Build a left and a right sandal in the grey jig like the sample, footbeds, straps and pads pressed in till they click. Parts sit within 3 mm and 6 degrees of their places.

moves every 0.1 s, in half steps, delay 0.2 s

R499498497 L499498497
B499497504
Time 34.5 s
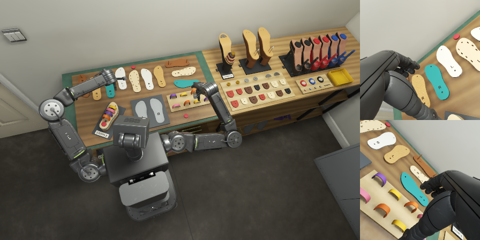C565 R548765421500600500465500594081t513490603i518589604m503590605r489590602l476588586e592754342 L423756427500600500535500406081t513510603i518411604m503410605r489410602l476412586e379702349

B497491515
B495482531
B493473545
B492466557
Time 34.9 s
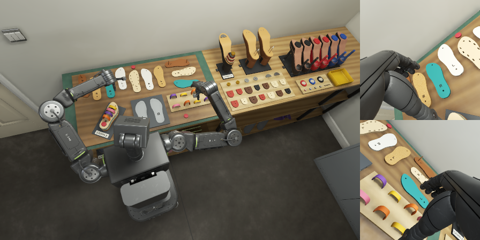C565 R546765423500600500463500593081t513490603i518589604m503590605r489590602l476588586e592754344 L421756426500600500537500407081t513510603i518411604m503410605r489410602l476412586e380702348

B490461565
B490457571
L499500497 B490456573
B490458571
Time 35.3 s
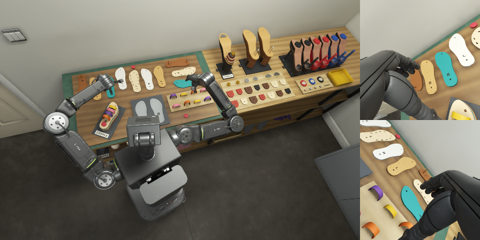C565 R538765438500600500444500583081t513490603i518589604m503590605r489590602l476588586e598754372 L415756416500600500555500417081t513510603i518411604m503410605r489410602l476412586e390702330

B490461565
B492466557
B493473545
B495481532
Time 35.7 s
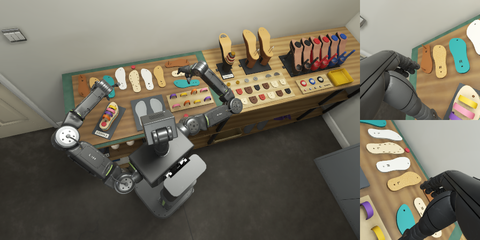C565 R526765451500600499429500571081t513490603i518589604m503590605r489590602l476588586e598754398 L410756405500600500571500429081t513510603i518411604m503410605r489410602l476412586e403703316

B497490516
B498496509
B494494515
B487487530
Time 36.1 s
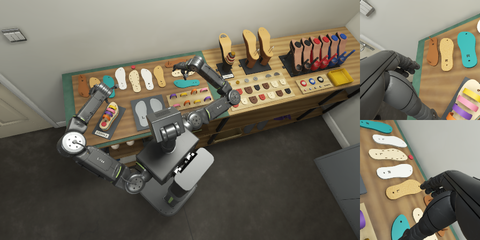C565 R521765455500600499425500566081t513490603i518589604m503590605r489590602l476588586e597754407 L409756401500600500575500434081t513510603i518411604m503410605r489410602l476412586e407703311

B481480545
B476474556
B473470565
B472468571
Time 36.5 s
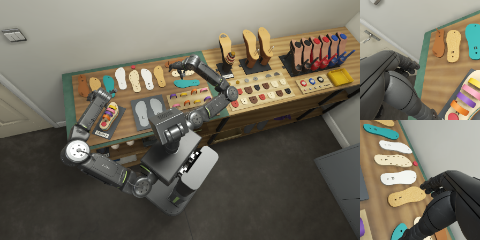C565 R515765455500600500419500558081t513490603i518589604m503590605r489590602l476588586e597754413 L409756390500600500581500442081t513510603i518411604m503410605r489410602l476412586e414702304

B471467573
B472467571
B474470565
B477474557
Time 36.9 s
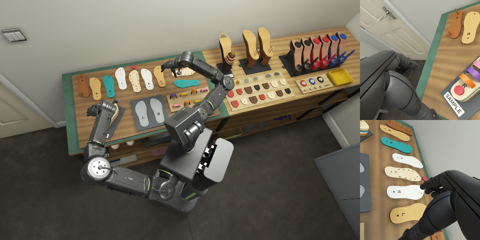C565 R503765456500600500408500540081t513490603i518589604m503590605r489590602l476588586e591754431 L413756370500600500592500460081t513510603i518411604m503410605r489410602l476412586e436703287

B481480546
B487486532
B494493516
hold
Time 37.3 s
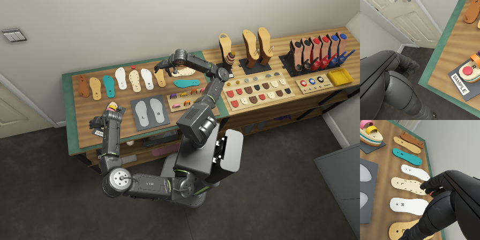C565 R495765454500600500403500525081t513490603i518589604m503590605r489590602l476588586e584754445 L419756355500600500597500475081t513510603i518411604m503410605r489410602l476412586e456703276

hold
hold
hold
hold
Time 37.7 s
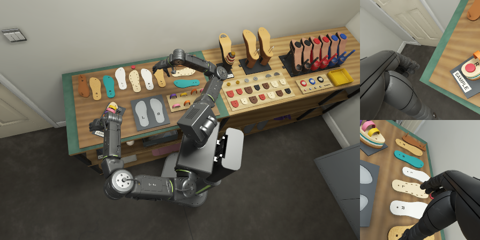C565 R493765454500600500403501523081t513490603i518589604m503590605r489590602l476588586e583754447 L418756354500600500597500477081t513510603i518411604m503410605r489410602l476412586e459703274

hold
Ri501500500r500491501l500498501
Rm501500500r500464495l502480506
Ri502500500m502500500r502446473l505455497
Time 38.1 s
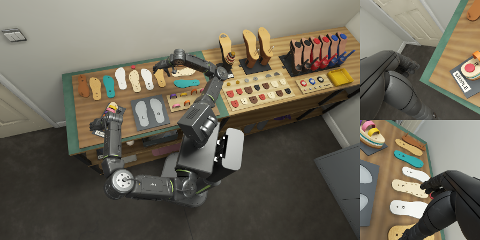C565 R493765454500600500403500523081t513490603i518589604m503590605r489590602l476588586e583754447 L419756354500600500597500477081t513510603i518411604m503410605r489410602l476412586e459702274

Rr502456456l506448473
Rl504466460
hold
Rl500500487
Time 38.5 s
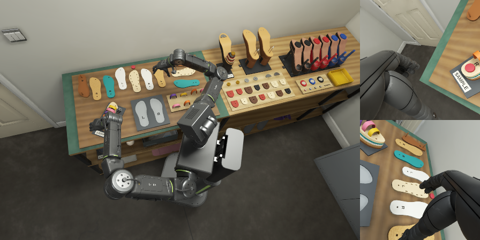C565 R493765454500600500403500523081t513490603i520589604m505590605r491534570l481536574e583754447 L419756354500600500597500477081t513510603i518411604m503410605r489410602l476412586e459703274

Ri500499500r500500495l500501495
R506498511500506500500t500505501i500494501m500495500 L502498484500502500500
R517498533500514500500i500494501e510498496 L503496460500504500500
R529504562500528500500m500495500r500500499e519500491 L504498428500508500500
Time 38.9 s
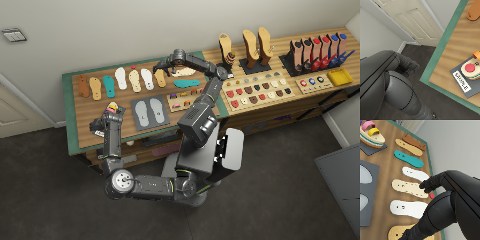C565 R493765455500600500403500524081t513490604i520587605m505589605r491534556l482533550e583754447 L419756354500600500597500477081t513510603i518411604m503410605r489410602l476412586e459703274

R541514589502540501500t500505501i500498500m500499500e523506486 L505502398500510500500
R549522607502548501500t500513502i500494501m500495500r500501498l501500499e528508484 L507508378500512500500
R554530615502552501500t500501500i501500500m500498500r500501500l501500500e519518486 L509514368500514500500
R554536620501554498500i500501500e511524489 L508520367500516500500
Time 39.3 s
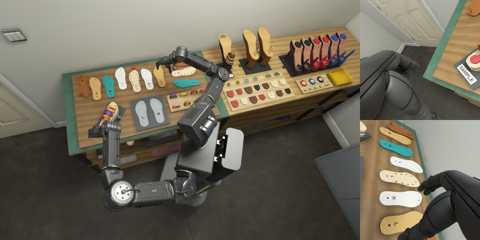C565 R498766465500600499408500539075t513496605i520582605m505584605r491533555l482533550e586754446 L419756342500600500596500472081t513510603i518411604m503410605r489410602l476412586e460703264

R552540619503554499500r500500501e505518493 L508522365500516500500
R552546619503552499500e504510495 L508524367500514500500
R553550617503552499500e496510500 L510526366499514497500
R553552617503552499500e490514502 L509528368499514497500
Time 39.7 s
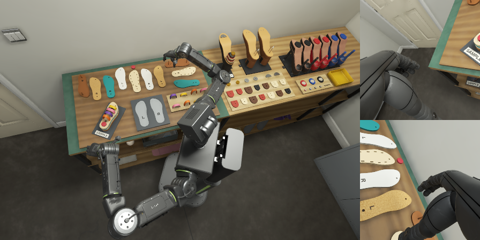C565 R507773486500600499424501565073t513497605i520582606m505582605r491534555l482533550e588757444 L420759319499600500593501464081t513510603i518411604m503410605r489410602l476412586e466708241

R550556614502552501500 L508530367498514499500
R549564611502550501500e479514509 L507534369500514500500
R546570608503548499500e474512511 L507536369500514500500
R544578598503544499500 L508540371500514500500
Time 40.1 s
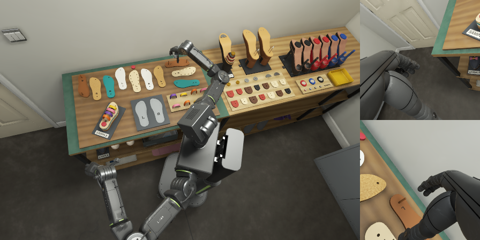C565 R515782506500600499447501585074t513496604i520582605m505582605r492534555l482533550e587759444 L421764297499600500590501456081t513510603i518411604m503410605r489410602l476412586e476719221

R537582583503538499500e472512510 L508546376498514499500
R529580562504528500500e475516507 L508550386498512499500
R518572540504518500500 L508552404498512499500
R511552522 L506550427
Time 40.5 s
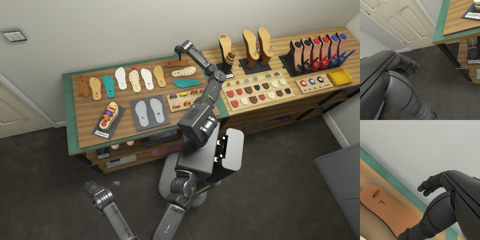C565 R522795522500600499469501595074t513496604i520582605m505582605r492534555l482533550e582761446 L422771276499600501586501449081t513510603i518411604m503410605r489410602l476412586e490733208

R505530509 L503546451
L503534473500502500500
hold
hold
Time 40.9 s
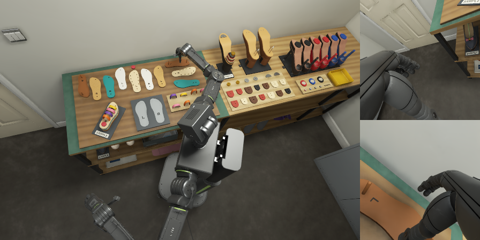C565 R524804526500600500474500597074t513496604i520582605m505582605r491534555l482533550e580763446 L423780264500600500584500445081t513510603i518411604m503410605r489410602l476412586e499742204

hold
L503500499
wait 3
R502498496 L503498497
R502496496
hold
hold
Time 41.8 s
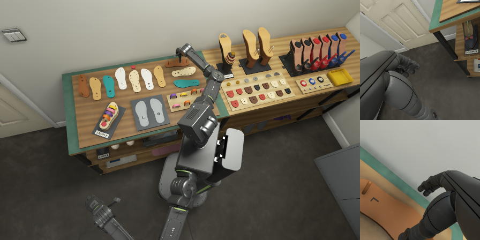C565 R524804526500600501474499597074t513496604i520582605m505582605r492534555l482533550e580763446 L423781263500600500583501445081t513510603i518411604m503410605r489410602l476412586e500743203

R503498499
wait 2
R501518498
R496540498
R496558500
R494562500
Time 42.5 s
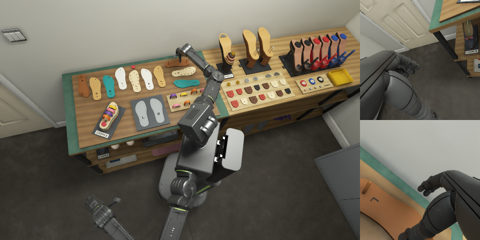C565 R524805526500600501474499597074t513496604i520582605m505582605r492534555l482533550e580763446 L423781263500600500583501445081t513510603i518411604m503410605r489410602l476412586e500743203

R496554498
R499542497
R501524498
hold
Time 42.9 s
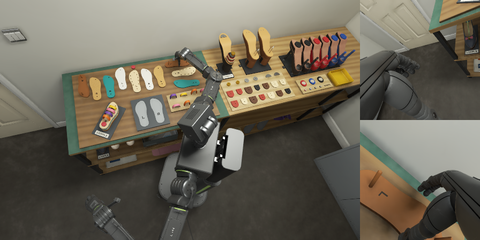C565 R523815526500600500474500597074t513496604i520582605m505582605r492534555l482533550e579765446 L423781263500600500583501445081t513510603i518411604m503410605r489410602l476412586e500743203

hold
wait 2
R503502499
R503504499
R503506499
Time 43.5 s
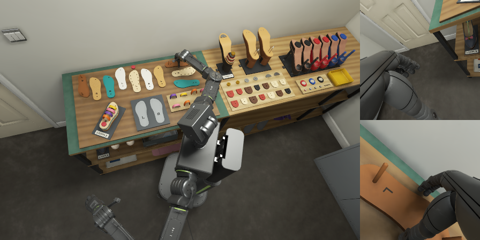C565 R523818526500600501474499597074t513496604i520582605m505582605r492534555l482533550e578765446 L423781263500600500583501445081t513510603i518411604m503410605r489410602l476412586e500743203

R501506498
R501508498
R501508498
R501506498
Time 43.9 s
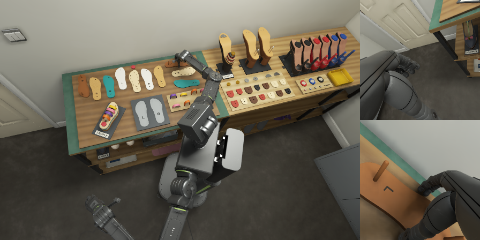C565 R523819526500600500474500597074t513496604i520582605m505582605r492534555l482533550e578766446 L423781263500600500583501445081t513510603i518411604m503410605r489410602l476412586e500743203

R503506499
R503498499
R502498501
hold
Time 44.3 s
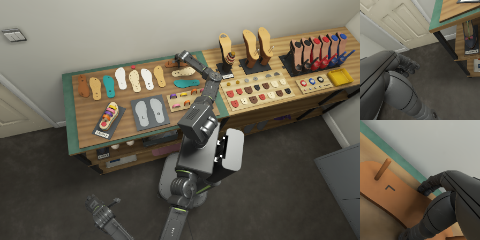C565 R523820526500600501474499597074t513496604i520582605m505582605r492534555l482533550e578766446 L423781263500600501583501445081t513510603i518411604m503410605r489410602l476412586e500743203

hold
Rm500501500
hold
Rt500504500i500497500m500497500
Rt500505500i500496500m500495500
Rt500505500i500496500
Rt500505500i500496500m500495500
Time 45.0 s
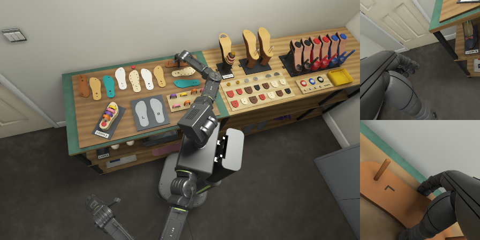C565 R523820526500600501474499597070t513498605i520580606m505581605r492534555l482533550e578766446 L423781263500600500583501445081t513510603i518411604m503410605r489410602l476412586e500743203

Rt500505500i500496500m500495500
Rt499500500i500496500m500499500
Ri500496500
Rt500504500i500499500m500498500
Rt501512500i500498500m500495500r500500498l500500499
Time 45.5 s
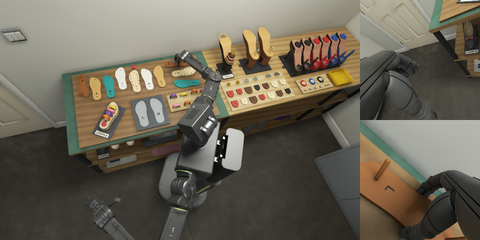C565 R523820526500600501474499597062t513502604i520575605m505578605r492534555l482533550e578766446 L423781263500600500583501445081t513510603i518411604m503410605r489410602l476412586e500743203

Rt501518500i500496500m500492500l500500498
R501494498t501517500i500493501m500491500r500500497
R501480498t501517499i499492500m500490499l500500498
R497464497t501516499r500500498l501500498
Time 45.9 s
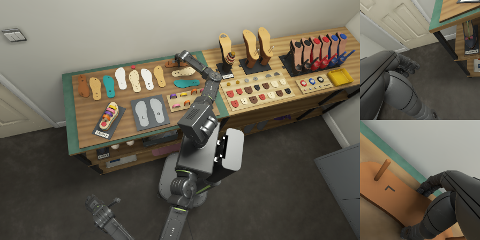C565 R523820526500600501474499597060t513504605i520575605m505578605r492534554l482533548e578766446 L423781263500600500583501445081t513510603i518411604m503410605r489410602l476412586e500743203

R480458492m500490499r500500498
R456460482r500500498l500500498
R423468466
R400474450r500500498l500500498
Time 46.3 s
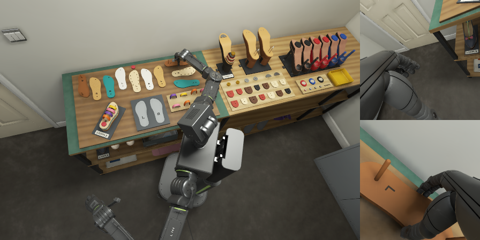C565 R521815525500600501474499597059t513504605i519574605m505577605r492534551l483533546e577764447 L423781263500600500583501445081t513510603i518411604m503410605r489410602l476412586e500743203

R389480433e460460524
R390484420500498500500
R398488406499496502500i500493500r500501498l500501499
R407490396497494501500
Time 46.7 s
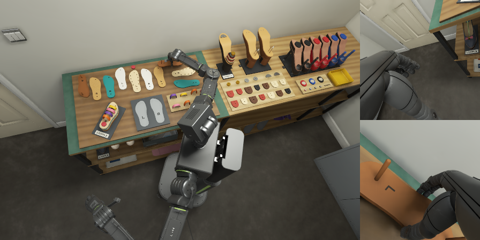C565 R504811517500600501474499597059t513504605i519574605m505577605r492534549l482533544e571759451 L423781263500600500583500445081t513510603i518411604m503410605r489410602l476412586e500743203

R414492389497492501500
R423494384497488501500
R432496377499484502500
R438496373499478502500
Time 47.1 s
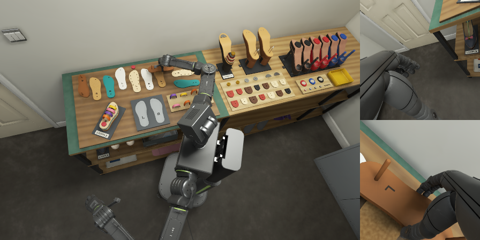C565 R487810500500600501471499596059t513504605i520574605m505577605r492535548l482534543e565752454 L423781263500600500583501445081t513510603i518411604m503410605r489410602l476412586e501743203

R444496369498472499500
R449498366498466499500
R456498365498460499500e461454505
R460498362497452501500e464464503
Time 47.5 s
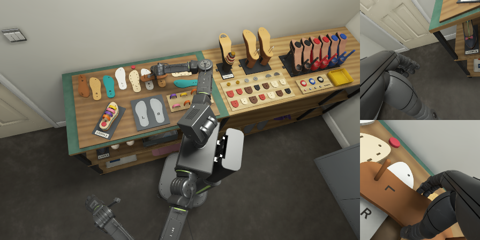C565 R478809481500600501461499592059t513504605i520574605m505577605r492535548l482534543e561746455 L423781263500600500583501445081t513510603i518411604m503410605r489410602l476412586e501743203

R464498362497444501500e465470501
R467498361497436501500e463470500
R471500360497426501500
R476500360498418499500
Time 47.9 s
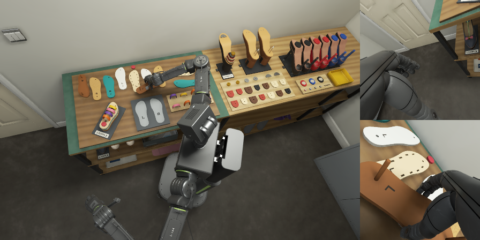C565 R470809459500600501439499579059t513504605i520574605m505577605r492535548l482534543e554738455 L423781263500600500583501445081t513510603i518411604m503410605r489410602l476412586e501743203

R478500365497412501500
R482498371499410502500
R485498379499408502500
R489498390499410502500
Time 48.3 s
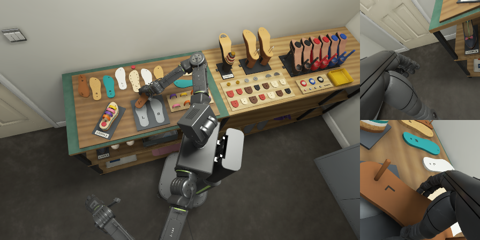C565 R465809436500600501410500545059t513504605i520574605m505577605r492535548l482534543e548733455 L423781263500600500583501445081t513510603i518411604m503410605r489410602l476412586e501742203

R491498407497418501500
R494500426497432501500
R495504448497452501500
R499510467497468501500
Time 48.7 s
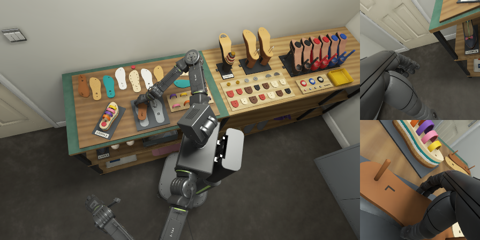C565 R462810417499600501400500495059t513504605i520574605m505577605r492535548l482534543e540727454 L423781263500600500583501445081t513510603i518411604m503410605r489410602l476412586e501742203

R500510485
hold
R501500498500498500500
hold
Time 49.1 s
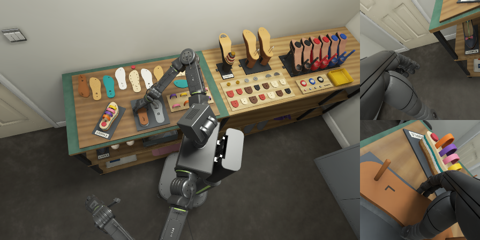C565 R461811410499600500404499472059t513504605i520574605m505577605r492535548l482534543e534723452 L423781263500600501583501445081t513510603i518411604m503410605r489410602l476412586e501742203

hold
hold
hold
R504498502
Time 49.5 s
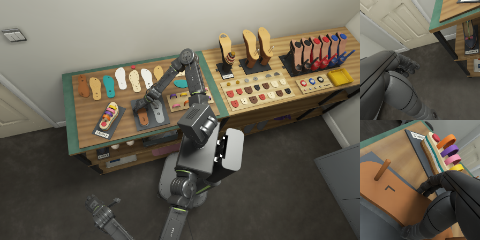C565 R461811409499600500404499471059t513504605i520574605m505577605r492535548l482534543e533723452 L423781263500600501583501445081t513510603i518411604m503410605r489410602l476412586e501742203

R503498503
hold
hold
hold
R503510499
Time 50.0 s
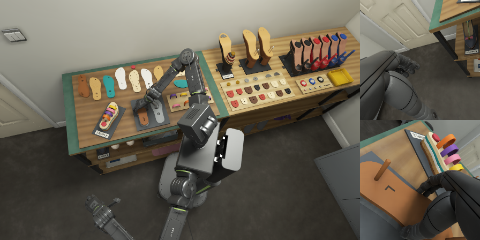C565 R461811410499600500404499471059t513504605i520574605m505577605r492535548l482534543e533723452 L423781263500600501583501445081t513510603i518411604m503410605r489410602l476412586e501742203

R503522499t499516499r500501499l500501499
R503528499
R502524501
R502516501
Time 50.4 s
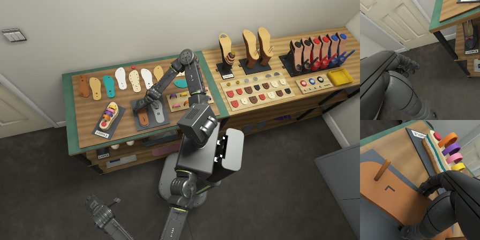C565 R461814410499600500404499471059t513504605i520574605m505577605r492535547l482535543e533726452 L423781263500600501583501445081t513510603i518411604m503410605r489410602l476412586e501742203

hold
hold
hold
Rt501516499r499501500
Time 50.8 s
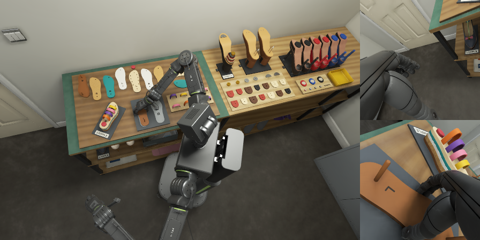C565 R461816410499600500404499471059t512504604i520574605m505577605r491536547l482535543e532728452 L423781263500600501583501445081t513510603i518411604m503410605r489410602l476412586e501742203

hold
hold
R503496499500502500500
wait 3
Rt502517499m499491500
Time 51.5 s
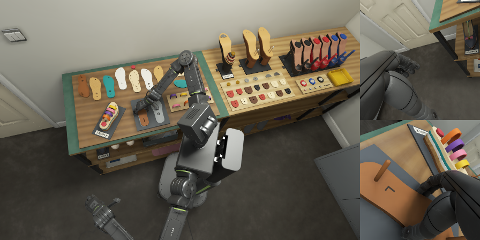C565 R462816409499600500404499472059t512504604i520574605m505577605r491536547l482535543e532728452 L423781263500600501583501445081t513510603i518411604m503410605r489410602l476412586e501742203

hold
hold
hold
hold
R500500500
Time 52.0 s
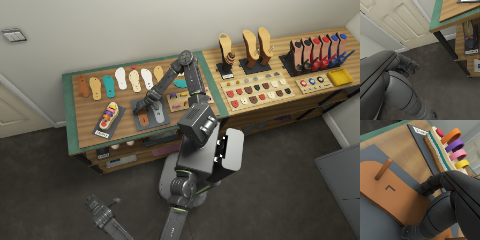C565 R462816409499600500404499472059t514504604i520574605m505577605r491536547l482535543e532728452 L423781263500600501583501445081t513510603i518411604m503410605r489410602l476412586e501742203

hold
hold
R502498501t500516499m500491499
hold
hold
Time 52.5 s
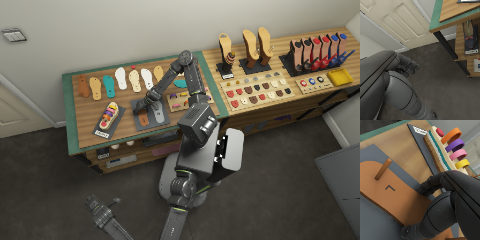C565 R461816410499600500404499472059t514504604i520574605m505577605r491536547l482535543e532728452 L423781263500600501583501445081t513510603i518411604m503410605r489410602l476412586e501742203

Rt499512500i500494500m500493500
Rt500504500i500498500m500498500
Rt500499500i500501500m500501500
Rt500499500i500502500m500501500
Rt500499500i500502500m500502500
Rt500498500i500503500m500503500
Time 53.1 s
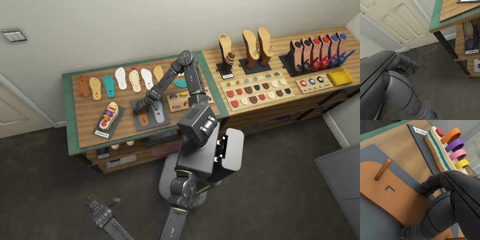C565 R461816410499600500404499472062t514502604i520575605m505578605r491536547l482535543e532728452 L423781263500600501583501445081t513510603i518411604m503410605r489410602l476412586e501742203

Rt500495500i500505500m500505500r500499501l500499501
Rm500503500r500500503
Rt499497500m500501500r500498505l501498504
Ri500501500m500499500r500499503
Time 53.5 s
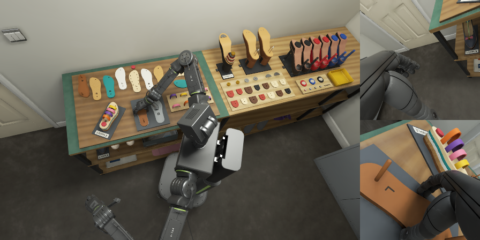C565 R461816410499600500404499472068t514500604i520579605m505581605r491536547l482535543e532728452 L423781263500600501583501445081t513510603i518411604m503410605r489410602l476412586e501742203

Rr501498503l501499505
Rr501499503
Rl500500503
Rr500500502
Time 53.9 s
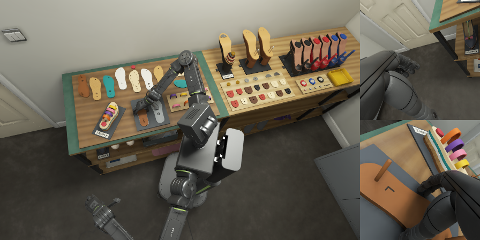C565 R461816410499600500404499472072t513497604i520581605m505582605r491534552l482533547e532728452 L423781263500600501583501445081t513510603i518411604m503410605r489410602l476412586e501742203

hold
Rr499500501
hold
R502494501r500500501
R502482501
R502476501
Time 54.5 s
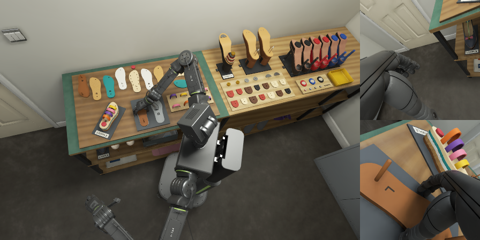C565 R461816410499600500404499472072t513497604i520581605m505582605r491533555l482533550e532728452 L423781263500600501583501445081t513510603i518411604m503410605r489410602l476412586e501742203

R500478500
R497486501500498500500
hold
hold
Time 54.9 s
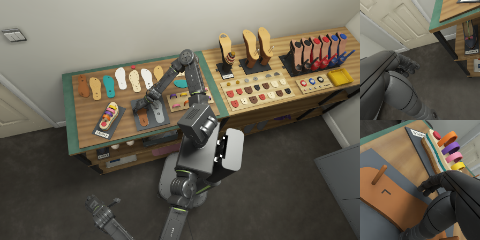C565 R461813410499600500404499472072t513497604i520581605m505582605r492534555l482533550e533725452 L423781263500600501583501445081t513510603i518411604m503410605r489410602l476412586e501742203

R502498501
hold
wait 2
Rt500504500i500497500m500497500
Rt500509500i500492500m500492500
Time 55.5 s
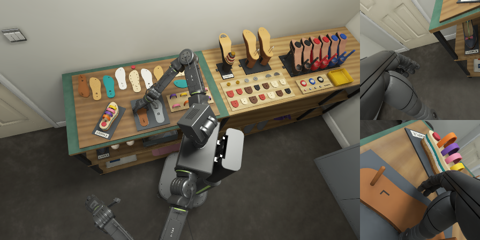C565 R461812410499600500404499471072t513497604i520581605m505582605r492534555l482533550e532724452 L423781263500600501583501445081t513510603i518411604m503410605r489410602l476412586e501742203

Rt500513500i500488500m500488500
Rt500512500i500488500m500488500
Rt500512500i500488500m500488500
Rt500501500i500499500m500499500
Rt500506499i500498499m500497499r500500499
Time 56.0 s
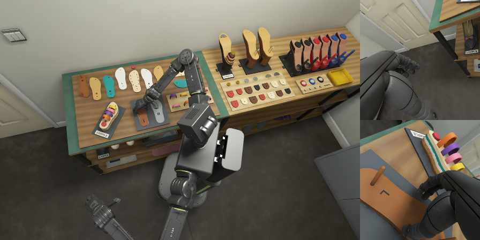C565 R461812410499600500404499471049t513508604i520570605m505571605r492534555l482533550e532724452 L423781263500600501583501445081t513510603i518411604m503410605r489410602l476412586e501742203

Rt500502500i500496500m500496500r500501500
Rt500504500i500495500
Rt500503500i500496500m500496500r500500501
Rt500506499r500499500
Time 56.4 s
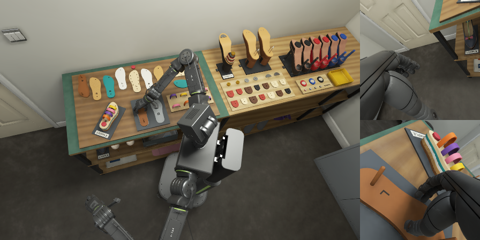C565 R461812410499600500404499471037t513515604i520565605m505565605r492534555l482533550e532724452 L423781263500600501583501445081t513510603i518411604m503410605r489410602l476412586e501742203

Rt500501500i500499500
Rt500502500i500498500m500498500
Rt500507499i499495499m500495499r500501498l500500499
Rt500499500i500500501m501500500r500501500l500500501
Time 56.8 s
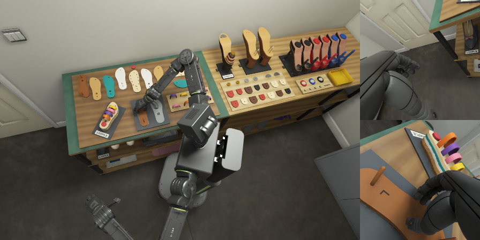C565 R461812410499600500404499471029t513519604i520561605m505561605r492533555l482533550e532724452 L423781263500600501583501445081t513510603i518411604m503410605r489410602l476412586e501742203

Ri500501500
Rr500500501l500500501
Ri500501500
hold
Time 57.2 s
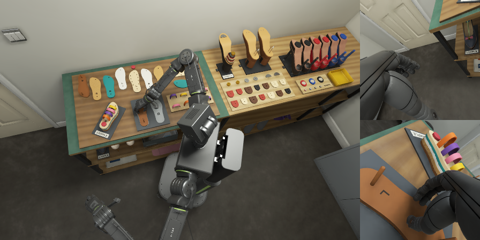C565 R461812410499600500404499471027t513520604i520560606m506560605r492534555l482533550e532724452 L423781263500600501583501445081t513510603i518411604m503410605r489410602l476412586e501742203

R502502501500502500500
R502508501500504500500
R503512499500506500500
R503512499
R503510499
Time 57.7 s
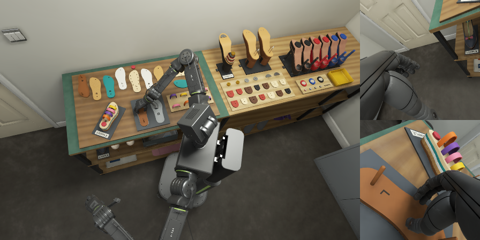C565 R461813410500600500404500472030t513518604i520561606m506561605r492534555l482533550e532725452 L423781263500600501583501445081t513510603i518411604m503410605r489410602l476412586e501742203

R502506501500500500500
R502504501
R502506501500496500500t500500501
R502506501500494500500
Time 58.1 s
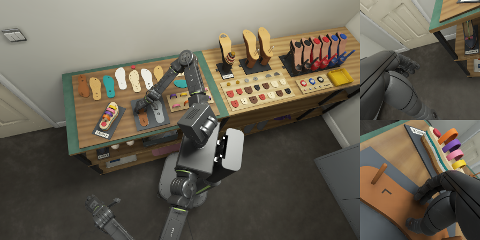C565 R461815410500600500403500474030t513518604i520561606m506561605r492534555l482533550e532727452 L423781263500600501583501445081t513510603i518411604m503410605r489410602l476412586e501742203

R501506503500494500500
hold
R501508503
R504504502
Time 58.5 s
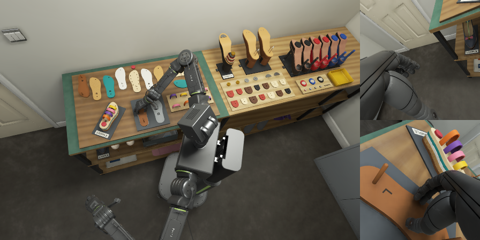C565 R461814410500600500404500471030t513518605i520561606m506561605r492534555l482533550e531725452 L423781262500600501583501445081t513510603i518411604m503410605r489410602l476412586e501742203

R504498502t499501500
R504492502
R502486501
R502484501
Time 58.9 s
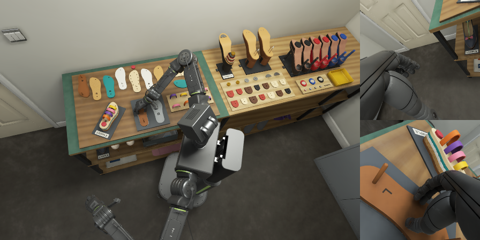C565 R461814410501600500404501471030t513518605i520561606m506561605r492534555l482533550e531725451 L423781263500600501583501445081t513510603i518411604m503410605r489410602l476412586e501742203

hold
hold
hold
hold
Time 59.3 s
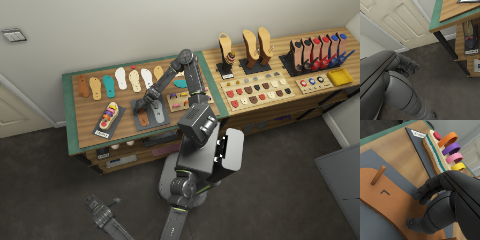C565 R461812410500600500404500471030t512518605i520561606m506561605r492534555l482533550e532723451 L423781263500600501583501445081t513510603i518411604m503410605r489410602l476412586e501742203

R503504499500504500500
R504510500500506500500
R504514500
R502512501
R502508501
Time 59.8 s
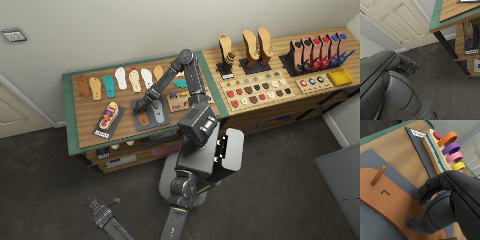C565 R461813410500600500404500473030t512518605i520561606m506561605r492534555l482533550e532724452 L423781263500600501583501445081t513510603i518411604m503410605r489410602l476412586e501742203

R502506501
R502506501
R499506502500496500500t501500500
hold
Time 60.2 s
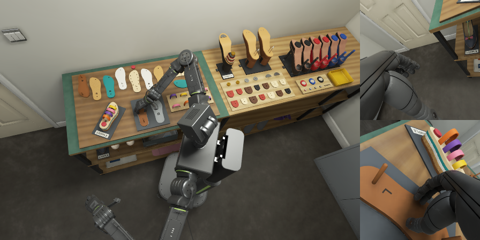C565 R461814410500600500404500474030t512518605i520561606m506561605r492534555l482533550e532726452 L423781263500600501583501445081t513510603i518411604m503410605r489410602l476412586e501742203

R499508502499494502500t501500500
R502508501
R504508502499500502500
R503508503
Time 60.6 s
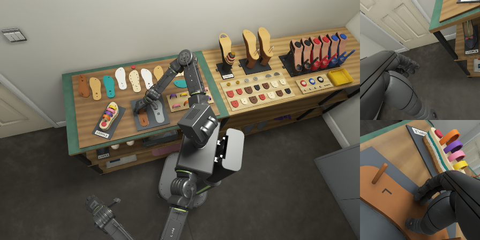C565 R461815410500600500404500472031t513517605i520561606m506561605r492534555l482533550e531725452 L423781263500600501583501445081t513510603i518411604m503410605r489410602l476412586e501742203

Rt501502500
R501508503
hold
R503508499
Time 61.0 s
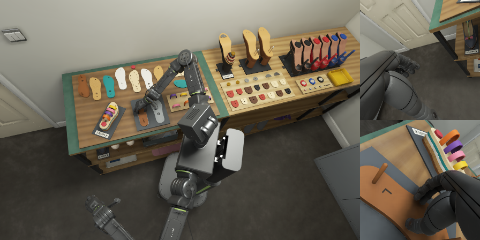C565 R461815410500600500404500472031t513517604i520561606m506561605r492534555l482533550e531725452 L423781263500600501583501445081t513510603i518411604m503410605r489410602l476412586e501742203

Rt500503500
hold
R503506503
R503500503
R503494503t501504500
R502488501
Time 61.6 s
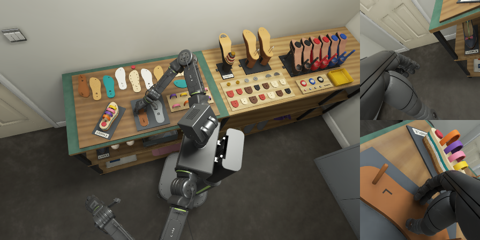C565 R461815409500600500404500472031t512517604i520561606m506561605r492534555l482533550e531725452 L423781263500600501583501445081t513510603i518411604m503410605r489410602l476412586e501742203

R502484501t501502500
R503486499t500499500
Rt500498500
R502496501
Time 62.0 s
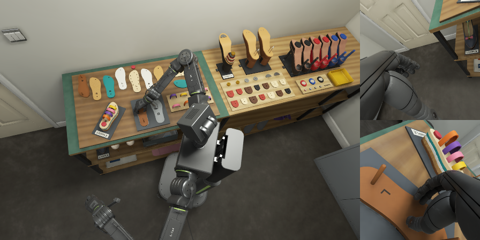C565 R461813410500600500404500472028t513520604i520561606m506561605r492534555l482533550e532724452 L423781263500600501583501445081t513510603i518411604m503410605r489410602l476412586e501742203

hold
hold
hold
R503506499500502500500
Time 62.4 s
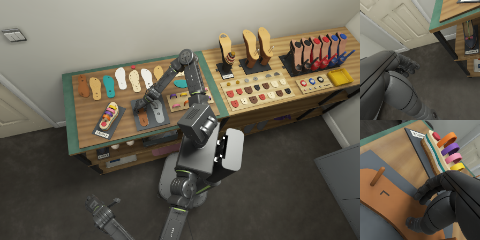C565 R461812410500600499404500472030t513519604i520561606m506561605r492534555l482533550e532724452 L423781263500600501583501445081t513510603i518411604m503410605r489410602l476412586e501742203

R504510500500504500500
R504514500
R502512501
R502510501500502500500
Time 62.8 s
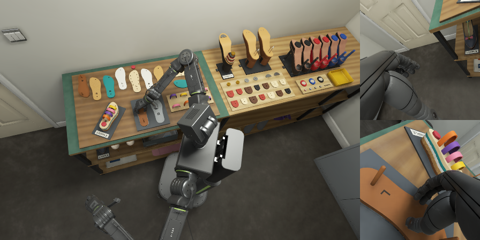C565 R461814410500600500404500473030t513518604i520561606m506561605r492534555l482533550e532725452 L423781263500600501583501445081t513510603i518411604m503410605r489410602l476412586e501742203

hold
R502506501502498501500
R500506500502496501500
R500506500500494500500
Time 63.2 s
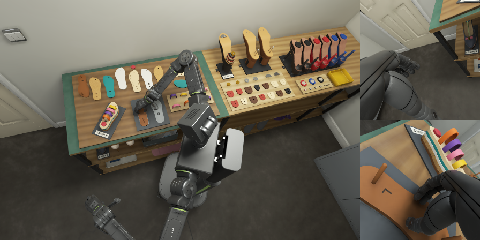C565 R461815410500600500403500474030t512518604i520561606m506561605r492534555l482533550e532726452 L423781263500600501583501445081t513510603i518411604m503410605r489410602l476412586e501742203

Rt500499501
R504506502
R505506504
hold
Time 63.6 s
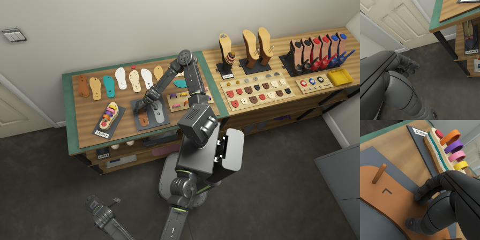C565 R461815409500600500404500471030t513518604i520561606m506561605r492534555l482533550e531725452 L423781263500600501583501445081t513510603i518411604m503410605r489410602l476412586e501742203

R500502504t500501500
R499502502
R498502499
R502502496t498501499
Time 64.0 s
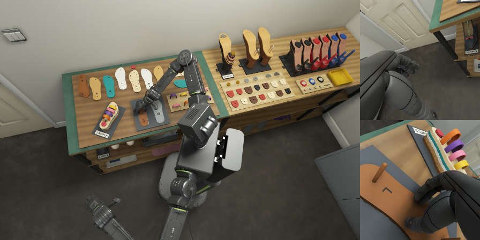C565 R461815410500600500404500471031t514517605i520560606m506561605r492534555l482533550e531725452 L423781263500600501583501445081t513510603i518411604m503410605r489410602l476412586e501742203

R503502497
Rt498502499
R504500502t499502500
R504494502t500501500
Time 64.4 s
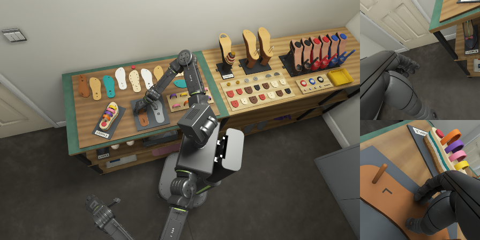C565 R461815410500600500404500471030t512518604i519560605m506561605r492534555l482533550e531726452 L423781263500600501583501445081t513510603i518411604m503410605r489410602l476412586e501742203

R504488502t501500500i501500500
R502482501
R502482501
hold
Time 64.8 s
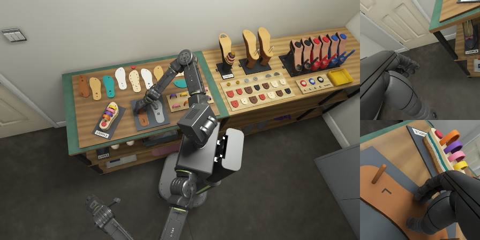C565 R461814410500600500404500471029t512519604i520561605m506561605r492534555l482533550e531725452 L423781263500600501583501445081t513510603i518411604m503410605r489410602l476412586e501742203

hold
hold
hold
R502488501t500494500i499506500m499506500
R504476502t500488500i499512500m499511500
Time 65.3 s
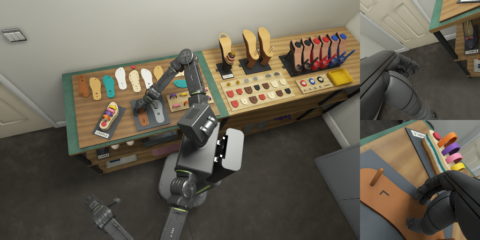C565 R461812410500600500404500471030t512518604i520560605m506561605r492534555l482533550e532723451 L423781263500600501583501445081t513510603i518411604m503410605r489410602l476412586e501742203

R506456511t500483500i500516500m500516500
R512442524t500482500i500517500m500517500
R521442554
R529450586e500368431
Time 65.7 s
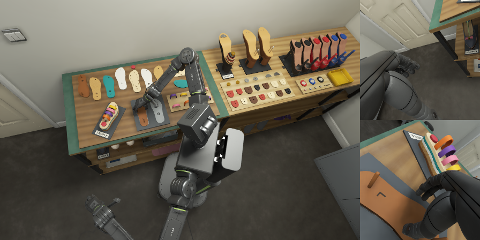C565 R461808411500600500404500471056t512505604i520574606m505574605r492534555l482533550e533720451 L423781263500600501583501445081t513510603i518411604m503410605r489410602l476412586e501742203

R535464614e471362408
R540474629e461390412
R540484633e476442449
R544496633e498486488
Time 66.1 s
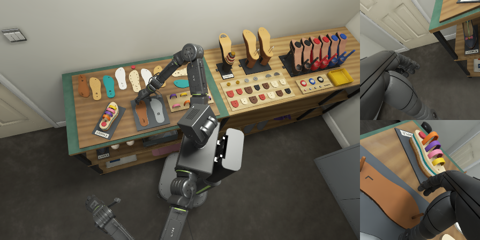C565 R467800428500600499404499471074t512496604i520583606m505583605r492534555l482533550e533697438 L423781263500600501583501445081t513510603i518411604m503410605r489410602l476412586e501743203

R547508632e513514516
R548516630
R547520628
R545522627
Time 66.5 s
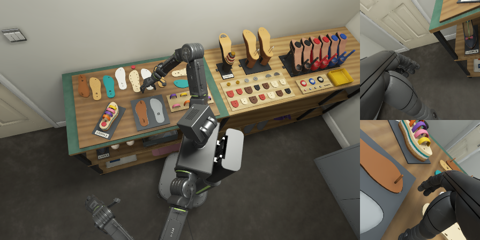C565 R473800447499600499404499471074t512496604i520583606m505583605r492534555l482533550e533696437 L423781263500600501583501445081t513510603i518411604m503410605r489410602l476412586e501743203

R543522626
R544524624
R542524619
R539524609
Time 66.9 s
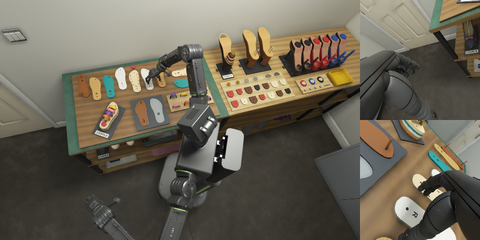C565 R480803469500600499404500471074t512496604i520583606m505583605r492534555l482533550e534702442 L423781263500600501583501445081t513510603i518411604m503410605r489410602l476412586e501743203

R533522592
R526518573
R516512546
R509504521
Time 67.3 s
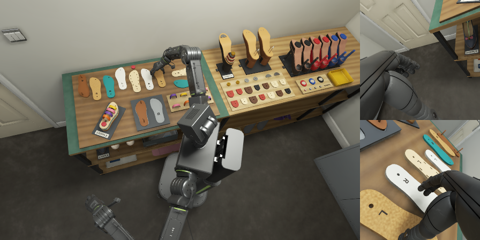C565 R486808487500600499404500471074t512496604i520583606m505583605r492534555l482533550e534713448 L423781263500600501583501445081t513510603i518411604m503410605r489410602l476412586e501743203

hold
hold
hold
hold
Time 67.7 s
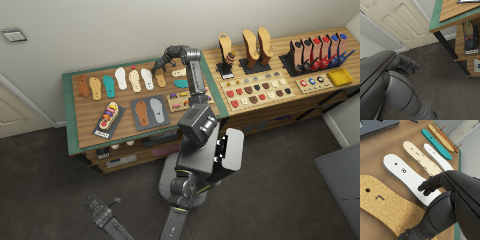C565 R488809491500600500404500471074t512496604i520583606m505583605r492534555l482533550e534718450 L423781263500600501583501445081t513510603i518411604m503410605r489410602l476412586e501743203

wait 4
R502516496
R502532494e491520505
R502546494
R502548496
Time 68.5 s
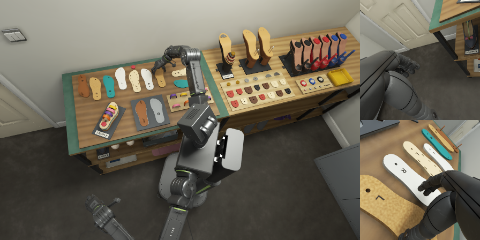C565 R488809491500600500404500471074t512496604i520583606m505583605r492534555l482533550e534718450 L423781263500600501583501445081t513510603i518411604m503410605r489410602l476412586e501743203

R502544496
R503534499
R503518499
R503508499
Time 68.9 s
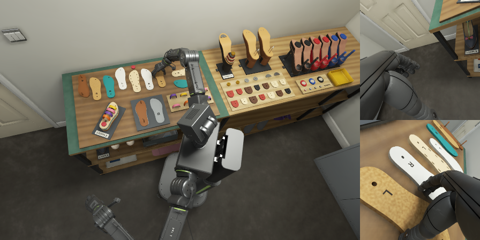C565 R488817490500600500404500471074t512496604i520583606m505583605r492534555l482533550e533723452 L423781263500600501583501445081t513510603i518411604m503410605r489410602l476412586e501743203

hold
hold
hold
hold
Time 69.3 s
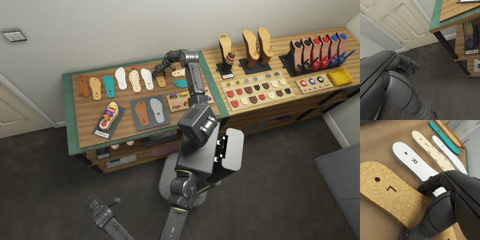C565 R488820490500600500404500471074t512496604i520583606m505583605r492534555l482533550e533725452 L423781263500600501583501445081t513510603i518411604m503410605r489410602l476412586e501743203

Rt500506500i500496499m500494500
hold
Rt500506500i500496500
Rt500506500i500494500m500495500
Rt500506500i500493500m500494500
Rt500501500m500499500
Rt500504500i500499500m500499500
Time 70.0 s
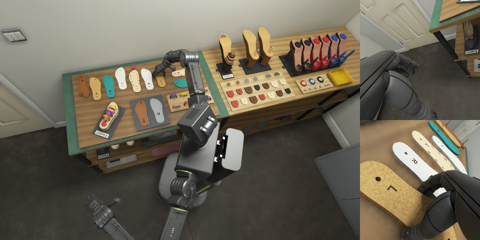C565 R488820490500600500404500471063t513502604i520577605m505578605r492534555l482533550e533726452 L423781263500600501583501445081t513510603i518411604m503410605r489410602l476412586e501743203

Rt500510500i500497500m500496500r500500499l501500499
Rt501517500i500494501m500493500r500500497l501500498
Rt501518499i499492500m500492500
R501490498i499491500m500490500l501500498
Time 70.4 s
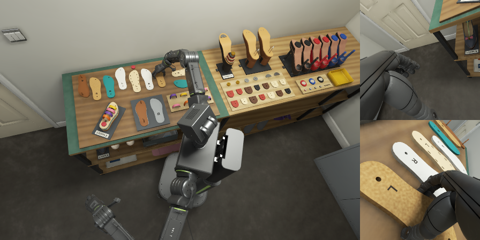C565 R488820490500600500404500471060t512504604i520574605m505578605r492534555l482533550e533726452 L423781263500600501583501445081t513510603i518411604m503410605r489410602l476412586e501743203

R501474498r500500498l500500498
R497454492r500500498
R494440478r500500498l500500498
R484436454
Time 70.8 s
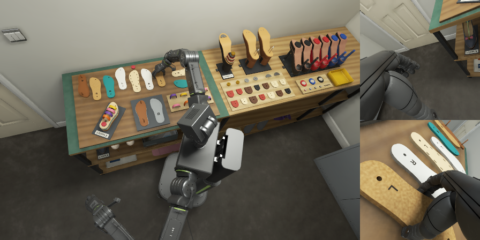C565 R488818490500600500404500471058t513505604i520574605m505577605r492534552l483533547e533724452 L423781263500600500583500445081t513510603i518411604m503410605r489410602l476412586e501743203

R472440426m500491499r500500498l500500498
R461448401498502499500
R456460387e486428460
R456468382r499501498l500501498
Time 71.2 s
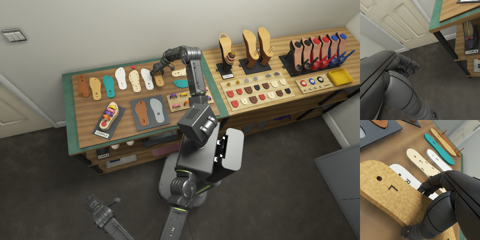C565 R484808482500600500404500471058t513504604i520574605m505577605r492534550l482533545e534714448 L423781263500600500583501445081t513510603i518411604m503410605r489410602l476412586e501743203

R455476379496500498500
R455482378
R454486377e497474481
R454488377496500500500e498484488
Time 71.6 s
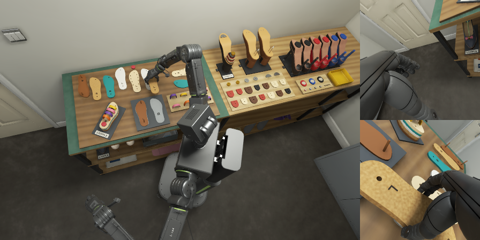C565 R475802460501600499404500472058t513504604i520574605m505577605r491535548l482534543e532700441 L423781263500600500583500445081t513510603i518411604m503410605r489410602l476412586e501743203

R453490379r500501499l500501499
R452492381
R453494383497500501500
R458496392496500500500
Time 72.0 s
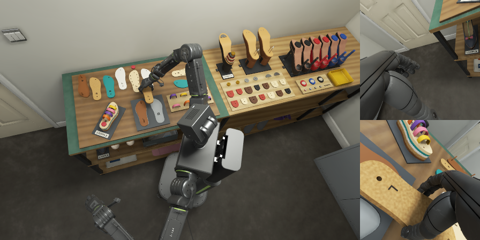C565 R467801441501600498404500473058t513504604i520574605m505577605r491535547l482535543e532698439 L423781263500600500583501445081t513510603i518411604m503410605r489410602l476412586e501743203

R464498403
R474502427
R483510452
R491510475
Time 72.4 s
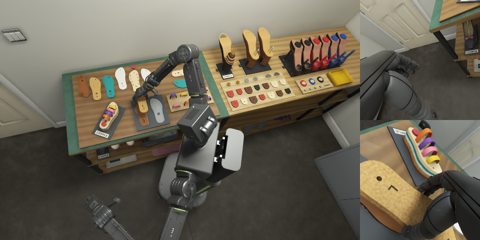C565 R460801423501600496404500473058t513504604i520574605m505577605r491535547l482535542e528699438 L423781263500600501583501445081t513510603i518411604m503410605r489410602l476412586e501743203

R498508490
hold
hold
hold
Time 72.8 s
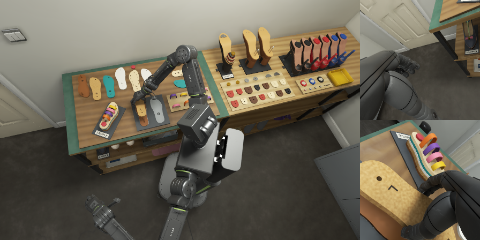C565 R458802419501600496404500473058t513504604i520574605m505577605r491535547l482535542e526702440 L423781263500600501583501445081t513510603i518411604m503410605r489410602l476412586e501743203

hold
hold
R502500501
hold
hold
R502500501
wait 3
R506500490
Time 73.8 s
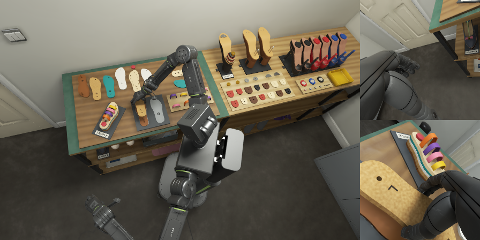C565 R458803419501600496404500472058t513504604i520574605m505577605r491535547l482535542e526703440 L423781263500600501583501445081t513510603i518411604m503410605r489410602l476412586e501743203

R509500478
R514500467502500501500
R516502461
R516502461
R514504467
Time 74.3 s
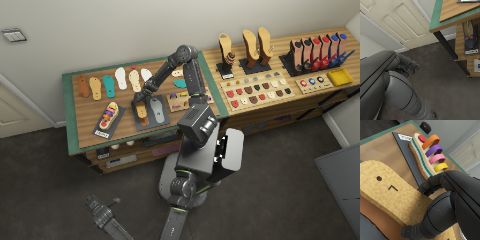C565 R459803416501600496404500473058t513504604i520574605m505577605r491535547l482535542e528704442 L423781263500600501583501445081t513510603i518411604m503410605r489410602l476412586e501743203

R510504476
R506504485
R505504493
R503506497
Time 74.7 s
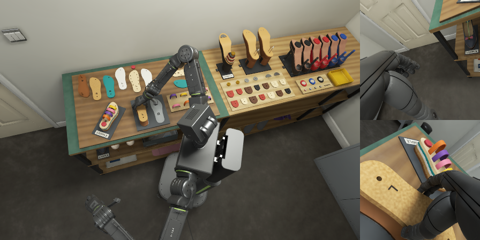C565 R461804410501600497404500473058t513504604i520574605m505577605r491535547l482535542e530708445 L423781263500600501583501445081t513510603i518411604m503410605r489410602l476412586e501743203

R503508499
R502508501
R504506502
R504504502
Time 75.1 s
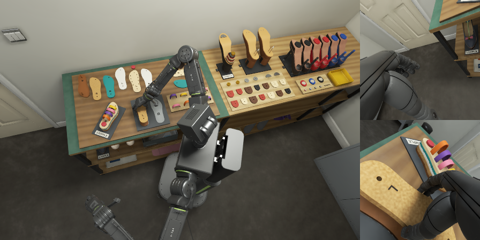C565 R461805409501600497404500472058t513504604i520574605m505577605r491535547l482535542e530710446 L423781263500600501583501445081t513510603i518411604m503410605r489410602l476412586e501743203

R502502501
R498502499
R499500497
R503500497
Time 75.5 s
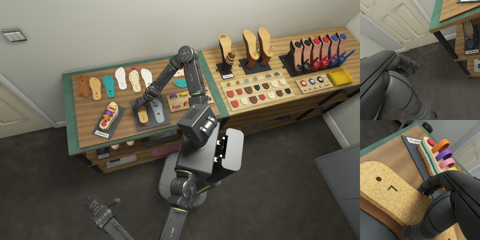C565 R461806409501600497404500473058t513504604i520574605m505577605r491535547l482535542e530711446 L423781263500600501583501445081t513510603i518411604m503410605r489410602l476412586e501743203

R504502500
R504504502
hold
hold
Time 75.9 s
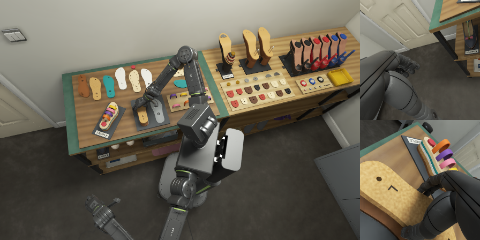C565 R461806409501600497404500472058t513504604i520574605m505577605r491535547l482535542e530712446 L423781263500600501583501445081t513510603i518411604m503410605r489410602l476412586e501743203

hold
hold
R503508499504500502500
R503520499506500502500
R502532501507500503500t500517499i500492500r500501500
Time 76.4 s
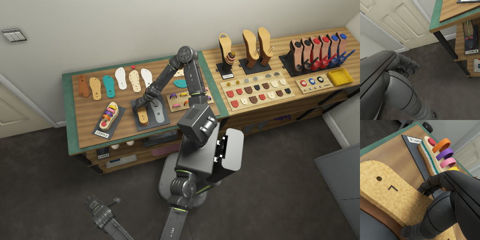C565 R461807409501600497404500472058t513504604i520574605m505577605r491535547l482535542e530712447 L423781263500600501583501445081t513510603i518411604m503410605r489410602l476412586e501743203

R502540501
R502538501504500502500
R503530499
R503518499
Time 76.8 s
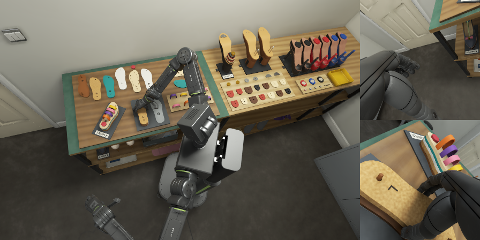C565 R461811409500600500404500472058t513504604i520574605m505577605r491536547l482535542e529718449 L423781263500600501583501445081t513510603i518411604m503410605r489410602l476412586e501743203

hold
hold
hold
Rt500513499i500494500m500494499
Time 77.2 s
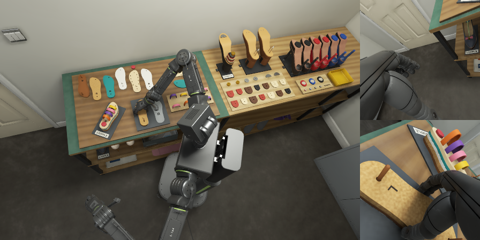C565 R461815409500600501404500472058t513504604i520574605m505577605r492536547l482535542e529723450 L423781263500600501583501445081t513510603i518411604m503410605r489410602l476412586e501743203

R502498501t500504500i500498500m500498500
R502496501t500499500i500501500m500501500
Rt500499500i500501500m500501500
R503494499t500498500i500502500m500502500
R503492499t500498500i500503500m500502500
R502484501t500497500i500503500m500503500
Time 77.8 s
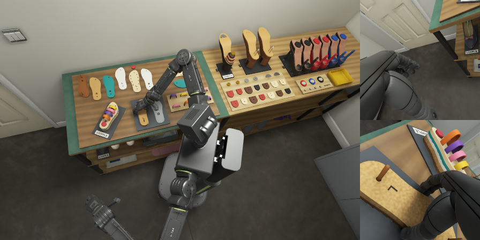C565 R461815409500600501404500472062t513502604i520575605m505578605r492536547l482535542e529723450 L423781263500600501583501445081t513510603i518411604m503410605r489410602l476412586e501743203

R502472501i500503500m500501500r500499502l500499502
R502454501m500499500r500499503
R503438503r500498506l501498505
R504418512l500500503
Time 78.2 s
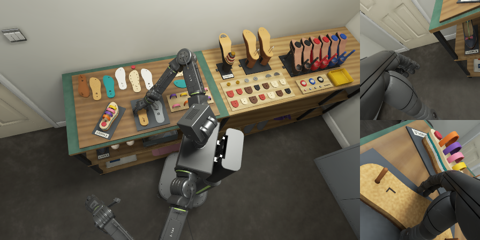C565 R461813409499600501404500472067t513500604i520578605m505581605r492536547l482535543e529720450 L423781263500600501583501445081t513510603i518411604m503410605r489410602l476412586e501743203

R505404524r500500503l500500502
R506398544r500500502l500500501
R507400561501504498500t500501500r500500502l500500501
R508412581502508501500l500500501e504384396
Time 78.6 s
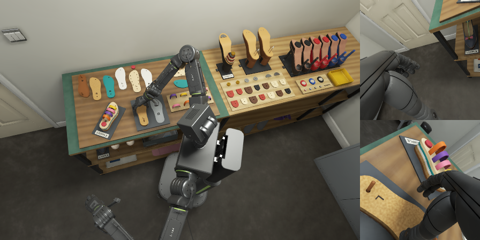C565 R462801411499600501404500472067t513499604i520579605m505579605r492534553l481534547e532706444 L423781263500600501583501445081t513510603i518411604m503410605r489410602l476412586e501743203

R511430593500514500500l500500501e518430432
R512454596501518498500r500500501l500500501e523470471
R514474590499520497500l501499502e515488491
R512488576501520498500l501500501
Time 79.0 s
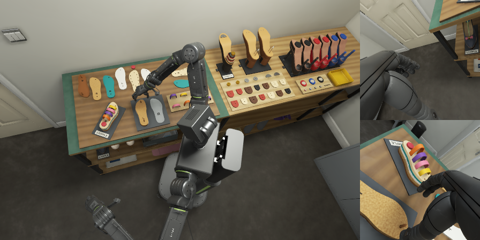C565 R462785422499600501403499476067t513500604i520579605m505579605r492534554l481534548e534686429 L423781262500600501583501445081t513510603i518411604m503410605r489410602l476412586e501743203

R509496558501516498500
R506500533501510498500l500500501
R503500514500506500500
hold
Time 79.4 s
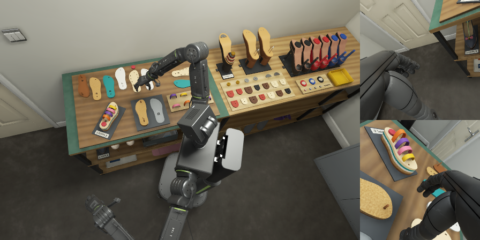C565 R465782437500600500401500488066t513500604i520579605m505579605r492534555l482533549e536685427 L423781263500600501583501445081t513510603i518411604m503410605r489410602l476412586e501743203

hold
hold
B500501497
B502502489
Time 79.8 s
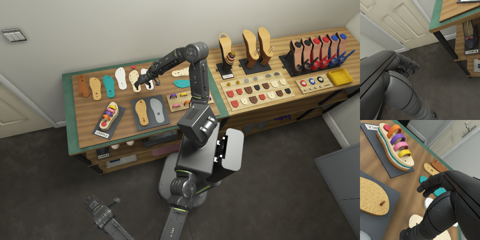C565 R465782438500600500401500489066t513500604i520579605m505579605r492534555l482533550e536685428 L423781263500600501583501445081t513510603i518411604m503410605r489410602l476412586e501743203

B504504477
B506507464
B508510453
B510511444
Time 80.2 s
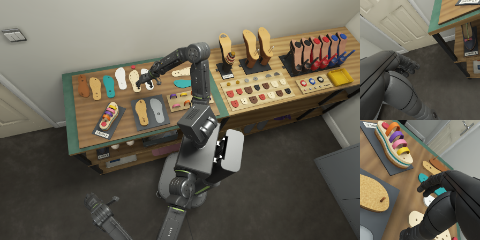C565 R468782440500600500400500493066t513500604i520579605m505579605r492534555l482533550e539685428 L420781266500600501581501442081t513510603i518411604m503410605r489410602l476412586e496743204

B511512436
B512513430
B513515425
B513515423
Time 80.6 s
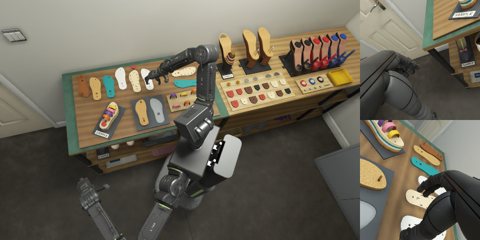C565 R485782450500600500401500511066t513500604i520579605m505579605r492534555l482533550e555685424 L405781289500600501569501428081t513510603i518411604m503410605r489410602l476412586e465743216

B513515422
B513514424
B512514428
B511513435
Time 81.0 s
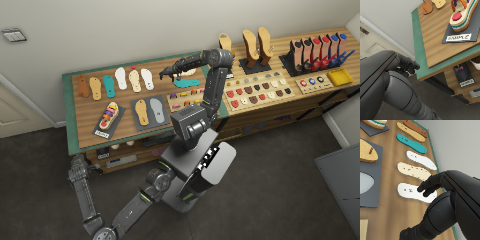C565 R509782458500600500406500534066t513500604i520579605m505579605r492534555l482533550e571685417 L394781319500600501551501414081t513510603i518411604m503410605r489410602l476412586e435743234

B510511442
B509509451
B506507462
B504505474
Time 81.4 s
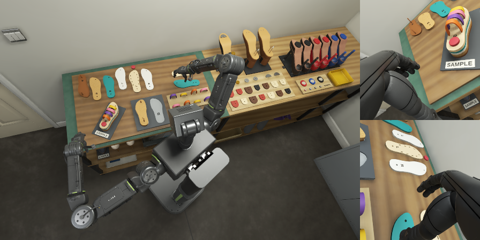C565 R527782460500600500413500550066t513500604i520579605m505579605r492534555l482533550e579685410 L391781343500600501535500406081t513510603i518411604m503410605r489410602l476412586e419743249

B502503486
B501502492
B500503489
B500506477
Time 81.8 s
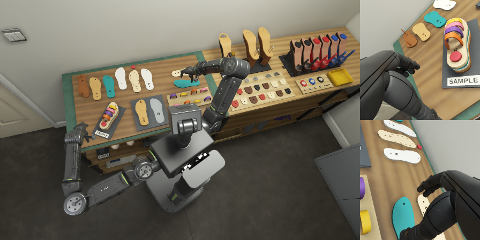C565 R537782460500600500418500557066t513500604i520579605m505579605r492534555l482533550e585685406 L390781355500600501527500404081t513510603i518411604m503410605r489410602l476412586e410743260

B500509464
B500512453
B500515443
B501517435
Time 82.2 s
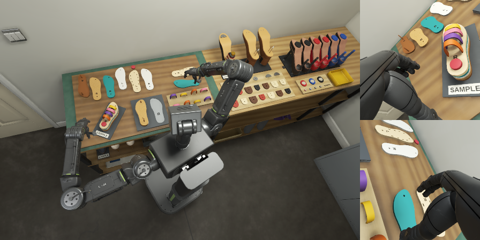C565 R544782458500600500422500562066t513500604i520579605m505579605r492534555l482533550e588685401 L392781363500600501521501402081t513510603i518411604m503410605r489410602l476412586e405743266

B501519429
B501520425
B501520422
B501519422
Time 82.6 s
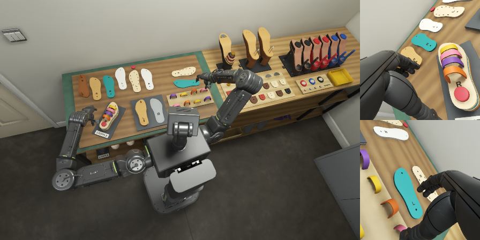C565 R565782449500600500435500576066t513500604i520579605m505579605r492534555l482533550e597685385 L397781384500600501502501400081t513510603i518411604m503410605r489410602l476412586e392743286

B501519425
B501518429
B501517436
B501515444
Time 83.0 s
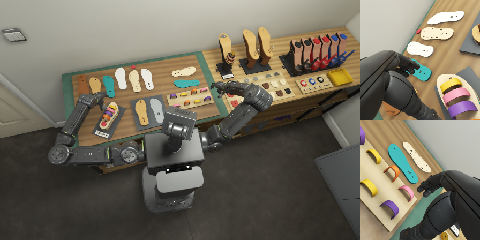C565 R587782433500600500454500589066t513500604i520579605m505579605r492534555l482533550e604685363 L409781409500600500479500402081t513510603i518411604m503410605r489410602l476412586e382743314

B500512454
B500509464
B500506476
B500503489
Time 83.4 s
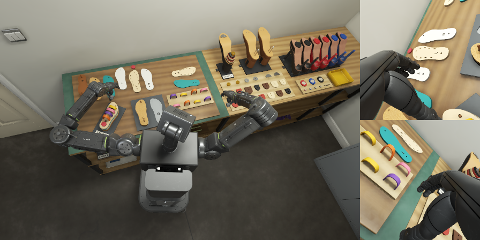C565 R601782419500600500470500595066t513500604i520579605m505579605r492534555l482533550e605685346 L421781425501600500462500407081t513510603i518411604m503410605r489410602l476412586e378743337

B499501493
B498502486
B495505473
B493508461
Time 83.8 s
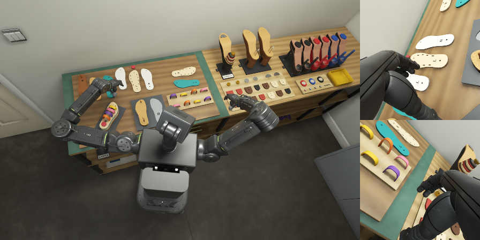C565 R604782414500600500474500597066t513500604i520579605m505579605r492534555l482533550e605685341 L425781429501600500458501409081t513510603i518411604m503410605r489410602l476412586e378743343

B492511450
B491513440
B489514433
B489515428
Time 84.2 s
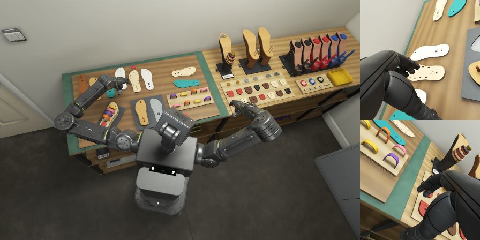C565 R612782400500600500485500599066t513500604i520579605m505579605r492534555l482533550e605685328 L436781434501600500448501414081t513510603i518411604m503410605r489410602l476412586e379743354

B488516424
B488516423
B488516424
B489516427
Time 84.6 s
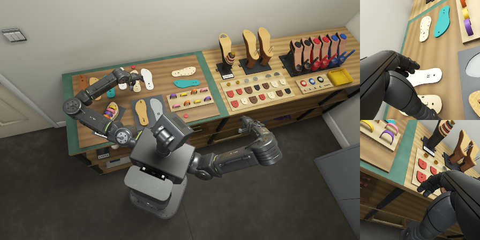C565 R622782371500600500506500600066t513500604i520579605m505579605r492534555l482533550e600685302 L457781442501600500431501427081t513510603i518411604m503410605r489410602l476412586e385743376

B489514431
B490513439
B492511448
B494509458
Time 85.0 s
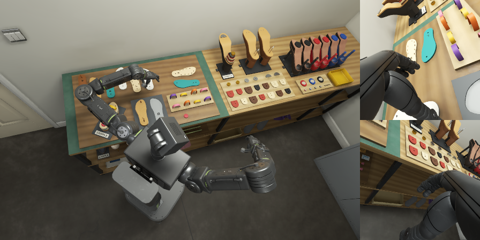C565 R626782340500600500528500596066t513500604i520579605m505579605r492534555l482533550e589685278 L480781446501600500417501444081t513510603i518411604m503410605r489410602l476412586e396743396

B495506469
R501500498 B497503482
hold
hold
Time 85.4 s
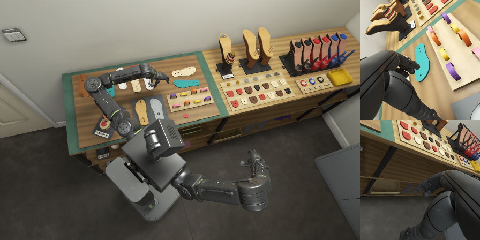C565 R625782321500600500541500591066t513500604i520579605m505579605r492534555l482533550e580685264 L494781445501600500410501456081t513510603i518411604m503410605r489410602l476412586e404743408

hold
hold
hold
hold
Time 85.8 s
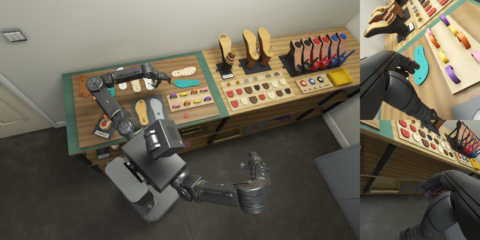C565 R625782320500600500542500591066t513500604i520579605m505579605r492534555l482533550e580685263 L496781445501600500410500457081t513510603i518411604m503410605r489410602l476412586e405743408

Lr500503501
Li501500500m501500500r500520500l501510505
Li502500500r501549484l504536503
Lm502500500r502551462l506553484
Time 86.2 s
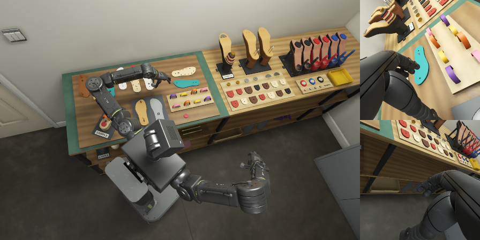C565 R625782320500600500541500591066t513500604i520579605m505579605r492534555l482533550e580685263 L496781445501600500410501457081t513510603i518411604m503410605r489412603l476412586e405743408

Lr502534457l505543462
Lr501511471l502520464
Ll500502479
Lr500500498l500499493
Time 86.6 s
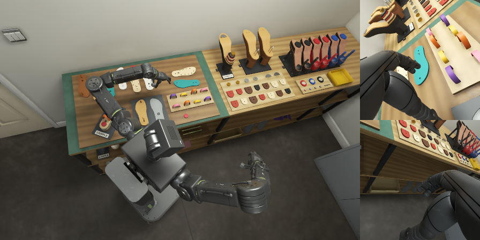C565 R625782320500600500541500591066t513500604i520579605m505579605r492534555l482533550e580685263 L496781445501600500410501457081t513510603i520411604m505410605r491465570l482465573e405743408

L492498499500496500500t500497501i500507501m500504500r500499496l500500496
L471496501500484500500t500495501i500508501m500505500
L443494502500466500500m500505500
L409496506500448500500t500495501m500505500
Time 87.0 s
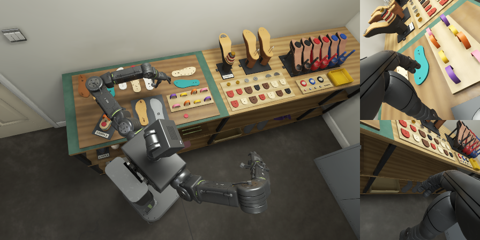C565 R625782320500600500541500591066t513500604i520579605m505579605r492534555l482533550e580685263 L495781445501600500410500456081t513510603i520413605m505411605r491467558l482467551e405743408

L384500508500432500500t500496501i500501500m500501500
L371506509500424500500t500486502i500507501m500506500r500500498l501499499
L364508509499420502500t500498500i501500500m500502500r501500500l501500500e449538420
L364510511499418502500t500493500i500504500m500505500r500500499l501500500e450512421
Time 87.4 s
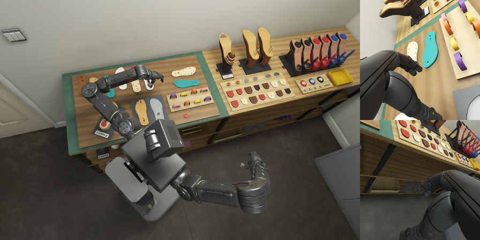C565 R625782320500600500541500591066t513500604i520579605m505579605r492534555l482533550e580685263 L483781446501600500424501435073t513504605i520419605m505417605r491466556l482468550e397750400

L362510510499418502500t500505498i500496499m500499500r500500501e454488423
L362510510501418503500t500504499i500498500m500499500e457470426
L362510510501418503500i500497500e465460433
L362512510501418503500e472446443
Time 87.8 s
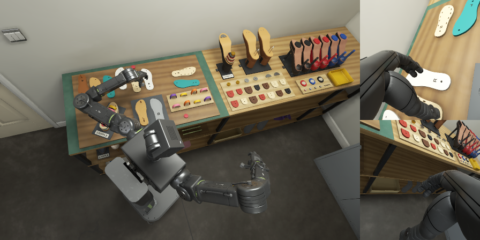C565 R625782320500600500541500591066t513500604i520579605m505579605r492534555l482533550e580685263 L460783449501600500462500407063t513497605i520423605m505421605r492466555l483467550e388755386

L362514510499418502500e479440452
L362514510499418502500e486432460
L362514510499420502500e493428471
L362516510501420503500e499424482
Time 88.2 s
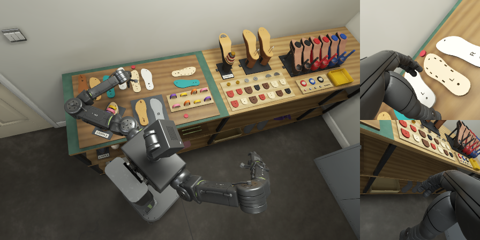C565 R625782320500600500541500591066t513500604i520579605m505579605r492534555l482533550e580685263 L437785451501600500509500400070t513502604i520420605m505419605r492466556l483467550e383747376

L364516511501418503500e506424496
L363516512501418503500e512424507
L363518512499418502500e518430520
L364520511499420502500e524436531
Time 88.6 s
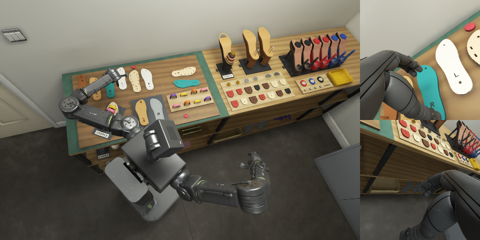C565 R625782320500600500541500591066t513500604i520579605m505579605r492534555l482533550e580685263 L414788453501600500554500416070t513502604i520420605m505419605r492466556l483467550e382735371

L364522511501420503500e528442542
L364524511501420503500e533454555
L365526511501420503500e538468565
L366530509499420502500e540486575
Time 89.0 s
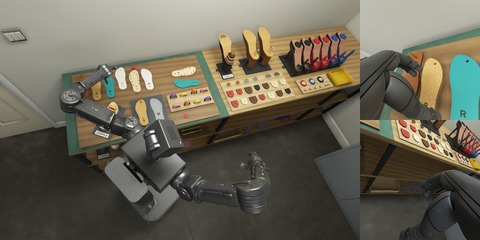C565 R625782320500600500542500591066t513500604i520579605m505579605r492534555l482533550e580685263 L388792455501600499589499454070t513502604i520420605m505419605r492466556l483467550e386722377

L368532510501422503500e535516577
L377534510501426503500e530544575
L391538507501434503500
L416542504502448501500
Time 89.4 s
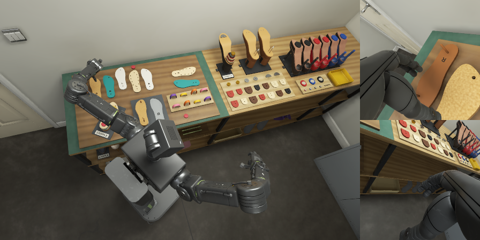C565 R625782320500600500541500591066t513500604i520579605m505579605r492534555l482533550e580685263 L368796458501600499600499493070t513502604i520420605m505419605r492466556l483467550e391721387

L441540501501464503500
L470528500
hold
hold
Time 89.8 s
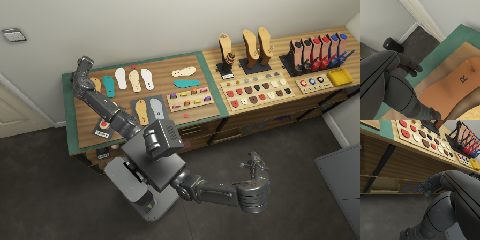C565 R625782320500600500541500591066t513500604i520579605m505579605r492534555l482533550e580685263 L352803459501600500597499526070t513502604i520420605m505419605r492466556l483467550e395731397

hold
L499498497
hold
L498512499
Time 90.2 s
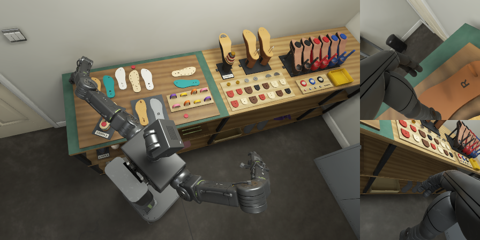C565 R625782320500600500542500591066t513500604i520579605m505579605r492534555l482533550e580685263 L351805459500600500596501529070t513502604i520420605m505419605r492466556l483467550e396733399

L500532500501500498500
L499550502
L499560502
L499556502
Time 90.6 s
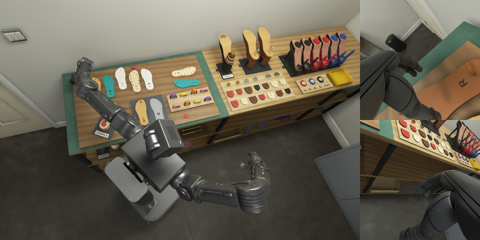C565 R625782320500600500541500591066t513500604i520579605m505579605r492534555l482533550e580685263 L351808459500600500596500529070t513502604i520420605m505419605r492466556l483467550e397735399

L500546500
L501528498
hold
hold
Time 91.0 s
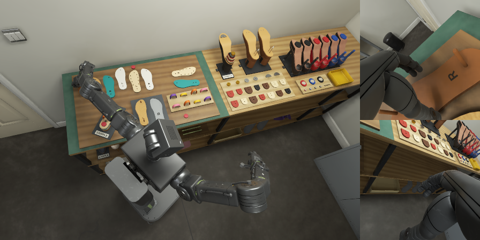C565 R625782320500600500541500591066t513500604i520579605m505579605r492534555l482533550e580685263 L351817460500600500596500529070t513502604i520420605m505419605r492466556l483467550e399741403

hold
hold
hold
hold
L502498496
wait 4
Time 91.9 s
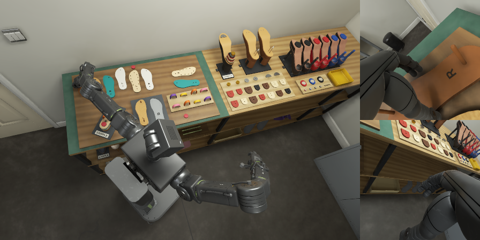C565 R625782320500600500541500591066t513500604i520579605m505579605r492534555l482533550e580685263 L351818460500600500596500529070t513502604i520420605m505419605r492466556l483467550e399742403

L501502498
L501504498
L501506498
L499506497
L499508497
L499508497
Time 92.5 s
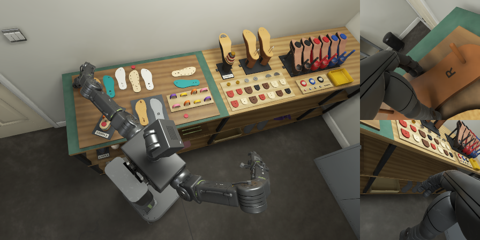C565 R625782320500600500541500591066t513500604i520579605m505579605r492534555l482533550e580685263 L351819460500600500596500529070t513502604i520420605m505419605r492466556l483467550e400742403

L501498498
hold
hold
hold
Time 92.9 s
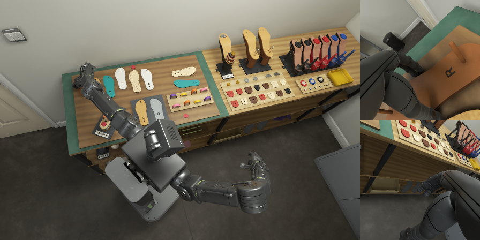C565 R625782320500600500542500591066t513500604i520579605m505579605r492534555l482533550e580685263 L351820460500600500596500529070t513502604i520420605m506419605r492466556l483467550e400743404

hold
hold
L501500498
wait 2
Lt500495500i500504500m500505500
hold
Lt500495500i500504500
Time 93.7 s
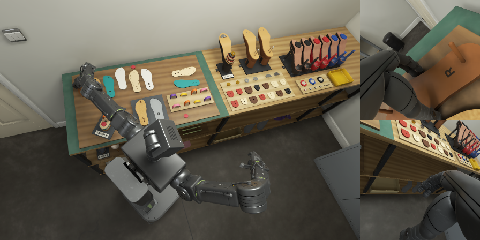C565 R625782320500600500541500591066t513500604i520579605m505579605r492534555l482533550e580685263 L351820460500600500596500529070t513502604i520420605m505419605r492466556l483467550e400743404

Lt500495500i500504500m500505500
Lt499500500i500504500m500505500
Lt500501500i500504500m500501500
Lt500496500i500501500m500501500
Lt501488500i500502500m500503500r500500498l500500499
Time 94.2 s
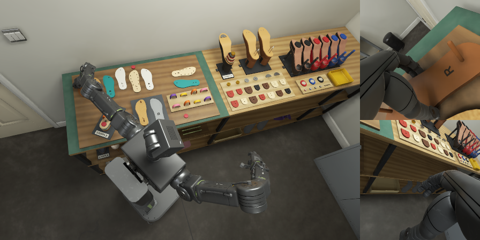C565 R625782320500600500541500591066t513500604i520579605m505579605r492534555l482533550e580685263 L351820460500600500596500529061t513497604i520425605m505422605r492466556l483467550e400743404

Lt501482499i500505500m500507500l500500498
L499500497i499507500m500508500r500500497
L499490497t500484499i499509500m500510500l501500498
L499474497r500500498l501500498
L503450497r500500498
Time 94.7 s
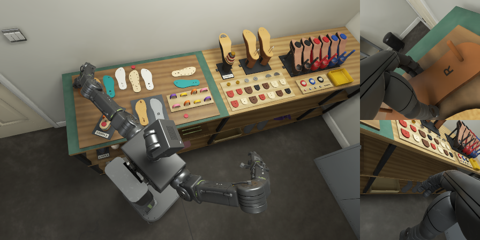C565 R625782320500600500542500591066t513500604i520579605m505579605r492534555l482533550e580685263 L351820460500600500596500529059t513495604i520425605m505422605r492466554l482467548e400743404

L510430498500504500500t500484499r500500498l500500498
L529414499500514500500
L554404501500528500500r500500498l500500498
L584404502500542500500e480408448
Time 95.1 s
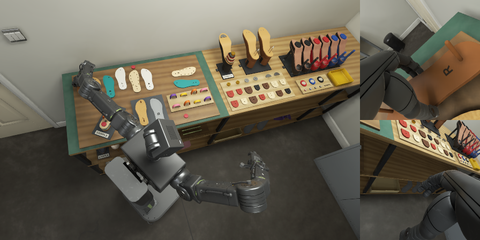C565 R625782320500600500542500591066t513500604i520579605m505579605r492534555l482533550e580685263 L351814460500600500596500529058t513495604i520426605m505423605r492466551l483467546e398738401

L606414505500554500500e488408450
L623430506501560498500r500499498l500499499
L631444507501566498500
L638456507501568498500
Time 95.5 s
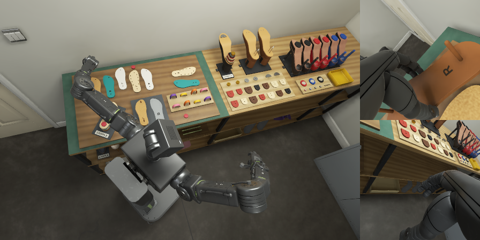C565 R625782320500600500542500591066t513500604i520579605m505579605r492534555l482533550e580685263 L363798461499600500600501508058t513495604i520426605m505423605r492467549l482467544e394724393

L638464505499570497500
L640472506499570497500
L642478507499572497500
L642482507499572497500r499499499l500499499
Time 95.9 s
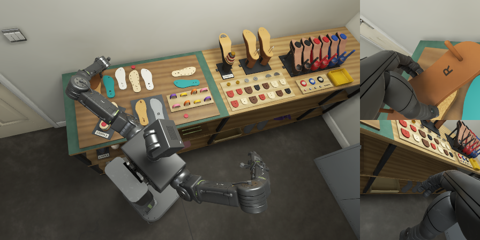C565 R625782320500600500542500591066t513500604i520579605m505579605r492534555l482533550e580685263 L386790462499600500595501470058t513495604i520426605m505423605r492466548l482466544e394715387

L644486508501572498500
L642490507501572498500
L638494507501568498500
L623498506499562497500
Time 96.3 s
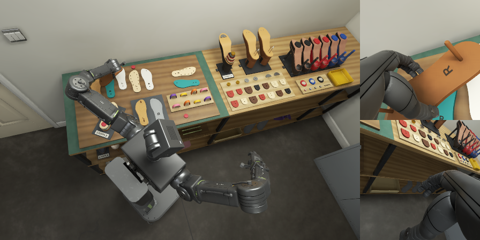C565 R625782320500600500542500591066t513500604i520579605m505579605r492534555l482533550e580685263 L413786464499600500571501430058t513495604i520426605m505423605r491465547l482465543e394713387

L606500505499554497500
L577500502499540497500
L543500501
hold
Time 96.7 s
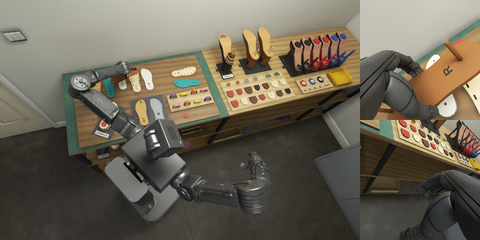C565 R625782320500600500542500591066t513500604i520579605m505579605r492534555l482533550e580685263 L431786465499600500546500411058t513495604i520426605m505423605r491465547l482465543e395716390

L503500497
hold
hold
hold
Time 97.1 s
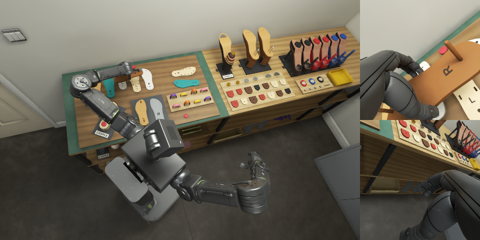C565 R625782320500600500541500591066t513500604i520579605m505579605r492534555l482533550e580685263 L437786465500600500537500407058t513495604i520426605m505423605r491465547l482465543e395717391

B499500499
B492503495
B479509486
B465516476
B455520470
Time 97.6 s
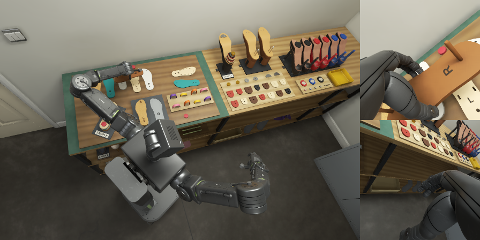C565 R624783318500600500542500591066t513500604i520579605m505579605r492534555l482533550e578685262 L437786465500600499536499407058t513495604i520426605m505423605r491465547l482465543e395717391

B450522467
B451522467
B457520470
B467515477
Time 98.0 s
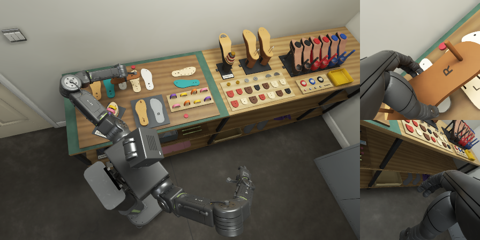C565 R600782293501600500552500586066t513500604i520579605m505579605r492534555l482533550e550685243 L430786459501600500526500404058t513495604i520426605m505423605r491465547l482465543e381717391

B481508487
hold
hold
hold
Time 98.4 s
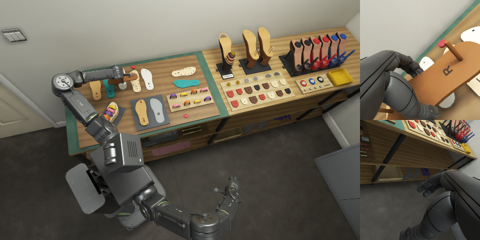C565 R590782284501600500555500583066t513500604i520579605m505579605r492534555l482533550e538685236 L427786458501600500522499402058t513495604i520426605m505423605r491465547l482465543e376717392

hold
hold
hold
hold
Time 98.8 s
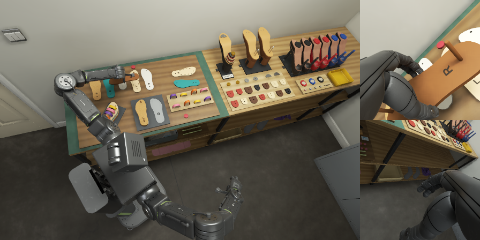C565 R592783285500600500555500583066t513500604i520579605m505579605r492534555l482533550e538685236 L429786459500600499522499402058t513495604i520426605m505423605r491465547l482465543e376717392

hold
L519496486500512500500
L537494472500526500500
L562498454500546500500
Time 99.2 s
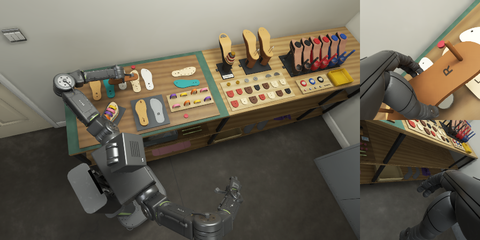C565 R592782285500600500555500583066t513500604i520579605m505579605r492534555l482533550e538685236 L429786458500600499522499402058t513495604i520426605m505423605r491465547l482465543e376717392

L583506441500560500500
L597514432500570500500
L603518430501574498500
L605522429501574498500
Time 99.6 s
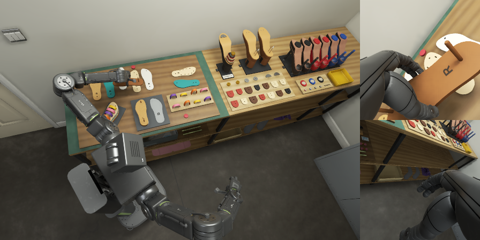C565 R591782285500600500555500583066t513500604i520579605m505579605r492534555l482533550e538685236 L442787449499600500490500401058t513495604i520426605m505423605r491465547l482465543e376718392

L606526427501574498500
L604530426498576499500
L603532428498576499500
L603536430498574499500
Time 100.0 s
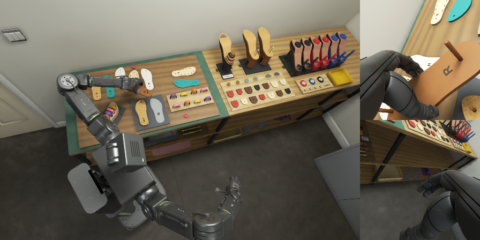C565 R592782285500600500555500583066t513500604i520579605m505579605r492534555l482533550e538685236 L457791439499600500453500412058t513495604i520426605m505423605r491465547l482465543e378721395

L603538430501572498500
L599544433501570498500
L591550436501566498500
L577554445499556497500
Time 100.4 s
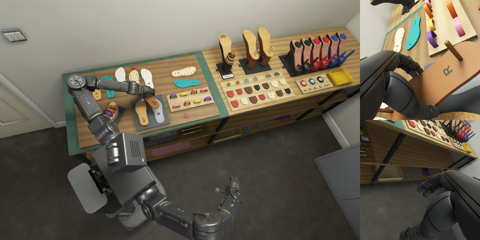C565 R592782285500600500555500583066t513500604i520579605m505579605r492534555l482533550e538685236 L475797427499600500420499439058t513495604i520426605m505423605r491465547l482465543e383732403

L559556457499544497500
L537550472499528497500
L520542484500514500500
L506526492
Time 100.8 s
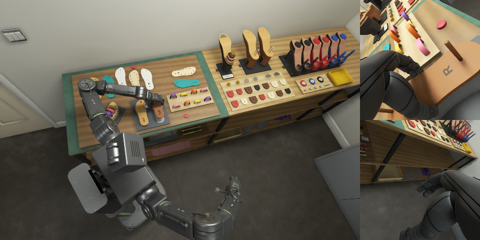C565 R592782285500600500555500583066t513500604i520579605m505579605r492534555l482533550e538685236 L488807418500600500405500467058t513495604i520426605m505423605r491465547l482465543e391749408

hold
L498504499
hold
hold
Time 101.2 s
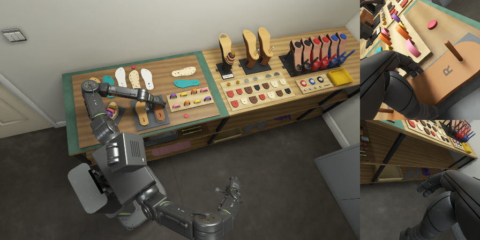C565 R592782285500600500555500583066t513500604i520579605m505579605r492534555l482533550e538685236 L489811417499600500404499471058t513495604i520426605m505423605r491465547l482465543e393754409

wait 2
L495508496504500500500
L493518495509502499500
L493526495
L495524496
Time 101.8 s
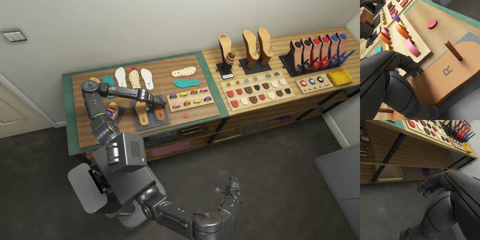C565 R592782285500600500555500583066t513500604i520579605m505579605r492534555l482533550e538685236 L489812417500600500404500471058t513495604i520426605m505423605r491465547l482465543e393754409

L497516497
hold
hold
hold
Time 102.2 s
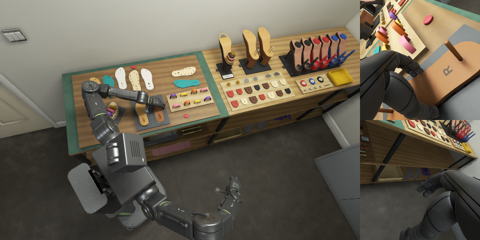C565 R592782285500600500555500583066t513500604i520579605m505579605r492534555l482533550e538685236 L488816417500600504404501472058t513495604i520426605m505423605r491465547l482465543e393755409

Lt500492500i500504500m500505499
Lt501500500i500501500m500501500
Lt500501500i500499500m500499500
Lt500501500i500498500m500498500
Lt500501500i500497500m500497500
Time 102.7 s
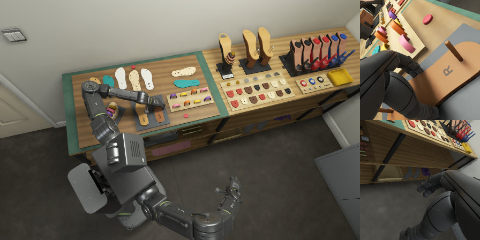C565 R592782285500600500555500583066t513500604i520579605m505579605r492534555l482533550e538685236 L488816417500600504404501472060t513496604i520426605m505423605r491465547l482465543e393755409

Lt500502500i500497500m500497500
Lt500507500i500495500m500496500r500501503l500500502
Lt500506500l500501503
Lt500503500r501502504l500502505
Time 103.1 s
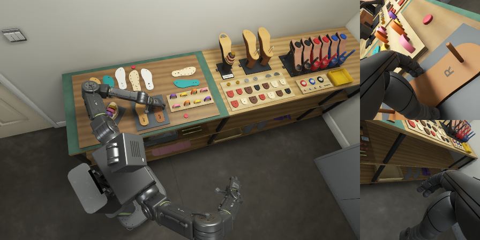C565 R592782285500600500555500583066t513500604i520579605m505579605r492534555l482533550e538685236 L488816417500600504404501472064t513498604i520423605m505420605r491465547l482465543e393755409

Li500499500r500500505
Lm500501500r500500504l500500503
Ll501500501
Lr500500502l501500501
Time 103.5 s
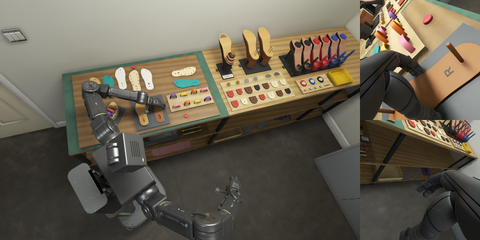C565 R592782285500600500555500583066t513500604i520579605m505579605r492534555l482533550e538685236 L488816417500600504404501472073t513503604i520419605m505417605r492467552l482467547e393755409

Ll501500501
Ll500500501
Ll500500501
Lt500501500i500499500m500499500
L498486499
L498468499
L488448504
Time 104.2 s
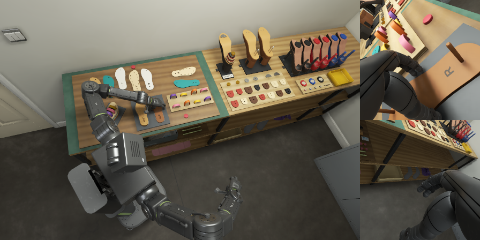C565 R592782285500600500555500583066t513500604i520579605m505579605r492534555l482533550e538685236 L488816417500600504404501472072t513503604i520418605m505418605r492466555l482467550e393755409

L474438506
L443436517
L413442527502500501500
L390454537
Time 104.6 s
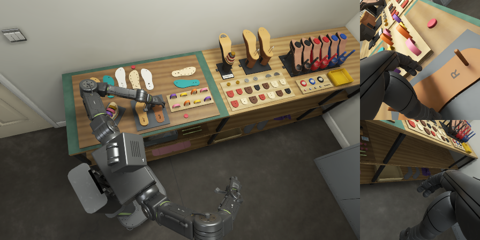C565 R592782285500600500555500583066t513500604i520579605m505579605r492534555l482533550e538685236 L487809418500600504404501472074t513504604i520417605m505417605r492466555l482467550e391750408

L378468538e452364437
L375480541
L374486543502498501500
L372492547
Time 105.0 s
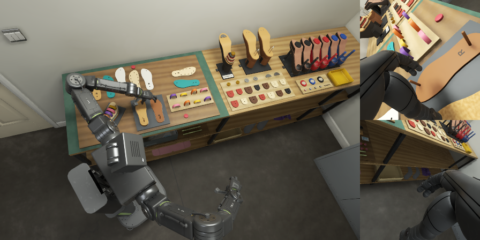C565 R591782285500600500555500583066t513500604i520579605m505579605r492534555l482533550e538685236 L470801423499600505404501472074t513504604i520417605m505417605r492466555l482467550e382727401

L371496546
L371502544502500501500
L371506540
L374510539
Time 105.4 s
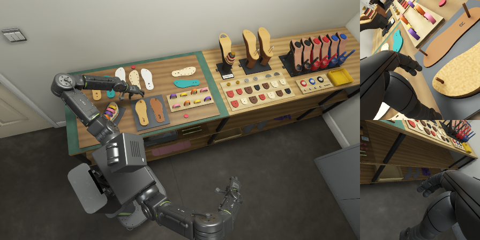C565 R592782285500600500555500583066t513500604i520579605m505579605r492534555l482533550e538685236 L446800432499600506404501471074t513504604i520417605m505417605r492466555l482467550e371718386

L374510539
L375512539501502503500
L375514541
L375516541501500503500
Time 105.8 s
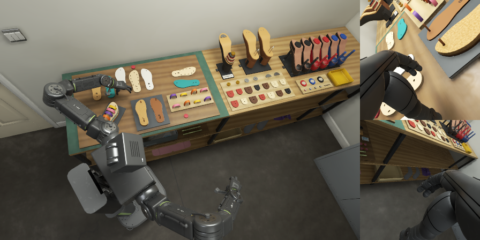C565 R591782285500600500555500583066t513500604i520579605m505579605r492534555l482533550e538685236 L424801440499600506404501471074t513504604i520417605m505417605r492466555l482467550e363725378

L375516541
L373516540501500503500
L375516539503500503500
L382518540
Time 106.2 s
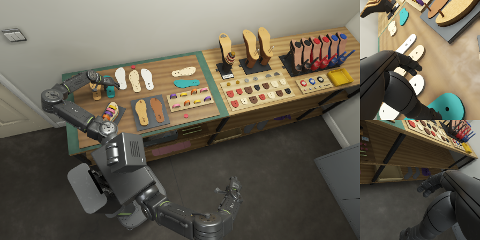C565 R591782285500600500555500583066t513500604i520579605m505579605r492534555l482533550e538685236 L406804446499600507404501471074t513504604i520417605m505417605r492466555l482467550e361730376

L391516537
L407514531
L427510524e509534519
L455506514501500503500
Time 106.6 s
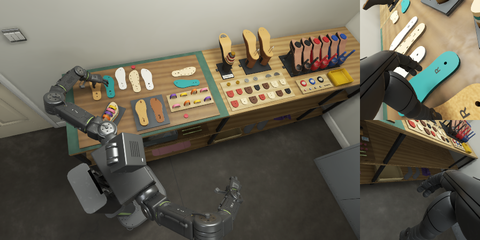C565 R591782285500600500555500583066t513500604i520579605m505579605r492534555l482533550e538685236 L383807454499600508404501471074t513504604i520417605m505417605r492466555l482467550e361739378

L478502506
hold
hold
hold
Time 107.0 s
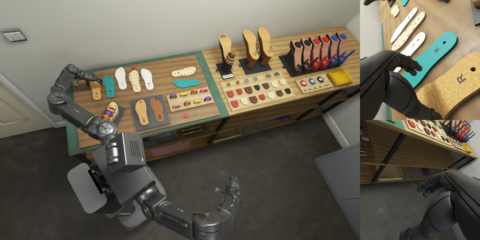C565 R591782285500600500555500583066t513500604i520579605m505579605r492534555l482533550e538685236 L376809457498600508404500471074t513504604i520417605m505417605r492466555l482467550e362742380

L502516496
L502534496
L502546496
L501548498e504538506
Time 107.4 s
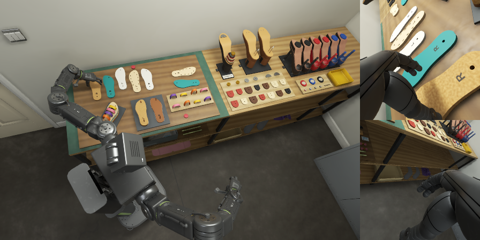C565 R591782285500600500555500583066t513500604i520579605m505579605r492534555l482533550e538685236 L375810457497600508404500471074t513504604i520417605m505417605r492466555l482467550e362742380

L501542498e504536502
L502534496e503526503
hold
L499508497
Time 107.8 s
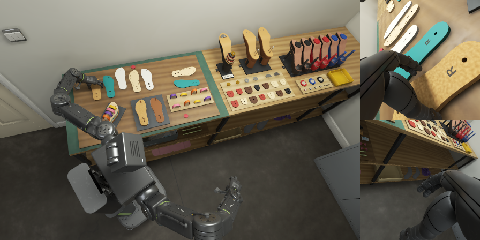C565 R591782285500600500555500583066t513500604i520579605m505579605r492534555l482533550e538685236 L376818457498600508404500471074t513504604i520417605m505417605r492466555l482467550e363747381

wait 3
Lm500501500
hold
Lt500494500i500505500m500505500
Lm500505500
Li500505500m500505500
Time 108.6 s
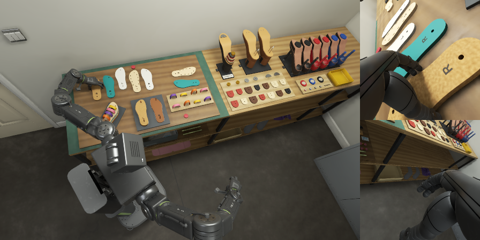C565 R591782285500600500555500583066t513500604i520579605m505579605r492534555l482533550e538685236 L376820457498600508404500471074t513504604i520417605m506417605r492466555l482467550e363749382

Lt499495500i500506500m500505500
Lt499494500i500506500m500505500
Lt500499500i500506500m499500500
Li500507500
Li500507500
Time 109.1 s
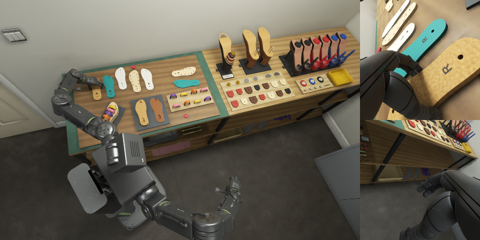C565 R591782285500600500555500583066t513500604i520579605m505579605r492534555l482533550e538685236 L376820457498600508404500471062t513497604i520423605m506423605r492466555l482467550e363749382

Li500507500
Lt500495500i500503500m501502500
Lt500488500i500505501m501505500r500500499l500500499
Lt501483500i499507501m500507500r500500497l500500498
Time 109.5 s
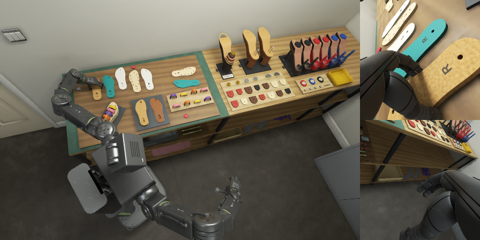C565 R591782285500600500555500583066t513500604i520579605m505579605r492534555l482533550e538685236 L376820457498600508404500471062t513498604i520426605m505422605r492466555l482467550e363749382

L501490498t501483500i499509501m500508500l501500498
L501474498i499510500m500509500l501499498
L508454497t501484499m500509499r500500498l501499498
L518438494r500500498
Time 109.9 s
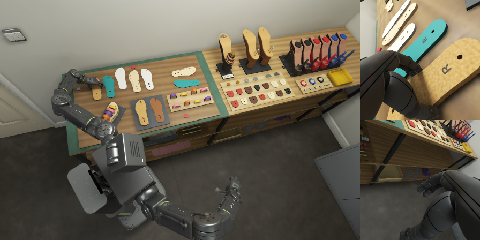C565 R591782285500600500555500583066t513500604i520579605m505579605r492534555l482533550e538685236 L376819457498600508404500471059t513496605i520426606m505423605r492466553l482467548e363748381

L540430486t501483499r500500498l500500498
L572430478
L598438472r500500498l500500498
L617450468499500497500
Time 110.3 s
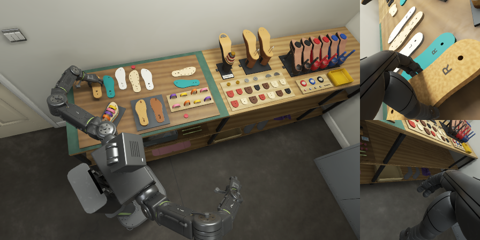C565 R591782285500600500555500583066t513500604i520579605m505579605r492534555l482533550e538685236 L382808455497600508404500471059t513496605i520427605m505424605r492466551l482466545e361742377

L625462465
L630474463r500499498l500499499
L630480463
L632486464499500497500
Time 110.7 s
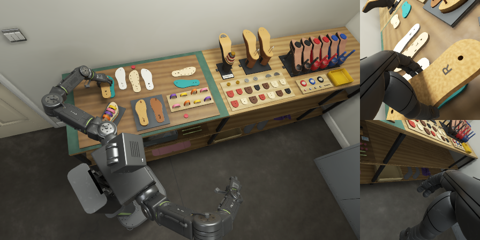C565 R591782285500600500555500583066t513500604i520579605m505579605r492534555l482533550e538685236 L399801451497600508404500471059t513496605i520427605m505424605r492466549l482466544e359737375

L632490464496500498500
L632492464
L632494464
L632496464499500497500
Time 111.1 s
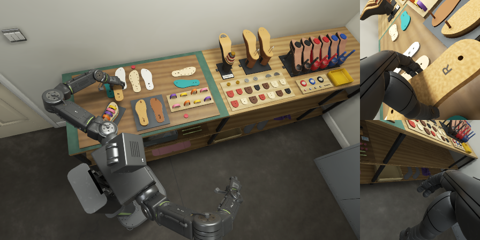C565 R591782285500600500555500583066t513500604i520579605m505579605r492534555l482533550e538685236 L421799445497600507404499471059t513496605i520427605m505424605r492465548l482465543e361732377

L631498461
L631500461
L631502461499500497500
L630502463
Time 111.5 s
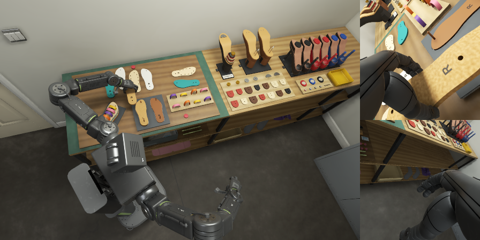C565 R592782285500600500555500583066t513500604i520579605m505579605r492534555l482533550e538685236 L444799439497600506404499471059t513496605i520427605m505424605r492465548l482465543e367729386

L629504465499500497500
L627504466499500497500
L618506467
L603504471499498497500
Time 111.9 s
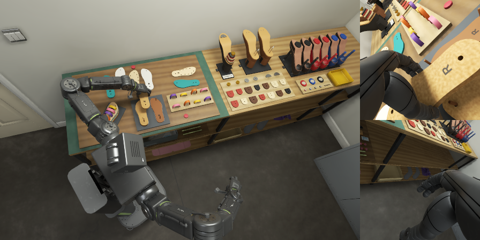C565 R592782285500600500555500583066t513500604i520579605m505579605r492534555l482533550e538685236 L466800432498600505404499471059t513496605i520427605m505424605r492465548l482465543e377734397

L579508476
L553512483
L529514488
hold
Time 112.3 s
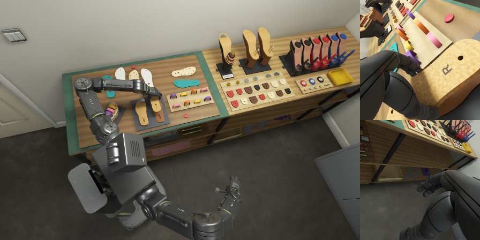C565 R592782285500600500555500583066t513500604i520579605m505579605r492534555l482533550e538685236 L483801428498600504405500470059t513496605i520427605m505424605r492465548l482465543e388743407

hold
hold
hold
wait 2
L497498501
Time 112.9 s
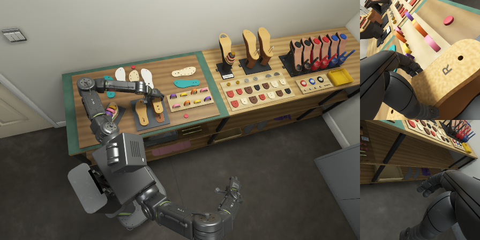C565 R592782285500600500555500583066t513500604i520579605m505579605r492534555l482533550e538685236 L486803427499600505405500470059t513496605i520427605m505424605r492465548l482465543e391746409

hold
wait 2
L501500487498502499500
L505500476
L508502464496502498500
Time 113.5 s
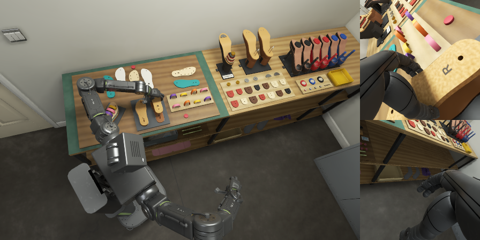C565 R592782285500600500555500583066t513500604i520579605m505579605r492534555l482533550e538685236 L486803427499600504405500470059t513496605i520427605m505424605r492465548l482465543e391746408

L511502457497500497500
L510502461
L508502464
L504502474498500499500
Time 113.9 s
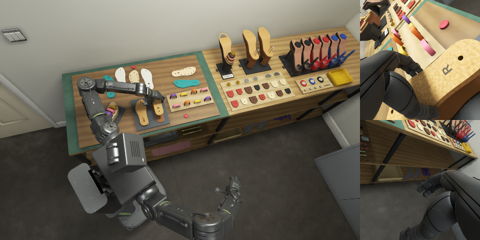C565 R592782285500600500555500583066t513500604i520579605m505579605r492534555l482533550e538685236 L487803423500600503404501471059t513496605i520427605m505424605r492465548l482465543e391746409

L502504484
L501504492
L500506496
L499508497i500508500m499507500r500499499l500500499
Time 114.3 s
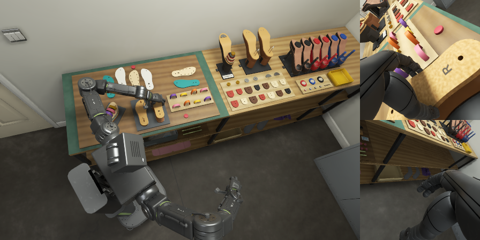C565 R592782285500600500555500583066t513500604i520579605m505579605r492534555l482533550e538685236 L488804418500600502404501471059t513496605i520427605m505424605r492465548l482465543e392747409

L499508497
L501506498
hold
L498502499
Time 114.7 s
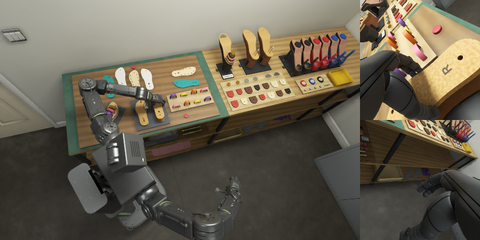C565 R592782285500600500555500583066t513500604i520579605m505579605r492534555l482533550e538685236 L488805417501600502404501471059t513496605i520427605m505423605r492465547l482465543e392747409

L496500498
hold
L500500496
L501502498
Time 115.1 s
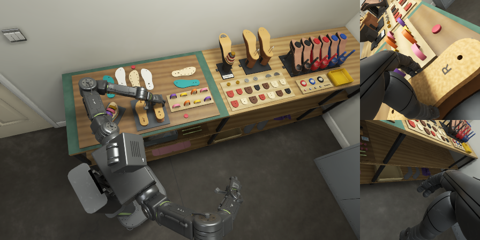C565 R592782285500600500555500583066t513500604i520579605m505579605r492534555l482533550e538685236 L488806417501600502404501471059t513496605i520427605m505423606r492465547l482465543e392748409

hold
L498502499
hold
L498500499
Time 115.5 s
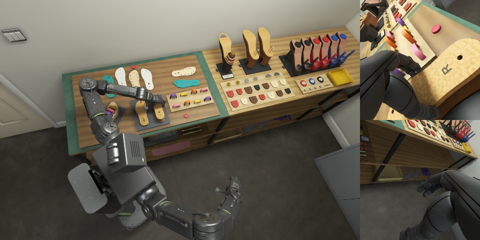C565 R592782285500600500555500583066t513500604i520579605m505579605r492534555l482533550e538685236 L488806417501600502404501471059t513496605i520427605m505423606r492465547l482465543e392748409

hold
hold
L499508497502500501500
L499518497504500502500
L499532497507500503500
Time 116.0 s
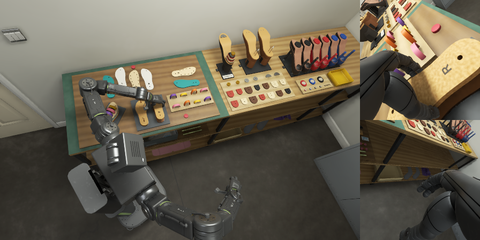C565 R592782285500600500555500583066t513500604i520579605m505579605r492534555l482533550e538685236 L488806417501600502404501471059t513496605i520427605m505423606r492465547l482465543e392748409

L499540497507500503500
L499538497
L499532497
hold
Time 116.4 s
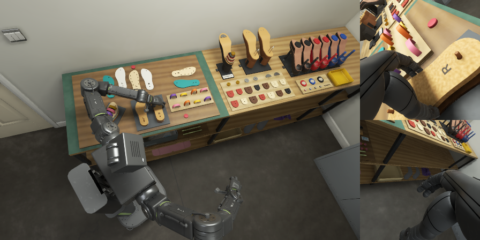C565 R592782285500600500555500583066t513500604i520579605m505579605r492534555l482533550e538685236 L488812417499600505404500471059t513496605i520427605m505423606r492465547l482465543e393750410

hold
hold
hold
Lt500491500i500504500m500504500
Lt500501500i500501500m500501500
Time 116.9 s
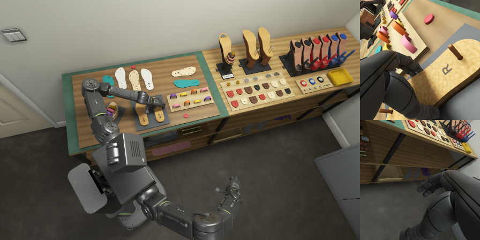C565 R592782285500600500555500583066t513500604i520579605m505579605r492534555l482533550e538685236 L488815417499600506404501471060t513497604i520426605m505423606r492465547l482465543e394751410

L498498499i500499500m500499500
L498496499t500501500i500498500m500498500
L498494499t500501500i500497500m500497500
L499492497t500502500i500497500m500497500
L499484497t500506500i500494500m500495500r500500502l500501503
L497472501t500505500i500494500m500497500r500501503
L492456518r500502506l501502505
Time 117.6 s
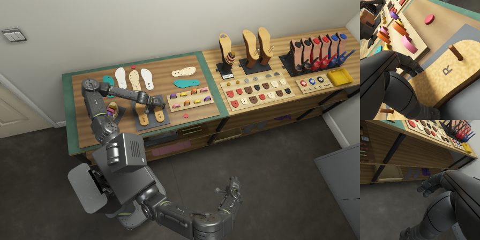C565 R592782285500600500555500583066t513500604i520579605m505579605r492534555l482533550e538685236 L488815417499600506404500471065t513499604i520423605m505420606r492465547l482465543e394751410

L485446541r500501505l500501503
L472452577498500499500r500500503
L463464606m501500500r500500502l500500501
L457480625496500498500r500500502l501500502
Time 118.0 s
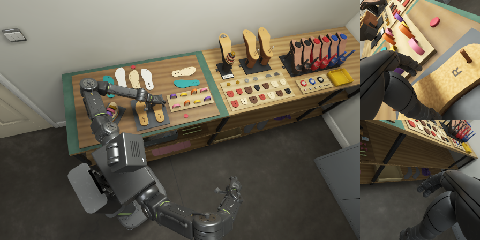C565 R592782285500600500555500583066t513500604i520579605m505579605r492534555l482533550e538685236 L487809420499600506404500471074t513504604i520417605m505417606r492466552l482467547e392748409

L453490634r500500502
L454498637496500498500
L453504634l500500501
L453510634498500499500
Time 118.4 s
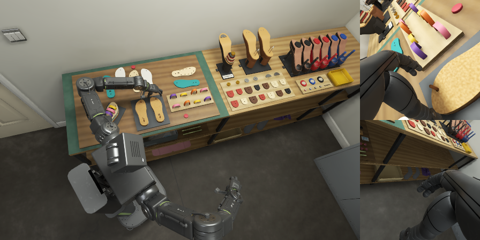C565 R591782285500600500555500583066t513500604i520579605m505579605r492534555l482533550e538685236 L481804440499600504404500471074t513504604i520417605m506417606r492466555l482467549e390746408

L454512632
L455516629498500499500e559532525
L457516619
L464514602
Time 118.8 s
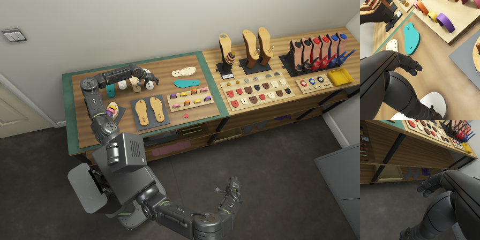C565 R592782285500600500555500583066t513500604i520579605m505579605r492534555l482533550e538685236 L474805463500600501404500471074t513504604i520417605m506417606r492466555l482467550e395749411

L472512579500500500500
L483508547
L492504520
hold
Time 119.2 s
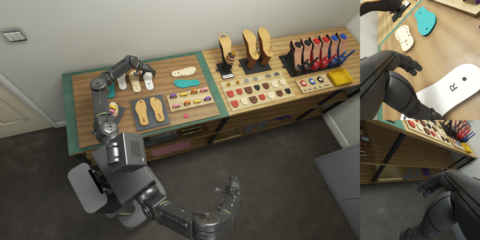C565 R591782285500600500555500583066t513500604i520579605m505579605r492534555l482533550e538685236 L467808482501600500404501471074t513504604i520417605m506417606r492466555l482467550e406755414

hold
hold
hold
hold
hold
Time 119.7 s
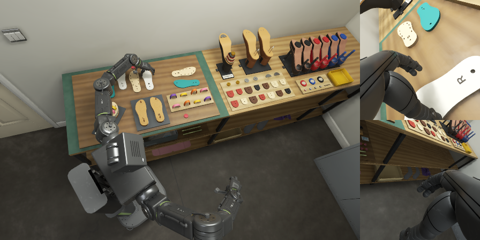C565 R591782285500600500555500583066t513500604i520579605m505579605r492534555l482533550e538685236 L466809485500600500404500471074t513504604i520417605m506417606r492466555l482467550e410756415

L502498496
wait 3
L499514497
L499532497
L500546496
L500550496
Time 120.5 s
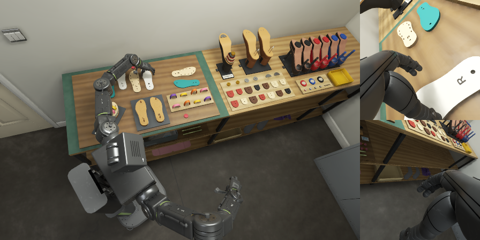C565 R591782285500600500555500583066t513500604i520579605m505579605r492534555l482533550e538685236 L467809485500600500404500471074t513504604i520417605m506417606r492466555l482467550e410756415

L499542497
L499534497
hold
L499508497
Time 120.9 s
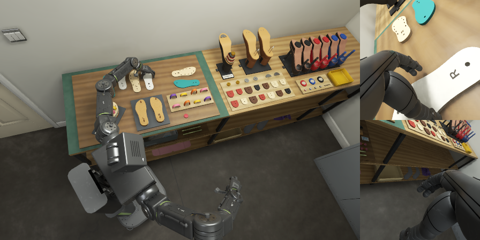C565 R592782285500600500555500583066t513500604i520579605m505579605r492534555l482533550e538685236 L467817484500600500404500471074t513504604i520417605m506417606r492466555l482467550e412759415

hold
hold
hold
Lt500494500i500505500m500505500
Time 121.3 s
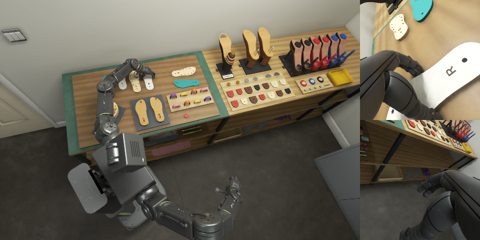C565 R591782285500600500555500583066t513500604i520579605m505579605r492534555l482533550e538685236 L467820484501600500404501471075t513504604i520417605m506417605r492466555l482467550e412761415

hold
hold
Lt500495500i500504500m500505500
Lt500494500i500504500m500505500
Li500504500m500506500
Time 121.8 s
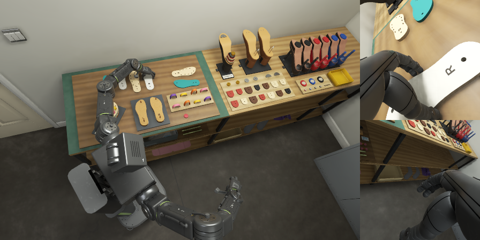C565 R592782285500600500555500583066t513500604i520579605m505579605r492534555l482533550e538685236 L467820484501600500404501471066t513499604i520422605m506419605r492466555l482467550e413761415

Lt500499500i500499500m500505500
Lt500496500i500501500m500502500
Lt500490500i499504500m500504500r500500499l500500499
Lt500484500i499508500m500507500r500500497l500500498
L499490497t500483499i499508500m500508500l501500498
L499474497t501483499i500509500m500509500l501500498
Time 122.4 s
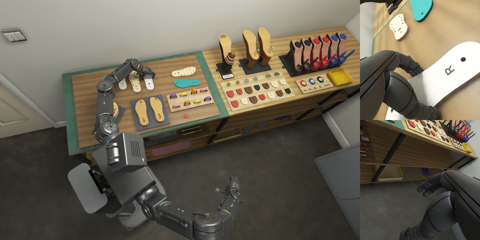C565 R592782285500600500555500583066t513500604i520579605m505579605r492534555l482533550e538685236 L467820484500600500404500471061t513496604i520425605m506421605r492466555l482467549e413761415

L500454494r500500498l501499498
L503438482r500500498l500500498
L512430460r500500498l500500498
L521430433498500499500
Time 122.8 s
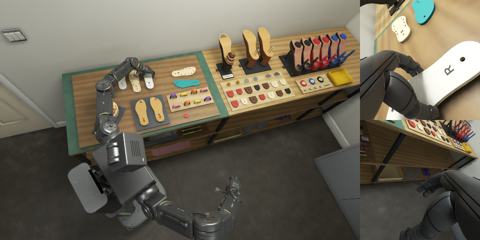C565 R592782285500600500555500583066t513500604i520579605m505579605r492534555l482533550e538685236 L467814484500600500404500471059t513495604i520425605m506422605r492466551l483467546e410758415

L529436410r500500498l500500498
L535446393
L537456385496500498500
L539466380m499509500r499499498l500499499
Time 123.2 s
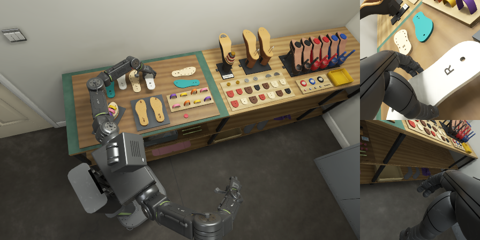C565 R591782285500600500555500583066t513500604i520579605m505579605r492534555l482533550e538685236 L470804473500600500404500471059t513495604i520425605m506422605r492466549l482467545e401753413

L540474378
L540480378496500498500
L539486380494500498500
L540492382
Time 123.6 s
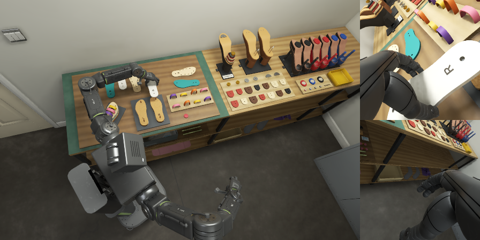C565 R591782285500600500555500583066t513500604i520579605m505579605r492534555l482533550e538685236 L478798451500600499404500471059t513495604i520425605m505422605r491465547l482466543e391746409

L535500393
L532508407496500498500
L522518431
L513526458
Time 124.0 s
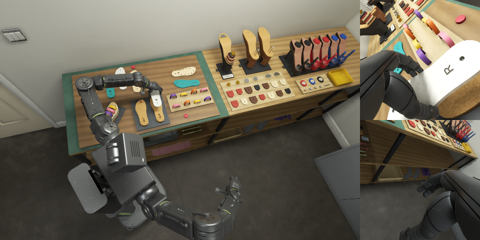C565 R592782285500600500555500583066t513500604i520579605m505579605r492534555l482533550e538685236 L483798435501600498404500471059t513495604i520425605m505422605r491465547l482466543e390745408

L505524478
L502516490
hold
hold
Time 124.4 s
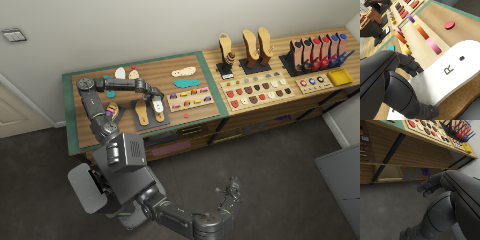C565 R592782285500600500555500583066t513500604i520579605m505579605r492534555l482533550e538685236 L486802427501600496404500470059t513495604i520425605m505422605r491465547l482466543e390746408

hold
L498498499
hold
L500498494
L503500482503500499500
L506500470504500500500
L508502460506500502500
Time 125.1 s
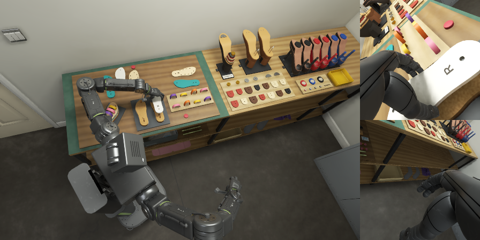C565 R592782285500600500555500583066t513500604i520579605m505579605r492534555l482533550e538685236 L486802427501600496404500471059t513495604i520425605m505422605r491465547l482466543e390746408

L509502458506500502500
L508502460
L504502469
L502504479
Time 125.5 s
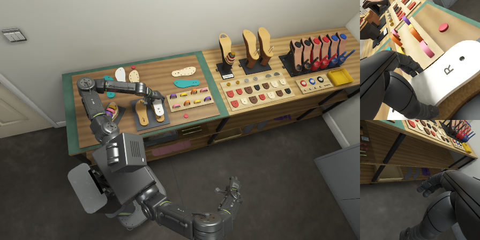C565 R592782285500600500555500583066t513500604i520579605m505579605r492534555l482533550e538685236 L487803422501600499404500471059t513495604i520425605m505422605r491465547l482466543e391746409

L501506487
L500506494
L500508496
L499508497
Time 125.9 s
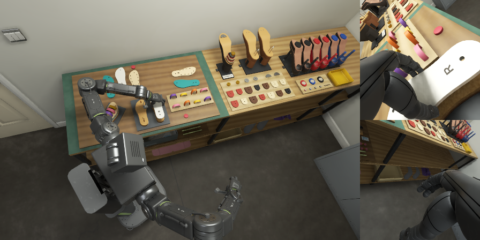C565 R592782285500600500555500583066t513500604i520579605m505579605r492534555l482533550e538685236 L488804418501600500404501470059t513495604i520425605m505422605r491465547l482466543e391747409

L498508499
L500504500
L500502500
L498500499
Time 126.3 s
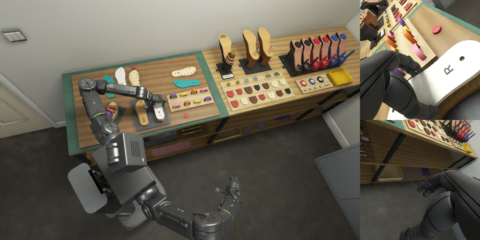C565 R592782285500600500555500583066t513500604i520579605m505579605r492534555l482533550e538685236 L488805417501600499404500470059t513495604i520425605m505422605r491465547l482466543e392747409

L496500498
L498500495
L500500496
L501502498
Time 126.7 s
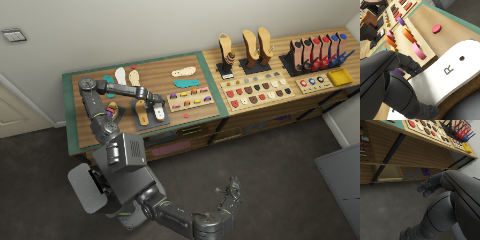C565 R592782285500600500555500583066t513500604i520579605m505579605r492534555l482533550e538685236 L488806417501600500404500471059t513495604i520425605m505422605r491465547l482466543e392748409

L500502500
L498502499
hold
hold
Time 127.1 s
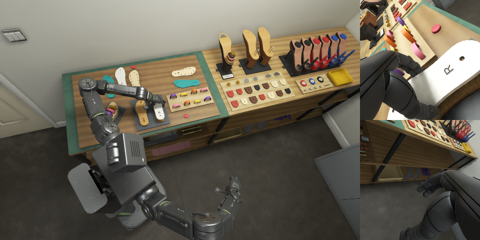C565 R592782285500600500555500583066t513500604i520579605m505579605r492534555l482533550e538685236 L488806417501600500404500471059t513495604i520425605m505422605r491465547l482466543e392748409

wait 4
L498498499t499484499i499509500m501509499r500499499l500499499
hold
hold
L498512499504500502500
L499524497507500503500
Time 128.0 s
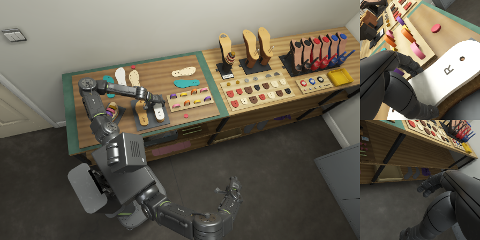C565 R592782285500600500555500583066t513500604i520579605m505579605r492534555l482533550e538685236 L488806417501600500404500471059t513495604i520425605m506422605r491465547l482465543e392748409

L499532497507500503500
L499530497506500502500t501483499m499508499r500499500
L498520499
L499510497
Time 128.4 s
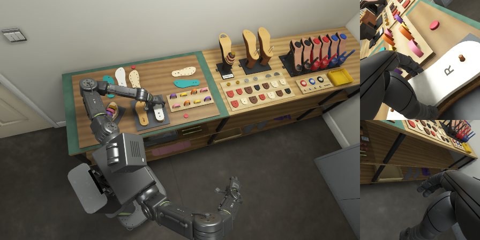C565 R592782285500600500555500583066t513500604i520579605m505579605r492534555l482533550e538685236 L488810417499600502404500471059t512495604i520425605m506422605r491464547l482465542e392749409

hold
hold
hold
L498498499t501492500i500504500m500504500
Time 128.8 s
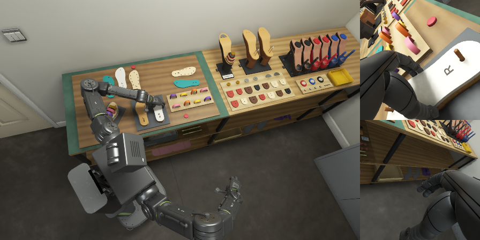C565 R592782285500600500555500583066t513500604i520579605m505579605r492534555l482533550e538685236 L488812417499600503404500470059t512495604i520425605m506422605r492464547l482465542e393750409

Lt500499500i501500500m500500501
L498496499t500501500i500499500m500499500
Lt500501500i500498500m500499500
L498494499t500502500i499498500m500498500
L500492500t500503500i500497500m500497500
L499482497t500507500i500494500m500494500r500501503l500501503
L496474498i500495500m500496500
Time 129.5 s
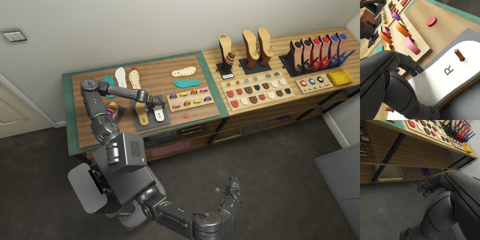C565 R592782285500600500555500583066t513500604i520579605m505579605r492534555l482533550e538685236 L488812417499600503404500471064t513498604i520423605m506420605r492464547l482465542e393750409

L479462509t500504500m500499500r500502506l501502505
L457456521m500502500r500500503l500500503
L426458537r500499503l500500503
L402466548r500500502l500500501e431434452
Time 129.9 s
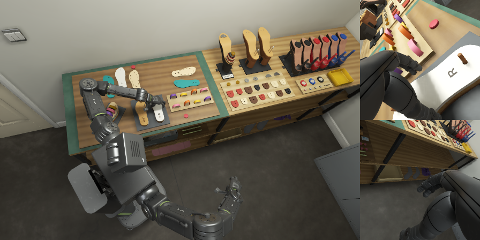C565 R592782285500600500555500583066t513500604i520579605m505579605r492534555l482533550e538685236 L487808418499600504404500471075t513504604i520417605m506415605r492465550l482466546e392748409

L386476557l500500501e429434442
L380482561498500499500l500500501
L377490562r500500501
L377494562498500499500r500500501
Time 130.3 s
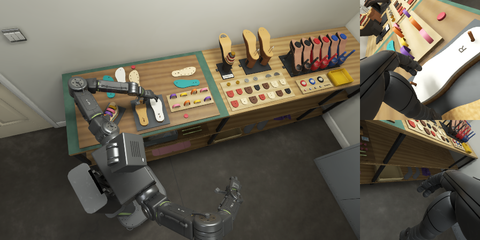C565 R591782285500600500555500583066t513500604i520579605m505579605r492534555l482533550e538685236 L470802427499600504404500471075t512504604i520417605m506417605r492465554l482467548e378735399

L377496562l501500501
L377498562r500501501
L376502559
L376504559498500499500l500501500
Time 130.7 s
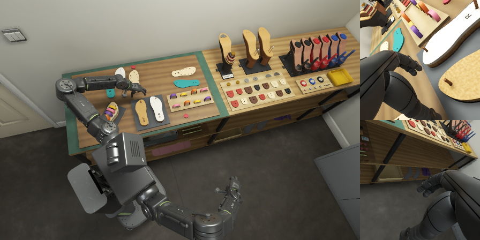C565 R592782285500600500555500583066t513500604i520579605m505579605r492534555l482533550e539685236 L452801436500600502404500471075t512504604i520417605m506417605r492465555l482466549e372729392

L378506560l500501500
L378508560
L378510560499502502500
L379514558
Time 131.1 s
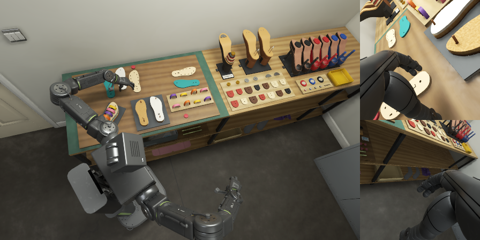C565 R591782285500600500555500583066t513500604i520579605m505579605r492534555l482533550e539685236 L429802448500600501404501470075t512504604i520417605m506417605r492466555l482467550e367732386

L386516557
L397520550500500500500
L416522541
L438524530
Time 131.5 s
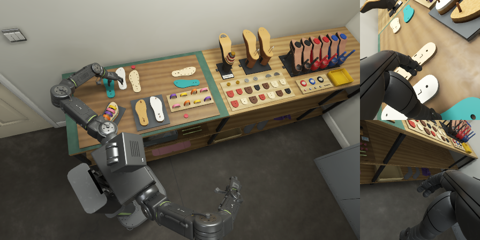C565 R591782285500600500555500583066t513500604i520579605m505579605r492534555l482533550e539685236 L411804458500600501404500471075t512504604i520417605m506417605r492466555l482467550e367735387

L463518517
hold
hold
hold
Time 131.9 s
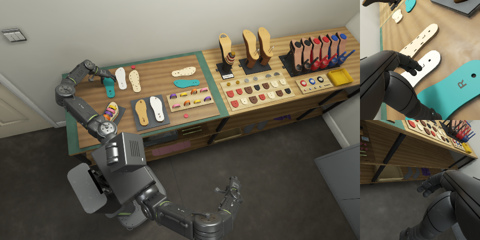C565 R591782285500600500555500583066t513500604i520579605m505579605r492534555l482533550e539685236 L398809464501600500404501471075t512504604i520417605m506417605r492466555l482467550e370740391

hold
hold
L499516497
L500532496
L500546496
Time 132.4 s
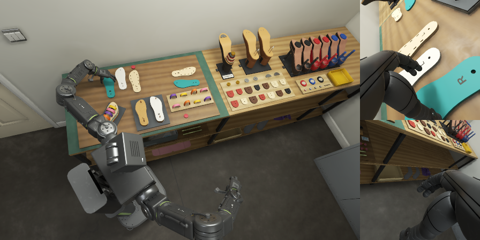C565 R591782285500600500555500583066t513500604i520579605m505579605r492534555l482533550e539685236 L398809464500600500404500471075t512504604i520417605m506417605r492466555l482467550e370739391

L502548496
L500544496
L499532497e508518508
L499518497
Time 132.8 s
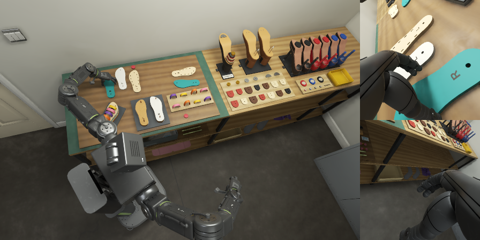C565 R591782285500600500555500583066t513500604i520579605m505579605r492534555l482533550e539685236 L398817464500600500404500471075t512504604i520417605m506417605r492466555l482467550e371741393

hold
hold
L499500497499500502500m499500500
hold
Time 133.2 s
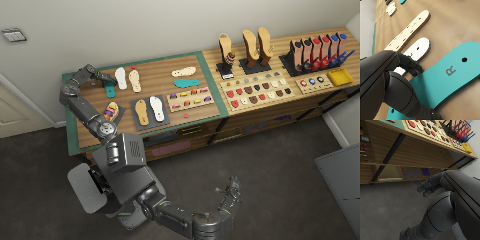C565 R591782285500600500555500583066t513500604i520579605m505579605r492534555l482533550e538685236 L398820464500600501404501471075t512504604i520417605m506417605r492466555l482467550e372744394

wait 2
Lt500494500i500506500m500506500
hold
Li500505500
L499500497t500495500i500505500m500506501
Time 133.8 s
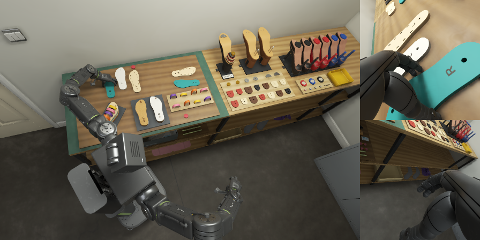C565 R592782285500600500555500583066t513500604i520579605m505579605r492534555l482533550e538685236 L398820464500600500404500471067t513500605i520422605m505419605r492466555l482467550e372744394

Lt500495500i500505500
Lt500495500i500505500m500506500
Lt500499500i500500501m500501500
Lt500494500i500503500m500503500
Lt501487500i499506500m500505500r500500498l500500498
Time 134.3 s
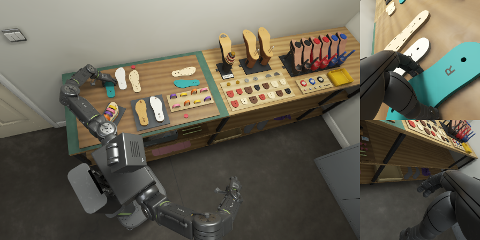C565 R592782285500600500555500583066t513500604i520579605m505579605r492534555l482533550e538685236 L398820464500600500404500471062t513497604i520425605m505422605r492466555l482467550e372744394

Lt501482500i499509500m500508500l501500498
L499490497r500500497
L499474497i500510500m500509500l501499498
L509456495r500500498
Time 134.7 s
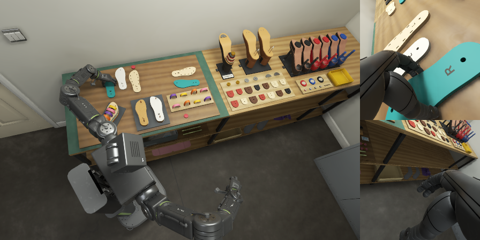C565 R592782285500600500555500583066t513500604i520579605m505579605r492534555l482533550e538685236 L398820464500600500404500471059t513495605i520425605m505422605r492466554l482467548e372744394

L524440488r500500498l500500498
L551438476r500500498l500500498
L582442465498500499500
L605452455i499509500r500500498l500500498
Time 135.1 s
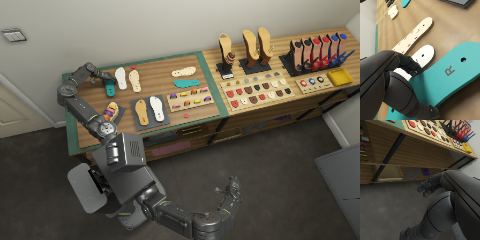C565 R591782285500600500555500583066t513500604i520579605m505579605r492534555l482533550e538685236 L400813463500600500404500471059t513496605i520426605m506423605r492466551l482467546e370741392

L618462449
L622470447499500497500
L624476447r500499498l500499499
L626480446
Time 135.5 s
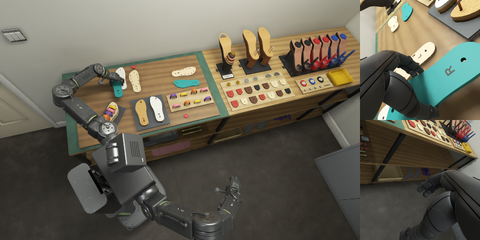C565 R591782285500600500555500583066t513500604i520579605m505579605r492534555l482533550e538685236 L421805455499600499404499471059t513496605i520426605m506423605r492466549l482467544e368735388

L626486446497500497500
L627488444
L626490446
L627492444r499499499l500499499
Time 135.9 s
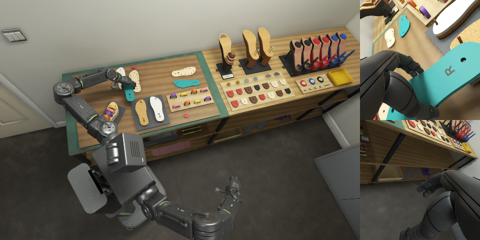C565 R592782285500600500555500583066t513500604i520579605m505579605r492534555l482533550e538685236 L439802447500600498404499471059t513496605i520426605m506423605r492466548l482466543e370733390

L626494446498500499500
L624494445
L622496447496500498500
L614496450
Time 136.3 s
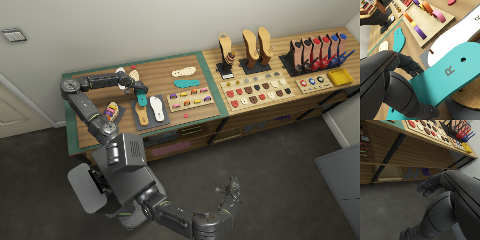C565 R592782285500600500555500583066t513500604i520579605m505579605r492534555l482533550e538685236 L464801437500600497404499471059t513496605i520426605m506423605r491465547l482465542e378736399

L600498457
L578500468
L553508477
L528510485
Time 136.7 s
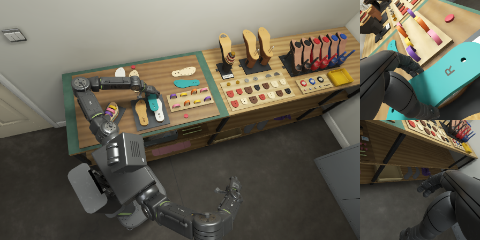C565 R592782285500600500555500583066t513500604i520579605m505579605r492534555l482533550e538685236 L480801430500600496404499471059t513496605i520426605m506423605r491465547l482465542e386742405

L510508491
hold
hold
hold
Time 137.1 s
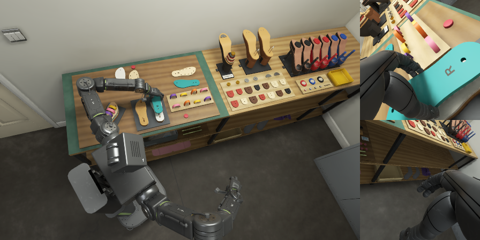C565 R592782285500600500555500583066t513500604i520579605m505579605r492534555l482533550e538685236 L485802427501600496404499471059t513496605i520426605m506423605r491465547l482465542e390746408

L503500488501500498500
L505500476
L508502464
L511502459503500499500
L511502459
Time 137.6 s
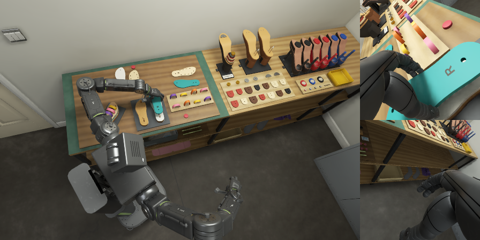C565 R592782285500600500555500583066t513500604i520579605m505579605r492534555l482533550e538685236 L486803426501600496404500471059t513496605i520426605m506423605r491465547l482465542e390746408

L508502464
L504502474
L502504484
L501506492
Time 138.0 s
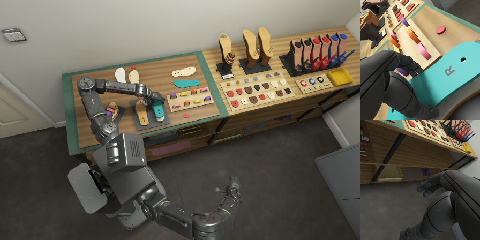C565 R592782285500600500555500583066t513500604i520579605m505579605r492534555l482533550e538685236 L488803419502600497404501471059t513496605i520426605m506423605r491465547l482465542e391746409

L500506496
L499508497
L499508497
L500506500
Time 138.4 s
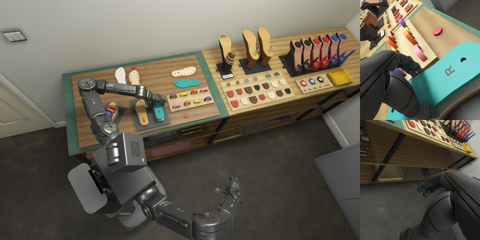C565 R592782285500600500555500583066t513500604i520579605m505579605r492534555l482533550e538685236 L488804418502600497404501471059t513496605i520426605m506423605r491465547l482465542e391747409

hold
L498502499
L496500498
L497500497
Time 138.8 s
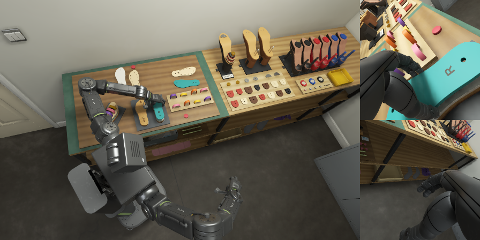C565 R592782285500600500555500583066t513500604i520579605m505579605r492534555l482533550e538685236 L488806418502600497404501471059t513496605i520426605m506423605r491465547l482465542e392747409

L500500496
L500502496
L500504500
hold
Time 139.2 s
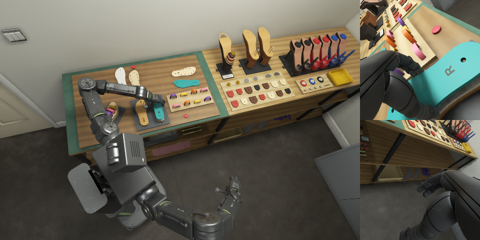C565 R592782285500600500555500583066t513500604i520579605m505579605r492534555l482533550e538685236 L488806417502600497404501471059t513496605i520426605m506423605r491465547l482465542e391747409

L498500499
hold
hold
L499506497504500502500
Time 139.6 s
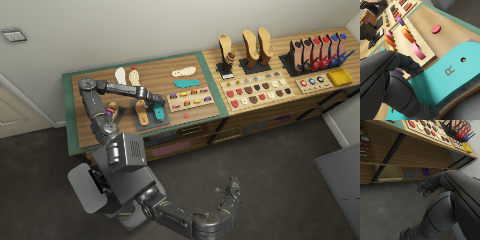C565 R592782285500600500555500583066t513500604i520579605m505579605r492534555l482533550e538685236 L488807418502600497404501471059t513496605i520426605m505423605r491465547l482465542e392747409

L499514497507500503500
L500520496507500503500
L499520497
L499514497
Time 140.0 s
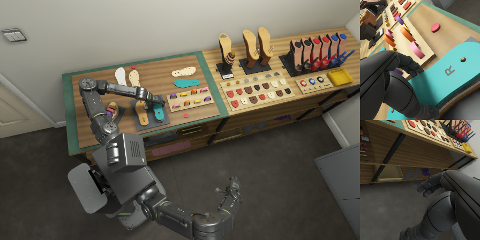C565 R592782285500600500555500583066t513500604i520579605m505579605r492534555l482533550e538685236 L488808418501600500404501471059t513496605i520426605m505423605r491465547l482465542e392748409

hold
hold
hold
Lt500491500i500504500m500504500
L498498499t501500500i500501500m500501500
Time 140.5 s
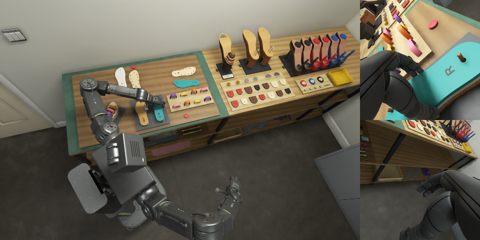C565 R592782285500600500555500583066t513500604i520579605m505579605r492534555l482533550e538685236 L488810417500600501404500471060t513497605i520426605m506422605r491465547l482465542e393749409

Lt500501500i500499500m500499500
L498496499t500501500i500498500m500498500
L498494499t500502500i500498500m500498500
L498492499t500502500i500497500m500497500
L499482497t500505500i500493500m500495500r500500502l500501503
L497474501t500505500m500497500r500501503
L485464511502500501500r500501506l501502505
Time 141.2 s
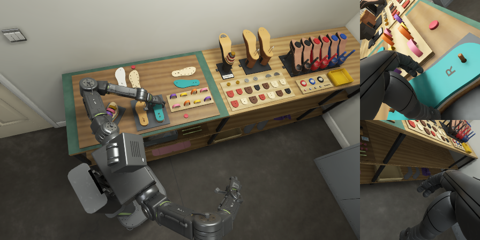C565 R592782285500600500555500583066t513500604i520579605m505579605r492534555l482533550e538685236 L488809417500600501404500471066t513500605i520422605m506419605r491465547l482465542e392748409

L468462526l500501502
L443466548
L422474567502500501500r500500502l500500501
L409486579r500500502
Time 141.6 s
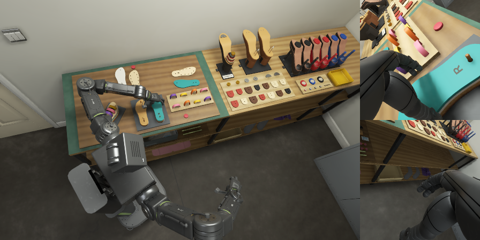C565 R592782285500600500555500583066t513500604i520579605m505579605r492534555l482533550e538685236 L485804420500600502404500471075t513504605i520417605m506417605r491466552l482467547e390746408

L405494584504500502500e454470466
L402500585r500500502l501500501e462476467
L402502585504500500500l501500501
L402506585l500500501
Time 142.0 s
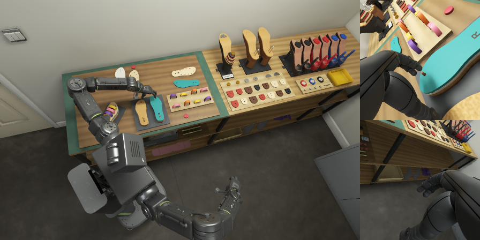C565 R591782285500600500555500583066t513500604i520579605m505579605r492534555l482533550e538685236 L470802434499600503404500471075t513504605i520417605m506417605r491466554l482467548e382739402

L402508585504500502500l500500501
L402508585504500502500l500500501
L403510583504500502500
L403510583506500502500
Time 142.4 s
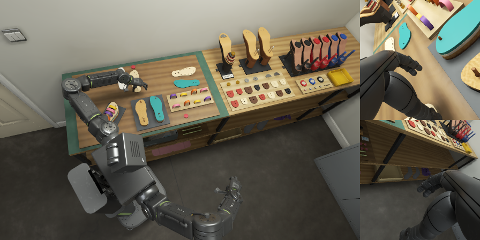C565 R591782285500600500555500583066t513500604i520579605m505579605r492534555l482533550e538685236 L454803449499600504404501471075t513504605i520417605m506417605r491466556l482467549e377736398

L403512583
L403514583
L405514582504500502500
L410514577
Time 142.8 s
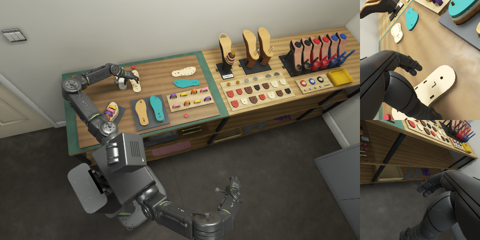C565 R591782285500600500555500583066t513500604i520579605m505579605r492534555l482533550e538685236 L437805464499600506404500471075t513504605i520417605m506417605r491466556l482467550e376737398

L418512572506500502500
L430512560
L444508546
L464504529
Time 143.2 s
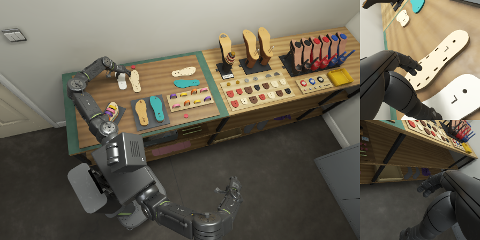C565 R591782285500600500555500583066t513500604i520579605m505579605r492534555l482533550e538685236 L422808477499600507404501471075t513504605i520417605m506417605r491466556l482467550e380741401

hold
hold
hold
hold
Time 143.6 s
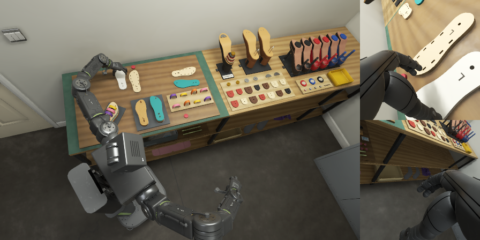C565 R591782285500600500555500583066t513500604i520579605m505579605r492534555l482533550e538685236 L416809482498600508404500471075t513504605i520417605m506417605r491466556l482467550e385744405

L501516498
L501532498
L499546497
L499550497
L499544497
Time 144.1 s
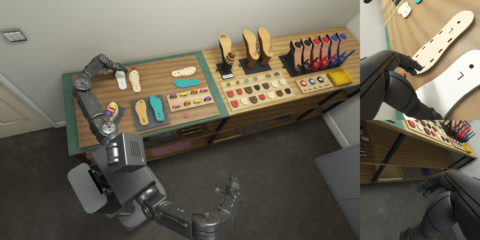C565 R591782285500600500555500583066t513500604i520579605m505579605r492534555l482533550e538685236 L417812482498600508404500471075t513504605i520417605m506417605r491466556l482467550e386745406

L499532497
L499518497
hold
hold
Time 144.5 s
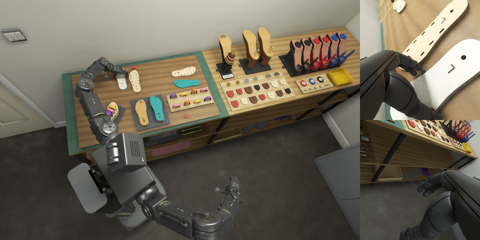C565 R591782285500600500555500583066t513500604i520579605m505579605r492534555l482533550e538685236 L416819482498600508404500471075t513504605i520417605m506417605r491466556l482467550e388747407

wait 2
Lt500495500i500505500m500505500
hold
Li500505500m500505500
Lt500496500i500506500m500505500
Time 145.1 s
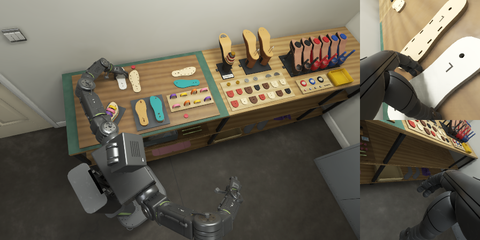C565 R591782285500600500555500583066t513500604i520579605m505579605r492534555l482533550e538685236 L416820482498600508404500471071t513502605i520418605m505419605r491466556l482467550e388747407

Lt500495500i500506500m500505500
Lt500498500i500506500m500501500
Lt500501500i500507500
hold
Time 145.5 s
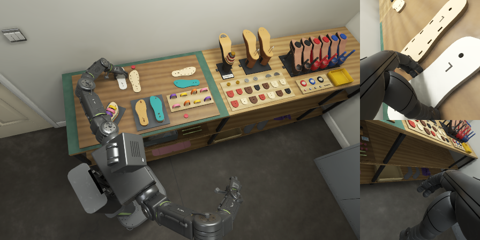C565 R591782285500600500555500583066t513500604i520579605m505579605r492534555l482533550e538685236 L416820482498600508404500471064t513499605i520423605m505423605r491466556l482467550e388747407

Li500507500
Li500507500
hold
Lt500495501i499503501m500502500
Lt500488501i499505501m500505500r500500498l501500499
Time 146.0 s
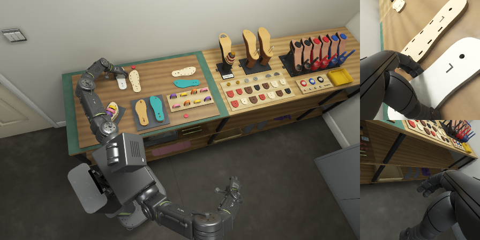C565 R591782285500600500555500583066t513500604i520579605m505579605r492534555l482533550e538685236 L417820482498600508404500471064t513501604i520427605m505423605r491466556l482467550e388747407

Lt500482500i499508500m500508499l501500498
L501492498i499509500r500500497
L500476500l501500498
L501454498t501485500r500500498l500500498
L500434496r500500498
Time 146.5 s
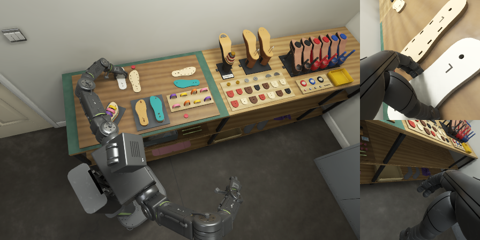C565 R591782285500600500555500583066t513500604i520579605m505579605r492534555l482533550e538685236 L416819482498600508404500471060t513498605i520428605m506424605r491466553l482467548e388747407

L505414489500504500500r500500498l500500498
L510398482498506499500
L520388472496512498500r500500498l500499498
L532390455494518498500
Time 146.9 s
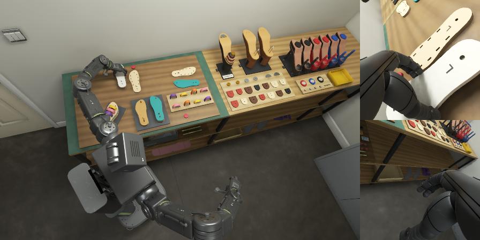C565 R591782285500600500555500583066t513500604i520579605m505579605r492534555l482533550e538685236 L417810482498600508404500471060t513498605i520428606m506424605r492466551l482467546e385744405

L542404440492524499500
L551426428492528499500r500499498l500499499e477488482
L553452429490528498500e486496488
L549476434490526498500e490500492
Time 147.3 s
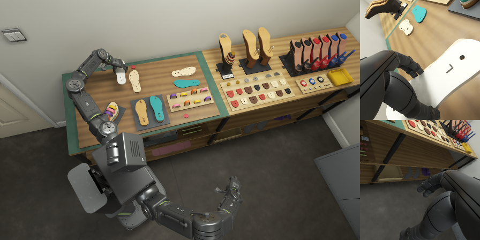C565 R591782285500600500555500583066t513500604i520579605m505579605r492534555l482533550e538685236 L421792476499600506402500480060t513498605i520428606m506424605r492466550l482466544e379739401

L536490450492520499500
L521498470
L508498486m499506500r500499499
hold
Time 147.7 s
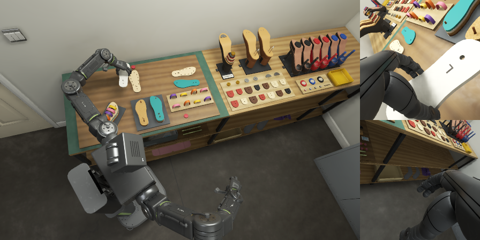C565 R591782285500600500555500583066t513500604i520579605m505579605r492534555l482533550e538685236 L430786464499600501400499496060t513498605i520428606m506424605r492465548l482465543e377738398

hold
hold
hold
hold
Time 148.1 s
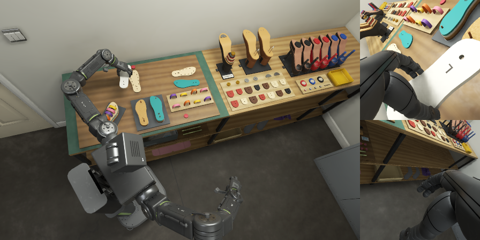C565 R591782285500600500555500583066t513500604i520579605m505579605r492534555l482533550e538685236 L431786463500600500400500497060t513498605i520428606m505424605r492464547l482465543e377738398

L502498496
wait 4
B503496504
B509488512
B516480521
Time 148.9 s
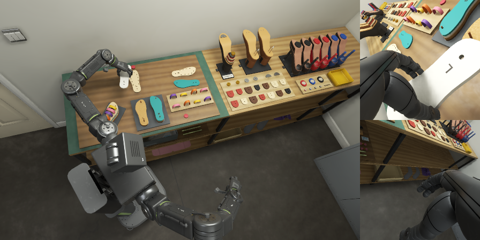C565 R592782285500600500555500584066t513500604i520579605m505579605r492534555l482533550e539685236 L430787463500600500400500497060t513498605i520428606m505424605r492464547l482465543e377738398

B523473528
B529466535
B534460542
B538455547
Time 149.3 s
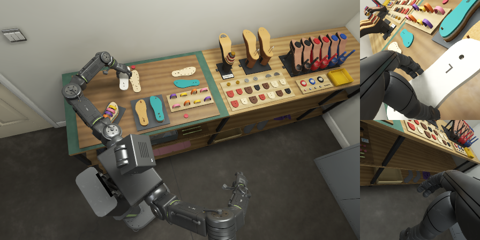C565 R603782292500600500549500587066t513500604i520579605m505579605r492534555l482533550e551685239 L431786459500600500400500490060t513498605i520428606m505424605r492464547l482465543e380738392

B541452551
B543449554
B544448555
B544449555
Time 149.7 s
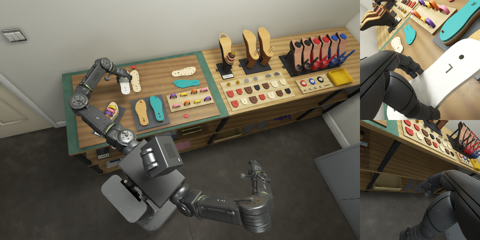C565 R630782312500600500534500594066t513500604i520579605m505579605r492534555l482533550e589685253 L432786448500600500403500474060t513498605i520428606m505424605r492464547l482465543e395738373

B543450553
Lt500485500m500507500 B541453550
B537457546
B533462541
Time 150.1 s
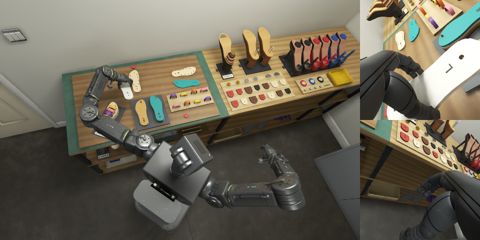C565 R650782333500600500521500598066t513500604i520579605m505579605r492534555l482533550e614685266 L435786440500600500408500461060t513498605i520428606m505424605r492464547l482465543e406738362

B527467535
B521474527
B515481519
B508490510
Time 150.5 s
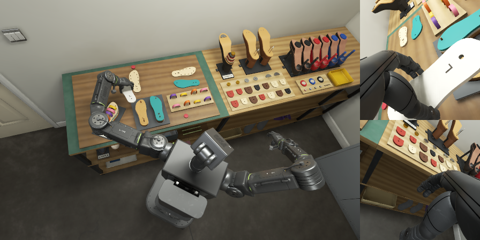C565 R665783354500600500508500600066t513500604i520579605m505579605r492534555l482533550e641685285 L438786433499600500414499449060t513498605i520428606m505424606r492464547l482465543e421738350

hold
hold
L509498489500506500500 B500500500
L530498480502512501500
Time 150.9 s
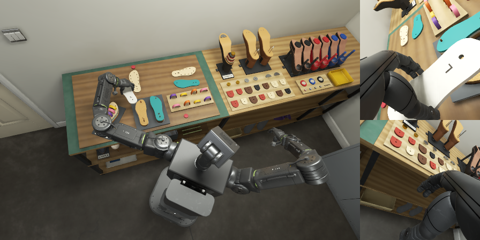C565 R666782357500600500507500600066t513500604i520579605m505579605r492534555l482533550e644685288 L438786432499600500415500448060t513498605i520428606m505424606r492464547l482465543e423738348

L556508469504520502500
L571524458504526502500
L575540451504528500500
L573552450504528500500
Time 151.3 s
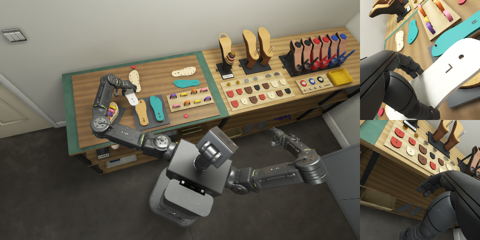C565 R666782357500600500507500600066t513500604i520579605m505579605r492534555l482533550e644685288 L444787429499600501411500455060t513498605i520428606m505424606r492464547l482465543e423738347

L561558458503524499500
L545558469503518499500
L527550481
L514540488500506500500
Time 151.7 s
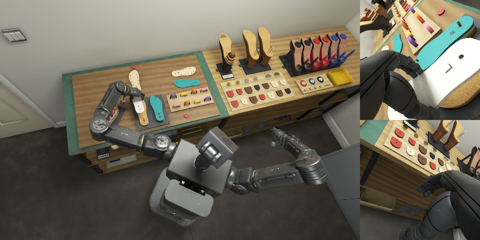C565 R666782357500600500507500600066t513500604i520579605m505579605r492534555l482533550e644685288 L455796421499600504405500469060t513498605i520428606m505424606r492464547l482465543e422737344

L505524493
L502512496
hold
hold
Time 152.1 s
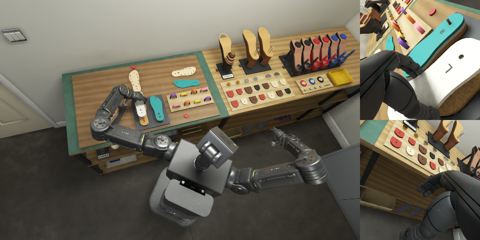C565 R666782357500600500507500600066t513500604i520579605m505579605r492534555l482533550e644685288 L458803420499600504404500472060t513498605i520428606m505424606r492464547l482465543e422738345

hold
L503498488501500498500
L508498475
L512500462
L512500455501500498500
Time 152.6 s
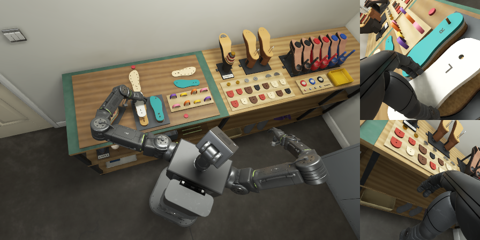C565 R666782357500600500507500600066t513500604i520579605m505579605r492534555l482533550e644685288 L458803419499600504404501472060t513498605i520428606m505424606r492464547l482465543e422738344

L513502458
L511502463
L508502475
L505502483
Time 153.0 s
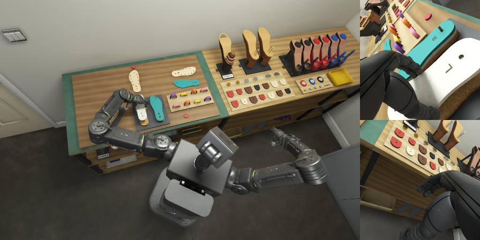C565 R666782357500600500507500600066t513500604i520579605m505579605r492534555l482533550e644685288 L460803413500600505404502472060t513498605i520428606m505424606r492464547l482465543e421736339

L502504490
L500506496
L501508498
L501508498
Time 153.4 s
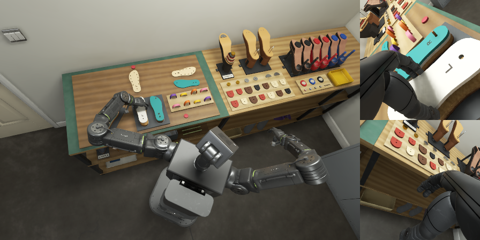C565 R666782357500600500507500600066t513500604i520579605m505579605r492534555l482533550e644685288 L461804410501600504404502472060t513498605i520428606m505424606r492464547l482465543e421735337

L503506499
hold
L498504499
L496504498
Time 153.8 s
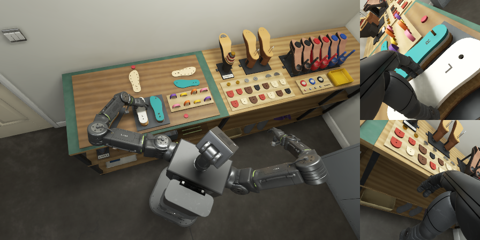C565 R666782357500600500507500600066t513500604i520579605m505579605r492534555l482533550e644685288 L461805410501600504404502472060t512499605i520428606m505424605r492464547l482465543e421735337

L497504497
L500506496
hold
L499508497
hold
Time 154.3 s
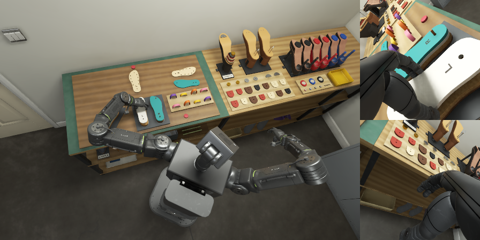C565 R666782357500600500507500600066t513500604i520579605m505579605r492534555l482533550e644685288 L461805410501600505404502472060t512499605i520428606m505425605r492464547l482465543e421735337

hold
hold
L501492498
L500480500
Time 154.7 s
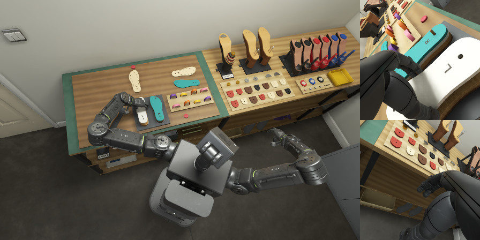C565 R666782357500600500507500600066t513500604i520579605m505579605r492534555l482533550e644685288 L461806409501600505404502472060t512499605i520428606m505425605r492464547l482465543e421735337

L495476511
L493480523
L489488532
L489496537
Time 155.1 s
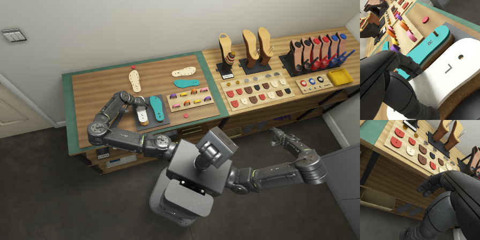C565 R666782357500600500507500600066t513500604i520579605m505579605r492534555l482533550e644685288 L460803411501600504404502472060t512499605i520428606m505425606r492464547l482465543e421735337

L489500537
L491500533
L493500521
hold
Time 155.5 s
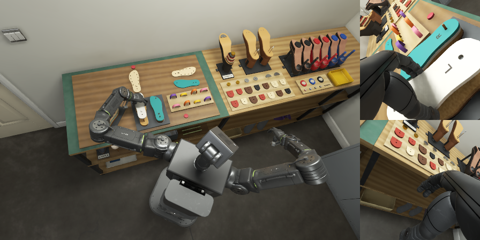C565 R666782357500600500507500600066t513500604i520579605m505579605r492534555l482533550e644685288 L459803417501600504404502473060t512499605i520428606m505425606r492464547l482465543e422737342

hold
hold
hold
hold
L499498497
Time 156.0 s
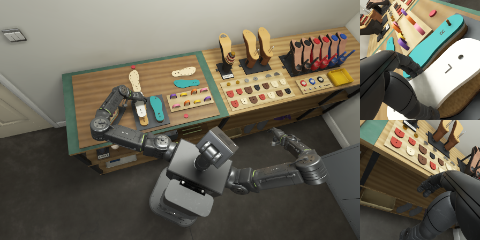C565 R666782357500600500507500600066t513500604i520579605m505579605r492534555l482533550e644685288 L458803419501600504404502472060t512499605i520428606m505425606r492464547l482465543e422737344

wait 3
L504500486
L508500475499500502500
L511502463
L513502458499498502500
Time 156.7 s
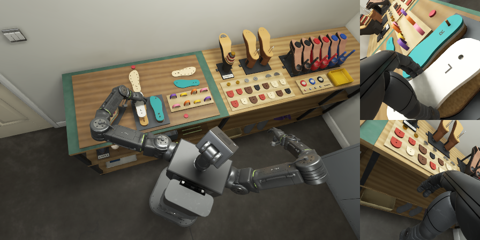C565 R666782357500600500507500600066t513500604i520579605m505579605r492534555l482533550e644685288 L458803418500600504404502472060t512499605i520428606m505425606r492464547l482465543e422737343

L512504460499498502500
L510504465t502484500i500508499
L508504475
L504504484
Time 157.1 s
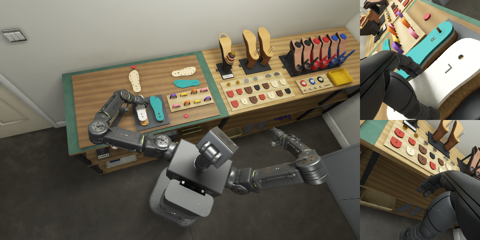C565 R666782357500600500507500600066t513500604i520579605m505579605r492534555l482533550e644685288 L460803412499600504404500472060t512499605i520428606m505425606r492464547l482465543e421735339

L502504490
L500506496
L502508496
L501508498
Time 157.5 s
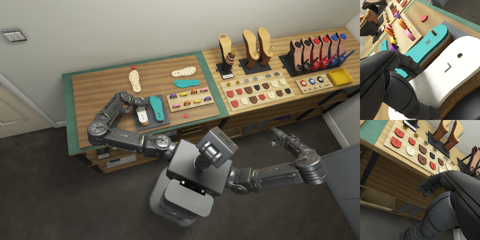C565 R666782357500600500507500600066t513500604i520579605m505579605r492534555l482533550e644685288 L460804409499600504404500472060t513499605i520428605m505425606r492464547l482465543e421734337

L501506498
L502504501
L500504500
L496504498
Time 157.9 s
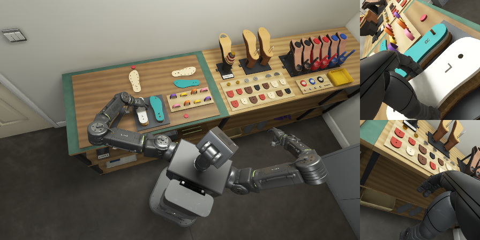C565 R666782357500600500507500600066t513500604i520579605m505579605r492534555l482533550e644685288 L461805409499600504404500472060t513499605i520428605m505425605r492464547l482465543e421734337

L497504497
L500506496
hold
L499508497
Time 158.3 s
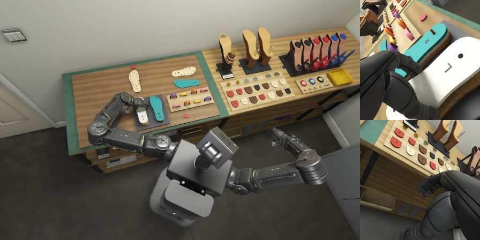C565 R666782357500600500507500600066t513500604i520579605m505579605r492534555l482533550e644685288 L461806409499600504404500472060t513499605i520428605m505425605r492464547l482465543e421735338

hold
hold
hold
L498492499
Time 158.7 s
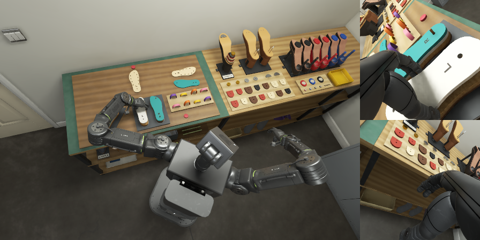C565 R666782357500600500507500600066t513500604i520579605m505579605r492534555l482533550e644685288 L461806409499600504404501472060t513499605i520428605m505425605r492464547l482465543e421735337

L499480502
L495476511
L493480521t500484500m500506500
L490488530
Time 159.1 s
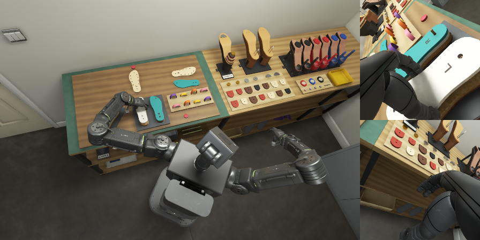C565 R666782357500600500507500600066t513500604i520579605m505579605r492534555l482533550e644685288 L460804410499600504404500472060t513499605i520428605m505425606r492464547l482465543e421734337

L489496537
L489500537
L491500533
L493500521
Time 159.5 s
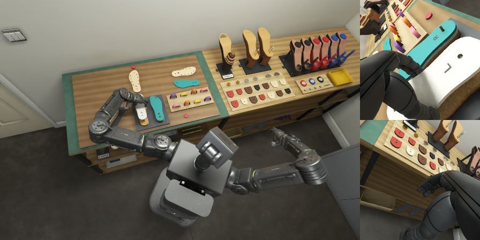C565 R666782357500600500507500600066t513500604i520579605m505579605r492534555l482533550e644685288 L459803416499600503404500472060t512499605i520428605m505424606r492464547l482465543e422736342

hold
hold
hold
L503498488501500503500
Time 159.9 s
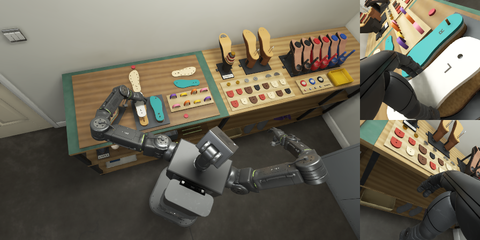C565 R666782357500600500507500600066t513500604i520579605m505579605r492534555l482533550e644685288 L458803419499600503404500472060t512499605i520428605m505424606r492464547l482465543e422737344

L507500477
L511502463502500505500
L513502458
L512502460501502503500
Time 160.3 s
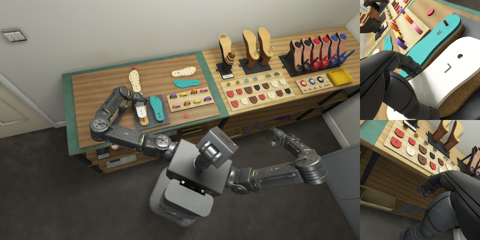C565 R666782357500600500507500600066t513500604i520579605m505579605r492534555l482533550e644685288 L458803417498600504404499472060t512499605i520428605m505424606r492464547l482465543e422736343

L510504465
L508504475
L505506483
L502506490
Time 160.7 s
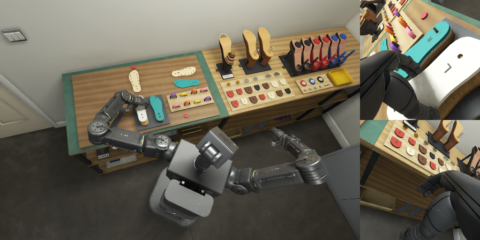C565 R666782357500600500507500600066t513500604i520579605m505579605r492534555l482533550e644685288 L460804411496600505404498472060t512499605i520428605m505424606r492464547l482465543e421734338

L500506494
L501506498t502484500m500506499
L501508498
L503506499
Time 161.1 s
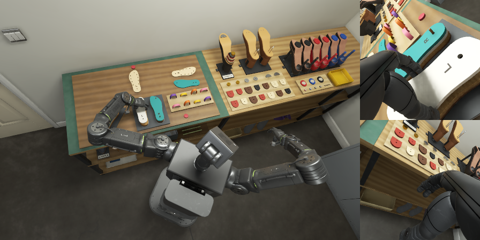C565 R666782357500600500507500600066t513500604i520579605m505579605r492534555l482533550e644685288 L460805409497600505404498473060t512499605i520428605m505424606r492464547l482465543e421734337

L503504499
L500504500
L496504498
L497504497
L500506496
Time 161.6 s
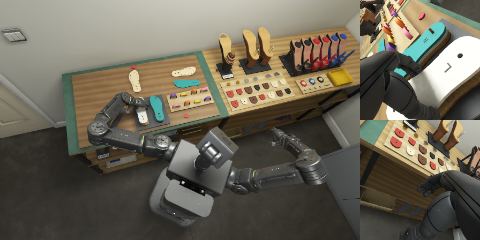C565 R666782357500600500507500600066t513500604i520579605m505579605r492534555l482533550e644685288 L461806409497600505404498473060t513499605i520428605m505425605r492464547l482465543e421734338

hold
L499508497
hold
hold
hold
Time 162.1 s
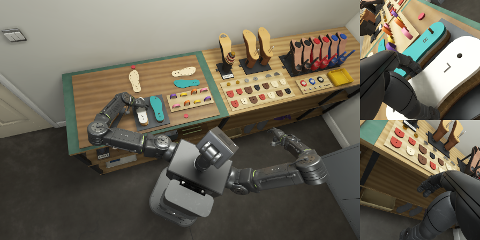C565 R666782357500600500507500600066t513500604i520579605m505579605r492534555l482533550e644685288 L461806409497600505404498472060t513499605i520428605m505425605r492464547l482465543e421734338

L498492499
L497480501
L495478511
L493480521
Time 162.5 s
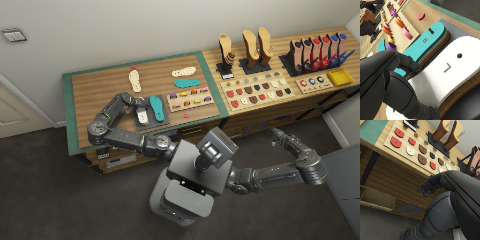C565 R666782357500600500507500600066t513500604i520579605m505579605r492534555l482533550e644685288 L460806409497600505404498473060t513499605i520428605m505425605r492464547l482465543e421734338

L491488531
L489496537
L489500537
L489500532
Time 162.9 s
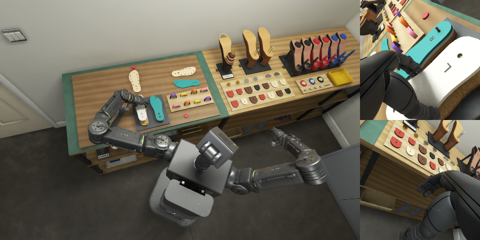C565 R666782357500600500507500600066t513500604i520579605m505579605r492534555l482533550e644685288 L459803413497600504404498473060t513499605i520428605m505425605r492464547l482465543e421735339

L493500521
hold
hold
hold
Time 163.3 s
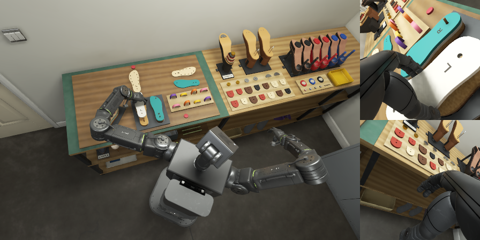C565 R666782357500600500507500600066t513500604i520579605m505579605r492534555l482533550e644685288 L458803419497600504404498473060t513499605i520428605m505425605r492464547l482465543e422736344

L503498488501500503500
L507500477
L513500464498502504500
L517502459
L516502461497502503500e496496479
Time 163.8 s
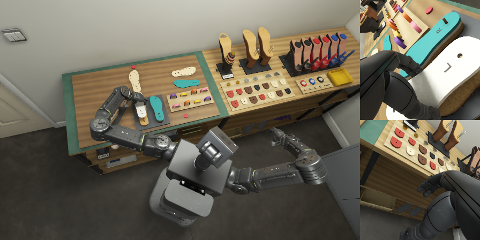C565 R666782357500600500507500600066t513500604i520579605m505579605r492534555l482533550e644685288 L458803418496600505404497473060t513499605i520428605m505425605r492464547l482465543e422736343

L514502467
L510502476
L505504483
L504504491
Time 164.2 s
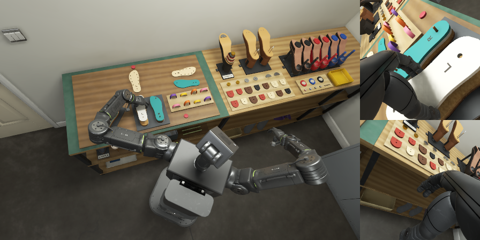C565 R666782357500600500507500600066t513500604i520579605m505579605r492534555l482533550e644685288 L461804411494600503404495474060t513499605i520428605m505425605r492464547l482465543e421735339

L502506496
L501508498
L501508498
L501506498
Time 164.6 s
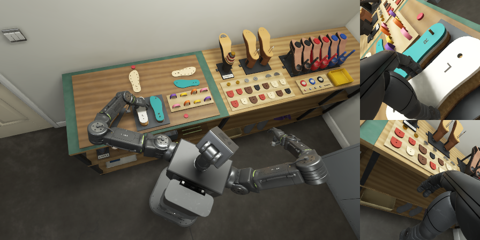C565 R666782357500600500507500600066t513500604i520579605m505579605r492534555l482533550e644685288 L461805410494600503404495474060t513499605i520428605m505425605r492464547l482465543e421735338

hold
hold
L499500497
hold
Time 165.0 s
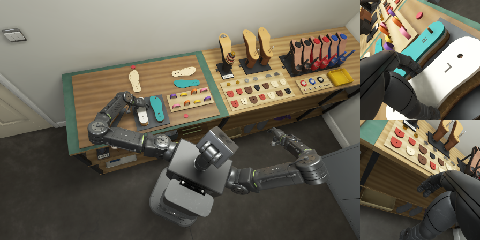C565 R666782357500600500507500600066t513500604i520579605m505579605r492534555l482533550e644685288 L461806410494600503404495474060t513499605i520428605m505425605r492464547l482465543e421735339

L500502496
L502502496
L501504498
hold
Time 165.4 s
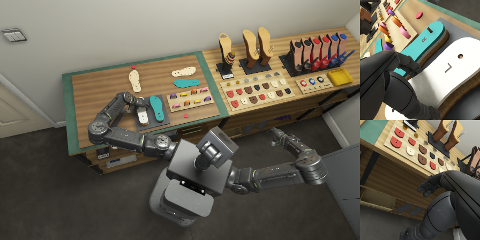C565 R666782357500600500507500600066t513500604i520579605m505579605r492534555l482533550e644685288 L461806409494600503404495474060t513498605i520428605m505425605r492464547l482465543e421735339

hold
hold
hold
L500510496504500502500
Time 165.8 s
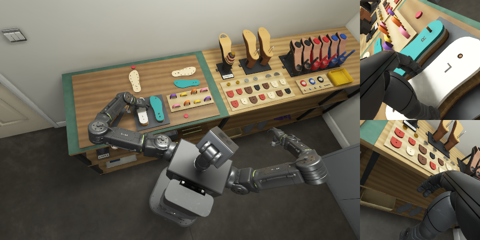C565 R666782357500600500507500600066t513500604i520579605m505579605r492534555l482533550e644685288 L461807410494600503404495474060t513498605i520428605m505425605r492464547l482465543e421735339

L500522496508500501500
L502530496508500501500
L502530496t500484500
L501520498504500502500
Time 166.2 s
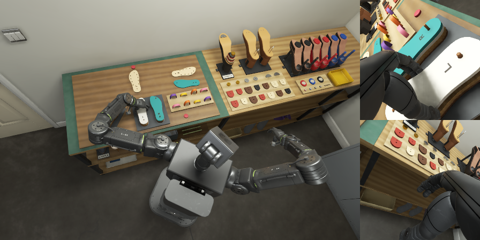C565 R666782357500600500507500600066t513500604i520579605m505579605r492534555l482533550e644685288 L461810409494600506404495474060t513498605i520428605m505425605r492464547l482465543e421735339

L499510497
hold
hold
Lt500488500i499506500m500504500
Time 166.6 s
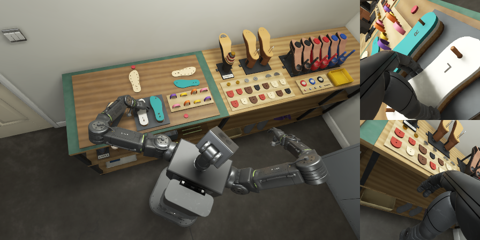C565 R666782357500600500507500600066t513500604i520579605m505579605r492534555l482533550e644685288 L461813409493599508404495474060t513498605i520428605m505425605r492464547l482465543e421736339

L501498498t500496500i500502500m500502500
L500496500t500501500i500499500m500499500
Lt500501500i500499500m500499500
L501494498t500502500i500498500m500498500
L501492498t500502500i500498500m500497500
L499482497t500505500i500493500m500494500r500500501l500500501
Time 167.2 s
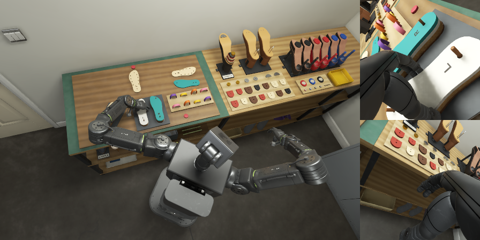C565 R666782357500600500507500600066t513500604i520579605m505579605r492534555l482533550e644685288 L461813410493599508404495474063t513501604i520426605m505423605r492464547l482465543e421735339

L502472501i500491500r500501504l500501503
L515460511t500502500r500501503
L534452527r500501506l501502503
L558452548500498500500t500499500r500501504l501501503
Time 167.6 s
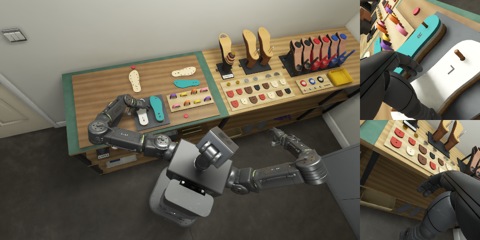C565 R666782357500600500507500600066t513500604i520579605m505579605r492534555l482533550e644685288 L461809410493599508404495473075t512505604i520418605m505418605r492465550l482466545e421735338

L578458567498494499500r500501504
L592466577498490499500r500500502
L597472584501484498500l500500502
L599478584501480498500
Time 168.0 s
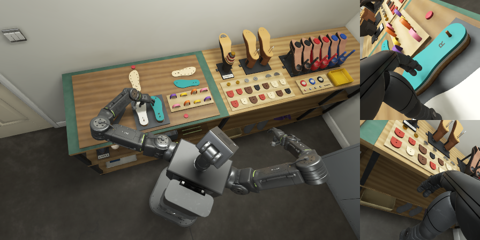C565 R666782357500600500507500600066t513500604i520579605m505579605r492534555l482533550e644685288 L471802418493600507404495472075t513504604i520417605m505417605r492466555l482467548e422736345

L601482585501474498500
L603486586501468498500
L602488588501460498500
L602492588502454496500
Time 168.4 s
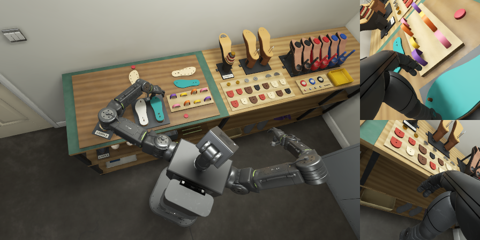C565 R666782357500600500507500600066t513500604i520579605m505579605r492534555l482533550e644685288 L488799433493600505408495460075t513504604i520417605m505417605r492466555l482467550e428742360

L600494587502448496500
L601498585502442496500e581526586
L600500587502434496500
L600504587502426494500
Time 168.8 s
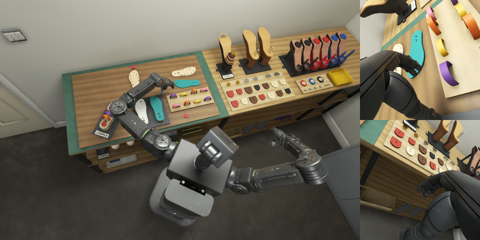C565 R666782357500600500507500600066t513500604i520579605m505579605r492534555l482533550e644685288 L506798448493600502422496437075t513504604i520417605m505417605r492466555l482467550e439749376

L600508587502420494500
L597514584504416495500
L593520580504414495500
L583526571504418495500
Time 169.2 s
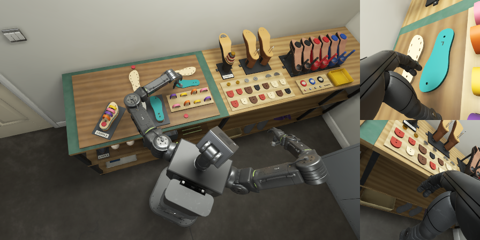C565 R666782357500600500507500600066t513500604i520579605m505579605r492534555l482533550e644685288 L523799463496600498455497411075t513504604i520417605m505417605r492466555l482467550e456753390

L572532560506424496500e637514540
L553540546505440498500
L535542530504458500500
L517532516504476502500
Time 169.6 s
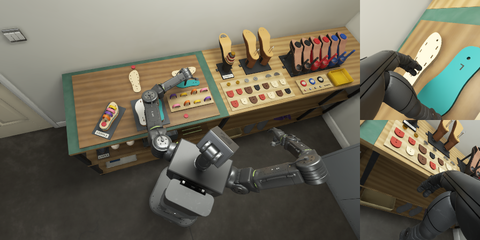C565 R666782357500600500507500600066t513500604i520579605m505579605r492534555l482533550e644685288 L537804475500600498500498400075t513504604i520417605m505417605r492466555l482467550e479757399

hold
L500506500502496501500
hold
hold
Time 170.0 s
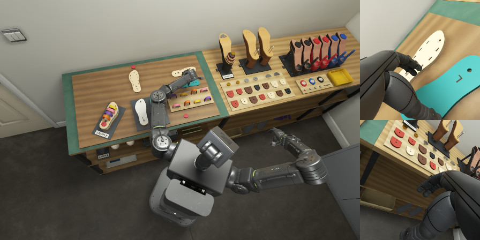C565 R666782357500600500507500600066t513500604i520579605m505579605r492534555l482533550e644685288 L541808478500600500515500401075t513504604i520417605m505417605r492466555l482467550e490758401

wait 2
L496498498
hold
L496498500
hold
L498498499
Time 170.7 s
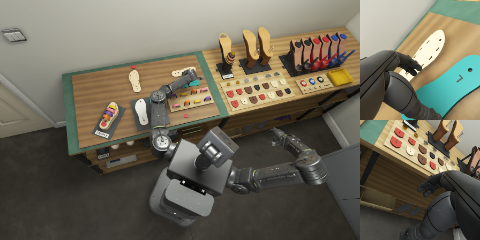C565 R666782357500600500507500600066t513500604i520579605m505579605r492534555l482533550e644685288 L541809478500600500515500401075t513504604i520417605m505417605r492466555l482467550e490759401

hold
hold
L501514498
L501532498
L501546498
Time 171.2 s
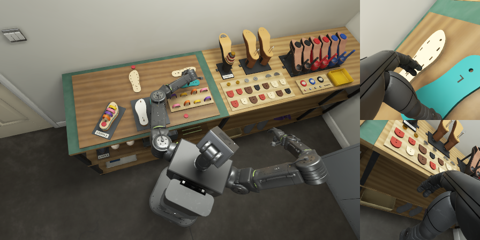C565 R666782357500600500507500600066t513500604i520579605m505579605r492534555l482533550e644685288 L541809478500600500515500401075t513504604i520417605m505417605r492466555l482467550e490759401

L501550498
L499544497
L499534497
hold
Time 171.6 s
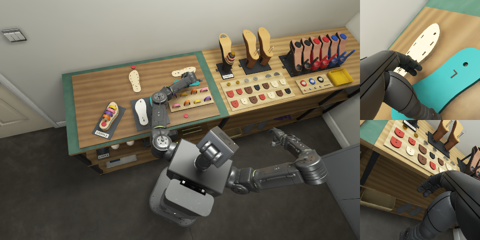C565 R666782357500600500507500600066t513500604i520579605m505579605r492534555l482533550e644685288 L541816478500600500515500401075t513504604i520417605m505417605r492466555l482467550e492762400

L499508497
hold
hold
hold
hold
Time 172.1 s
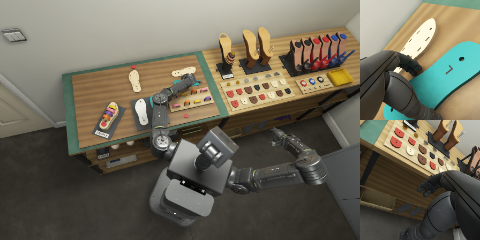C565 R666782357500600500507500600066t513500604i520579605m505579605r492534555l482533550e644685288 L541820478500600500515500401075t513504604i520417605m505417605r492466555l482467550e493764400

L498502499
hold
hold
Lm500499500
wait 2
Lt500494500i500507500m500505500
hold
Li500506500m500506500
Lt500495500i500506500m500506500
Lt500494500i500506500m500506500
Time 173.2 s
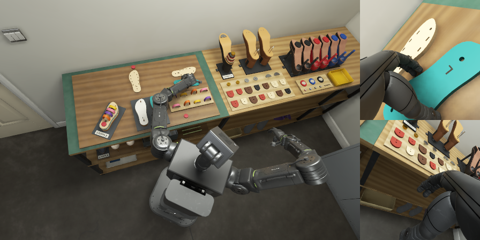C565 R666782357500600500507500600066t513500604i520579605m505579605r492534555l482533550e644685288 L541820478499600500515501401068t513500605i520422605m505418605r492466555l482467550e493764400

Li500506500m500506500
Lt500499500i500501500
Lt500494501i499504501m500503501
Lt500487500i499506500m500505500r500500498l500500498
Lt501481500i499509500m500507500
L499492497m500508500r500500497l501500498
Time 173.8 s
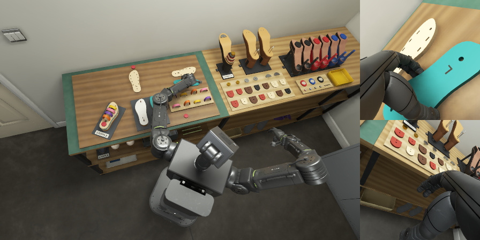C565 R666782357500600500507500600066t513500604i520579605m505579605r492534555l482533550e644685288 L541820478500600500515501401061t513498604i520426605m505423605r492466555l482467550e493764400

L499476497t501483499l501499498
L495452496501502498500t501484499r500500498
L490432492501508498500r500500498l500500498
L474418480501526498500e433462500
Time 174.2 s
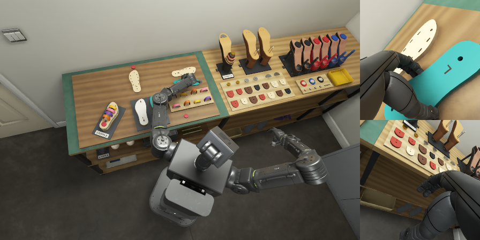C565 R666782357500600500507500600066t513500604i520579605m505579605r492534555l482533550e644685288 L541818478499600500515500401059t512496605i520427605m505423605r492466552l483467547e493763400

L450412464499550497500r500500498l500500498
L427418446499570497500
L408432434499584497500r500500498l500499498
L397448425499590497500
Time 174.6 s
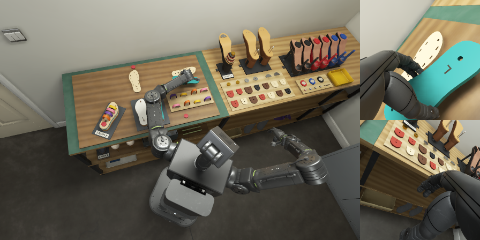C565 R666782357500600500507500600066t513500604i520579605m505579605r492534555l482533550e644685288 L536805475501600500497500400059t513496605i520427605m505423605r492466550l482467545e482758400

L390464420499590497500
L387476418497586497500r500499499l500499499
L387484417497580497500
L386490416497574497500
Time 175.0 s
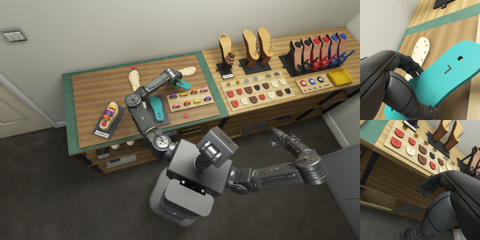C565 R666782357500600500507500600066t513500604i520579605m505579605r492534555l482533550e644685288 L519797462501600499449500414059t513496605i520427605m505423605r492466549l482466544e457753390

L386494416497566497500
L386500416499558497500r499499499
L386504416499550497500
L386508416498542499500
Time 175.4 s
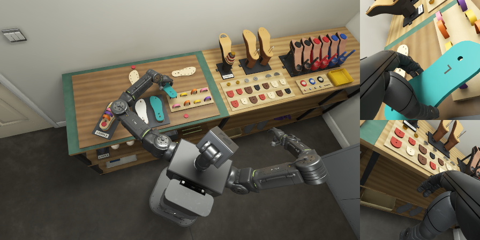C565 R666782357500600500507500600066t513500604i520579605m505579605r492534555l482533550e644685288 L500795449502600498418500443059t513496605i520427605m505423605r492465548l482465543e440750377

L386512416498534499500
L386514416498528499500
L387516417498522499500
L396516422498514499500
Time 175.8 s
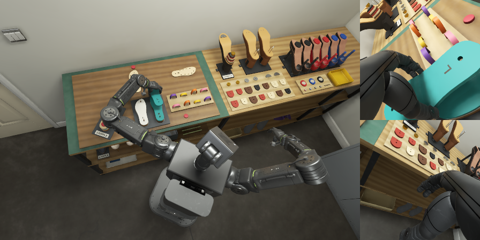C565 R666782357500600500507500600066t513500604i520579605m505579605r492534555l482533550e644685288 L480797435502600497407501464059t513496605i520427605m505423605r491464547l482465543e430745364

L407518431497508501500e478472439
L427518446497504501500
L451520462
L471518477
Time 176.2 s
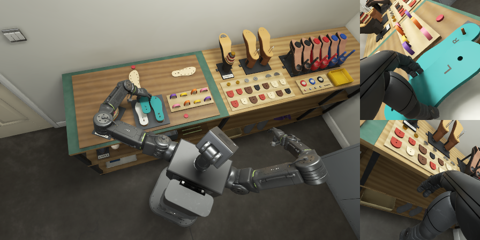C565 R666782357500600500507500600066t513500604i520579605m505579605r492534555l482533550e644685288 L463800423502600497404501472059t513496605i520427605m505423605r491465547l482465543e424737352

hold
hold
hold
hold
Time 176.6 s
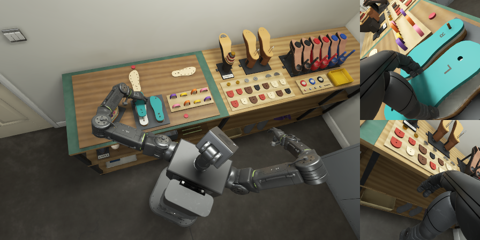C565 R666782357500600500507500600066t513500604i520579605m505579605r492534555l482533550e644685288 L458803419502600496404500472059t513496605i520427605m505423605r491464547l482465543e423736348

hold
hold
L503498497
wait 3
L504500486503500499500
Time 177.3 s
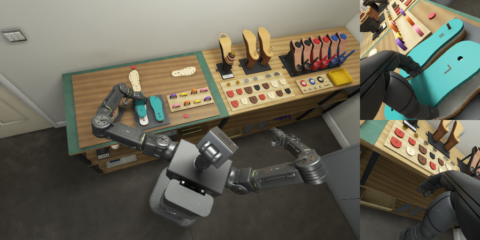C565 R666782357500600500507500600066t513500604i520579605m505579605r492534555l482533550e644685288 L458803419501600496404500472059t513496605i520427605m505423605r491464547l482465543e423736348

L506500474
L509500463504500500500
L511500457504498500500
L511500457504498500500
L511502463
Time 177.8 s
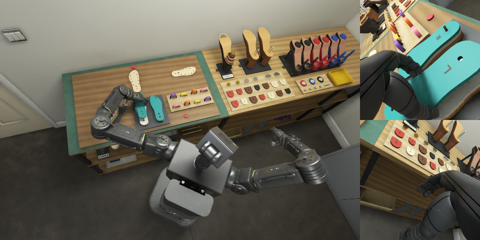C565 R666782357500600500507500600066t513500604i520579605m505579605r492534555l482533550e644685288 L459803416502600497404501472059t513496605i520427605m505423605r491464547l482465543e423735345

L508502475
L504502484
L502504490
L500506494
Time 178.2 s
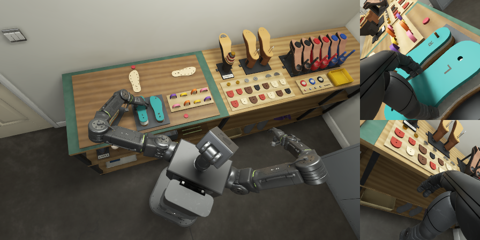C565 R666782357500600500507500600066t513500604i520579605m505579605r492534555l482533550e644685288 L461803410502600499404501471059t513496605i520427605m505423605r491464547l482465543e422732340

L500508496
L501508498
hold
L502502501
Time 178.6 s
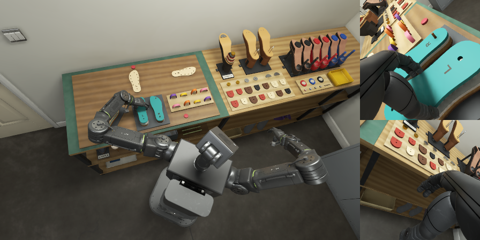C565 R666782357500600500507500600066t513500604i520579605m505579605r492534555l482533550e644685288 L461805409502600499404502472059t513496605i520427605m505423605r491464547l482465543e422732340

L500502500
L499502497
hold
L500500494
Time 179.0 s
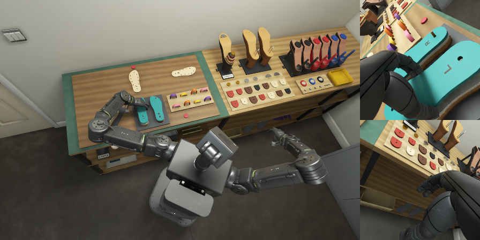C565 R666782357500600500507500600066t513500604i520579605m505579605r492534555l482533550e644685288 L461806409502600499404502472059t513496605i520427605m505423605r491464547l482465543e422732340

L502500496
L501502498
hold
hold
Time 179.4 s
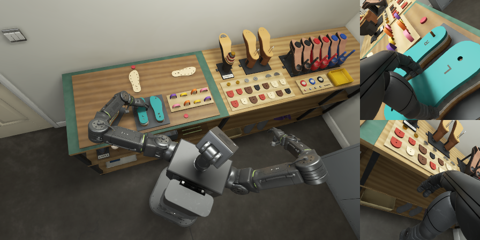C565 R666782357500600500507500600066t513500604i520579605m505579605r492534555l482533550e644685288 L461806409502600499404502472059t512496605i520427605m505423605r491464547l482465543e422732340

hold
L501508498504500502500
L502516496508502501500
L502520496508502501500
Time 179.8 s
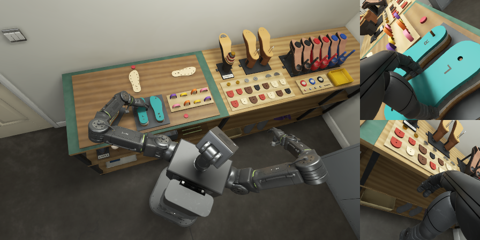C565 R666782357500600500507500600066t513500604i520579605m505579605r492534555l482533550e644685288 L461806409502600499404502472059t513496605i520427605m505423605r491464547l482465543e422732340

L500518496506500500500
L499512497504500502500
hold
L501502498
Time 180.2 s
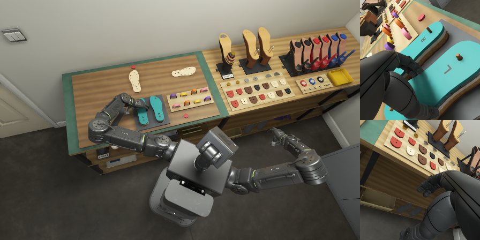C565 R666782357500600500507500600066t513500604i520579605m505579605r492534555l482533550e644685288 L461809409501600503404502472059t513496605i520427605m505423605r491464547l482465543e422733340

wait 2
L501498498t500488500i500507500m499506499
Lt500496500i500502500m500502500
L501496498t500501500i500499500m500499500
Lt500501500i500498500
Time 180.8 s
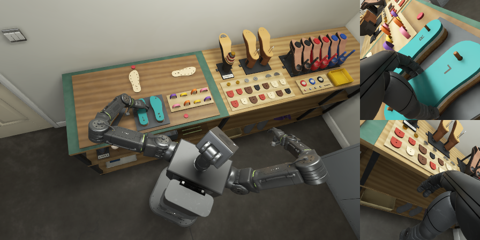C565 R666782357500600500507500600066t513500604i520579605m505579605r492534555l482533550e644685288 L461810409501600504404502472059t512497604i520427605m505423605r491464547l482465543e422733340

L501494498t500501500i500498500m500498500
L501492498t500502500i500498500m500497500
L501482498t500502500i500498500
L501470498i500497500m500499500r500500501l500500501
L504448500500498500500i500497500m500501500r500502503l500500503
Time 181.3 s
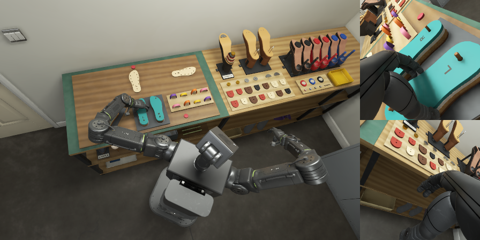C565 R666782357500600500507500600066t513500604i520579605m505579605r492534555l482533550e644685288 L461810409501600504404502472064t512499604i520424605m505421605r491464547l482465543e422733340

L511428505500494500500r500501505l500501503
L532410516500486500500r500501503l501502505
L556402527498478499500r500500502l501502503
L581410540498470499500r500500502
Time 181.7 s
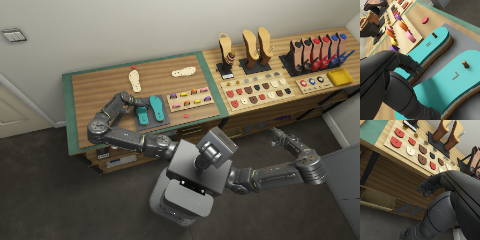C565 R666782357500600500507500600066t513500604i520579605m505579605r492534555l482533550e644685288 L462802409501600504404502471067t512501604i520421605m505420605r491466550l482465545e422731337

L600426550498462499500l500500501
L613446557498458499500r500500502l500500502
L618462560498454499500r500500502
L613476556499456497500
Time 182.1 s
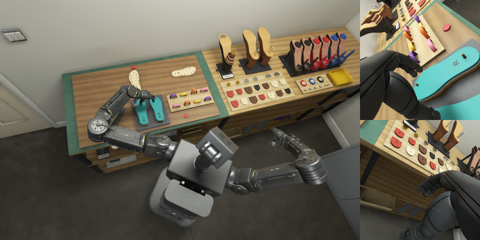C565 R666782357500600500507500600066t513500604i520579605m505579605r492534555l482533550e644685288 L474787415499600502410500457068t512501604i520421605m505421605r491466553l482467548e423728341

L602486551499460497500r500500501
L583494541499468497500r500500501
L562498532501474498500
L538500518
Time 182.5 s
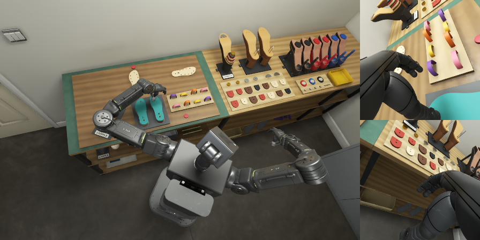C565 R666782357500600500507500600066t513500604i520579605m505579605r492534555l482533550e644685288 L493782425499600500424499436068t512501604i520421605m505421605r491466555l482467550e426735355

hold
hold
L501498498
hold
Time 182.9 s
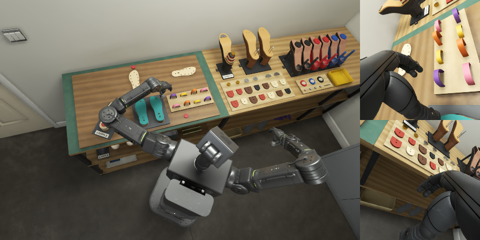C565 R666782357500600500507500600066t513500604i520579605m505579605r492534555l482533550e644685288 L501782430500600500431500427068t512501604i520421605m505421605r491466555l482467550e429743363

hold
R501490498e497496497
R501480498e495494491
hold
R499488497
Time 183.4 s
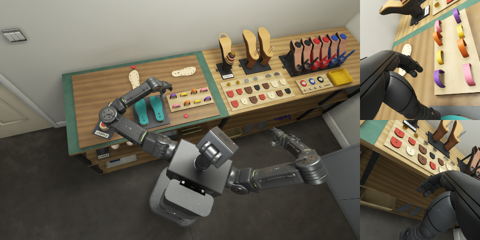C565 R666782357500600500507500600066t513500604i520579605m505579605r492534555l482533550e643684288 L501782430500600500431500427068t512501604i520421605m505421605r491466555l482467550e429743363

hold
hold
hold
B500500501
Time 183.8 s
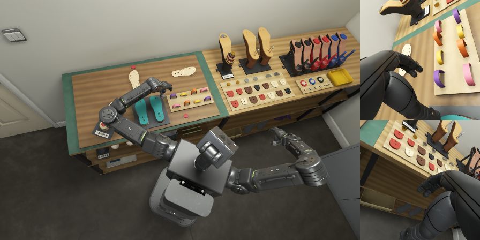C565 R666780357500600500507500600066t513500604i520579605m505579605r492534555l482533550e643684287 L501782430500600500431500427068t512501604i520421605m505421605r491466555l482467550e429743363

B501500507
B502501517
B504502530
B506502542
B507502552
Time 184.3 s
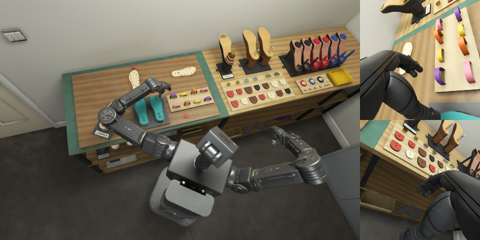C565 R664780362500600500503500600066t513500604i520579605m505579605r492534555l482533550e643684293 L497782429500600500434500425068t512501604i520421605m505421605r491466555l482467550e426743359

B508503561
B509504568
B509504573
B509504576
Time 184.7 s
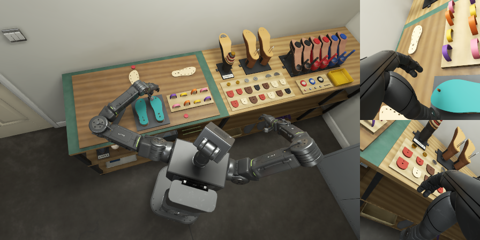C565 R653780382500600500489500599066t513500604i520579605m505579605r492534555l482533550e642684308 L478782425500600500445500417067t512501604i520421605m505421605r491466555l482467550e418743347

B510504578
B510505577
B509504573
B509504567
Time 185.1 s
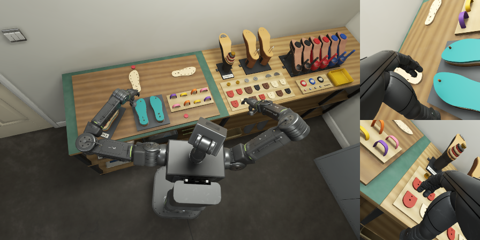C565 R628780409500600500467500594066t513500604i520579605m505579605r492534555l482533550e634684336 L448782412500600500465500406067t512501604i520421605m505421605r491466555l482467550e408743323

B508503560
B507503551
B505502541
B504501530
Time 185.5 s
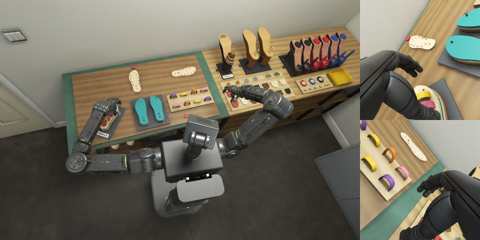C565 R602780429500600500449500586066t513500604i520579605m505579605r492534555l482533550e622684358 L425782395500600500485500401067t512501604i520421605m505421605r491466555l482467550e404743300

B502501517
B501500507
B501500509
B503499521
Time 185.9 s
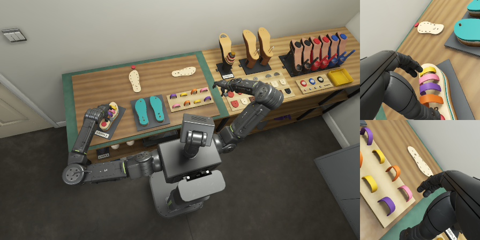C565 R588780437500600500441500581066t513500604i520579605m505579605r492534555l482533550e616684368 L415782386500600500494500400068t512501604i520421605m505421605r491466555l482467550e403743289

B504498534
B506498545
B508498555
B509497564
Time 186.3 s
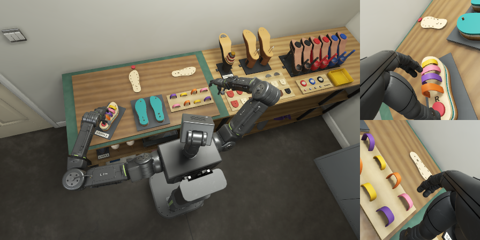C565 R580780441500600500436500577066t513500604i520579605m505579605r492534555l482533550e612684374 L411782380500600500500500400067t512501604i520421605m505421605r491466555l482467550e404743282

B509497570
B510497575
B511497577
B511497577
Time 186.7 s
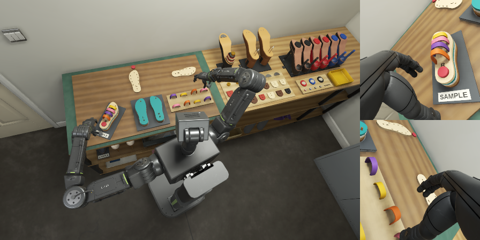C565 R550780452500600500421500562066t513500604i520579605m505579605r492534555l482533550e592684395 L397782356500600500521500402067t512501604i520421605m505421605r491466555l482467550e413743257

B510497575
B509497571
B508498565
B508498556
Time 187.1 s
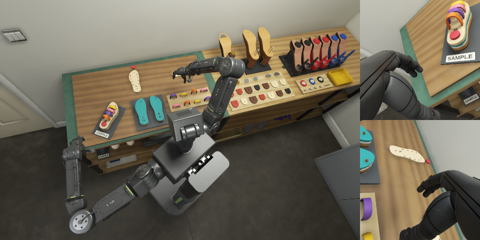C565 R519780456500600500410500545066t513500604i520579605m505579605r492534555l482533550e575684407 L388782332500600500541500409067t512501604i520421605m505421605r491466555l482467550e422743240

B507498546
B505498535
B503499524
B501500511
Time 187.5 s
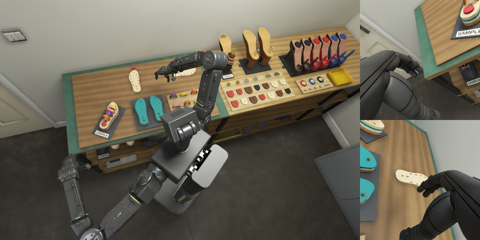C565 R493780454500600500404500529066t513500604i520579605m505579605r492534555l482533550e556684416 L385782309500600500556500417067t512501604i520421605m505421605r491466555l482467550e434743225

hold
hold
hold
hold
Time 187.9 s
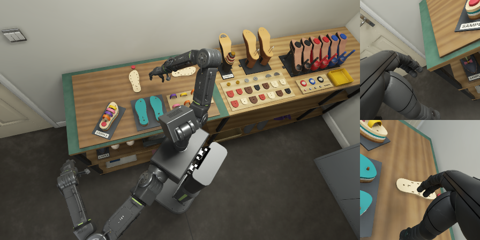C565 R486780453500600500403500524066t513500604i520579605m505579605r492534555l482533550e551684418 L385782304500600500559500419067t512501604i520421605m505421605r491466555l482467550e438743221

hold
hold
hold
R503498503
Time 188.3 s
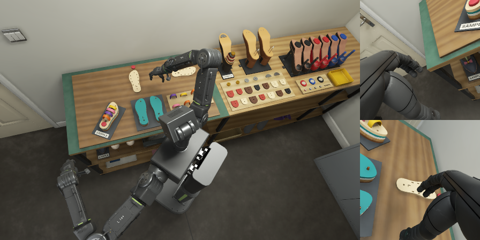C565 R486780453500600500403500524066t513500604i520579605m505579605r492534555l482533550e551684418 L385782304500600500559500419067t512501604i520421605m505421605r491466555l482467550e438743221

R504486521507506505500
R511464563517518516500
R527434613531536526500
R558408663542556535500
R602396694546574534500e622544503
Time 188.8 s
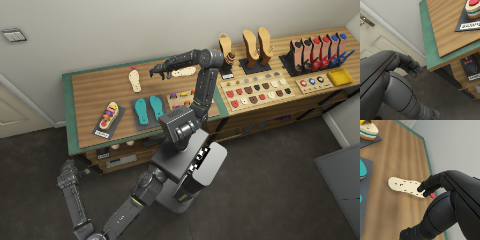C565 R487776459495600506405494530066t513500604i520579605m505579605r492534555l482533550e553684418 L385782304500600500559500419067t512501604i520421605m505421605r491466555l482467550e438743221

R647406704542588530500e634568506
R686442688525596519500e634594510
R700494650502594510500e624618519
R686546601478584502500e602630525
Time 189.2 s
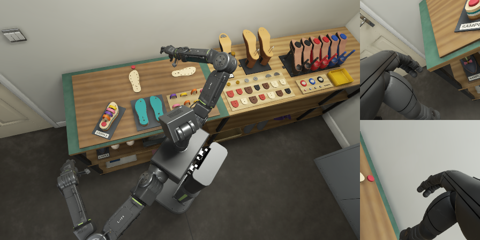C565 R504759492485593535429466561066t513500604i520579605m505579605r492534555l482533550e572690418 L385782304500600500559500419067t512501604i520421605m505421605r491466555l482467550e438743221

R645584552460564498500e575632529
R594600513448544496500e545622532
R548596488448524496500e522602531
R516576476454510496500e506578526
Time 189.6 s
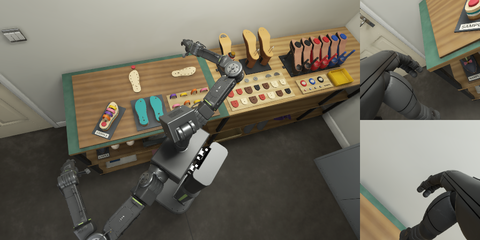C565 R536769509498597523467478592066t513500604i520579605m505579605r492534555l482533550e593715422 L385782304500600500559500419067t512501604i520421605m505421605r491466555l482467550e438743221

R501550477467502497500e499552519
R498524484481500499500
hold
hold
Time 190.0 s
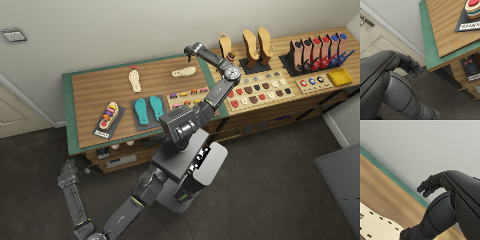C565 R537779505500600502471498596066t513500604i520579605m505579605r492534555l482533550e594725425 L385782304500600500559500419067t512501604i520421605m505421605r491466555l482467550e438743221

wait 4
R502498496
hold
hold
hold
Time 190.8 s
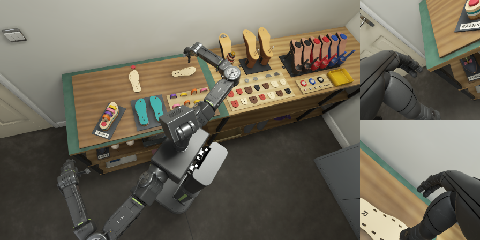C565 R537780505500600500471500596066t513500604i520579605m505579605r492534555l482533550e593726426 L385782304500600500559500419067t512501604i520421605m505421605r491466555l482467550e438743221

R501514498t500499500
R501536498t500495500i500504500m500504500
R499568497499498502500
R501594498
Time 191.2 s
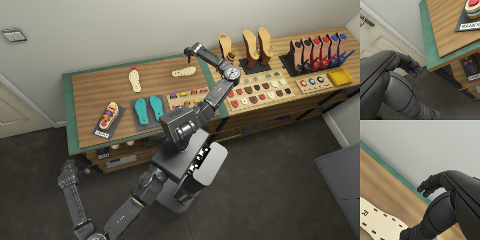C565 R537782504500600500471500596069t513499604i520580605m505580605r492534555l482533550e593726426 L385782304500600500559500419067t512501604i520421605m505421605r491466555l482467550e438743221

R501606498
R501606498
R502590496
R502572496
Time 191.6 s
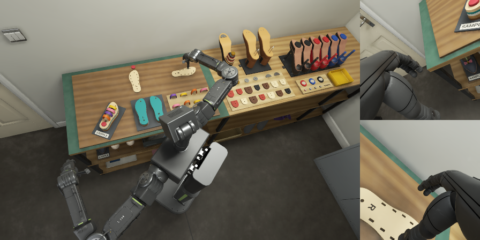C565 R537797504500600499470500595075t513495604i520583605m505583605r492534555l482533550e592729428 L385782304500600500559500419067t512501604i520421605m505421605r491466555l482467550e438743221

R502542496
R501520498
hold
hold
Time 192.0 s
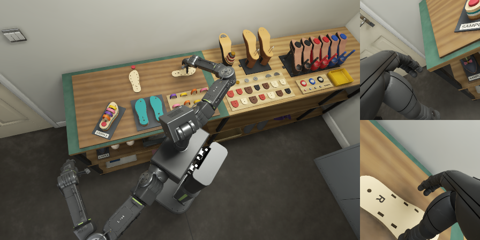C565 R537808504500600499470500595075t513495604i520583605m505583605r492534555l482533550e590733430 L385782304500600500559500419067t512501604i520421605m505421605r491466555l482467550e438743221

hold
R501514498
R499532497
R499546497
R499550497
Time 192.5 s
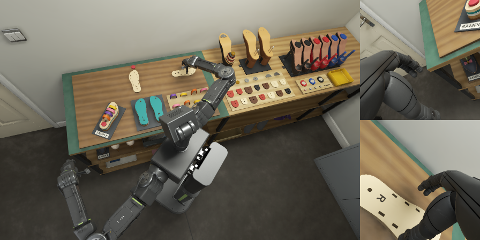C565 R537810504500600500470500595075t513495604i520583605m505583605r492534555l482533550e589734431 L385782304500600500559500419067t512501604i520421605m505421605r491466555l482467550e438743221

R501544498
R501534498
R501520498
hold
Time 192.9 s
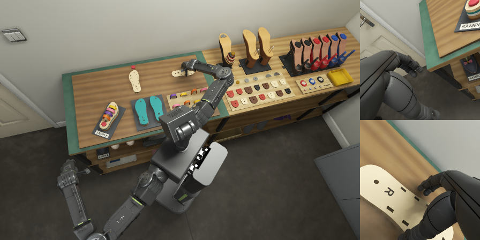C565 R537818504500600499470500595075t513495604i520583605m505583605r492534555l482533550e588737432 L385782304500600500559500419067t512501604i520421605m505421605r491466555l482467550e438743221

hold
hold
Rt500507500i499494500m500494500
hold
Rt500506500i500495500
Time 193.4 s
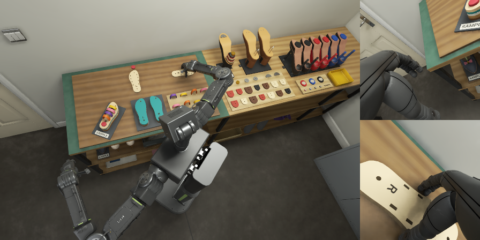C565 R537820504500600500470500595075t513495604i520583605m505583605r492534555l482533550e587739433 L385782304500600500559500419067t512501604i520421605m505421605r491466555l482467550e438743221

Rt500506500i500495500m500495500
Rt500507500i500494500m500494500
Rt500502500m500499500
Rt500504500i500499500m500499500
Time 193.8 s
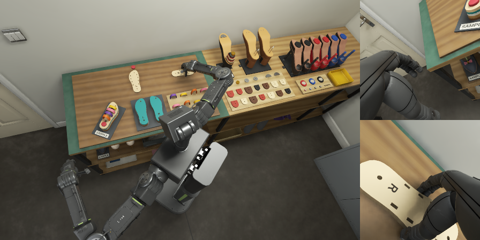C565 R537820504500600500470500595062t513502604i520576605m505578605r492534555l482533550e587739433 L385782304500600500559500419067t512501604i520421605m505421605r491466555l482467550e438743221

Rt500510500i500497500m500496500r500500499l500500499
Rt501517500i500494500m500493500r500500497l501500498
Rt501518500i499492501m500492500
R501490498t501518499i499491500m500490500l501500498
R501472498r500500498l501500498
R496454490500496500500r500500498
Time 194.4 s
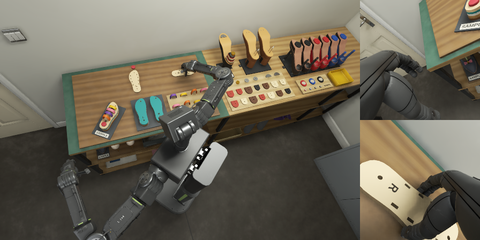C565 R537820504500600500470500595059t513505604i520575605m505578605r492534553l482533549e587739433 L385782304500600500559500419067t512501604i520421605m505421605r491466555l482467550e438743221

R488440476500488500500r500500498l500500498
R472438452500474500500
R454442427499458502500r500500498l500500498
R440452406499446502500
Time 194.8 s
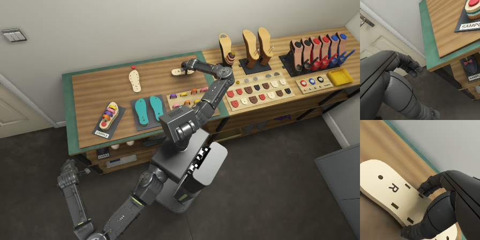C565 R535813502500600500467500594059t513504604i520574605m505577605r492534551l483533546e589733431 L385782304500600500559500419067t512501604i520421605m505421605r491466555l482467550e438743221

R431462394499440502500
R427472388499436502500r500501498l500501499
R426478385497434503500
R426482385497434503500e507498494
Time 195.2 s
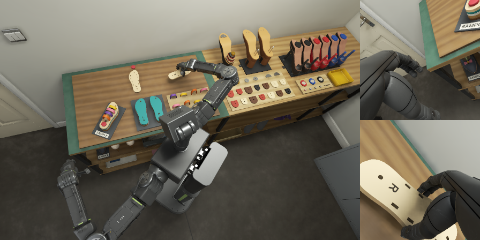C565 R527805489499600500444500583059t513504604i520574605m506577605r492534549l482533545e592728428 L385782304500600500559500419067t512501604i520421605m505421605r491466555l482467550e438743221

R425486384497434503500
R425488384497432501500t500517499r499501499l500501499
R425492382497432501500
R425492382497432501500
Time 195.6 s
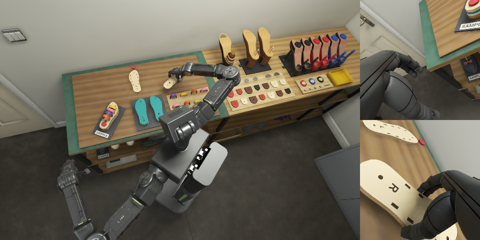C565 R514802471499600499417500556059t513504604i520574605m506577605r492535548l482534544e593726426 L385782304500600500559500419067t512501604i520421605m505421605r491466555l482467550e438743221

R425494384497432503500
R426496385496434500500
R427496388496434500500
R433498394496440500500
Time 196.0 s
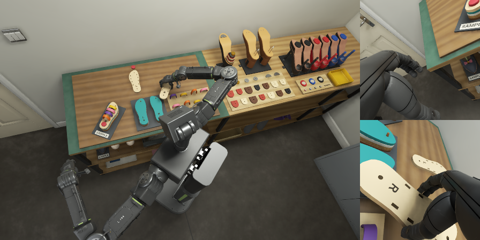C565 R499801449500600497401500515059t513504604i520574605m506577605r491536547l482535543e589733431 L385782304500600500559500419067t512501604i520421605m505421605r491466555l482467550e438743221

R441498408497446501500
R454502427497458501500
R469508450499472502500
R484512472499484502500
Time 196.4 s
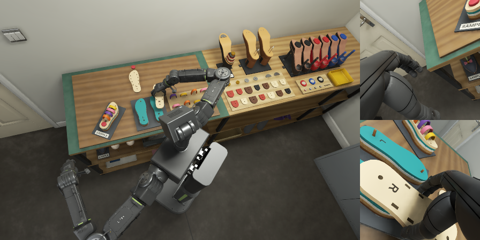C565 R489801434501600496401501484059t513504604i520574605m506577605r491536547l482535543e583742435 L385782304500600500559500419067t512501604i520421605m505421605r491466555l482467550e438743221

hold
hold
hold
hold
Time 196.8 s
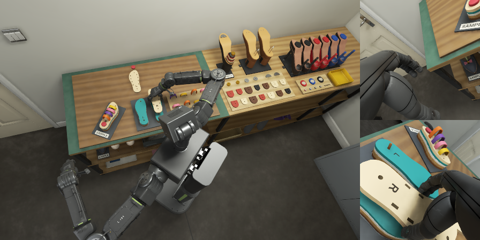C565 R485802427501600495404500471059t513504604i520574605m506577605r491536547l482535543e579747437 L385782304500600500559500419067t512501604i520421605m505421605r491466555l482467550e438743221

hold
hold
hold
R502500501
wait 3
R505498487
R510500476502500501500
R515502463
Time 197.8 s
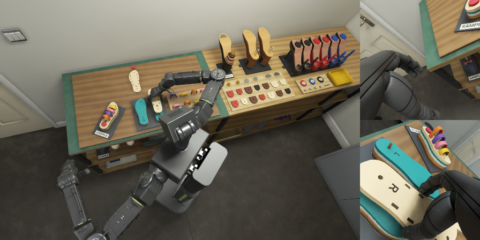C565 R485803427501600495404500471059t513504604i520574605m506577605r491536547l482535543e579747437 L385782304500600500559500419067t512501604i520421605m505421605r491466555l482467550e438743221

R518502458504500502500
R515502459
R513502464
R510504476
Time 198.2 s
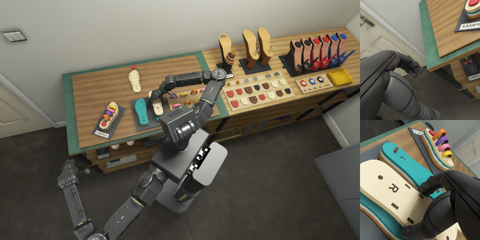C565 R486803422501600497404500471059t513504604i520574605m506577605r491536547l482535543e581746437 L385782304500600500559500419067t512501604i520421605m505421605r491466555l482467550e438743221

R506504485
R504506491
R502506496
R503508499
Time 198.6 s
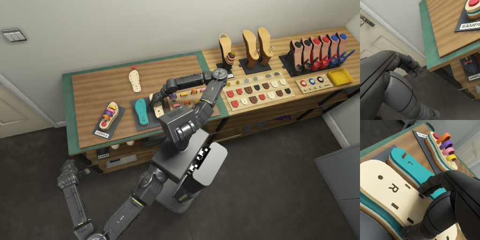C565 R488804418500600497404500471059t513504604i520574605m506577605r491536547l482535543e582745436 L385782304500600500559500419067t512501604i520421605m505421605r491466555l482467550e438743221

R503508499
R504506500
R504504502
R500502500
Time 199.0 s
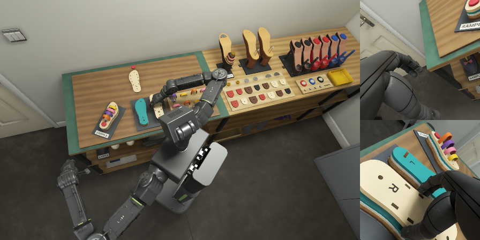C565 R488805417500600497404500471059t513504604i520574605m506577605r491536547l482535543e581745436 L385782304500600500559500419067t512501604i520421605m505421605r491466555l482467550e438743221

hold
R499500497
R502500496
R503502497
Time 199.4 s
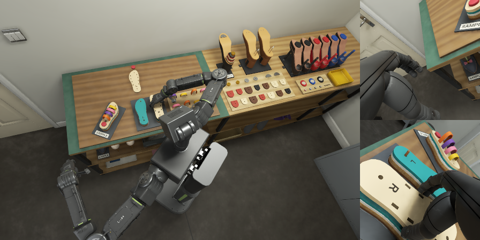C565 R488806417501600497404500471059t513504604i520574605m506577605r491536547l482535543e581745436 L385782304500600500559500419067t512501604i520421605m505421605r491466555l482467550e438743221

R503504499
hold
hold
hold
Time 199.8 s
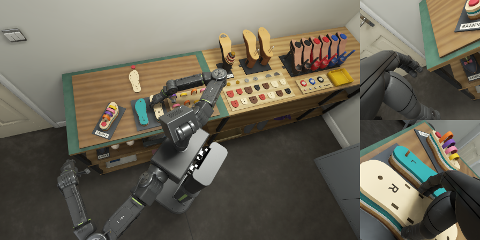C565 R488806417500600497404500471059t513504604i520574605m506577605r491536547l482535543e581746436 L385782304500600500559500419067t512501604i520421605m505421605r491466555l482467550e438743221

Rt502522498i500490500m499489499
R503502499504500502500t503534494i500483499m499483497
R503504499507500503500t503540491i499480498m499480496
R503506499507500503500t503540490i499480498
R501506498506500502500m499480496r500501500
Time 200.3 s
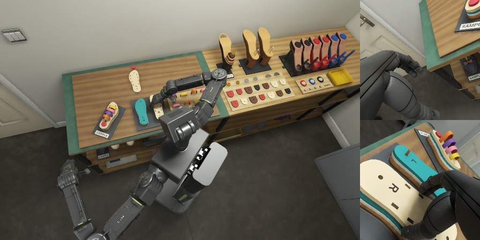C565 R488807417500600498404500471058t513505604i520574605m505577605r491536547l482535543e581746436 L385782304500600500559500419067t512501604i520421605m505421605r491466555l482467550e438743221

R501506498
R501508498
R502508501
R502510501
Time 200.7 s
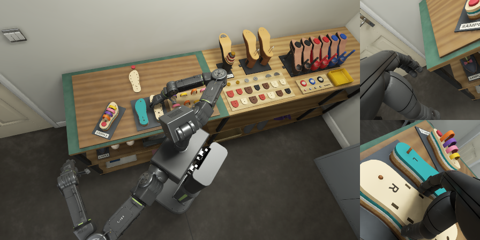C565 R488808417499600501404499471057t513505605i520573605m505577605r491536547l482535543e581746436 L385782304500600500559500419067t512501604i520421605m505421605r491466555l482467550e438743221

R502512501
R502514501
R502516501
R502518501
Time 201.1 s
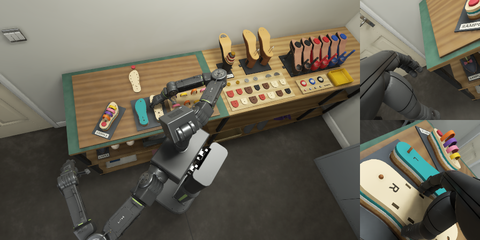C565 R488808417499600501404499471057t513505604i520573605m505576605r491536547l482535543e581746436 L385782304500600500559500419067t512501604i520421605m505421605r491466555l482467550e438743221

R502520501
R501500503500500500500
R502500501
hold
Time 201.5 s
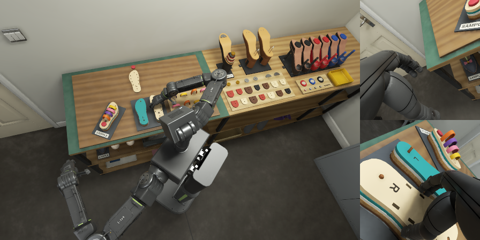C565 R488809417498600502404499471057t513504604i520572605m505575604r491536547l482535543e581746436 L385782304500600500559500419067t512501604i520421605m505421605r491466555l482467550e438743222

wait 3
R502500501t502535493i498484499m500484498
Rt500515499i499493500m500493500
R502498501500502500500t500499500i501500500m499500500
Rt500499500i500501500m500501500
R503496499t500498500i500501500m500501500
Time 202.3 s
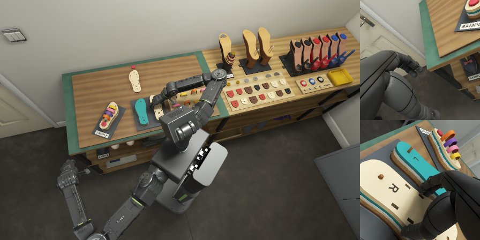C565 R488808417499600502404499471058t513504604i520573605m505576605r491536547l482535543e581746436 L385782304500600500559500419067t512501604i520421605m505421605r491466555l482467550e438743221

R503492499500500500500t500499500i500502500m500502500
R503480499t500496500i500504500m500504500
R501468503t500491500i500509500m500510500r500500503l500499503
R489458515t500494500i500507500m500508500r500498505
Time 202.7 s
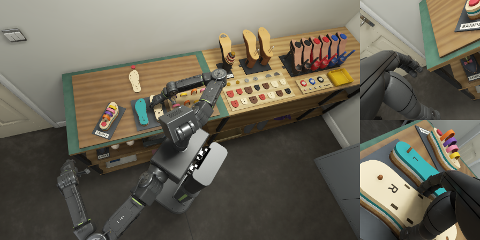C565 R488808417499600502404500471064t513501604i520576605m505579605r491536547l482535543e581745436 L385782304500600500559500419067t512501604i520421605m505421605r491466555l482467550e438743221

R475458533502500501500m500503500r500497504l501498505
R455468557504500502500t500501500i499500500m500498500r500499504
R438480581506500502500t499501500m500496500r500499504l500500502
R426494595506500502500t499501500r500500503l500500501
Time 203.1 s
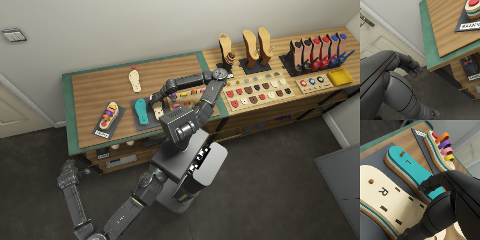C565 R486802420499600502404500471078t513494604i521583605m505587605r491534551l482534546e581745436 L385782304500600500559500419067t512501604i520421605m505421605r491466555l482467550e438743221

R422502600507500503500l500500502
R421508602507500503500
R421514602510502502500
R423518602510502502500
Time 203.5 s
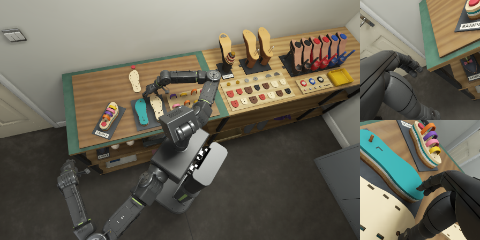C565 R475800435498600505404500471075t513496604i520583605m505583605r491534555l482533549e571755440 L385782304500600500559500419067t512501604i520421605m505421605r491466555l482467550e438743221

R421520602
R421522602507500503500
R422522600509500504500e394522499
R426522595510500502500
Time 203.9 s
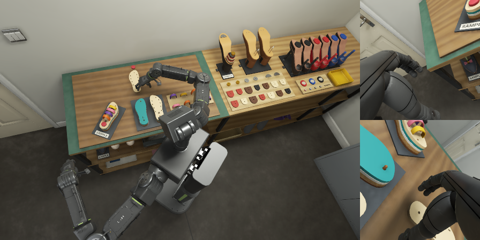C565 R461802452497600508404500471075t512496604i520583605m505583605r491534555l482533550e556764442 L385782304500600500559500419067t512501604i520421605m505421605r491466555l482467550e438743221

R433522589510502502500
R443520576
R456516560507502503500
R474510537
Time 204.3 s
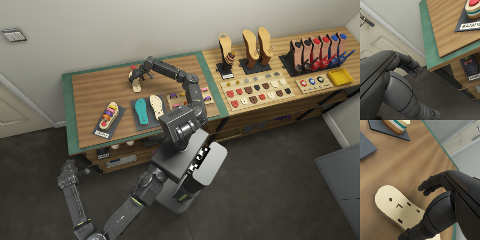C565 R448806469496599512404500471075t512496604i520583605m505583605r491534555l482533550e538767441 L385782304500600500559500419067t512501604i520421605m505421605r491466555l482467550e438743221

R488504519
hold
hold
hold
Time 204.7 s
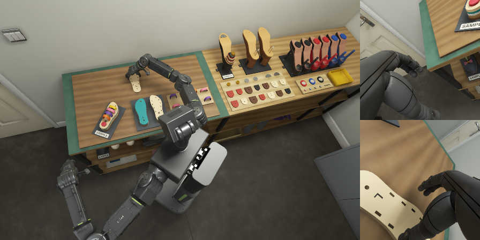C565 R442808477495599514404499472075t512496604i520583605m505583605r491534555l482533550e528767439 L385782304500600500559500419067t512501604i520421605m505421605r491466555l482467550e438743221

R503500499
R503508499
R503524497
R504540495500498500500
R504548495
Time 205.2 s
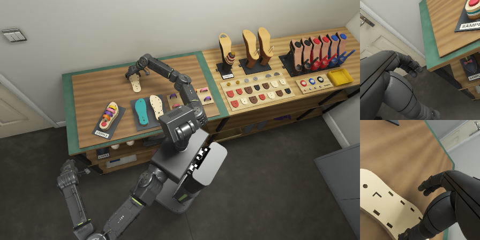C565 R442809477495599515404500472075t512496604i520583605m505583605r491534555l482533550e528768439 L385782304500600500559500419067t512501604i520421605m505421605r491466555l482467550e438743221

R503548497
R501540498
R501528498
hold
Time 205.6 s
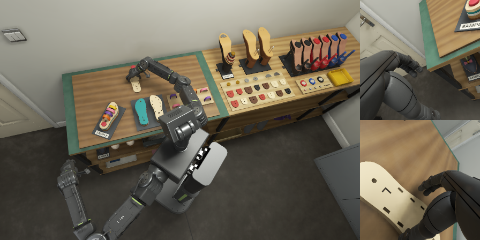C565 R442817477495599515404500471075t512496604i520583605m505583605r491534555l482533550e527771438 L385782304500600500559500419067t512501604i520421605m505421605r491466555l482467550e438743221

hold
hold
Rt500504500i500497500m500497500
Rt500506500i500494500m500495500
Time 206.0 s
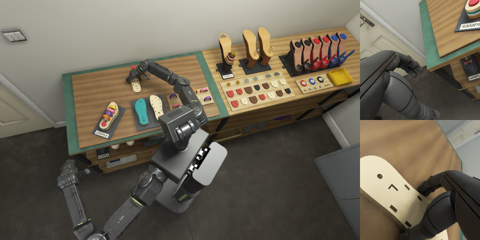C565 R442820477495599515404500471074t512496604i520583605m505582605r491534555l482533550e527772437 L385782304500600500559500419067t512501604i520421605m505421605r491466555l482467550e438743221

Rm500495500
Rt500505500i500494500m500495500
Rt500506500i501494500m500495500
Rt500501500i501494500m500499500
Ri500493500
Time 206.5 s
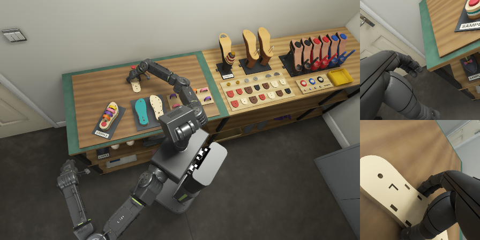C565 R442820477495599515404499471064t513502604i519578605m505578605r491534555l482533550e527772437 L385782304500600500559500419067t512501604i520421605m505421605r491466555l482467550e438743221

Ri500493500
Ri500493500
Rt500505501i500497501m500498500
Rt500512501i500495501m500496500r500500499l500500499
Rt501518500i499493501m500493500r500500497l501500498
R503498499t501518499i499491500m500492499
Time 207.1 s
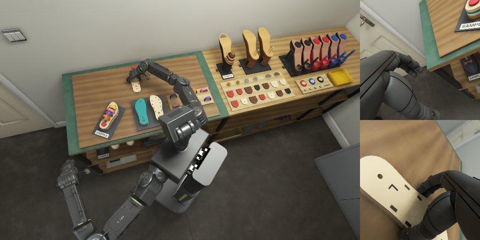C565 R442820477495599515404499471061t513501604i520574605m505577605r491534555l482533550e527772437 L385782304500600500559500419067t512501604i520421605m505421605r491466555l482467550e438743221

R503484499t501516499l501501498
R503466497r500500498l501500498
R505444489r500500498
R509434473r500500498l500500498
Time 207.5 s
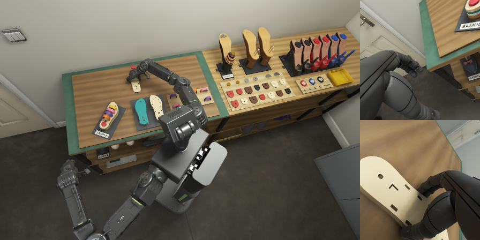C565 R442819477495599515404500471059t513504605i520574605m505577605r491534552l482533548e527771438 L385782304500600500559500419067t512501604i520421605m505421605r491466555l482467550e438743221

R516430446
R524434421498502499500r500500498l500500498e560480518
R530444402
R533452388496500498500
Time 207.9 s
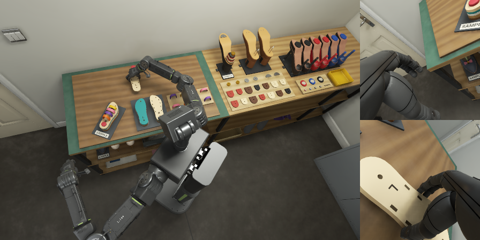C565 R444806470495599515404500471059t513503605i520574605m505577605r492534550l482533545e535768440 L385782304500600500559500419067t512501604i520421605m505421605r491466555l482467550e438743221

R534462382i500491500m500493500r500501498l500501499
R535470380494500500500
R535480378
R535484378
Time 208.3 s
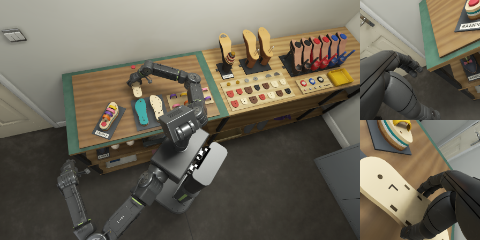C565 R449800453496599515404500472059t513504605i520574605m505577605r492534548l482534544e543766442 L385782304500600500559500419067t512501604i520421605m505421605r491466555l482467550e438743221

R535492380496500498500
R532498386494500498500r500501499l500501499
R530506402
R525514419
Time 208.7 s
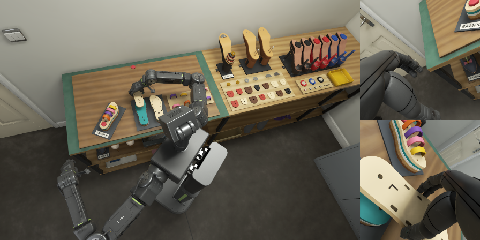C565 R454798433496599513404500472059t513504605i520574605m505577605r492534548l482534544e550765442 L385782304500600500559500419067t512501604i520421605m505421605r491466555l482467550e438743221

R516522446
R510526470
R505520487
R504512495
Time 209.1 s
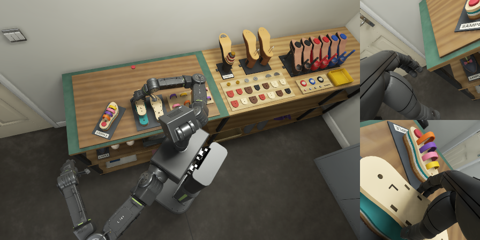C565 R458800420497599512404500472059t513504605i520574605m505577605r492535547l482535543e552766441 L385782304500600500559500419067t512501604i520421605m505421605r491466555l482467550e438743221

hold
hold
hold
R505500489
R509500478497500501500
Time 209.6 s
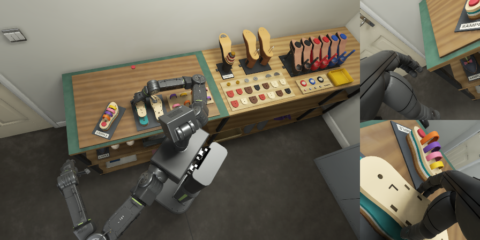C565 R458802419497599511404500472059t513504605i520574605m505577605r492535547l482535543e553768441 L385782304500600500559500419067t512501604i520421605m505421605r491466555l482467550e438743221

R514502467
R516502461
R516502461
R514502467
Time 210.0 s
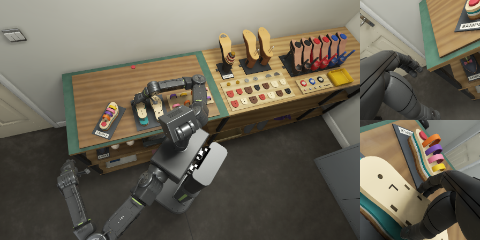C565 R459803416496599510404499472059t513504605i520574605m505577605r492535547l482535543e553768441 L385782304500600500559500419067t512501604i520421605m505421605r491466555l482467550e438743221

R510502476498500499500
R507504483
R503504493
R503506497
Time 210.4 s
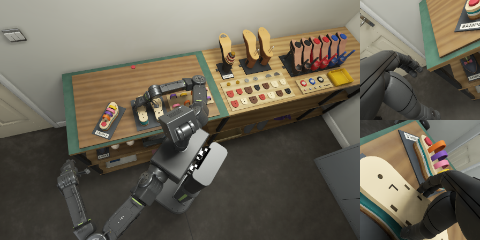C565 R461803410496599510404499472059t513504605i520574605m505577605r492535547l482535543e553769440 L385782304500600500559500419067t512501604i520421605m505421605r491466555l482467550e438743221

R503508499
R503508499
R502506501
hold
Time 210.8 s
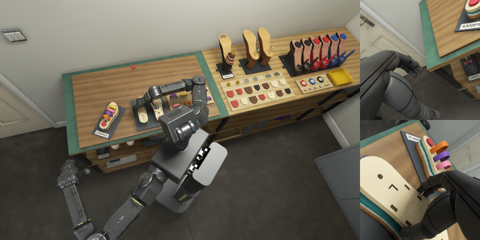C565 R461804409497600509404499472059t513504605i520574605m505577605r492535547l482535543e554769440 L385782304500600500559500419067t512501604i520421605m505421605r491466555l482467550e438743221

R502502501
R500500500
R501500498
R503500497
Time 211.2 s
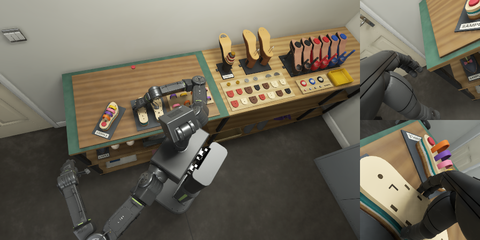C565 R461805409497600509404499472059t513504605i520574605m505577605r492535547l482535543e554770440 L385782304500600500559500419067t512501604i520421605m505421605r491466555l482467550e438743221

R503502497
R503504499
R502502501
hold
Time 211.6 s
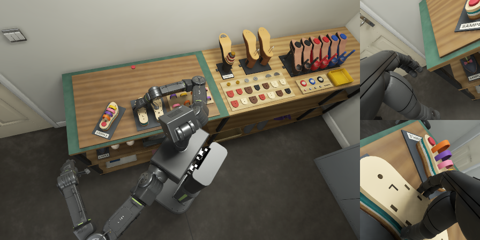C565 R461806409497600509404499472059t513504605i520574605m505577605r492535547l482535543e554770440 L385782304500600500559500419067t512501604i520421605m505421605r491466555l482467550e438743221

hold
R502500501502500501500t501520498i499489499m500490499r500501500
R503502499506500502500t502532495i498483498m500484498
R503504499507500503500t503539492i498480498m499481497
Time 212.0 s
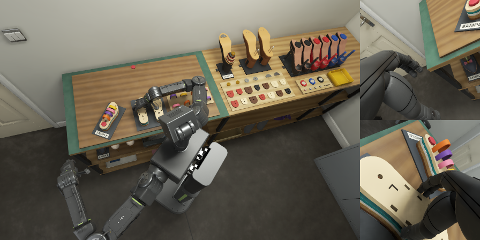C565 R461806409497600509404499472059t513504605i520574605m505577605r492535547l482535543e554770440 L385782304500600500559500419067t512501604i520421605m505421605r491466555l482467550e438743221

R503506499507500503500t503540491i498479497m499480496
R503508499
R503510499
R502508501
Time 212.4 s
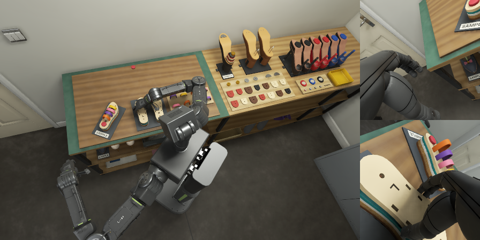C565 R461807409495599513404499472057t513504605i520573605m505576605r492536547l482535543e554771440 L385782304500600500559500419067t512501604i520421605m505421605r491466555l482467550e438743221

R502508501
R502510501
R503512499
R502514501
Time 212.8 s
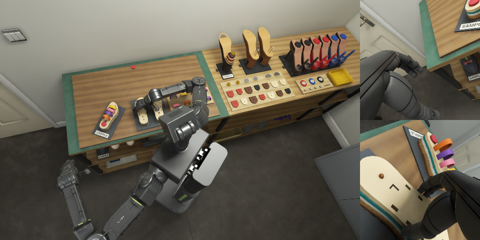C565 R461808409495599514404499472057t513504605i519573605m505576605r492536547l482535543e554771439 L385782304500600500559500419067t512501604i520421605m505421605r491466555l482467550e438743221

R502516501
R502518501
R504520502
R504522502
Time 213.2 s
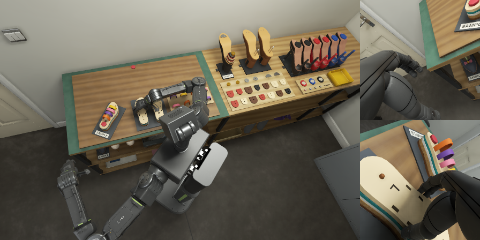C565 R461808409495599514404499472057t512504605i519572605m505575605r492536547l482535543e554771439 L385782304500600500559500419067t512501604i520421605m505421605r491466555l482467550e438743221

R501500503500500500500
hold
hold
hold
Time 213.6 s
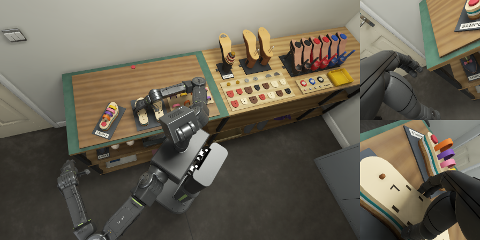C565 R461808409495599514404499472057t512504604i519572605m505575605r492536547l482535543e554772439 L385782304500600500559500419067t512501604i520421605m505421605r491466555l482467550e438743221

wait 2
R504502502t502539491i499481498m500483497
Rt500519499i500491500m500492500
Rt500499500i499500500m500499500
R504500502i500501500m500501500
Rt500498500i500501500m500501500
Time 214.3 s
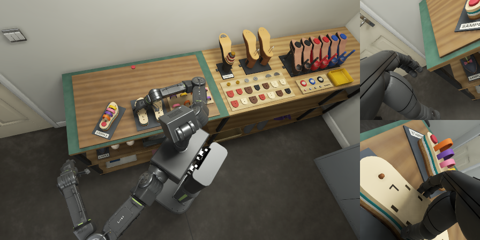C565 R461808409495599514404499472058t513503604i520573605m505576605r492536547l482535543e554771439 L385782304500600500559500419067t512501604i520421605m505421605r491466555l482467550e438743221

R504496502t500499500i500501500m500501500
R503492499t500497500i500502500m500502500
R503480499t500494500i500508500m500507500r500500501l500499501
R503468499t500496500i500508500m500508500r500498505l500498504
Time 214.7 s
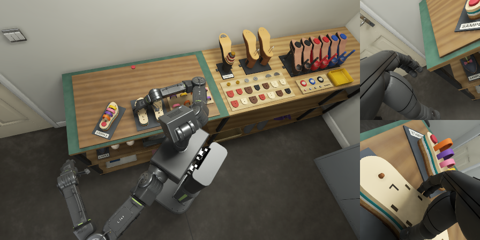C565 R461808409495599514404499472063t513501604i520575605m505578605r492536547l482535543e554771439 L385782304500600500559500419067t512501604i520421605m505421605r491466555l482467550e438743221

R504452502i500505500m500504500r500499504l500499503
R502440505498500499500m500498500r500497504l501498503
R505424515494500498500t500501500i500499500r500498503l501499504
R507414529491500496500
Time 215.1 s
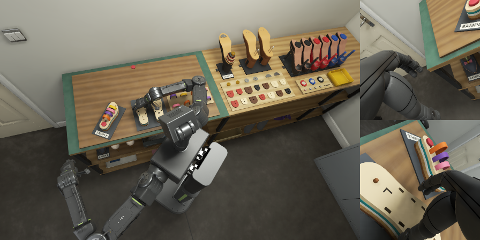C565 R461802409495599514404499472075t513496604i520583605m505585605r492535551l481534546e554770440 L385782304500600500559500419067t512501604i520421605m505421605r491466555l482467550e438743221

R513422547487500495500r500500502
R516438561485500494500
R517464563483500493500
R515482558484500496500r500501501
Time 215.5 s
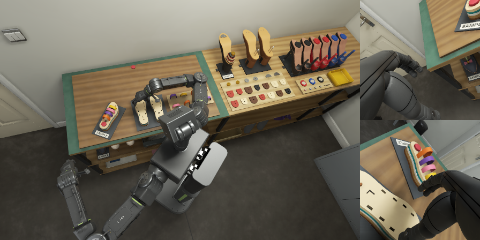C565 R463788416498600507404500472072t513497604i520582605m505582605r492533554l482532550e555762442 L385782304500600500559500419067t512501604i520421605m505421605r491466555l482467550e438743221

R510494539
hold
hold
hold
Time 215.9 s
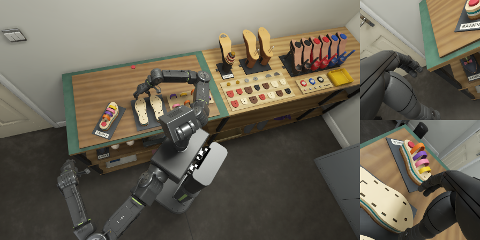C565 R465786423499600500404500472072t513497604i520582605m505582605r492534555l482532550e558760442 L385782304500600500559500419067t512501604i520421605m505421605r491466555l482467550e438743221

hold
B502502505
B506506518
B513512535
B518518550
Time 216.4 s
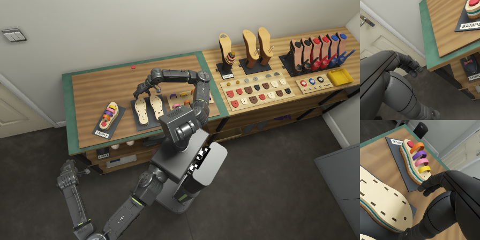C565 R463786423499600500404499471072t513497604i520582605m505582605r492534555l482532550e554760443 L385782302499600500560500420067t512501604i520421605m505421605r491466555l482467550e438743219

R493500495501500498500 B521522559
R498498495 B521523561
B519520554
B514514541
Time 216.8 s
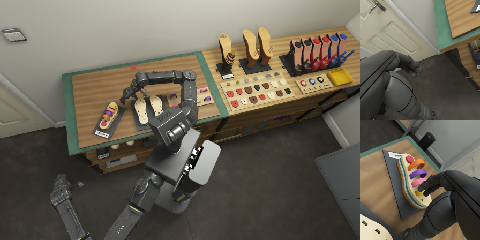C565 R440786411500600500409500459072t513497604i520582605m505582605r492534555l482532550e530760443 L378782282500600500570500428067t512501604i520421605m505421605r491466555l482467550e442743207

B508508523
B504503512
B507504517
B514508535
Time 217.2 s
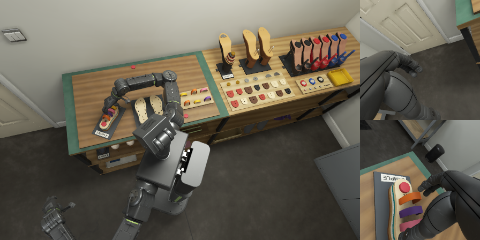C565 R419786396500600501415500448072t513497604i520582605m505582605r492534555l482532550e504760439 L375782259500600500579500438067t512501604i520421605m505421605r491466555l482467550e448742194

B521513551
B525515559
B526515560
B523514555
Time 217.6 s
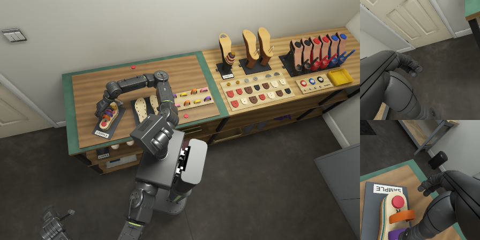C565 R407786387499600500420499440072t513497604i520582605m505582605r492534555l482532550e487760437 L375782247499600499584500445067t512501604i520421605m505421605r491466555l482467550e452743188

B518510543
B510506525
hold
hold
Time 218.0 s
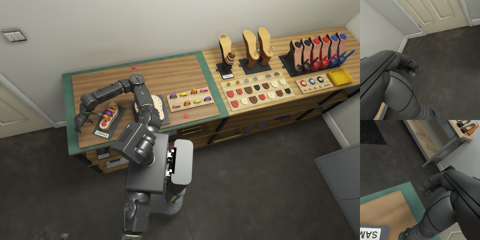C565 R383786363500600501431500427072t513497604i520582605m505582605r492534555l482532550e453760427 L375782220500600500592500461067t512501604i520421605m505421605r491466555l482467550e463742176

hold
hold
hold
hold
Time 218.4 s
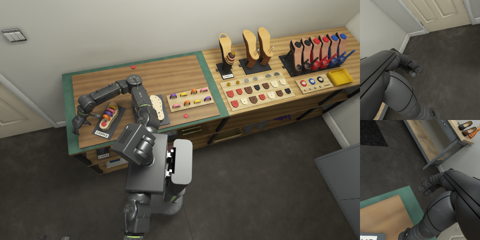C565 R383786363500600500431500427072t513497604i520582605m505582605r492534555l482532550e453760427 L376782220500600500592500461067t512501604i520421605m505421605r491466555l482467550e463742176

hold
hold
hold
hold
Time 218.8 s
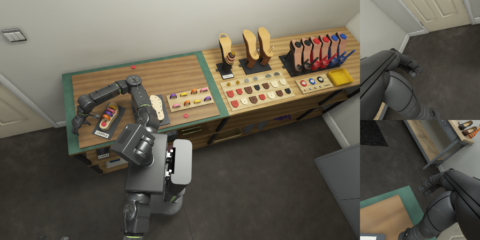C565 R382786363500600500431500427072t513497604i520582605m505582605r492534555l482532550e453760427 L375782220500600500592500461067t512501604i520421605m505421605r491466555l482467550e463743176

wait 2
Rt500498500i499502500m499490499
Rt500496500i496505500m499469488
Rt500494499i494506499m500458469
Rt500494499i494505499m501467462
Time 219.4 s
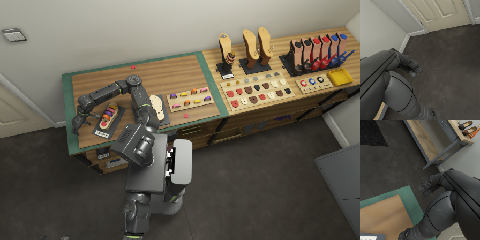C565 R382786363500600500431500427071t513496604i519583605m505576605r492534555l482532550e453760427 L375782220500600500592500461067t512501604i520421605m505421605r491466555l482467550e463743176

Rm501485473
Rm501496488
Rm500499494
hold
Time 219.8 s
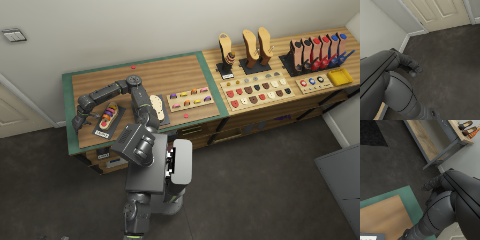C565 R382786363500600500431500427060t513490603i513588604m505537569r492534555l482532550e453760427 L375782220500600500592500461067t512501604i520421605m505421605r491466555l482467550e463743176

R506498511500506500500t500505501i500491500
R515496532500518500500t500509500i500485492
R526496563500534500500t500512496i500484489
R538498591500548500500t500513489i500488488
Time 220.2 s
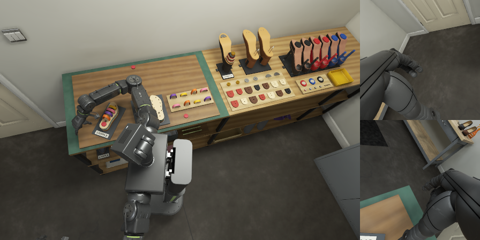C565 R383786364500600500430500428055t513492604i513583604m505537563r492534555l482532550e455759428 L375782220500600500592500461067t512501604i520421605m505421605r491466555l482467550e463743176

R546502614500560500500t500512487i500497494
R548506624500566500500t500508491i500496497
R549508627500570500500t500504500i501496498m500500499
R549510627500570500500t500498501i500499500m500500499
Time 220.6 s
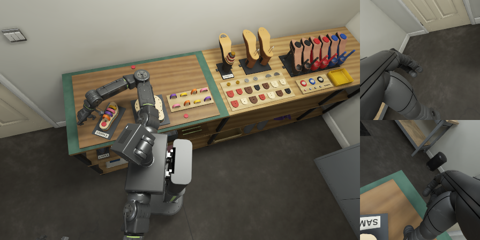C565 R388786377500600500415500447033t513507595i513569592m505537563r492534555l482532550e468750433 L375782220500600500592500461067t512501604i520421605m505421605r491466555l482467550e463743176

R551510627500570500500t500502499i500497499
R550510629500570500500t500511496i501491498m500500498r500500499l500501499e582420480
R550512629501570498500t500501497i500501500m500500501r500500501l500500501
R550512629503570499500t500503498i500499500m500500501r499500500l500500501
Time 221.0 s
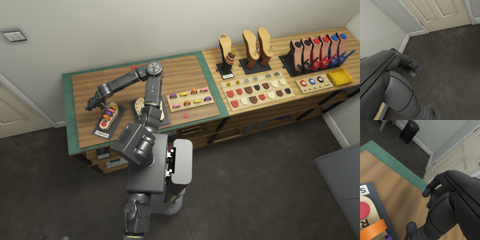C565 R396788399500600500401500486030t513509593i513567591m505537562r492534555l482532550e487731433 L375782220500600500592500461067t512501604i520421605m505421605r491466555l482467550e463743176

R550514629503570499500t500496500i499506502r500500501l500500501
R550516629502570501500
R550516629500570500500
R549518628502570501500i500501500
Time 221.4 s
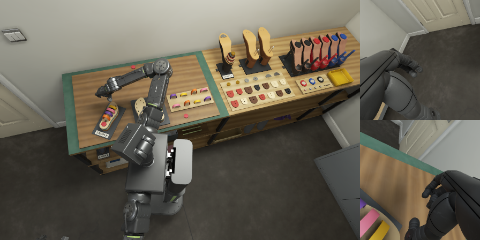C565 R404790421500600500404500527024t513514590i513564591m505537562r492534555l482533550e497722429 L375782220500600500592500461067t512501604i520421605m505421605r491466555l482467550e462743176

R549518628503570499500
R549520628503570499500
R549520628501570498500
R549522628501570498500
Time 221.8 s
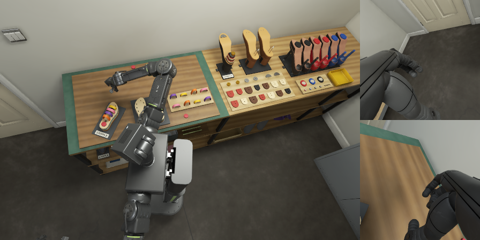C565 R413793442500600500422500563027t513512591i513567592m505537562r492534556l482533550e501719427 L375782220500600500592500461067t512501604i520421605m505421605r491466555l482467550e462743176

R549522627501570498500
R549526627503570499500
R549526627503570499500
R548530624502570501500
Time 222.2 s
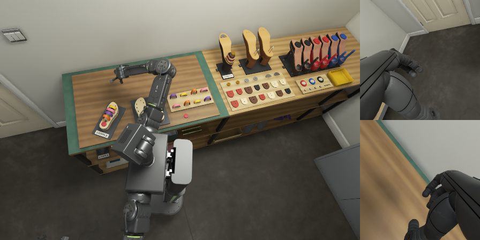C565 R421797464500600499454501589027t513512591i513567592m505537562r492534556l482533550e499721428 L375782220500600500592500461067t512501604i520421605m505421605r491466555l482467550e462743176

R548532624500570500500
R546536623501570498500
R546540619501566498500
R541544610501562498500
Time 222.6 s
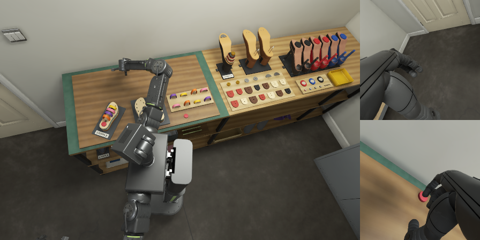C565 R430801486499600500493500600027t513512591i513567592m505537562r492534556l482533550e494726431 L375782220500600500592500461067t512501604i520421605m505421605r491466555l482467550e462743176

R536548591501554498500
R527552565501540498500
R518546540501526498500
R508530518
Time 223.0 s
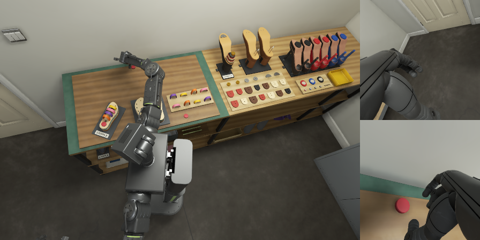C565 R437808506500600500530501595027t513512591i513567592m505537562r492534556l482533550e483739434 L375782220500600500592500461067t512501604i520421605m505421605r491466555l482467550e462743176

R502514505
hold
hold
hold
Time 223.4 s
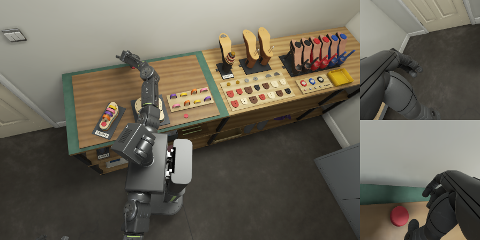C565 R439813511500600500541500591027t513512591i513567592m505537562r492534556l482533550e477746434 L375782220500600500592500461067t512501604i520421605m505421605r491466555l482467550e462743176

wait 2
R500500496
hold
R502498496
hold
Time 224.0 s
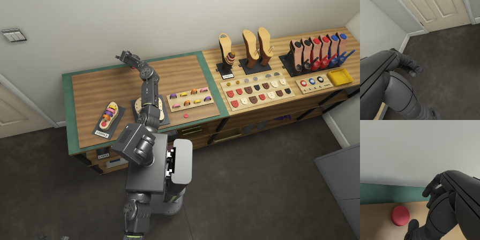C565 R439814511500600500541500591027t513512591i513567592m505537562r492534556l482533550e476747434 L375782220500600500592500461067t512501604i520421605m505421605r491466555l482467550e462743176

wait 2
R495514496
R488528493
R486540492
R489540495
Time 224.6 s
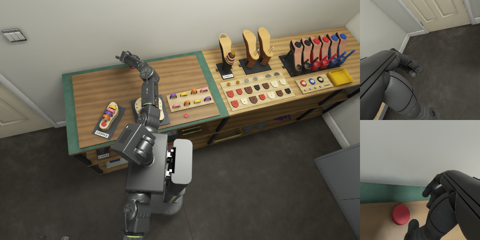C565 R439814511500600500541500591027t513512591i513567592m505537562r492534556l482533550e476747434 L375782220500600500592500461067t512501604i520421605m505421605r491466555l482467550e462743176

R495536496
R499530497
R503518499502498501500
hold
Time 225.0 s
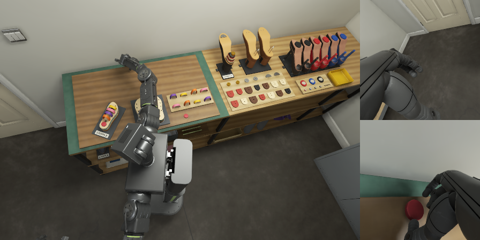C565 R437821510501600500541500591027t513512591i513567592m505537562r492534556l482533550e473751433 L375782220500600500592500461067t512501604i520421605m505421605r491466555l482467550e462743176

hold
R501502498
hold
hold
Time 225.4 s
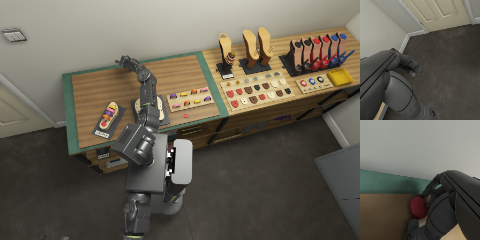C565 R437823510500600500540499592027t513512591i513567591m505537562r492534556l482533550e473752433 L375782220500600500592500461067t512501604i520421605m505421605r491466555l482467550e462743176

Rt500505500i500495500
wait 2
R501500498i501495500
hold
Ri501495501
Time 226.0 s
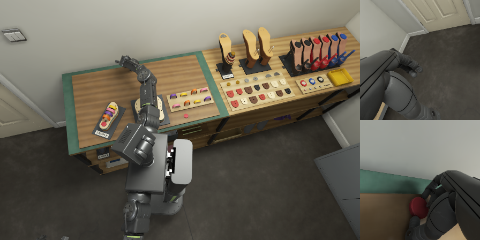C565 R437823510500600501540499592021t513516590i514563591m505537562r492534556l482533550e473752433 L375782220500600500592500461067t512501604i520421605m505421605r491466555l482467550e462743176

Rt500496500i500496501
Rt500499500i500499500
Rt500503499i500498499m500500498r500500498l500500498
Rt501506499i501496499m500500497l501500498
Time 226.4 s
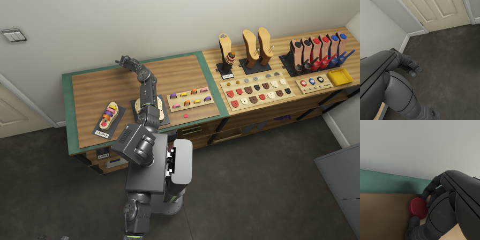C565 R437823510500600501540499592020t513515591i514558592m505537562r492534556l482533550e473752433 L375782220500600500592500461067t512501604i520421605m505421605r491466555l482467550e462743176

Rr500500497
Rt501504499i501495499m500500497l501500498
Rt500504499m500500497r500500498
Rr499500498l500500498
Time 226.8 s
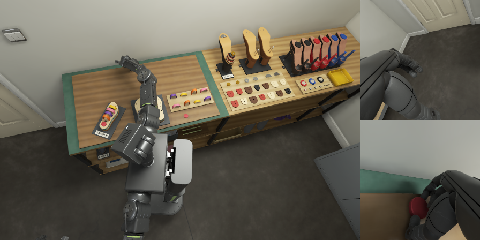C565 R437823510500600500540499592017t514518590i515558591m505537560r492534553l483533548e473752433 L375782220500600500592500461067t512501604i520421605m505421605r491466555l482467550e462743176

Rm500500497r499500498l500500498
hold
R503496499m500500498r500500498l500500498
R502488501
R502474501m500501498r500501498l500501499
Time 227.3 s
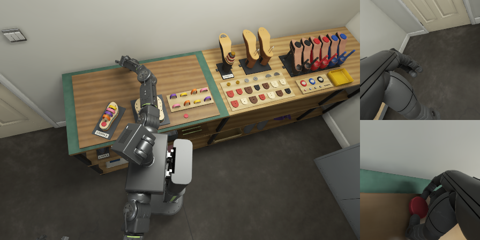C565 R437823510500600500540499592016t514519591i515558591m505537555r491534551l482533546e473752433 L375782220500600500592500461067t512501604i520421605m505421605r491466555l482467550e462743176

R501454498
R502434494500496500500
R501414483500486500500
R499398471500474500500r500501499l500501499
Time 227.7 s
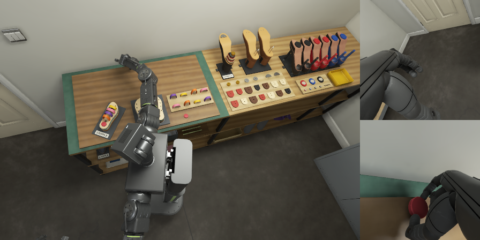C565 R436817510500600500539500592017t514519591i515558592m505538553r492534549l482534544e475748434 L375782220500600500592500461067t512501604i520421605m505421605r491466555l482467550e462743176

R494392452499458502500
R490394435499444502500
R488410419497430501500
R487426410498422499500
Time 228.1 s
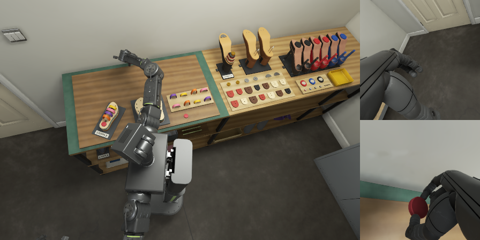C565 R436802505500600501524499597017t514519591i515558592m505538553r492535548l482535543e483738434 L375782220500600500592500461067t512501604i520421605m505421605r491466555l482467550e462743176

R487444406498418499500
R487456406497416501500
R487468406497416501500e565462468
R486476408497416501500e559476473
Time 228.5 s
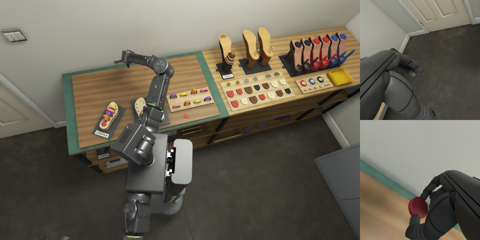C565 R433790490501600501479499598017t514519591i515558592m505538553r492535548l482535543e497723429 L375782220500600500592500461067t512501604i520421605m505421605r491466555l482467550e462743176

R487484412497420501500t499503499i501493498r500501500e550488478
R489490417499424502500
R490496429499434502500
R491498442499446502500
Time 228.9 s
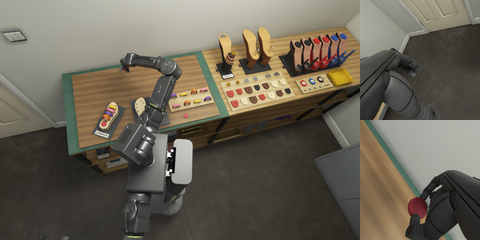C565 R430786475500600500436500577016t514519591i515558592m505538553r492536548l482535543e507717424 L375782220500600500592500461067t512501604i520421605m505421605r491466555l482467550e462743176

R494498463499466502500
hold
hold
hold
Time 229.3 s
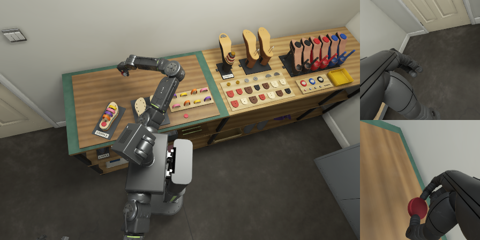C565 R429786466500600501417499556016t514519591i515558592m505538553r492536548l482535543e512718422 L375782220500600500592500461067t512501604i520421605m505421605r491466555l482467550e462743176

R502500501498500499500
hold
hold
hold
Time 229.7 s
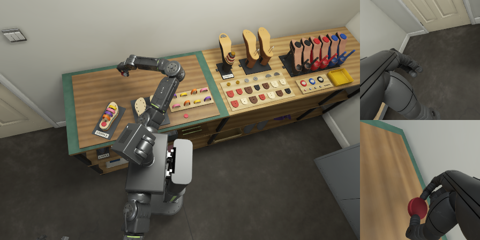C565 R429786466500600500416500555016t514519591i515558592m505538553r492536548l482535543e512718423 L375782220500600500592500461067t512501604i520421605m505421605r491466555l482467550e462743176

B496500496
B484499485
B467498471
B455498459
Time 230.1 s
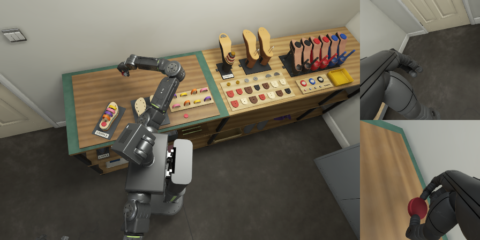C565 R430786466500600500417500556016t514519591i515558592m505538553r492536548l482535543e513718422 L375782221500600500592500460067t512501604i520421605m505421605r491466555l482467550e462743176

B450498455
B454498458
B466498469
B483499484
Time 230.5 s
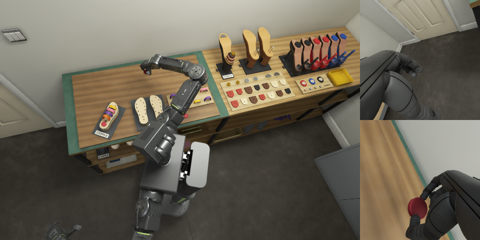C565 R472786472499600500424500565016t513519591i515558592m505538553r492536548l482535543e543718419 L387781235499600500586500450067t512501604i520421605m505421605r491466555l482467550e467742180

B490498490
R487502499501500498500 B482496481
B467492466
R520496500 B456490456
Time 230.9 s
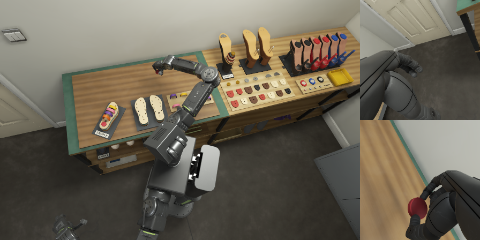C565 R487786474500600500428500569016t513519591i515558592m505538553r492536548l482535543e560718416 L390783242500600500583500445067t512501604i520421605m505421605r491466555l482467550e468743182

B452489454
B458490459
B471493471
B487496486
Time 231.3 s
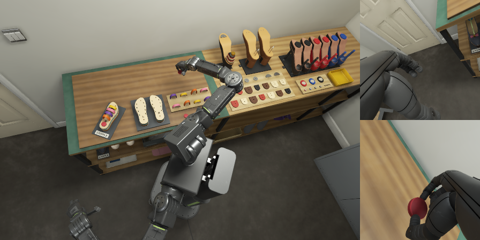C565 R531786476499600500437499578016t513519591i515558592m505538553r492536548l482535543e591718410 L405781258499600500576501435067t512501604i520421605m505421605r491466555l482467550e472742188

B490496489
B479491478
B464485463
B455482454
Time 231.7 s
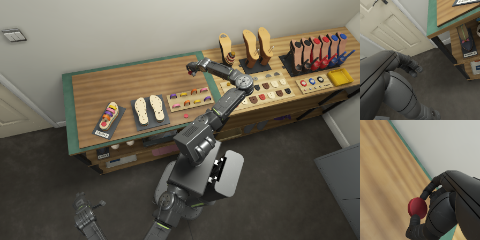C565 R545786476501600500442500581016t513519591i515558592m505538553r492536548l482535543e606718407 L407783266500600500572500431067t512501604i520421605m505421605r491466555l482467550e474743193

B455481454
B462484462
B475490475
hold
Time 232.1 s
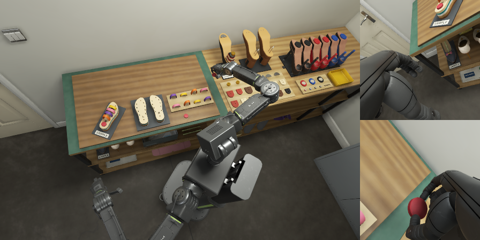C565 R591786474499600500453499588016t513519591i515558592m505538553r492536548l482535543e638718397 L427781283499600500562501422067t512501604i520421605m505421605r491466555l482467550e480742201

hold
hold
hold
hold
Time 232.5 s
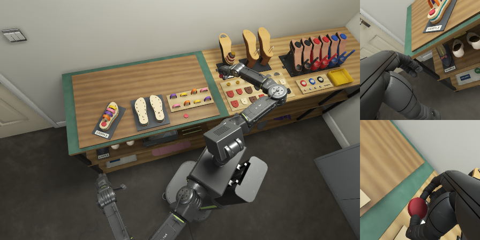C565 R598786472500600500455500589016t513519591i515558592m505538553r492536548l482535543e649718393 L428783286500600500560500420067t512501604i520421605m505421605r491466555l482467550e482743205

hold
hold
hold
hold
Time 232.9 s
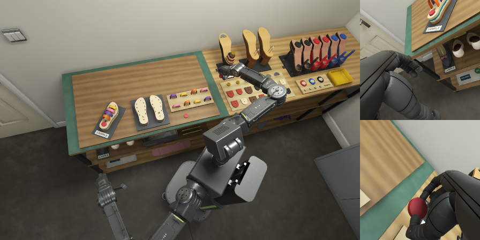C565 R598786473500600500455500589016t513519591i515558592m505538553r492536548l482535543e648718393 L429782287499600500560500420067t512501604i520421605m505421605r491466555l482467550e482743205

hold
hold
R482496486500494500500
R456494471500486500500
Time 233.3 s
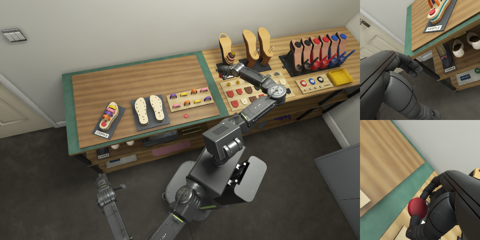C565 R598786473500600500455500589016t513519591i515558592m505538553r492536548l482535543e648718393 L429782287500600500560500420067t512501604i520421605m505421605r491466555l482467550e482743205

R425494452500476500500
R405498437500470500500
R391500429500466500500
R385502427500464500500
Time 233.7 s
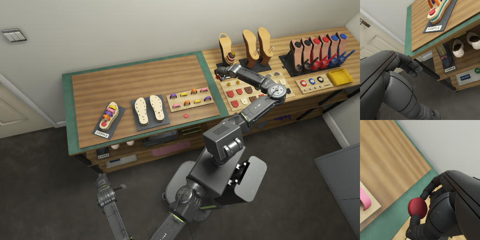C565 R590785468500600500448500585016t513519591i515558592m505538553r492536548l482535543e648718394 L429782287500600500560500420067t512501604i520421605m505421605r491466555l482467550e482743205

R384504426499464502500
R384506426499464502500
R386508425499464502500
R386508425499464502500
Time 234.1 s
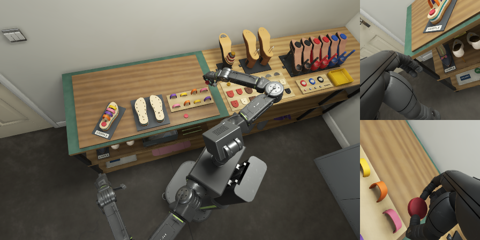C565 R570786456501600500431500573016t513519591i515558592m505538553r492536548l482535543e645718398 L429782287500600500560500420067t512501604i520421605m505421605r491466555l482467550e482743205

R386510425499464502500
R384510426499464502500
R384510426499464502500
R384510426500464500500
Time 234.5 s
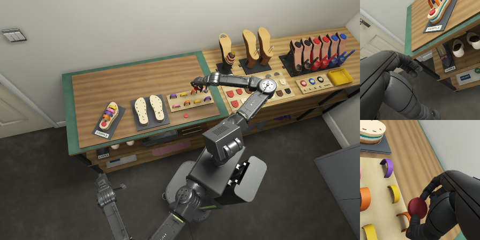C565 R550788443500600500417500556016t513519591i515558592m505538553r492536548l482535543e640724407 L429782287500600500560500420067t512501604i520421605m505421605r491466555l482467550e482743205

R386510425500464500500
R386510425499464502500
R385510427499464502500
R385512427499464502500e382594540
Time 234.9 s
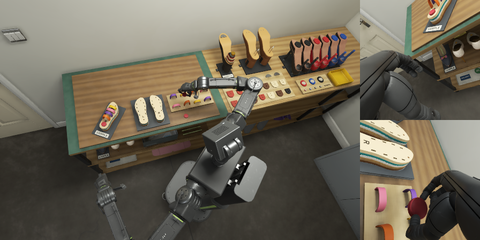C565 R530790431501600500407501538016t513519591i515558592m505538553r492536548l482535543e628738418 L429782287500600500560500420067t512501604i520421605m505421605r491466555l482467550e482743205

R385512427499464502500e377586529
R384514426501464503500e369572519
R384514424501464503500
R386516425502464501500
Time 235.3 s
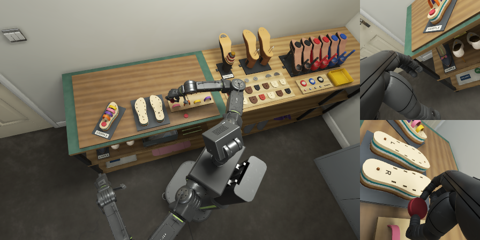C565 R510792419501600499401501517016t513519591i515558592m505538553r492536548l482535543e609754426 L429782287500600500560500420067t512501604i520421605m505421605r491466555l482467550e482743205

R386518425500464500500
R387520427500464500500
R389524428499464502500
R395526430501466503500
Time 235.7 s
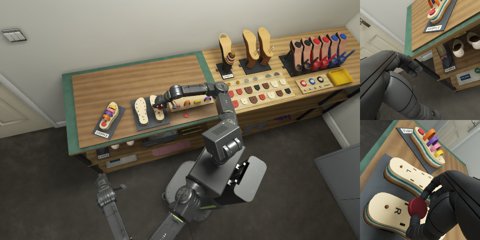C565 R490795406501600500400501496016t513519591i515558592m505538553r492536548l482535543e587765427 L429782287500600500560500420067t512501604i520421605m505421605r491466555l482467550e482743205

R406528439501470503500
R423530451501476503500
R450532469499484502500
R473532482
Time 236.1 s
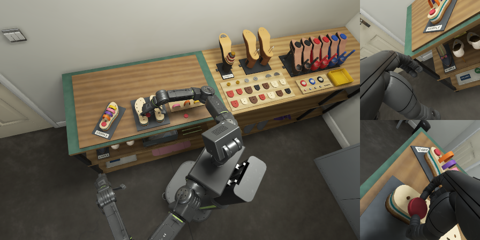C565 R470800394501600500403501474016t513519591i515558592m505538553r492536548l482535543e563771420 L429782286500600500560500420067t512501604i520421605m505421605r491466555l482467550e482742205

R492524494
hold
R502504501
hold
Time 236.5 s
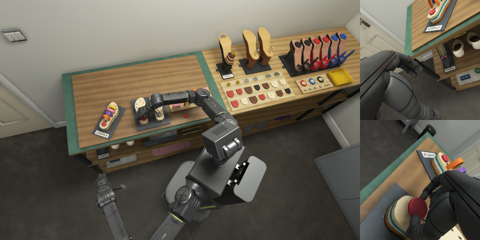C565 R466804392501600500404501471016t513519591i515558592m505538553r492536548l482535543e559772418 L429782286500600500560500420067t512501604i520421605m505421605r491466555l482467550e482742204

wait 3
R504498502
R505498504
R507498505
hold
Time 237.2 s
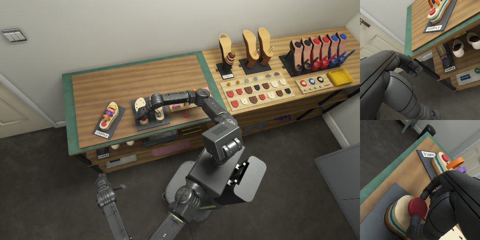C565 R466805392500600500404500471016t513519591i515558592m505538553r492536548l482535543e559773418 L429782286500600500560500420067t512501604i520421605m505421605r491466555l482467550e482742204

hold
hold
R503500499
R504504500
R504506500498498499500
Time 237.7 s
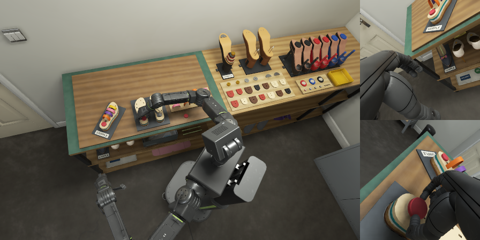C565 R467805392500600500404500471016t513519591i515558592m505538553r492536548l482535543e560773418 L429782286500600500560500420067t512501604i520421605m505421605r491466555l482467550e482742204

R504508500
R503508499
R503508499500500500500
R502508501
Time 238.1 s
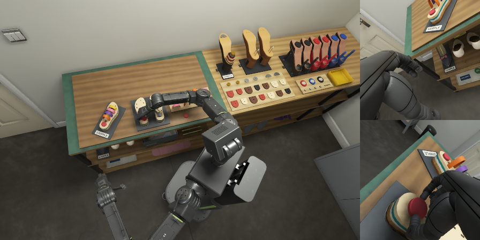C565 R467806392501600499404500471016t513519591i515558592m505538553r492536548l482535543e560773418 L429782286500600500560500420067t512501604i520421605m505421605r491466555l482467550e482742204

R502508501
R502506501
hold
hold
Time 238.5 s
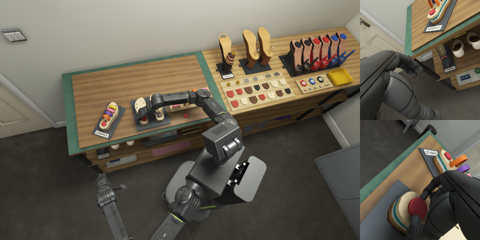C565 R467808392501600499404500471016t513519591i515558592m505538553r492536548l482535543e560774418 L429782286500600500560500420067t512501604i520421605m505421605r491466555l482467550e482742204

Rt500502500i500497499
Rt500500501i500499500
Rt500499500i500502500
Rt500498499i500503500
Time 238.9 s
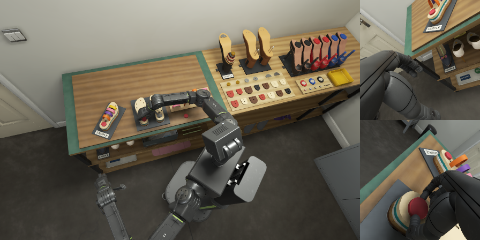C565 R467808392501600499404500471016t513519591i515557591m505538553r492536548l482535543e560774418 L429782286500600500560500420067t512501604i520421605m505421605r491466555l482467550e482743205

Rt500497499i500503500
Ri499503500
Rt499496500i499505500m500499503r500500501l500500501
Rt499498500m500499506r500500503l500498504
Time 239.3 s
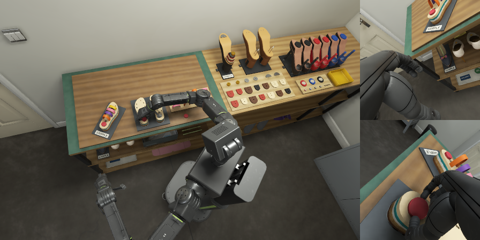C565 R467808392501600499404501471021t514515591i514561592m505538553r492536548l482535543e560774418 L429782286500600500560500420067t512501604i520421605m505421605r491466555l482467550e482743205

Rt500499500m500499506r500498505l500499503
Rm500500505r500499503
R502494501m500500504r500498503l501499503
R502484501r500499503
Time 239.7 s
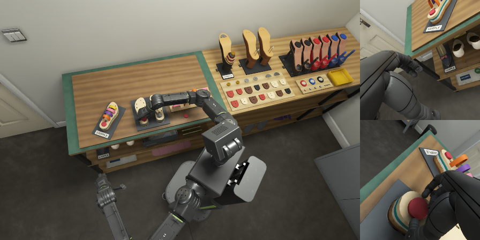C565 R467808392501600499404501471024t513514591i514565592m505536560r492535552l481534546e560774418 L429782286500600500560500420067t512501604i520421605m505421605r491466555l482467550e482742204

R502480501
R499486502502500501500l500500501
R497494501r500500501l500500501
R498498499501500503500
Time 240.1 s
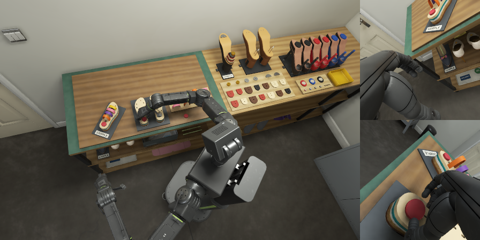C565 R467806392501600499404501471024t514514591i514565592m505536562r492533555l482533549e560773418 L429782286500600500560500420067t512501604i520421605m505421605r491466555l482467550e482742204

hold
hold
hold
R504500502t500506500i500494500
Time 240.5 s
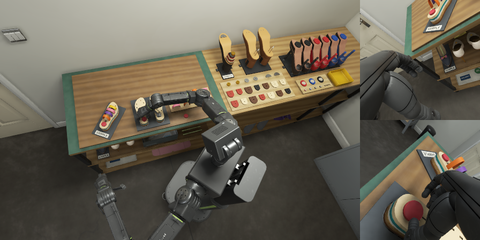C565 R466805392500600500404500471024t514514591i514565592m505536562r492534555l482533550e560773418 L429782286500600500560500420067t512501604i520421605m505421605r491466555l482467550e482742204

Rt501511500i501489500
Rt501511500i501488500
R502500501i501495500
R502502501t500504500i500497500
R502504501t500496499i501496498
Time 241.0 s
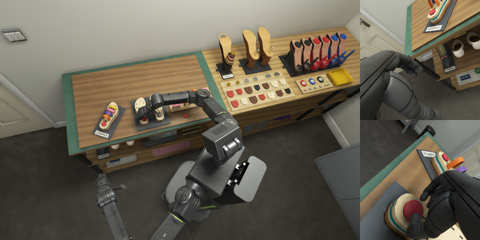C565 R466806392500600500404500471009t514523591i515554592m505536562r492534555l482533550e560773418 L429782286500600500560500420067t512501604i520421605m505421605r491466555l482467550e482742204

R502506501i500498500
R503510499t500501500i500501500
R504510500t500503500i499502501
R504512500i500501500
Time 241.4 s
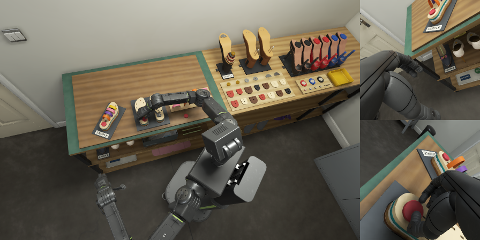C565 R466806392500600500404500471010t514522590i515552591m505536562r492534555l482533550e560774418 L429782286500600500560500420067t512501604i520421605m505421605r491466555l482467550e482742204

R502516501t501501500i501497499
R500520500t501507498i502490496m500500498r500501498l500501499
R500524500t502512495i503485492m500500497r500500497l501500498
R498526499t502514495i503483490
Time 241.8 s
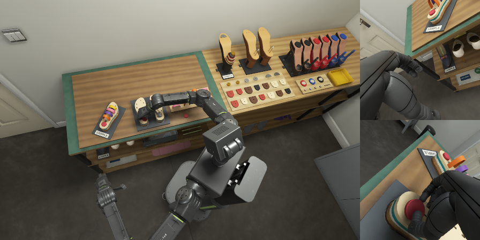C565 R467807393499600500404499471009t514524589i515555592m505536562r492534555l482533550e560774417 L429782286500600500560500420067t512501604i520421605m505421605r491466555l482467550e482743205

R501528498t502512498i502484491m500500497r500500498l501500498
R503528499i501486493m500500497r500500498l500500498
Rt502504505i501488495r500500498l500500498
R506526502t502500508i501490496m500500497r500500498l500500498
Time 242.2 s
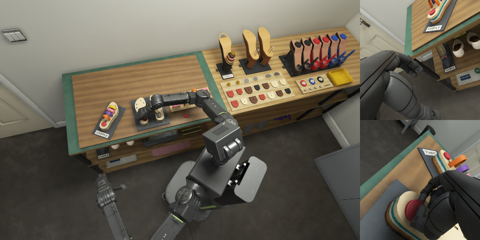C565 R466808392499600500404499471000t514533581i517549589m505536559r492534553l483533548e560774417 L429782286500600500560500420067t512501604i520421605m505421605r491466555l482467550e482743205

Rt501496509i501493498r500500498
Rt501493509i500496498m500500498r500500498l500501498
Rt500491510i500498499m500500498r500500498
Rt500489510i500499500m500501498r500501498
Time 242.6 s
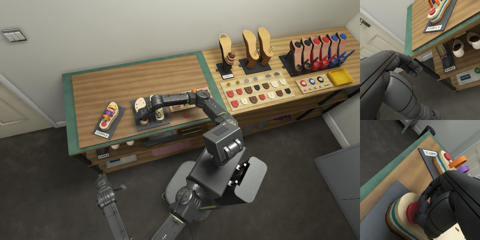C565 R466808392499600500404499471000t514538580i516548590m505537555r492534550l482533546e560775417 L429782286500600500560500420067t512501604i520421605m505421605r491466555l482467550e482743205

R506530502t500488510i500500501m500501500r499501500l500501499
R506540502m500500502r499501501l500501501
R506542502i500501500m500500503r500501502l500500502
R506542502t501489511m500499503r500500503
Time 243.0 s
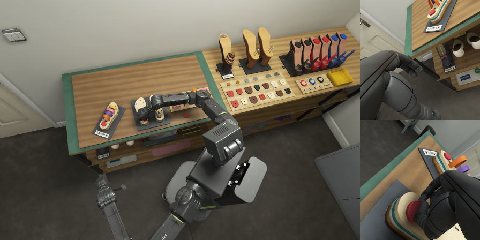C565 R466808392499600500404499471000t514537580i515549591m505537553r492534548l482534544e560775417 L429782286500600500560500420067t512501604i520421605m505421605r491466555l482467550e482743205

Rm500500503l500499502
Rt501492512i500496498
Rt501494511i501493497m500500501r500500499
Rt502497511i502490496m500500498r500501498l501501498
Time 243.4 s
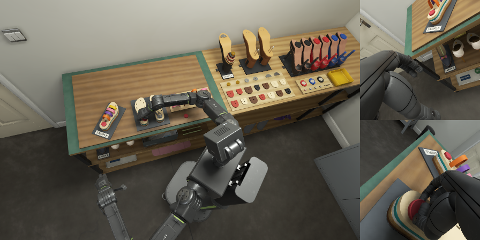C565 R466809392498600500404499471000t513534578i515552592m505537556r492534551l482534546e560775417 L429782286499600500560501420067t512501604i520421605m505421605r491466555l482467550e482743205

Rt502498511
Rm500500498r500500498
Rt502496512i501494497m500500498r500501498l500500498
Rt501494513i500495498m500500498
Ri500497498
Rt501493513i500497499m500500501l500500501
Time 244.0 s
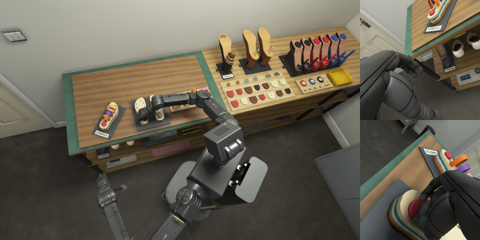C565 R466809392499600500404499471000t513534577i516550592m505537555r492535548l482534544e560775417 L429782286499600500560500420067t512501604i520421605m505421605r491466555l482467550e482743205

R501538503t501492513i500498499m500500502r500499502
R501542503m500500503r500499503l500499502
Ri500498499m500500503r500499503l501499503
Rm500500503r500499502
R499542502
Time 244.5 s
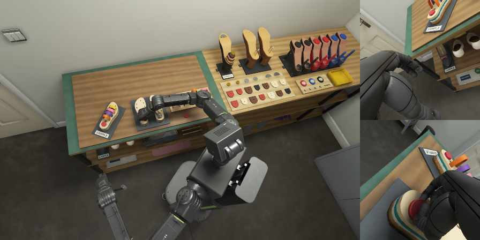C565 R466809392498600500404498471000t513534577i515551592m505537555r492535550l482534545e560775417 L429782286499600500560501420067t512501604i520421605m505421605r491466555l482467550e482743205

Rt502493513i501496499
Ri501495498m501500500r500501499l500501499
Rm500500499r500501498
Rm500500498l500500498
Rl500500498
Rl500500499
Ri500496499
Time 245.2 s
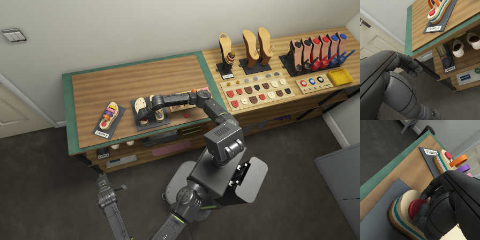C565 R466809392498600500404498471000t513533577i515551592m505537555r492535550l482534545e560775417 L430782286499600500560501420067t512501604i520421605m505421605r491466555l482467550e482743205

hold
Rm500500501
Rt501493513l500500501
Ri500497499r500500501
Rm500500501
hold
Rm500500501
Rl501500501
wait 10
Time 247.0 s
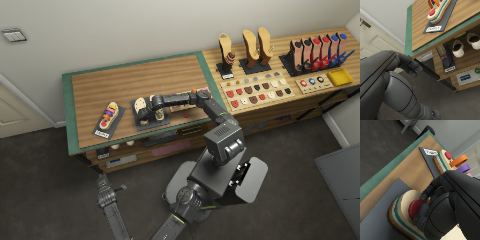C565 R466809392498600500404498471000t513533577i515551592m505537557r492535551l482534546e560775417 L430782286499600500560501420067t512501604i520421605m505421605r491466555l482467550e482743205

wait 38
Rl500500499
hold
hold
hold
hold
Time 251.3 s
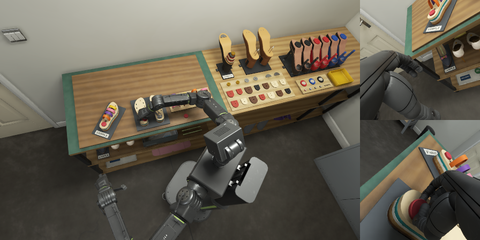C565 R466809392498600500404498471000t513533577i515551592m505537557r492535551l482534546e560775417 L430782286499600500560501420067t512501604i520421605m505421605r491466555l482467550e482743205

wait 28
Ri501496499
hold
hold
hold
hold
hold
R499534502
R499526502
R499518502
R501510503i500497498e501494503
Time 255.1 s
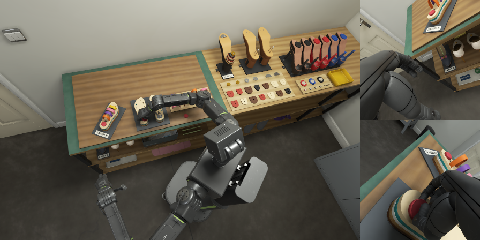C565 R466809392498600500404499471000t513533578i515551592m505537557r492535551l482534546e560775417 L429782286499600500560500420067t512501604i520421605m505421605r491466555l482467550e482743205

R501506503t501493511i500498498l500500501
R504502502t501493510i500498499m500500501r500499501
R504500502
R504500500i500499500m500499502r500499502l500499501
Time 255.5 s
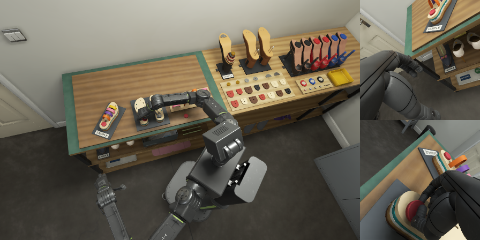C565 R466808392499600500404499471000t514531583i515550591m505537557r492535551l482534546e560774417 L429782286500600500560500420067t512501604i520421605m505421605r491466555l482467550e482743205

R504500500l500499501
Rm500500502
Rl500500501
R502506501r500500501
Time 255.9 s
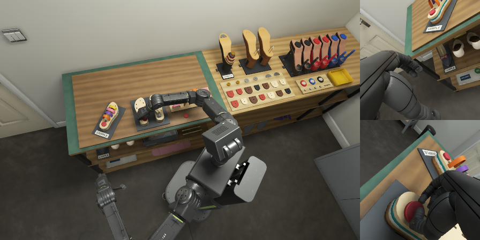C565 R466807392500600500404500471002t514529587i515551592m505536559r492534553l482533547e560773418 L429782286500600500560500420067t512501604i520421605m505421605r491466555l482467550e482743205

Rm500500501
hold
Rl501500501
hold
R500506500
R496506498m500500501
R494506498r500500501
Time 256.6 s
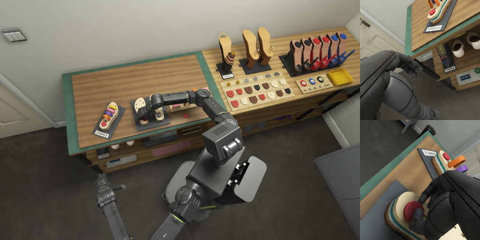C565 R466807392500600500404500471003t514528588i515551592m505536560r492534554l482533549e560773418 L429782286500600500560500420067t512501604i520421605m505421605r491466555l482467550e482742205

R494506498i500501500
R494508498
R493508497t500500502i500502500m500500501r500500501l500500501
R493510497
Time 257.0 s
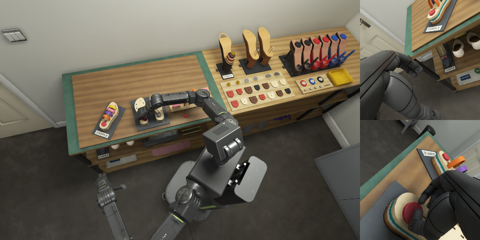C565 R465807392500600500404500471004t514527588i515551592m505536561r492534554l483533549e559773417 L429782286500600500560500420067t512501604i520421605m505421605r491466555l482467550e482742205

Rt500500503m500500501
hold
Rt501499504
R502500501t501498504
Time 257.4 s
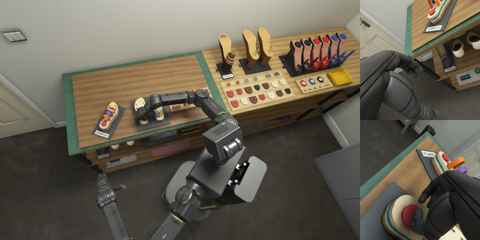C565 R464807392500600500404500471004t514528588i515552592m505536562r492534555l482533550e558773417 L429782286500600500560500420067t512501604i520421605m505421605r491466555l482467550e482742205

Rt501497505
hold
hold
Rt500496504
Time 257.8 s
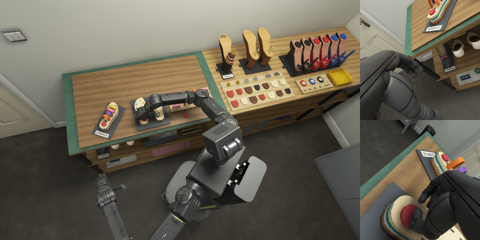C565 R464806392500600500404500471004t515528590i515552592m505536562r492534555l482533550e558773417 L429782286500600500560500420067t512501604i520421605m505421605r491466555l482467550e482742205

hold
R504504502
R506502502t500495503
R508498501
R510496502
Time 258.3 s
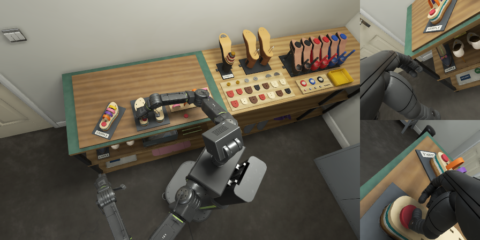C565 R464806392500600500404500471003t515528591i515552592m505536562r492534555l482533550e558773417 L429782286500600500560500420067t512501604i520421605m505421605r491466555l482467550e482742205

R508494501t500495502
R508492501
Rt500500499
Rt500503498
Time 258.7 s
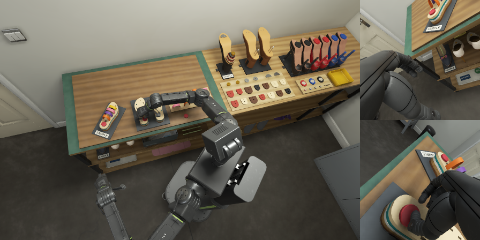C565 R465805392500600500404500471007t515524593i515552592m505536562r492534555l482533550e559772418 L429782286500600500560500420067t512501604i520421605m505421605r491466555l482467550e482742205

Rt500503497
R502498501
Rt500501499
Rt500498500i500502500
Rt499493500i499508500
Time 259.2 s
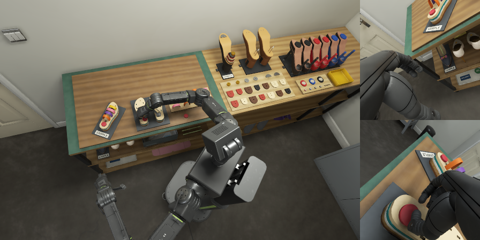C565 R465804392500600500404500471006t515526590i515552592m505536562r492534555l482533550e559772418 L429782286500600500560500420067t512501604i520421605m505421605r491466555l482467550e482742204

R506500500500502500500t498487501i498513500
R509500499t498488500i498512500
R511502500
R511502500
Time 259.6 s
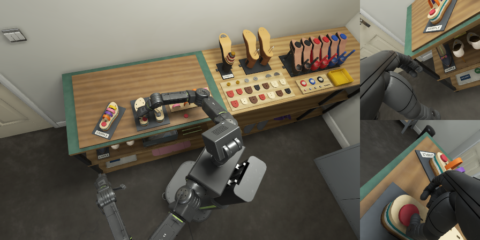C565 R465804392500600500404500471019t514517591i514562592m505536562r492534555l482533550e559772418 L429782286500600500560500420067t512501604i520421605m505421605r491466555l482467550e482742204

R509502499
R509504499
R507506499
R506510500
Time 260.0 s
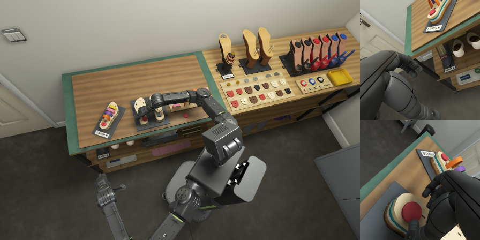C565 R467805392500600500404500472026t513512591i513566592m505536562r492534555l482533550e560772418 L429782286500600500560500420067t512501604i520421605m505421605r491466555l482467550e482742204

R504512500
R504514502
R503514499
R503512499
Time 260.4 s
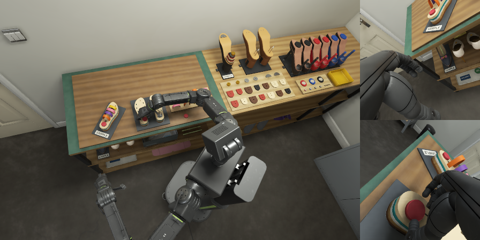C565 R467807392500600500404500472027t513512591i513566592m505536562r492534555l482533550e561773418 L429782286500600500560500420067t512501604i520421605m505421605r491466555l482467550e482742204

R503510499
R502508501
R502504501
hold
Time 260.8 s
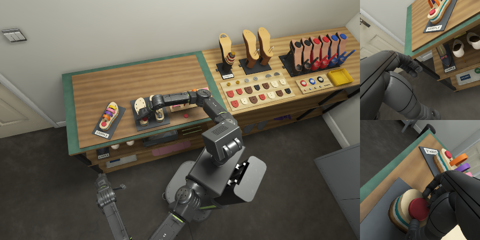C565 R467809392500600500404500471027t513512591i513566592m505536562r492534555l482533550e561774418 L429782286500600500560500420067t512501604i520421605m505421605r491466555l482467550e482742204

hold
Ri500501500
hold
R501500498
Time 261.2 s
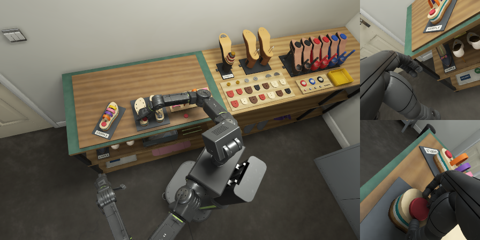C565 R467809392500600500404500471026t513512591i513566591m505536562r492534555l482533550e561774418 L429782286500600500560500420067t512501604i520421605m505421605r491466555l482467550e482742204

R499498497
R497498497
R495498496
R494500498
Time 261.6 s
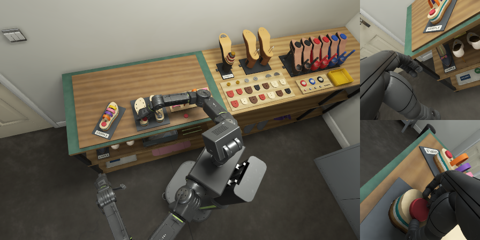C565 R467809392500600500404500471027t513512591i513567591m505536562r492534555l482533550e561774418 L429782286500600500560500420067t512501604i520421605m505421605r491466555l482467550e482742205

R494500498
R496500498
R496500498
hold
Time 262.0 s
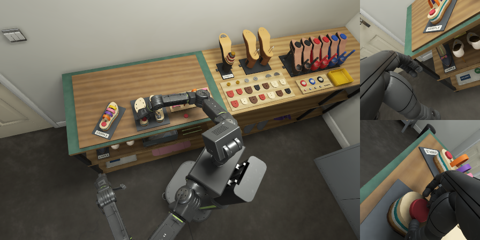C565 R466809392500600500404500472027t513512591i513567591m505536562r492534555l482533550e560774417 L429782286500600500560500420067t512501604i520421605m505421605r491466555l482467550e482742205

Rt501500500
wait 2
R504496502
R506492500t500499500
R507486503
R507482503
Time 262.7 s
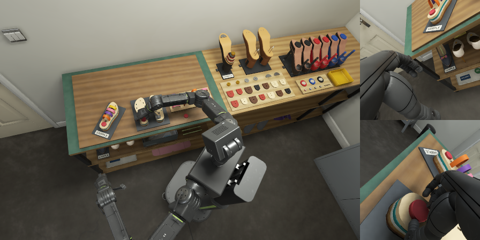C565 R465809391500600500404500471027t513512591i513567591m505536562r492534555l482533550e559774417 L429782286500600500560500420067t512501604i520421605m505421605r491466555l482467550e482742205

R505482504
R505484504t500501500
R503488503
hold
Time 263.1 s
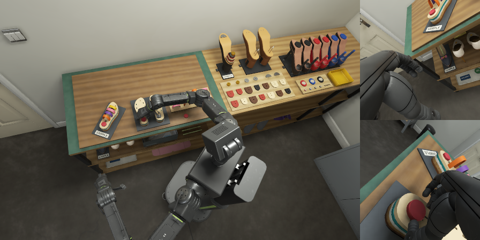C565 R466807392500600500404500471028t513511590i513567591m505536562r492534555l482533550e559773417 L429782286500600500560500420067t512501604i520421605m505421605r491466555l482467550e482742204

hold
hold
Rt500503500i500497500
Rt501508500i501492500
Rt501512500i501488500
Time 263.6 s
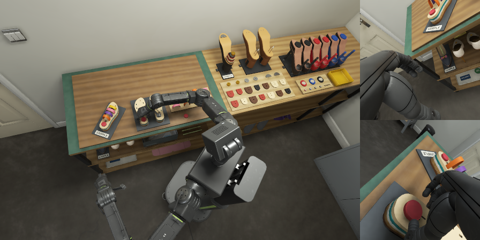C565 R466805392500600500404500471027t513512591i513567591m505536562r492534555l482533550e559773418 L429782286500600500560500420067t512501604i520421605m505421605r491466555l482467550e482742204

Ri501488500
Rt501506500i501495500
Ri501496500
Ri500499500
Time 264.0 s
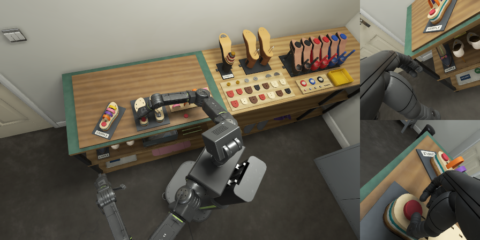C565 R466805392500600500404500471009t514524591i515554592m505536562r492534555l482533550e559773418 L429782286500600500560500420067t512501604i520421605m505421605r491466555l482467550e482742204

Rt500498499i501494498m500500499
Rt500498500i500499500m500501500
Rt500500499i500499499m500500501
Rt501508498i501495498m500500499r499500499l500500499
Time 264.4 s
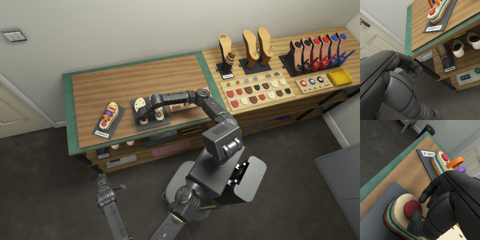C565 R466805392500600500404500471007t515524590i515551591m505536562r492534555l482533550e559773418 L429782286500600500560500420067t512501604i520421605m505421605r491466555l482467550e482742204

R502500501t500502500i500501500m500500501r499500500l500499500
Rt500502500i500499500m499500500
R504502502t499499501i499504502m500500501r500500501l500500501
R504502500
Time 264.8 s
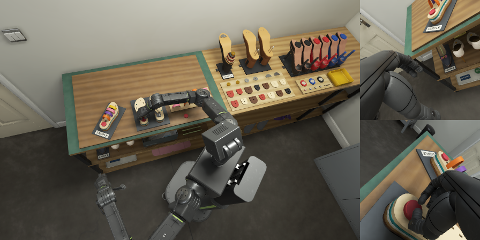C565 R466806392500600500404500472003t515527590i516550590m505537562r491534555l482533550e559773418 L429782286500600500560500420067t512501604i520421605m505421605r491466555l482467550e482742204

R504502500
R503502499
R502506501
R502508501
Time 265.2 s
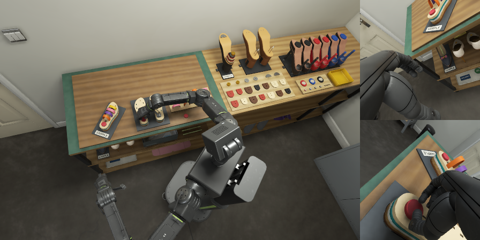C565 R466806392500600500404500472005t514527590i515552592m505536563r491534556l482533550e560773418 L429782286500600500560500420067t512501604i520421605m505421605r491466555l482467550e482742204

R502512501
R502512501
R502516501
R502520501
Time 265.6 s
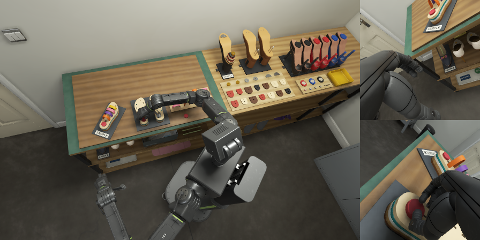C565 R466807392500600500404500472005t514527590i515552591m505536563r491534556l482533550e560773417 L429782286500600500560500420067t512501604i520421605m505421605r491466555l482467550e482742204

R502522501t501500501
R504526502t501499502
R504530502
R504532502t501503501i500498501m500500499r500500499l500500499
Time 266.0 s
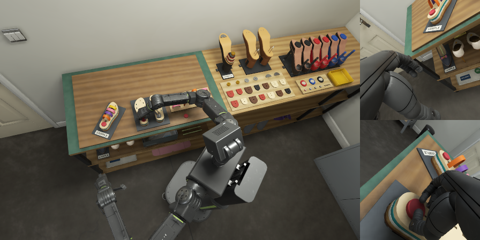C565 R466808392499600500404499472004t514527588i515552590m505536563r491534556l482533550e560774417 L429782286500600500560500420067t512501604i520421605m505421605r491466555l482467550e482742205

Rt502508499i501494499m500500497r500500497l500500498
R504530502t502513497i502489497l501500498
Rt502515495i502487495m500500497l501500498
Ri501491497m500500497r500500498l501501498
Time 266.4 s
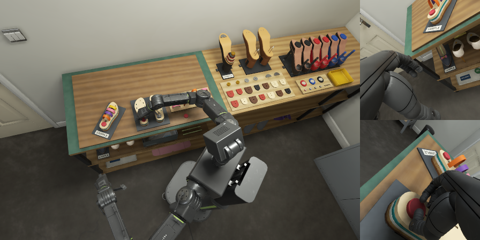C565 R466808392499600500404499472002t514528587i516549587m505537560r492534553l482533549e560774417 L429782286499600500560500420067t512501604i520421605m505421605r491466555l482467550e482743205

Rt501504500i500496501r500500498
Rt501501502i500499503m500500497r500500498l500500498
R506516502t501498504i500501504m500500499
R506502502t500490506i498509506m500500502r500500501l501500501
R504486502t498481506i497518506m500500505l500500503
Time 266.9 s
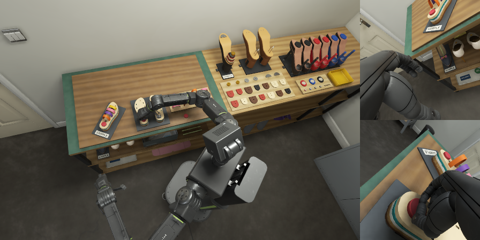C565 R466809392499600500404499472000t515536584i517546585m506537557r492534551l482534547e560775417 L429782286500600500560500420067t512501604i520421605m505421605r491466555l482467550e482743205

R504472500t498478506i497521505m500500505
R514462502501498498500t498478504i497519503m500500504r500500502
R532454507500496500500t499488500i498508500l500500501
R561462514500492500500t500496499i499502500r500500502l500500501
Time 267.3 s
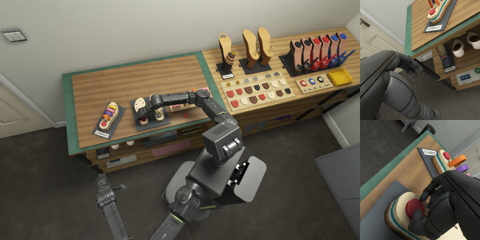C565 R466807392500600500404500472014t513522590i514560591m506536561r492534552l482533548e559774417 L428782286500600500560500420067t512501604i520421605m505421605r491466555l482467550e482743205

R591476520500486500500i500499500r500500502
R615494526500484500500t500501500
R627506529500482500500i500499500
R630514530500482500500e627472527
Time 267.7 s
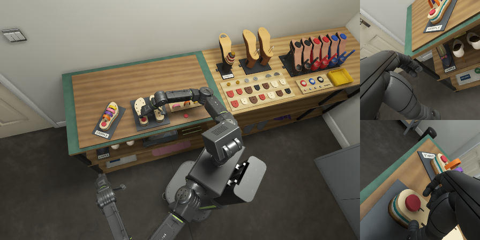C565 R474801394500600500405500468028t513511590i513568591m506536563r492534555l482533550e566771421 L429782286500600500560500420067t512501604i520421605m505421605r491466555l482467550e482742204

R630520530501482498500e629466519
R630524530499482497500
R631528528499482497500
R629530529498482499500
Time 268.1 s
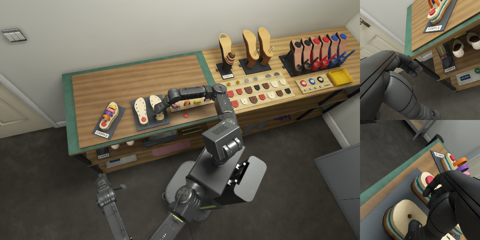C565 R495802399499600501409500458028t513512591i513567591m506536563r492534555l482533550e588767426 L429782287500600500560500420067t512501604i520421605m505421605r491466555l482467550e482742204

R629532529498482499500
R622532529500482500500
R617530527501484498500
R601528522501486498500
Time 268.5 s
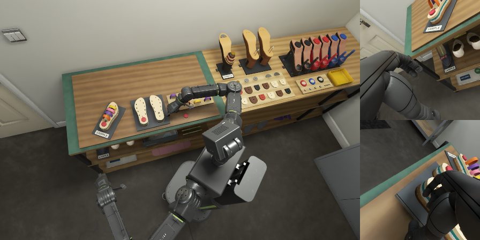C565 R517807404499600500414499449028t513512591i513567591m506536563r492534555l482533550e609759425 L429782287500600500560500420067t512501604i520421605m505421605r491466555l482467550e482742205

R583526519499488497500
R559520514
hold
R514504504500498500500
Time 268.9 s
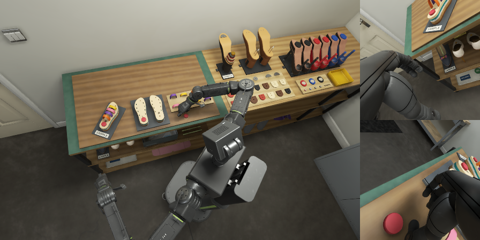C565 R534812407500600500419500442028t513512591i513567591m506536563r492534555l482533550e623747421 L429782287500600500560500420067t512501604i520421605m505421605r491466555l482467550e482742205

hold
R503500499
hold
R503504499
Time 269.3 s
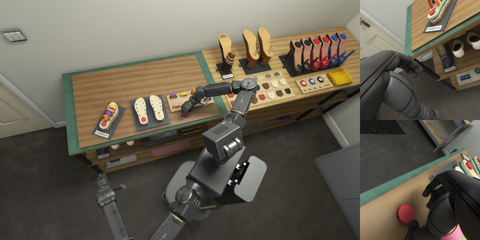C565 R538814409500600500420500440028t513512591i513567591m506536563r492534555l482533550e625744420 L429782287500600500560500420067t512501604i520421605m505421605r491466555l482467550e482742205

R503524499
R503546497
R503554497
R503550499
R503532499
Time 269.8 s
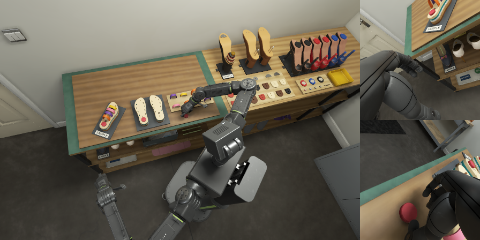C565 R539817409500600500420500440028t513512591i513567591m506536563r492534555l482533550e624745421 L429782287500600500560500420067t512501604i520421605m505421605r491466555l482467550e482742205

hold
hold
hold
Rt501500500
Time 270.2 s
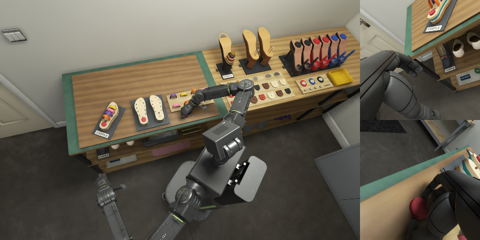C565 R539823408500600500420500440027t513512591i513567591m506536563r492534555l482533550e623748421 L429782287500600500560500420067t512501604i520421605m505421605r491466555l482467550e482742205

hold
Rt501505500i500495501
R503502499
R502500501
R502500501i501495500
Ri501495500
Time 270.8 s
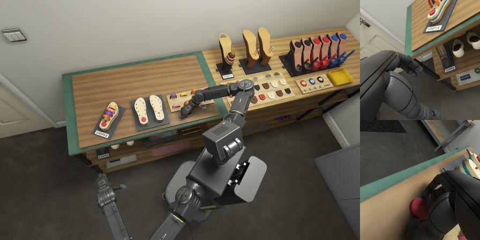C565 R539823408500600500420500440022t513515591i513564591m506536563r492534555l482533550e623748421 L429782286500600500560500420067t512501604i520421605m505421605r491466555l482467550e482742205

Ri500495500
Rt500496500i500495501
Rt500499500i500499500
Rt500503499i500498499m500500498r500500499l501500499
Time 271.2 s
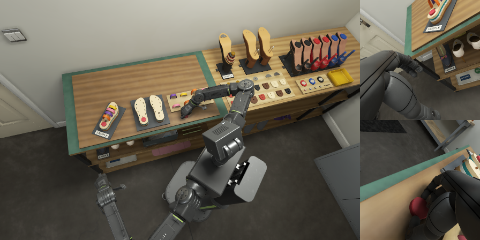C565 R539823408500600500420500440019t513516591i514559591m506536563r492534555l482533550e623748421 L429782287500600500560500420067t512501604i520421605m505421605r491466555l482467550e482742205

Rt501507499i501496499m500500497r500500497l501500498
Ri501496499
Ri501495499m500500497l500500498
Rm500500497r500500498l500500498
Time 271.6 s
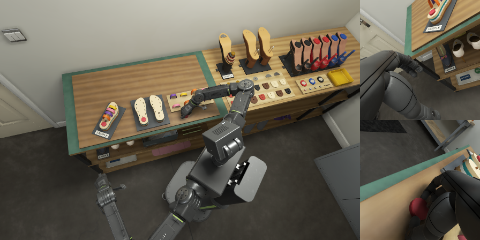C565 R539823408500600500420500440017t513517590i514558591m506536561r492534554l482533549e623748421 L429782287500600500560500420067t512501604i520421605m505421605r491466555l482467550e482742205

Rt500502500i500497500r500500498
Rm500500498l500500498
Rr500501499
R503498499i500497499
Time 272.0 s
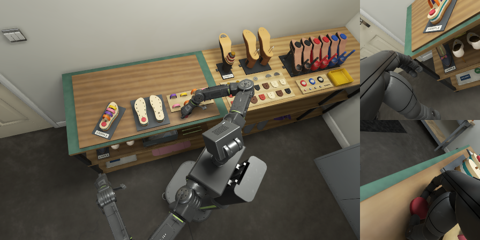C565 R539823408500600500420500440016t514518591i515557591m506537558r492533552l482533546e623748421 L429782287500600500560500420067t512501604i520421605m505421605r491466555l482467550e482742205

R503488499
R501474498r500501499l500501500
R491452496500502500500t499501499r500501500
R474434494500506500500
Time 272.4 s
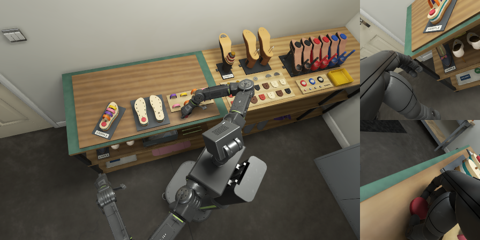C565 R539823408500600500420500440016t514518591i514558592m506537556r492534551l482533545e623748421 L429782287500600500560500420067t512501604i520421605m505421605r491466555l482467550e482742205

R444424490500512500500l500500501
R412424483500520500500
R385438479500524500500
R372454475500528500500
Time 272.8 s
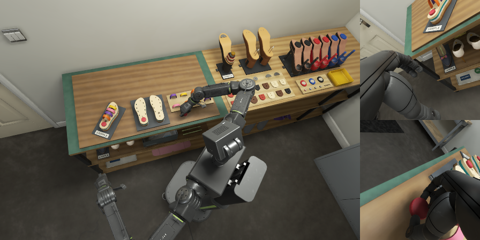C565 R535813408500600500418500443016t513518591i514558591m506537556r492535550l482534545e623747421 L429782287500600500560500420067t512501604i520421605m505421605r491466555l482467550e482742205

R366468473499530502500
R367478471501530503500
R379486474501528503500t500502499i501496499
R397494477501524503500r500500499l500500499
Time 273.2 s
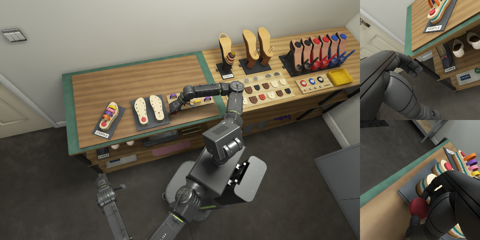C565 R514805404501600500410501455016t513518591i514558591m506537556r492535551l482534546e607760425 L429782287500600500560500420067t512501604i520421605m505421605r491466555l482467550e482742205

R427504483502518501500t500504498i501494498m500501499
R454512490t500504498m500501498r500500498l500500498
R479512493t500504498i501494498
R492506499499502502500t501505499m500500498r499501498l500501499
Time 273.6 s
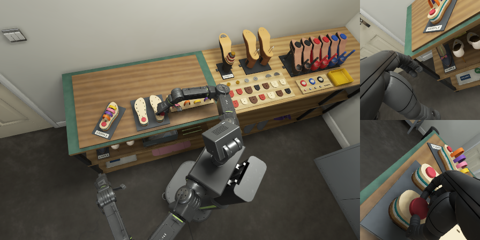C565 R495803400501600500405501469016t513519591i515557591m506537556r492535550l482534545e589769425 L429782286500600500560500420067t512501604i520421605m505421605r491466555l482467550e482742205

hold
hold
R503500499
hold
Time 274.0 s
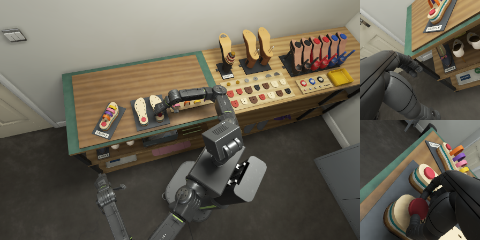C565 R492805400500600500404500471015t514519591i515556591m506537554r491536548l481535544e586771424 L429782286500600500560500420067t512501604i520421605m505421605r491466555l482467550e482742205

hold
R503502499502500496500
R503504499503500493500
R501504498505500489500
R501506498505500487500
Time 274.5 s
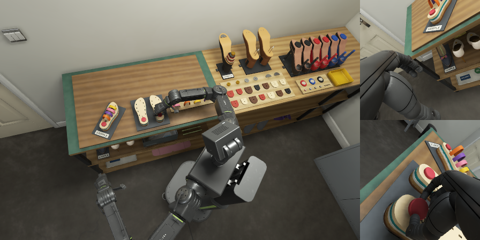C565 R492805400501600500404501471015t514519591i515556591m506537554r491536548l481535544e585771424 L429782286500600500560500420067t512501604i520421605m505421605r491466555l482467550e482742205

R503506499
R502508501
R502508501
R502508501
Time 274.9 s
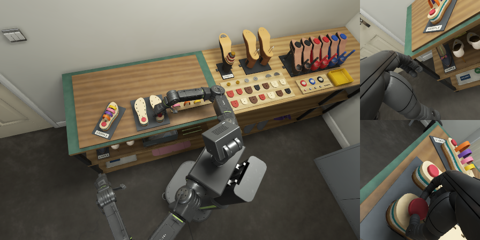C565 R492806400507600502405508471015t514519591i515556591m506537554r491536548l481535544e583771424 L429782286500600500560500420067t512501604i520421605m505421605r491466555l482467550e482742205

R503510499
R503510499
hold
hold
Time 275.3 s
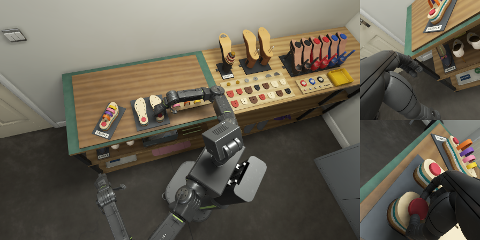C565 R492808400508600503405508471015t514519591i515556591m506537554r491536548l481535544e583772424 L429782286500600500560500420067t512501604i520421605m505421605r491466555l482467550e482742205

Rt500503498i500496499l500500499
Rt500501500i500499500l501500500
Rt500499500i500501500l500500501
Rt500498501l500500501
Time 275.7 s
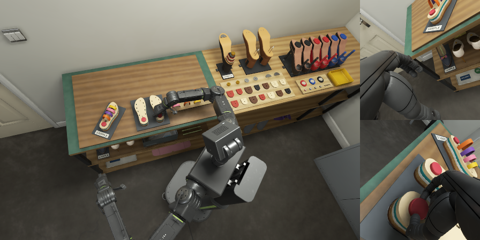C565 R493808400508600503405508471015t514520591i515557591m506537554r491536548l481535544e583772424 L429782286500600500560500420067t512501604i520421605m505421605r491466555l482467550e482742205

Rt500497500i500501499
Rt500496501i500502500
Rt499493501i499507500m500500501r500499501
Rt499495500m500499505r500498503l501499502
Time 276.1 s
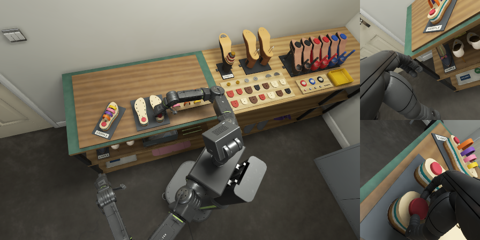C565 R492808400508600503405508471017t514518591i515558591m506537554r491536548l481535544e583772424 L429782286500600500560500420067t512501604i520421605m505421605r491466555l482467550e482742205

Rt499498499m500499506r500499502
Rm500499506r501498503l501498503
Rm500500504r500499505l501499503
R502490501l500499503
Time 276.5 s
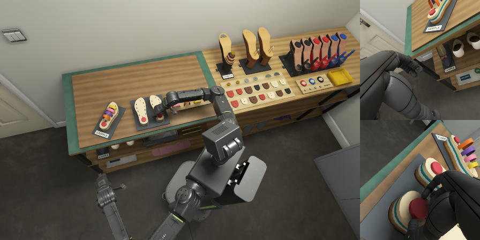C565 R493809400508600503405508471026t513512591i514565591m506536558r491534550l482534546e583772424 L429782286500600500560500420067t512501604i520421605m505421605r491466555l482467550e482742205

R502482501499500502500m500501502r500501503l500499502
R502478501496500509500r500500501l500500501
R503484503496500516500r500500501l501500501
R503490503496500514500
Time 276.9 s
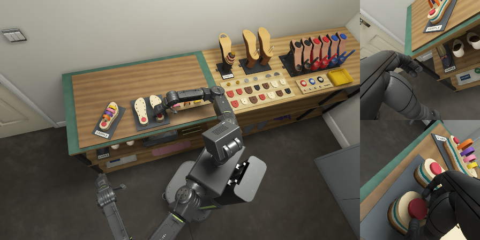C565 R492807400508600503405508471025t513513590i514565591m506536562r491534555l482533549e583772424 L429782286500600500560500420067t512501604i520421605m505421605r491466555l482467550e482742205

hold
R502498501498500504500
Re501494503
hold
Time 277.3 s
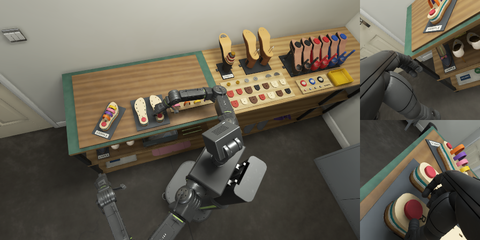C565 R492805400501600501404501471025t513513590i514565591m506537563r491534556l482533550e586771424 L429782286500600500560500420067t512501604i520421605m505421605r491466555l482467550e482742205

hold
R503498499
hold
Rt501505500i500495500
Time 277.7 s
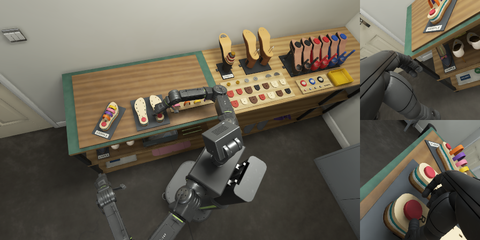C565 R492805400500600500404500471025t513513590i514565591m506537563r491534556l482533550e586770425 L429782287500600500560500420067t512501604i520421605m505421605r491466555l482467550e482742205

Rt502511500i501489500
Rt501511500i501488500
Rt501508500i501495500
Rt500505500i500496500
Rt500499500
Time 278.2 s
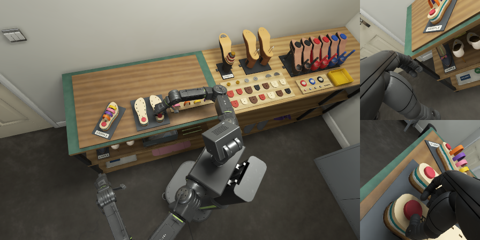C565 R492805400500600500404500471013t514521591i514556592m506537563r491534556l482533550e586770425 L429782286500600500560500420067t512501604i520421605m505421605r491466555l482467550e482742205

Rt499498498i501492497m500500498r500500499l500500499
Rt500498500i500499500m499500500r500501500l500501500
Rt500501499i500498499l500501500
Rt501508498i501495498m500500499r500500499l500500499
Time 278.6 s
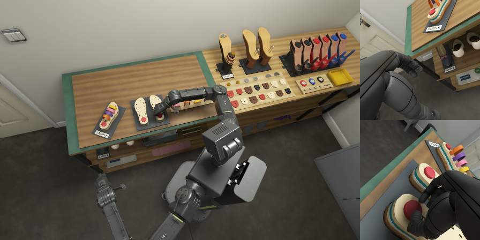C565 R492805400500600500404500471008t514524590i515552591m506537562r491534555l482533550e586770425 L429782286500600500560500420067t512501604i520421605m505421605r491466555l482467550e482742205

R502500501t501503500i500502501m500500501r500499500l500499500
R502502501t500501501
Rm500500501r500500501l500500501
R503504499
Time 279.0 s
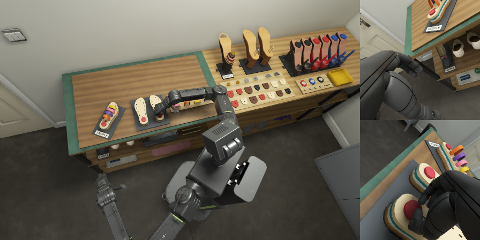C565 R492805400500600500404500471001t515528589i516548590m505537561r492534555l482533549e586770425 L429782286500600500560500420067t512501604i520421605m505421605r491466555l482467550e482742205

R503506499
R503508499
R503510499
R502510501
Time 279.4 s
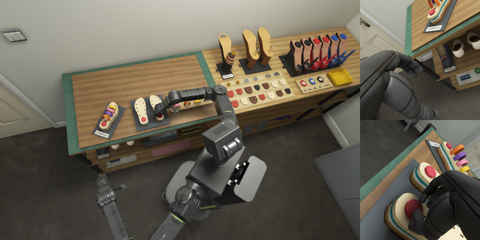C565 R492806400500600500404500471005t514527590i515552592m505537562r492534556l482533550e586771424 L429782286500600500560500420067t512501604i520421605m505421605r491466555l482467550e482742205

R502514501
R502518501
R502520501i499500501
R502524501
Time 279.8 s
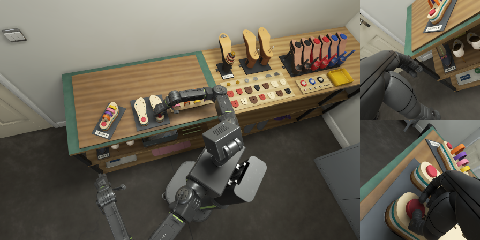C565 R492807400500600500404500471005t514527590i515552591m505537562r492534556l482533550e586771424 L429782286500600500560500420067t512501604i520421605m505421605r491466555l482467550e482742205

R502526501t501499502i499501502
R504530502
R504530502t501504500i500498500m500500499r500500499l501500499
Rt502508499i501494499m500500497r500500497l501500498
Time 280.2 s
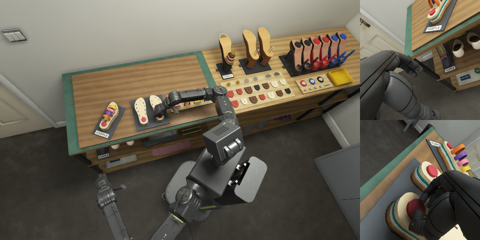C565 R492808400499600500404499471005t514527588i515552589m505537562r492534556l482533550e586771424 L429782286500600500560500420067t512501604i520421605m505421605r491466555l482467550e482742205

R502530501t502513497i502489497
Rt502514496i502487496m500500497l501500498
Rm500500497r500500498l500500498
Rt501505500i500495501r500500498
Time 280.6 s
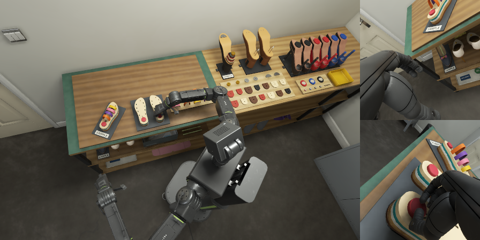C565 R492808400499600500404499471002t514528587i516549587m505537560r492534554l482533549e586772424 L429782286499600500560500420067t512501604i520421605m505421605r491466555l482467550e482743205

R506520502t501503500i500497502m500500498
R506506502t500498504i499501504m500500501
R506488502t500490506i498509506m500500502r500500502l500500501
R506462502t499484506i497515506l500500503
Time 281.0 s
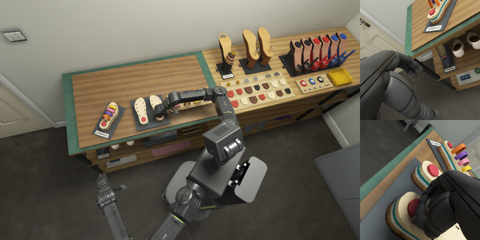C565 R492809400499600500404499471000t515535585i517546585m505537557r492534552l482533547e586772424 L429782286500600500560500420067t512501604i520421605m505421605r491466555l482467550e482743205

R504438502t499482505i497516505m500500502
R503426499t499488502m500500502r500500502
R503434497t500495500i500503500m500500503l500500501
R503456499
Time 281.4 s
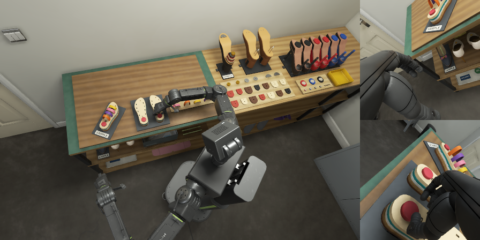C565 R492801400500600500404500471018t514518591i514561592m505537560r492533554l482533549e585769425 L429782287500600500560500420067t512501604i520421605m505421605r491466555l482467550e482742205

Rr500500501
Rm500500501
hold
hold
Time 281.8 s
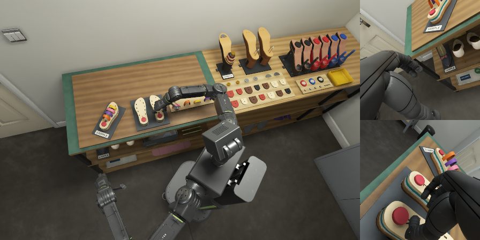C565 R492795400500600500404500471019t514517591i514561592m505537562r492533555l482533550e585767426 L429782286500600500560500420067t512501604i520421605m505421605r491466555l482467550e482742205

hold
R503500499
hold
R501500498
hold
hold
R503500499
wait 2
Rt500500501i500501502
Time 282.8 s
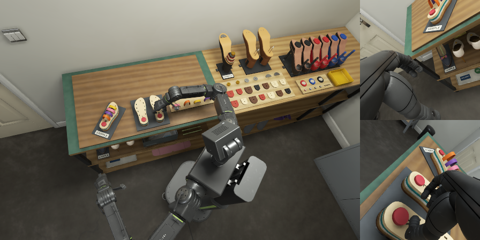C565 R492795400500600500404500471019t514517591i514561592m505537562r492533555l482533550e584767426 L429782286500600500560500420067t512501604i520421605m505421605r491466555l482467550e482742205

Rt500496506i498507508
Rt500486513i498517513
Rt499477512i499522510
Rt500477506i501517504
Rt499486500i501511499
Rt499493499
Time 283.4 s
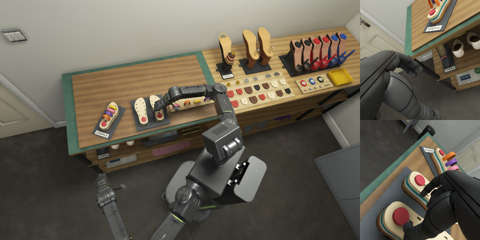C565 R492795400500600500404500471040t514505603i512578604m505537562r492533555l482533550e584767426 L429782286500600500560500420067t512501604i520421605m505421605r491466555l482467550e482742205

hold
Ri500501500
hold
hold
hold
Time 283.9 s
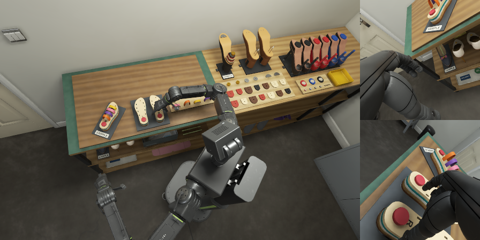C565 R492795400500600500404500471061t512489603i513589603m505537562r492533555l482533550e584767426 L429782286500600500560500420067t512501604i520421605m505421605r491466555l482467550e482742205

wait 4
R516492518t500508502i500491502
R534488538t500509502i500490502
R559488566t500508501
R575492585t500505500i500495500
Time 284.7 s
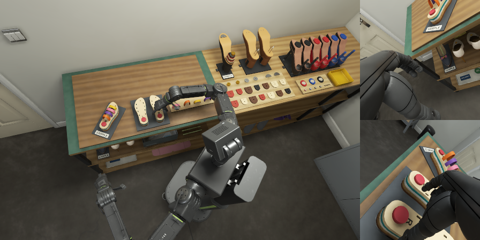C565 R493795401500600500404500471055t512493604i513585605m505537562r492533555l482533550e585767426 L429782286500600500560500420067t512501604i520421605m505421605r491466555l482467550e482742205

R587498599i500496500
R591502605t500503500
R592508607t500504500i500497500
R591512605t500514500i500487500m500500498r500501498l501500499
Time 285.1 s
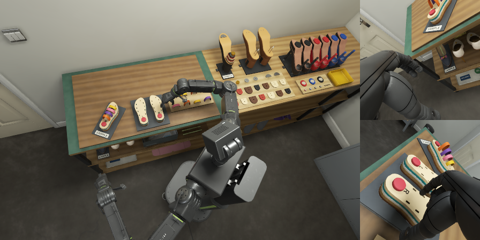C565 R506794415500600500404500471045t513500605i513577606m505537562r492533555l482533550e599762427 L429782287500600500560500420067t512501604i520421605m505421605r491466555l482467550e482742205

R591518605t500501500i500499500m499500500r500501500l501500500
R590526602i500503500m500500501
R584534595m500500501r500500501l500500501
R573542584
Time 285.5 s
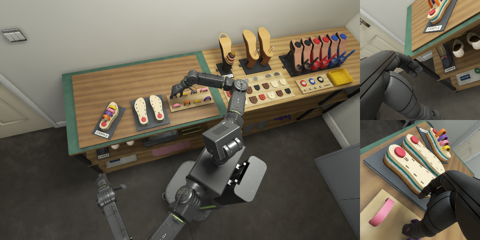C565 R521796433500600500404500471034t513507605i513571606m505537562r492534555l482533549e613754425 L429782287500600500560500420067t512501604i520421605m505421605r491466555l482467550e482742205

R556550564501500498500
R538550544
R521536522
R510518508
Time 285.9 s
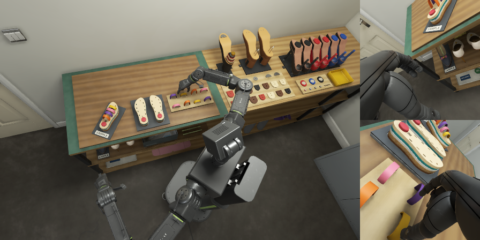C565 R533804447500600500404500471041t513502605i513576606m505537563r492534555l482533550e619749423 L429782287500600500560500420067t512501604i520421605m505421605r491466555l482467550e482742205

hold
hold
hold
hold
hold
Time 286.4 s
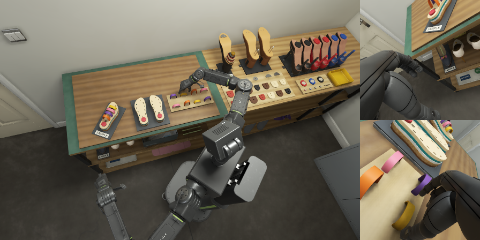C565 R534807449500600500404500471042t513502605i513576606m505537563r492534555l482533550e619750423 L429782287500600500560500420067t512501604i520421605m505421605r491466555l482467550e482742205

R499498497
hold
hold
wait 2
R503518497
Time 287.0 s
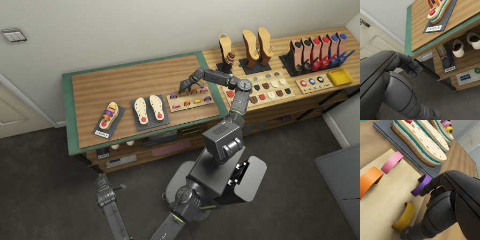C565 R534807449500600500404500471042t513502605i513576606m505537563r492534555l482533550e619750423 L429782287500600500560500420067t512501604i520421605m505421605r491466555l482467550e482742205

R503536497
R503544497
R503538499
R503524499
R501512498
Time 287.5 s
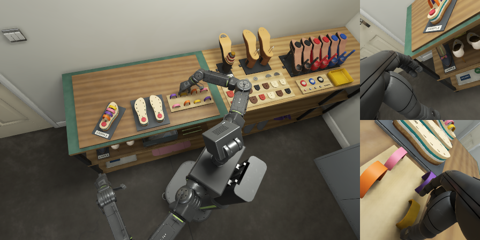C565 R534812449500600500404500471042t513502605i513576606m505537563r492534555l482533550e619752423 L429782287500600500560500420067t512501604i520421605m505421605r491466555l482467550e482742205

hold
hold
hold
Rt500502500i500499500
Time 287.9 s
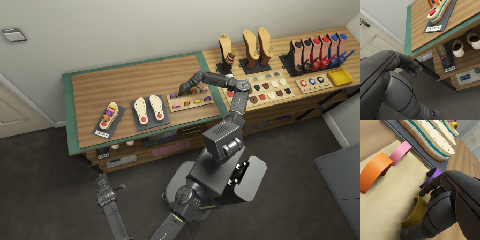C565 R534815449500600500404500471042t513502605i513576606m505537563r492534555l482533550e618753423 L429782287500600500560500420067t512501604i520421605m505421605r491466555l482467550e482742205

Rt500504500i500497500
hold
Rt500503500i500497500
Rt500503500i500497500
Rt500503500i500497500
Rt500503500i500496500
Rt500503500i500496500
Rt500503500i500496500
Rt500504500i500499500
Rt500505499i500494499m500500499l500500499
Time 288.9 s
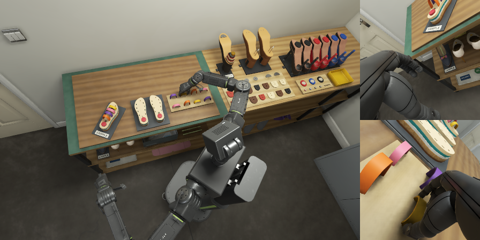C565 R534815449500600500404500471031t512509605i513568606m505537563r492534555l482533550e618753423 L429782287500600500560500420067t512501604i520421605m505421605r491466555l482467550e482742205

Rt501512499i501487498m500500497r500500498l500500498
R503496499t501518498i501481497
R503484499m500500497r500500497l501500498
R501468498t501520497i502481497m500500497l501500498
R491448496r500500498
R474434489m500500497r500500498l500500498
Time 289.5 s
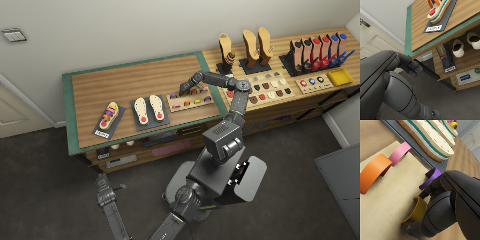C565 R534814449500600500404500471028t513510605i512566605m505537559r492534553l482533548e618753423 L429782287500600500560500420067t512501604i520421605m505421605r491466555l482467550e482742205

R445428477i502481496r500500498l500500498e469508511
R414432467
R391446459m500500498r500500498l500500498
R378460454
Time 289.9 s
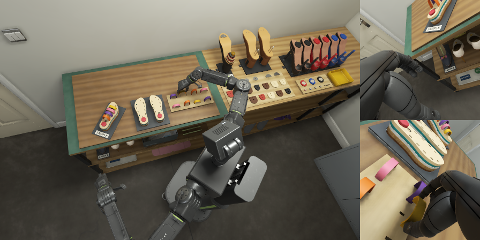C565 R529803447500600500404500471028t512511605i513566605m505537556r492534551l482533546e617752423 L429782287500600500560500420067t512501604i520421605m505421605r491466555l482467550e482742205

R373474452
R371482451m500501498r500501498l500501499
R371490451
R371494451
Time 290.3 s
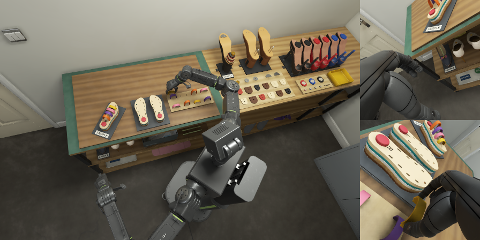C565 R508797440501600500404501471028t512511605i513566605m505537554r492534549l482533544e602759427 L429782287500600500560500420067t512501604i520421605m505421605r491466555l482467550e482742205

R371498451
R371502451r499501499l500501499e372510479
R373506452e375502472
R377510453
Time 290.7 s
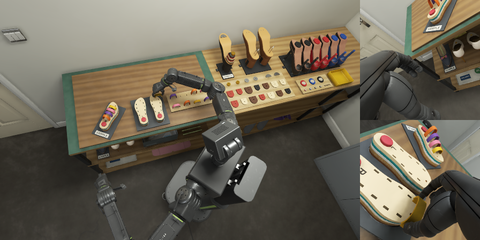C565 R485796432501600500404501471029t512511605i513566605m505538553r492535548l482534543e581765426 L429782287500600500560500420067t512501604i520421605m505421605r491466555l482467550e482742205

R390510457
R407510464
R435514475
R461518484
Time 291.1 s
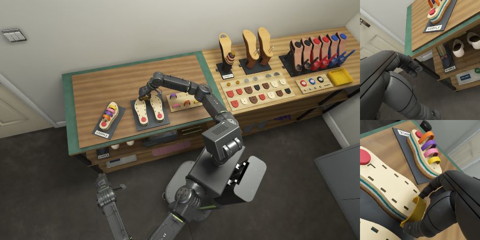C565 R464798424501600500404501471029t512511605i513566605m505538553r491535547l482535542e560765421 L429782286500600500560500420067t512501604i520421605m505421605r491466555l482467550e482742204

R483516493
hold
hold
hold
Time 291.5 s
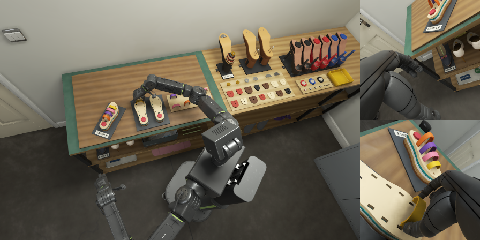C565 R457800421501600500404501471029t512511605i513566605m505538553r491535547l482535542e551765416 L429782286500600500560500420067t512501604i520421605m505421605r491466555l482467550e482742204

hold
hold
hold
R504500502
hold
hold
R504498502
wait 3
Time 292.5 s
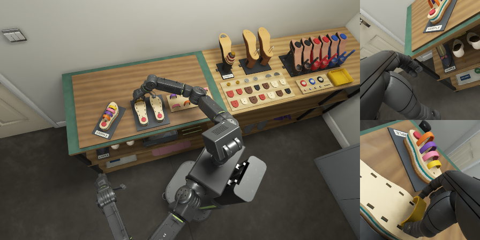C565 R457800422500600500404500471029t512511605i513566605m505538553r491535547l482535542e551765417 L429782286500600500560500420067t512501604i520421605m505421605r491466555l482467550e482742204

R503504499
R503508499501500498500
R503512499
R502510501
R502510501
R502508501
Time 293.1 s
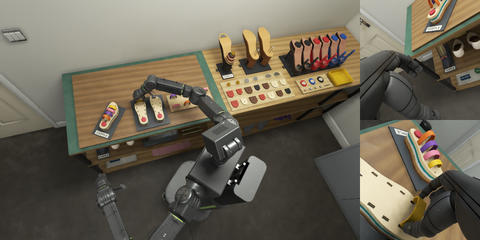C565 R457802422501600500404501471029t512511605i513566605m505538553r491535547l482535542e551766416 L429782286500600500560500420067t512501604i520421605m505421605r491466555l482467550e482742204

R503508499
R503508499
hold
hold
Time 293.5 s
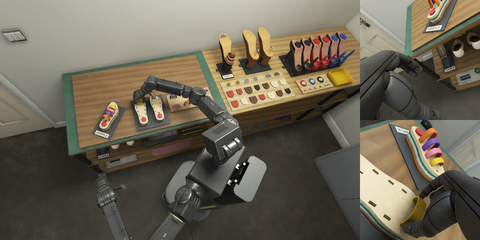C565 R457804422501600500404501471029t512511605i513566605m505538553r491535547l482535542e551766416 L429782286500600500560500420067t512501604i520421605m505421605r491466555l482467550e482742204

hold
Rt501523495i502478495r500501500
R504502502t502530492i503471492
R504506502t503531491i504470491
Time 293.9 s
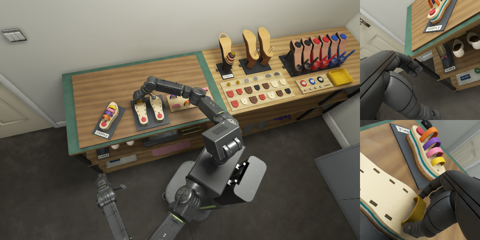C565 R457804422501600500404501471029t512511605i513566605m505538553r491535547l482535542e551767416 L429782286500600500560500420067t512501604i520421605m505421605r491466555l482467550e482742204

R504510502t503532491
R502512501i505469490
R503516499
R503520499i502469490
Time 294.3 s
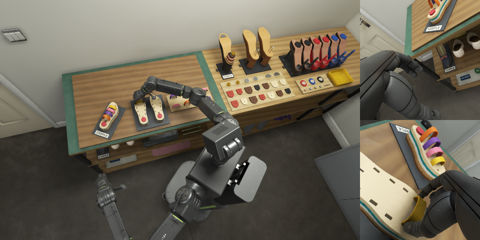C565 R457804422501600500404501471028t512511604i514566605m505538553r491536547l482535542e551767416 L429782286500600500560500420067t512501604i520421605m505421605r491466555l482467550e482742204

R503524499
R504526500
R504528502
R504530502
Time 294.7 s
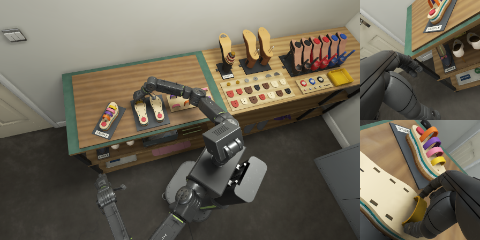C565 R457805422500600501404501471029t511510604i513565605m505538553r491536547l482535542e550767415 L429782286500600500560500420067t512501604i520421605m505421605r491466555l482467550e482742205

R503534503
R504538502
R501502503500500500500
hold
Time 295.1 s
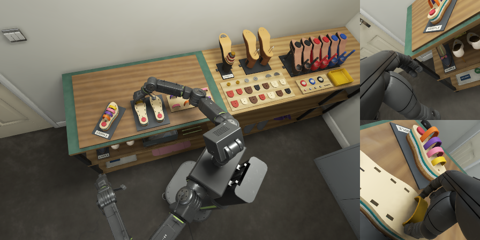C565 R457805422500600501404500471029t511510604i512565605m505538553r491536547l482535542e550767415 L429782286499600500560500420067t512501604i520421605m505421605r491466555l482467550e482742205

hold
hold
hold
R504506502
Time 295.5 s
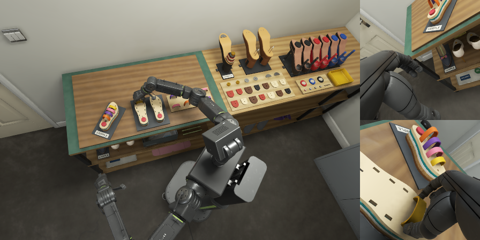C565 R457805422500600501404500471029t512510604i513564605m505538553r491536547l482535542e550767415 L429782287500600500560500420067t512501604i520421605m505421605r491466555l482467550e482742205

R504506502499500497500t501524496i502479495
Rt500507500i500494500
R504504502t500499500i500501500
Rt500499500i500501500
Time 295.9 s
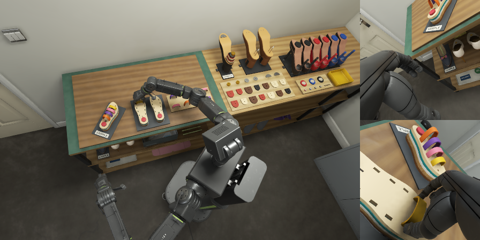C565 R457805422501600501404501471029t512509604i513565605m505538553r491536547l482535542e551767415 L429782286500600500560500420067t512501604i520421605m505421605r491466555l482467550e482742205

R506500502t500498500i500501500
Rt500498500i500502500
R504494500t500494500i500505500m500499502r500500501l500500501
R503488499t501491500i501512500m500499505r500499504l500499503
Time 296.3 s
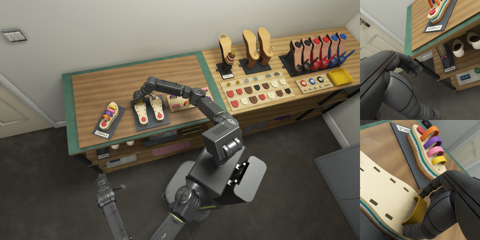C565 R457805422501600500404501471034t512507604i513568605m505538553r491536547l482535542e551767415 L429782286500600500560500420067t512501604i520421605m505421605r491466555l482467550e482742204

R503480499t501493500i500512500r500497504l500498505
R502474501i500507500m500500505r500498505l500499503
R508468501t500499500m500500505r500500503
R525460502t500501500i500499500r500500503l501500501
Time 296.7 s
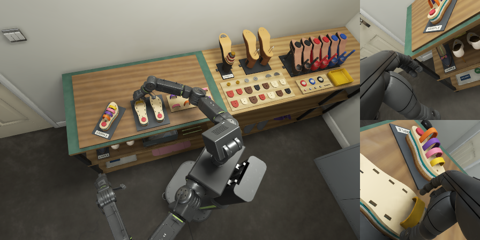C565 R457803422501600501404501471047t512499604i513580605m505537558r492534551l481533547e551766416 L429782286500600500560500420067t512501604i520421605m505421605r491466555l482467550e482742204

R549456501m500500503
R584462502r500500502
R612474505l500500501
R631490507l500500501
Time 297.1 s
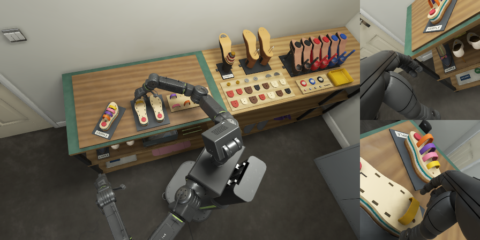C565 R462797422501600501404501471046t512499604i513579605m505537562r492534554l482533547e554765418 L428782286500600500560500420067t512501604i520421605m505421605r491466555l482467550e482742204

R638500505r500500501l500500501e635498534
R638510505498500499500l500500501
R637516505l500500501
R637522505
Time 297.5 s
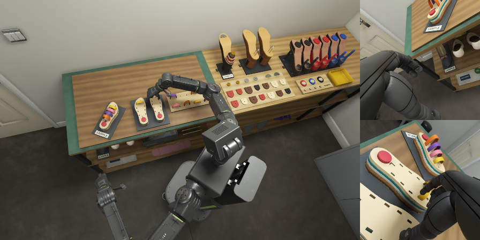C565 R486795423500600501404501471046t513500604i513579605m505537562r492534555l482533549e580765426 L429782287500600500560500420067t512501604i520421605m505421605r491466555l482467550e482742204

R635526504
R626530505497498501500
R613534504l501500501
R592536503
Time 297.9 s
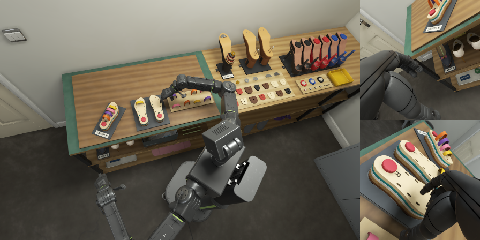C565 R505799424500600501404500472046t512500604i513579605m505537562r492534555l482533549e598762427 L429782287500600500560500420067t512501604i520421605m505421605r491466555l482467550e482742205

R566536502
R539526501
hold
hold
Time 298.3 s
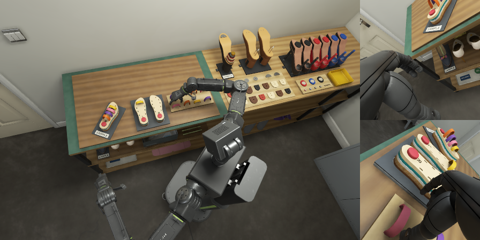C565 R520804424499600500404499471046t512500604i513579605m505537562r492534556l483533550e614754424 L429782287500600500560500420067t512501604i520421605m505421605r491466555l482467550e482742205

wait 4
R501500498
hold
hold
R501502498
R501520498
R501540498
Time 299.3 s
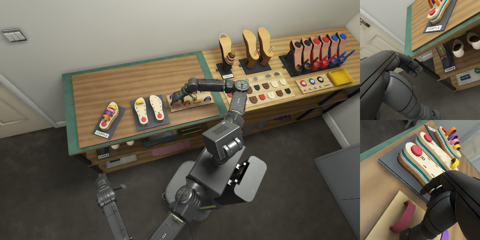C565 R521806424500600500404500471046t512500604i513579605m505537562r492534556l483533550e616754424 L429782287500600500560500420067t512501604i520421605m505421605r491466555l482467550e482742205

R503548499500502500500
R503544499
R503530499
hold
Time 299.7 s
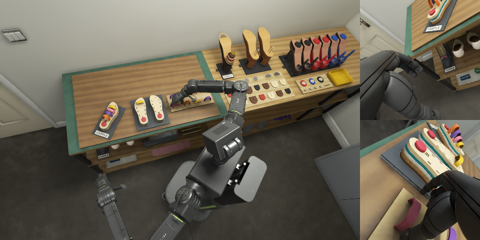C565 R521812424500600499404500471046t512500604i513579605m505537562r492534556l483533550e615756424 L429782287500600500560500420067t512501604i520421605m505421605r491466555l482467550e482742205

hold
hold
hold
Rt500506500i500494500
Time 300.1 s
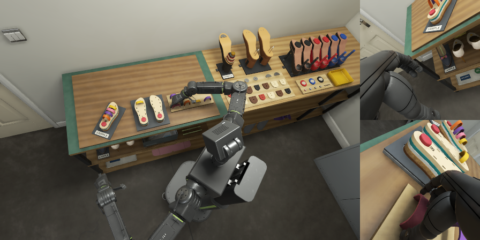C565 R521815424500600500404500472046t512500604i513579605m505537562r492534556l483533550e615757423 L429782287500600500560500420067t512501604i520421605m505421605r491466555l482467550e482742205

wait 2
Rt500504500i500495500
Rt500504500i500495500
Rt500504500i500495500
hold
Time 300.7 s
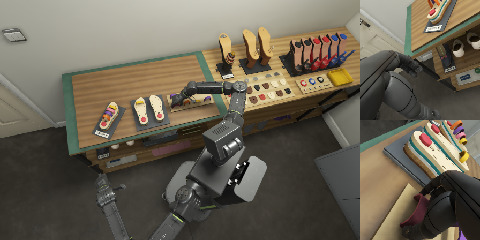C565 R521815424500600500404500472036t512506604i513572605m505537562r492534556l483533550e615757423 L429782287500600500560500420067t512501604i520421605m505421605r491466555l482467550e482742205

Rt501510500i501489500m500500498r500500498l500500498
Rt501517499i501483498m500500497
Rt501519498i501482498r500500497l500500498
R501492498t501520497i501481497m500500497l500500498
R501478498m500500497r500500498
R498458499r500500498l501500498
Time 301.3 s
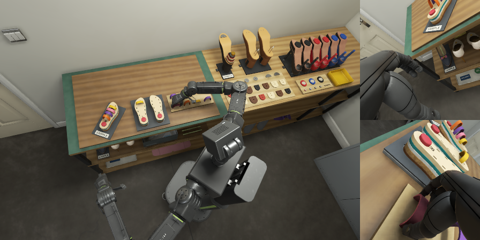C565 R521815424500600500404500472033t512508604i512570605m505537560r492534553l482533548e615757423 L429782287500600500560500420067t512501604i520421605m505421605r491466555l482467550e482742205

R491440496t501519498m500500497r500500498
R468430493
R439428490m500500498r500500498l500500498
R410438487m500500498r500500498e409538516
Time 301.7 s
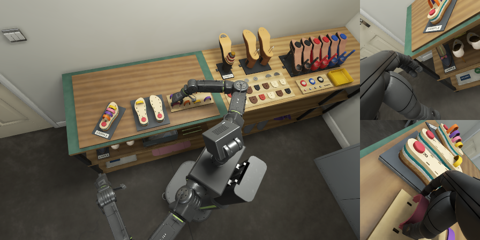C565 R520808424500600500404500472033t512508604i512570605m505537556r492534551l483533546e615755424 L429782287500600500560500420067t512501604i520421605m505421605r491466555l482467550e482742205

R390450483
R380466481
R377478479m500501499r500501498l500501499
R375488478
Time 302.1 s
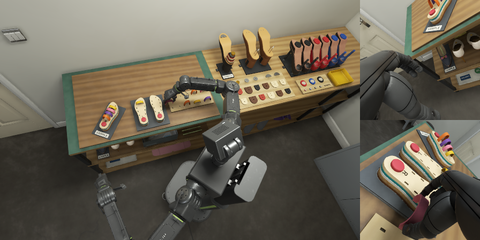C565 R502797421500600499404500471033t512508604i512570605m505537554r492534549l482533544e597762427 L429782287500600500560500420067t512501604i520421605m505421605r491466555l482467550e482742205

R373496478
R375502478
R378508480
R388510482
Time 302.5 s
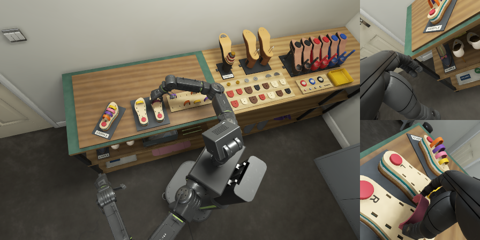C565 R483796419501600499404500471033t512508604i512570605m505538553r492535548l482534543e580766425 L429782287500600500560500420067t512501604i520421605m505421605r491466555l482467550e482742205

R403512484t500520498r499501499l500501499
R427514487
R454518492
R476516496
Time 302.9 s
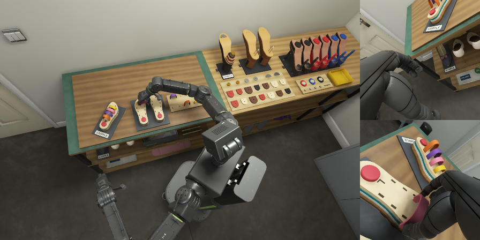C565 R463798416501600499404501471033t512508605i512570605m505538553r491535547l482535543e557767419 L429782286500600500560500420067t512501604i520421605m505421605r491466555l482467550e482742204

hold
R498504499
R502502501
hold
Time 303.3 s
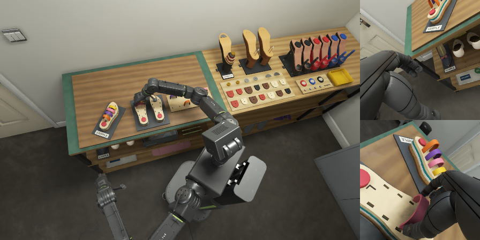C565 R459800415500600500404500471033t512508605i512570605m505538553r491535547l482535542e554768417 L429782286500600500560500420067t512501604i520421605m505421605r491466555l482467550e482742204

hold
hold
hold
R504498502
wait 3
R503504499
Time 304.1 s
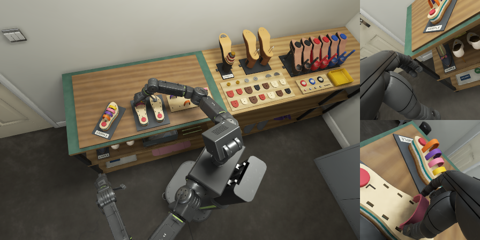C565 R459800415500600500404500472033t512508605i512570605m505538553r491535547l482535542e554768417 L429782286500600500560500420067t512501604i520421605m505421605r491466555l482467550e482742204

R503508499499502497500
R503510499
R502510501
R502508501
R502508501
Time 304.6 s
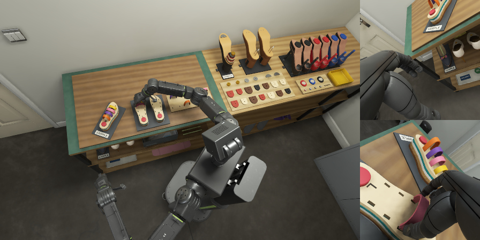C565 R459801415501600499404501472033t512508605i512570605m505538553r491535547l482535542e554768417 L429782286500600500560500420067t512501604i520421605m505421605r491466555l482467550e482742204

R503508499
R504508500
R504506500
hold
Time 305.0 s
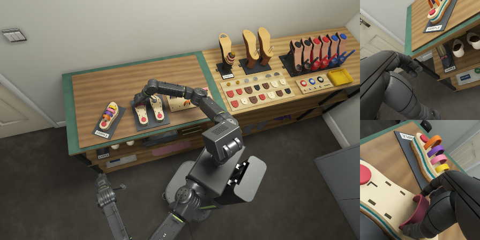C565 R459803415501600499404501472033t512508605i512570605m505538553r491535547l482535542e554769416 L429782286500600500560500420067t512501604i520421605m505421605r491466555l482467550e482742204

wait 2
R502502501t502528494i503473494r500501500
R502504501t503531493i504470493
R502508501t503532492i504469492
R503512499
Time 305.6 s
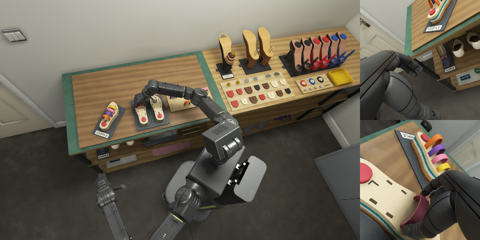C565 R459804415501600499404501472033t512508604i512569605m505538553r491536547l482535542e554769416 L429782286500600500560500420067t512501604i520421605m505421605r491466555l482467550e482742204

R503516499 L502500501
R503518499
R502522501
R502524501
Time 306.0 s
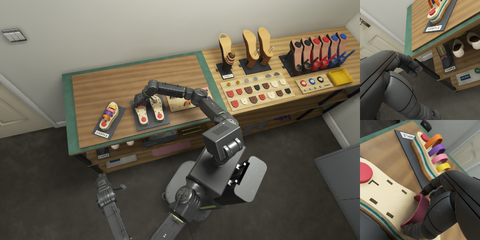C565 R459804415501600499404500473033t511508604i513569605m505538553r491536547l482535542e554770416 L429782286500600500560500420067t512501604i520421605m505421605r491466555l482467550e482742205

R502526501
R502530501
R504534502
R504536502
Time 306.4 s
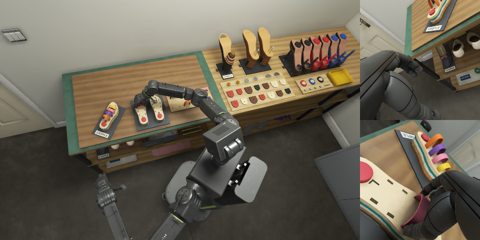C565 R459805415500600499404500473033t511507604i513569605m505538553r491536547l482535542e553770416 L429782286500600500560500420067t512501604i520421605m505421605r491466555l482467550e482742205

R501502503
hold
hold
hold
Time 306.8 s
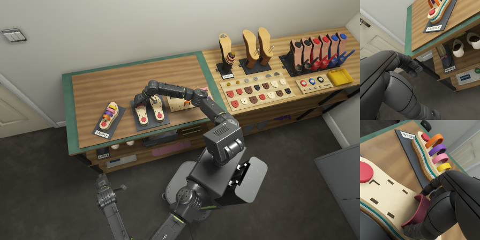C565 R459804415501600500404501473033t511508604i513569605m505538553r491536547l482535542e553770416 L429782286500600500560500420067t512501604i520421605m505421605r491466555l482467550e482742205

hold
hold
R504504500t501519498i501483498
Rt500502500i500498500
R504502500t500499500i500501500
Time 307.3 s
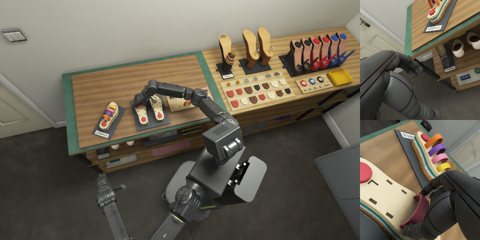C565 R459804415501600499404501472033t512507604i513569605m505538553r491536547l482535542e553770416 L429782286500600500560500420067t512501604i520421605m505421605r491466555l482467550e482742205

Rt500498500i500501500
R504498500t500498500i500501500
R503494499t501498500i501502500
R502486501t501494500i500507500m500499503r500500501l500499501
R502476501t501496500i500508500m500499506r500498505l500498504
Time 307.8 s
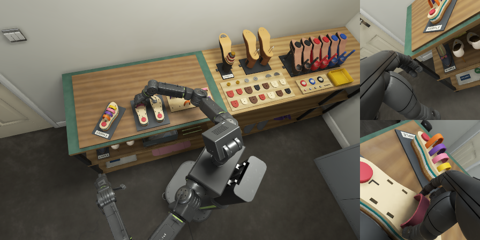C565 R459805415501600499404501472038t511504604i513572605m505538553r491536547l482535542e554770416 L429782286500600500560500420067t512501604i520421605m505421605r491466555l482467550e482742204

R503468499i499504500m500498506r500499504l500499503
R506460500t500501500m500500505r500497504l501499505
R520456508m500500504r500499504
R539456521r500499504l501499503
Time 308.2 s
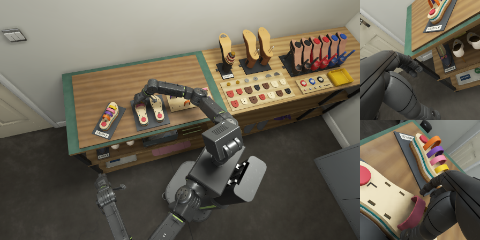C565 R459801415501600499404501472045t512500604i513578605m505536559r491535551l481534546e553768417 L429782286500600500560500420067t512501604i520421605m505421605r491466555l482467550e482742204

R568468535r500501503l500499502
R593482547l500500501
R610498554500498500500r500500501l500500501
R617508557
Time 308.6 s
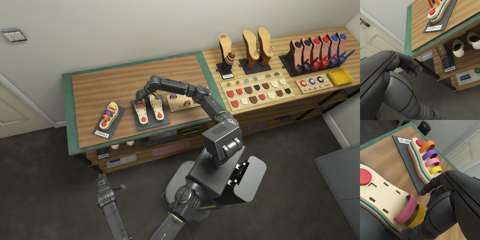C565 R464795418501600499404501473043t512501604i513578605m505536562r491533555l482533549e558766420 L429782286500600500560500420067t512501604i520421605m505421605r491466555l482467550e482742204

R619516558500498500500
R618522560e613490519
R616524559
R615528556500500500500
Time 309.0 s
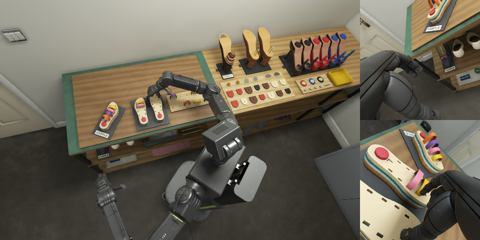C565 R483795427501600500404500472043t512501604i513578605m505536562r492534556l482533550e576767425 L429782287500600500560500420067t512501604i520421605m505421605r491466555l482467550e482742204

R610526554
R600526550
R585522542
R567518532500498500500
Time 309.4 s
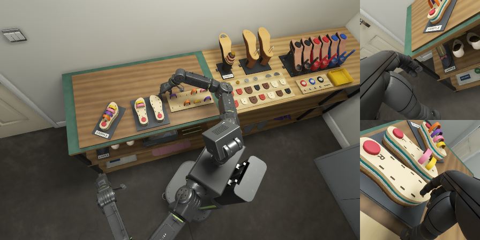C565 R502800437500600500404500472043t512501604i513578605m505536562r492534556l482533550e595764426 L429782287500600500560500420067t512501604i520421605m505421605r491466555l482467550e482742204

R542512519
R522506509
hold
hold
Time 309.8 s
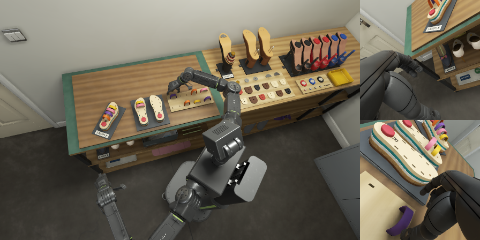C565 R515803443500600500404500471043t512501604i513578605m505536562r492534556l482533550e605761425 L429782287500600500560500420067t512501604i520421605m505421605r491466555l482467550e482742205

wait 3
R501500498
hold
hold
R501520498
R501540498
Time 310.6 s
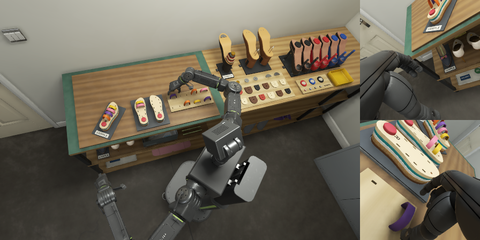C565 R515804443500600500404500471043t512501604i513578605m505536562r492534556l482533550e606761425 L429782287500600500560500420067t512501604i520421605m505421605r491466555l482467550e482742205

R501552498
R501546498
R503530499
hold
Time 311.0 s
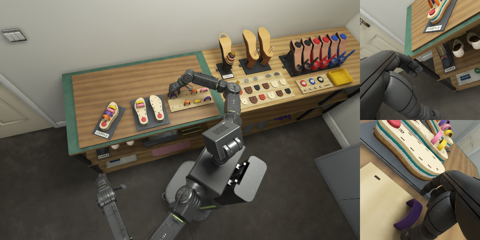C565 R515811443500600500404500471043t512501604i513578605m505536562r492534556l482533550e605763425 L429782287500600500560500420067t512501604i520421605m505421605r491466555l482467550e482742205

hold
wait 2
Rt500507500i500494500
hold
Ri500494500
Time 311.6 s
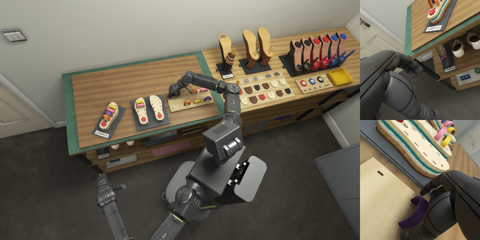C565 R515813443500600500404500471043t512501604i513578605m505536562r492534556l482533550e605764425 L429782287500600500560500420067t512501604i520421605m505421605r491466555l482467550e482742205

Rt500504500i500494500
Rt500504500i500494500
Ri500494500
Rt500505500i500495500
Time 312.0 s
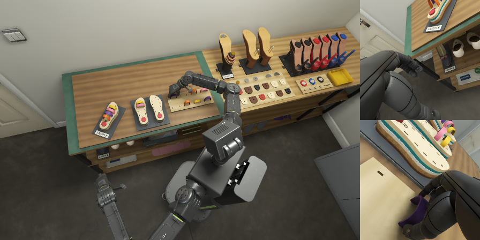C565 R515813443500600500404500471033t512508604i513570605m505536562r492534556l482533550e605764425 L429782287500600500560500420067t512501604i520421605m505421605r491466555l482467550e482742205

Rt500503500i500497500
Rt501510500i501491499m500500499r500500498l500500499
Rt502516498i502484497m500500497l501500498
R501490498t502518498i502482497r500500497
R501478498t502519497i502481497m500500497l501501498
R495458496m500500497r500500498l501500498
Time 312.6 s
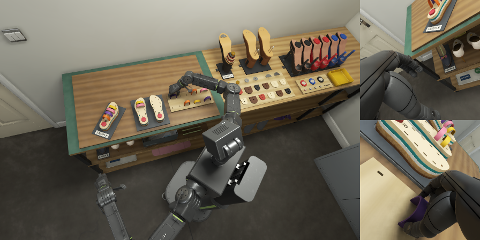C565 R515813443500600500404500471027t512511604i513566605m505536561r492534554l482533549e605764425 L429782287500600500560500420067t512501604i520421605m505421605r491466555l482467550e482742205

R487442490r500500498
R470430479t501519497m500500497r500500498l500500498
R450424464
R429422451m500500498r500500498l500500498
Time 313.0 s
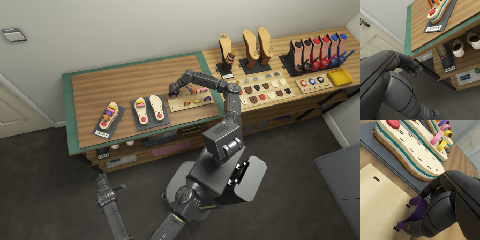C565 R514807443500600500404500471026t513512604i513565605m505537557r492533552l483533547e605763425 L429782287500600500560500420067t512501604i520421605m505421605r491466555l482467550e482742205

R416426441m500500498r500500498l500500498
R409434438e411500506
R406442435e409486506
R402448433m500501499r500501499l500501499e405472504
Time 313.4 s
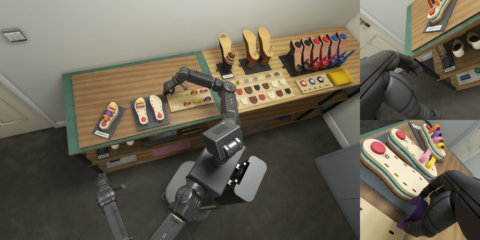C565 R504794436500600500404500471026t513512605i513565606m505537555r492533550l482533545e596763427 L429782287500600500560500420067t512501604i520421605m505421605r491466555l482467550e482742205

R400456433e403470499
R398468432e398480490
R397480429
R399500430r500501499l500501500
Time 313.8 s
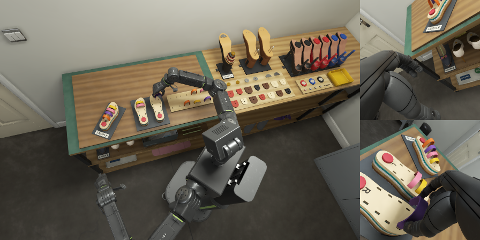C565 R487785425500600500404500471027t513512605i513565606m505537553r492534548l482534543e580760427 L429782287500600500560500420067t512501604i520421605m505421605r491466555l482467550e482742205

R406524435
R423546446
R446562463
R471566477r499501499
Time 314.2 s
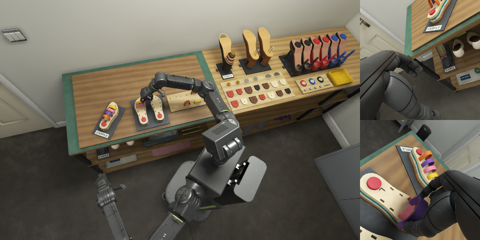C565 R469785413501600500404501471027t513512605i513565606m505538553r492535548l482535543e562759424 L429782286500600500560500420067t512501604i520421605m505421605r491466555l482467550e482742204

R489558491
R499542497
hold
hold
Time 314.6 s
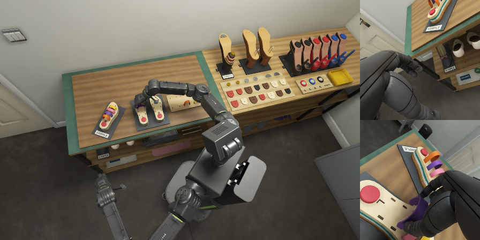C565 R461795408500600500404500471027t513512605i513565606m505538553r491536547l482535543e556764420 L429782286500600500560500420067t512501604i520421605m505421605r491466555l482467550e482742204

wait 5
R504498502
hold
hold
hold
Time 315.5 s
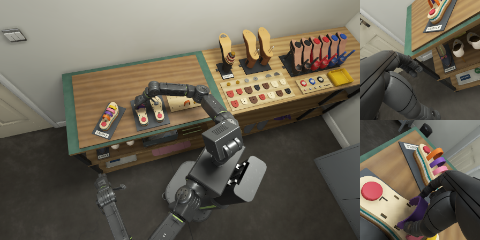C565 R461798408500600500404500471027t513512605i513565606m505538553r491536547l482535543e556765419 L429782286500600500560500420067t512501604i520421605m505421605r491466555l482467550e482742204

R502504501
R502508501500502500500
R502510501
R502508501
R503508499
R503508499
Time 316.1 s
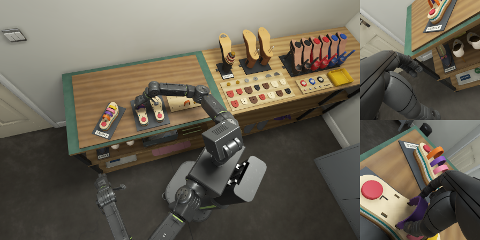C565 R461799409500600500404500472027t513512605i513565606m505538553r491536547l482535543e557766419 L429782286500600500560500420067t512501604i520421605m505421605r491466555l482467550e482742204

R503508499
R502508501
hold
hold
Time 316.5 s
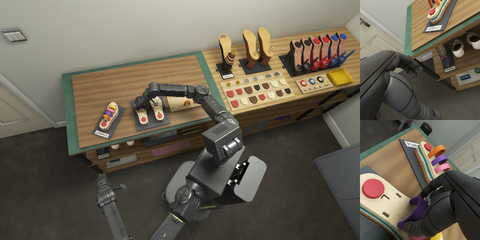C565 R461801408500600500404500472027t513512605i513565606m505538553r491536547l482535543e557766419 L429782286500600500560500420067t512501604i520421605m505421605r491466555l482467550e482742204

hold
hold
R504502500t503528493i503474492
R504504500t503531492i503471491
R503508499t503532491i504469490
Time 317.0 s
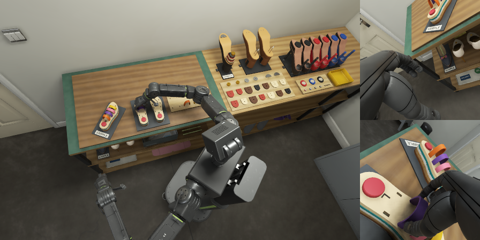C565 R461801409500600500404500472027t513512605i513565606m505538553r491536547l482535543e557767419 L429782286500600500560500420067t512501604i520421605m505421605r491466555l482467550e482742204

R502510501
R502514501
R503518497
R504522495
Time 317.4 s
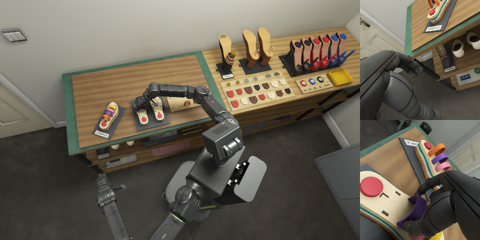C565 R461802409499600500404500472026t515512605i522564606m505538553r491536547l482535543e557767419 L429782287500600500560500420067t512501604i520421605m505421605r491466555l482467550e482742204

R505526493
R504528495
R504532495
R504534495
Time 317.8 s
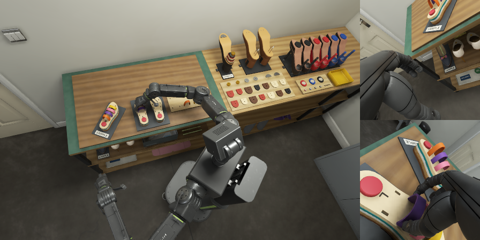C565 R461802409499600500404499473027t515512605i522564606m505538553r491536547l482535543e557767419 L429782286500600500560500420067t512501604i520421605m505421605r491466555l482467550e482742205

R500500500500500500500
hold
hold
L502498501
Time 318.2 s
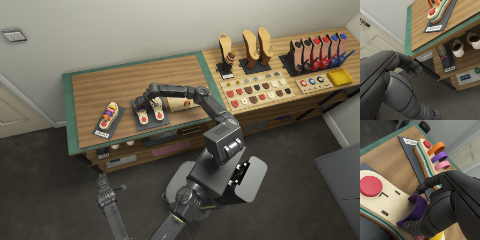C565 R461802409499600500403499474027t515511604i523564606m505538553r491536547l482535543e556767419 L429782286500600500560500420067t512501604i520421605m505421605r491466555l482467550e482742205

Ri493472490
R503504499
Rt500522496i495479494
R501502503t501505500i501495500
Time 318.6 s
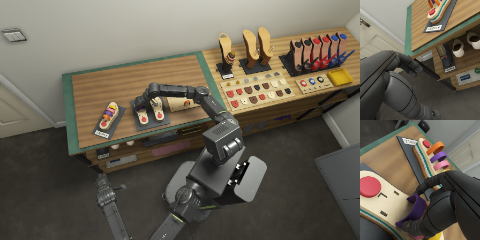C565 R461802409499600500403499474027t515511605i521563606m505538553r491536547l482535543e557767419 L429782286500600500560500420067t512501604i520421605m505421605r491466555l482467550e482742205

Rt502499500i505500500
R501500503t502499500i504501500
Rt501499500i503501500
R503496499t500498500i502502500
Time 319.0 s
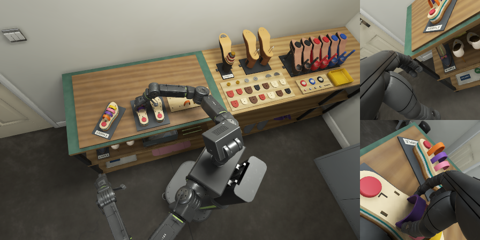C565 R461802409499600500404499473030t515509605i522565606m505538553r491536547l482535543e557767419 L429782286500600500560500420067t512501604i520421605m505421605r491466555l482467550e482742205

R503492499t498494499i497508500m500499503r500499503l500499502
R503484499t497494500i493510500m500499506l501498503
R504478500t497497500i491507500m500499506r500499506l501498505
R504470500t498501500i493501499m500500505l500500503
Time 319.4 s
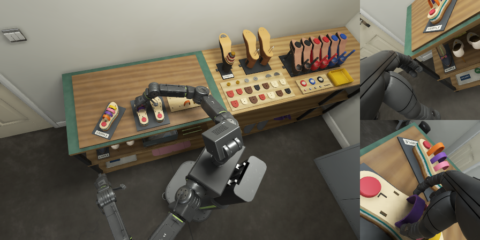C565 R460801409499600500404499473036t515505604i523570606m505537554r491535548l481534544e557767419 L429782286500600500560500420067t512501604i520421605m505421605r491466555l482467550e482742204

R508464501i495499499m500500504l500500503
R524458505r500500502
R547456513l501499502
R580464522
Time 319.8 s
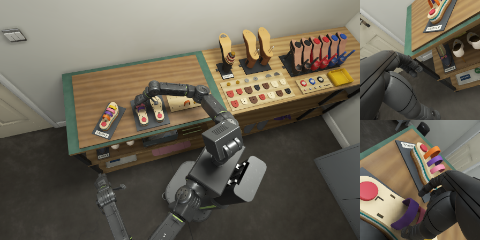C565 R462796410499600500404499473038t513505604i513573605m505536562r491535553l482533549e557765420 L429782286500600500560500420067t512501604i520421605m505421605r491466555l482467550e482742204

R605474528500498500500r500500501
R621486531
R625494532
R627500533r500499501
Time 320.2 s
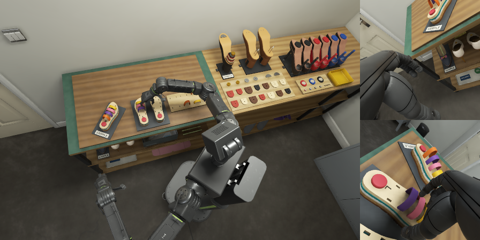C565 R474791413499600501404499473038t513505604i513574605m505536562r491534555l482532550e567763424 L429782286500600500560500420067t512501604i520421605m505421605r491466555l482467550e482742204

R627506533499498497500
R628510531e628464505
R628512531
R628514531498498499500
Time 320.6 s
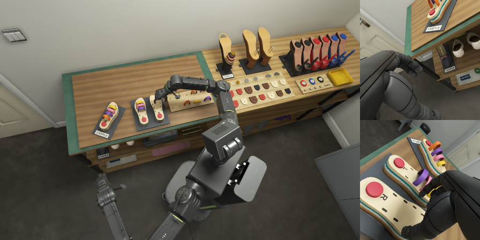C565 R495791418499600501404499472038t513505604i513574605m505536562r491534556l482532550e588761427 L429782287500600500560500420067t512501604i520421605m505421605r491466555l482467550e482742204

R625518532
R625522532499498497500
R621524533499498497500
R613526530
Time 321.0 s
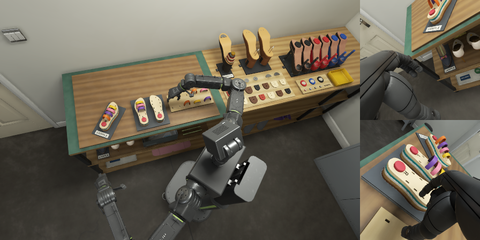C565 R516793424499600500404499472038t513505604i513574605m505536562r491533556l482532550e610753426 L429782287500600500560500420067t512501604i520421605m505421605r491466555l482467550e482742205

R600528526
R578530520
R557528515
R534520507
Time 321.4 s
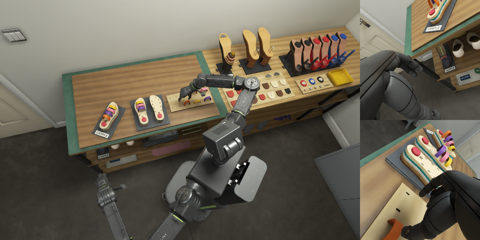C565 R535798428499600500404499471038t513505604i513574605m505536562r491533556l482532550e626740420 L429782287500600500560500420067t512501604i520421605m505421605r491466555l482467550e482742205

hold
R504502500500498500500
hold
hold
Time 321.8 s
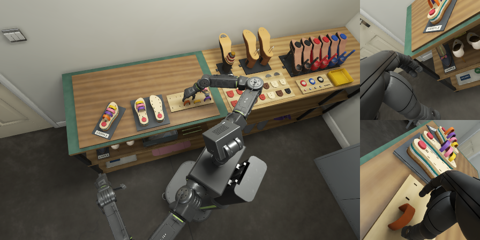C565 R540801430500600500404499471038t513505604i513574605m505536562r491533556l482532550e629736417 L429782287500600500560500420067t512501604i520421605m505421605r491466555l482467550e482742205

R501520498
R501540498501502498500
R500550500
R500544500
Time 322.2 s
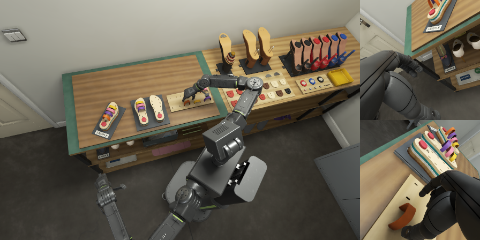C565 R540804430500600500405500470038t513505604i513574605m505536562r491533556l482532550e629737418 L429782287500600500560500420067t512501604i520421605m505421605r491466555l482467550e482742205

R503528499
hold
hold
hold
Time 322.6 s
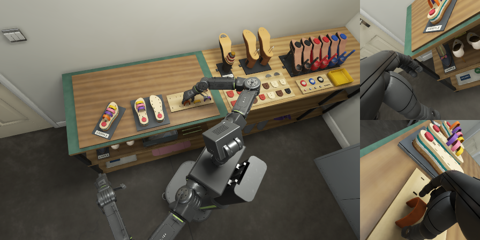C565 R540810430500600500404500471038t513505604i513574605m505536562r491533556l482532550e627739419 L429782287500600500560500420067t512501604i520421605m505421605r491466555l482467550e482742205

hold
hold
hold
R501498498
R499498497
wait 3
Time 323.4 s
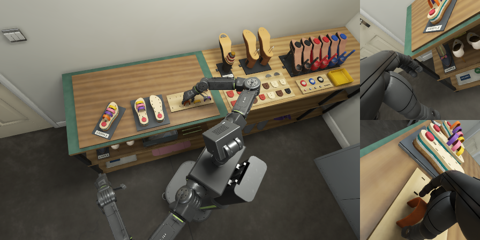C565 R540810430500600500404500471038t513505604i513574605m505536562r491533556l482532550e627739419 L429782287500600500560500420067t512501604i520421605m505421605r491466555l482467550e482742205

Rt500503500i500497500
Rt500505500i500494500
Rt500505500
Rt500505500i500495500
Rt500504500i500495500
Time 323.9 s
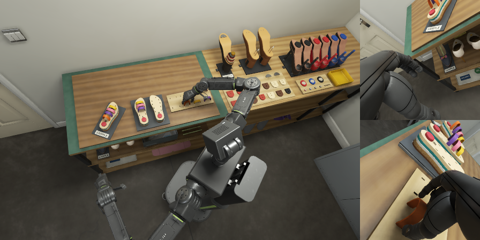C565 R540810430500600500404500471033t513508604i513570605m505536562r491533556l482532550e627739419 L429782287500600500560500420067t512501604i520421605m505421605r491466555l482467550e482742205

Rt500504500i500495500
Rt500504500i500495500
Rt500504500i500495500
Rt500504500i500495500
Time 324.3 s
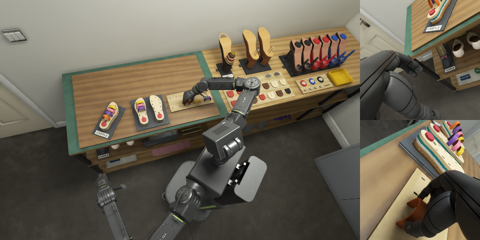C565 R540810430500600500404500471025t513513604i513564605m505536562r491533556l482532550e627739419 L429782287500600500560500420067t512501604i520421605m505421605r491466555l482467550e482742205

Rt500505499i500495499r500500499
Rt501512498i501488497m500500498r500500498l500500498
Rt501518497i502483496m500500497r500500497l501500498
hold
R503486499t501519496i502482496m500500497r500500498l501501498
R501468498m500500497r500500498
R493446497r500500498l500500498
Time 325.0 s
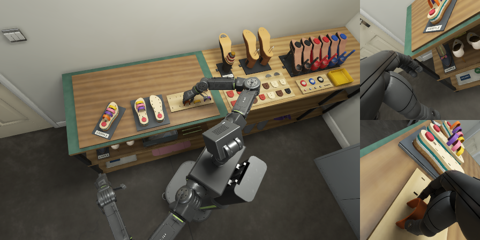C565 R540810430500600500404500471021t513515604i513561605m505536559r491533553l483532548e627739419 L429782287500600500560500420067t512501604i520421605m505421605r491466555l482467550e482742205

R480428492m500500497r500500498l500500498
R454416481
R430412471i503482495m500500498r500500498l500500498
R407416464
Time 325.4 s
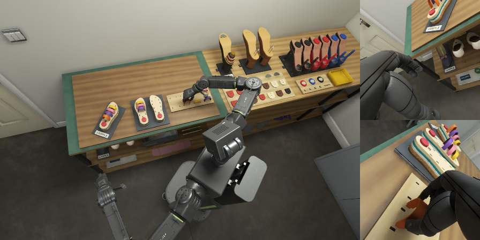C565 R539803429500600500404500471021t512515604i512561605m505536556r492533551l482533546e628738418 L429782287500600500560500420067t512501604i520421605m505421605r491466555l482467550e482742205

R394426458m500501498r500501498l500501499
R387436455e389570538
R383446454e374564532
R379454452e360552524
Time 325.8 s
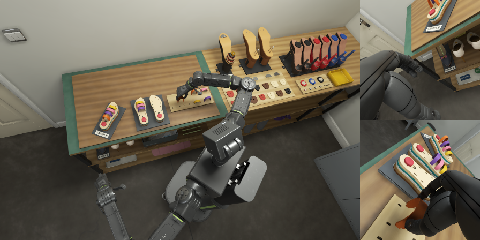C565 R522787423501600500404501471021t512515604i513561605m505537554r492534549l482533544e614750425 L429782287500600500560500420067t512501604i520421605m505421605r491466555l482467550e482742205

R375464451r500501499l500501499e357532516
R374472450e358512508
R373480447e367492501
R374492448e368492491
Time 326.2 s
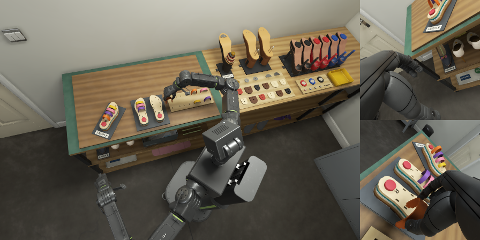C565 R501780415501600500404501471021t512515604i513561605m505537553r492535548l482535543e590756428 L429782287500600500560500420067t512501604i520421605m505421605r491466555l482467550e482742205

R375506451e374500480
R379526452e382512471
R388544456e393518465
R412562466
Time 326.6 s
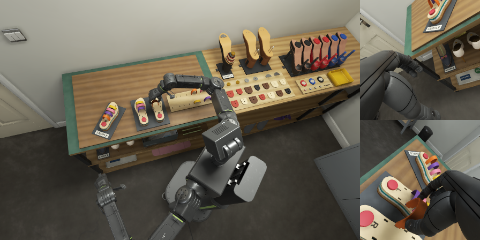C565 R482779408501600500404501471021t512515604i513561605m505537553r492535547l482535543e573755427 L429782287500600500560500420067t512501604i520421605m505421605r491466555l482467550e482742205

R441572475
R469570487
R489560495
R499538502
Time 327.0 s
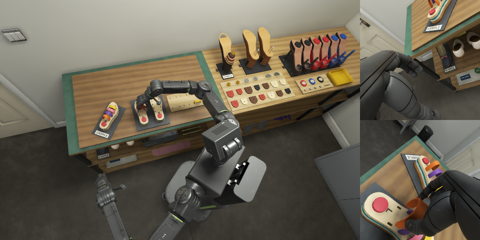C565 R465787402501600500404501471021t512515604i513561605m505537553r492535547l482535543e558759422 L428782286500600500560500420067t512501604i520421605m505421605r491466555l482467550e482742204

hold
hold
hold
hold
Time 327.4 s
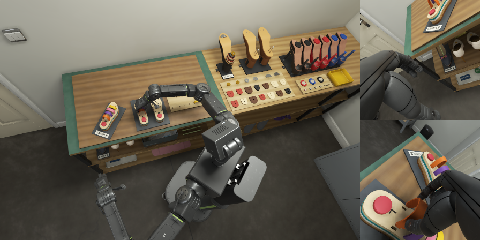C565 R463795401501600500404501471021t512515604i513561605m505537553r492535547l482535543e557762421 L429782286500600500560500420067t512501604i520421605m505421605r491466555l482467550e482742204

R503498499t503518496r500501499
hold
R503502499
R504506500
R506510500
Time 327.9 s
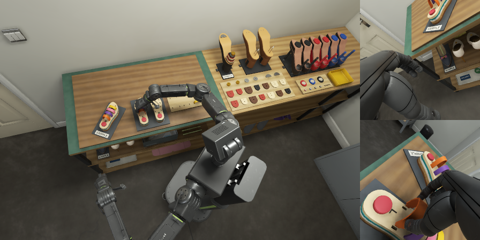C565 R463795401500600500404500471021t514515604i513561605m505537553r492536547l482535543e557762421 L429782286500600500560500420067t512501604i520421605m505421605r491466555l482467550e482742204

R506510500
R504510500
R503508499
R503508499
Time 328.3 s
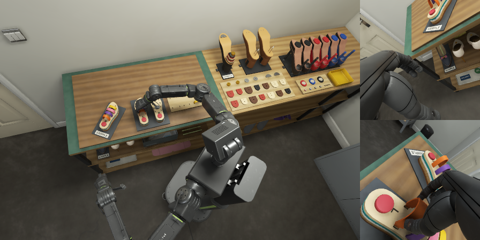C565 R463797401500600500404501471021t514515604i513561605m505537553r492536547l482535543e558763421 L429782286500600500560500420067t512501604i520421605m505421605r491466555l482467550e482742204

R502508501
R502510501
hold
hold
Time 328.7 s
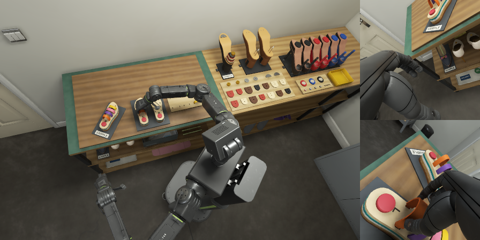C565 R463798401500600500404500471021t514515604i513561605m505537553r492536547l482535543e558764420 L429782286500600500560500420067t512501604i520421605m505421605r491466555l482467550e482742204

Rt500518496
hold
hold
R504500500499500502500
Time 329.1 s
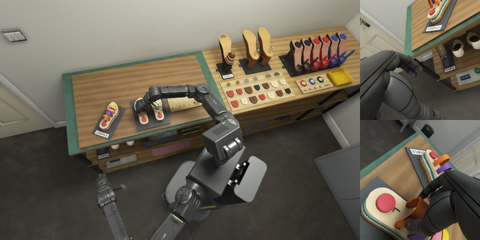C565 R463798401500600500404501471021t514516604i513562605m505537553r492536547l482535543e558764420 L429782286500600500560500420067t512501604i520421605m505421605r491466555l482467550e482742205

R504494500
R504490502
R502486501
hold
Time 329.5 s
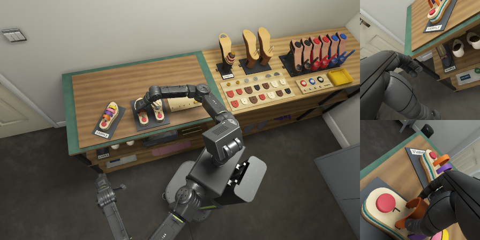C565 R463798401500600500404500471021t513516604i513562605m505537553r492536547l482535543e558764420 L429782286500600500560500420067t512501604i520421605m505421605r491466555l482467550e482742205

hold
hold
hold
hold
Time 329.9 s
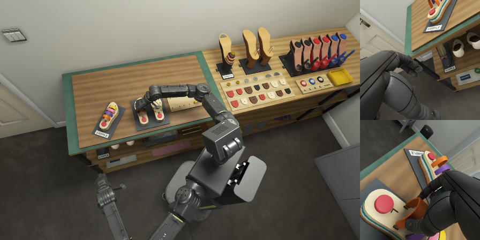C565 R463796401500600500404500471021t513516604i513562605m505537553r492536547l482535543e558763421 L429782286500600500560500420067t512501604i520421605m505421605r491466555l482467550e482742204

hold
R504498502
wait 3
R504504502500498500500
R504506502502496501500
R504508502
R504506500
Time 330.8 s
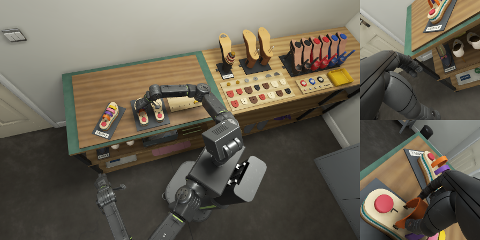C565 R463796401500600500404500470021t513516604i513562605m505537553r492536547l482535543e558763421 L429782286500600500560500420067t512501604i520421605m505421605r491466555l482467550e482742204

R503506499
R503506499
R502508501
R502508501
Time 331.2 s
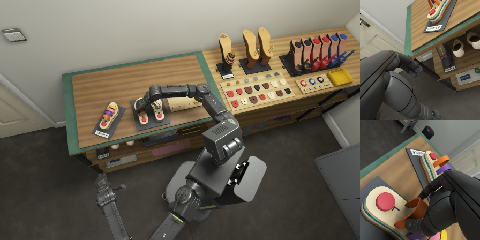C565 R464798401500600501405500469021t513516604i513562605m505537553r492536547l482535543e558764421 L429782286500600500560500420067t512501604i520421605m505421605r491466555l482467550e482742204

hold
hold
hold
Rt502521495i502478493
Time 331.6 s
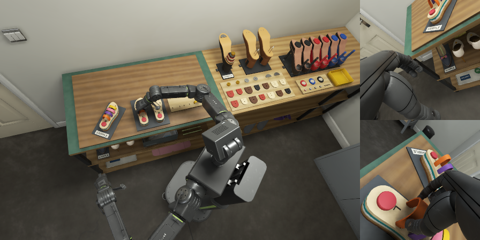C565 R463799401500600501405500469021t513516604i513562605m505537553r492536547l482535543e558764420 L429782286500600500560500420067t512501604i520421605m505421605r491466555l482467550e482742204

R504504500t503528492i503472490
R504508500t503529491i504471489
R504510502t503530490i505470489
R502514501
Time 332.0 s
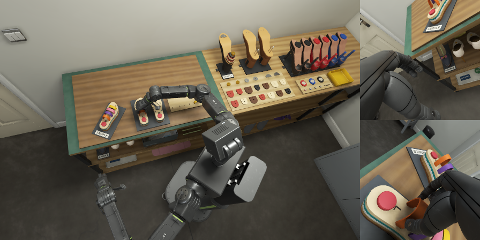C565 R463799401500600501405500469021t513516604i512561605m505537553r492536547l482535543e558764420 L429782286500600500560500420067t512501604i520421605m505421605r491466555l482467550e482742204

R502518501
R502520501
R503524499
R503528499
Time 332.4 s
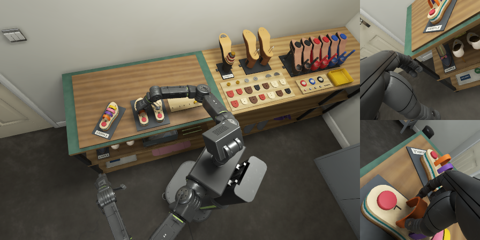C565 R463799401499600501405499469021t514516604i516561605m505537553r492536547l482535543e558765420 L429782286500600500560500420067t512501604i520421605m505421605r491466555l482467550e482742205

R503530499
R503532499
R503536499
R500500500500500500500
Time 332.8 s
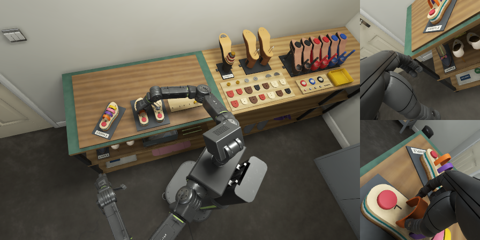C565 R463800401498600501405499470021t514516604i517561605m505537553r492536547l482535543e558765420 L429782286500600500560500420067t512501604i520421605m505421605r491466555l482467550e482742205

R502500501
hold
hold
R503504497500498500500
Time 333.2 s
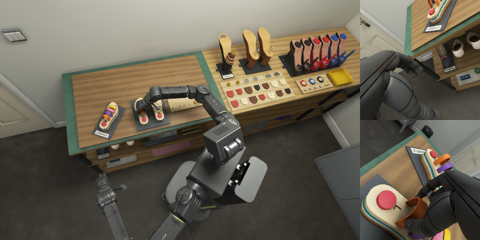C565 R463800402499600501405499470021t514515604i517560605m505537553r492536547l482535543e558765420 L429783286500600500560500420067t512501604i520421605m505421605r491466555l482467550e482742205

hold
R503504497t500519496i499482495
R505504498498498499500t500503500i500497500
Rt500499500i500501500
R503502499t501499500i501501500
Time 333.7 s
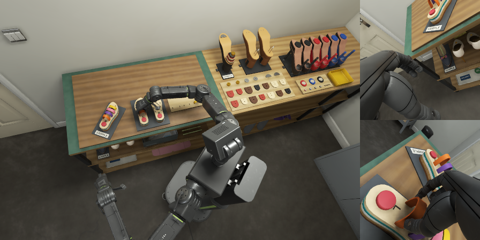C565 R463800402499600501405499470021t514515604i517560605m505537553r492536547l482535543e559765420 L429782286500600500560500420067t512501604i520421605m505421605r491466555l482467550e482742205

R503500499t501498500i501501500
R503496499t500498500i501502500
R503492499t500493500i500508500m500499503r500499502l500499502
R504484500t499489500i498514500m500500505r500499503l500499503
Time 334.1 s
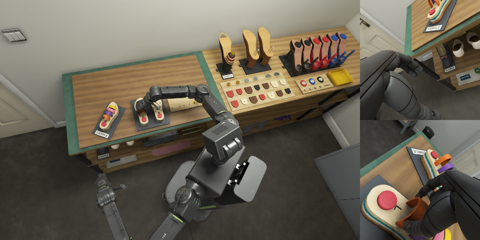C565 R463800401499600500405499469025t514512604i517563606m505537553r492536547l482535543e559765420 L429782286500600500560500420067t512501604i520421605m505421605r491466555l482467550e482742204

R504476500t499491500i496511500m500500505r500497504l501498503
R504468502t499495500m500500505r500499505l501499504
R509462504m500500505l500500503
R528456510r500500503l500500503
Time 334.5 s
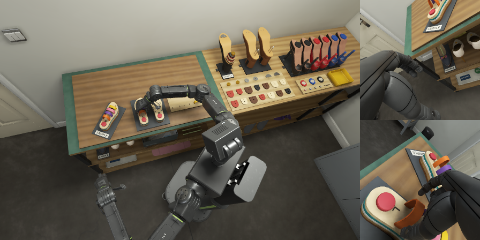C565 R464796401499600500405499469041t513502604i514576606m505537558r492533551l482533546e559764421 L429782286500600500560500420067t512501604i520421605m505421605r491466555l482467550e482742204

R557458519m500500502
R591470531t500501500r500500502
R615482541l500500501
R630494547499502497500
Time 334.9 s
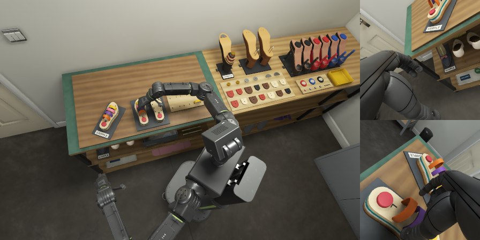C565 R469790403499600501405499469042t513502604i513576606m505537562r492534554l482533549e562762423 L428782286500600500560500420067t512501604i520421605m505421605r491466555l482467550e482742204

R635500550
R635506550e637470514
R635510550
R636516548
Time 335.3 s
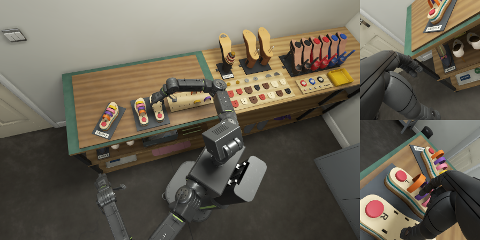C565 R493789412499600500405499470041t513503604i513576606m505537562r492534555l482533550e588759428 L429782287500600500560500420067t512501604i520421605m505421605r491466555l482467550e482742204

R634518547
R634520547
R633522549
R633526549
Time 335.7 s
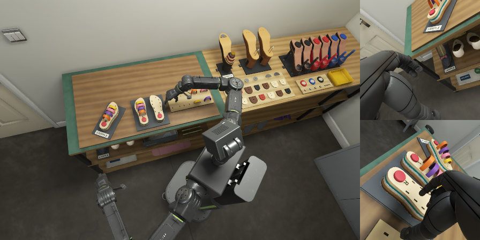C565 R513792419499600500405499470041t513503604i513576606m505537562r492534555l482533550e606753427 L429782287500600500560500420067t512501604i520421605m505421605r491466555l482467550e482742205

R632528548499502497500
R630530547
R626534546
R619540543
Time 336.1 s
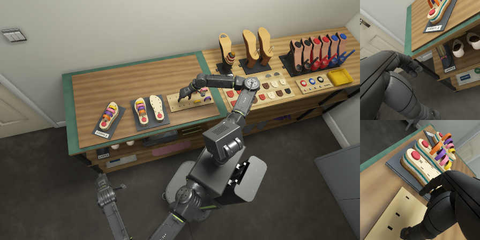C565 R538797428500600500404500471041t513503604i513576606m505537562r492534555l482533550e629737418 L429782287500600500560500420067t512501604i520421605m505421605r491466555l482467550e482742205

R604544537
R581546529
R555540519
R530526510
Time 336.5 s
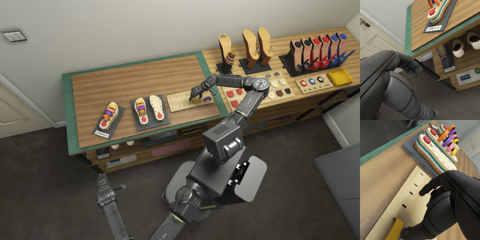C565 R556804434500600500404500471041t513503604i513576606m505537562r492534555l482533550e636730411 L429782287500600500560500420067t512501604i520421605m505421605r491466555l482467550e482742205

R514512504
hold
hold
hold
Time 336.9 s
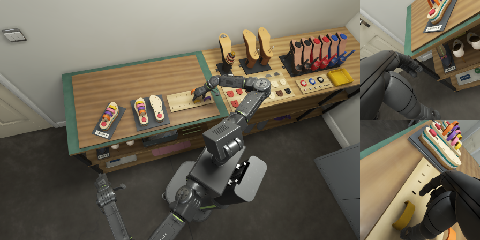C565 R559808436500600500404500471041t513503604i513576606m505537562r492534555l482533550e637730411 L429782287500600500560500420067t512501604i520421605m505421605r491466555l482467550e482742205

hold
hold
R499500497
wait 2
R501498498
hold
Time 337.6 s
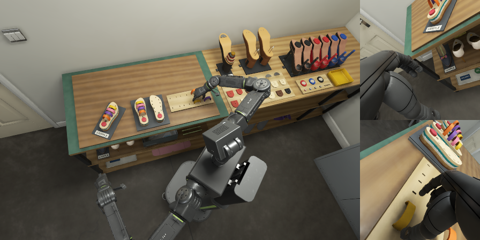C565 R559808436500600500404500471041t513503604i513576606m505537562r492534555l482533550e637730411 L429782287500600500560500420067t512501604i520421605m505421605r491466555l482467550e482742205

hold
R501518498500502500500
R501534498
R501544498
R503538499
R503524499
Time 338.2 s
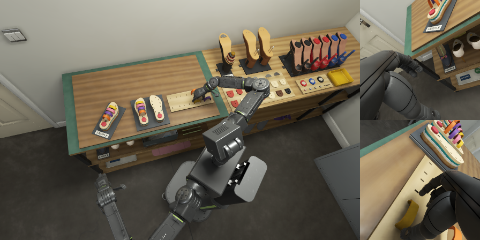C565 R559811435500600500404500472041t513503604i513576606m505537562r492534555l482533550e636731412 L429782287500600500560500420067t512501604i520421605m505421605r491466555l482467550e482742205

hold
R501502498
R501500498
hold
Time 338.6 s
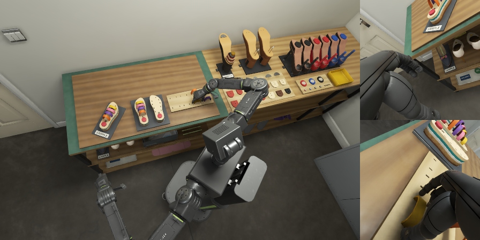C565 R559815435500600500404500472041t513503604i513576606m505537562r492534555l482533550e635733413 L429782287500600500560500420067t512501604i520421605m505421605r491466555l482467550e482742205

hold
Rt500505500i499497499
hold
Rt500505500i500496500
Rt500504500i500494500
Rt500504500i500494500
Rt500504500i500495500
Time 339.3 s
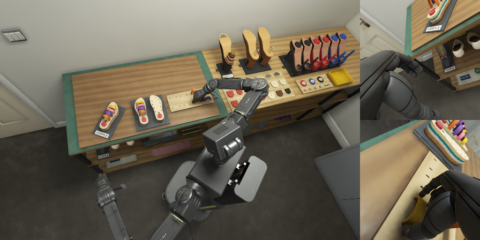C565 R559815435500600500404500472035t513507604i513572605m505537562r492534555l482533550e635733413 L429782287500600500560500420067t512501604i520421605m505421605r491466555l482467550e482742205

Rt500500501i500499500
Rt500507500i500493500
Rt501514499i501486499m500500497r500500498l501500498
Rt501519497i502482497
R503492499r500500497
R503478499t501520496i502481496m500500497l501500498
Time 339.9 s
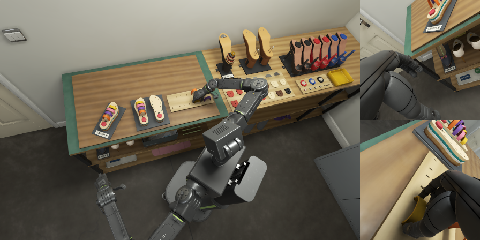C565 R559815435500600500404500472029t513510605i512567605m505537561r492534555l482533550e635733413 L429782287500600500560500420067t512501604i520421605m505421605r491466555l482467550e482742205

R492462499r500500498
R477448497t501519497m500500497r500500498l500500498
R450444495m500500497r500500498l500500498
R421448491
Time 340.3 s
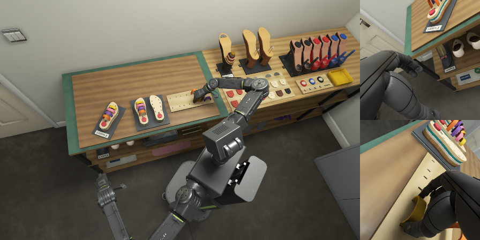C565 R559812436500600500404500472028t513511604i513567605m505537558r492534552l483533547e636732412 L429782287500600500560500420067t512501604i520421605m505421605r491466555l482467550e482742205

R396458489m500500498r500500498l500500498
R384466489
R377474488m500501498r500501498
R375478487
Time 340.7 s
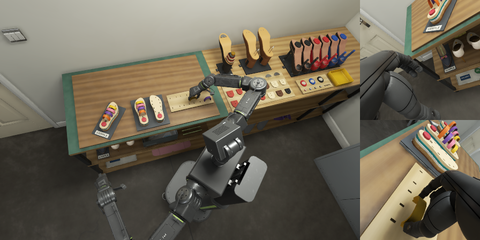C565 R547804435501600500404501472028t513511604i513566605m505537555r492534550l482533545e632735415 L429782287500600500560500420067t512501604i520421605m505421605r491466555l482467550e482742205

R373484488
R373488488e397564535
R373490488r499501499l500501499e386556529
R374492487
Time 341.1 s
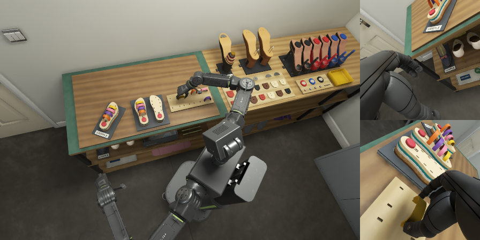C565 R526800433501600499404501471029t512511604i513566605m505538553r492534548l482533544e618748423 L429782287500600500560500420067t512501604i520421605m505421605r491466555l482467550e482742205

R376494485
R380496487
R388498488
R402500490
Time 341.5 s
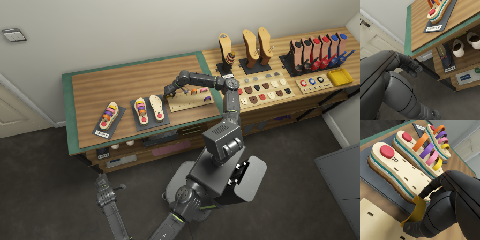C565 R504799431501600499404501472029t512511604i513566605m505538553r491535547l482534543e599757428 L429782287500600500560500420067t512501604i520421605m505421605r491466555l482467550e482742205

R426504491
R453510493
R476512496
R492508499
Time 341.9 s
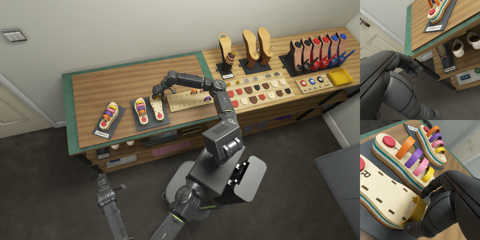C565 R486799430501600499404501472029t512511604i513566605m505538553r491535547l482534543e581761427 L429782287500600500560500420067t512501604i520421605m505421605r491466555l482467550e482742205

hold
hold
hold
hold
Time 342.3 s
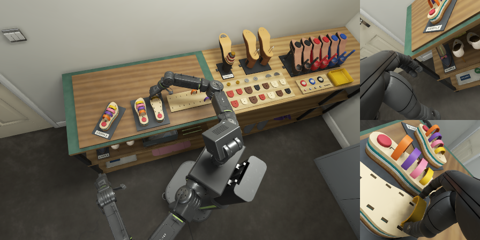C565 R483800430501600500404500472029t513511604i513566605m505538553r491535547l482534543e578762427 L429782287500600500560500420067t512501604i520421605m505421605r491466555l482467550e482742204

hold
hold
R504498502
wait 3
R503504499
R503510499
R503512499499500502500
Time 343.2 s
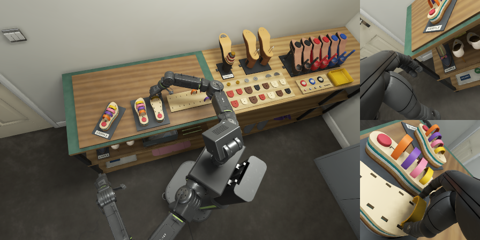C565 R483800430500600500404500472029t513511604i513566605m505538553r491535547l482534543e578762427 L429782287500600500560500420067t512501604i520421605m505421605r491466555l482467550e482742204

R500512500
R502510501
R503508499
R503508499
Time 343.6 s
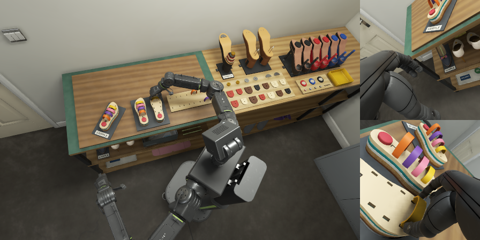C565 R483803430500600499404500472029t513511604i513566605m505538553r491535547l482534543e578763426 L429782287500600500560500420067t512501604i520421605m505421605r491466555l482467550e482742204

R503508499
hold
hold
hold
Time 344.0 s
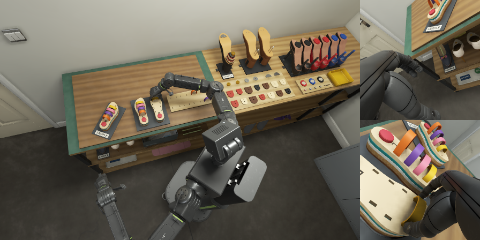C565 R483804430500600499404500472029t513511604i513566605m505538553r491535547l482534543e578763426 L429782287500600500560500420067t512501604i520421605m505421605r491466555l482467550e482742204

Rt502523495i502478495r500501500l500501500
R501502498t503530492i503472492
R501506498t503531492i503471492
R503510499t503532491i504469491
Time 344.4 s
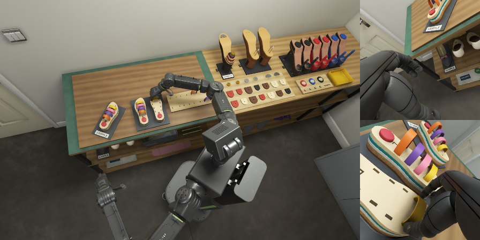C565 R483804430500600499404500472028t513511604i512566605m505538553r491536547l482535543e578763426 L429782287500600500560500420067t512501604i520421605m505421605r491466555l482467550e482742204

R502514501
R502518501
R502520501
R502524501
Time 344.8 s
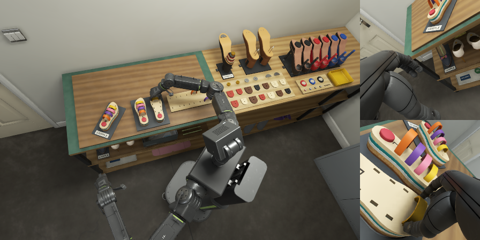C565 R483805430499600500404499472028t513511604i511566605m505538553r491536547l482535543e578764426 L429782286500600500560500420067t512501604i520421605m505421605r491466555l482467550e482742205

R502526501
R502530501
R502534501
R502536501
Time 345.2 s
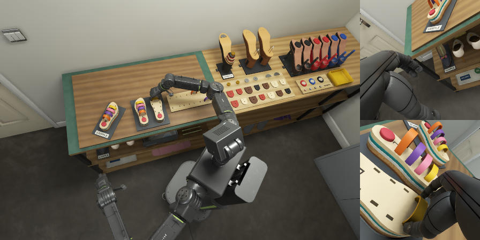C565 R483805430499600500404499472029t513510604i511566605m505538553r491536547l482535543e578764426 L429782286500600500560500420067t512501604i520421605m505421605r491466555l482467550e482742205

R499502502500500500500
R501502503499500497500
hold
hold
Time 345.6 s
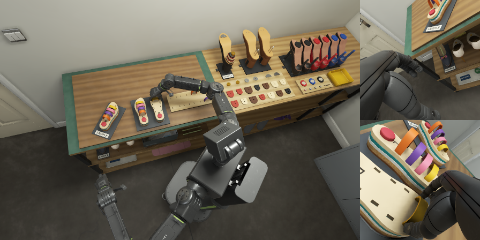C565 R483805430499600500404499472029t512510604i511565605m505538553r491536547l482535543e578764426 L429782286500600500560500420067t512501604i520421605m505421605r491466555l482467550e482742205

hold
hold
R504504502t501525495i504477495 L502500501
Rt500509499i501492499
Rt500499500i500501500
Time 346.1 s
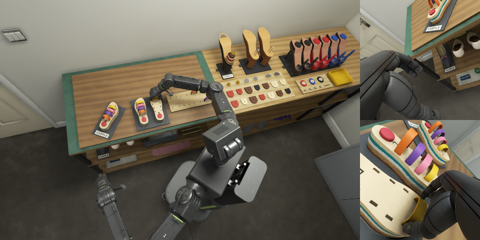C565 R483805430500600500404500472029t513510604i511565605m505538553r491536547l482535543e578764426 L429782286500600500560500420067t512501604i520421605m505421605r491466555l482467550e482742205

R502502501t500499500
R504500502t500498500i500501500
R504496502t500498500i500502500
R504490500t500495500i500505500m500500501r500499501l500499501
R503482499t500492500i501512500m500499505r500499504l500500502
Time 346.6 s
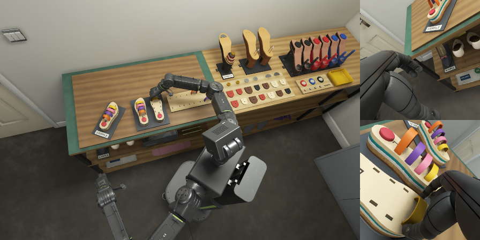C565 R483805430500600499404500472033t513507604i511568605m505538553r491536547l482535543e578764426 L429783287500600500560500420067t512501604i520421605m505421605r491466555l482467550e482742205

R503474499m500498506r500499503l500498504
R504468500i501507500m500499506r500498503l500499503
R521456507m500500505r500499504
R544448514r500499504l501499502
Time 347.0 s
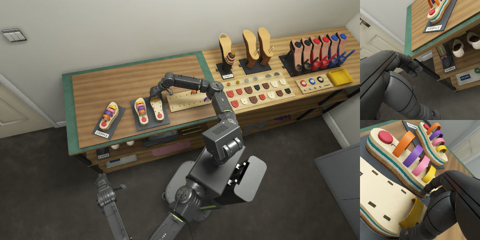C565 R483802430500600500404500472045t513500604i512579605m505536558r492535550l481534546e578763426 L429782287500600500560500420067t512501604i520421605m505421605r491466555l482467550e482742204

R578446526i500499500r500501503l501499502
R603450534m500500501r500500502l501499502
R621458542m500500501
R629466545l500500501
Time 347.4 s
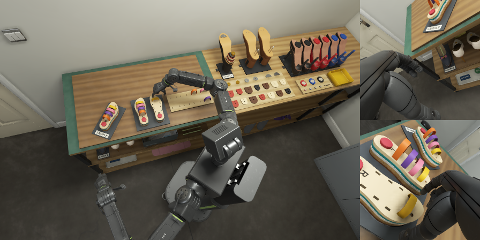C565 R491794433500600500404499472047t513499604i512579605m505537562r492534555l482532548e584760428 L429783287500600500560500420067t512501604i520421605m505421605r491466555l482467550e482742204

R632474546
R632480546
R632486546
R633492544
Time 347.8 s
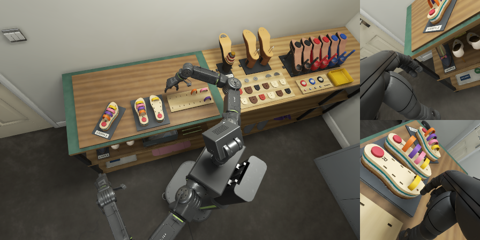C565 R513788440499600500404499472046t513499604i512579605m505537562r492534555l482532549e603754427 L429782287500600500560500420067t512501604i520421605m505421605r491466555l482467550e482742205

R635496545
R635502545
R632508546501498498500
R631516545
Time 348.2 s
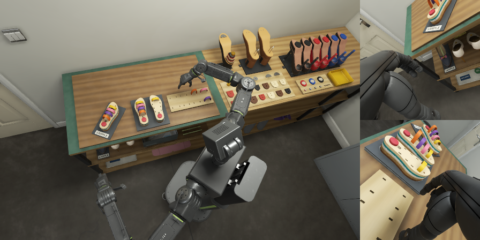C565 R535787448499600500404499472046t513499604i512579605m505537562r492534555l482532550e620744423 L429782287500600500560500420067t512501604i520421605m505421605r491466555l482467550e482742205

R629528545e549466466
R625540543e537478472
R608554536e526488480
R590568529
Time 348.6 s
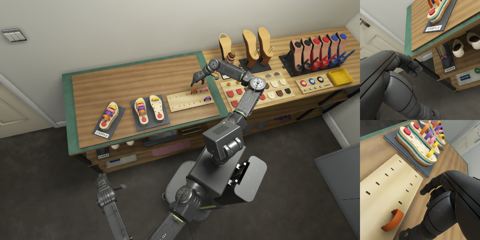C565 R560791456499600500404499471046t513499604i512579605m505537562r492534555l482532550e633734415 L429782287500600500560500420067t512501604i520421605m505421605r491466555l482467550e482742205

R561570519
R537564511
R516542504
R506522500
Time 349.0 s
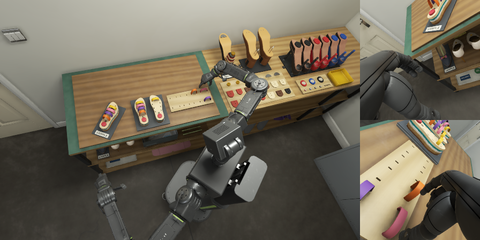C565 R572802460499600500404499471046t513499604i512579605m505537562r492534555l482532550e634734414 L429782287500600500560500420067t512501604i520421605m505421605r491466555l482467550e482742205

hold
hold
hold
R501498498
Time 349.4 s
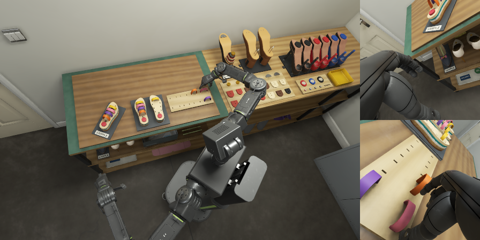C565 R573806461500600500404500471046t513499604i512579605m505537562r492534555l482532550e634735414 L429782287500600500560500420067t512501604i520421605m505421605r491466555l482467550e482742205

hold
hold
R500498496
hold
hold
R501498498
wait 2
R501520498e497516503 Le499514502
R501540498
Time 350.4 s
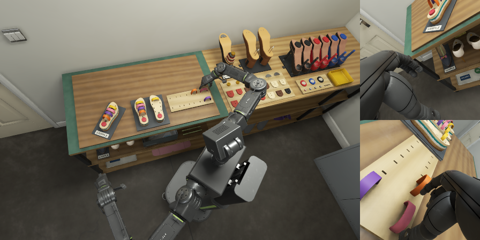C565 R573806460500600500404500471046t513499604i512579605m505537562r492534555l482532550e634735414 L429782287500600500560500420067t512501604i520421605m505421605r491466555l482467550e482742205

R501550498
R500544500
R501530498
hold
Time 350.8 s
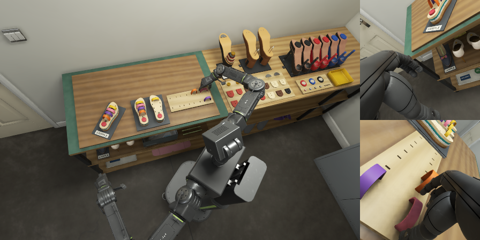C565 R573812460500600500404500471046t513499604i512579605m505537562r492534555l482532550e633737415 L429782287500600500560500420067t512501604i520421605m505421605r491466555l482467550e482743205

hold
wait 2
Rt499507500i500494500
hold
Ri500494500
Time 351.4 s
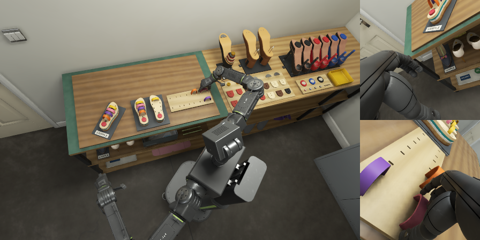C565 R573815460500600500404500471046t513499604i512579605m505537562r492534555l482532550e632739416 L429782287500600500560500420067t512501604i520421605m505421605r491466555l482467550e482743205

Rt500505500i500494500
Rt500505500i500494500
Rt500501500i500499500
Rt501506500i501494500m500500499
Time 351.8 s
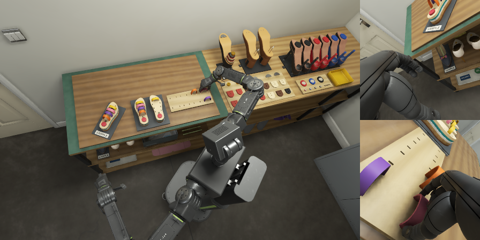C565 R573815460500600500404500471035t512506604i512571605m505537562r492534555l482532550e632739416 L429782287500600500560500420067t512501604i520421605m505421605r491466555l482467550e482743205

Rt501513500i501487499m500500497r500500498l501501498
Rt501519499i502481498
Rm500500497r500500497
R500490500t501520497i502480497m500500497l500500498
R500478500r500500498
R497458497m500500497r500500498l500500498
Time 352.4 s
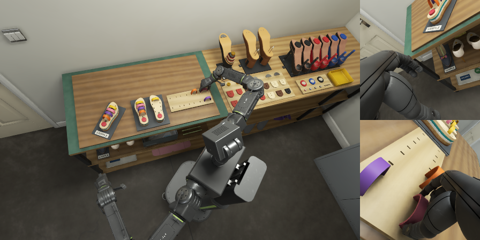C565 R573815460500600500404500471033t513508605i513570605m505537559r492534553l483533548e632738416 L429782287500600500560500420067t512501604i520421605m505421605r491466555l482467550e482743205

R489438491t501519498r500500498l500500498
R466424482
R441416471m500500498r500500498l500501498
R416418463
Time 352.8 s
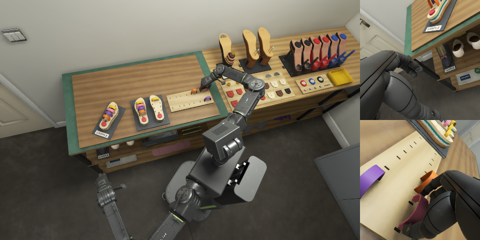C565 R572809460500600500404500471033t513508604i513570605m505537556r492533551l482533545e633737415 L429782287500600500560500420067t512501604i520421605m505421605r491466555l482467550e482743205

R400424454
R389434450m500501498r500501498l500501499
R384444445
R381454447
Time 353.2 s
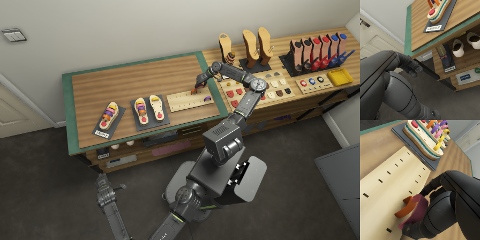C565 R559795455501600500404501471033t512508604i513569605m505537554r492533549l482534544e633736415 L429782287500600500560500420067t512501604i520421605m505421605r491466555l482467550e482743205

R380460446
R378466445
R377472442r500501499
R377478442
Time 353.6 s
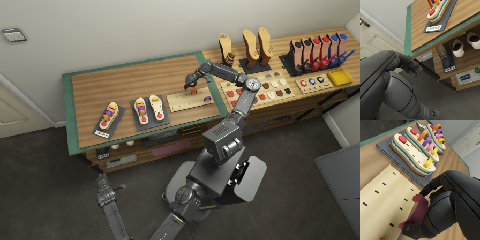C565 R539787446501600500404501471033t513508605i513569605m505538553r492534548l482535543e625742420 L429782287500600500560500420067t512501604i520421605m505421605r491466555l482467550e482743205

R375486442e397544529
R374494443
R374504443
R378518445
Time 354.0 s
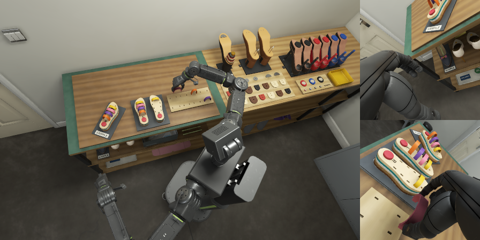C565 R517783437501600500404501471033t512508605i513569605m505538553r492535547l482535543e609751426 L429782287500600500560500420067t512501604i520421605m505421605r491466555l482467550e482743205

R384534445
R403552453
R427566463
R455570477
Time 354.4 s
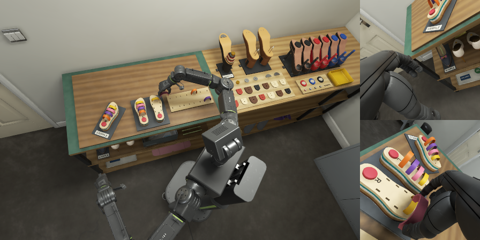C565 R496785428501600500404501471033t512508605i513569605m505538553r492535547l482535543e589757429 L429782287500600500560500420067t512501604i520421605m505421605r491466555l482467550e482743205

R479564489
R493546497
R500526500
hold
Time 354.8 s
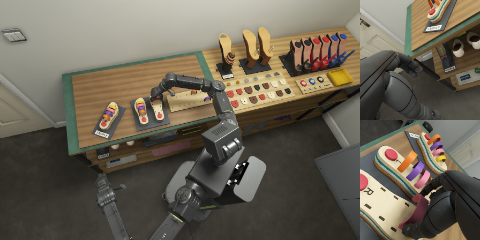C565 R485796423501600500404500471033t512508605i513569605m505538553r492535547l482535543e580763427 L429783287500600500560500420067t512501604i520421605m505421605r491466555l482467550e482743205

R503502499
hold
hold
hold
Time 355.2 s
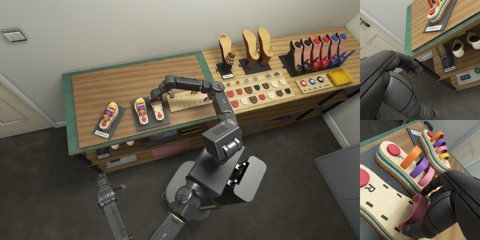C565 R485800423500600500404500471033t512508605i513569605m505538553r492535547l482535543e580764427 L429783287500600500560500420067t512501604i520421605m505421605r491466555l482467550e482743205

hold
R504500502
hold
hold
Rt502520497r499501500
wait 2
R503504499
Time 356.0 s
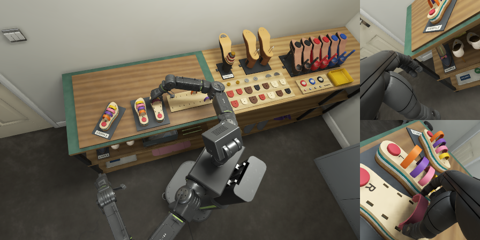C565 R485800423500600500404500471033t513508604i513569605m505538553r492535547l482535543e580764427 L429782287500600500560500420067t512501604i520421605m505421605r491466555l482467550e482743205

R502508501500502500500
R502510501
R502510501
R503508499
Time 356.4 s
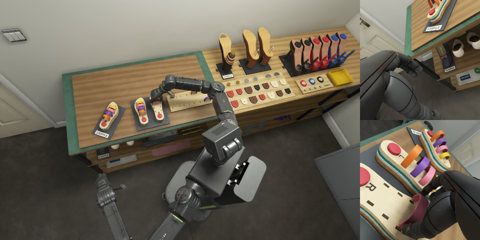C565 R485801423500600500404500471033t513508604i513570605m505538553r491536547l482535543e581765427 L429782287500600500560500420067t512501604i520421605m505421605r491466555l482467550e482743205

R503508499
R503508499
R503508499
hold
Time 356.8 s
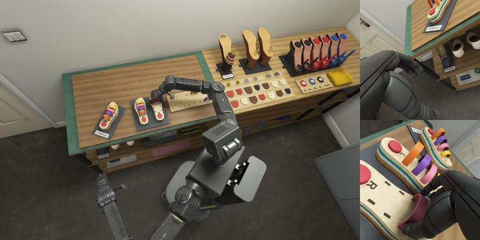C565 R485802423500600500404500472033t513508604i513570605m505538553r491536547l482535543e581765426 L429782287500600500560500420067t512501604i520421605m505421605r491466555l482467550e482743205

hold
R502500501
hold
hold
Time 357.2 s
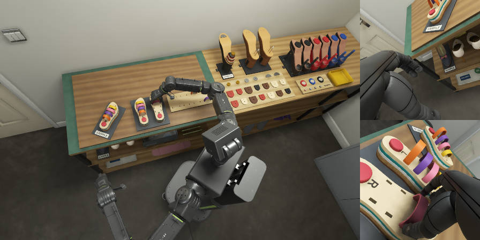C565 R485804423500600500404500472033t513508604i513570605m505538553r491536547l482535543e581766426 L429782287500600500560500420067t512501604i520421605m505421605r491466555l482467550e482743205

hold
R503500499t502527495i502472494
R503504499t502531493i503469492
R503508499t502532493i503468492
R502512501
R502516501
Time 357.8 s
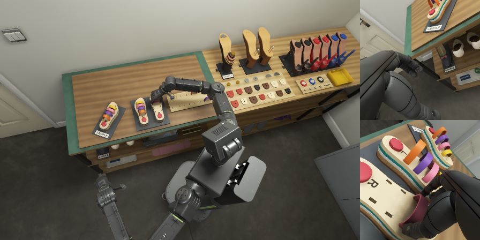C565 R485804423500600500404500472033t513508604i513569605m505538553r491536547l482535543e581766426 L429782286500600500560500420067t512501604i520421605m505421605r491466555l482467550e482743205

R502518501
R502522501
R502524501
R502526501
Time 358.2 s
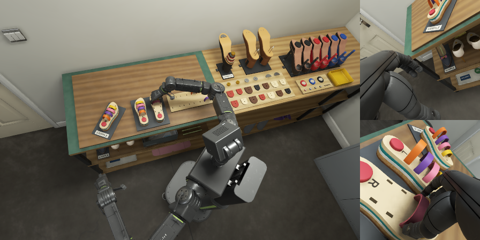C565 R485804423500600500404500472033t513508604i512569605m505538553r491536547l482535543e581766426 L429782286500600500560500420067t512501604i520421605m505421605r491466555l482467550e482743205

R502530501
R501534503
R498502504500500500500
R501502503
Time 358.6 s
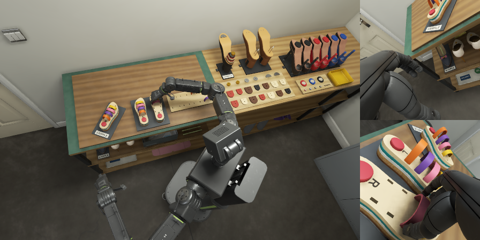C565 R485805423499600501404500472033t512508604i511569605m505538553r491536547l482535543e580766426 L429782286499600500560500420067t512501604i520421605m505421605r491466555l482467550e482743205

hold
hold
hold
hold
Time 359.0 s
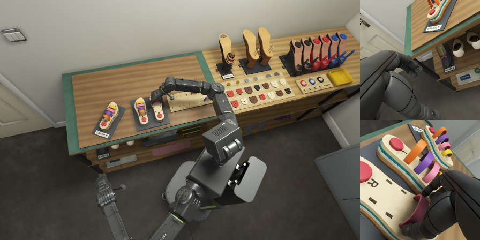C565 R485804423500600501404500472033t513507604i512568605m505538553r491536547l482535543e580766426 L429783286500600500560500420067t512501604i520421605m505421605r491466555l482467550e482744205

R504506502498500499500t501532494i504471493
Rt501516498i502486498
R504504502t500499500i499500500
R504502502i499501500
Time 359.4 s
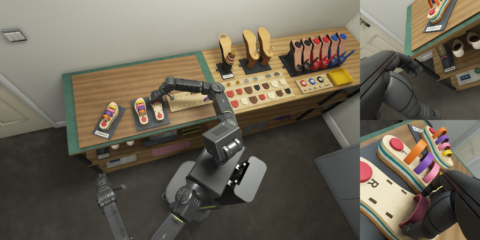C565 R485804423500600500404500472033t513507604i512568605m505538553r491536547l482535543e581766426 L429782286500600500560500420067t512501604i520421605m505421605r491466555l482467550e482743205

Rt500498500i500501500
R504498502t500498500i500501500
R503494499t500497500i500502500
R503486499t500494500i501507500m500499504r500500501l500500502
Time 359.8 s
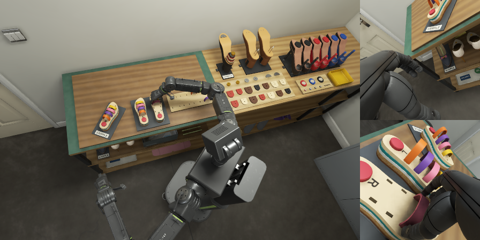C565 R485804423500600500404500472037t513505604i512571605m505538553r491536547l482535543e581766426 L429783287500600500560500420067t512501604i520421605m505421605r491466555l482467550e482743205

R503478499t500496500i501507500m500498506r500498505l500499503
R503468499t500499500i501504500m500499507r500499504l501498505
R506462500m500500505r501497504l500499503
R524458504i500499500m500501504r501498503
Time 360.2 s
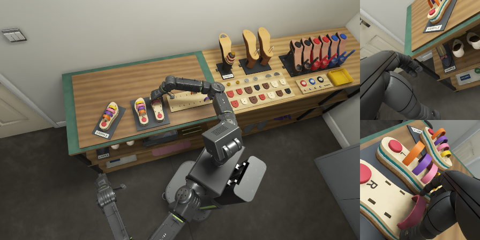C565 R485802423500600500404500472044t513500604i512578605m505536557r491535550l481534545e581766426 L429782287500600500560500420067t512501604i520421605m505421605r491466555l482467550e482743205

R550458510r500499503l500500501
R586468516r500501503l501499503
R616480522m500500501
R635492525l500500501
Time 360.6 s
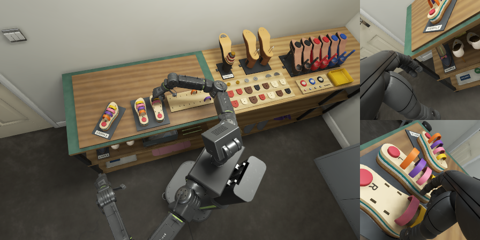C565 R490795424500600500404500472043t513501604i513577605m505537562r492533554l482533548e584763427 L429783287500600500560500420067t512501604i520421605m505421605r491466555l482467550e482743205

R640500528
R640506528
R640512528l500500501
R641514526
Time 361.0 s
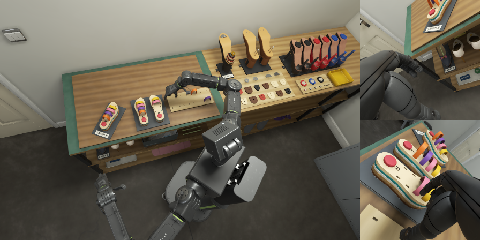C565 R512794429499600500404499472043t513501604i513577605m505537562r492534555l482533549e604757427 L429782287500600500560500420067t512501604i520421605m505421605r491466555l482467550e482743205

R643516527
R642516528
R642518528e578418443
R642520528
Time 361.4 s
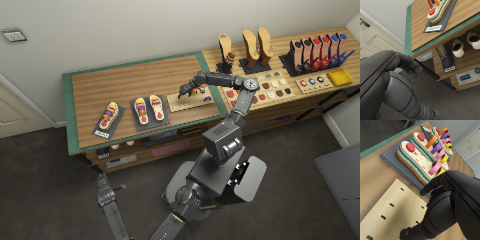C565 R536796433499600500404499472043t513501604i513577605m505537562r492534555l482533550e625743420 L429782287500600500560500420067t512501604i520421605m505421605r491466555l482467550e482743205

R640522528
R635522525
R626520524
R608518521
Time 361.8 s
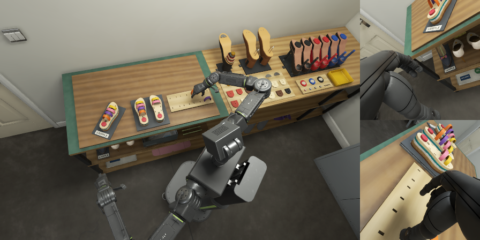C565 R559800438499600500404499472043t513501604i513577605m505537562r492534555l482533550e637730410 L429782287500600500560500420067t512501604i520421605m505421605r491466555l482467550e482743205

R586514516
R554510510
hold
L501500498
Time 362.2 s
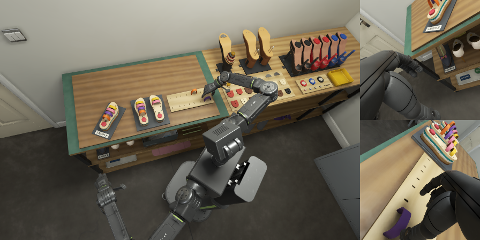C565 R577803441499600500404499472043t513501604i513577605m505537562r492534555l482533550e643726403 L429782287500600500560500420067t512501604i520421605m505421605r491466555l482467550e482743205

hold
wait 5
R499498497
hold
hold
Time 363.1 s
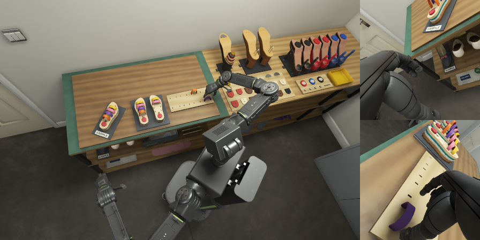C565 R579803441500600500404500472043t513501604i513577605m505537562r492534555l482533550e644726402 L429783287500600500560500420067t512501604i520421605m505421605r491466555l482467550e482743205

hold
R503522499
R503542499
R503552499
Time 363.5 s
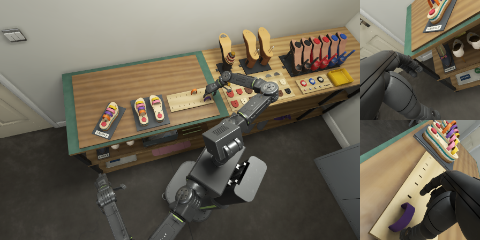C565 R578803441500600500404500472043t513501604i513577605m505537562r492534555l482533550e644726402 L429783287500600500560500420067t512501604i520421605m505421605r491466555l482467550e482743205

R500546500
R500528500
hold
hold
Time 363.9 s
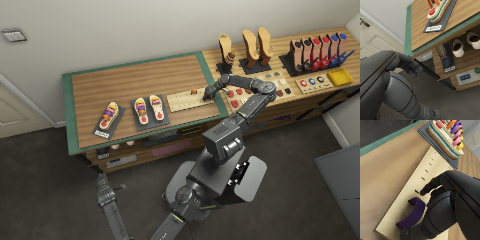C565 R578812441500600499404500472043t513501604i513577605m505537562r492534555l482533550e643729405 L429783287500600500560500420067t512501604i520421605m505421605r491466555l482467550e482743205

hold
Rt500503500i500496500
Rt500505500i500494500
Rt500505500i500494500
Rt500505500i500494500
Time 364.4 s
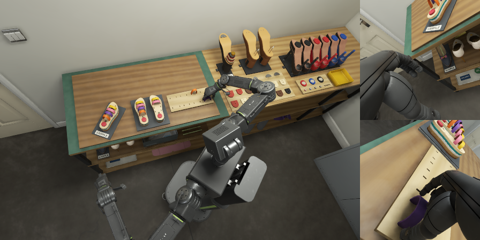C565 R578812441500600500404500472041t513502604i513575605m505537562r492534555l482533550e642729405 L429783287500600500560500420067t512501604i520421605m505421605r491466555l482467550e482743205

Rt500504500i500494500
Rt500504500i500494500
Rt500504500i500495500
Rt500504500i500500501
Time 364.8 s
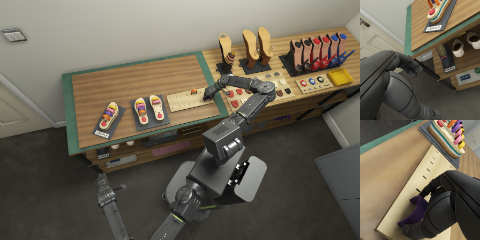C565 R578812441500600500404500472032t513508604i513568605m505537562r492534555l482533550e642729405 L429783287500600500560500420067t512501604i520421605m505421605r491466555l482467550e482743205

Rt500501500i500499500
Rt500507500i501492499m500500499r500500499l501500499
Rt501513499i502484497m500500497r500500497l501500498
R501500498t501519497i502481496
R501498498t501518497m500500497l501500498
R503486499t501519497i502481496m500500497r500500498l500500498
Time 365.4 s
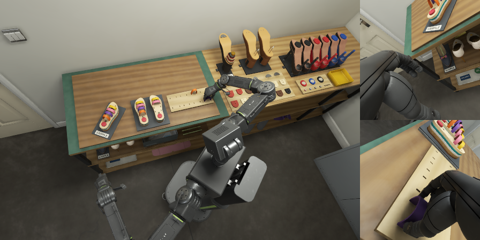C565 R578812441500600500404500472027t513511605i513565605m505537561r492534554l482533549e642729405 L429783287500600500560500420067t512501604i520421605m505421605r491466555l482467550e482743205

R499470497r500500498
R487450495m500500497r500500498l500500498
R468438489r500500498l500500498
R439432479
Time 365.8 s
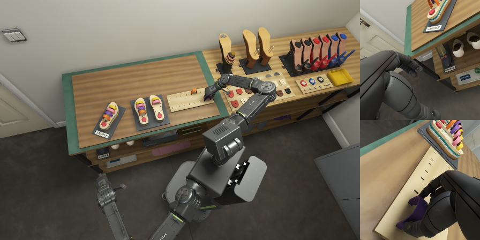C565 R578810441500600500404500472027t513511605i513564605m505537557r492534551l482533547e643729405 L429783287500600500560500420067t512501604i520421605m505421605r491466555l482467550e482743205

R416430474m500500498r500500498l500501498
R396436468
R386440466
R382448466t502519497m500501498r499501499l500501499
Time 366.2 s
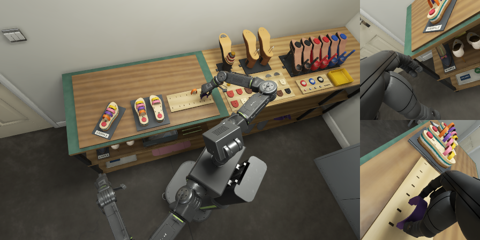C565 R567798438500600500404500472027t513511605i513564605m505537555r492534549l482534545e642726405 L429783287500600500560500420067t512501604i520421605m505421605r491466555l482467550e482743205

R381452464
R378458465
R377462462
R376468464r500501499l500500499
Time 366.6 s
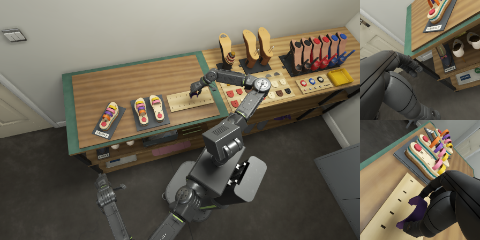C565 R547790433501600500404501471027t513511605i513564605m505538553r491534548l482535544e636730412 L429783287500600500560500420067t512501604i520421605m505421605r491466555l482467550e482743205

R375472463
R375478463
R373482462
R373490462
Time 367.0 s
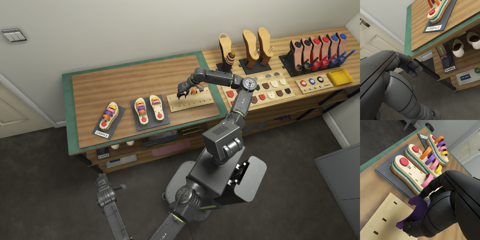C565 R526784427501600500404500471027t513511605i513564605m505538553r491535547l482535543e622744422 L429783287500600500560500420067t512501604i520421605m505421605r491466555l482467550e482743205

R373500462e363556517
R377518462e373538508
R387534464e388530499
R412552472e416530493
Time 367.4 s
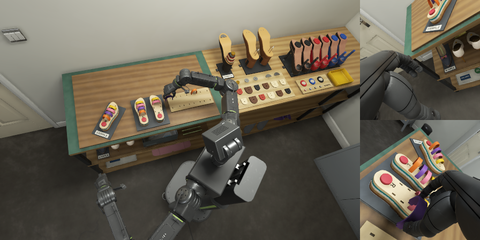C565 R503783421501600499404500472027t513511605i513564605m505538553r491535547l482535543e599758427 L429783287500600500560500420067t512501604i520421605m505421605r491466555l482467550e482743205

R439564481
R467564491
R486554496
R498534499
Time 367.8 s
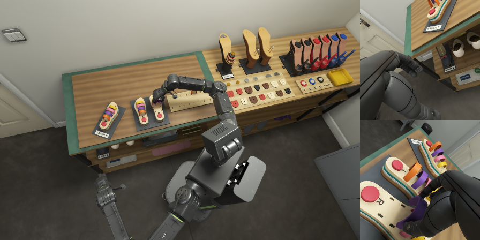C565 R488792417501600500404500472027t513511605i513564605m505538553r491535547l482535543e583764427 L429783286500600500560500420067t512501604i520421605m505421605r491466555l482467550e482743205

R503516499
hold
hold
hold
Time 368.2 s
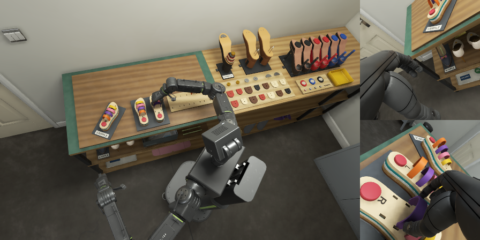C565 R487798417500600500404500472027t513511605i513564605m505538553r491535547l482535543e582766426 L429783287500600500560500420067t512501604i520421605m505421605r491466555l482467550e482743205

hold
hold
hold
R504498502
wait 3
R501504498
R499508497501500498500
R499510497
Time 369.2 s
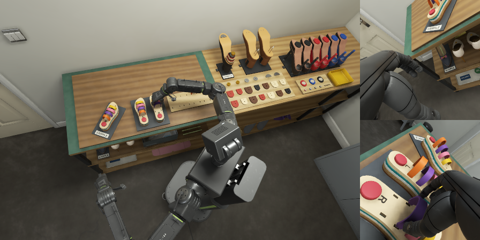C565 R487798417500600500404500472027t513511605i513564605m505538553r491535547l482535543e582766426 L429783287500600500560500420067t512501604i520421605m505421605r491466555l482467550e482743205

R500510500
R502510501
R503508499
R503508499
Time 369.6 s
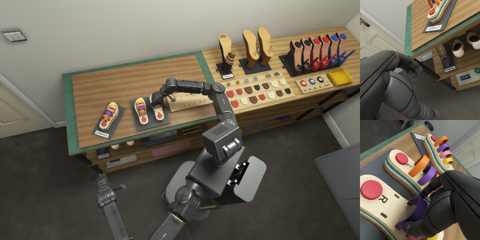C565 R487799417501600500404501472027t513511605i513564605m505538553r491535547l482535543e582767426 L429783287500600500560500420067t512501604i520421605m505421605r491466555l482467550e482743205

R503508499
hold
hold
hold
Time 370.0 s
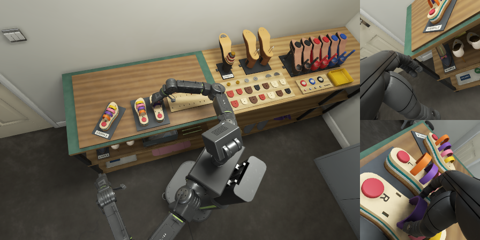C565 R487801417501600500404501472027t513511605i513564605m505538553r491535547l482535543e582768426 L429783287500600500560500420067t512501604i520421605m505421605r491466555l482467550e482743205

hold
R503502499t503528493i503474493r500501500
R503504499t503531492i503471491
R503508499t503532491i503470490
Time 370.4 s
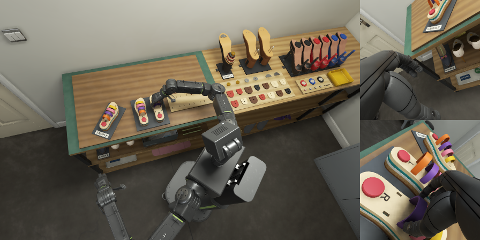C565 R487801417501600500404501472027t513511605i513564605m505538553r491535547l482535543e582768426 L429783287500600500560500420067t512501604i520421605m505421605r491466555l482467550e482743205

R503512499
R502516501
R502518501
R502522501
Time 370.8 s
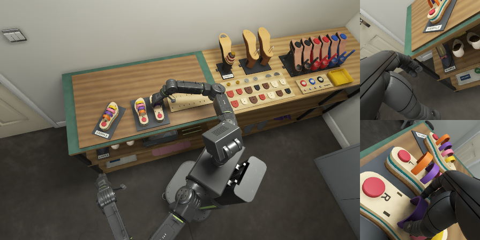C565 R487802417500600500404501472027t513512604i511564605m505538553r492536547l482535543e582768426 L429782286500600500560500420067t512501604i520421605m505421605r491466555l482467550e482743205

R502524501
R502528501
R502530501
R504534502
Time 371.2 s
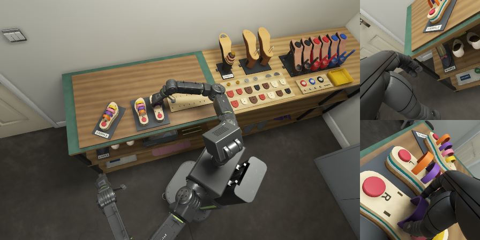C565 R487802416500600501404500472027t513511604i511564605m505538553r492536547l482535543e582768425 L429783286500600500560500420067t512501604i520421605m505421605r491466555l482467550e482744205

R501502503500500500500
hold
hold
hold
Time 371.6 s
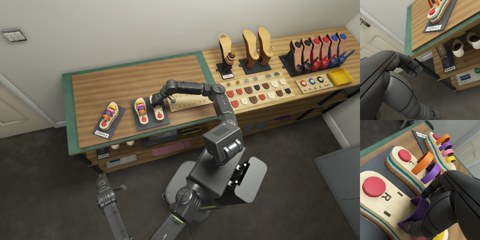C565 R487802416500600501404500472027t513511604i511563605m505538553r492536547l482535543e582768425 L429783286500600500560500420067t512501604i520421605m505421605r491466555l482467550e482744205

Rt501532492
hold
Rt501528494i504475493
R504504502t501512499i502489499
Rt500499500i500501500
R504502500t500499500i500501500
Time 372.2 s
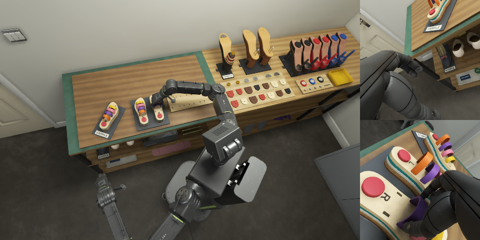C565 R487802417500600501404500471027t513511604i512563605m505538553r492536547l482535543e582768426 L429783286500600500560500420067t512501604i520421605m505421605r491466555l482467550e482744205

Rt500498500i500501500
R504498500t500498500i500501500
R502496501t500496500i500504500
R502488501t499495500i500508500m500499504r500500503l500500501
R502480501t500497500i501508500m500500505r500498505l501498505
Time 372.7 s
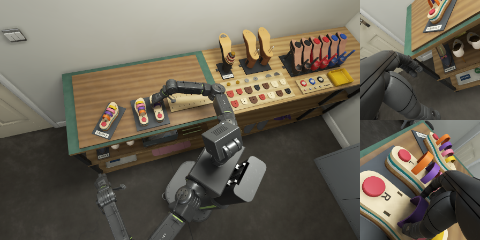C565 R487802417500600501404500472031t513508604i512566605m505538553r492536547l482535543e582768426 L429783287500600500560500420067t512501604i520421605m505421605r491466555l482467550e482743205

R503470499t500499500i501504500m500500505r500499503l500499503
R504462500m500500505r500498505l501498503
R517456507t499501500m500500504r500499504l500500503
R535452519m500499504
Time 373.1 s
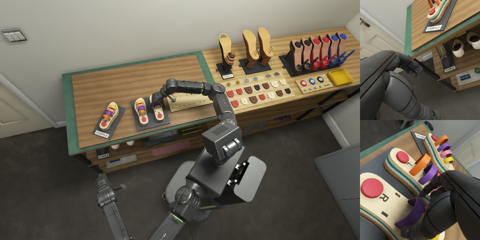C565 R487800417500600501404500472039t513504604i512574605m505537557r492535551l482533546e582767426 L429783287500600500560500420067t512501604i520421605m505421605r491466555l482467550e482743205

R565460536
R591470553l500500501
R610484563
R617492568
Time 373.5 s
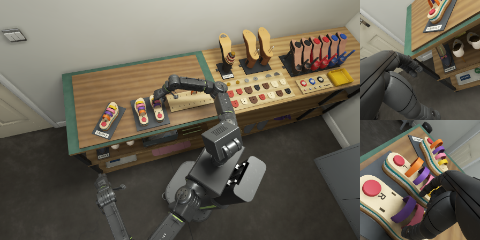C565 R492792419500600501404500472038t512505604i513574605m505537562r492534555l482533549e586764427 L429783287500600500560500420067t512501604i520421605m505421605r491466555l482467550e482743205

R620500567l501500501
R620506567
R619512569
R619514569
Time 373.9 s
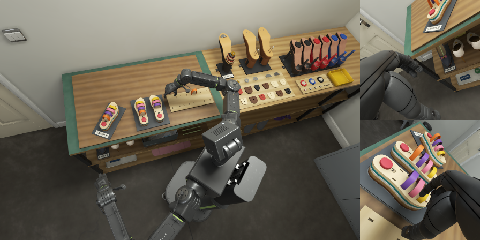C565 R513790432499600501404500472037t512505604i513574605m505536562r492534555l482533550e610755426 L429783287500600500560500420067t512501604i520421605m505421605r491466555l482467550e482743205

R619518569
R618522566
R610526563
R604528558
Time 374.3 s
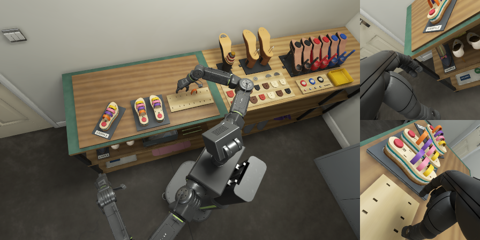C565 R531793442499600501404500472037t512505604i513574605m505536562r492534555l482533550e621746422 L429783287500600500560500420067t512501604i520421605m505421605r491466555l482467550e482743205

R584532548500498500500
R565534536
R541526521
hold
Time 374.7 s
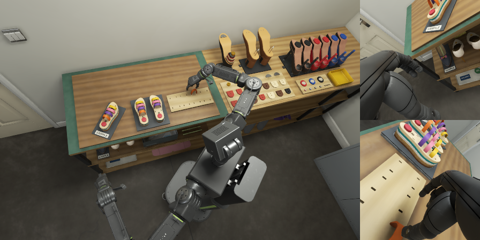C565 R550798453499600500404499471037t512505604i513574605m505536562r492534555l482533550e629737418 L429783287500600500560500420067t512501604i520421605m505421605r491466555l482467550e482744205

R508506501 L501500498
hold
hold
hold
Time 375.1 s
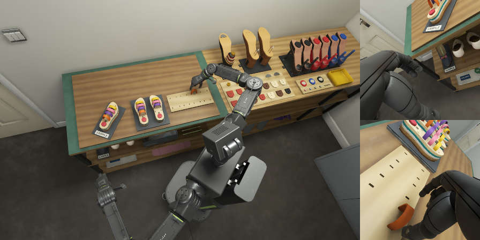C565 R554801455499600500404499471037t512505604i513574605m505536562r492534555l482533550e629737418 L429783287500600500560500420067t512501604i520421605m505421605r491466555l482467550e482744205

hold
hold
R499498497
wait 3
R501520498
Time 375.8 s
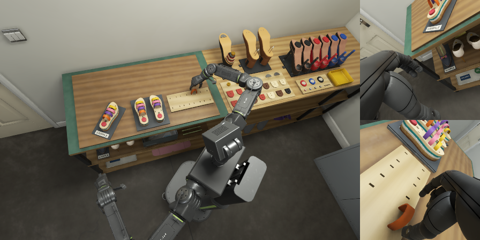C565 R554801455500600500404500471037t512505604i513574605m505536562r492534555l482533550e629737418 L429783287500600500560500420067t512501604i520421605m505421605r491466555l482467550e482744205

R501542498
R501552498
R501546498
R503528499
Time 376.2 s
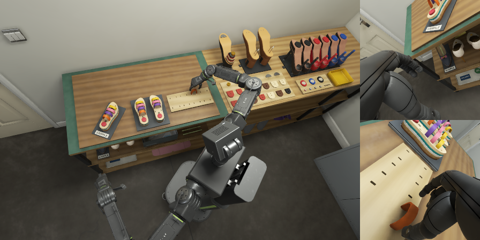C565 R553805455500600500404500471037t512505604i513574605m505536562r492534555l482533550e628738418 L429783287500600500560500420067t512501604i520421605m505421605r491466555l482467550e482744205

hold
hold
R501500498
hold
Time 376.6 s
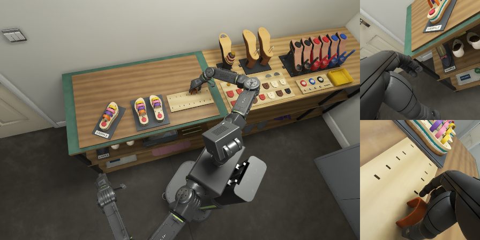C565 R553810455500600500404500471037t512505604i513574605m505536562r492534555l482533550e627740419 L429783287500600500560500420067t512501604i520421605m505421605r491466555l482467550e482744205

hold
Rt500505500i500494500
hold
Ri500494500
Rt500504500i500495500
Rt500504500i500495500
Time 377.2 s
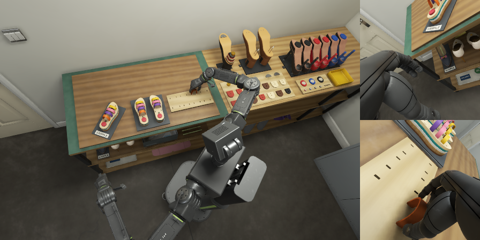C565 R553810455500600500404500471031t512509604i513569605m505536562r492534555l482533550e627740419 L429783287500600500560500420067t512501604i520421605m505421605r491466555l482467550e482744205

Rt500504500i500495500
Rt500504500i500495500
Rt500504500i500495500
Rt500503500i500497500
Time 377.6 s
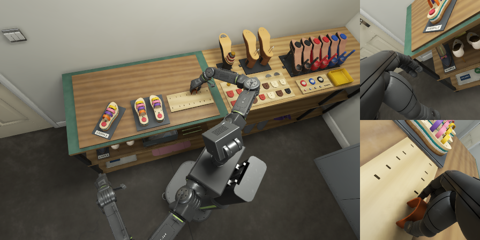C565 R553810455500600500404500471024t512513604i513563605m505536562r492534555l482533550e627740419 L429783287500600500560500420067t512501604i520421605m505421605r491466555l482467550e482744205

Rt501510498i501491498m500500498r500500499l500500499
Rt501517497i502484496m500500497r500500497l500500498
Rt501518497i502483496
R501490498t501519496i502482495m500500497l501500498
R501476498m500500497r500500498l501500498
R496458494r500500498
R484438487m500500497r500500498l500500498
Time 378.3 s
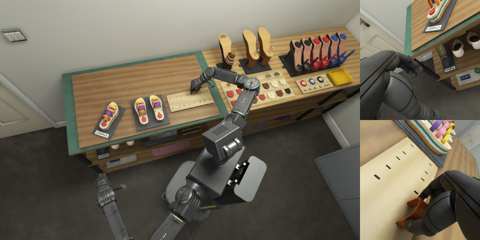C565 R553810455500600500404500471021t512515604i512561605m505536558r492534552l483533548e627740419 L429783287500600500560500420067t512501604i520421605m505421605r491466555l482467550e482744205

R466424473
R444414457m500500498r500500498l500500498
R426412443
R414414436m500501498r500501498l500501498
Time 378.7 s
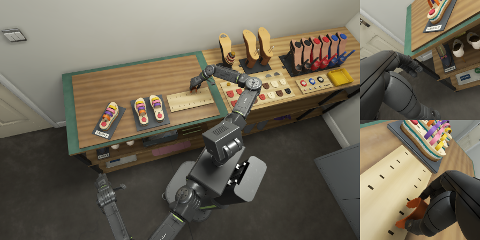C565 R550799452500600500404500471021t512515604i512561605m505537555r492534550l482533546e628738418 L429783287500600500560500420067t512501604i520421605m505421605r491466555l482467550e482744205

R407420431
R402428427
R400436424e428560533
R398444423r500501499l500501499
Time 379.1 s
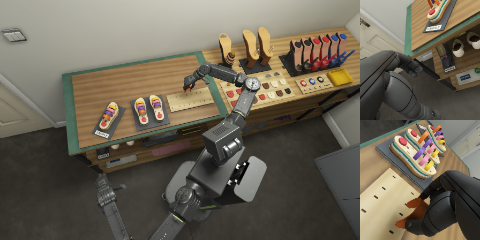C565 R535785441500600500404500471022t512515604i512561605m505537553r492534548l482534544e623744422 L429783287500600500560500420067t512501604i520421605m505421605r491466555l482467550e482744205

R394452421
R393462419e387534527
R389476417e389518521
R389494417e390506515
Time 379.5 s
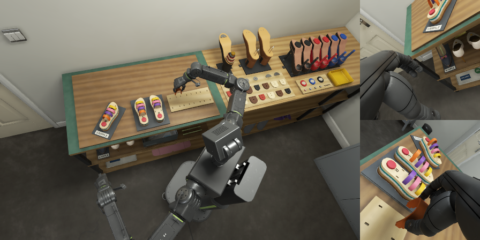C565 R517776429500600500404500471022t512515604i512561605m505537553r492535547l482535543e606753427 L429783287500600500560500420067t512501604i520421605m505421605r491466555l482467550e482743205

R396522422e399506508
R408552429e413518501
R430576445e437528496
R454590464
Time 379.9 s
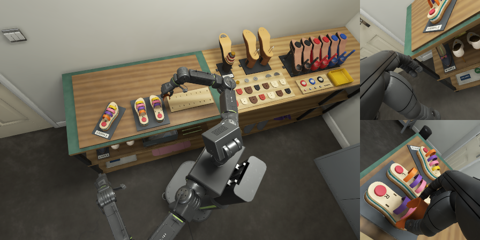C565 R500775417500600500404500471022t512515604i512561605m505537553r492535547l482535543e592754429 L429783287500600500560500420067t512501604i520421605m505421605r491466555l482467550e482743205

R478588480
R493574491
R500550496
R503526499
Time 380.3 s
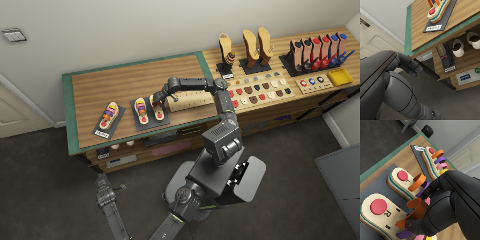C565 R490789409500600500404500471022t512515604i512561605m505537553r492535547l482535543e584759428 L428783286500600500560500420067t512501604i520421605m505421605r491466555l482467550e482744205

R502510501
hold
hold
hold
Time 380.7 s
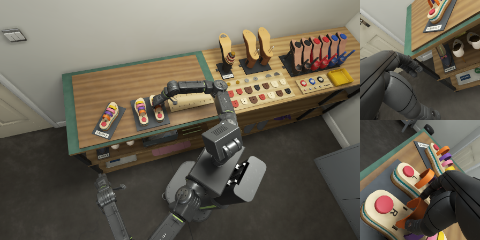C565 R489795409500600500404500471022t512515604i512561605m505537553r492535547l482535543e584762428 L429783287500600500560500420067t512501604i520421605m505421605r491466555l482467550e482744205

hold
hold
Rt500518496i503482496r499501499
R504500502
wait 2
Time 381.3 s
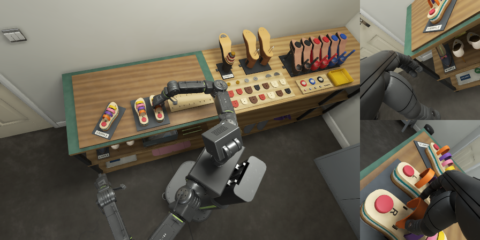C565 R489795409500600500404500471022t512515604i512561605m505537553r492536547l482535543e584762428 L429783287500600500560500420067t512501604i520421605m505421605r491466555l482467550e482744205

hold
R503504499498502499500
R503510499497506501500
R503512499
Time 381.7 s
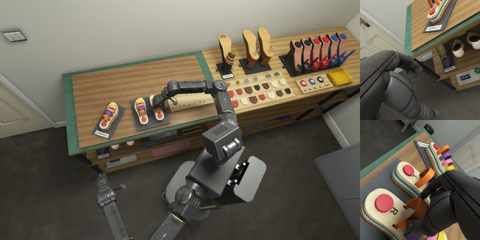C565 R489796409500600500404500471022t511515604i513561605m505537553r491536547l482535543e584762428 L429783287500600500560500420067t512501604i520421605m505421605r491466555l482467550e482744205

R503510499
R502508501
R500508500
R501510498
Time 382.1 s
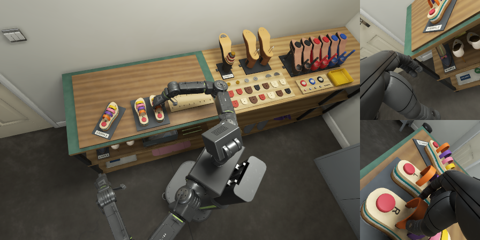C565 R490797409499600499404499473022t511515604i513561605m505537553r491536547l482535543e585762427 L429783287500600500560500420067t512501604i520421605m505421605r491466555l482467550e482744205

R503510499
R503506499t503518496
hold
hold
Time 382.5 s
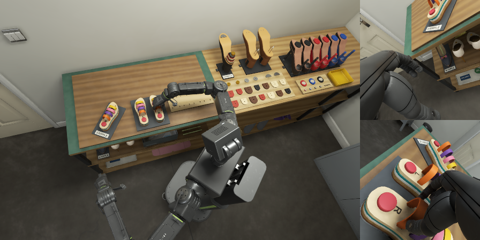C565 R489799409499600499404499473022t511515604i513561605m505537553r491536547l482535543e585763427 L429783287500600500560500420067t512501604i520421605m505421605r491466555l482467550e482744205

Rt502522495i503478494
R503504499t503529492i504472490
R503506499t503530491i504471489
R503510499t503531490i504470489
R502514501
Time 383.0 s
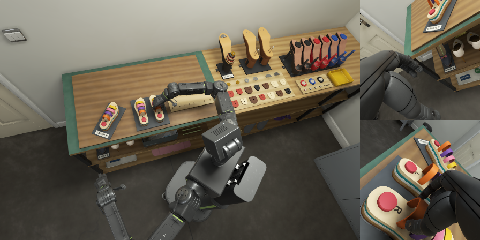C565 R489799409499600499404499473021t512515604i514561605m505537553r491536547l482535543e585763427 L429783286500600500560500420067t512501604i520421605m505421605r491466555l482467550e482744205

R503518499t503531490i500470488
R503520499
R503524499
R502526501
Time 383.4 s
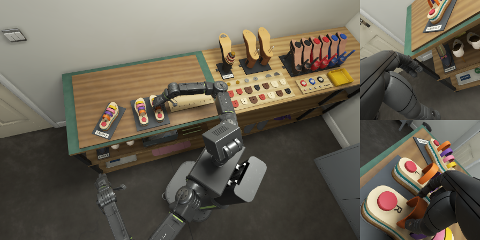C565 R489800409499600499404499474021t511515604i513561605m505537553r491536547l482535543e585764427 L429783286500600500560500420067t512501604i520421605m505421605r491466555l482467550e482744205

R501528503
R501532503
R503536503
R501502503
hold
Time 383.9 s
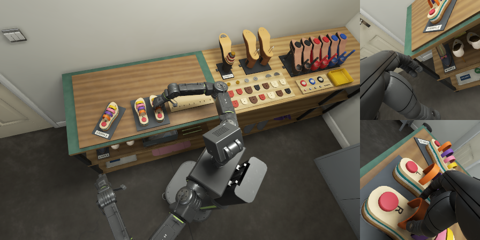C565 R489800409498600500404498473022t510514604i512560605m505537553r491536547l482535543e585764427 L429783286499600500560500420067t512501604i520421605m505421605r491466555l482467550e482744205

hold
hold
hold
hold
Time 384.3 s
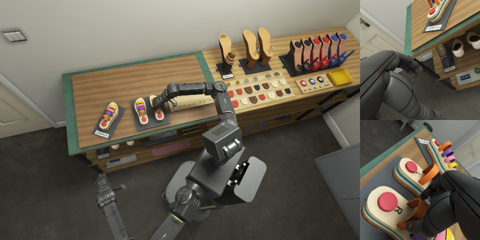C565 R489800409499600499404499473022t511514604i512560605m505537553r491536547l482535543e585764427 L428783286500600500560500420067t512501604i520421605m505421605r491466555l482467550e482744205

R504504502t502520496i503482495
Rt500503500i500497500 L502500501
R504502502t500499500i500501500
Rt501499500i500501500
R504498502t501498500i500501500
R504496502t500498500i500502500
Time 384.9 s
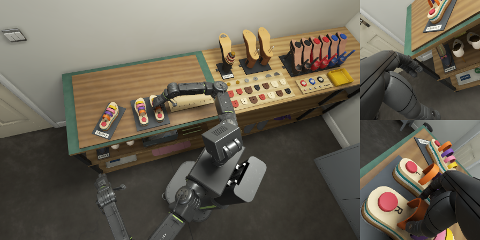C565 R489800409499600499404499473024t510513604i512561605m505537553r491536547l482535543e585764427 L429783286500600500560500420067t512501604i520421605m505421605r491466555l482467550e482744205

R504486502t501494500i500507500m500499503r500499502l500499502
R503476499t501490500i500514500m500500505r500499503l500499503
R503466499t501487500i500517500m500500505r500498506l501498504
R503458499t501486500i501516500m500500505r500500504l501499504
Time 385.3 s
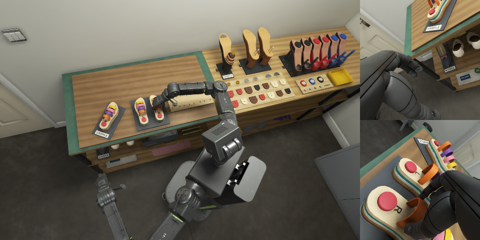C565 R489799409499600499404499473030t511509604i512567605m505537555r491535548l482535543e585763427 L429783287500600500560500420067t512501604i520421605m505421605r491466555l482467550e482744205

R507442499m500500504r500500502l500500503
R518426499m500500504r500500502l500500502
R542410498m500500502
R571402497500502500500l501499502
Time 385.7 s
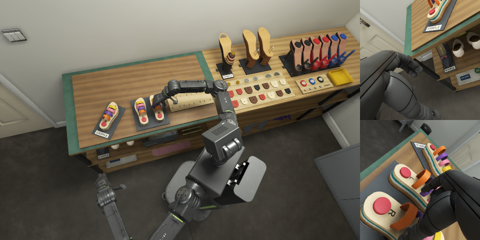C565 R490791409499600499404499473055t512493604i513585605m505537561r491535552l482533548e585761428 L429783287500600500560500420067t512501604i520421605m505421605r491466555l482467550e482744205

R601412496501504498500r500500502l500500501
R622430494l500500501
R635450493501504498500
R638466492499504497500
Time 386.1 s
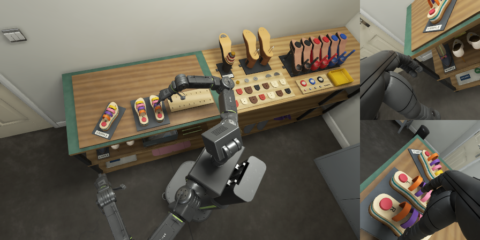C565 R502776409499600500403499475055t512493604i513585605m505537562r491534554l482533550e592755429 L429783287500600500560500420067t512501604i520421605m505421605r491466555l482467550e482743205

R631480492499504497500
R620490493499504497500
R597496495
R575500496
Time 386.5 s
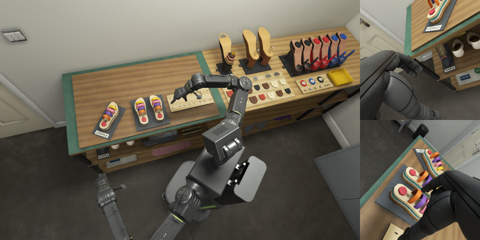C565 R524770407499600500403499477055t512493604i513585605m505537562r491534555l482533550e615746425 L429783287500600500560500420067t512501604i520421605m505421605r491466555l482467550e482744205

R545500497498502499500
hold
hold
hold
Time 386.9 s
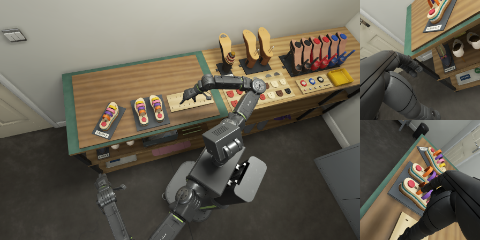C565 R536770407500600500402500479055t512493604i513585605m505537562r491534555l482533550e631737416 L429783286500600500560500420067t512501604i520421605m505421605r491466555l482467550e482744205

hold
hold
hold
hold
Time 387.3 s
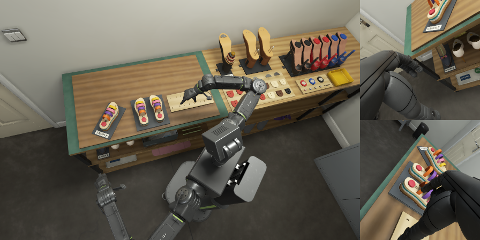C565 R536770407500600499402500479055t512493604i513585605m505537562r491534555l482533550e632737416 L429783287500600500560500420067t512501604i520421605m505421605r491466555l482467550e482744205

hold
R503500499
hold
hold
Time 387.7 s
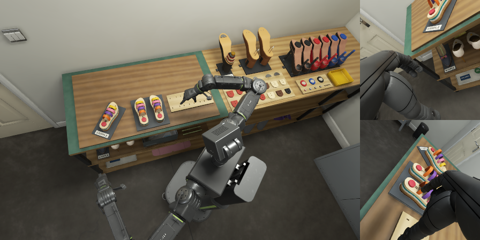C565 R536770407500600499402500479055t512493604i513585605m505537562r491534555l482533550e632737416 L429783287500600500560500420067t512501604i520421605m505421605r491466555l482467550e482744205

hold
hold
hold
hold
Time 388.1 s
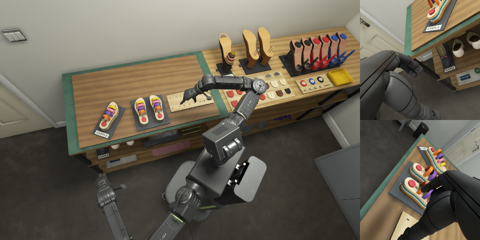C565 R536770407500600499402500479055t512493604i513585605m505537562r491534555l482533550e632737416 L429783287500600500560500420067t512501604i520421605m505421605r491466555l482467550e482744205

done
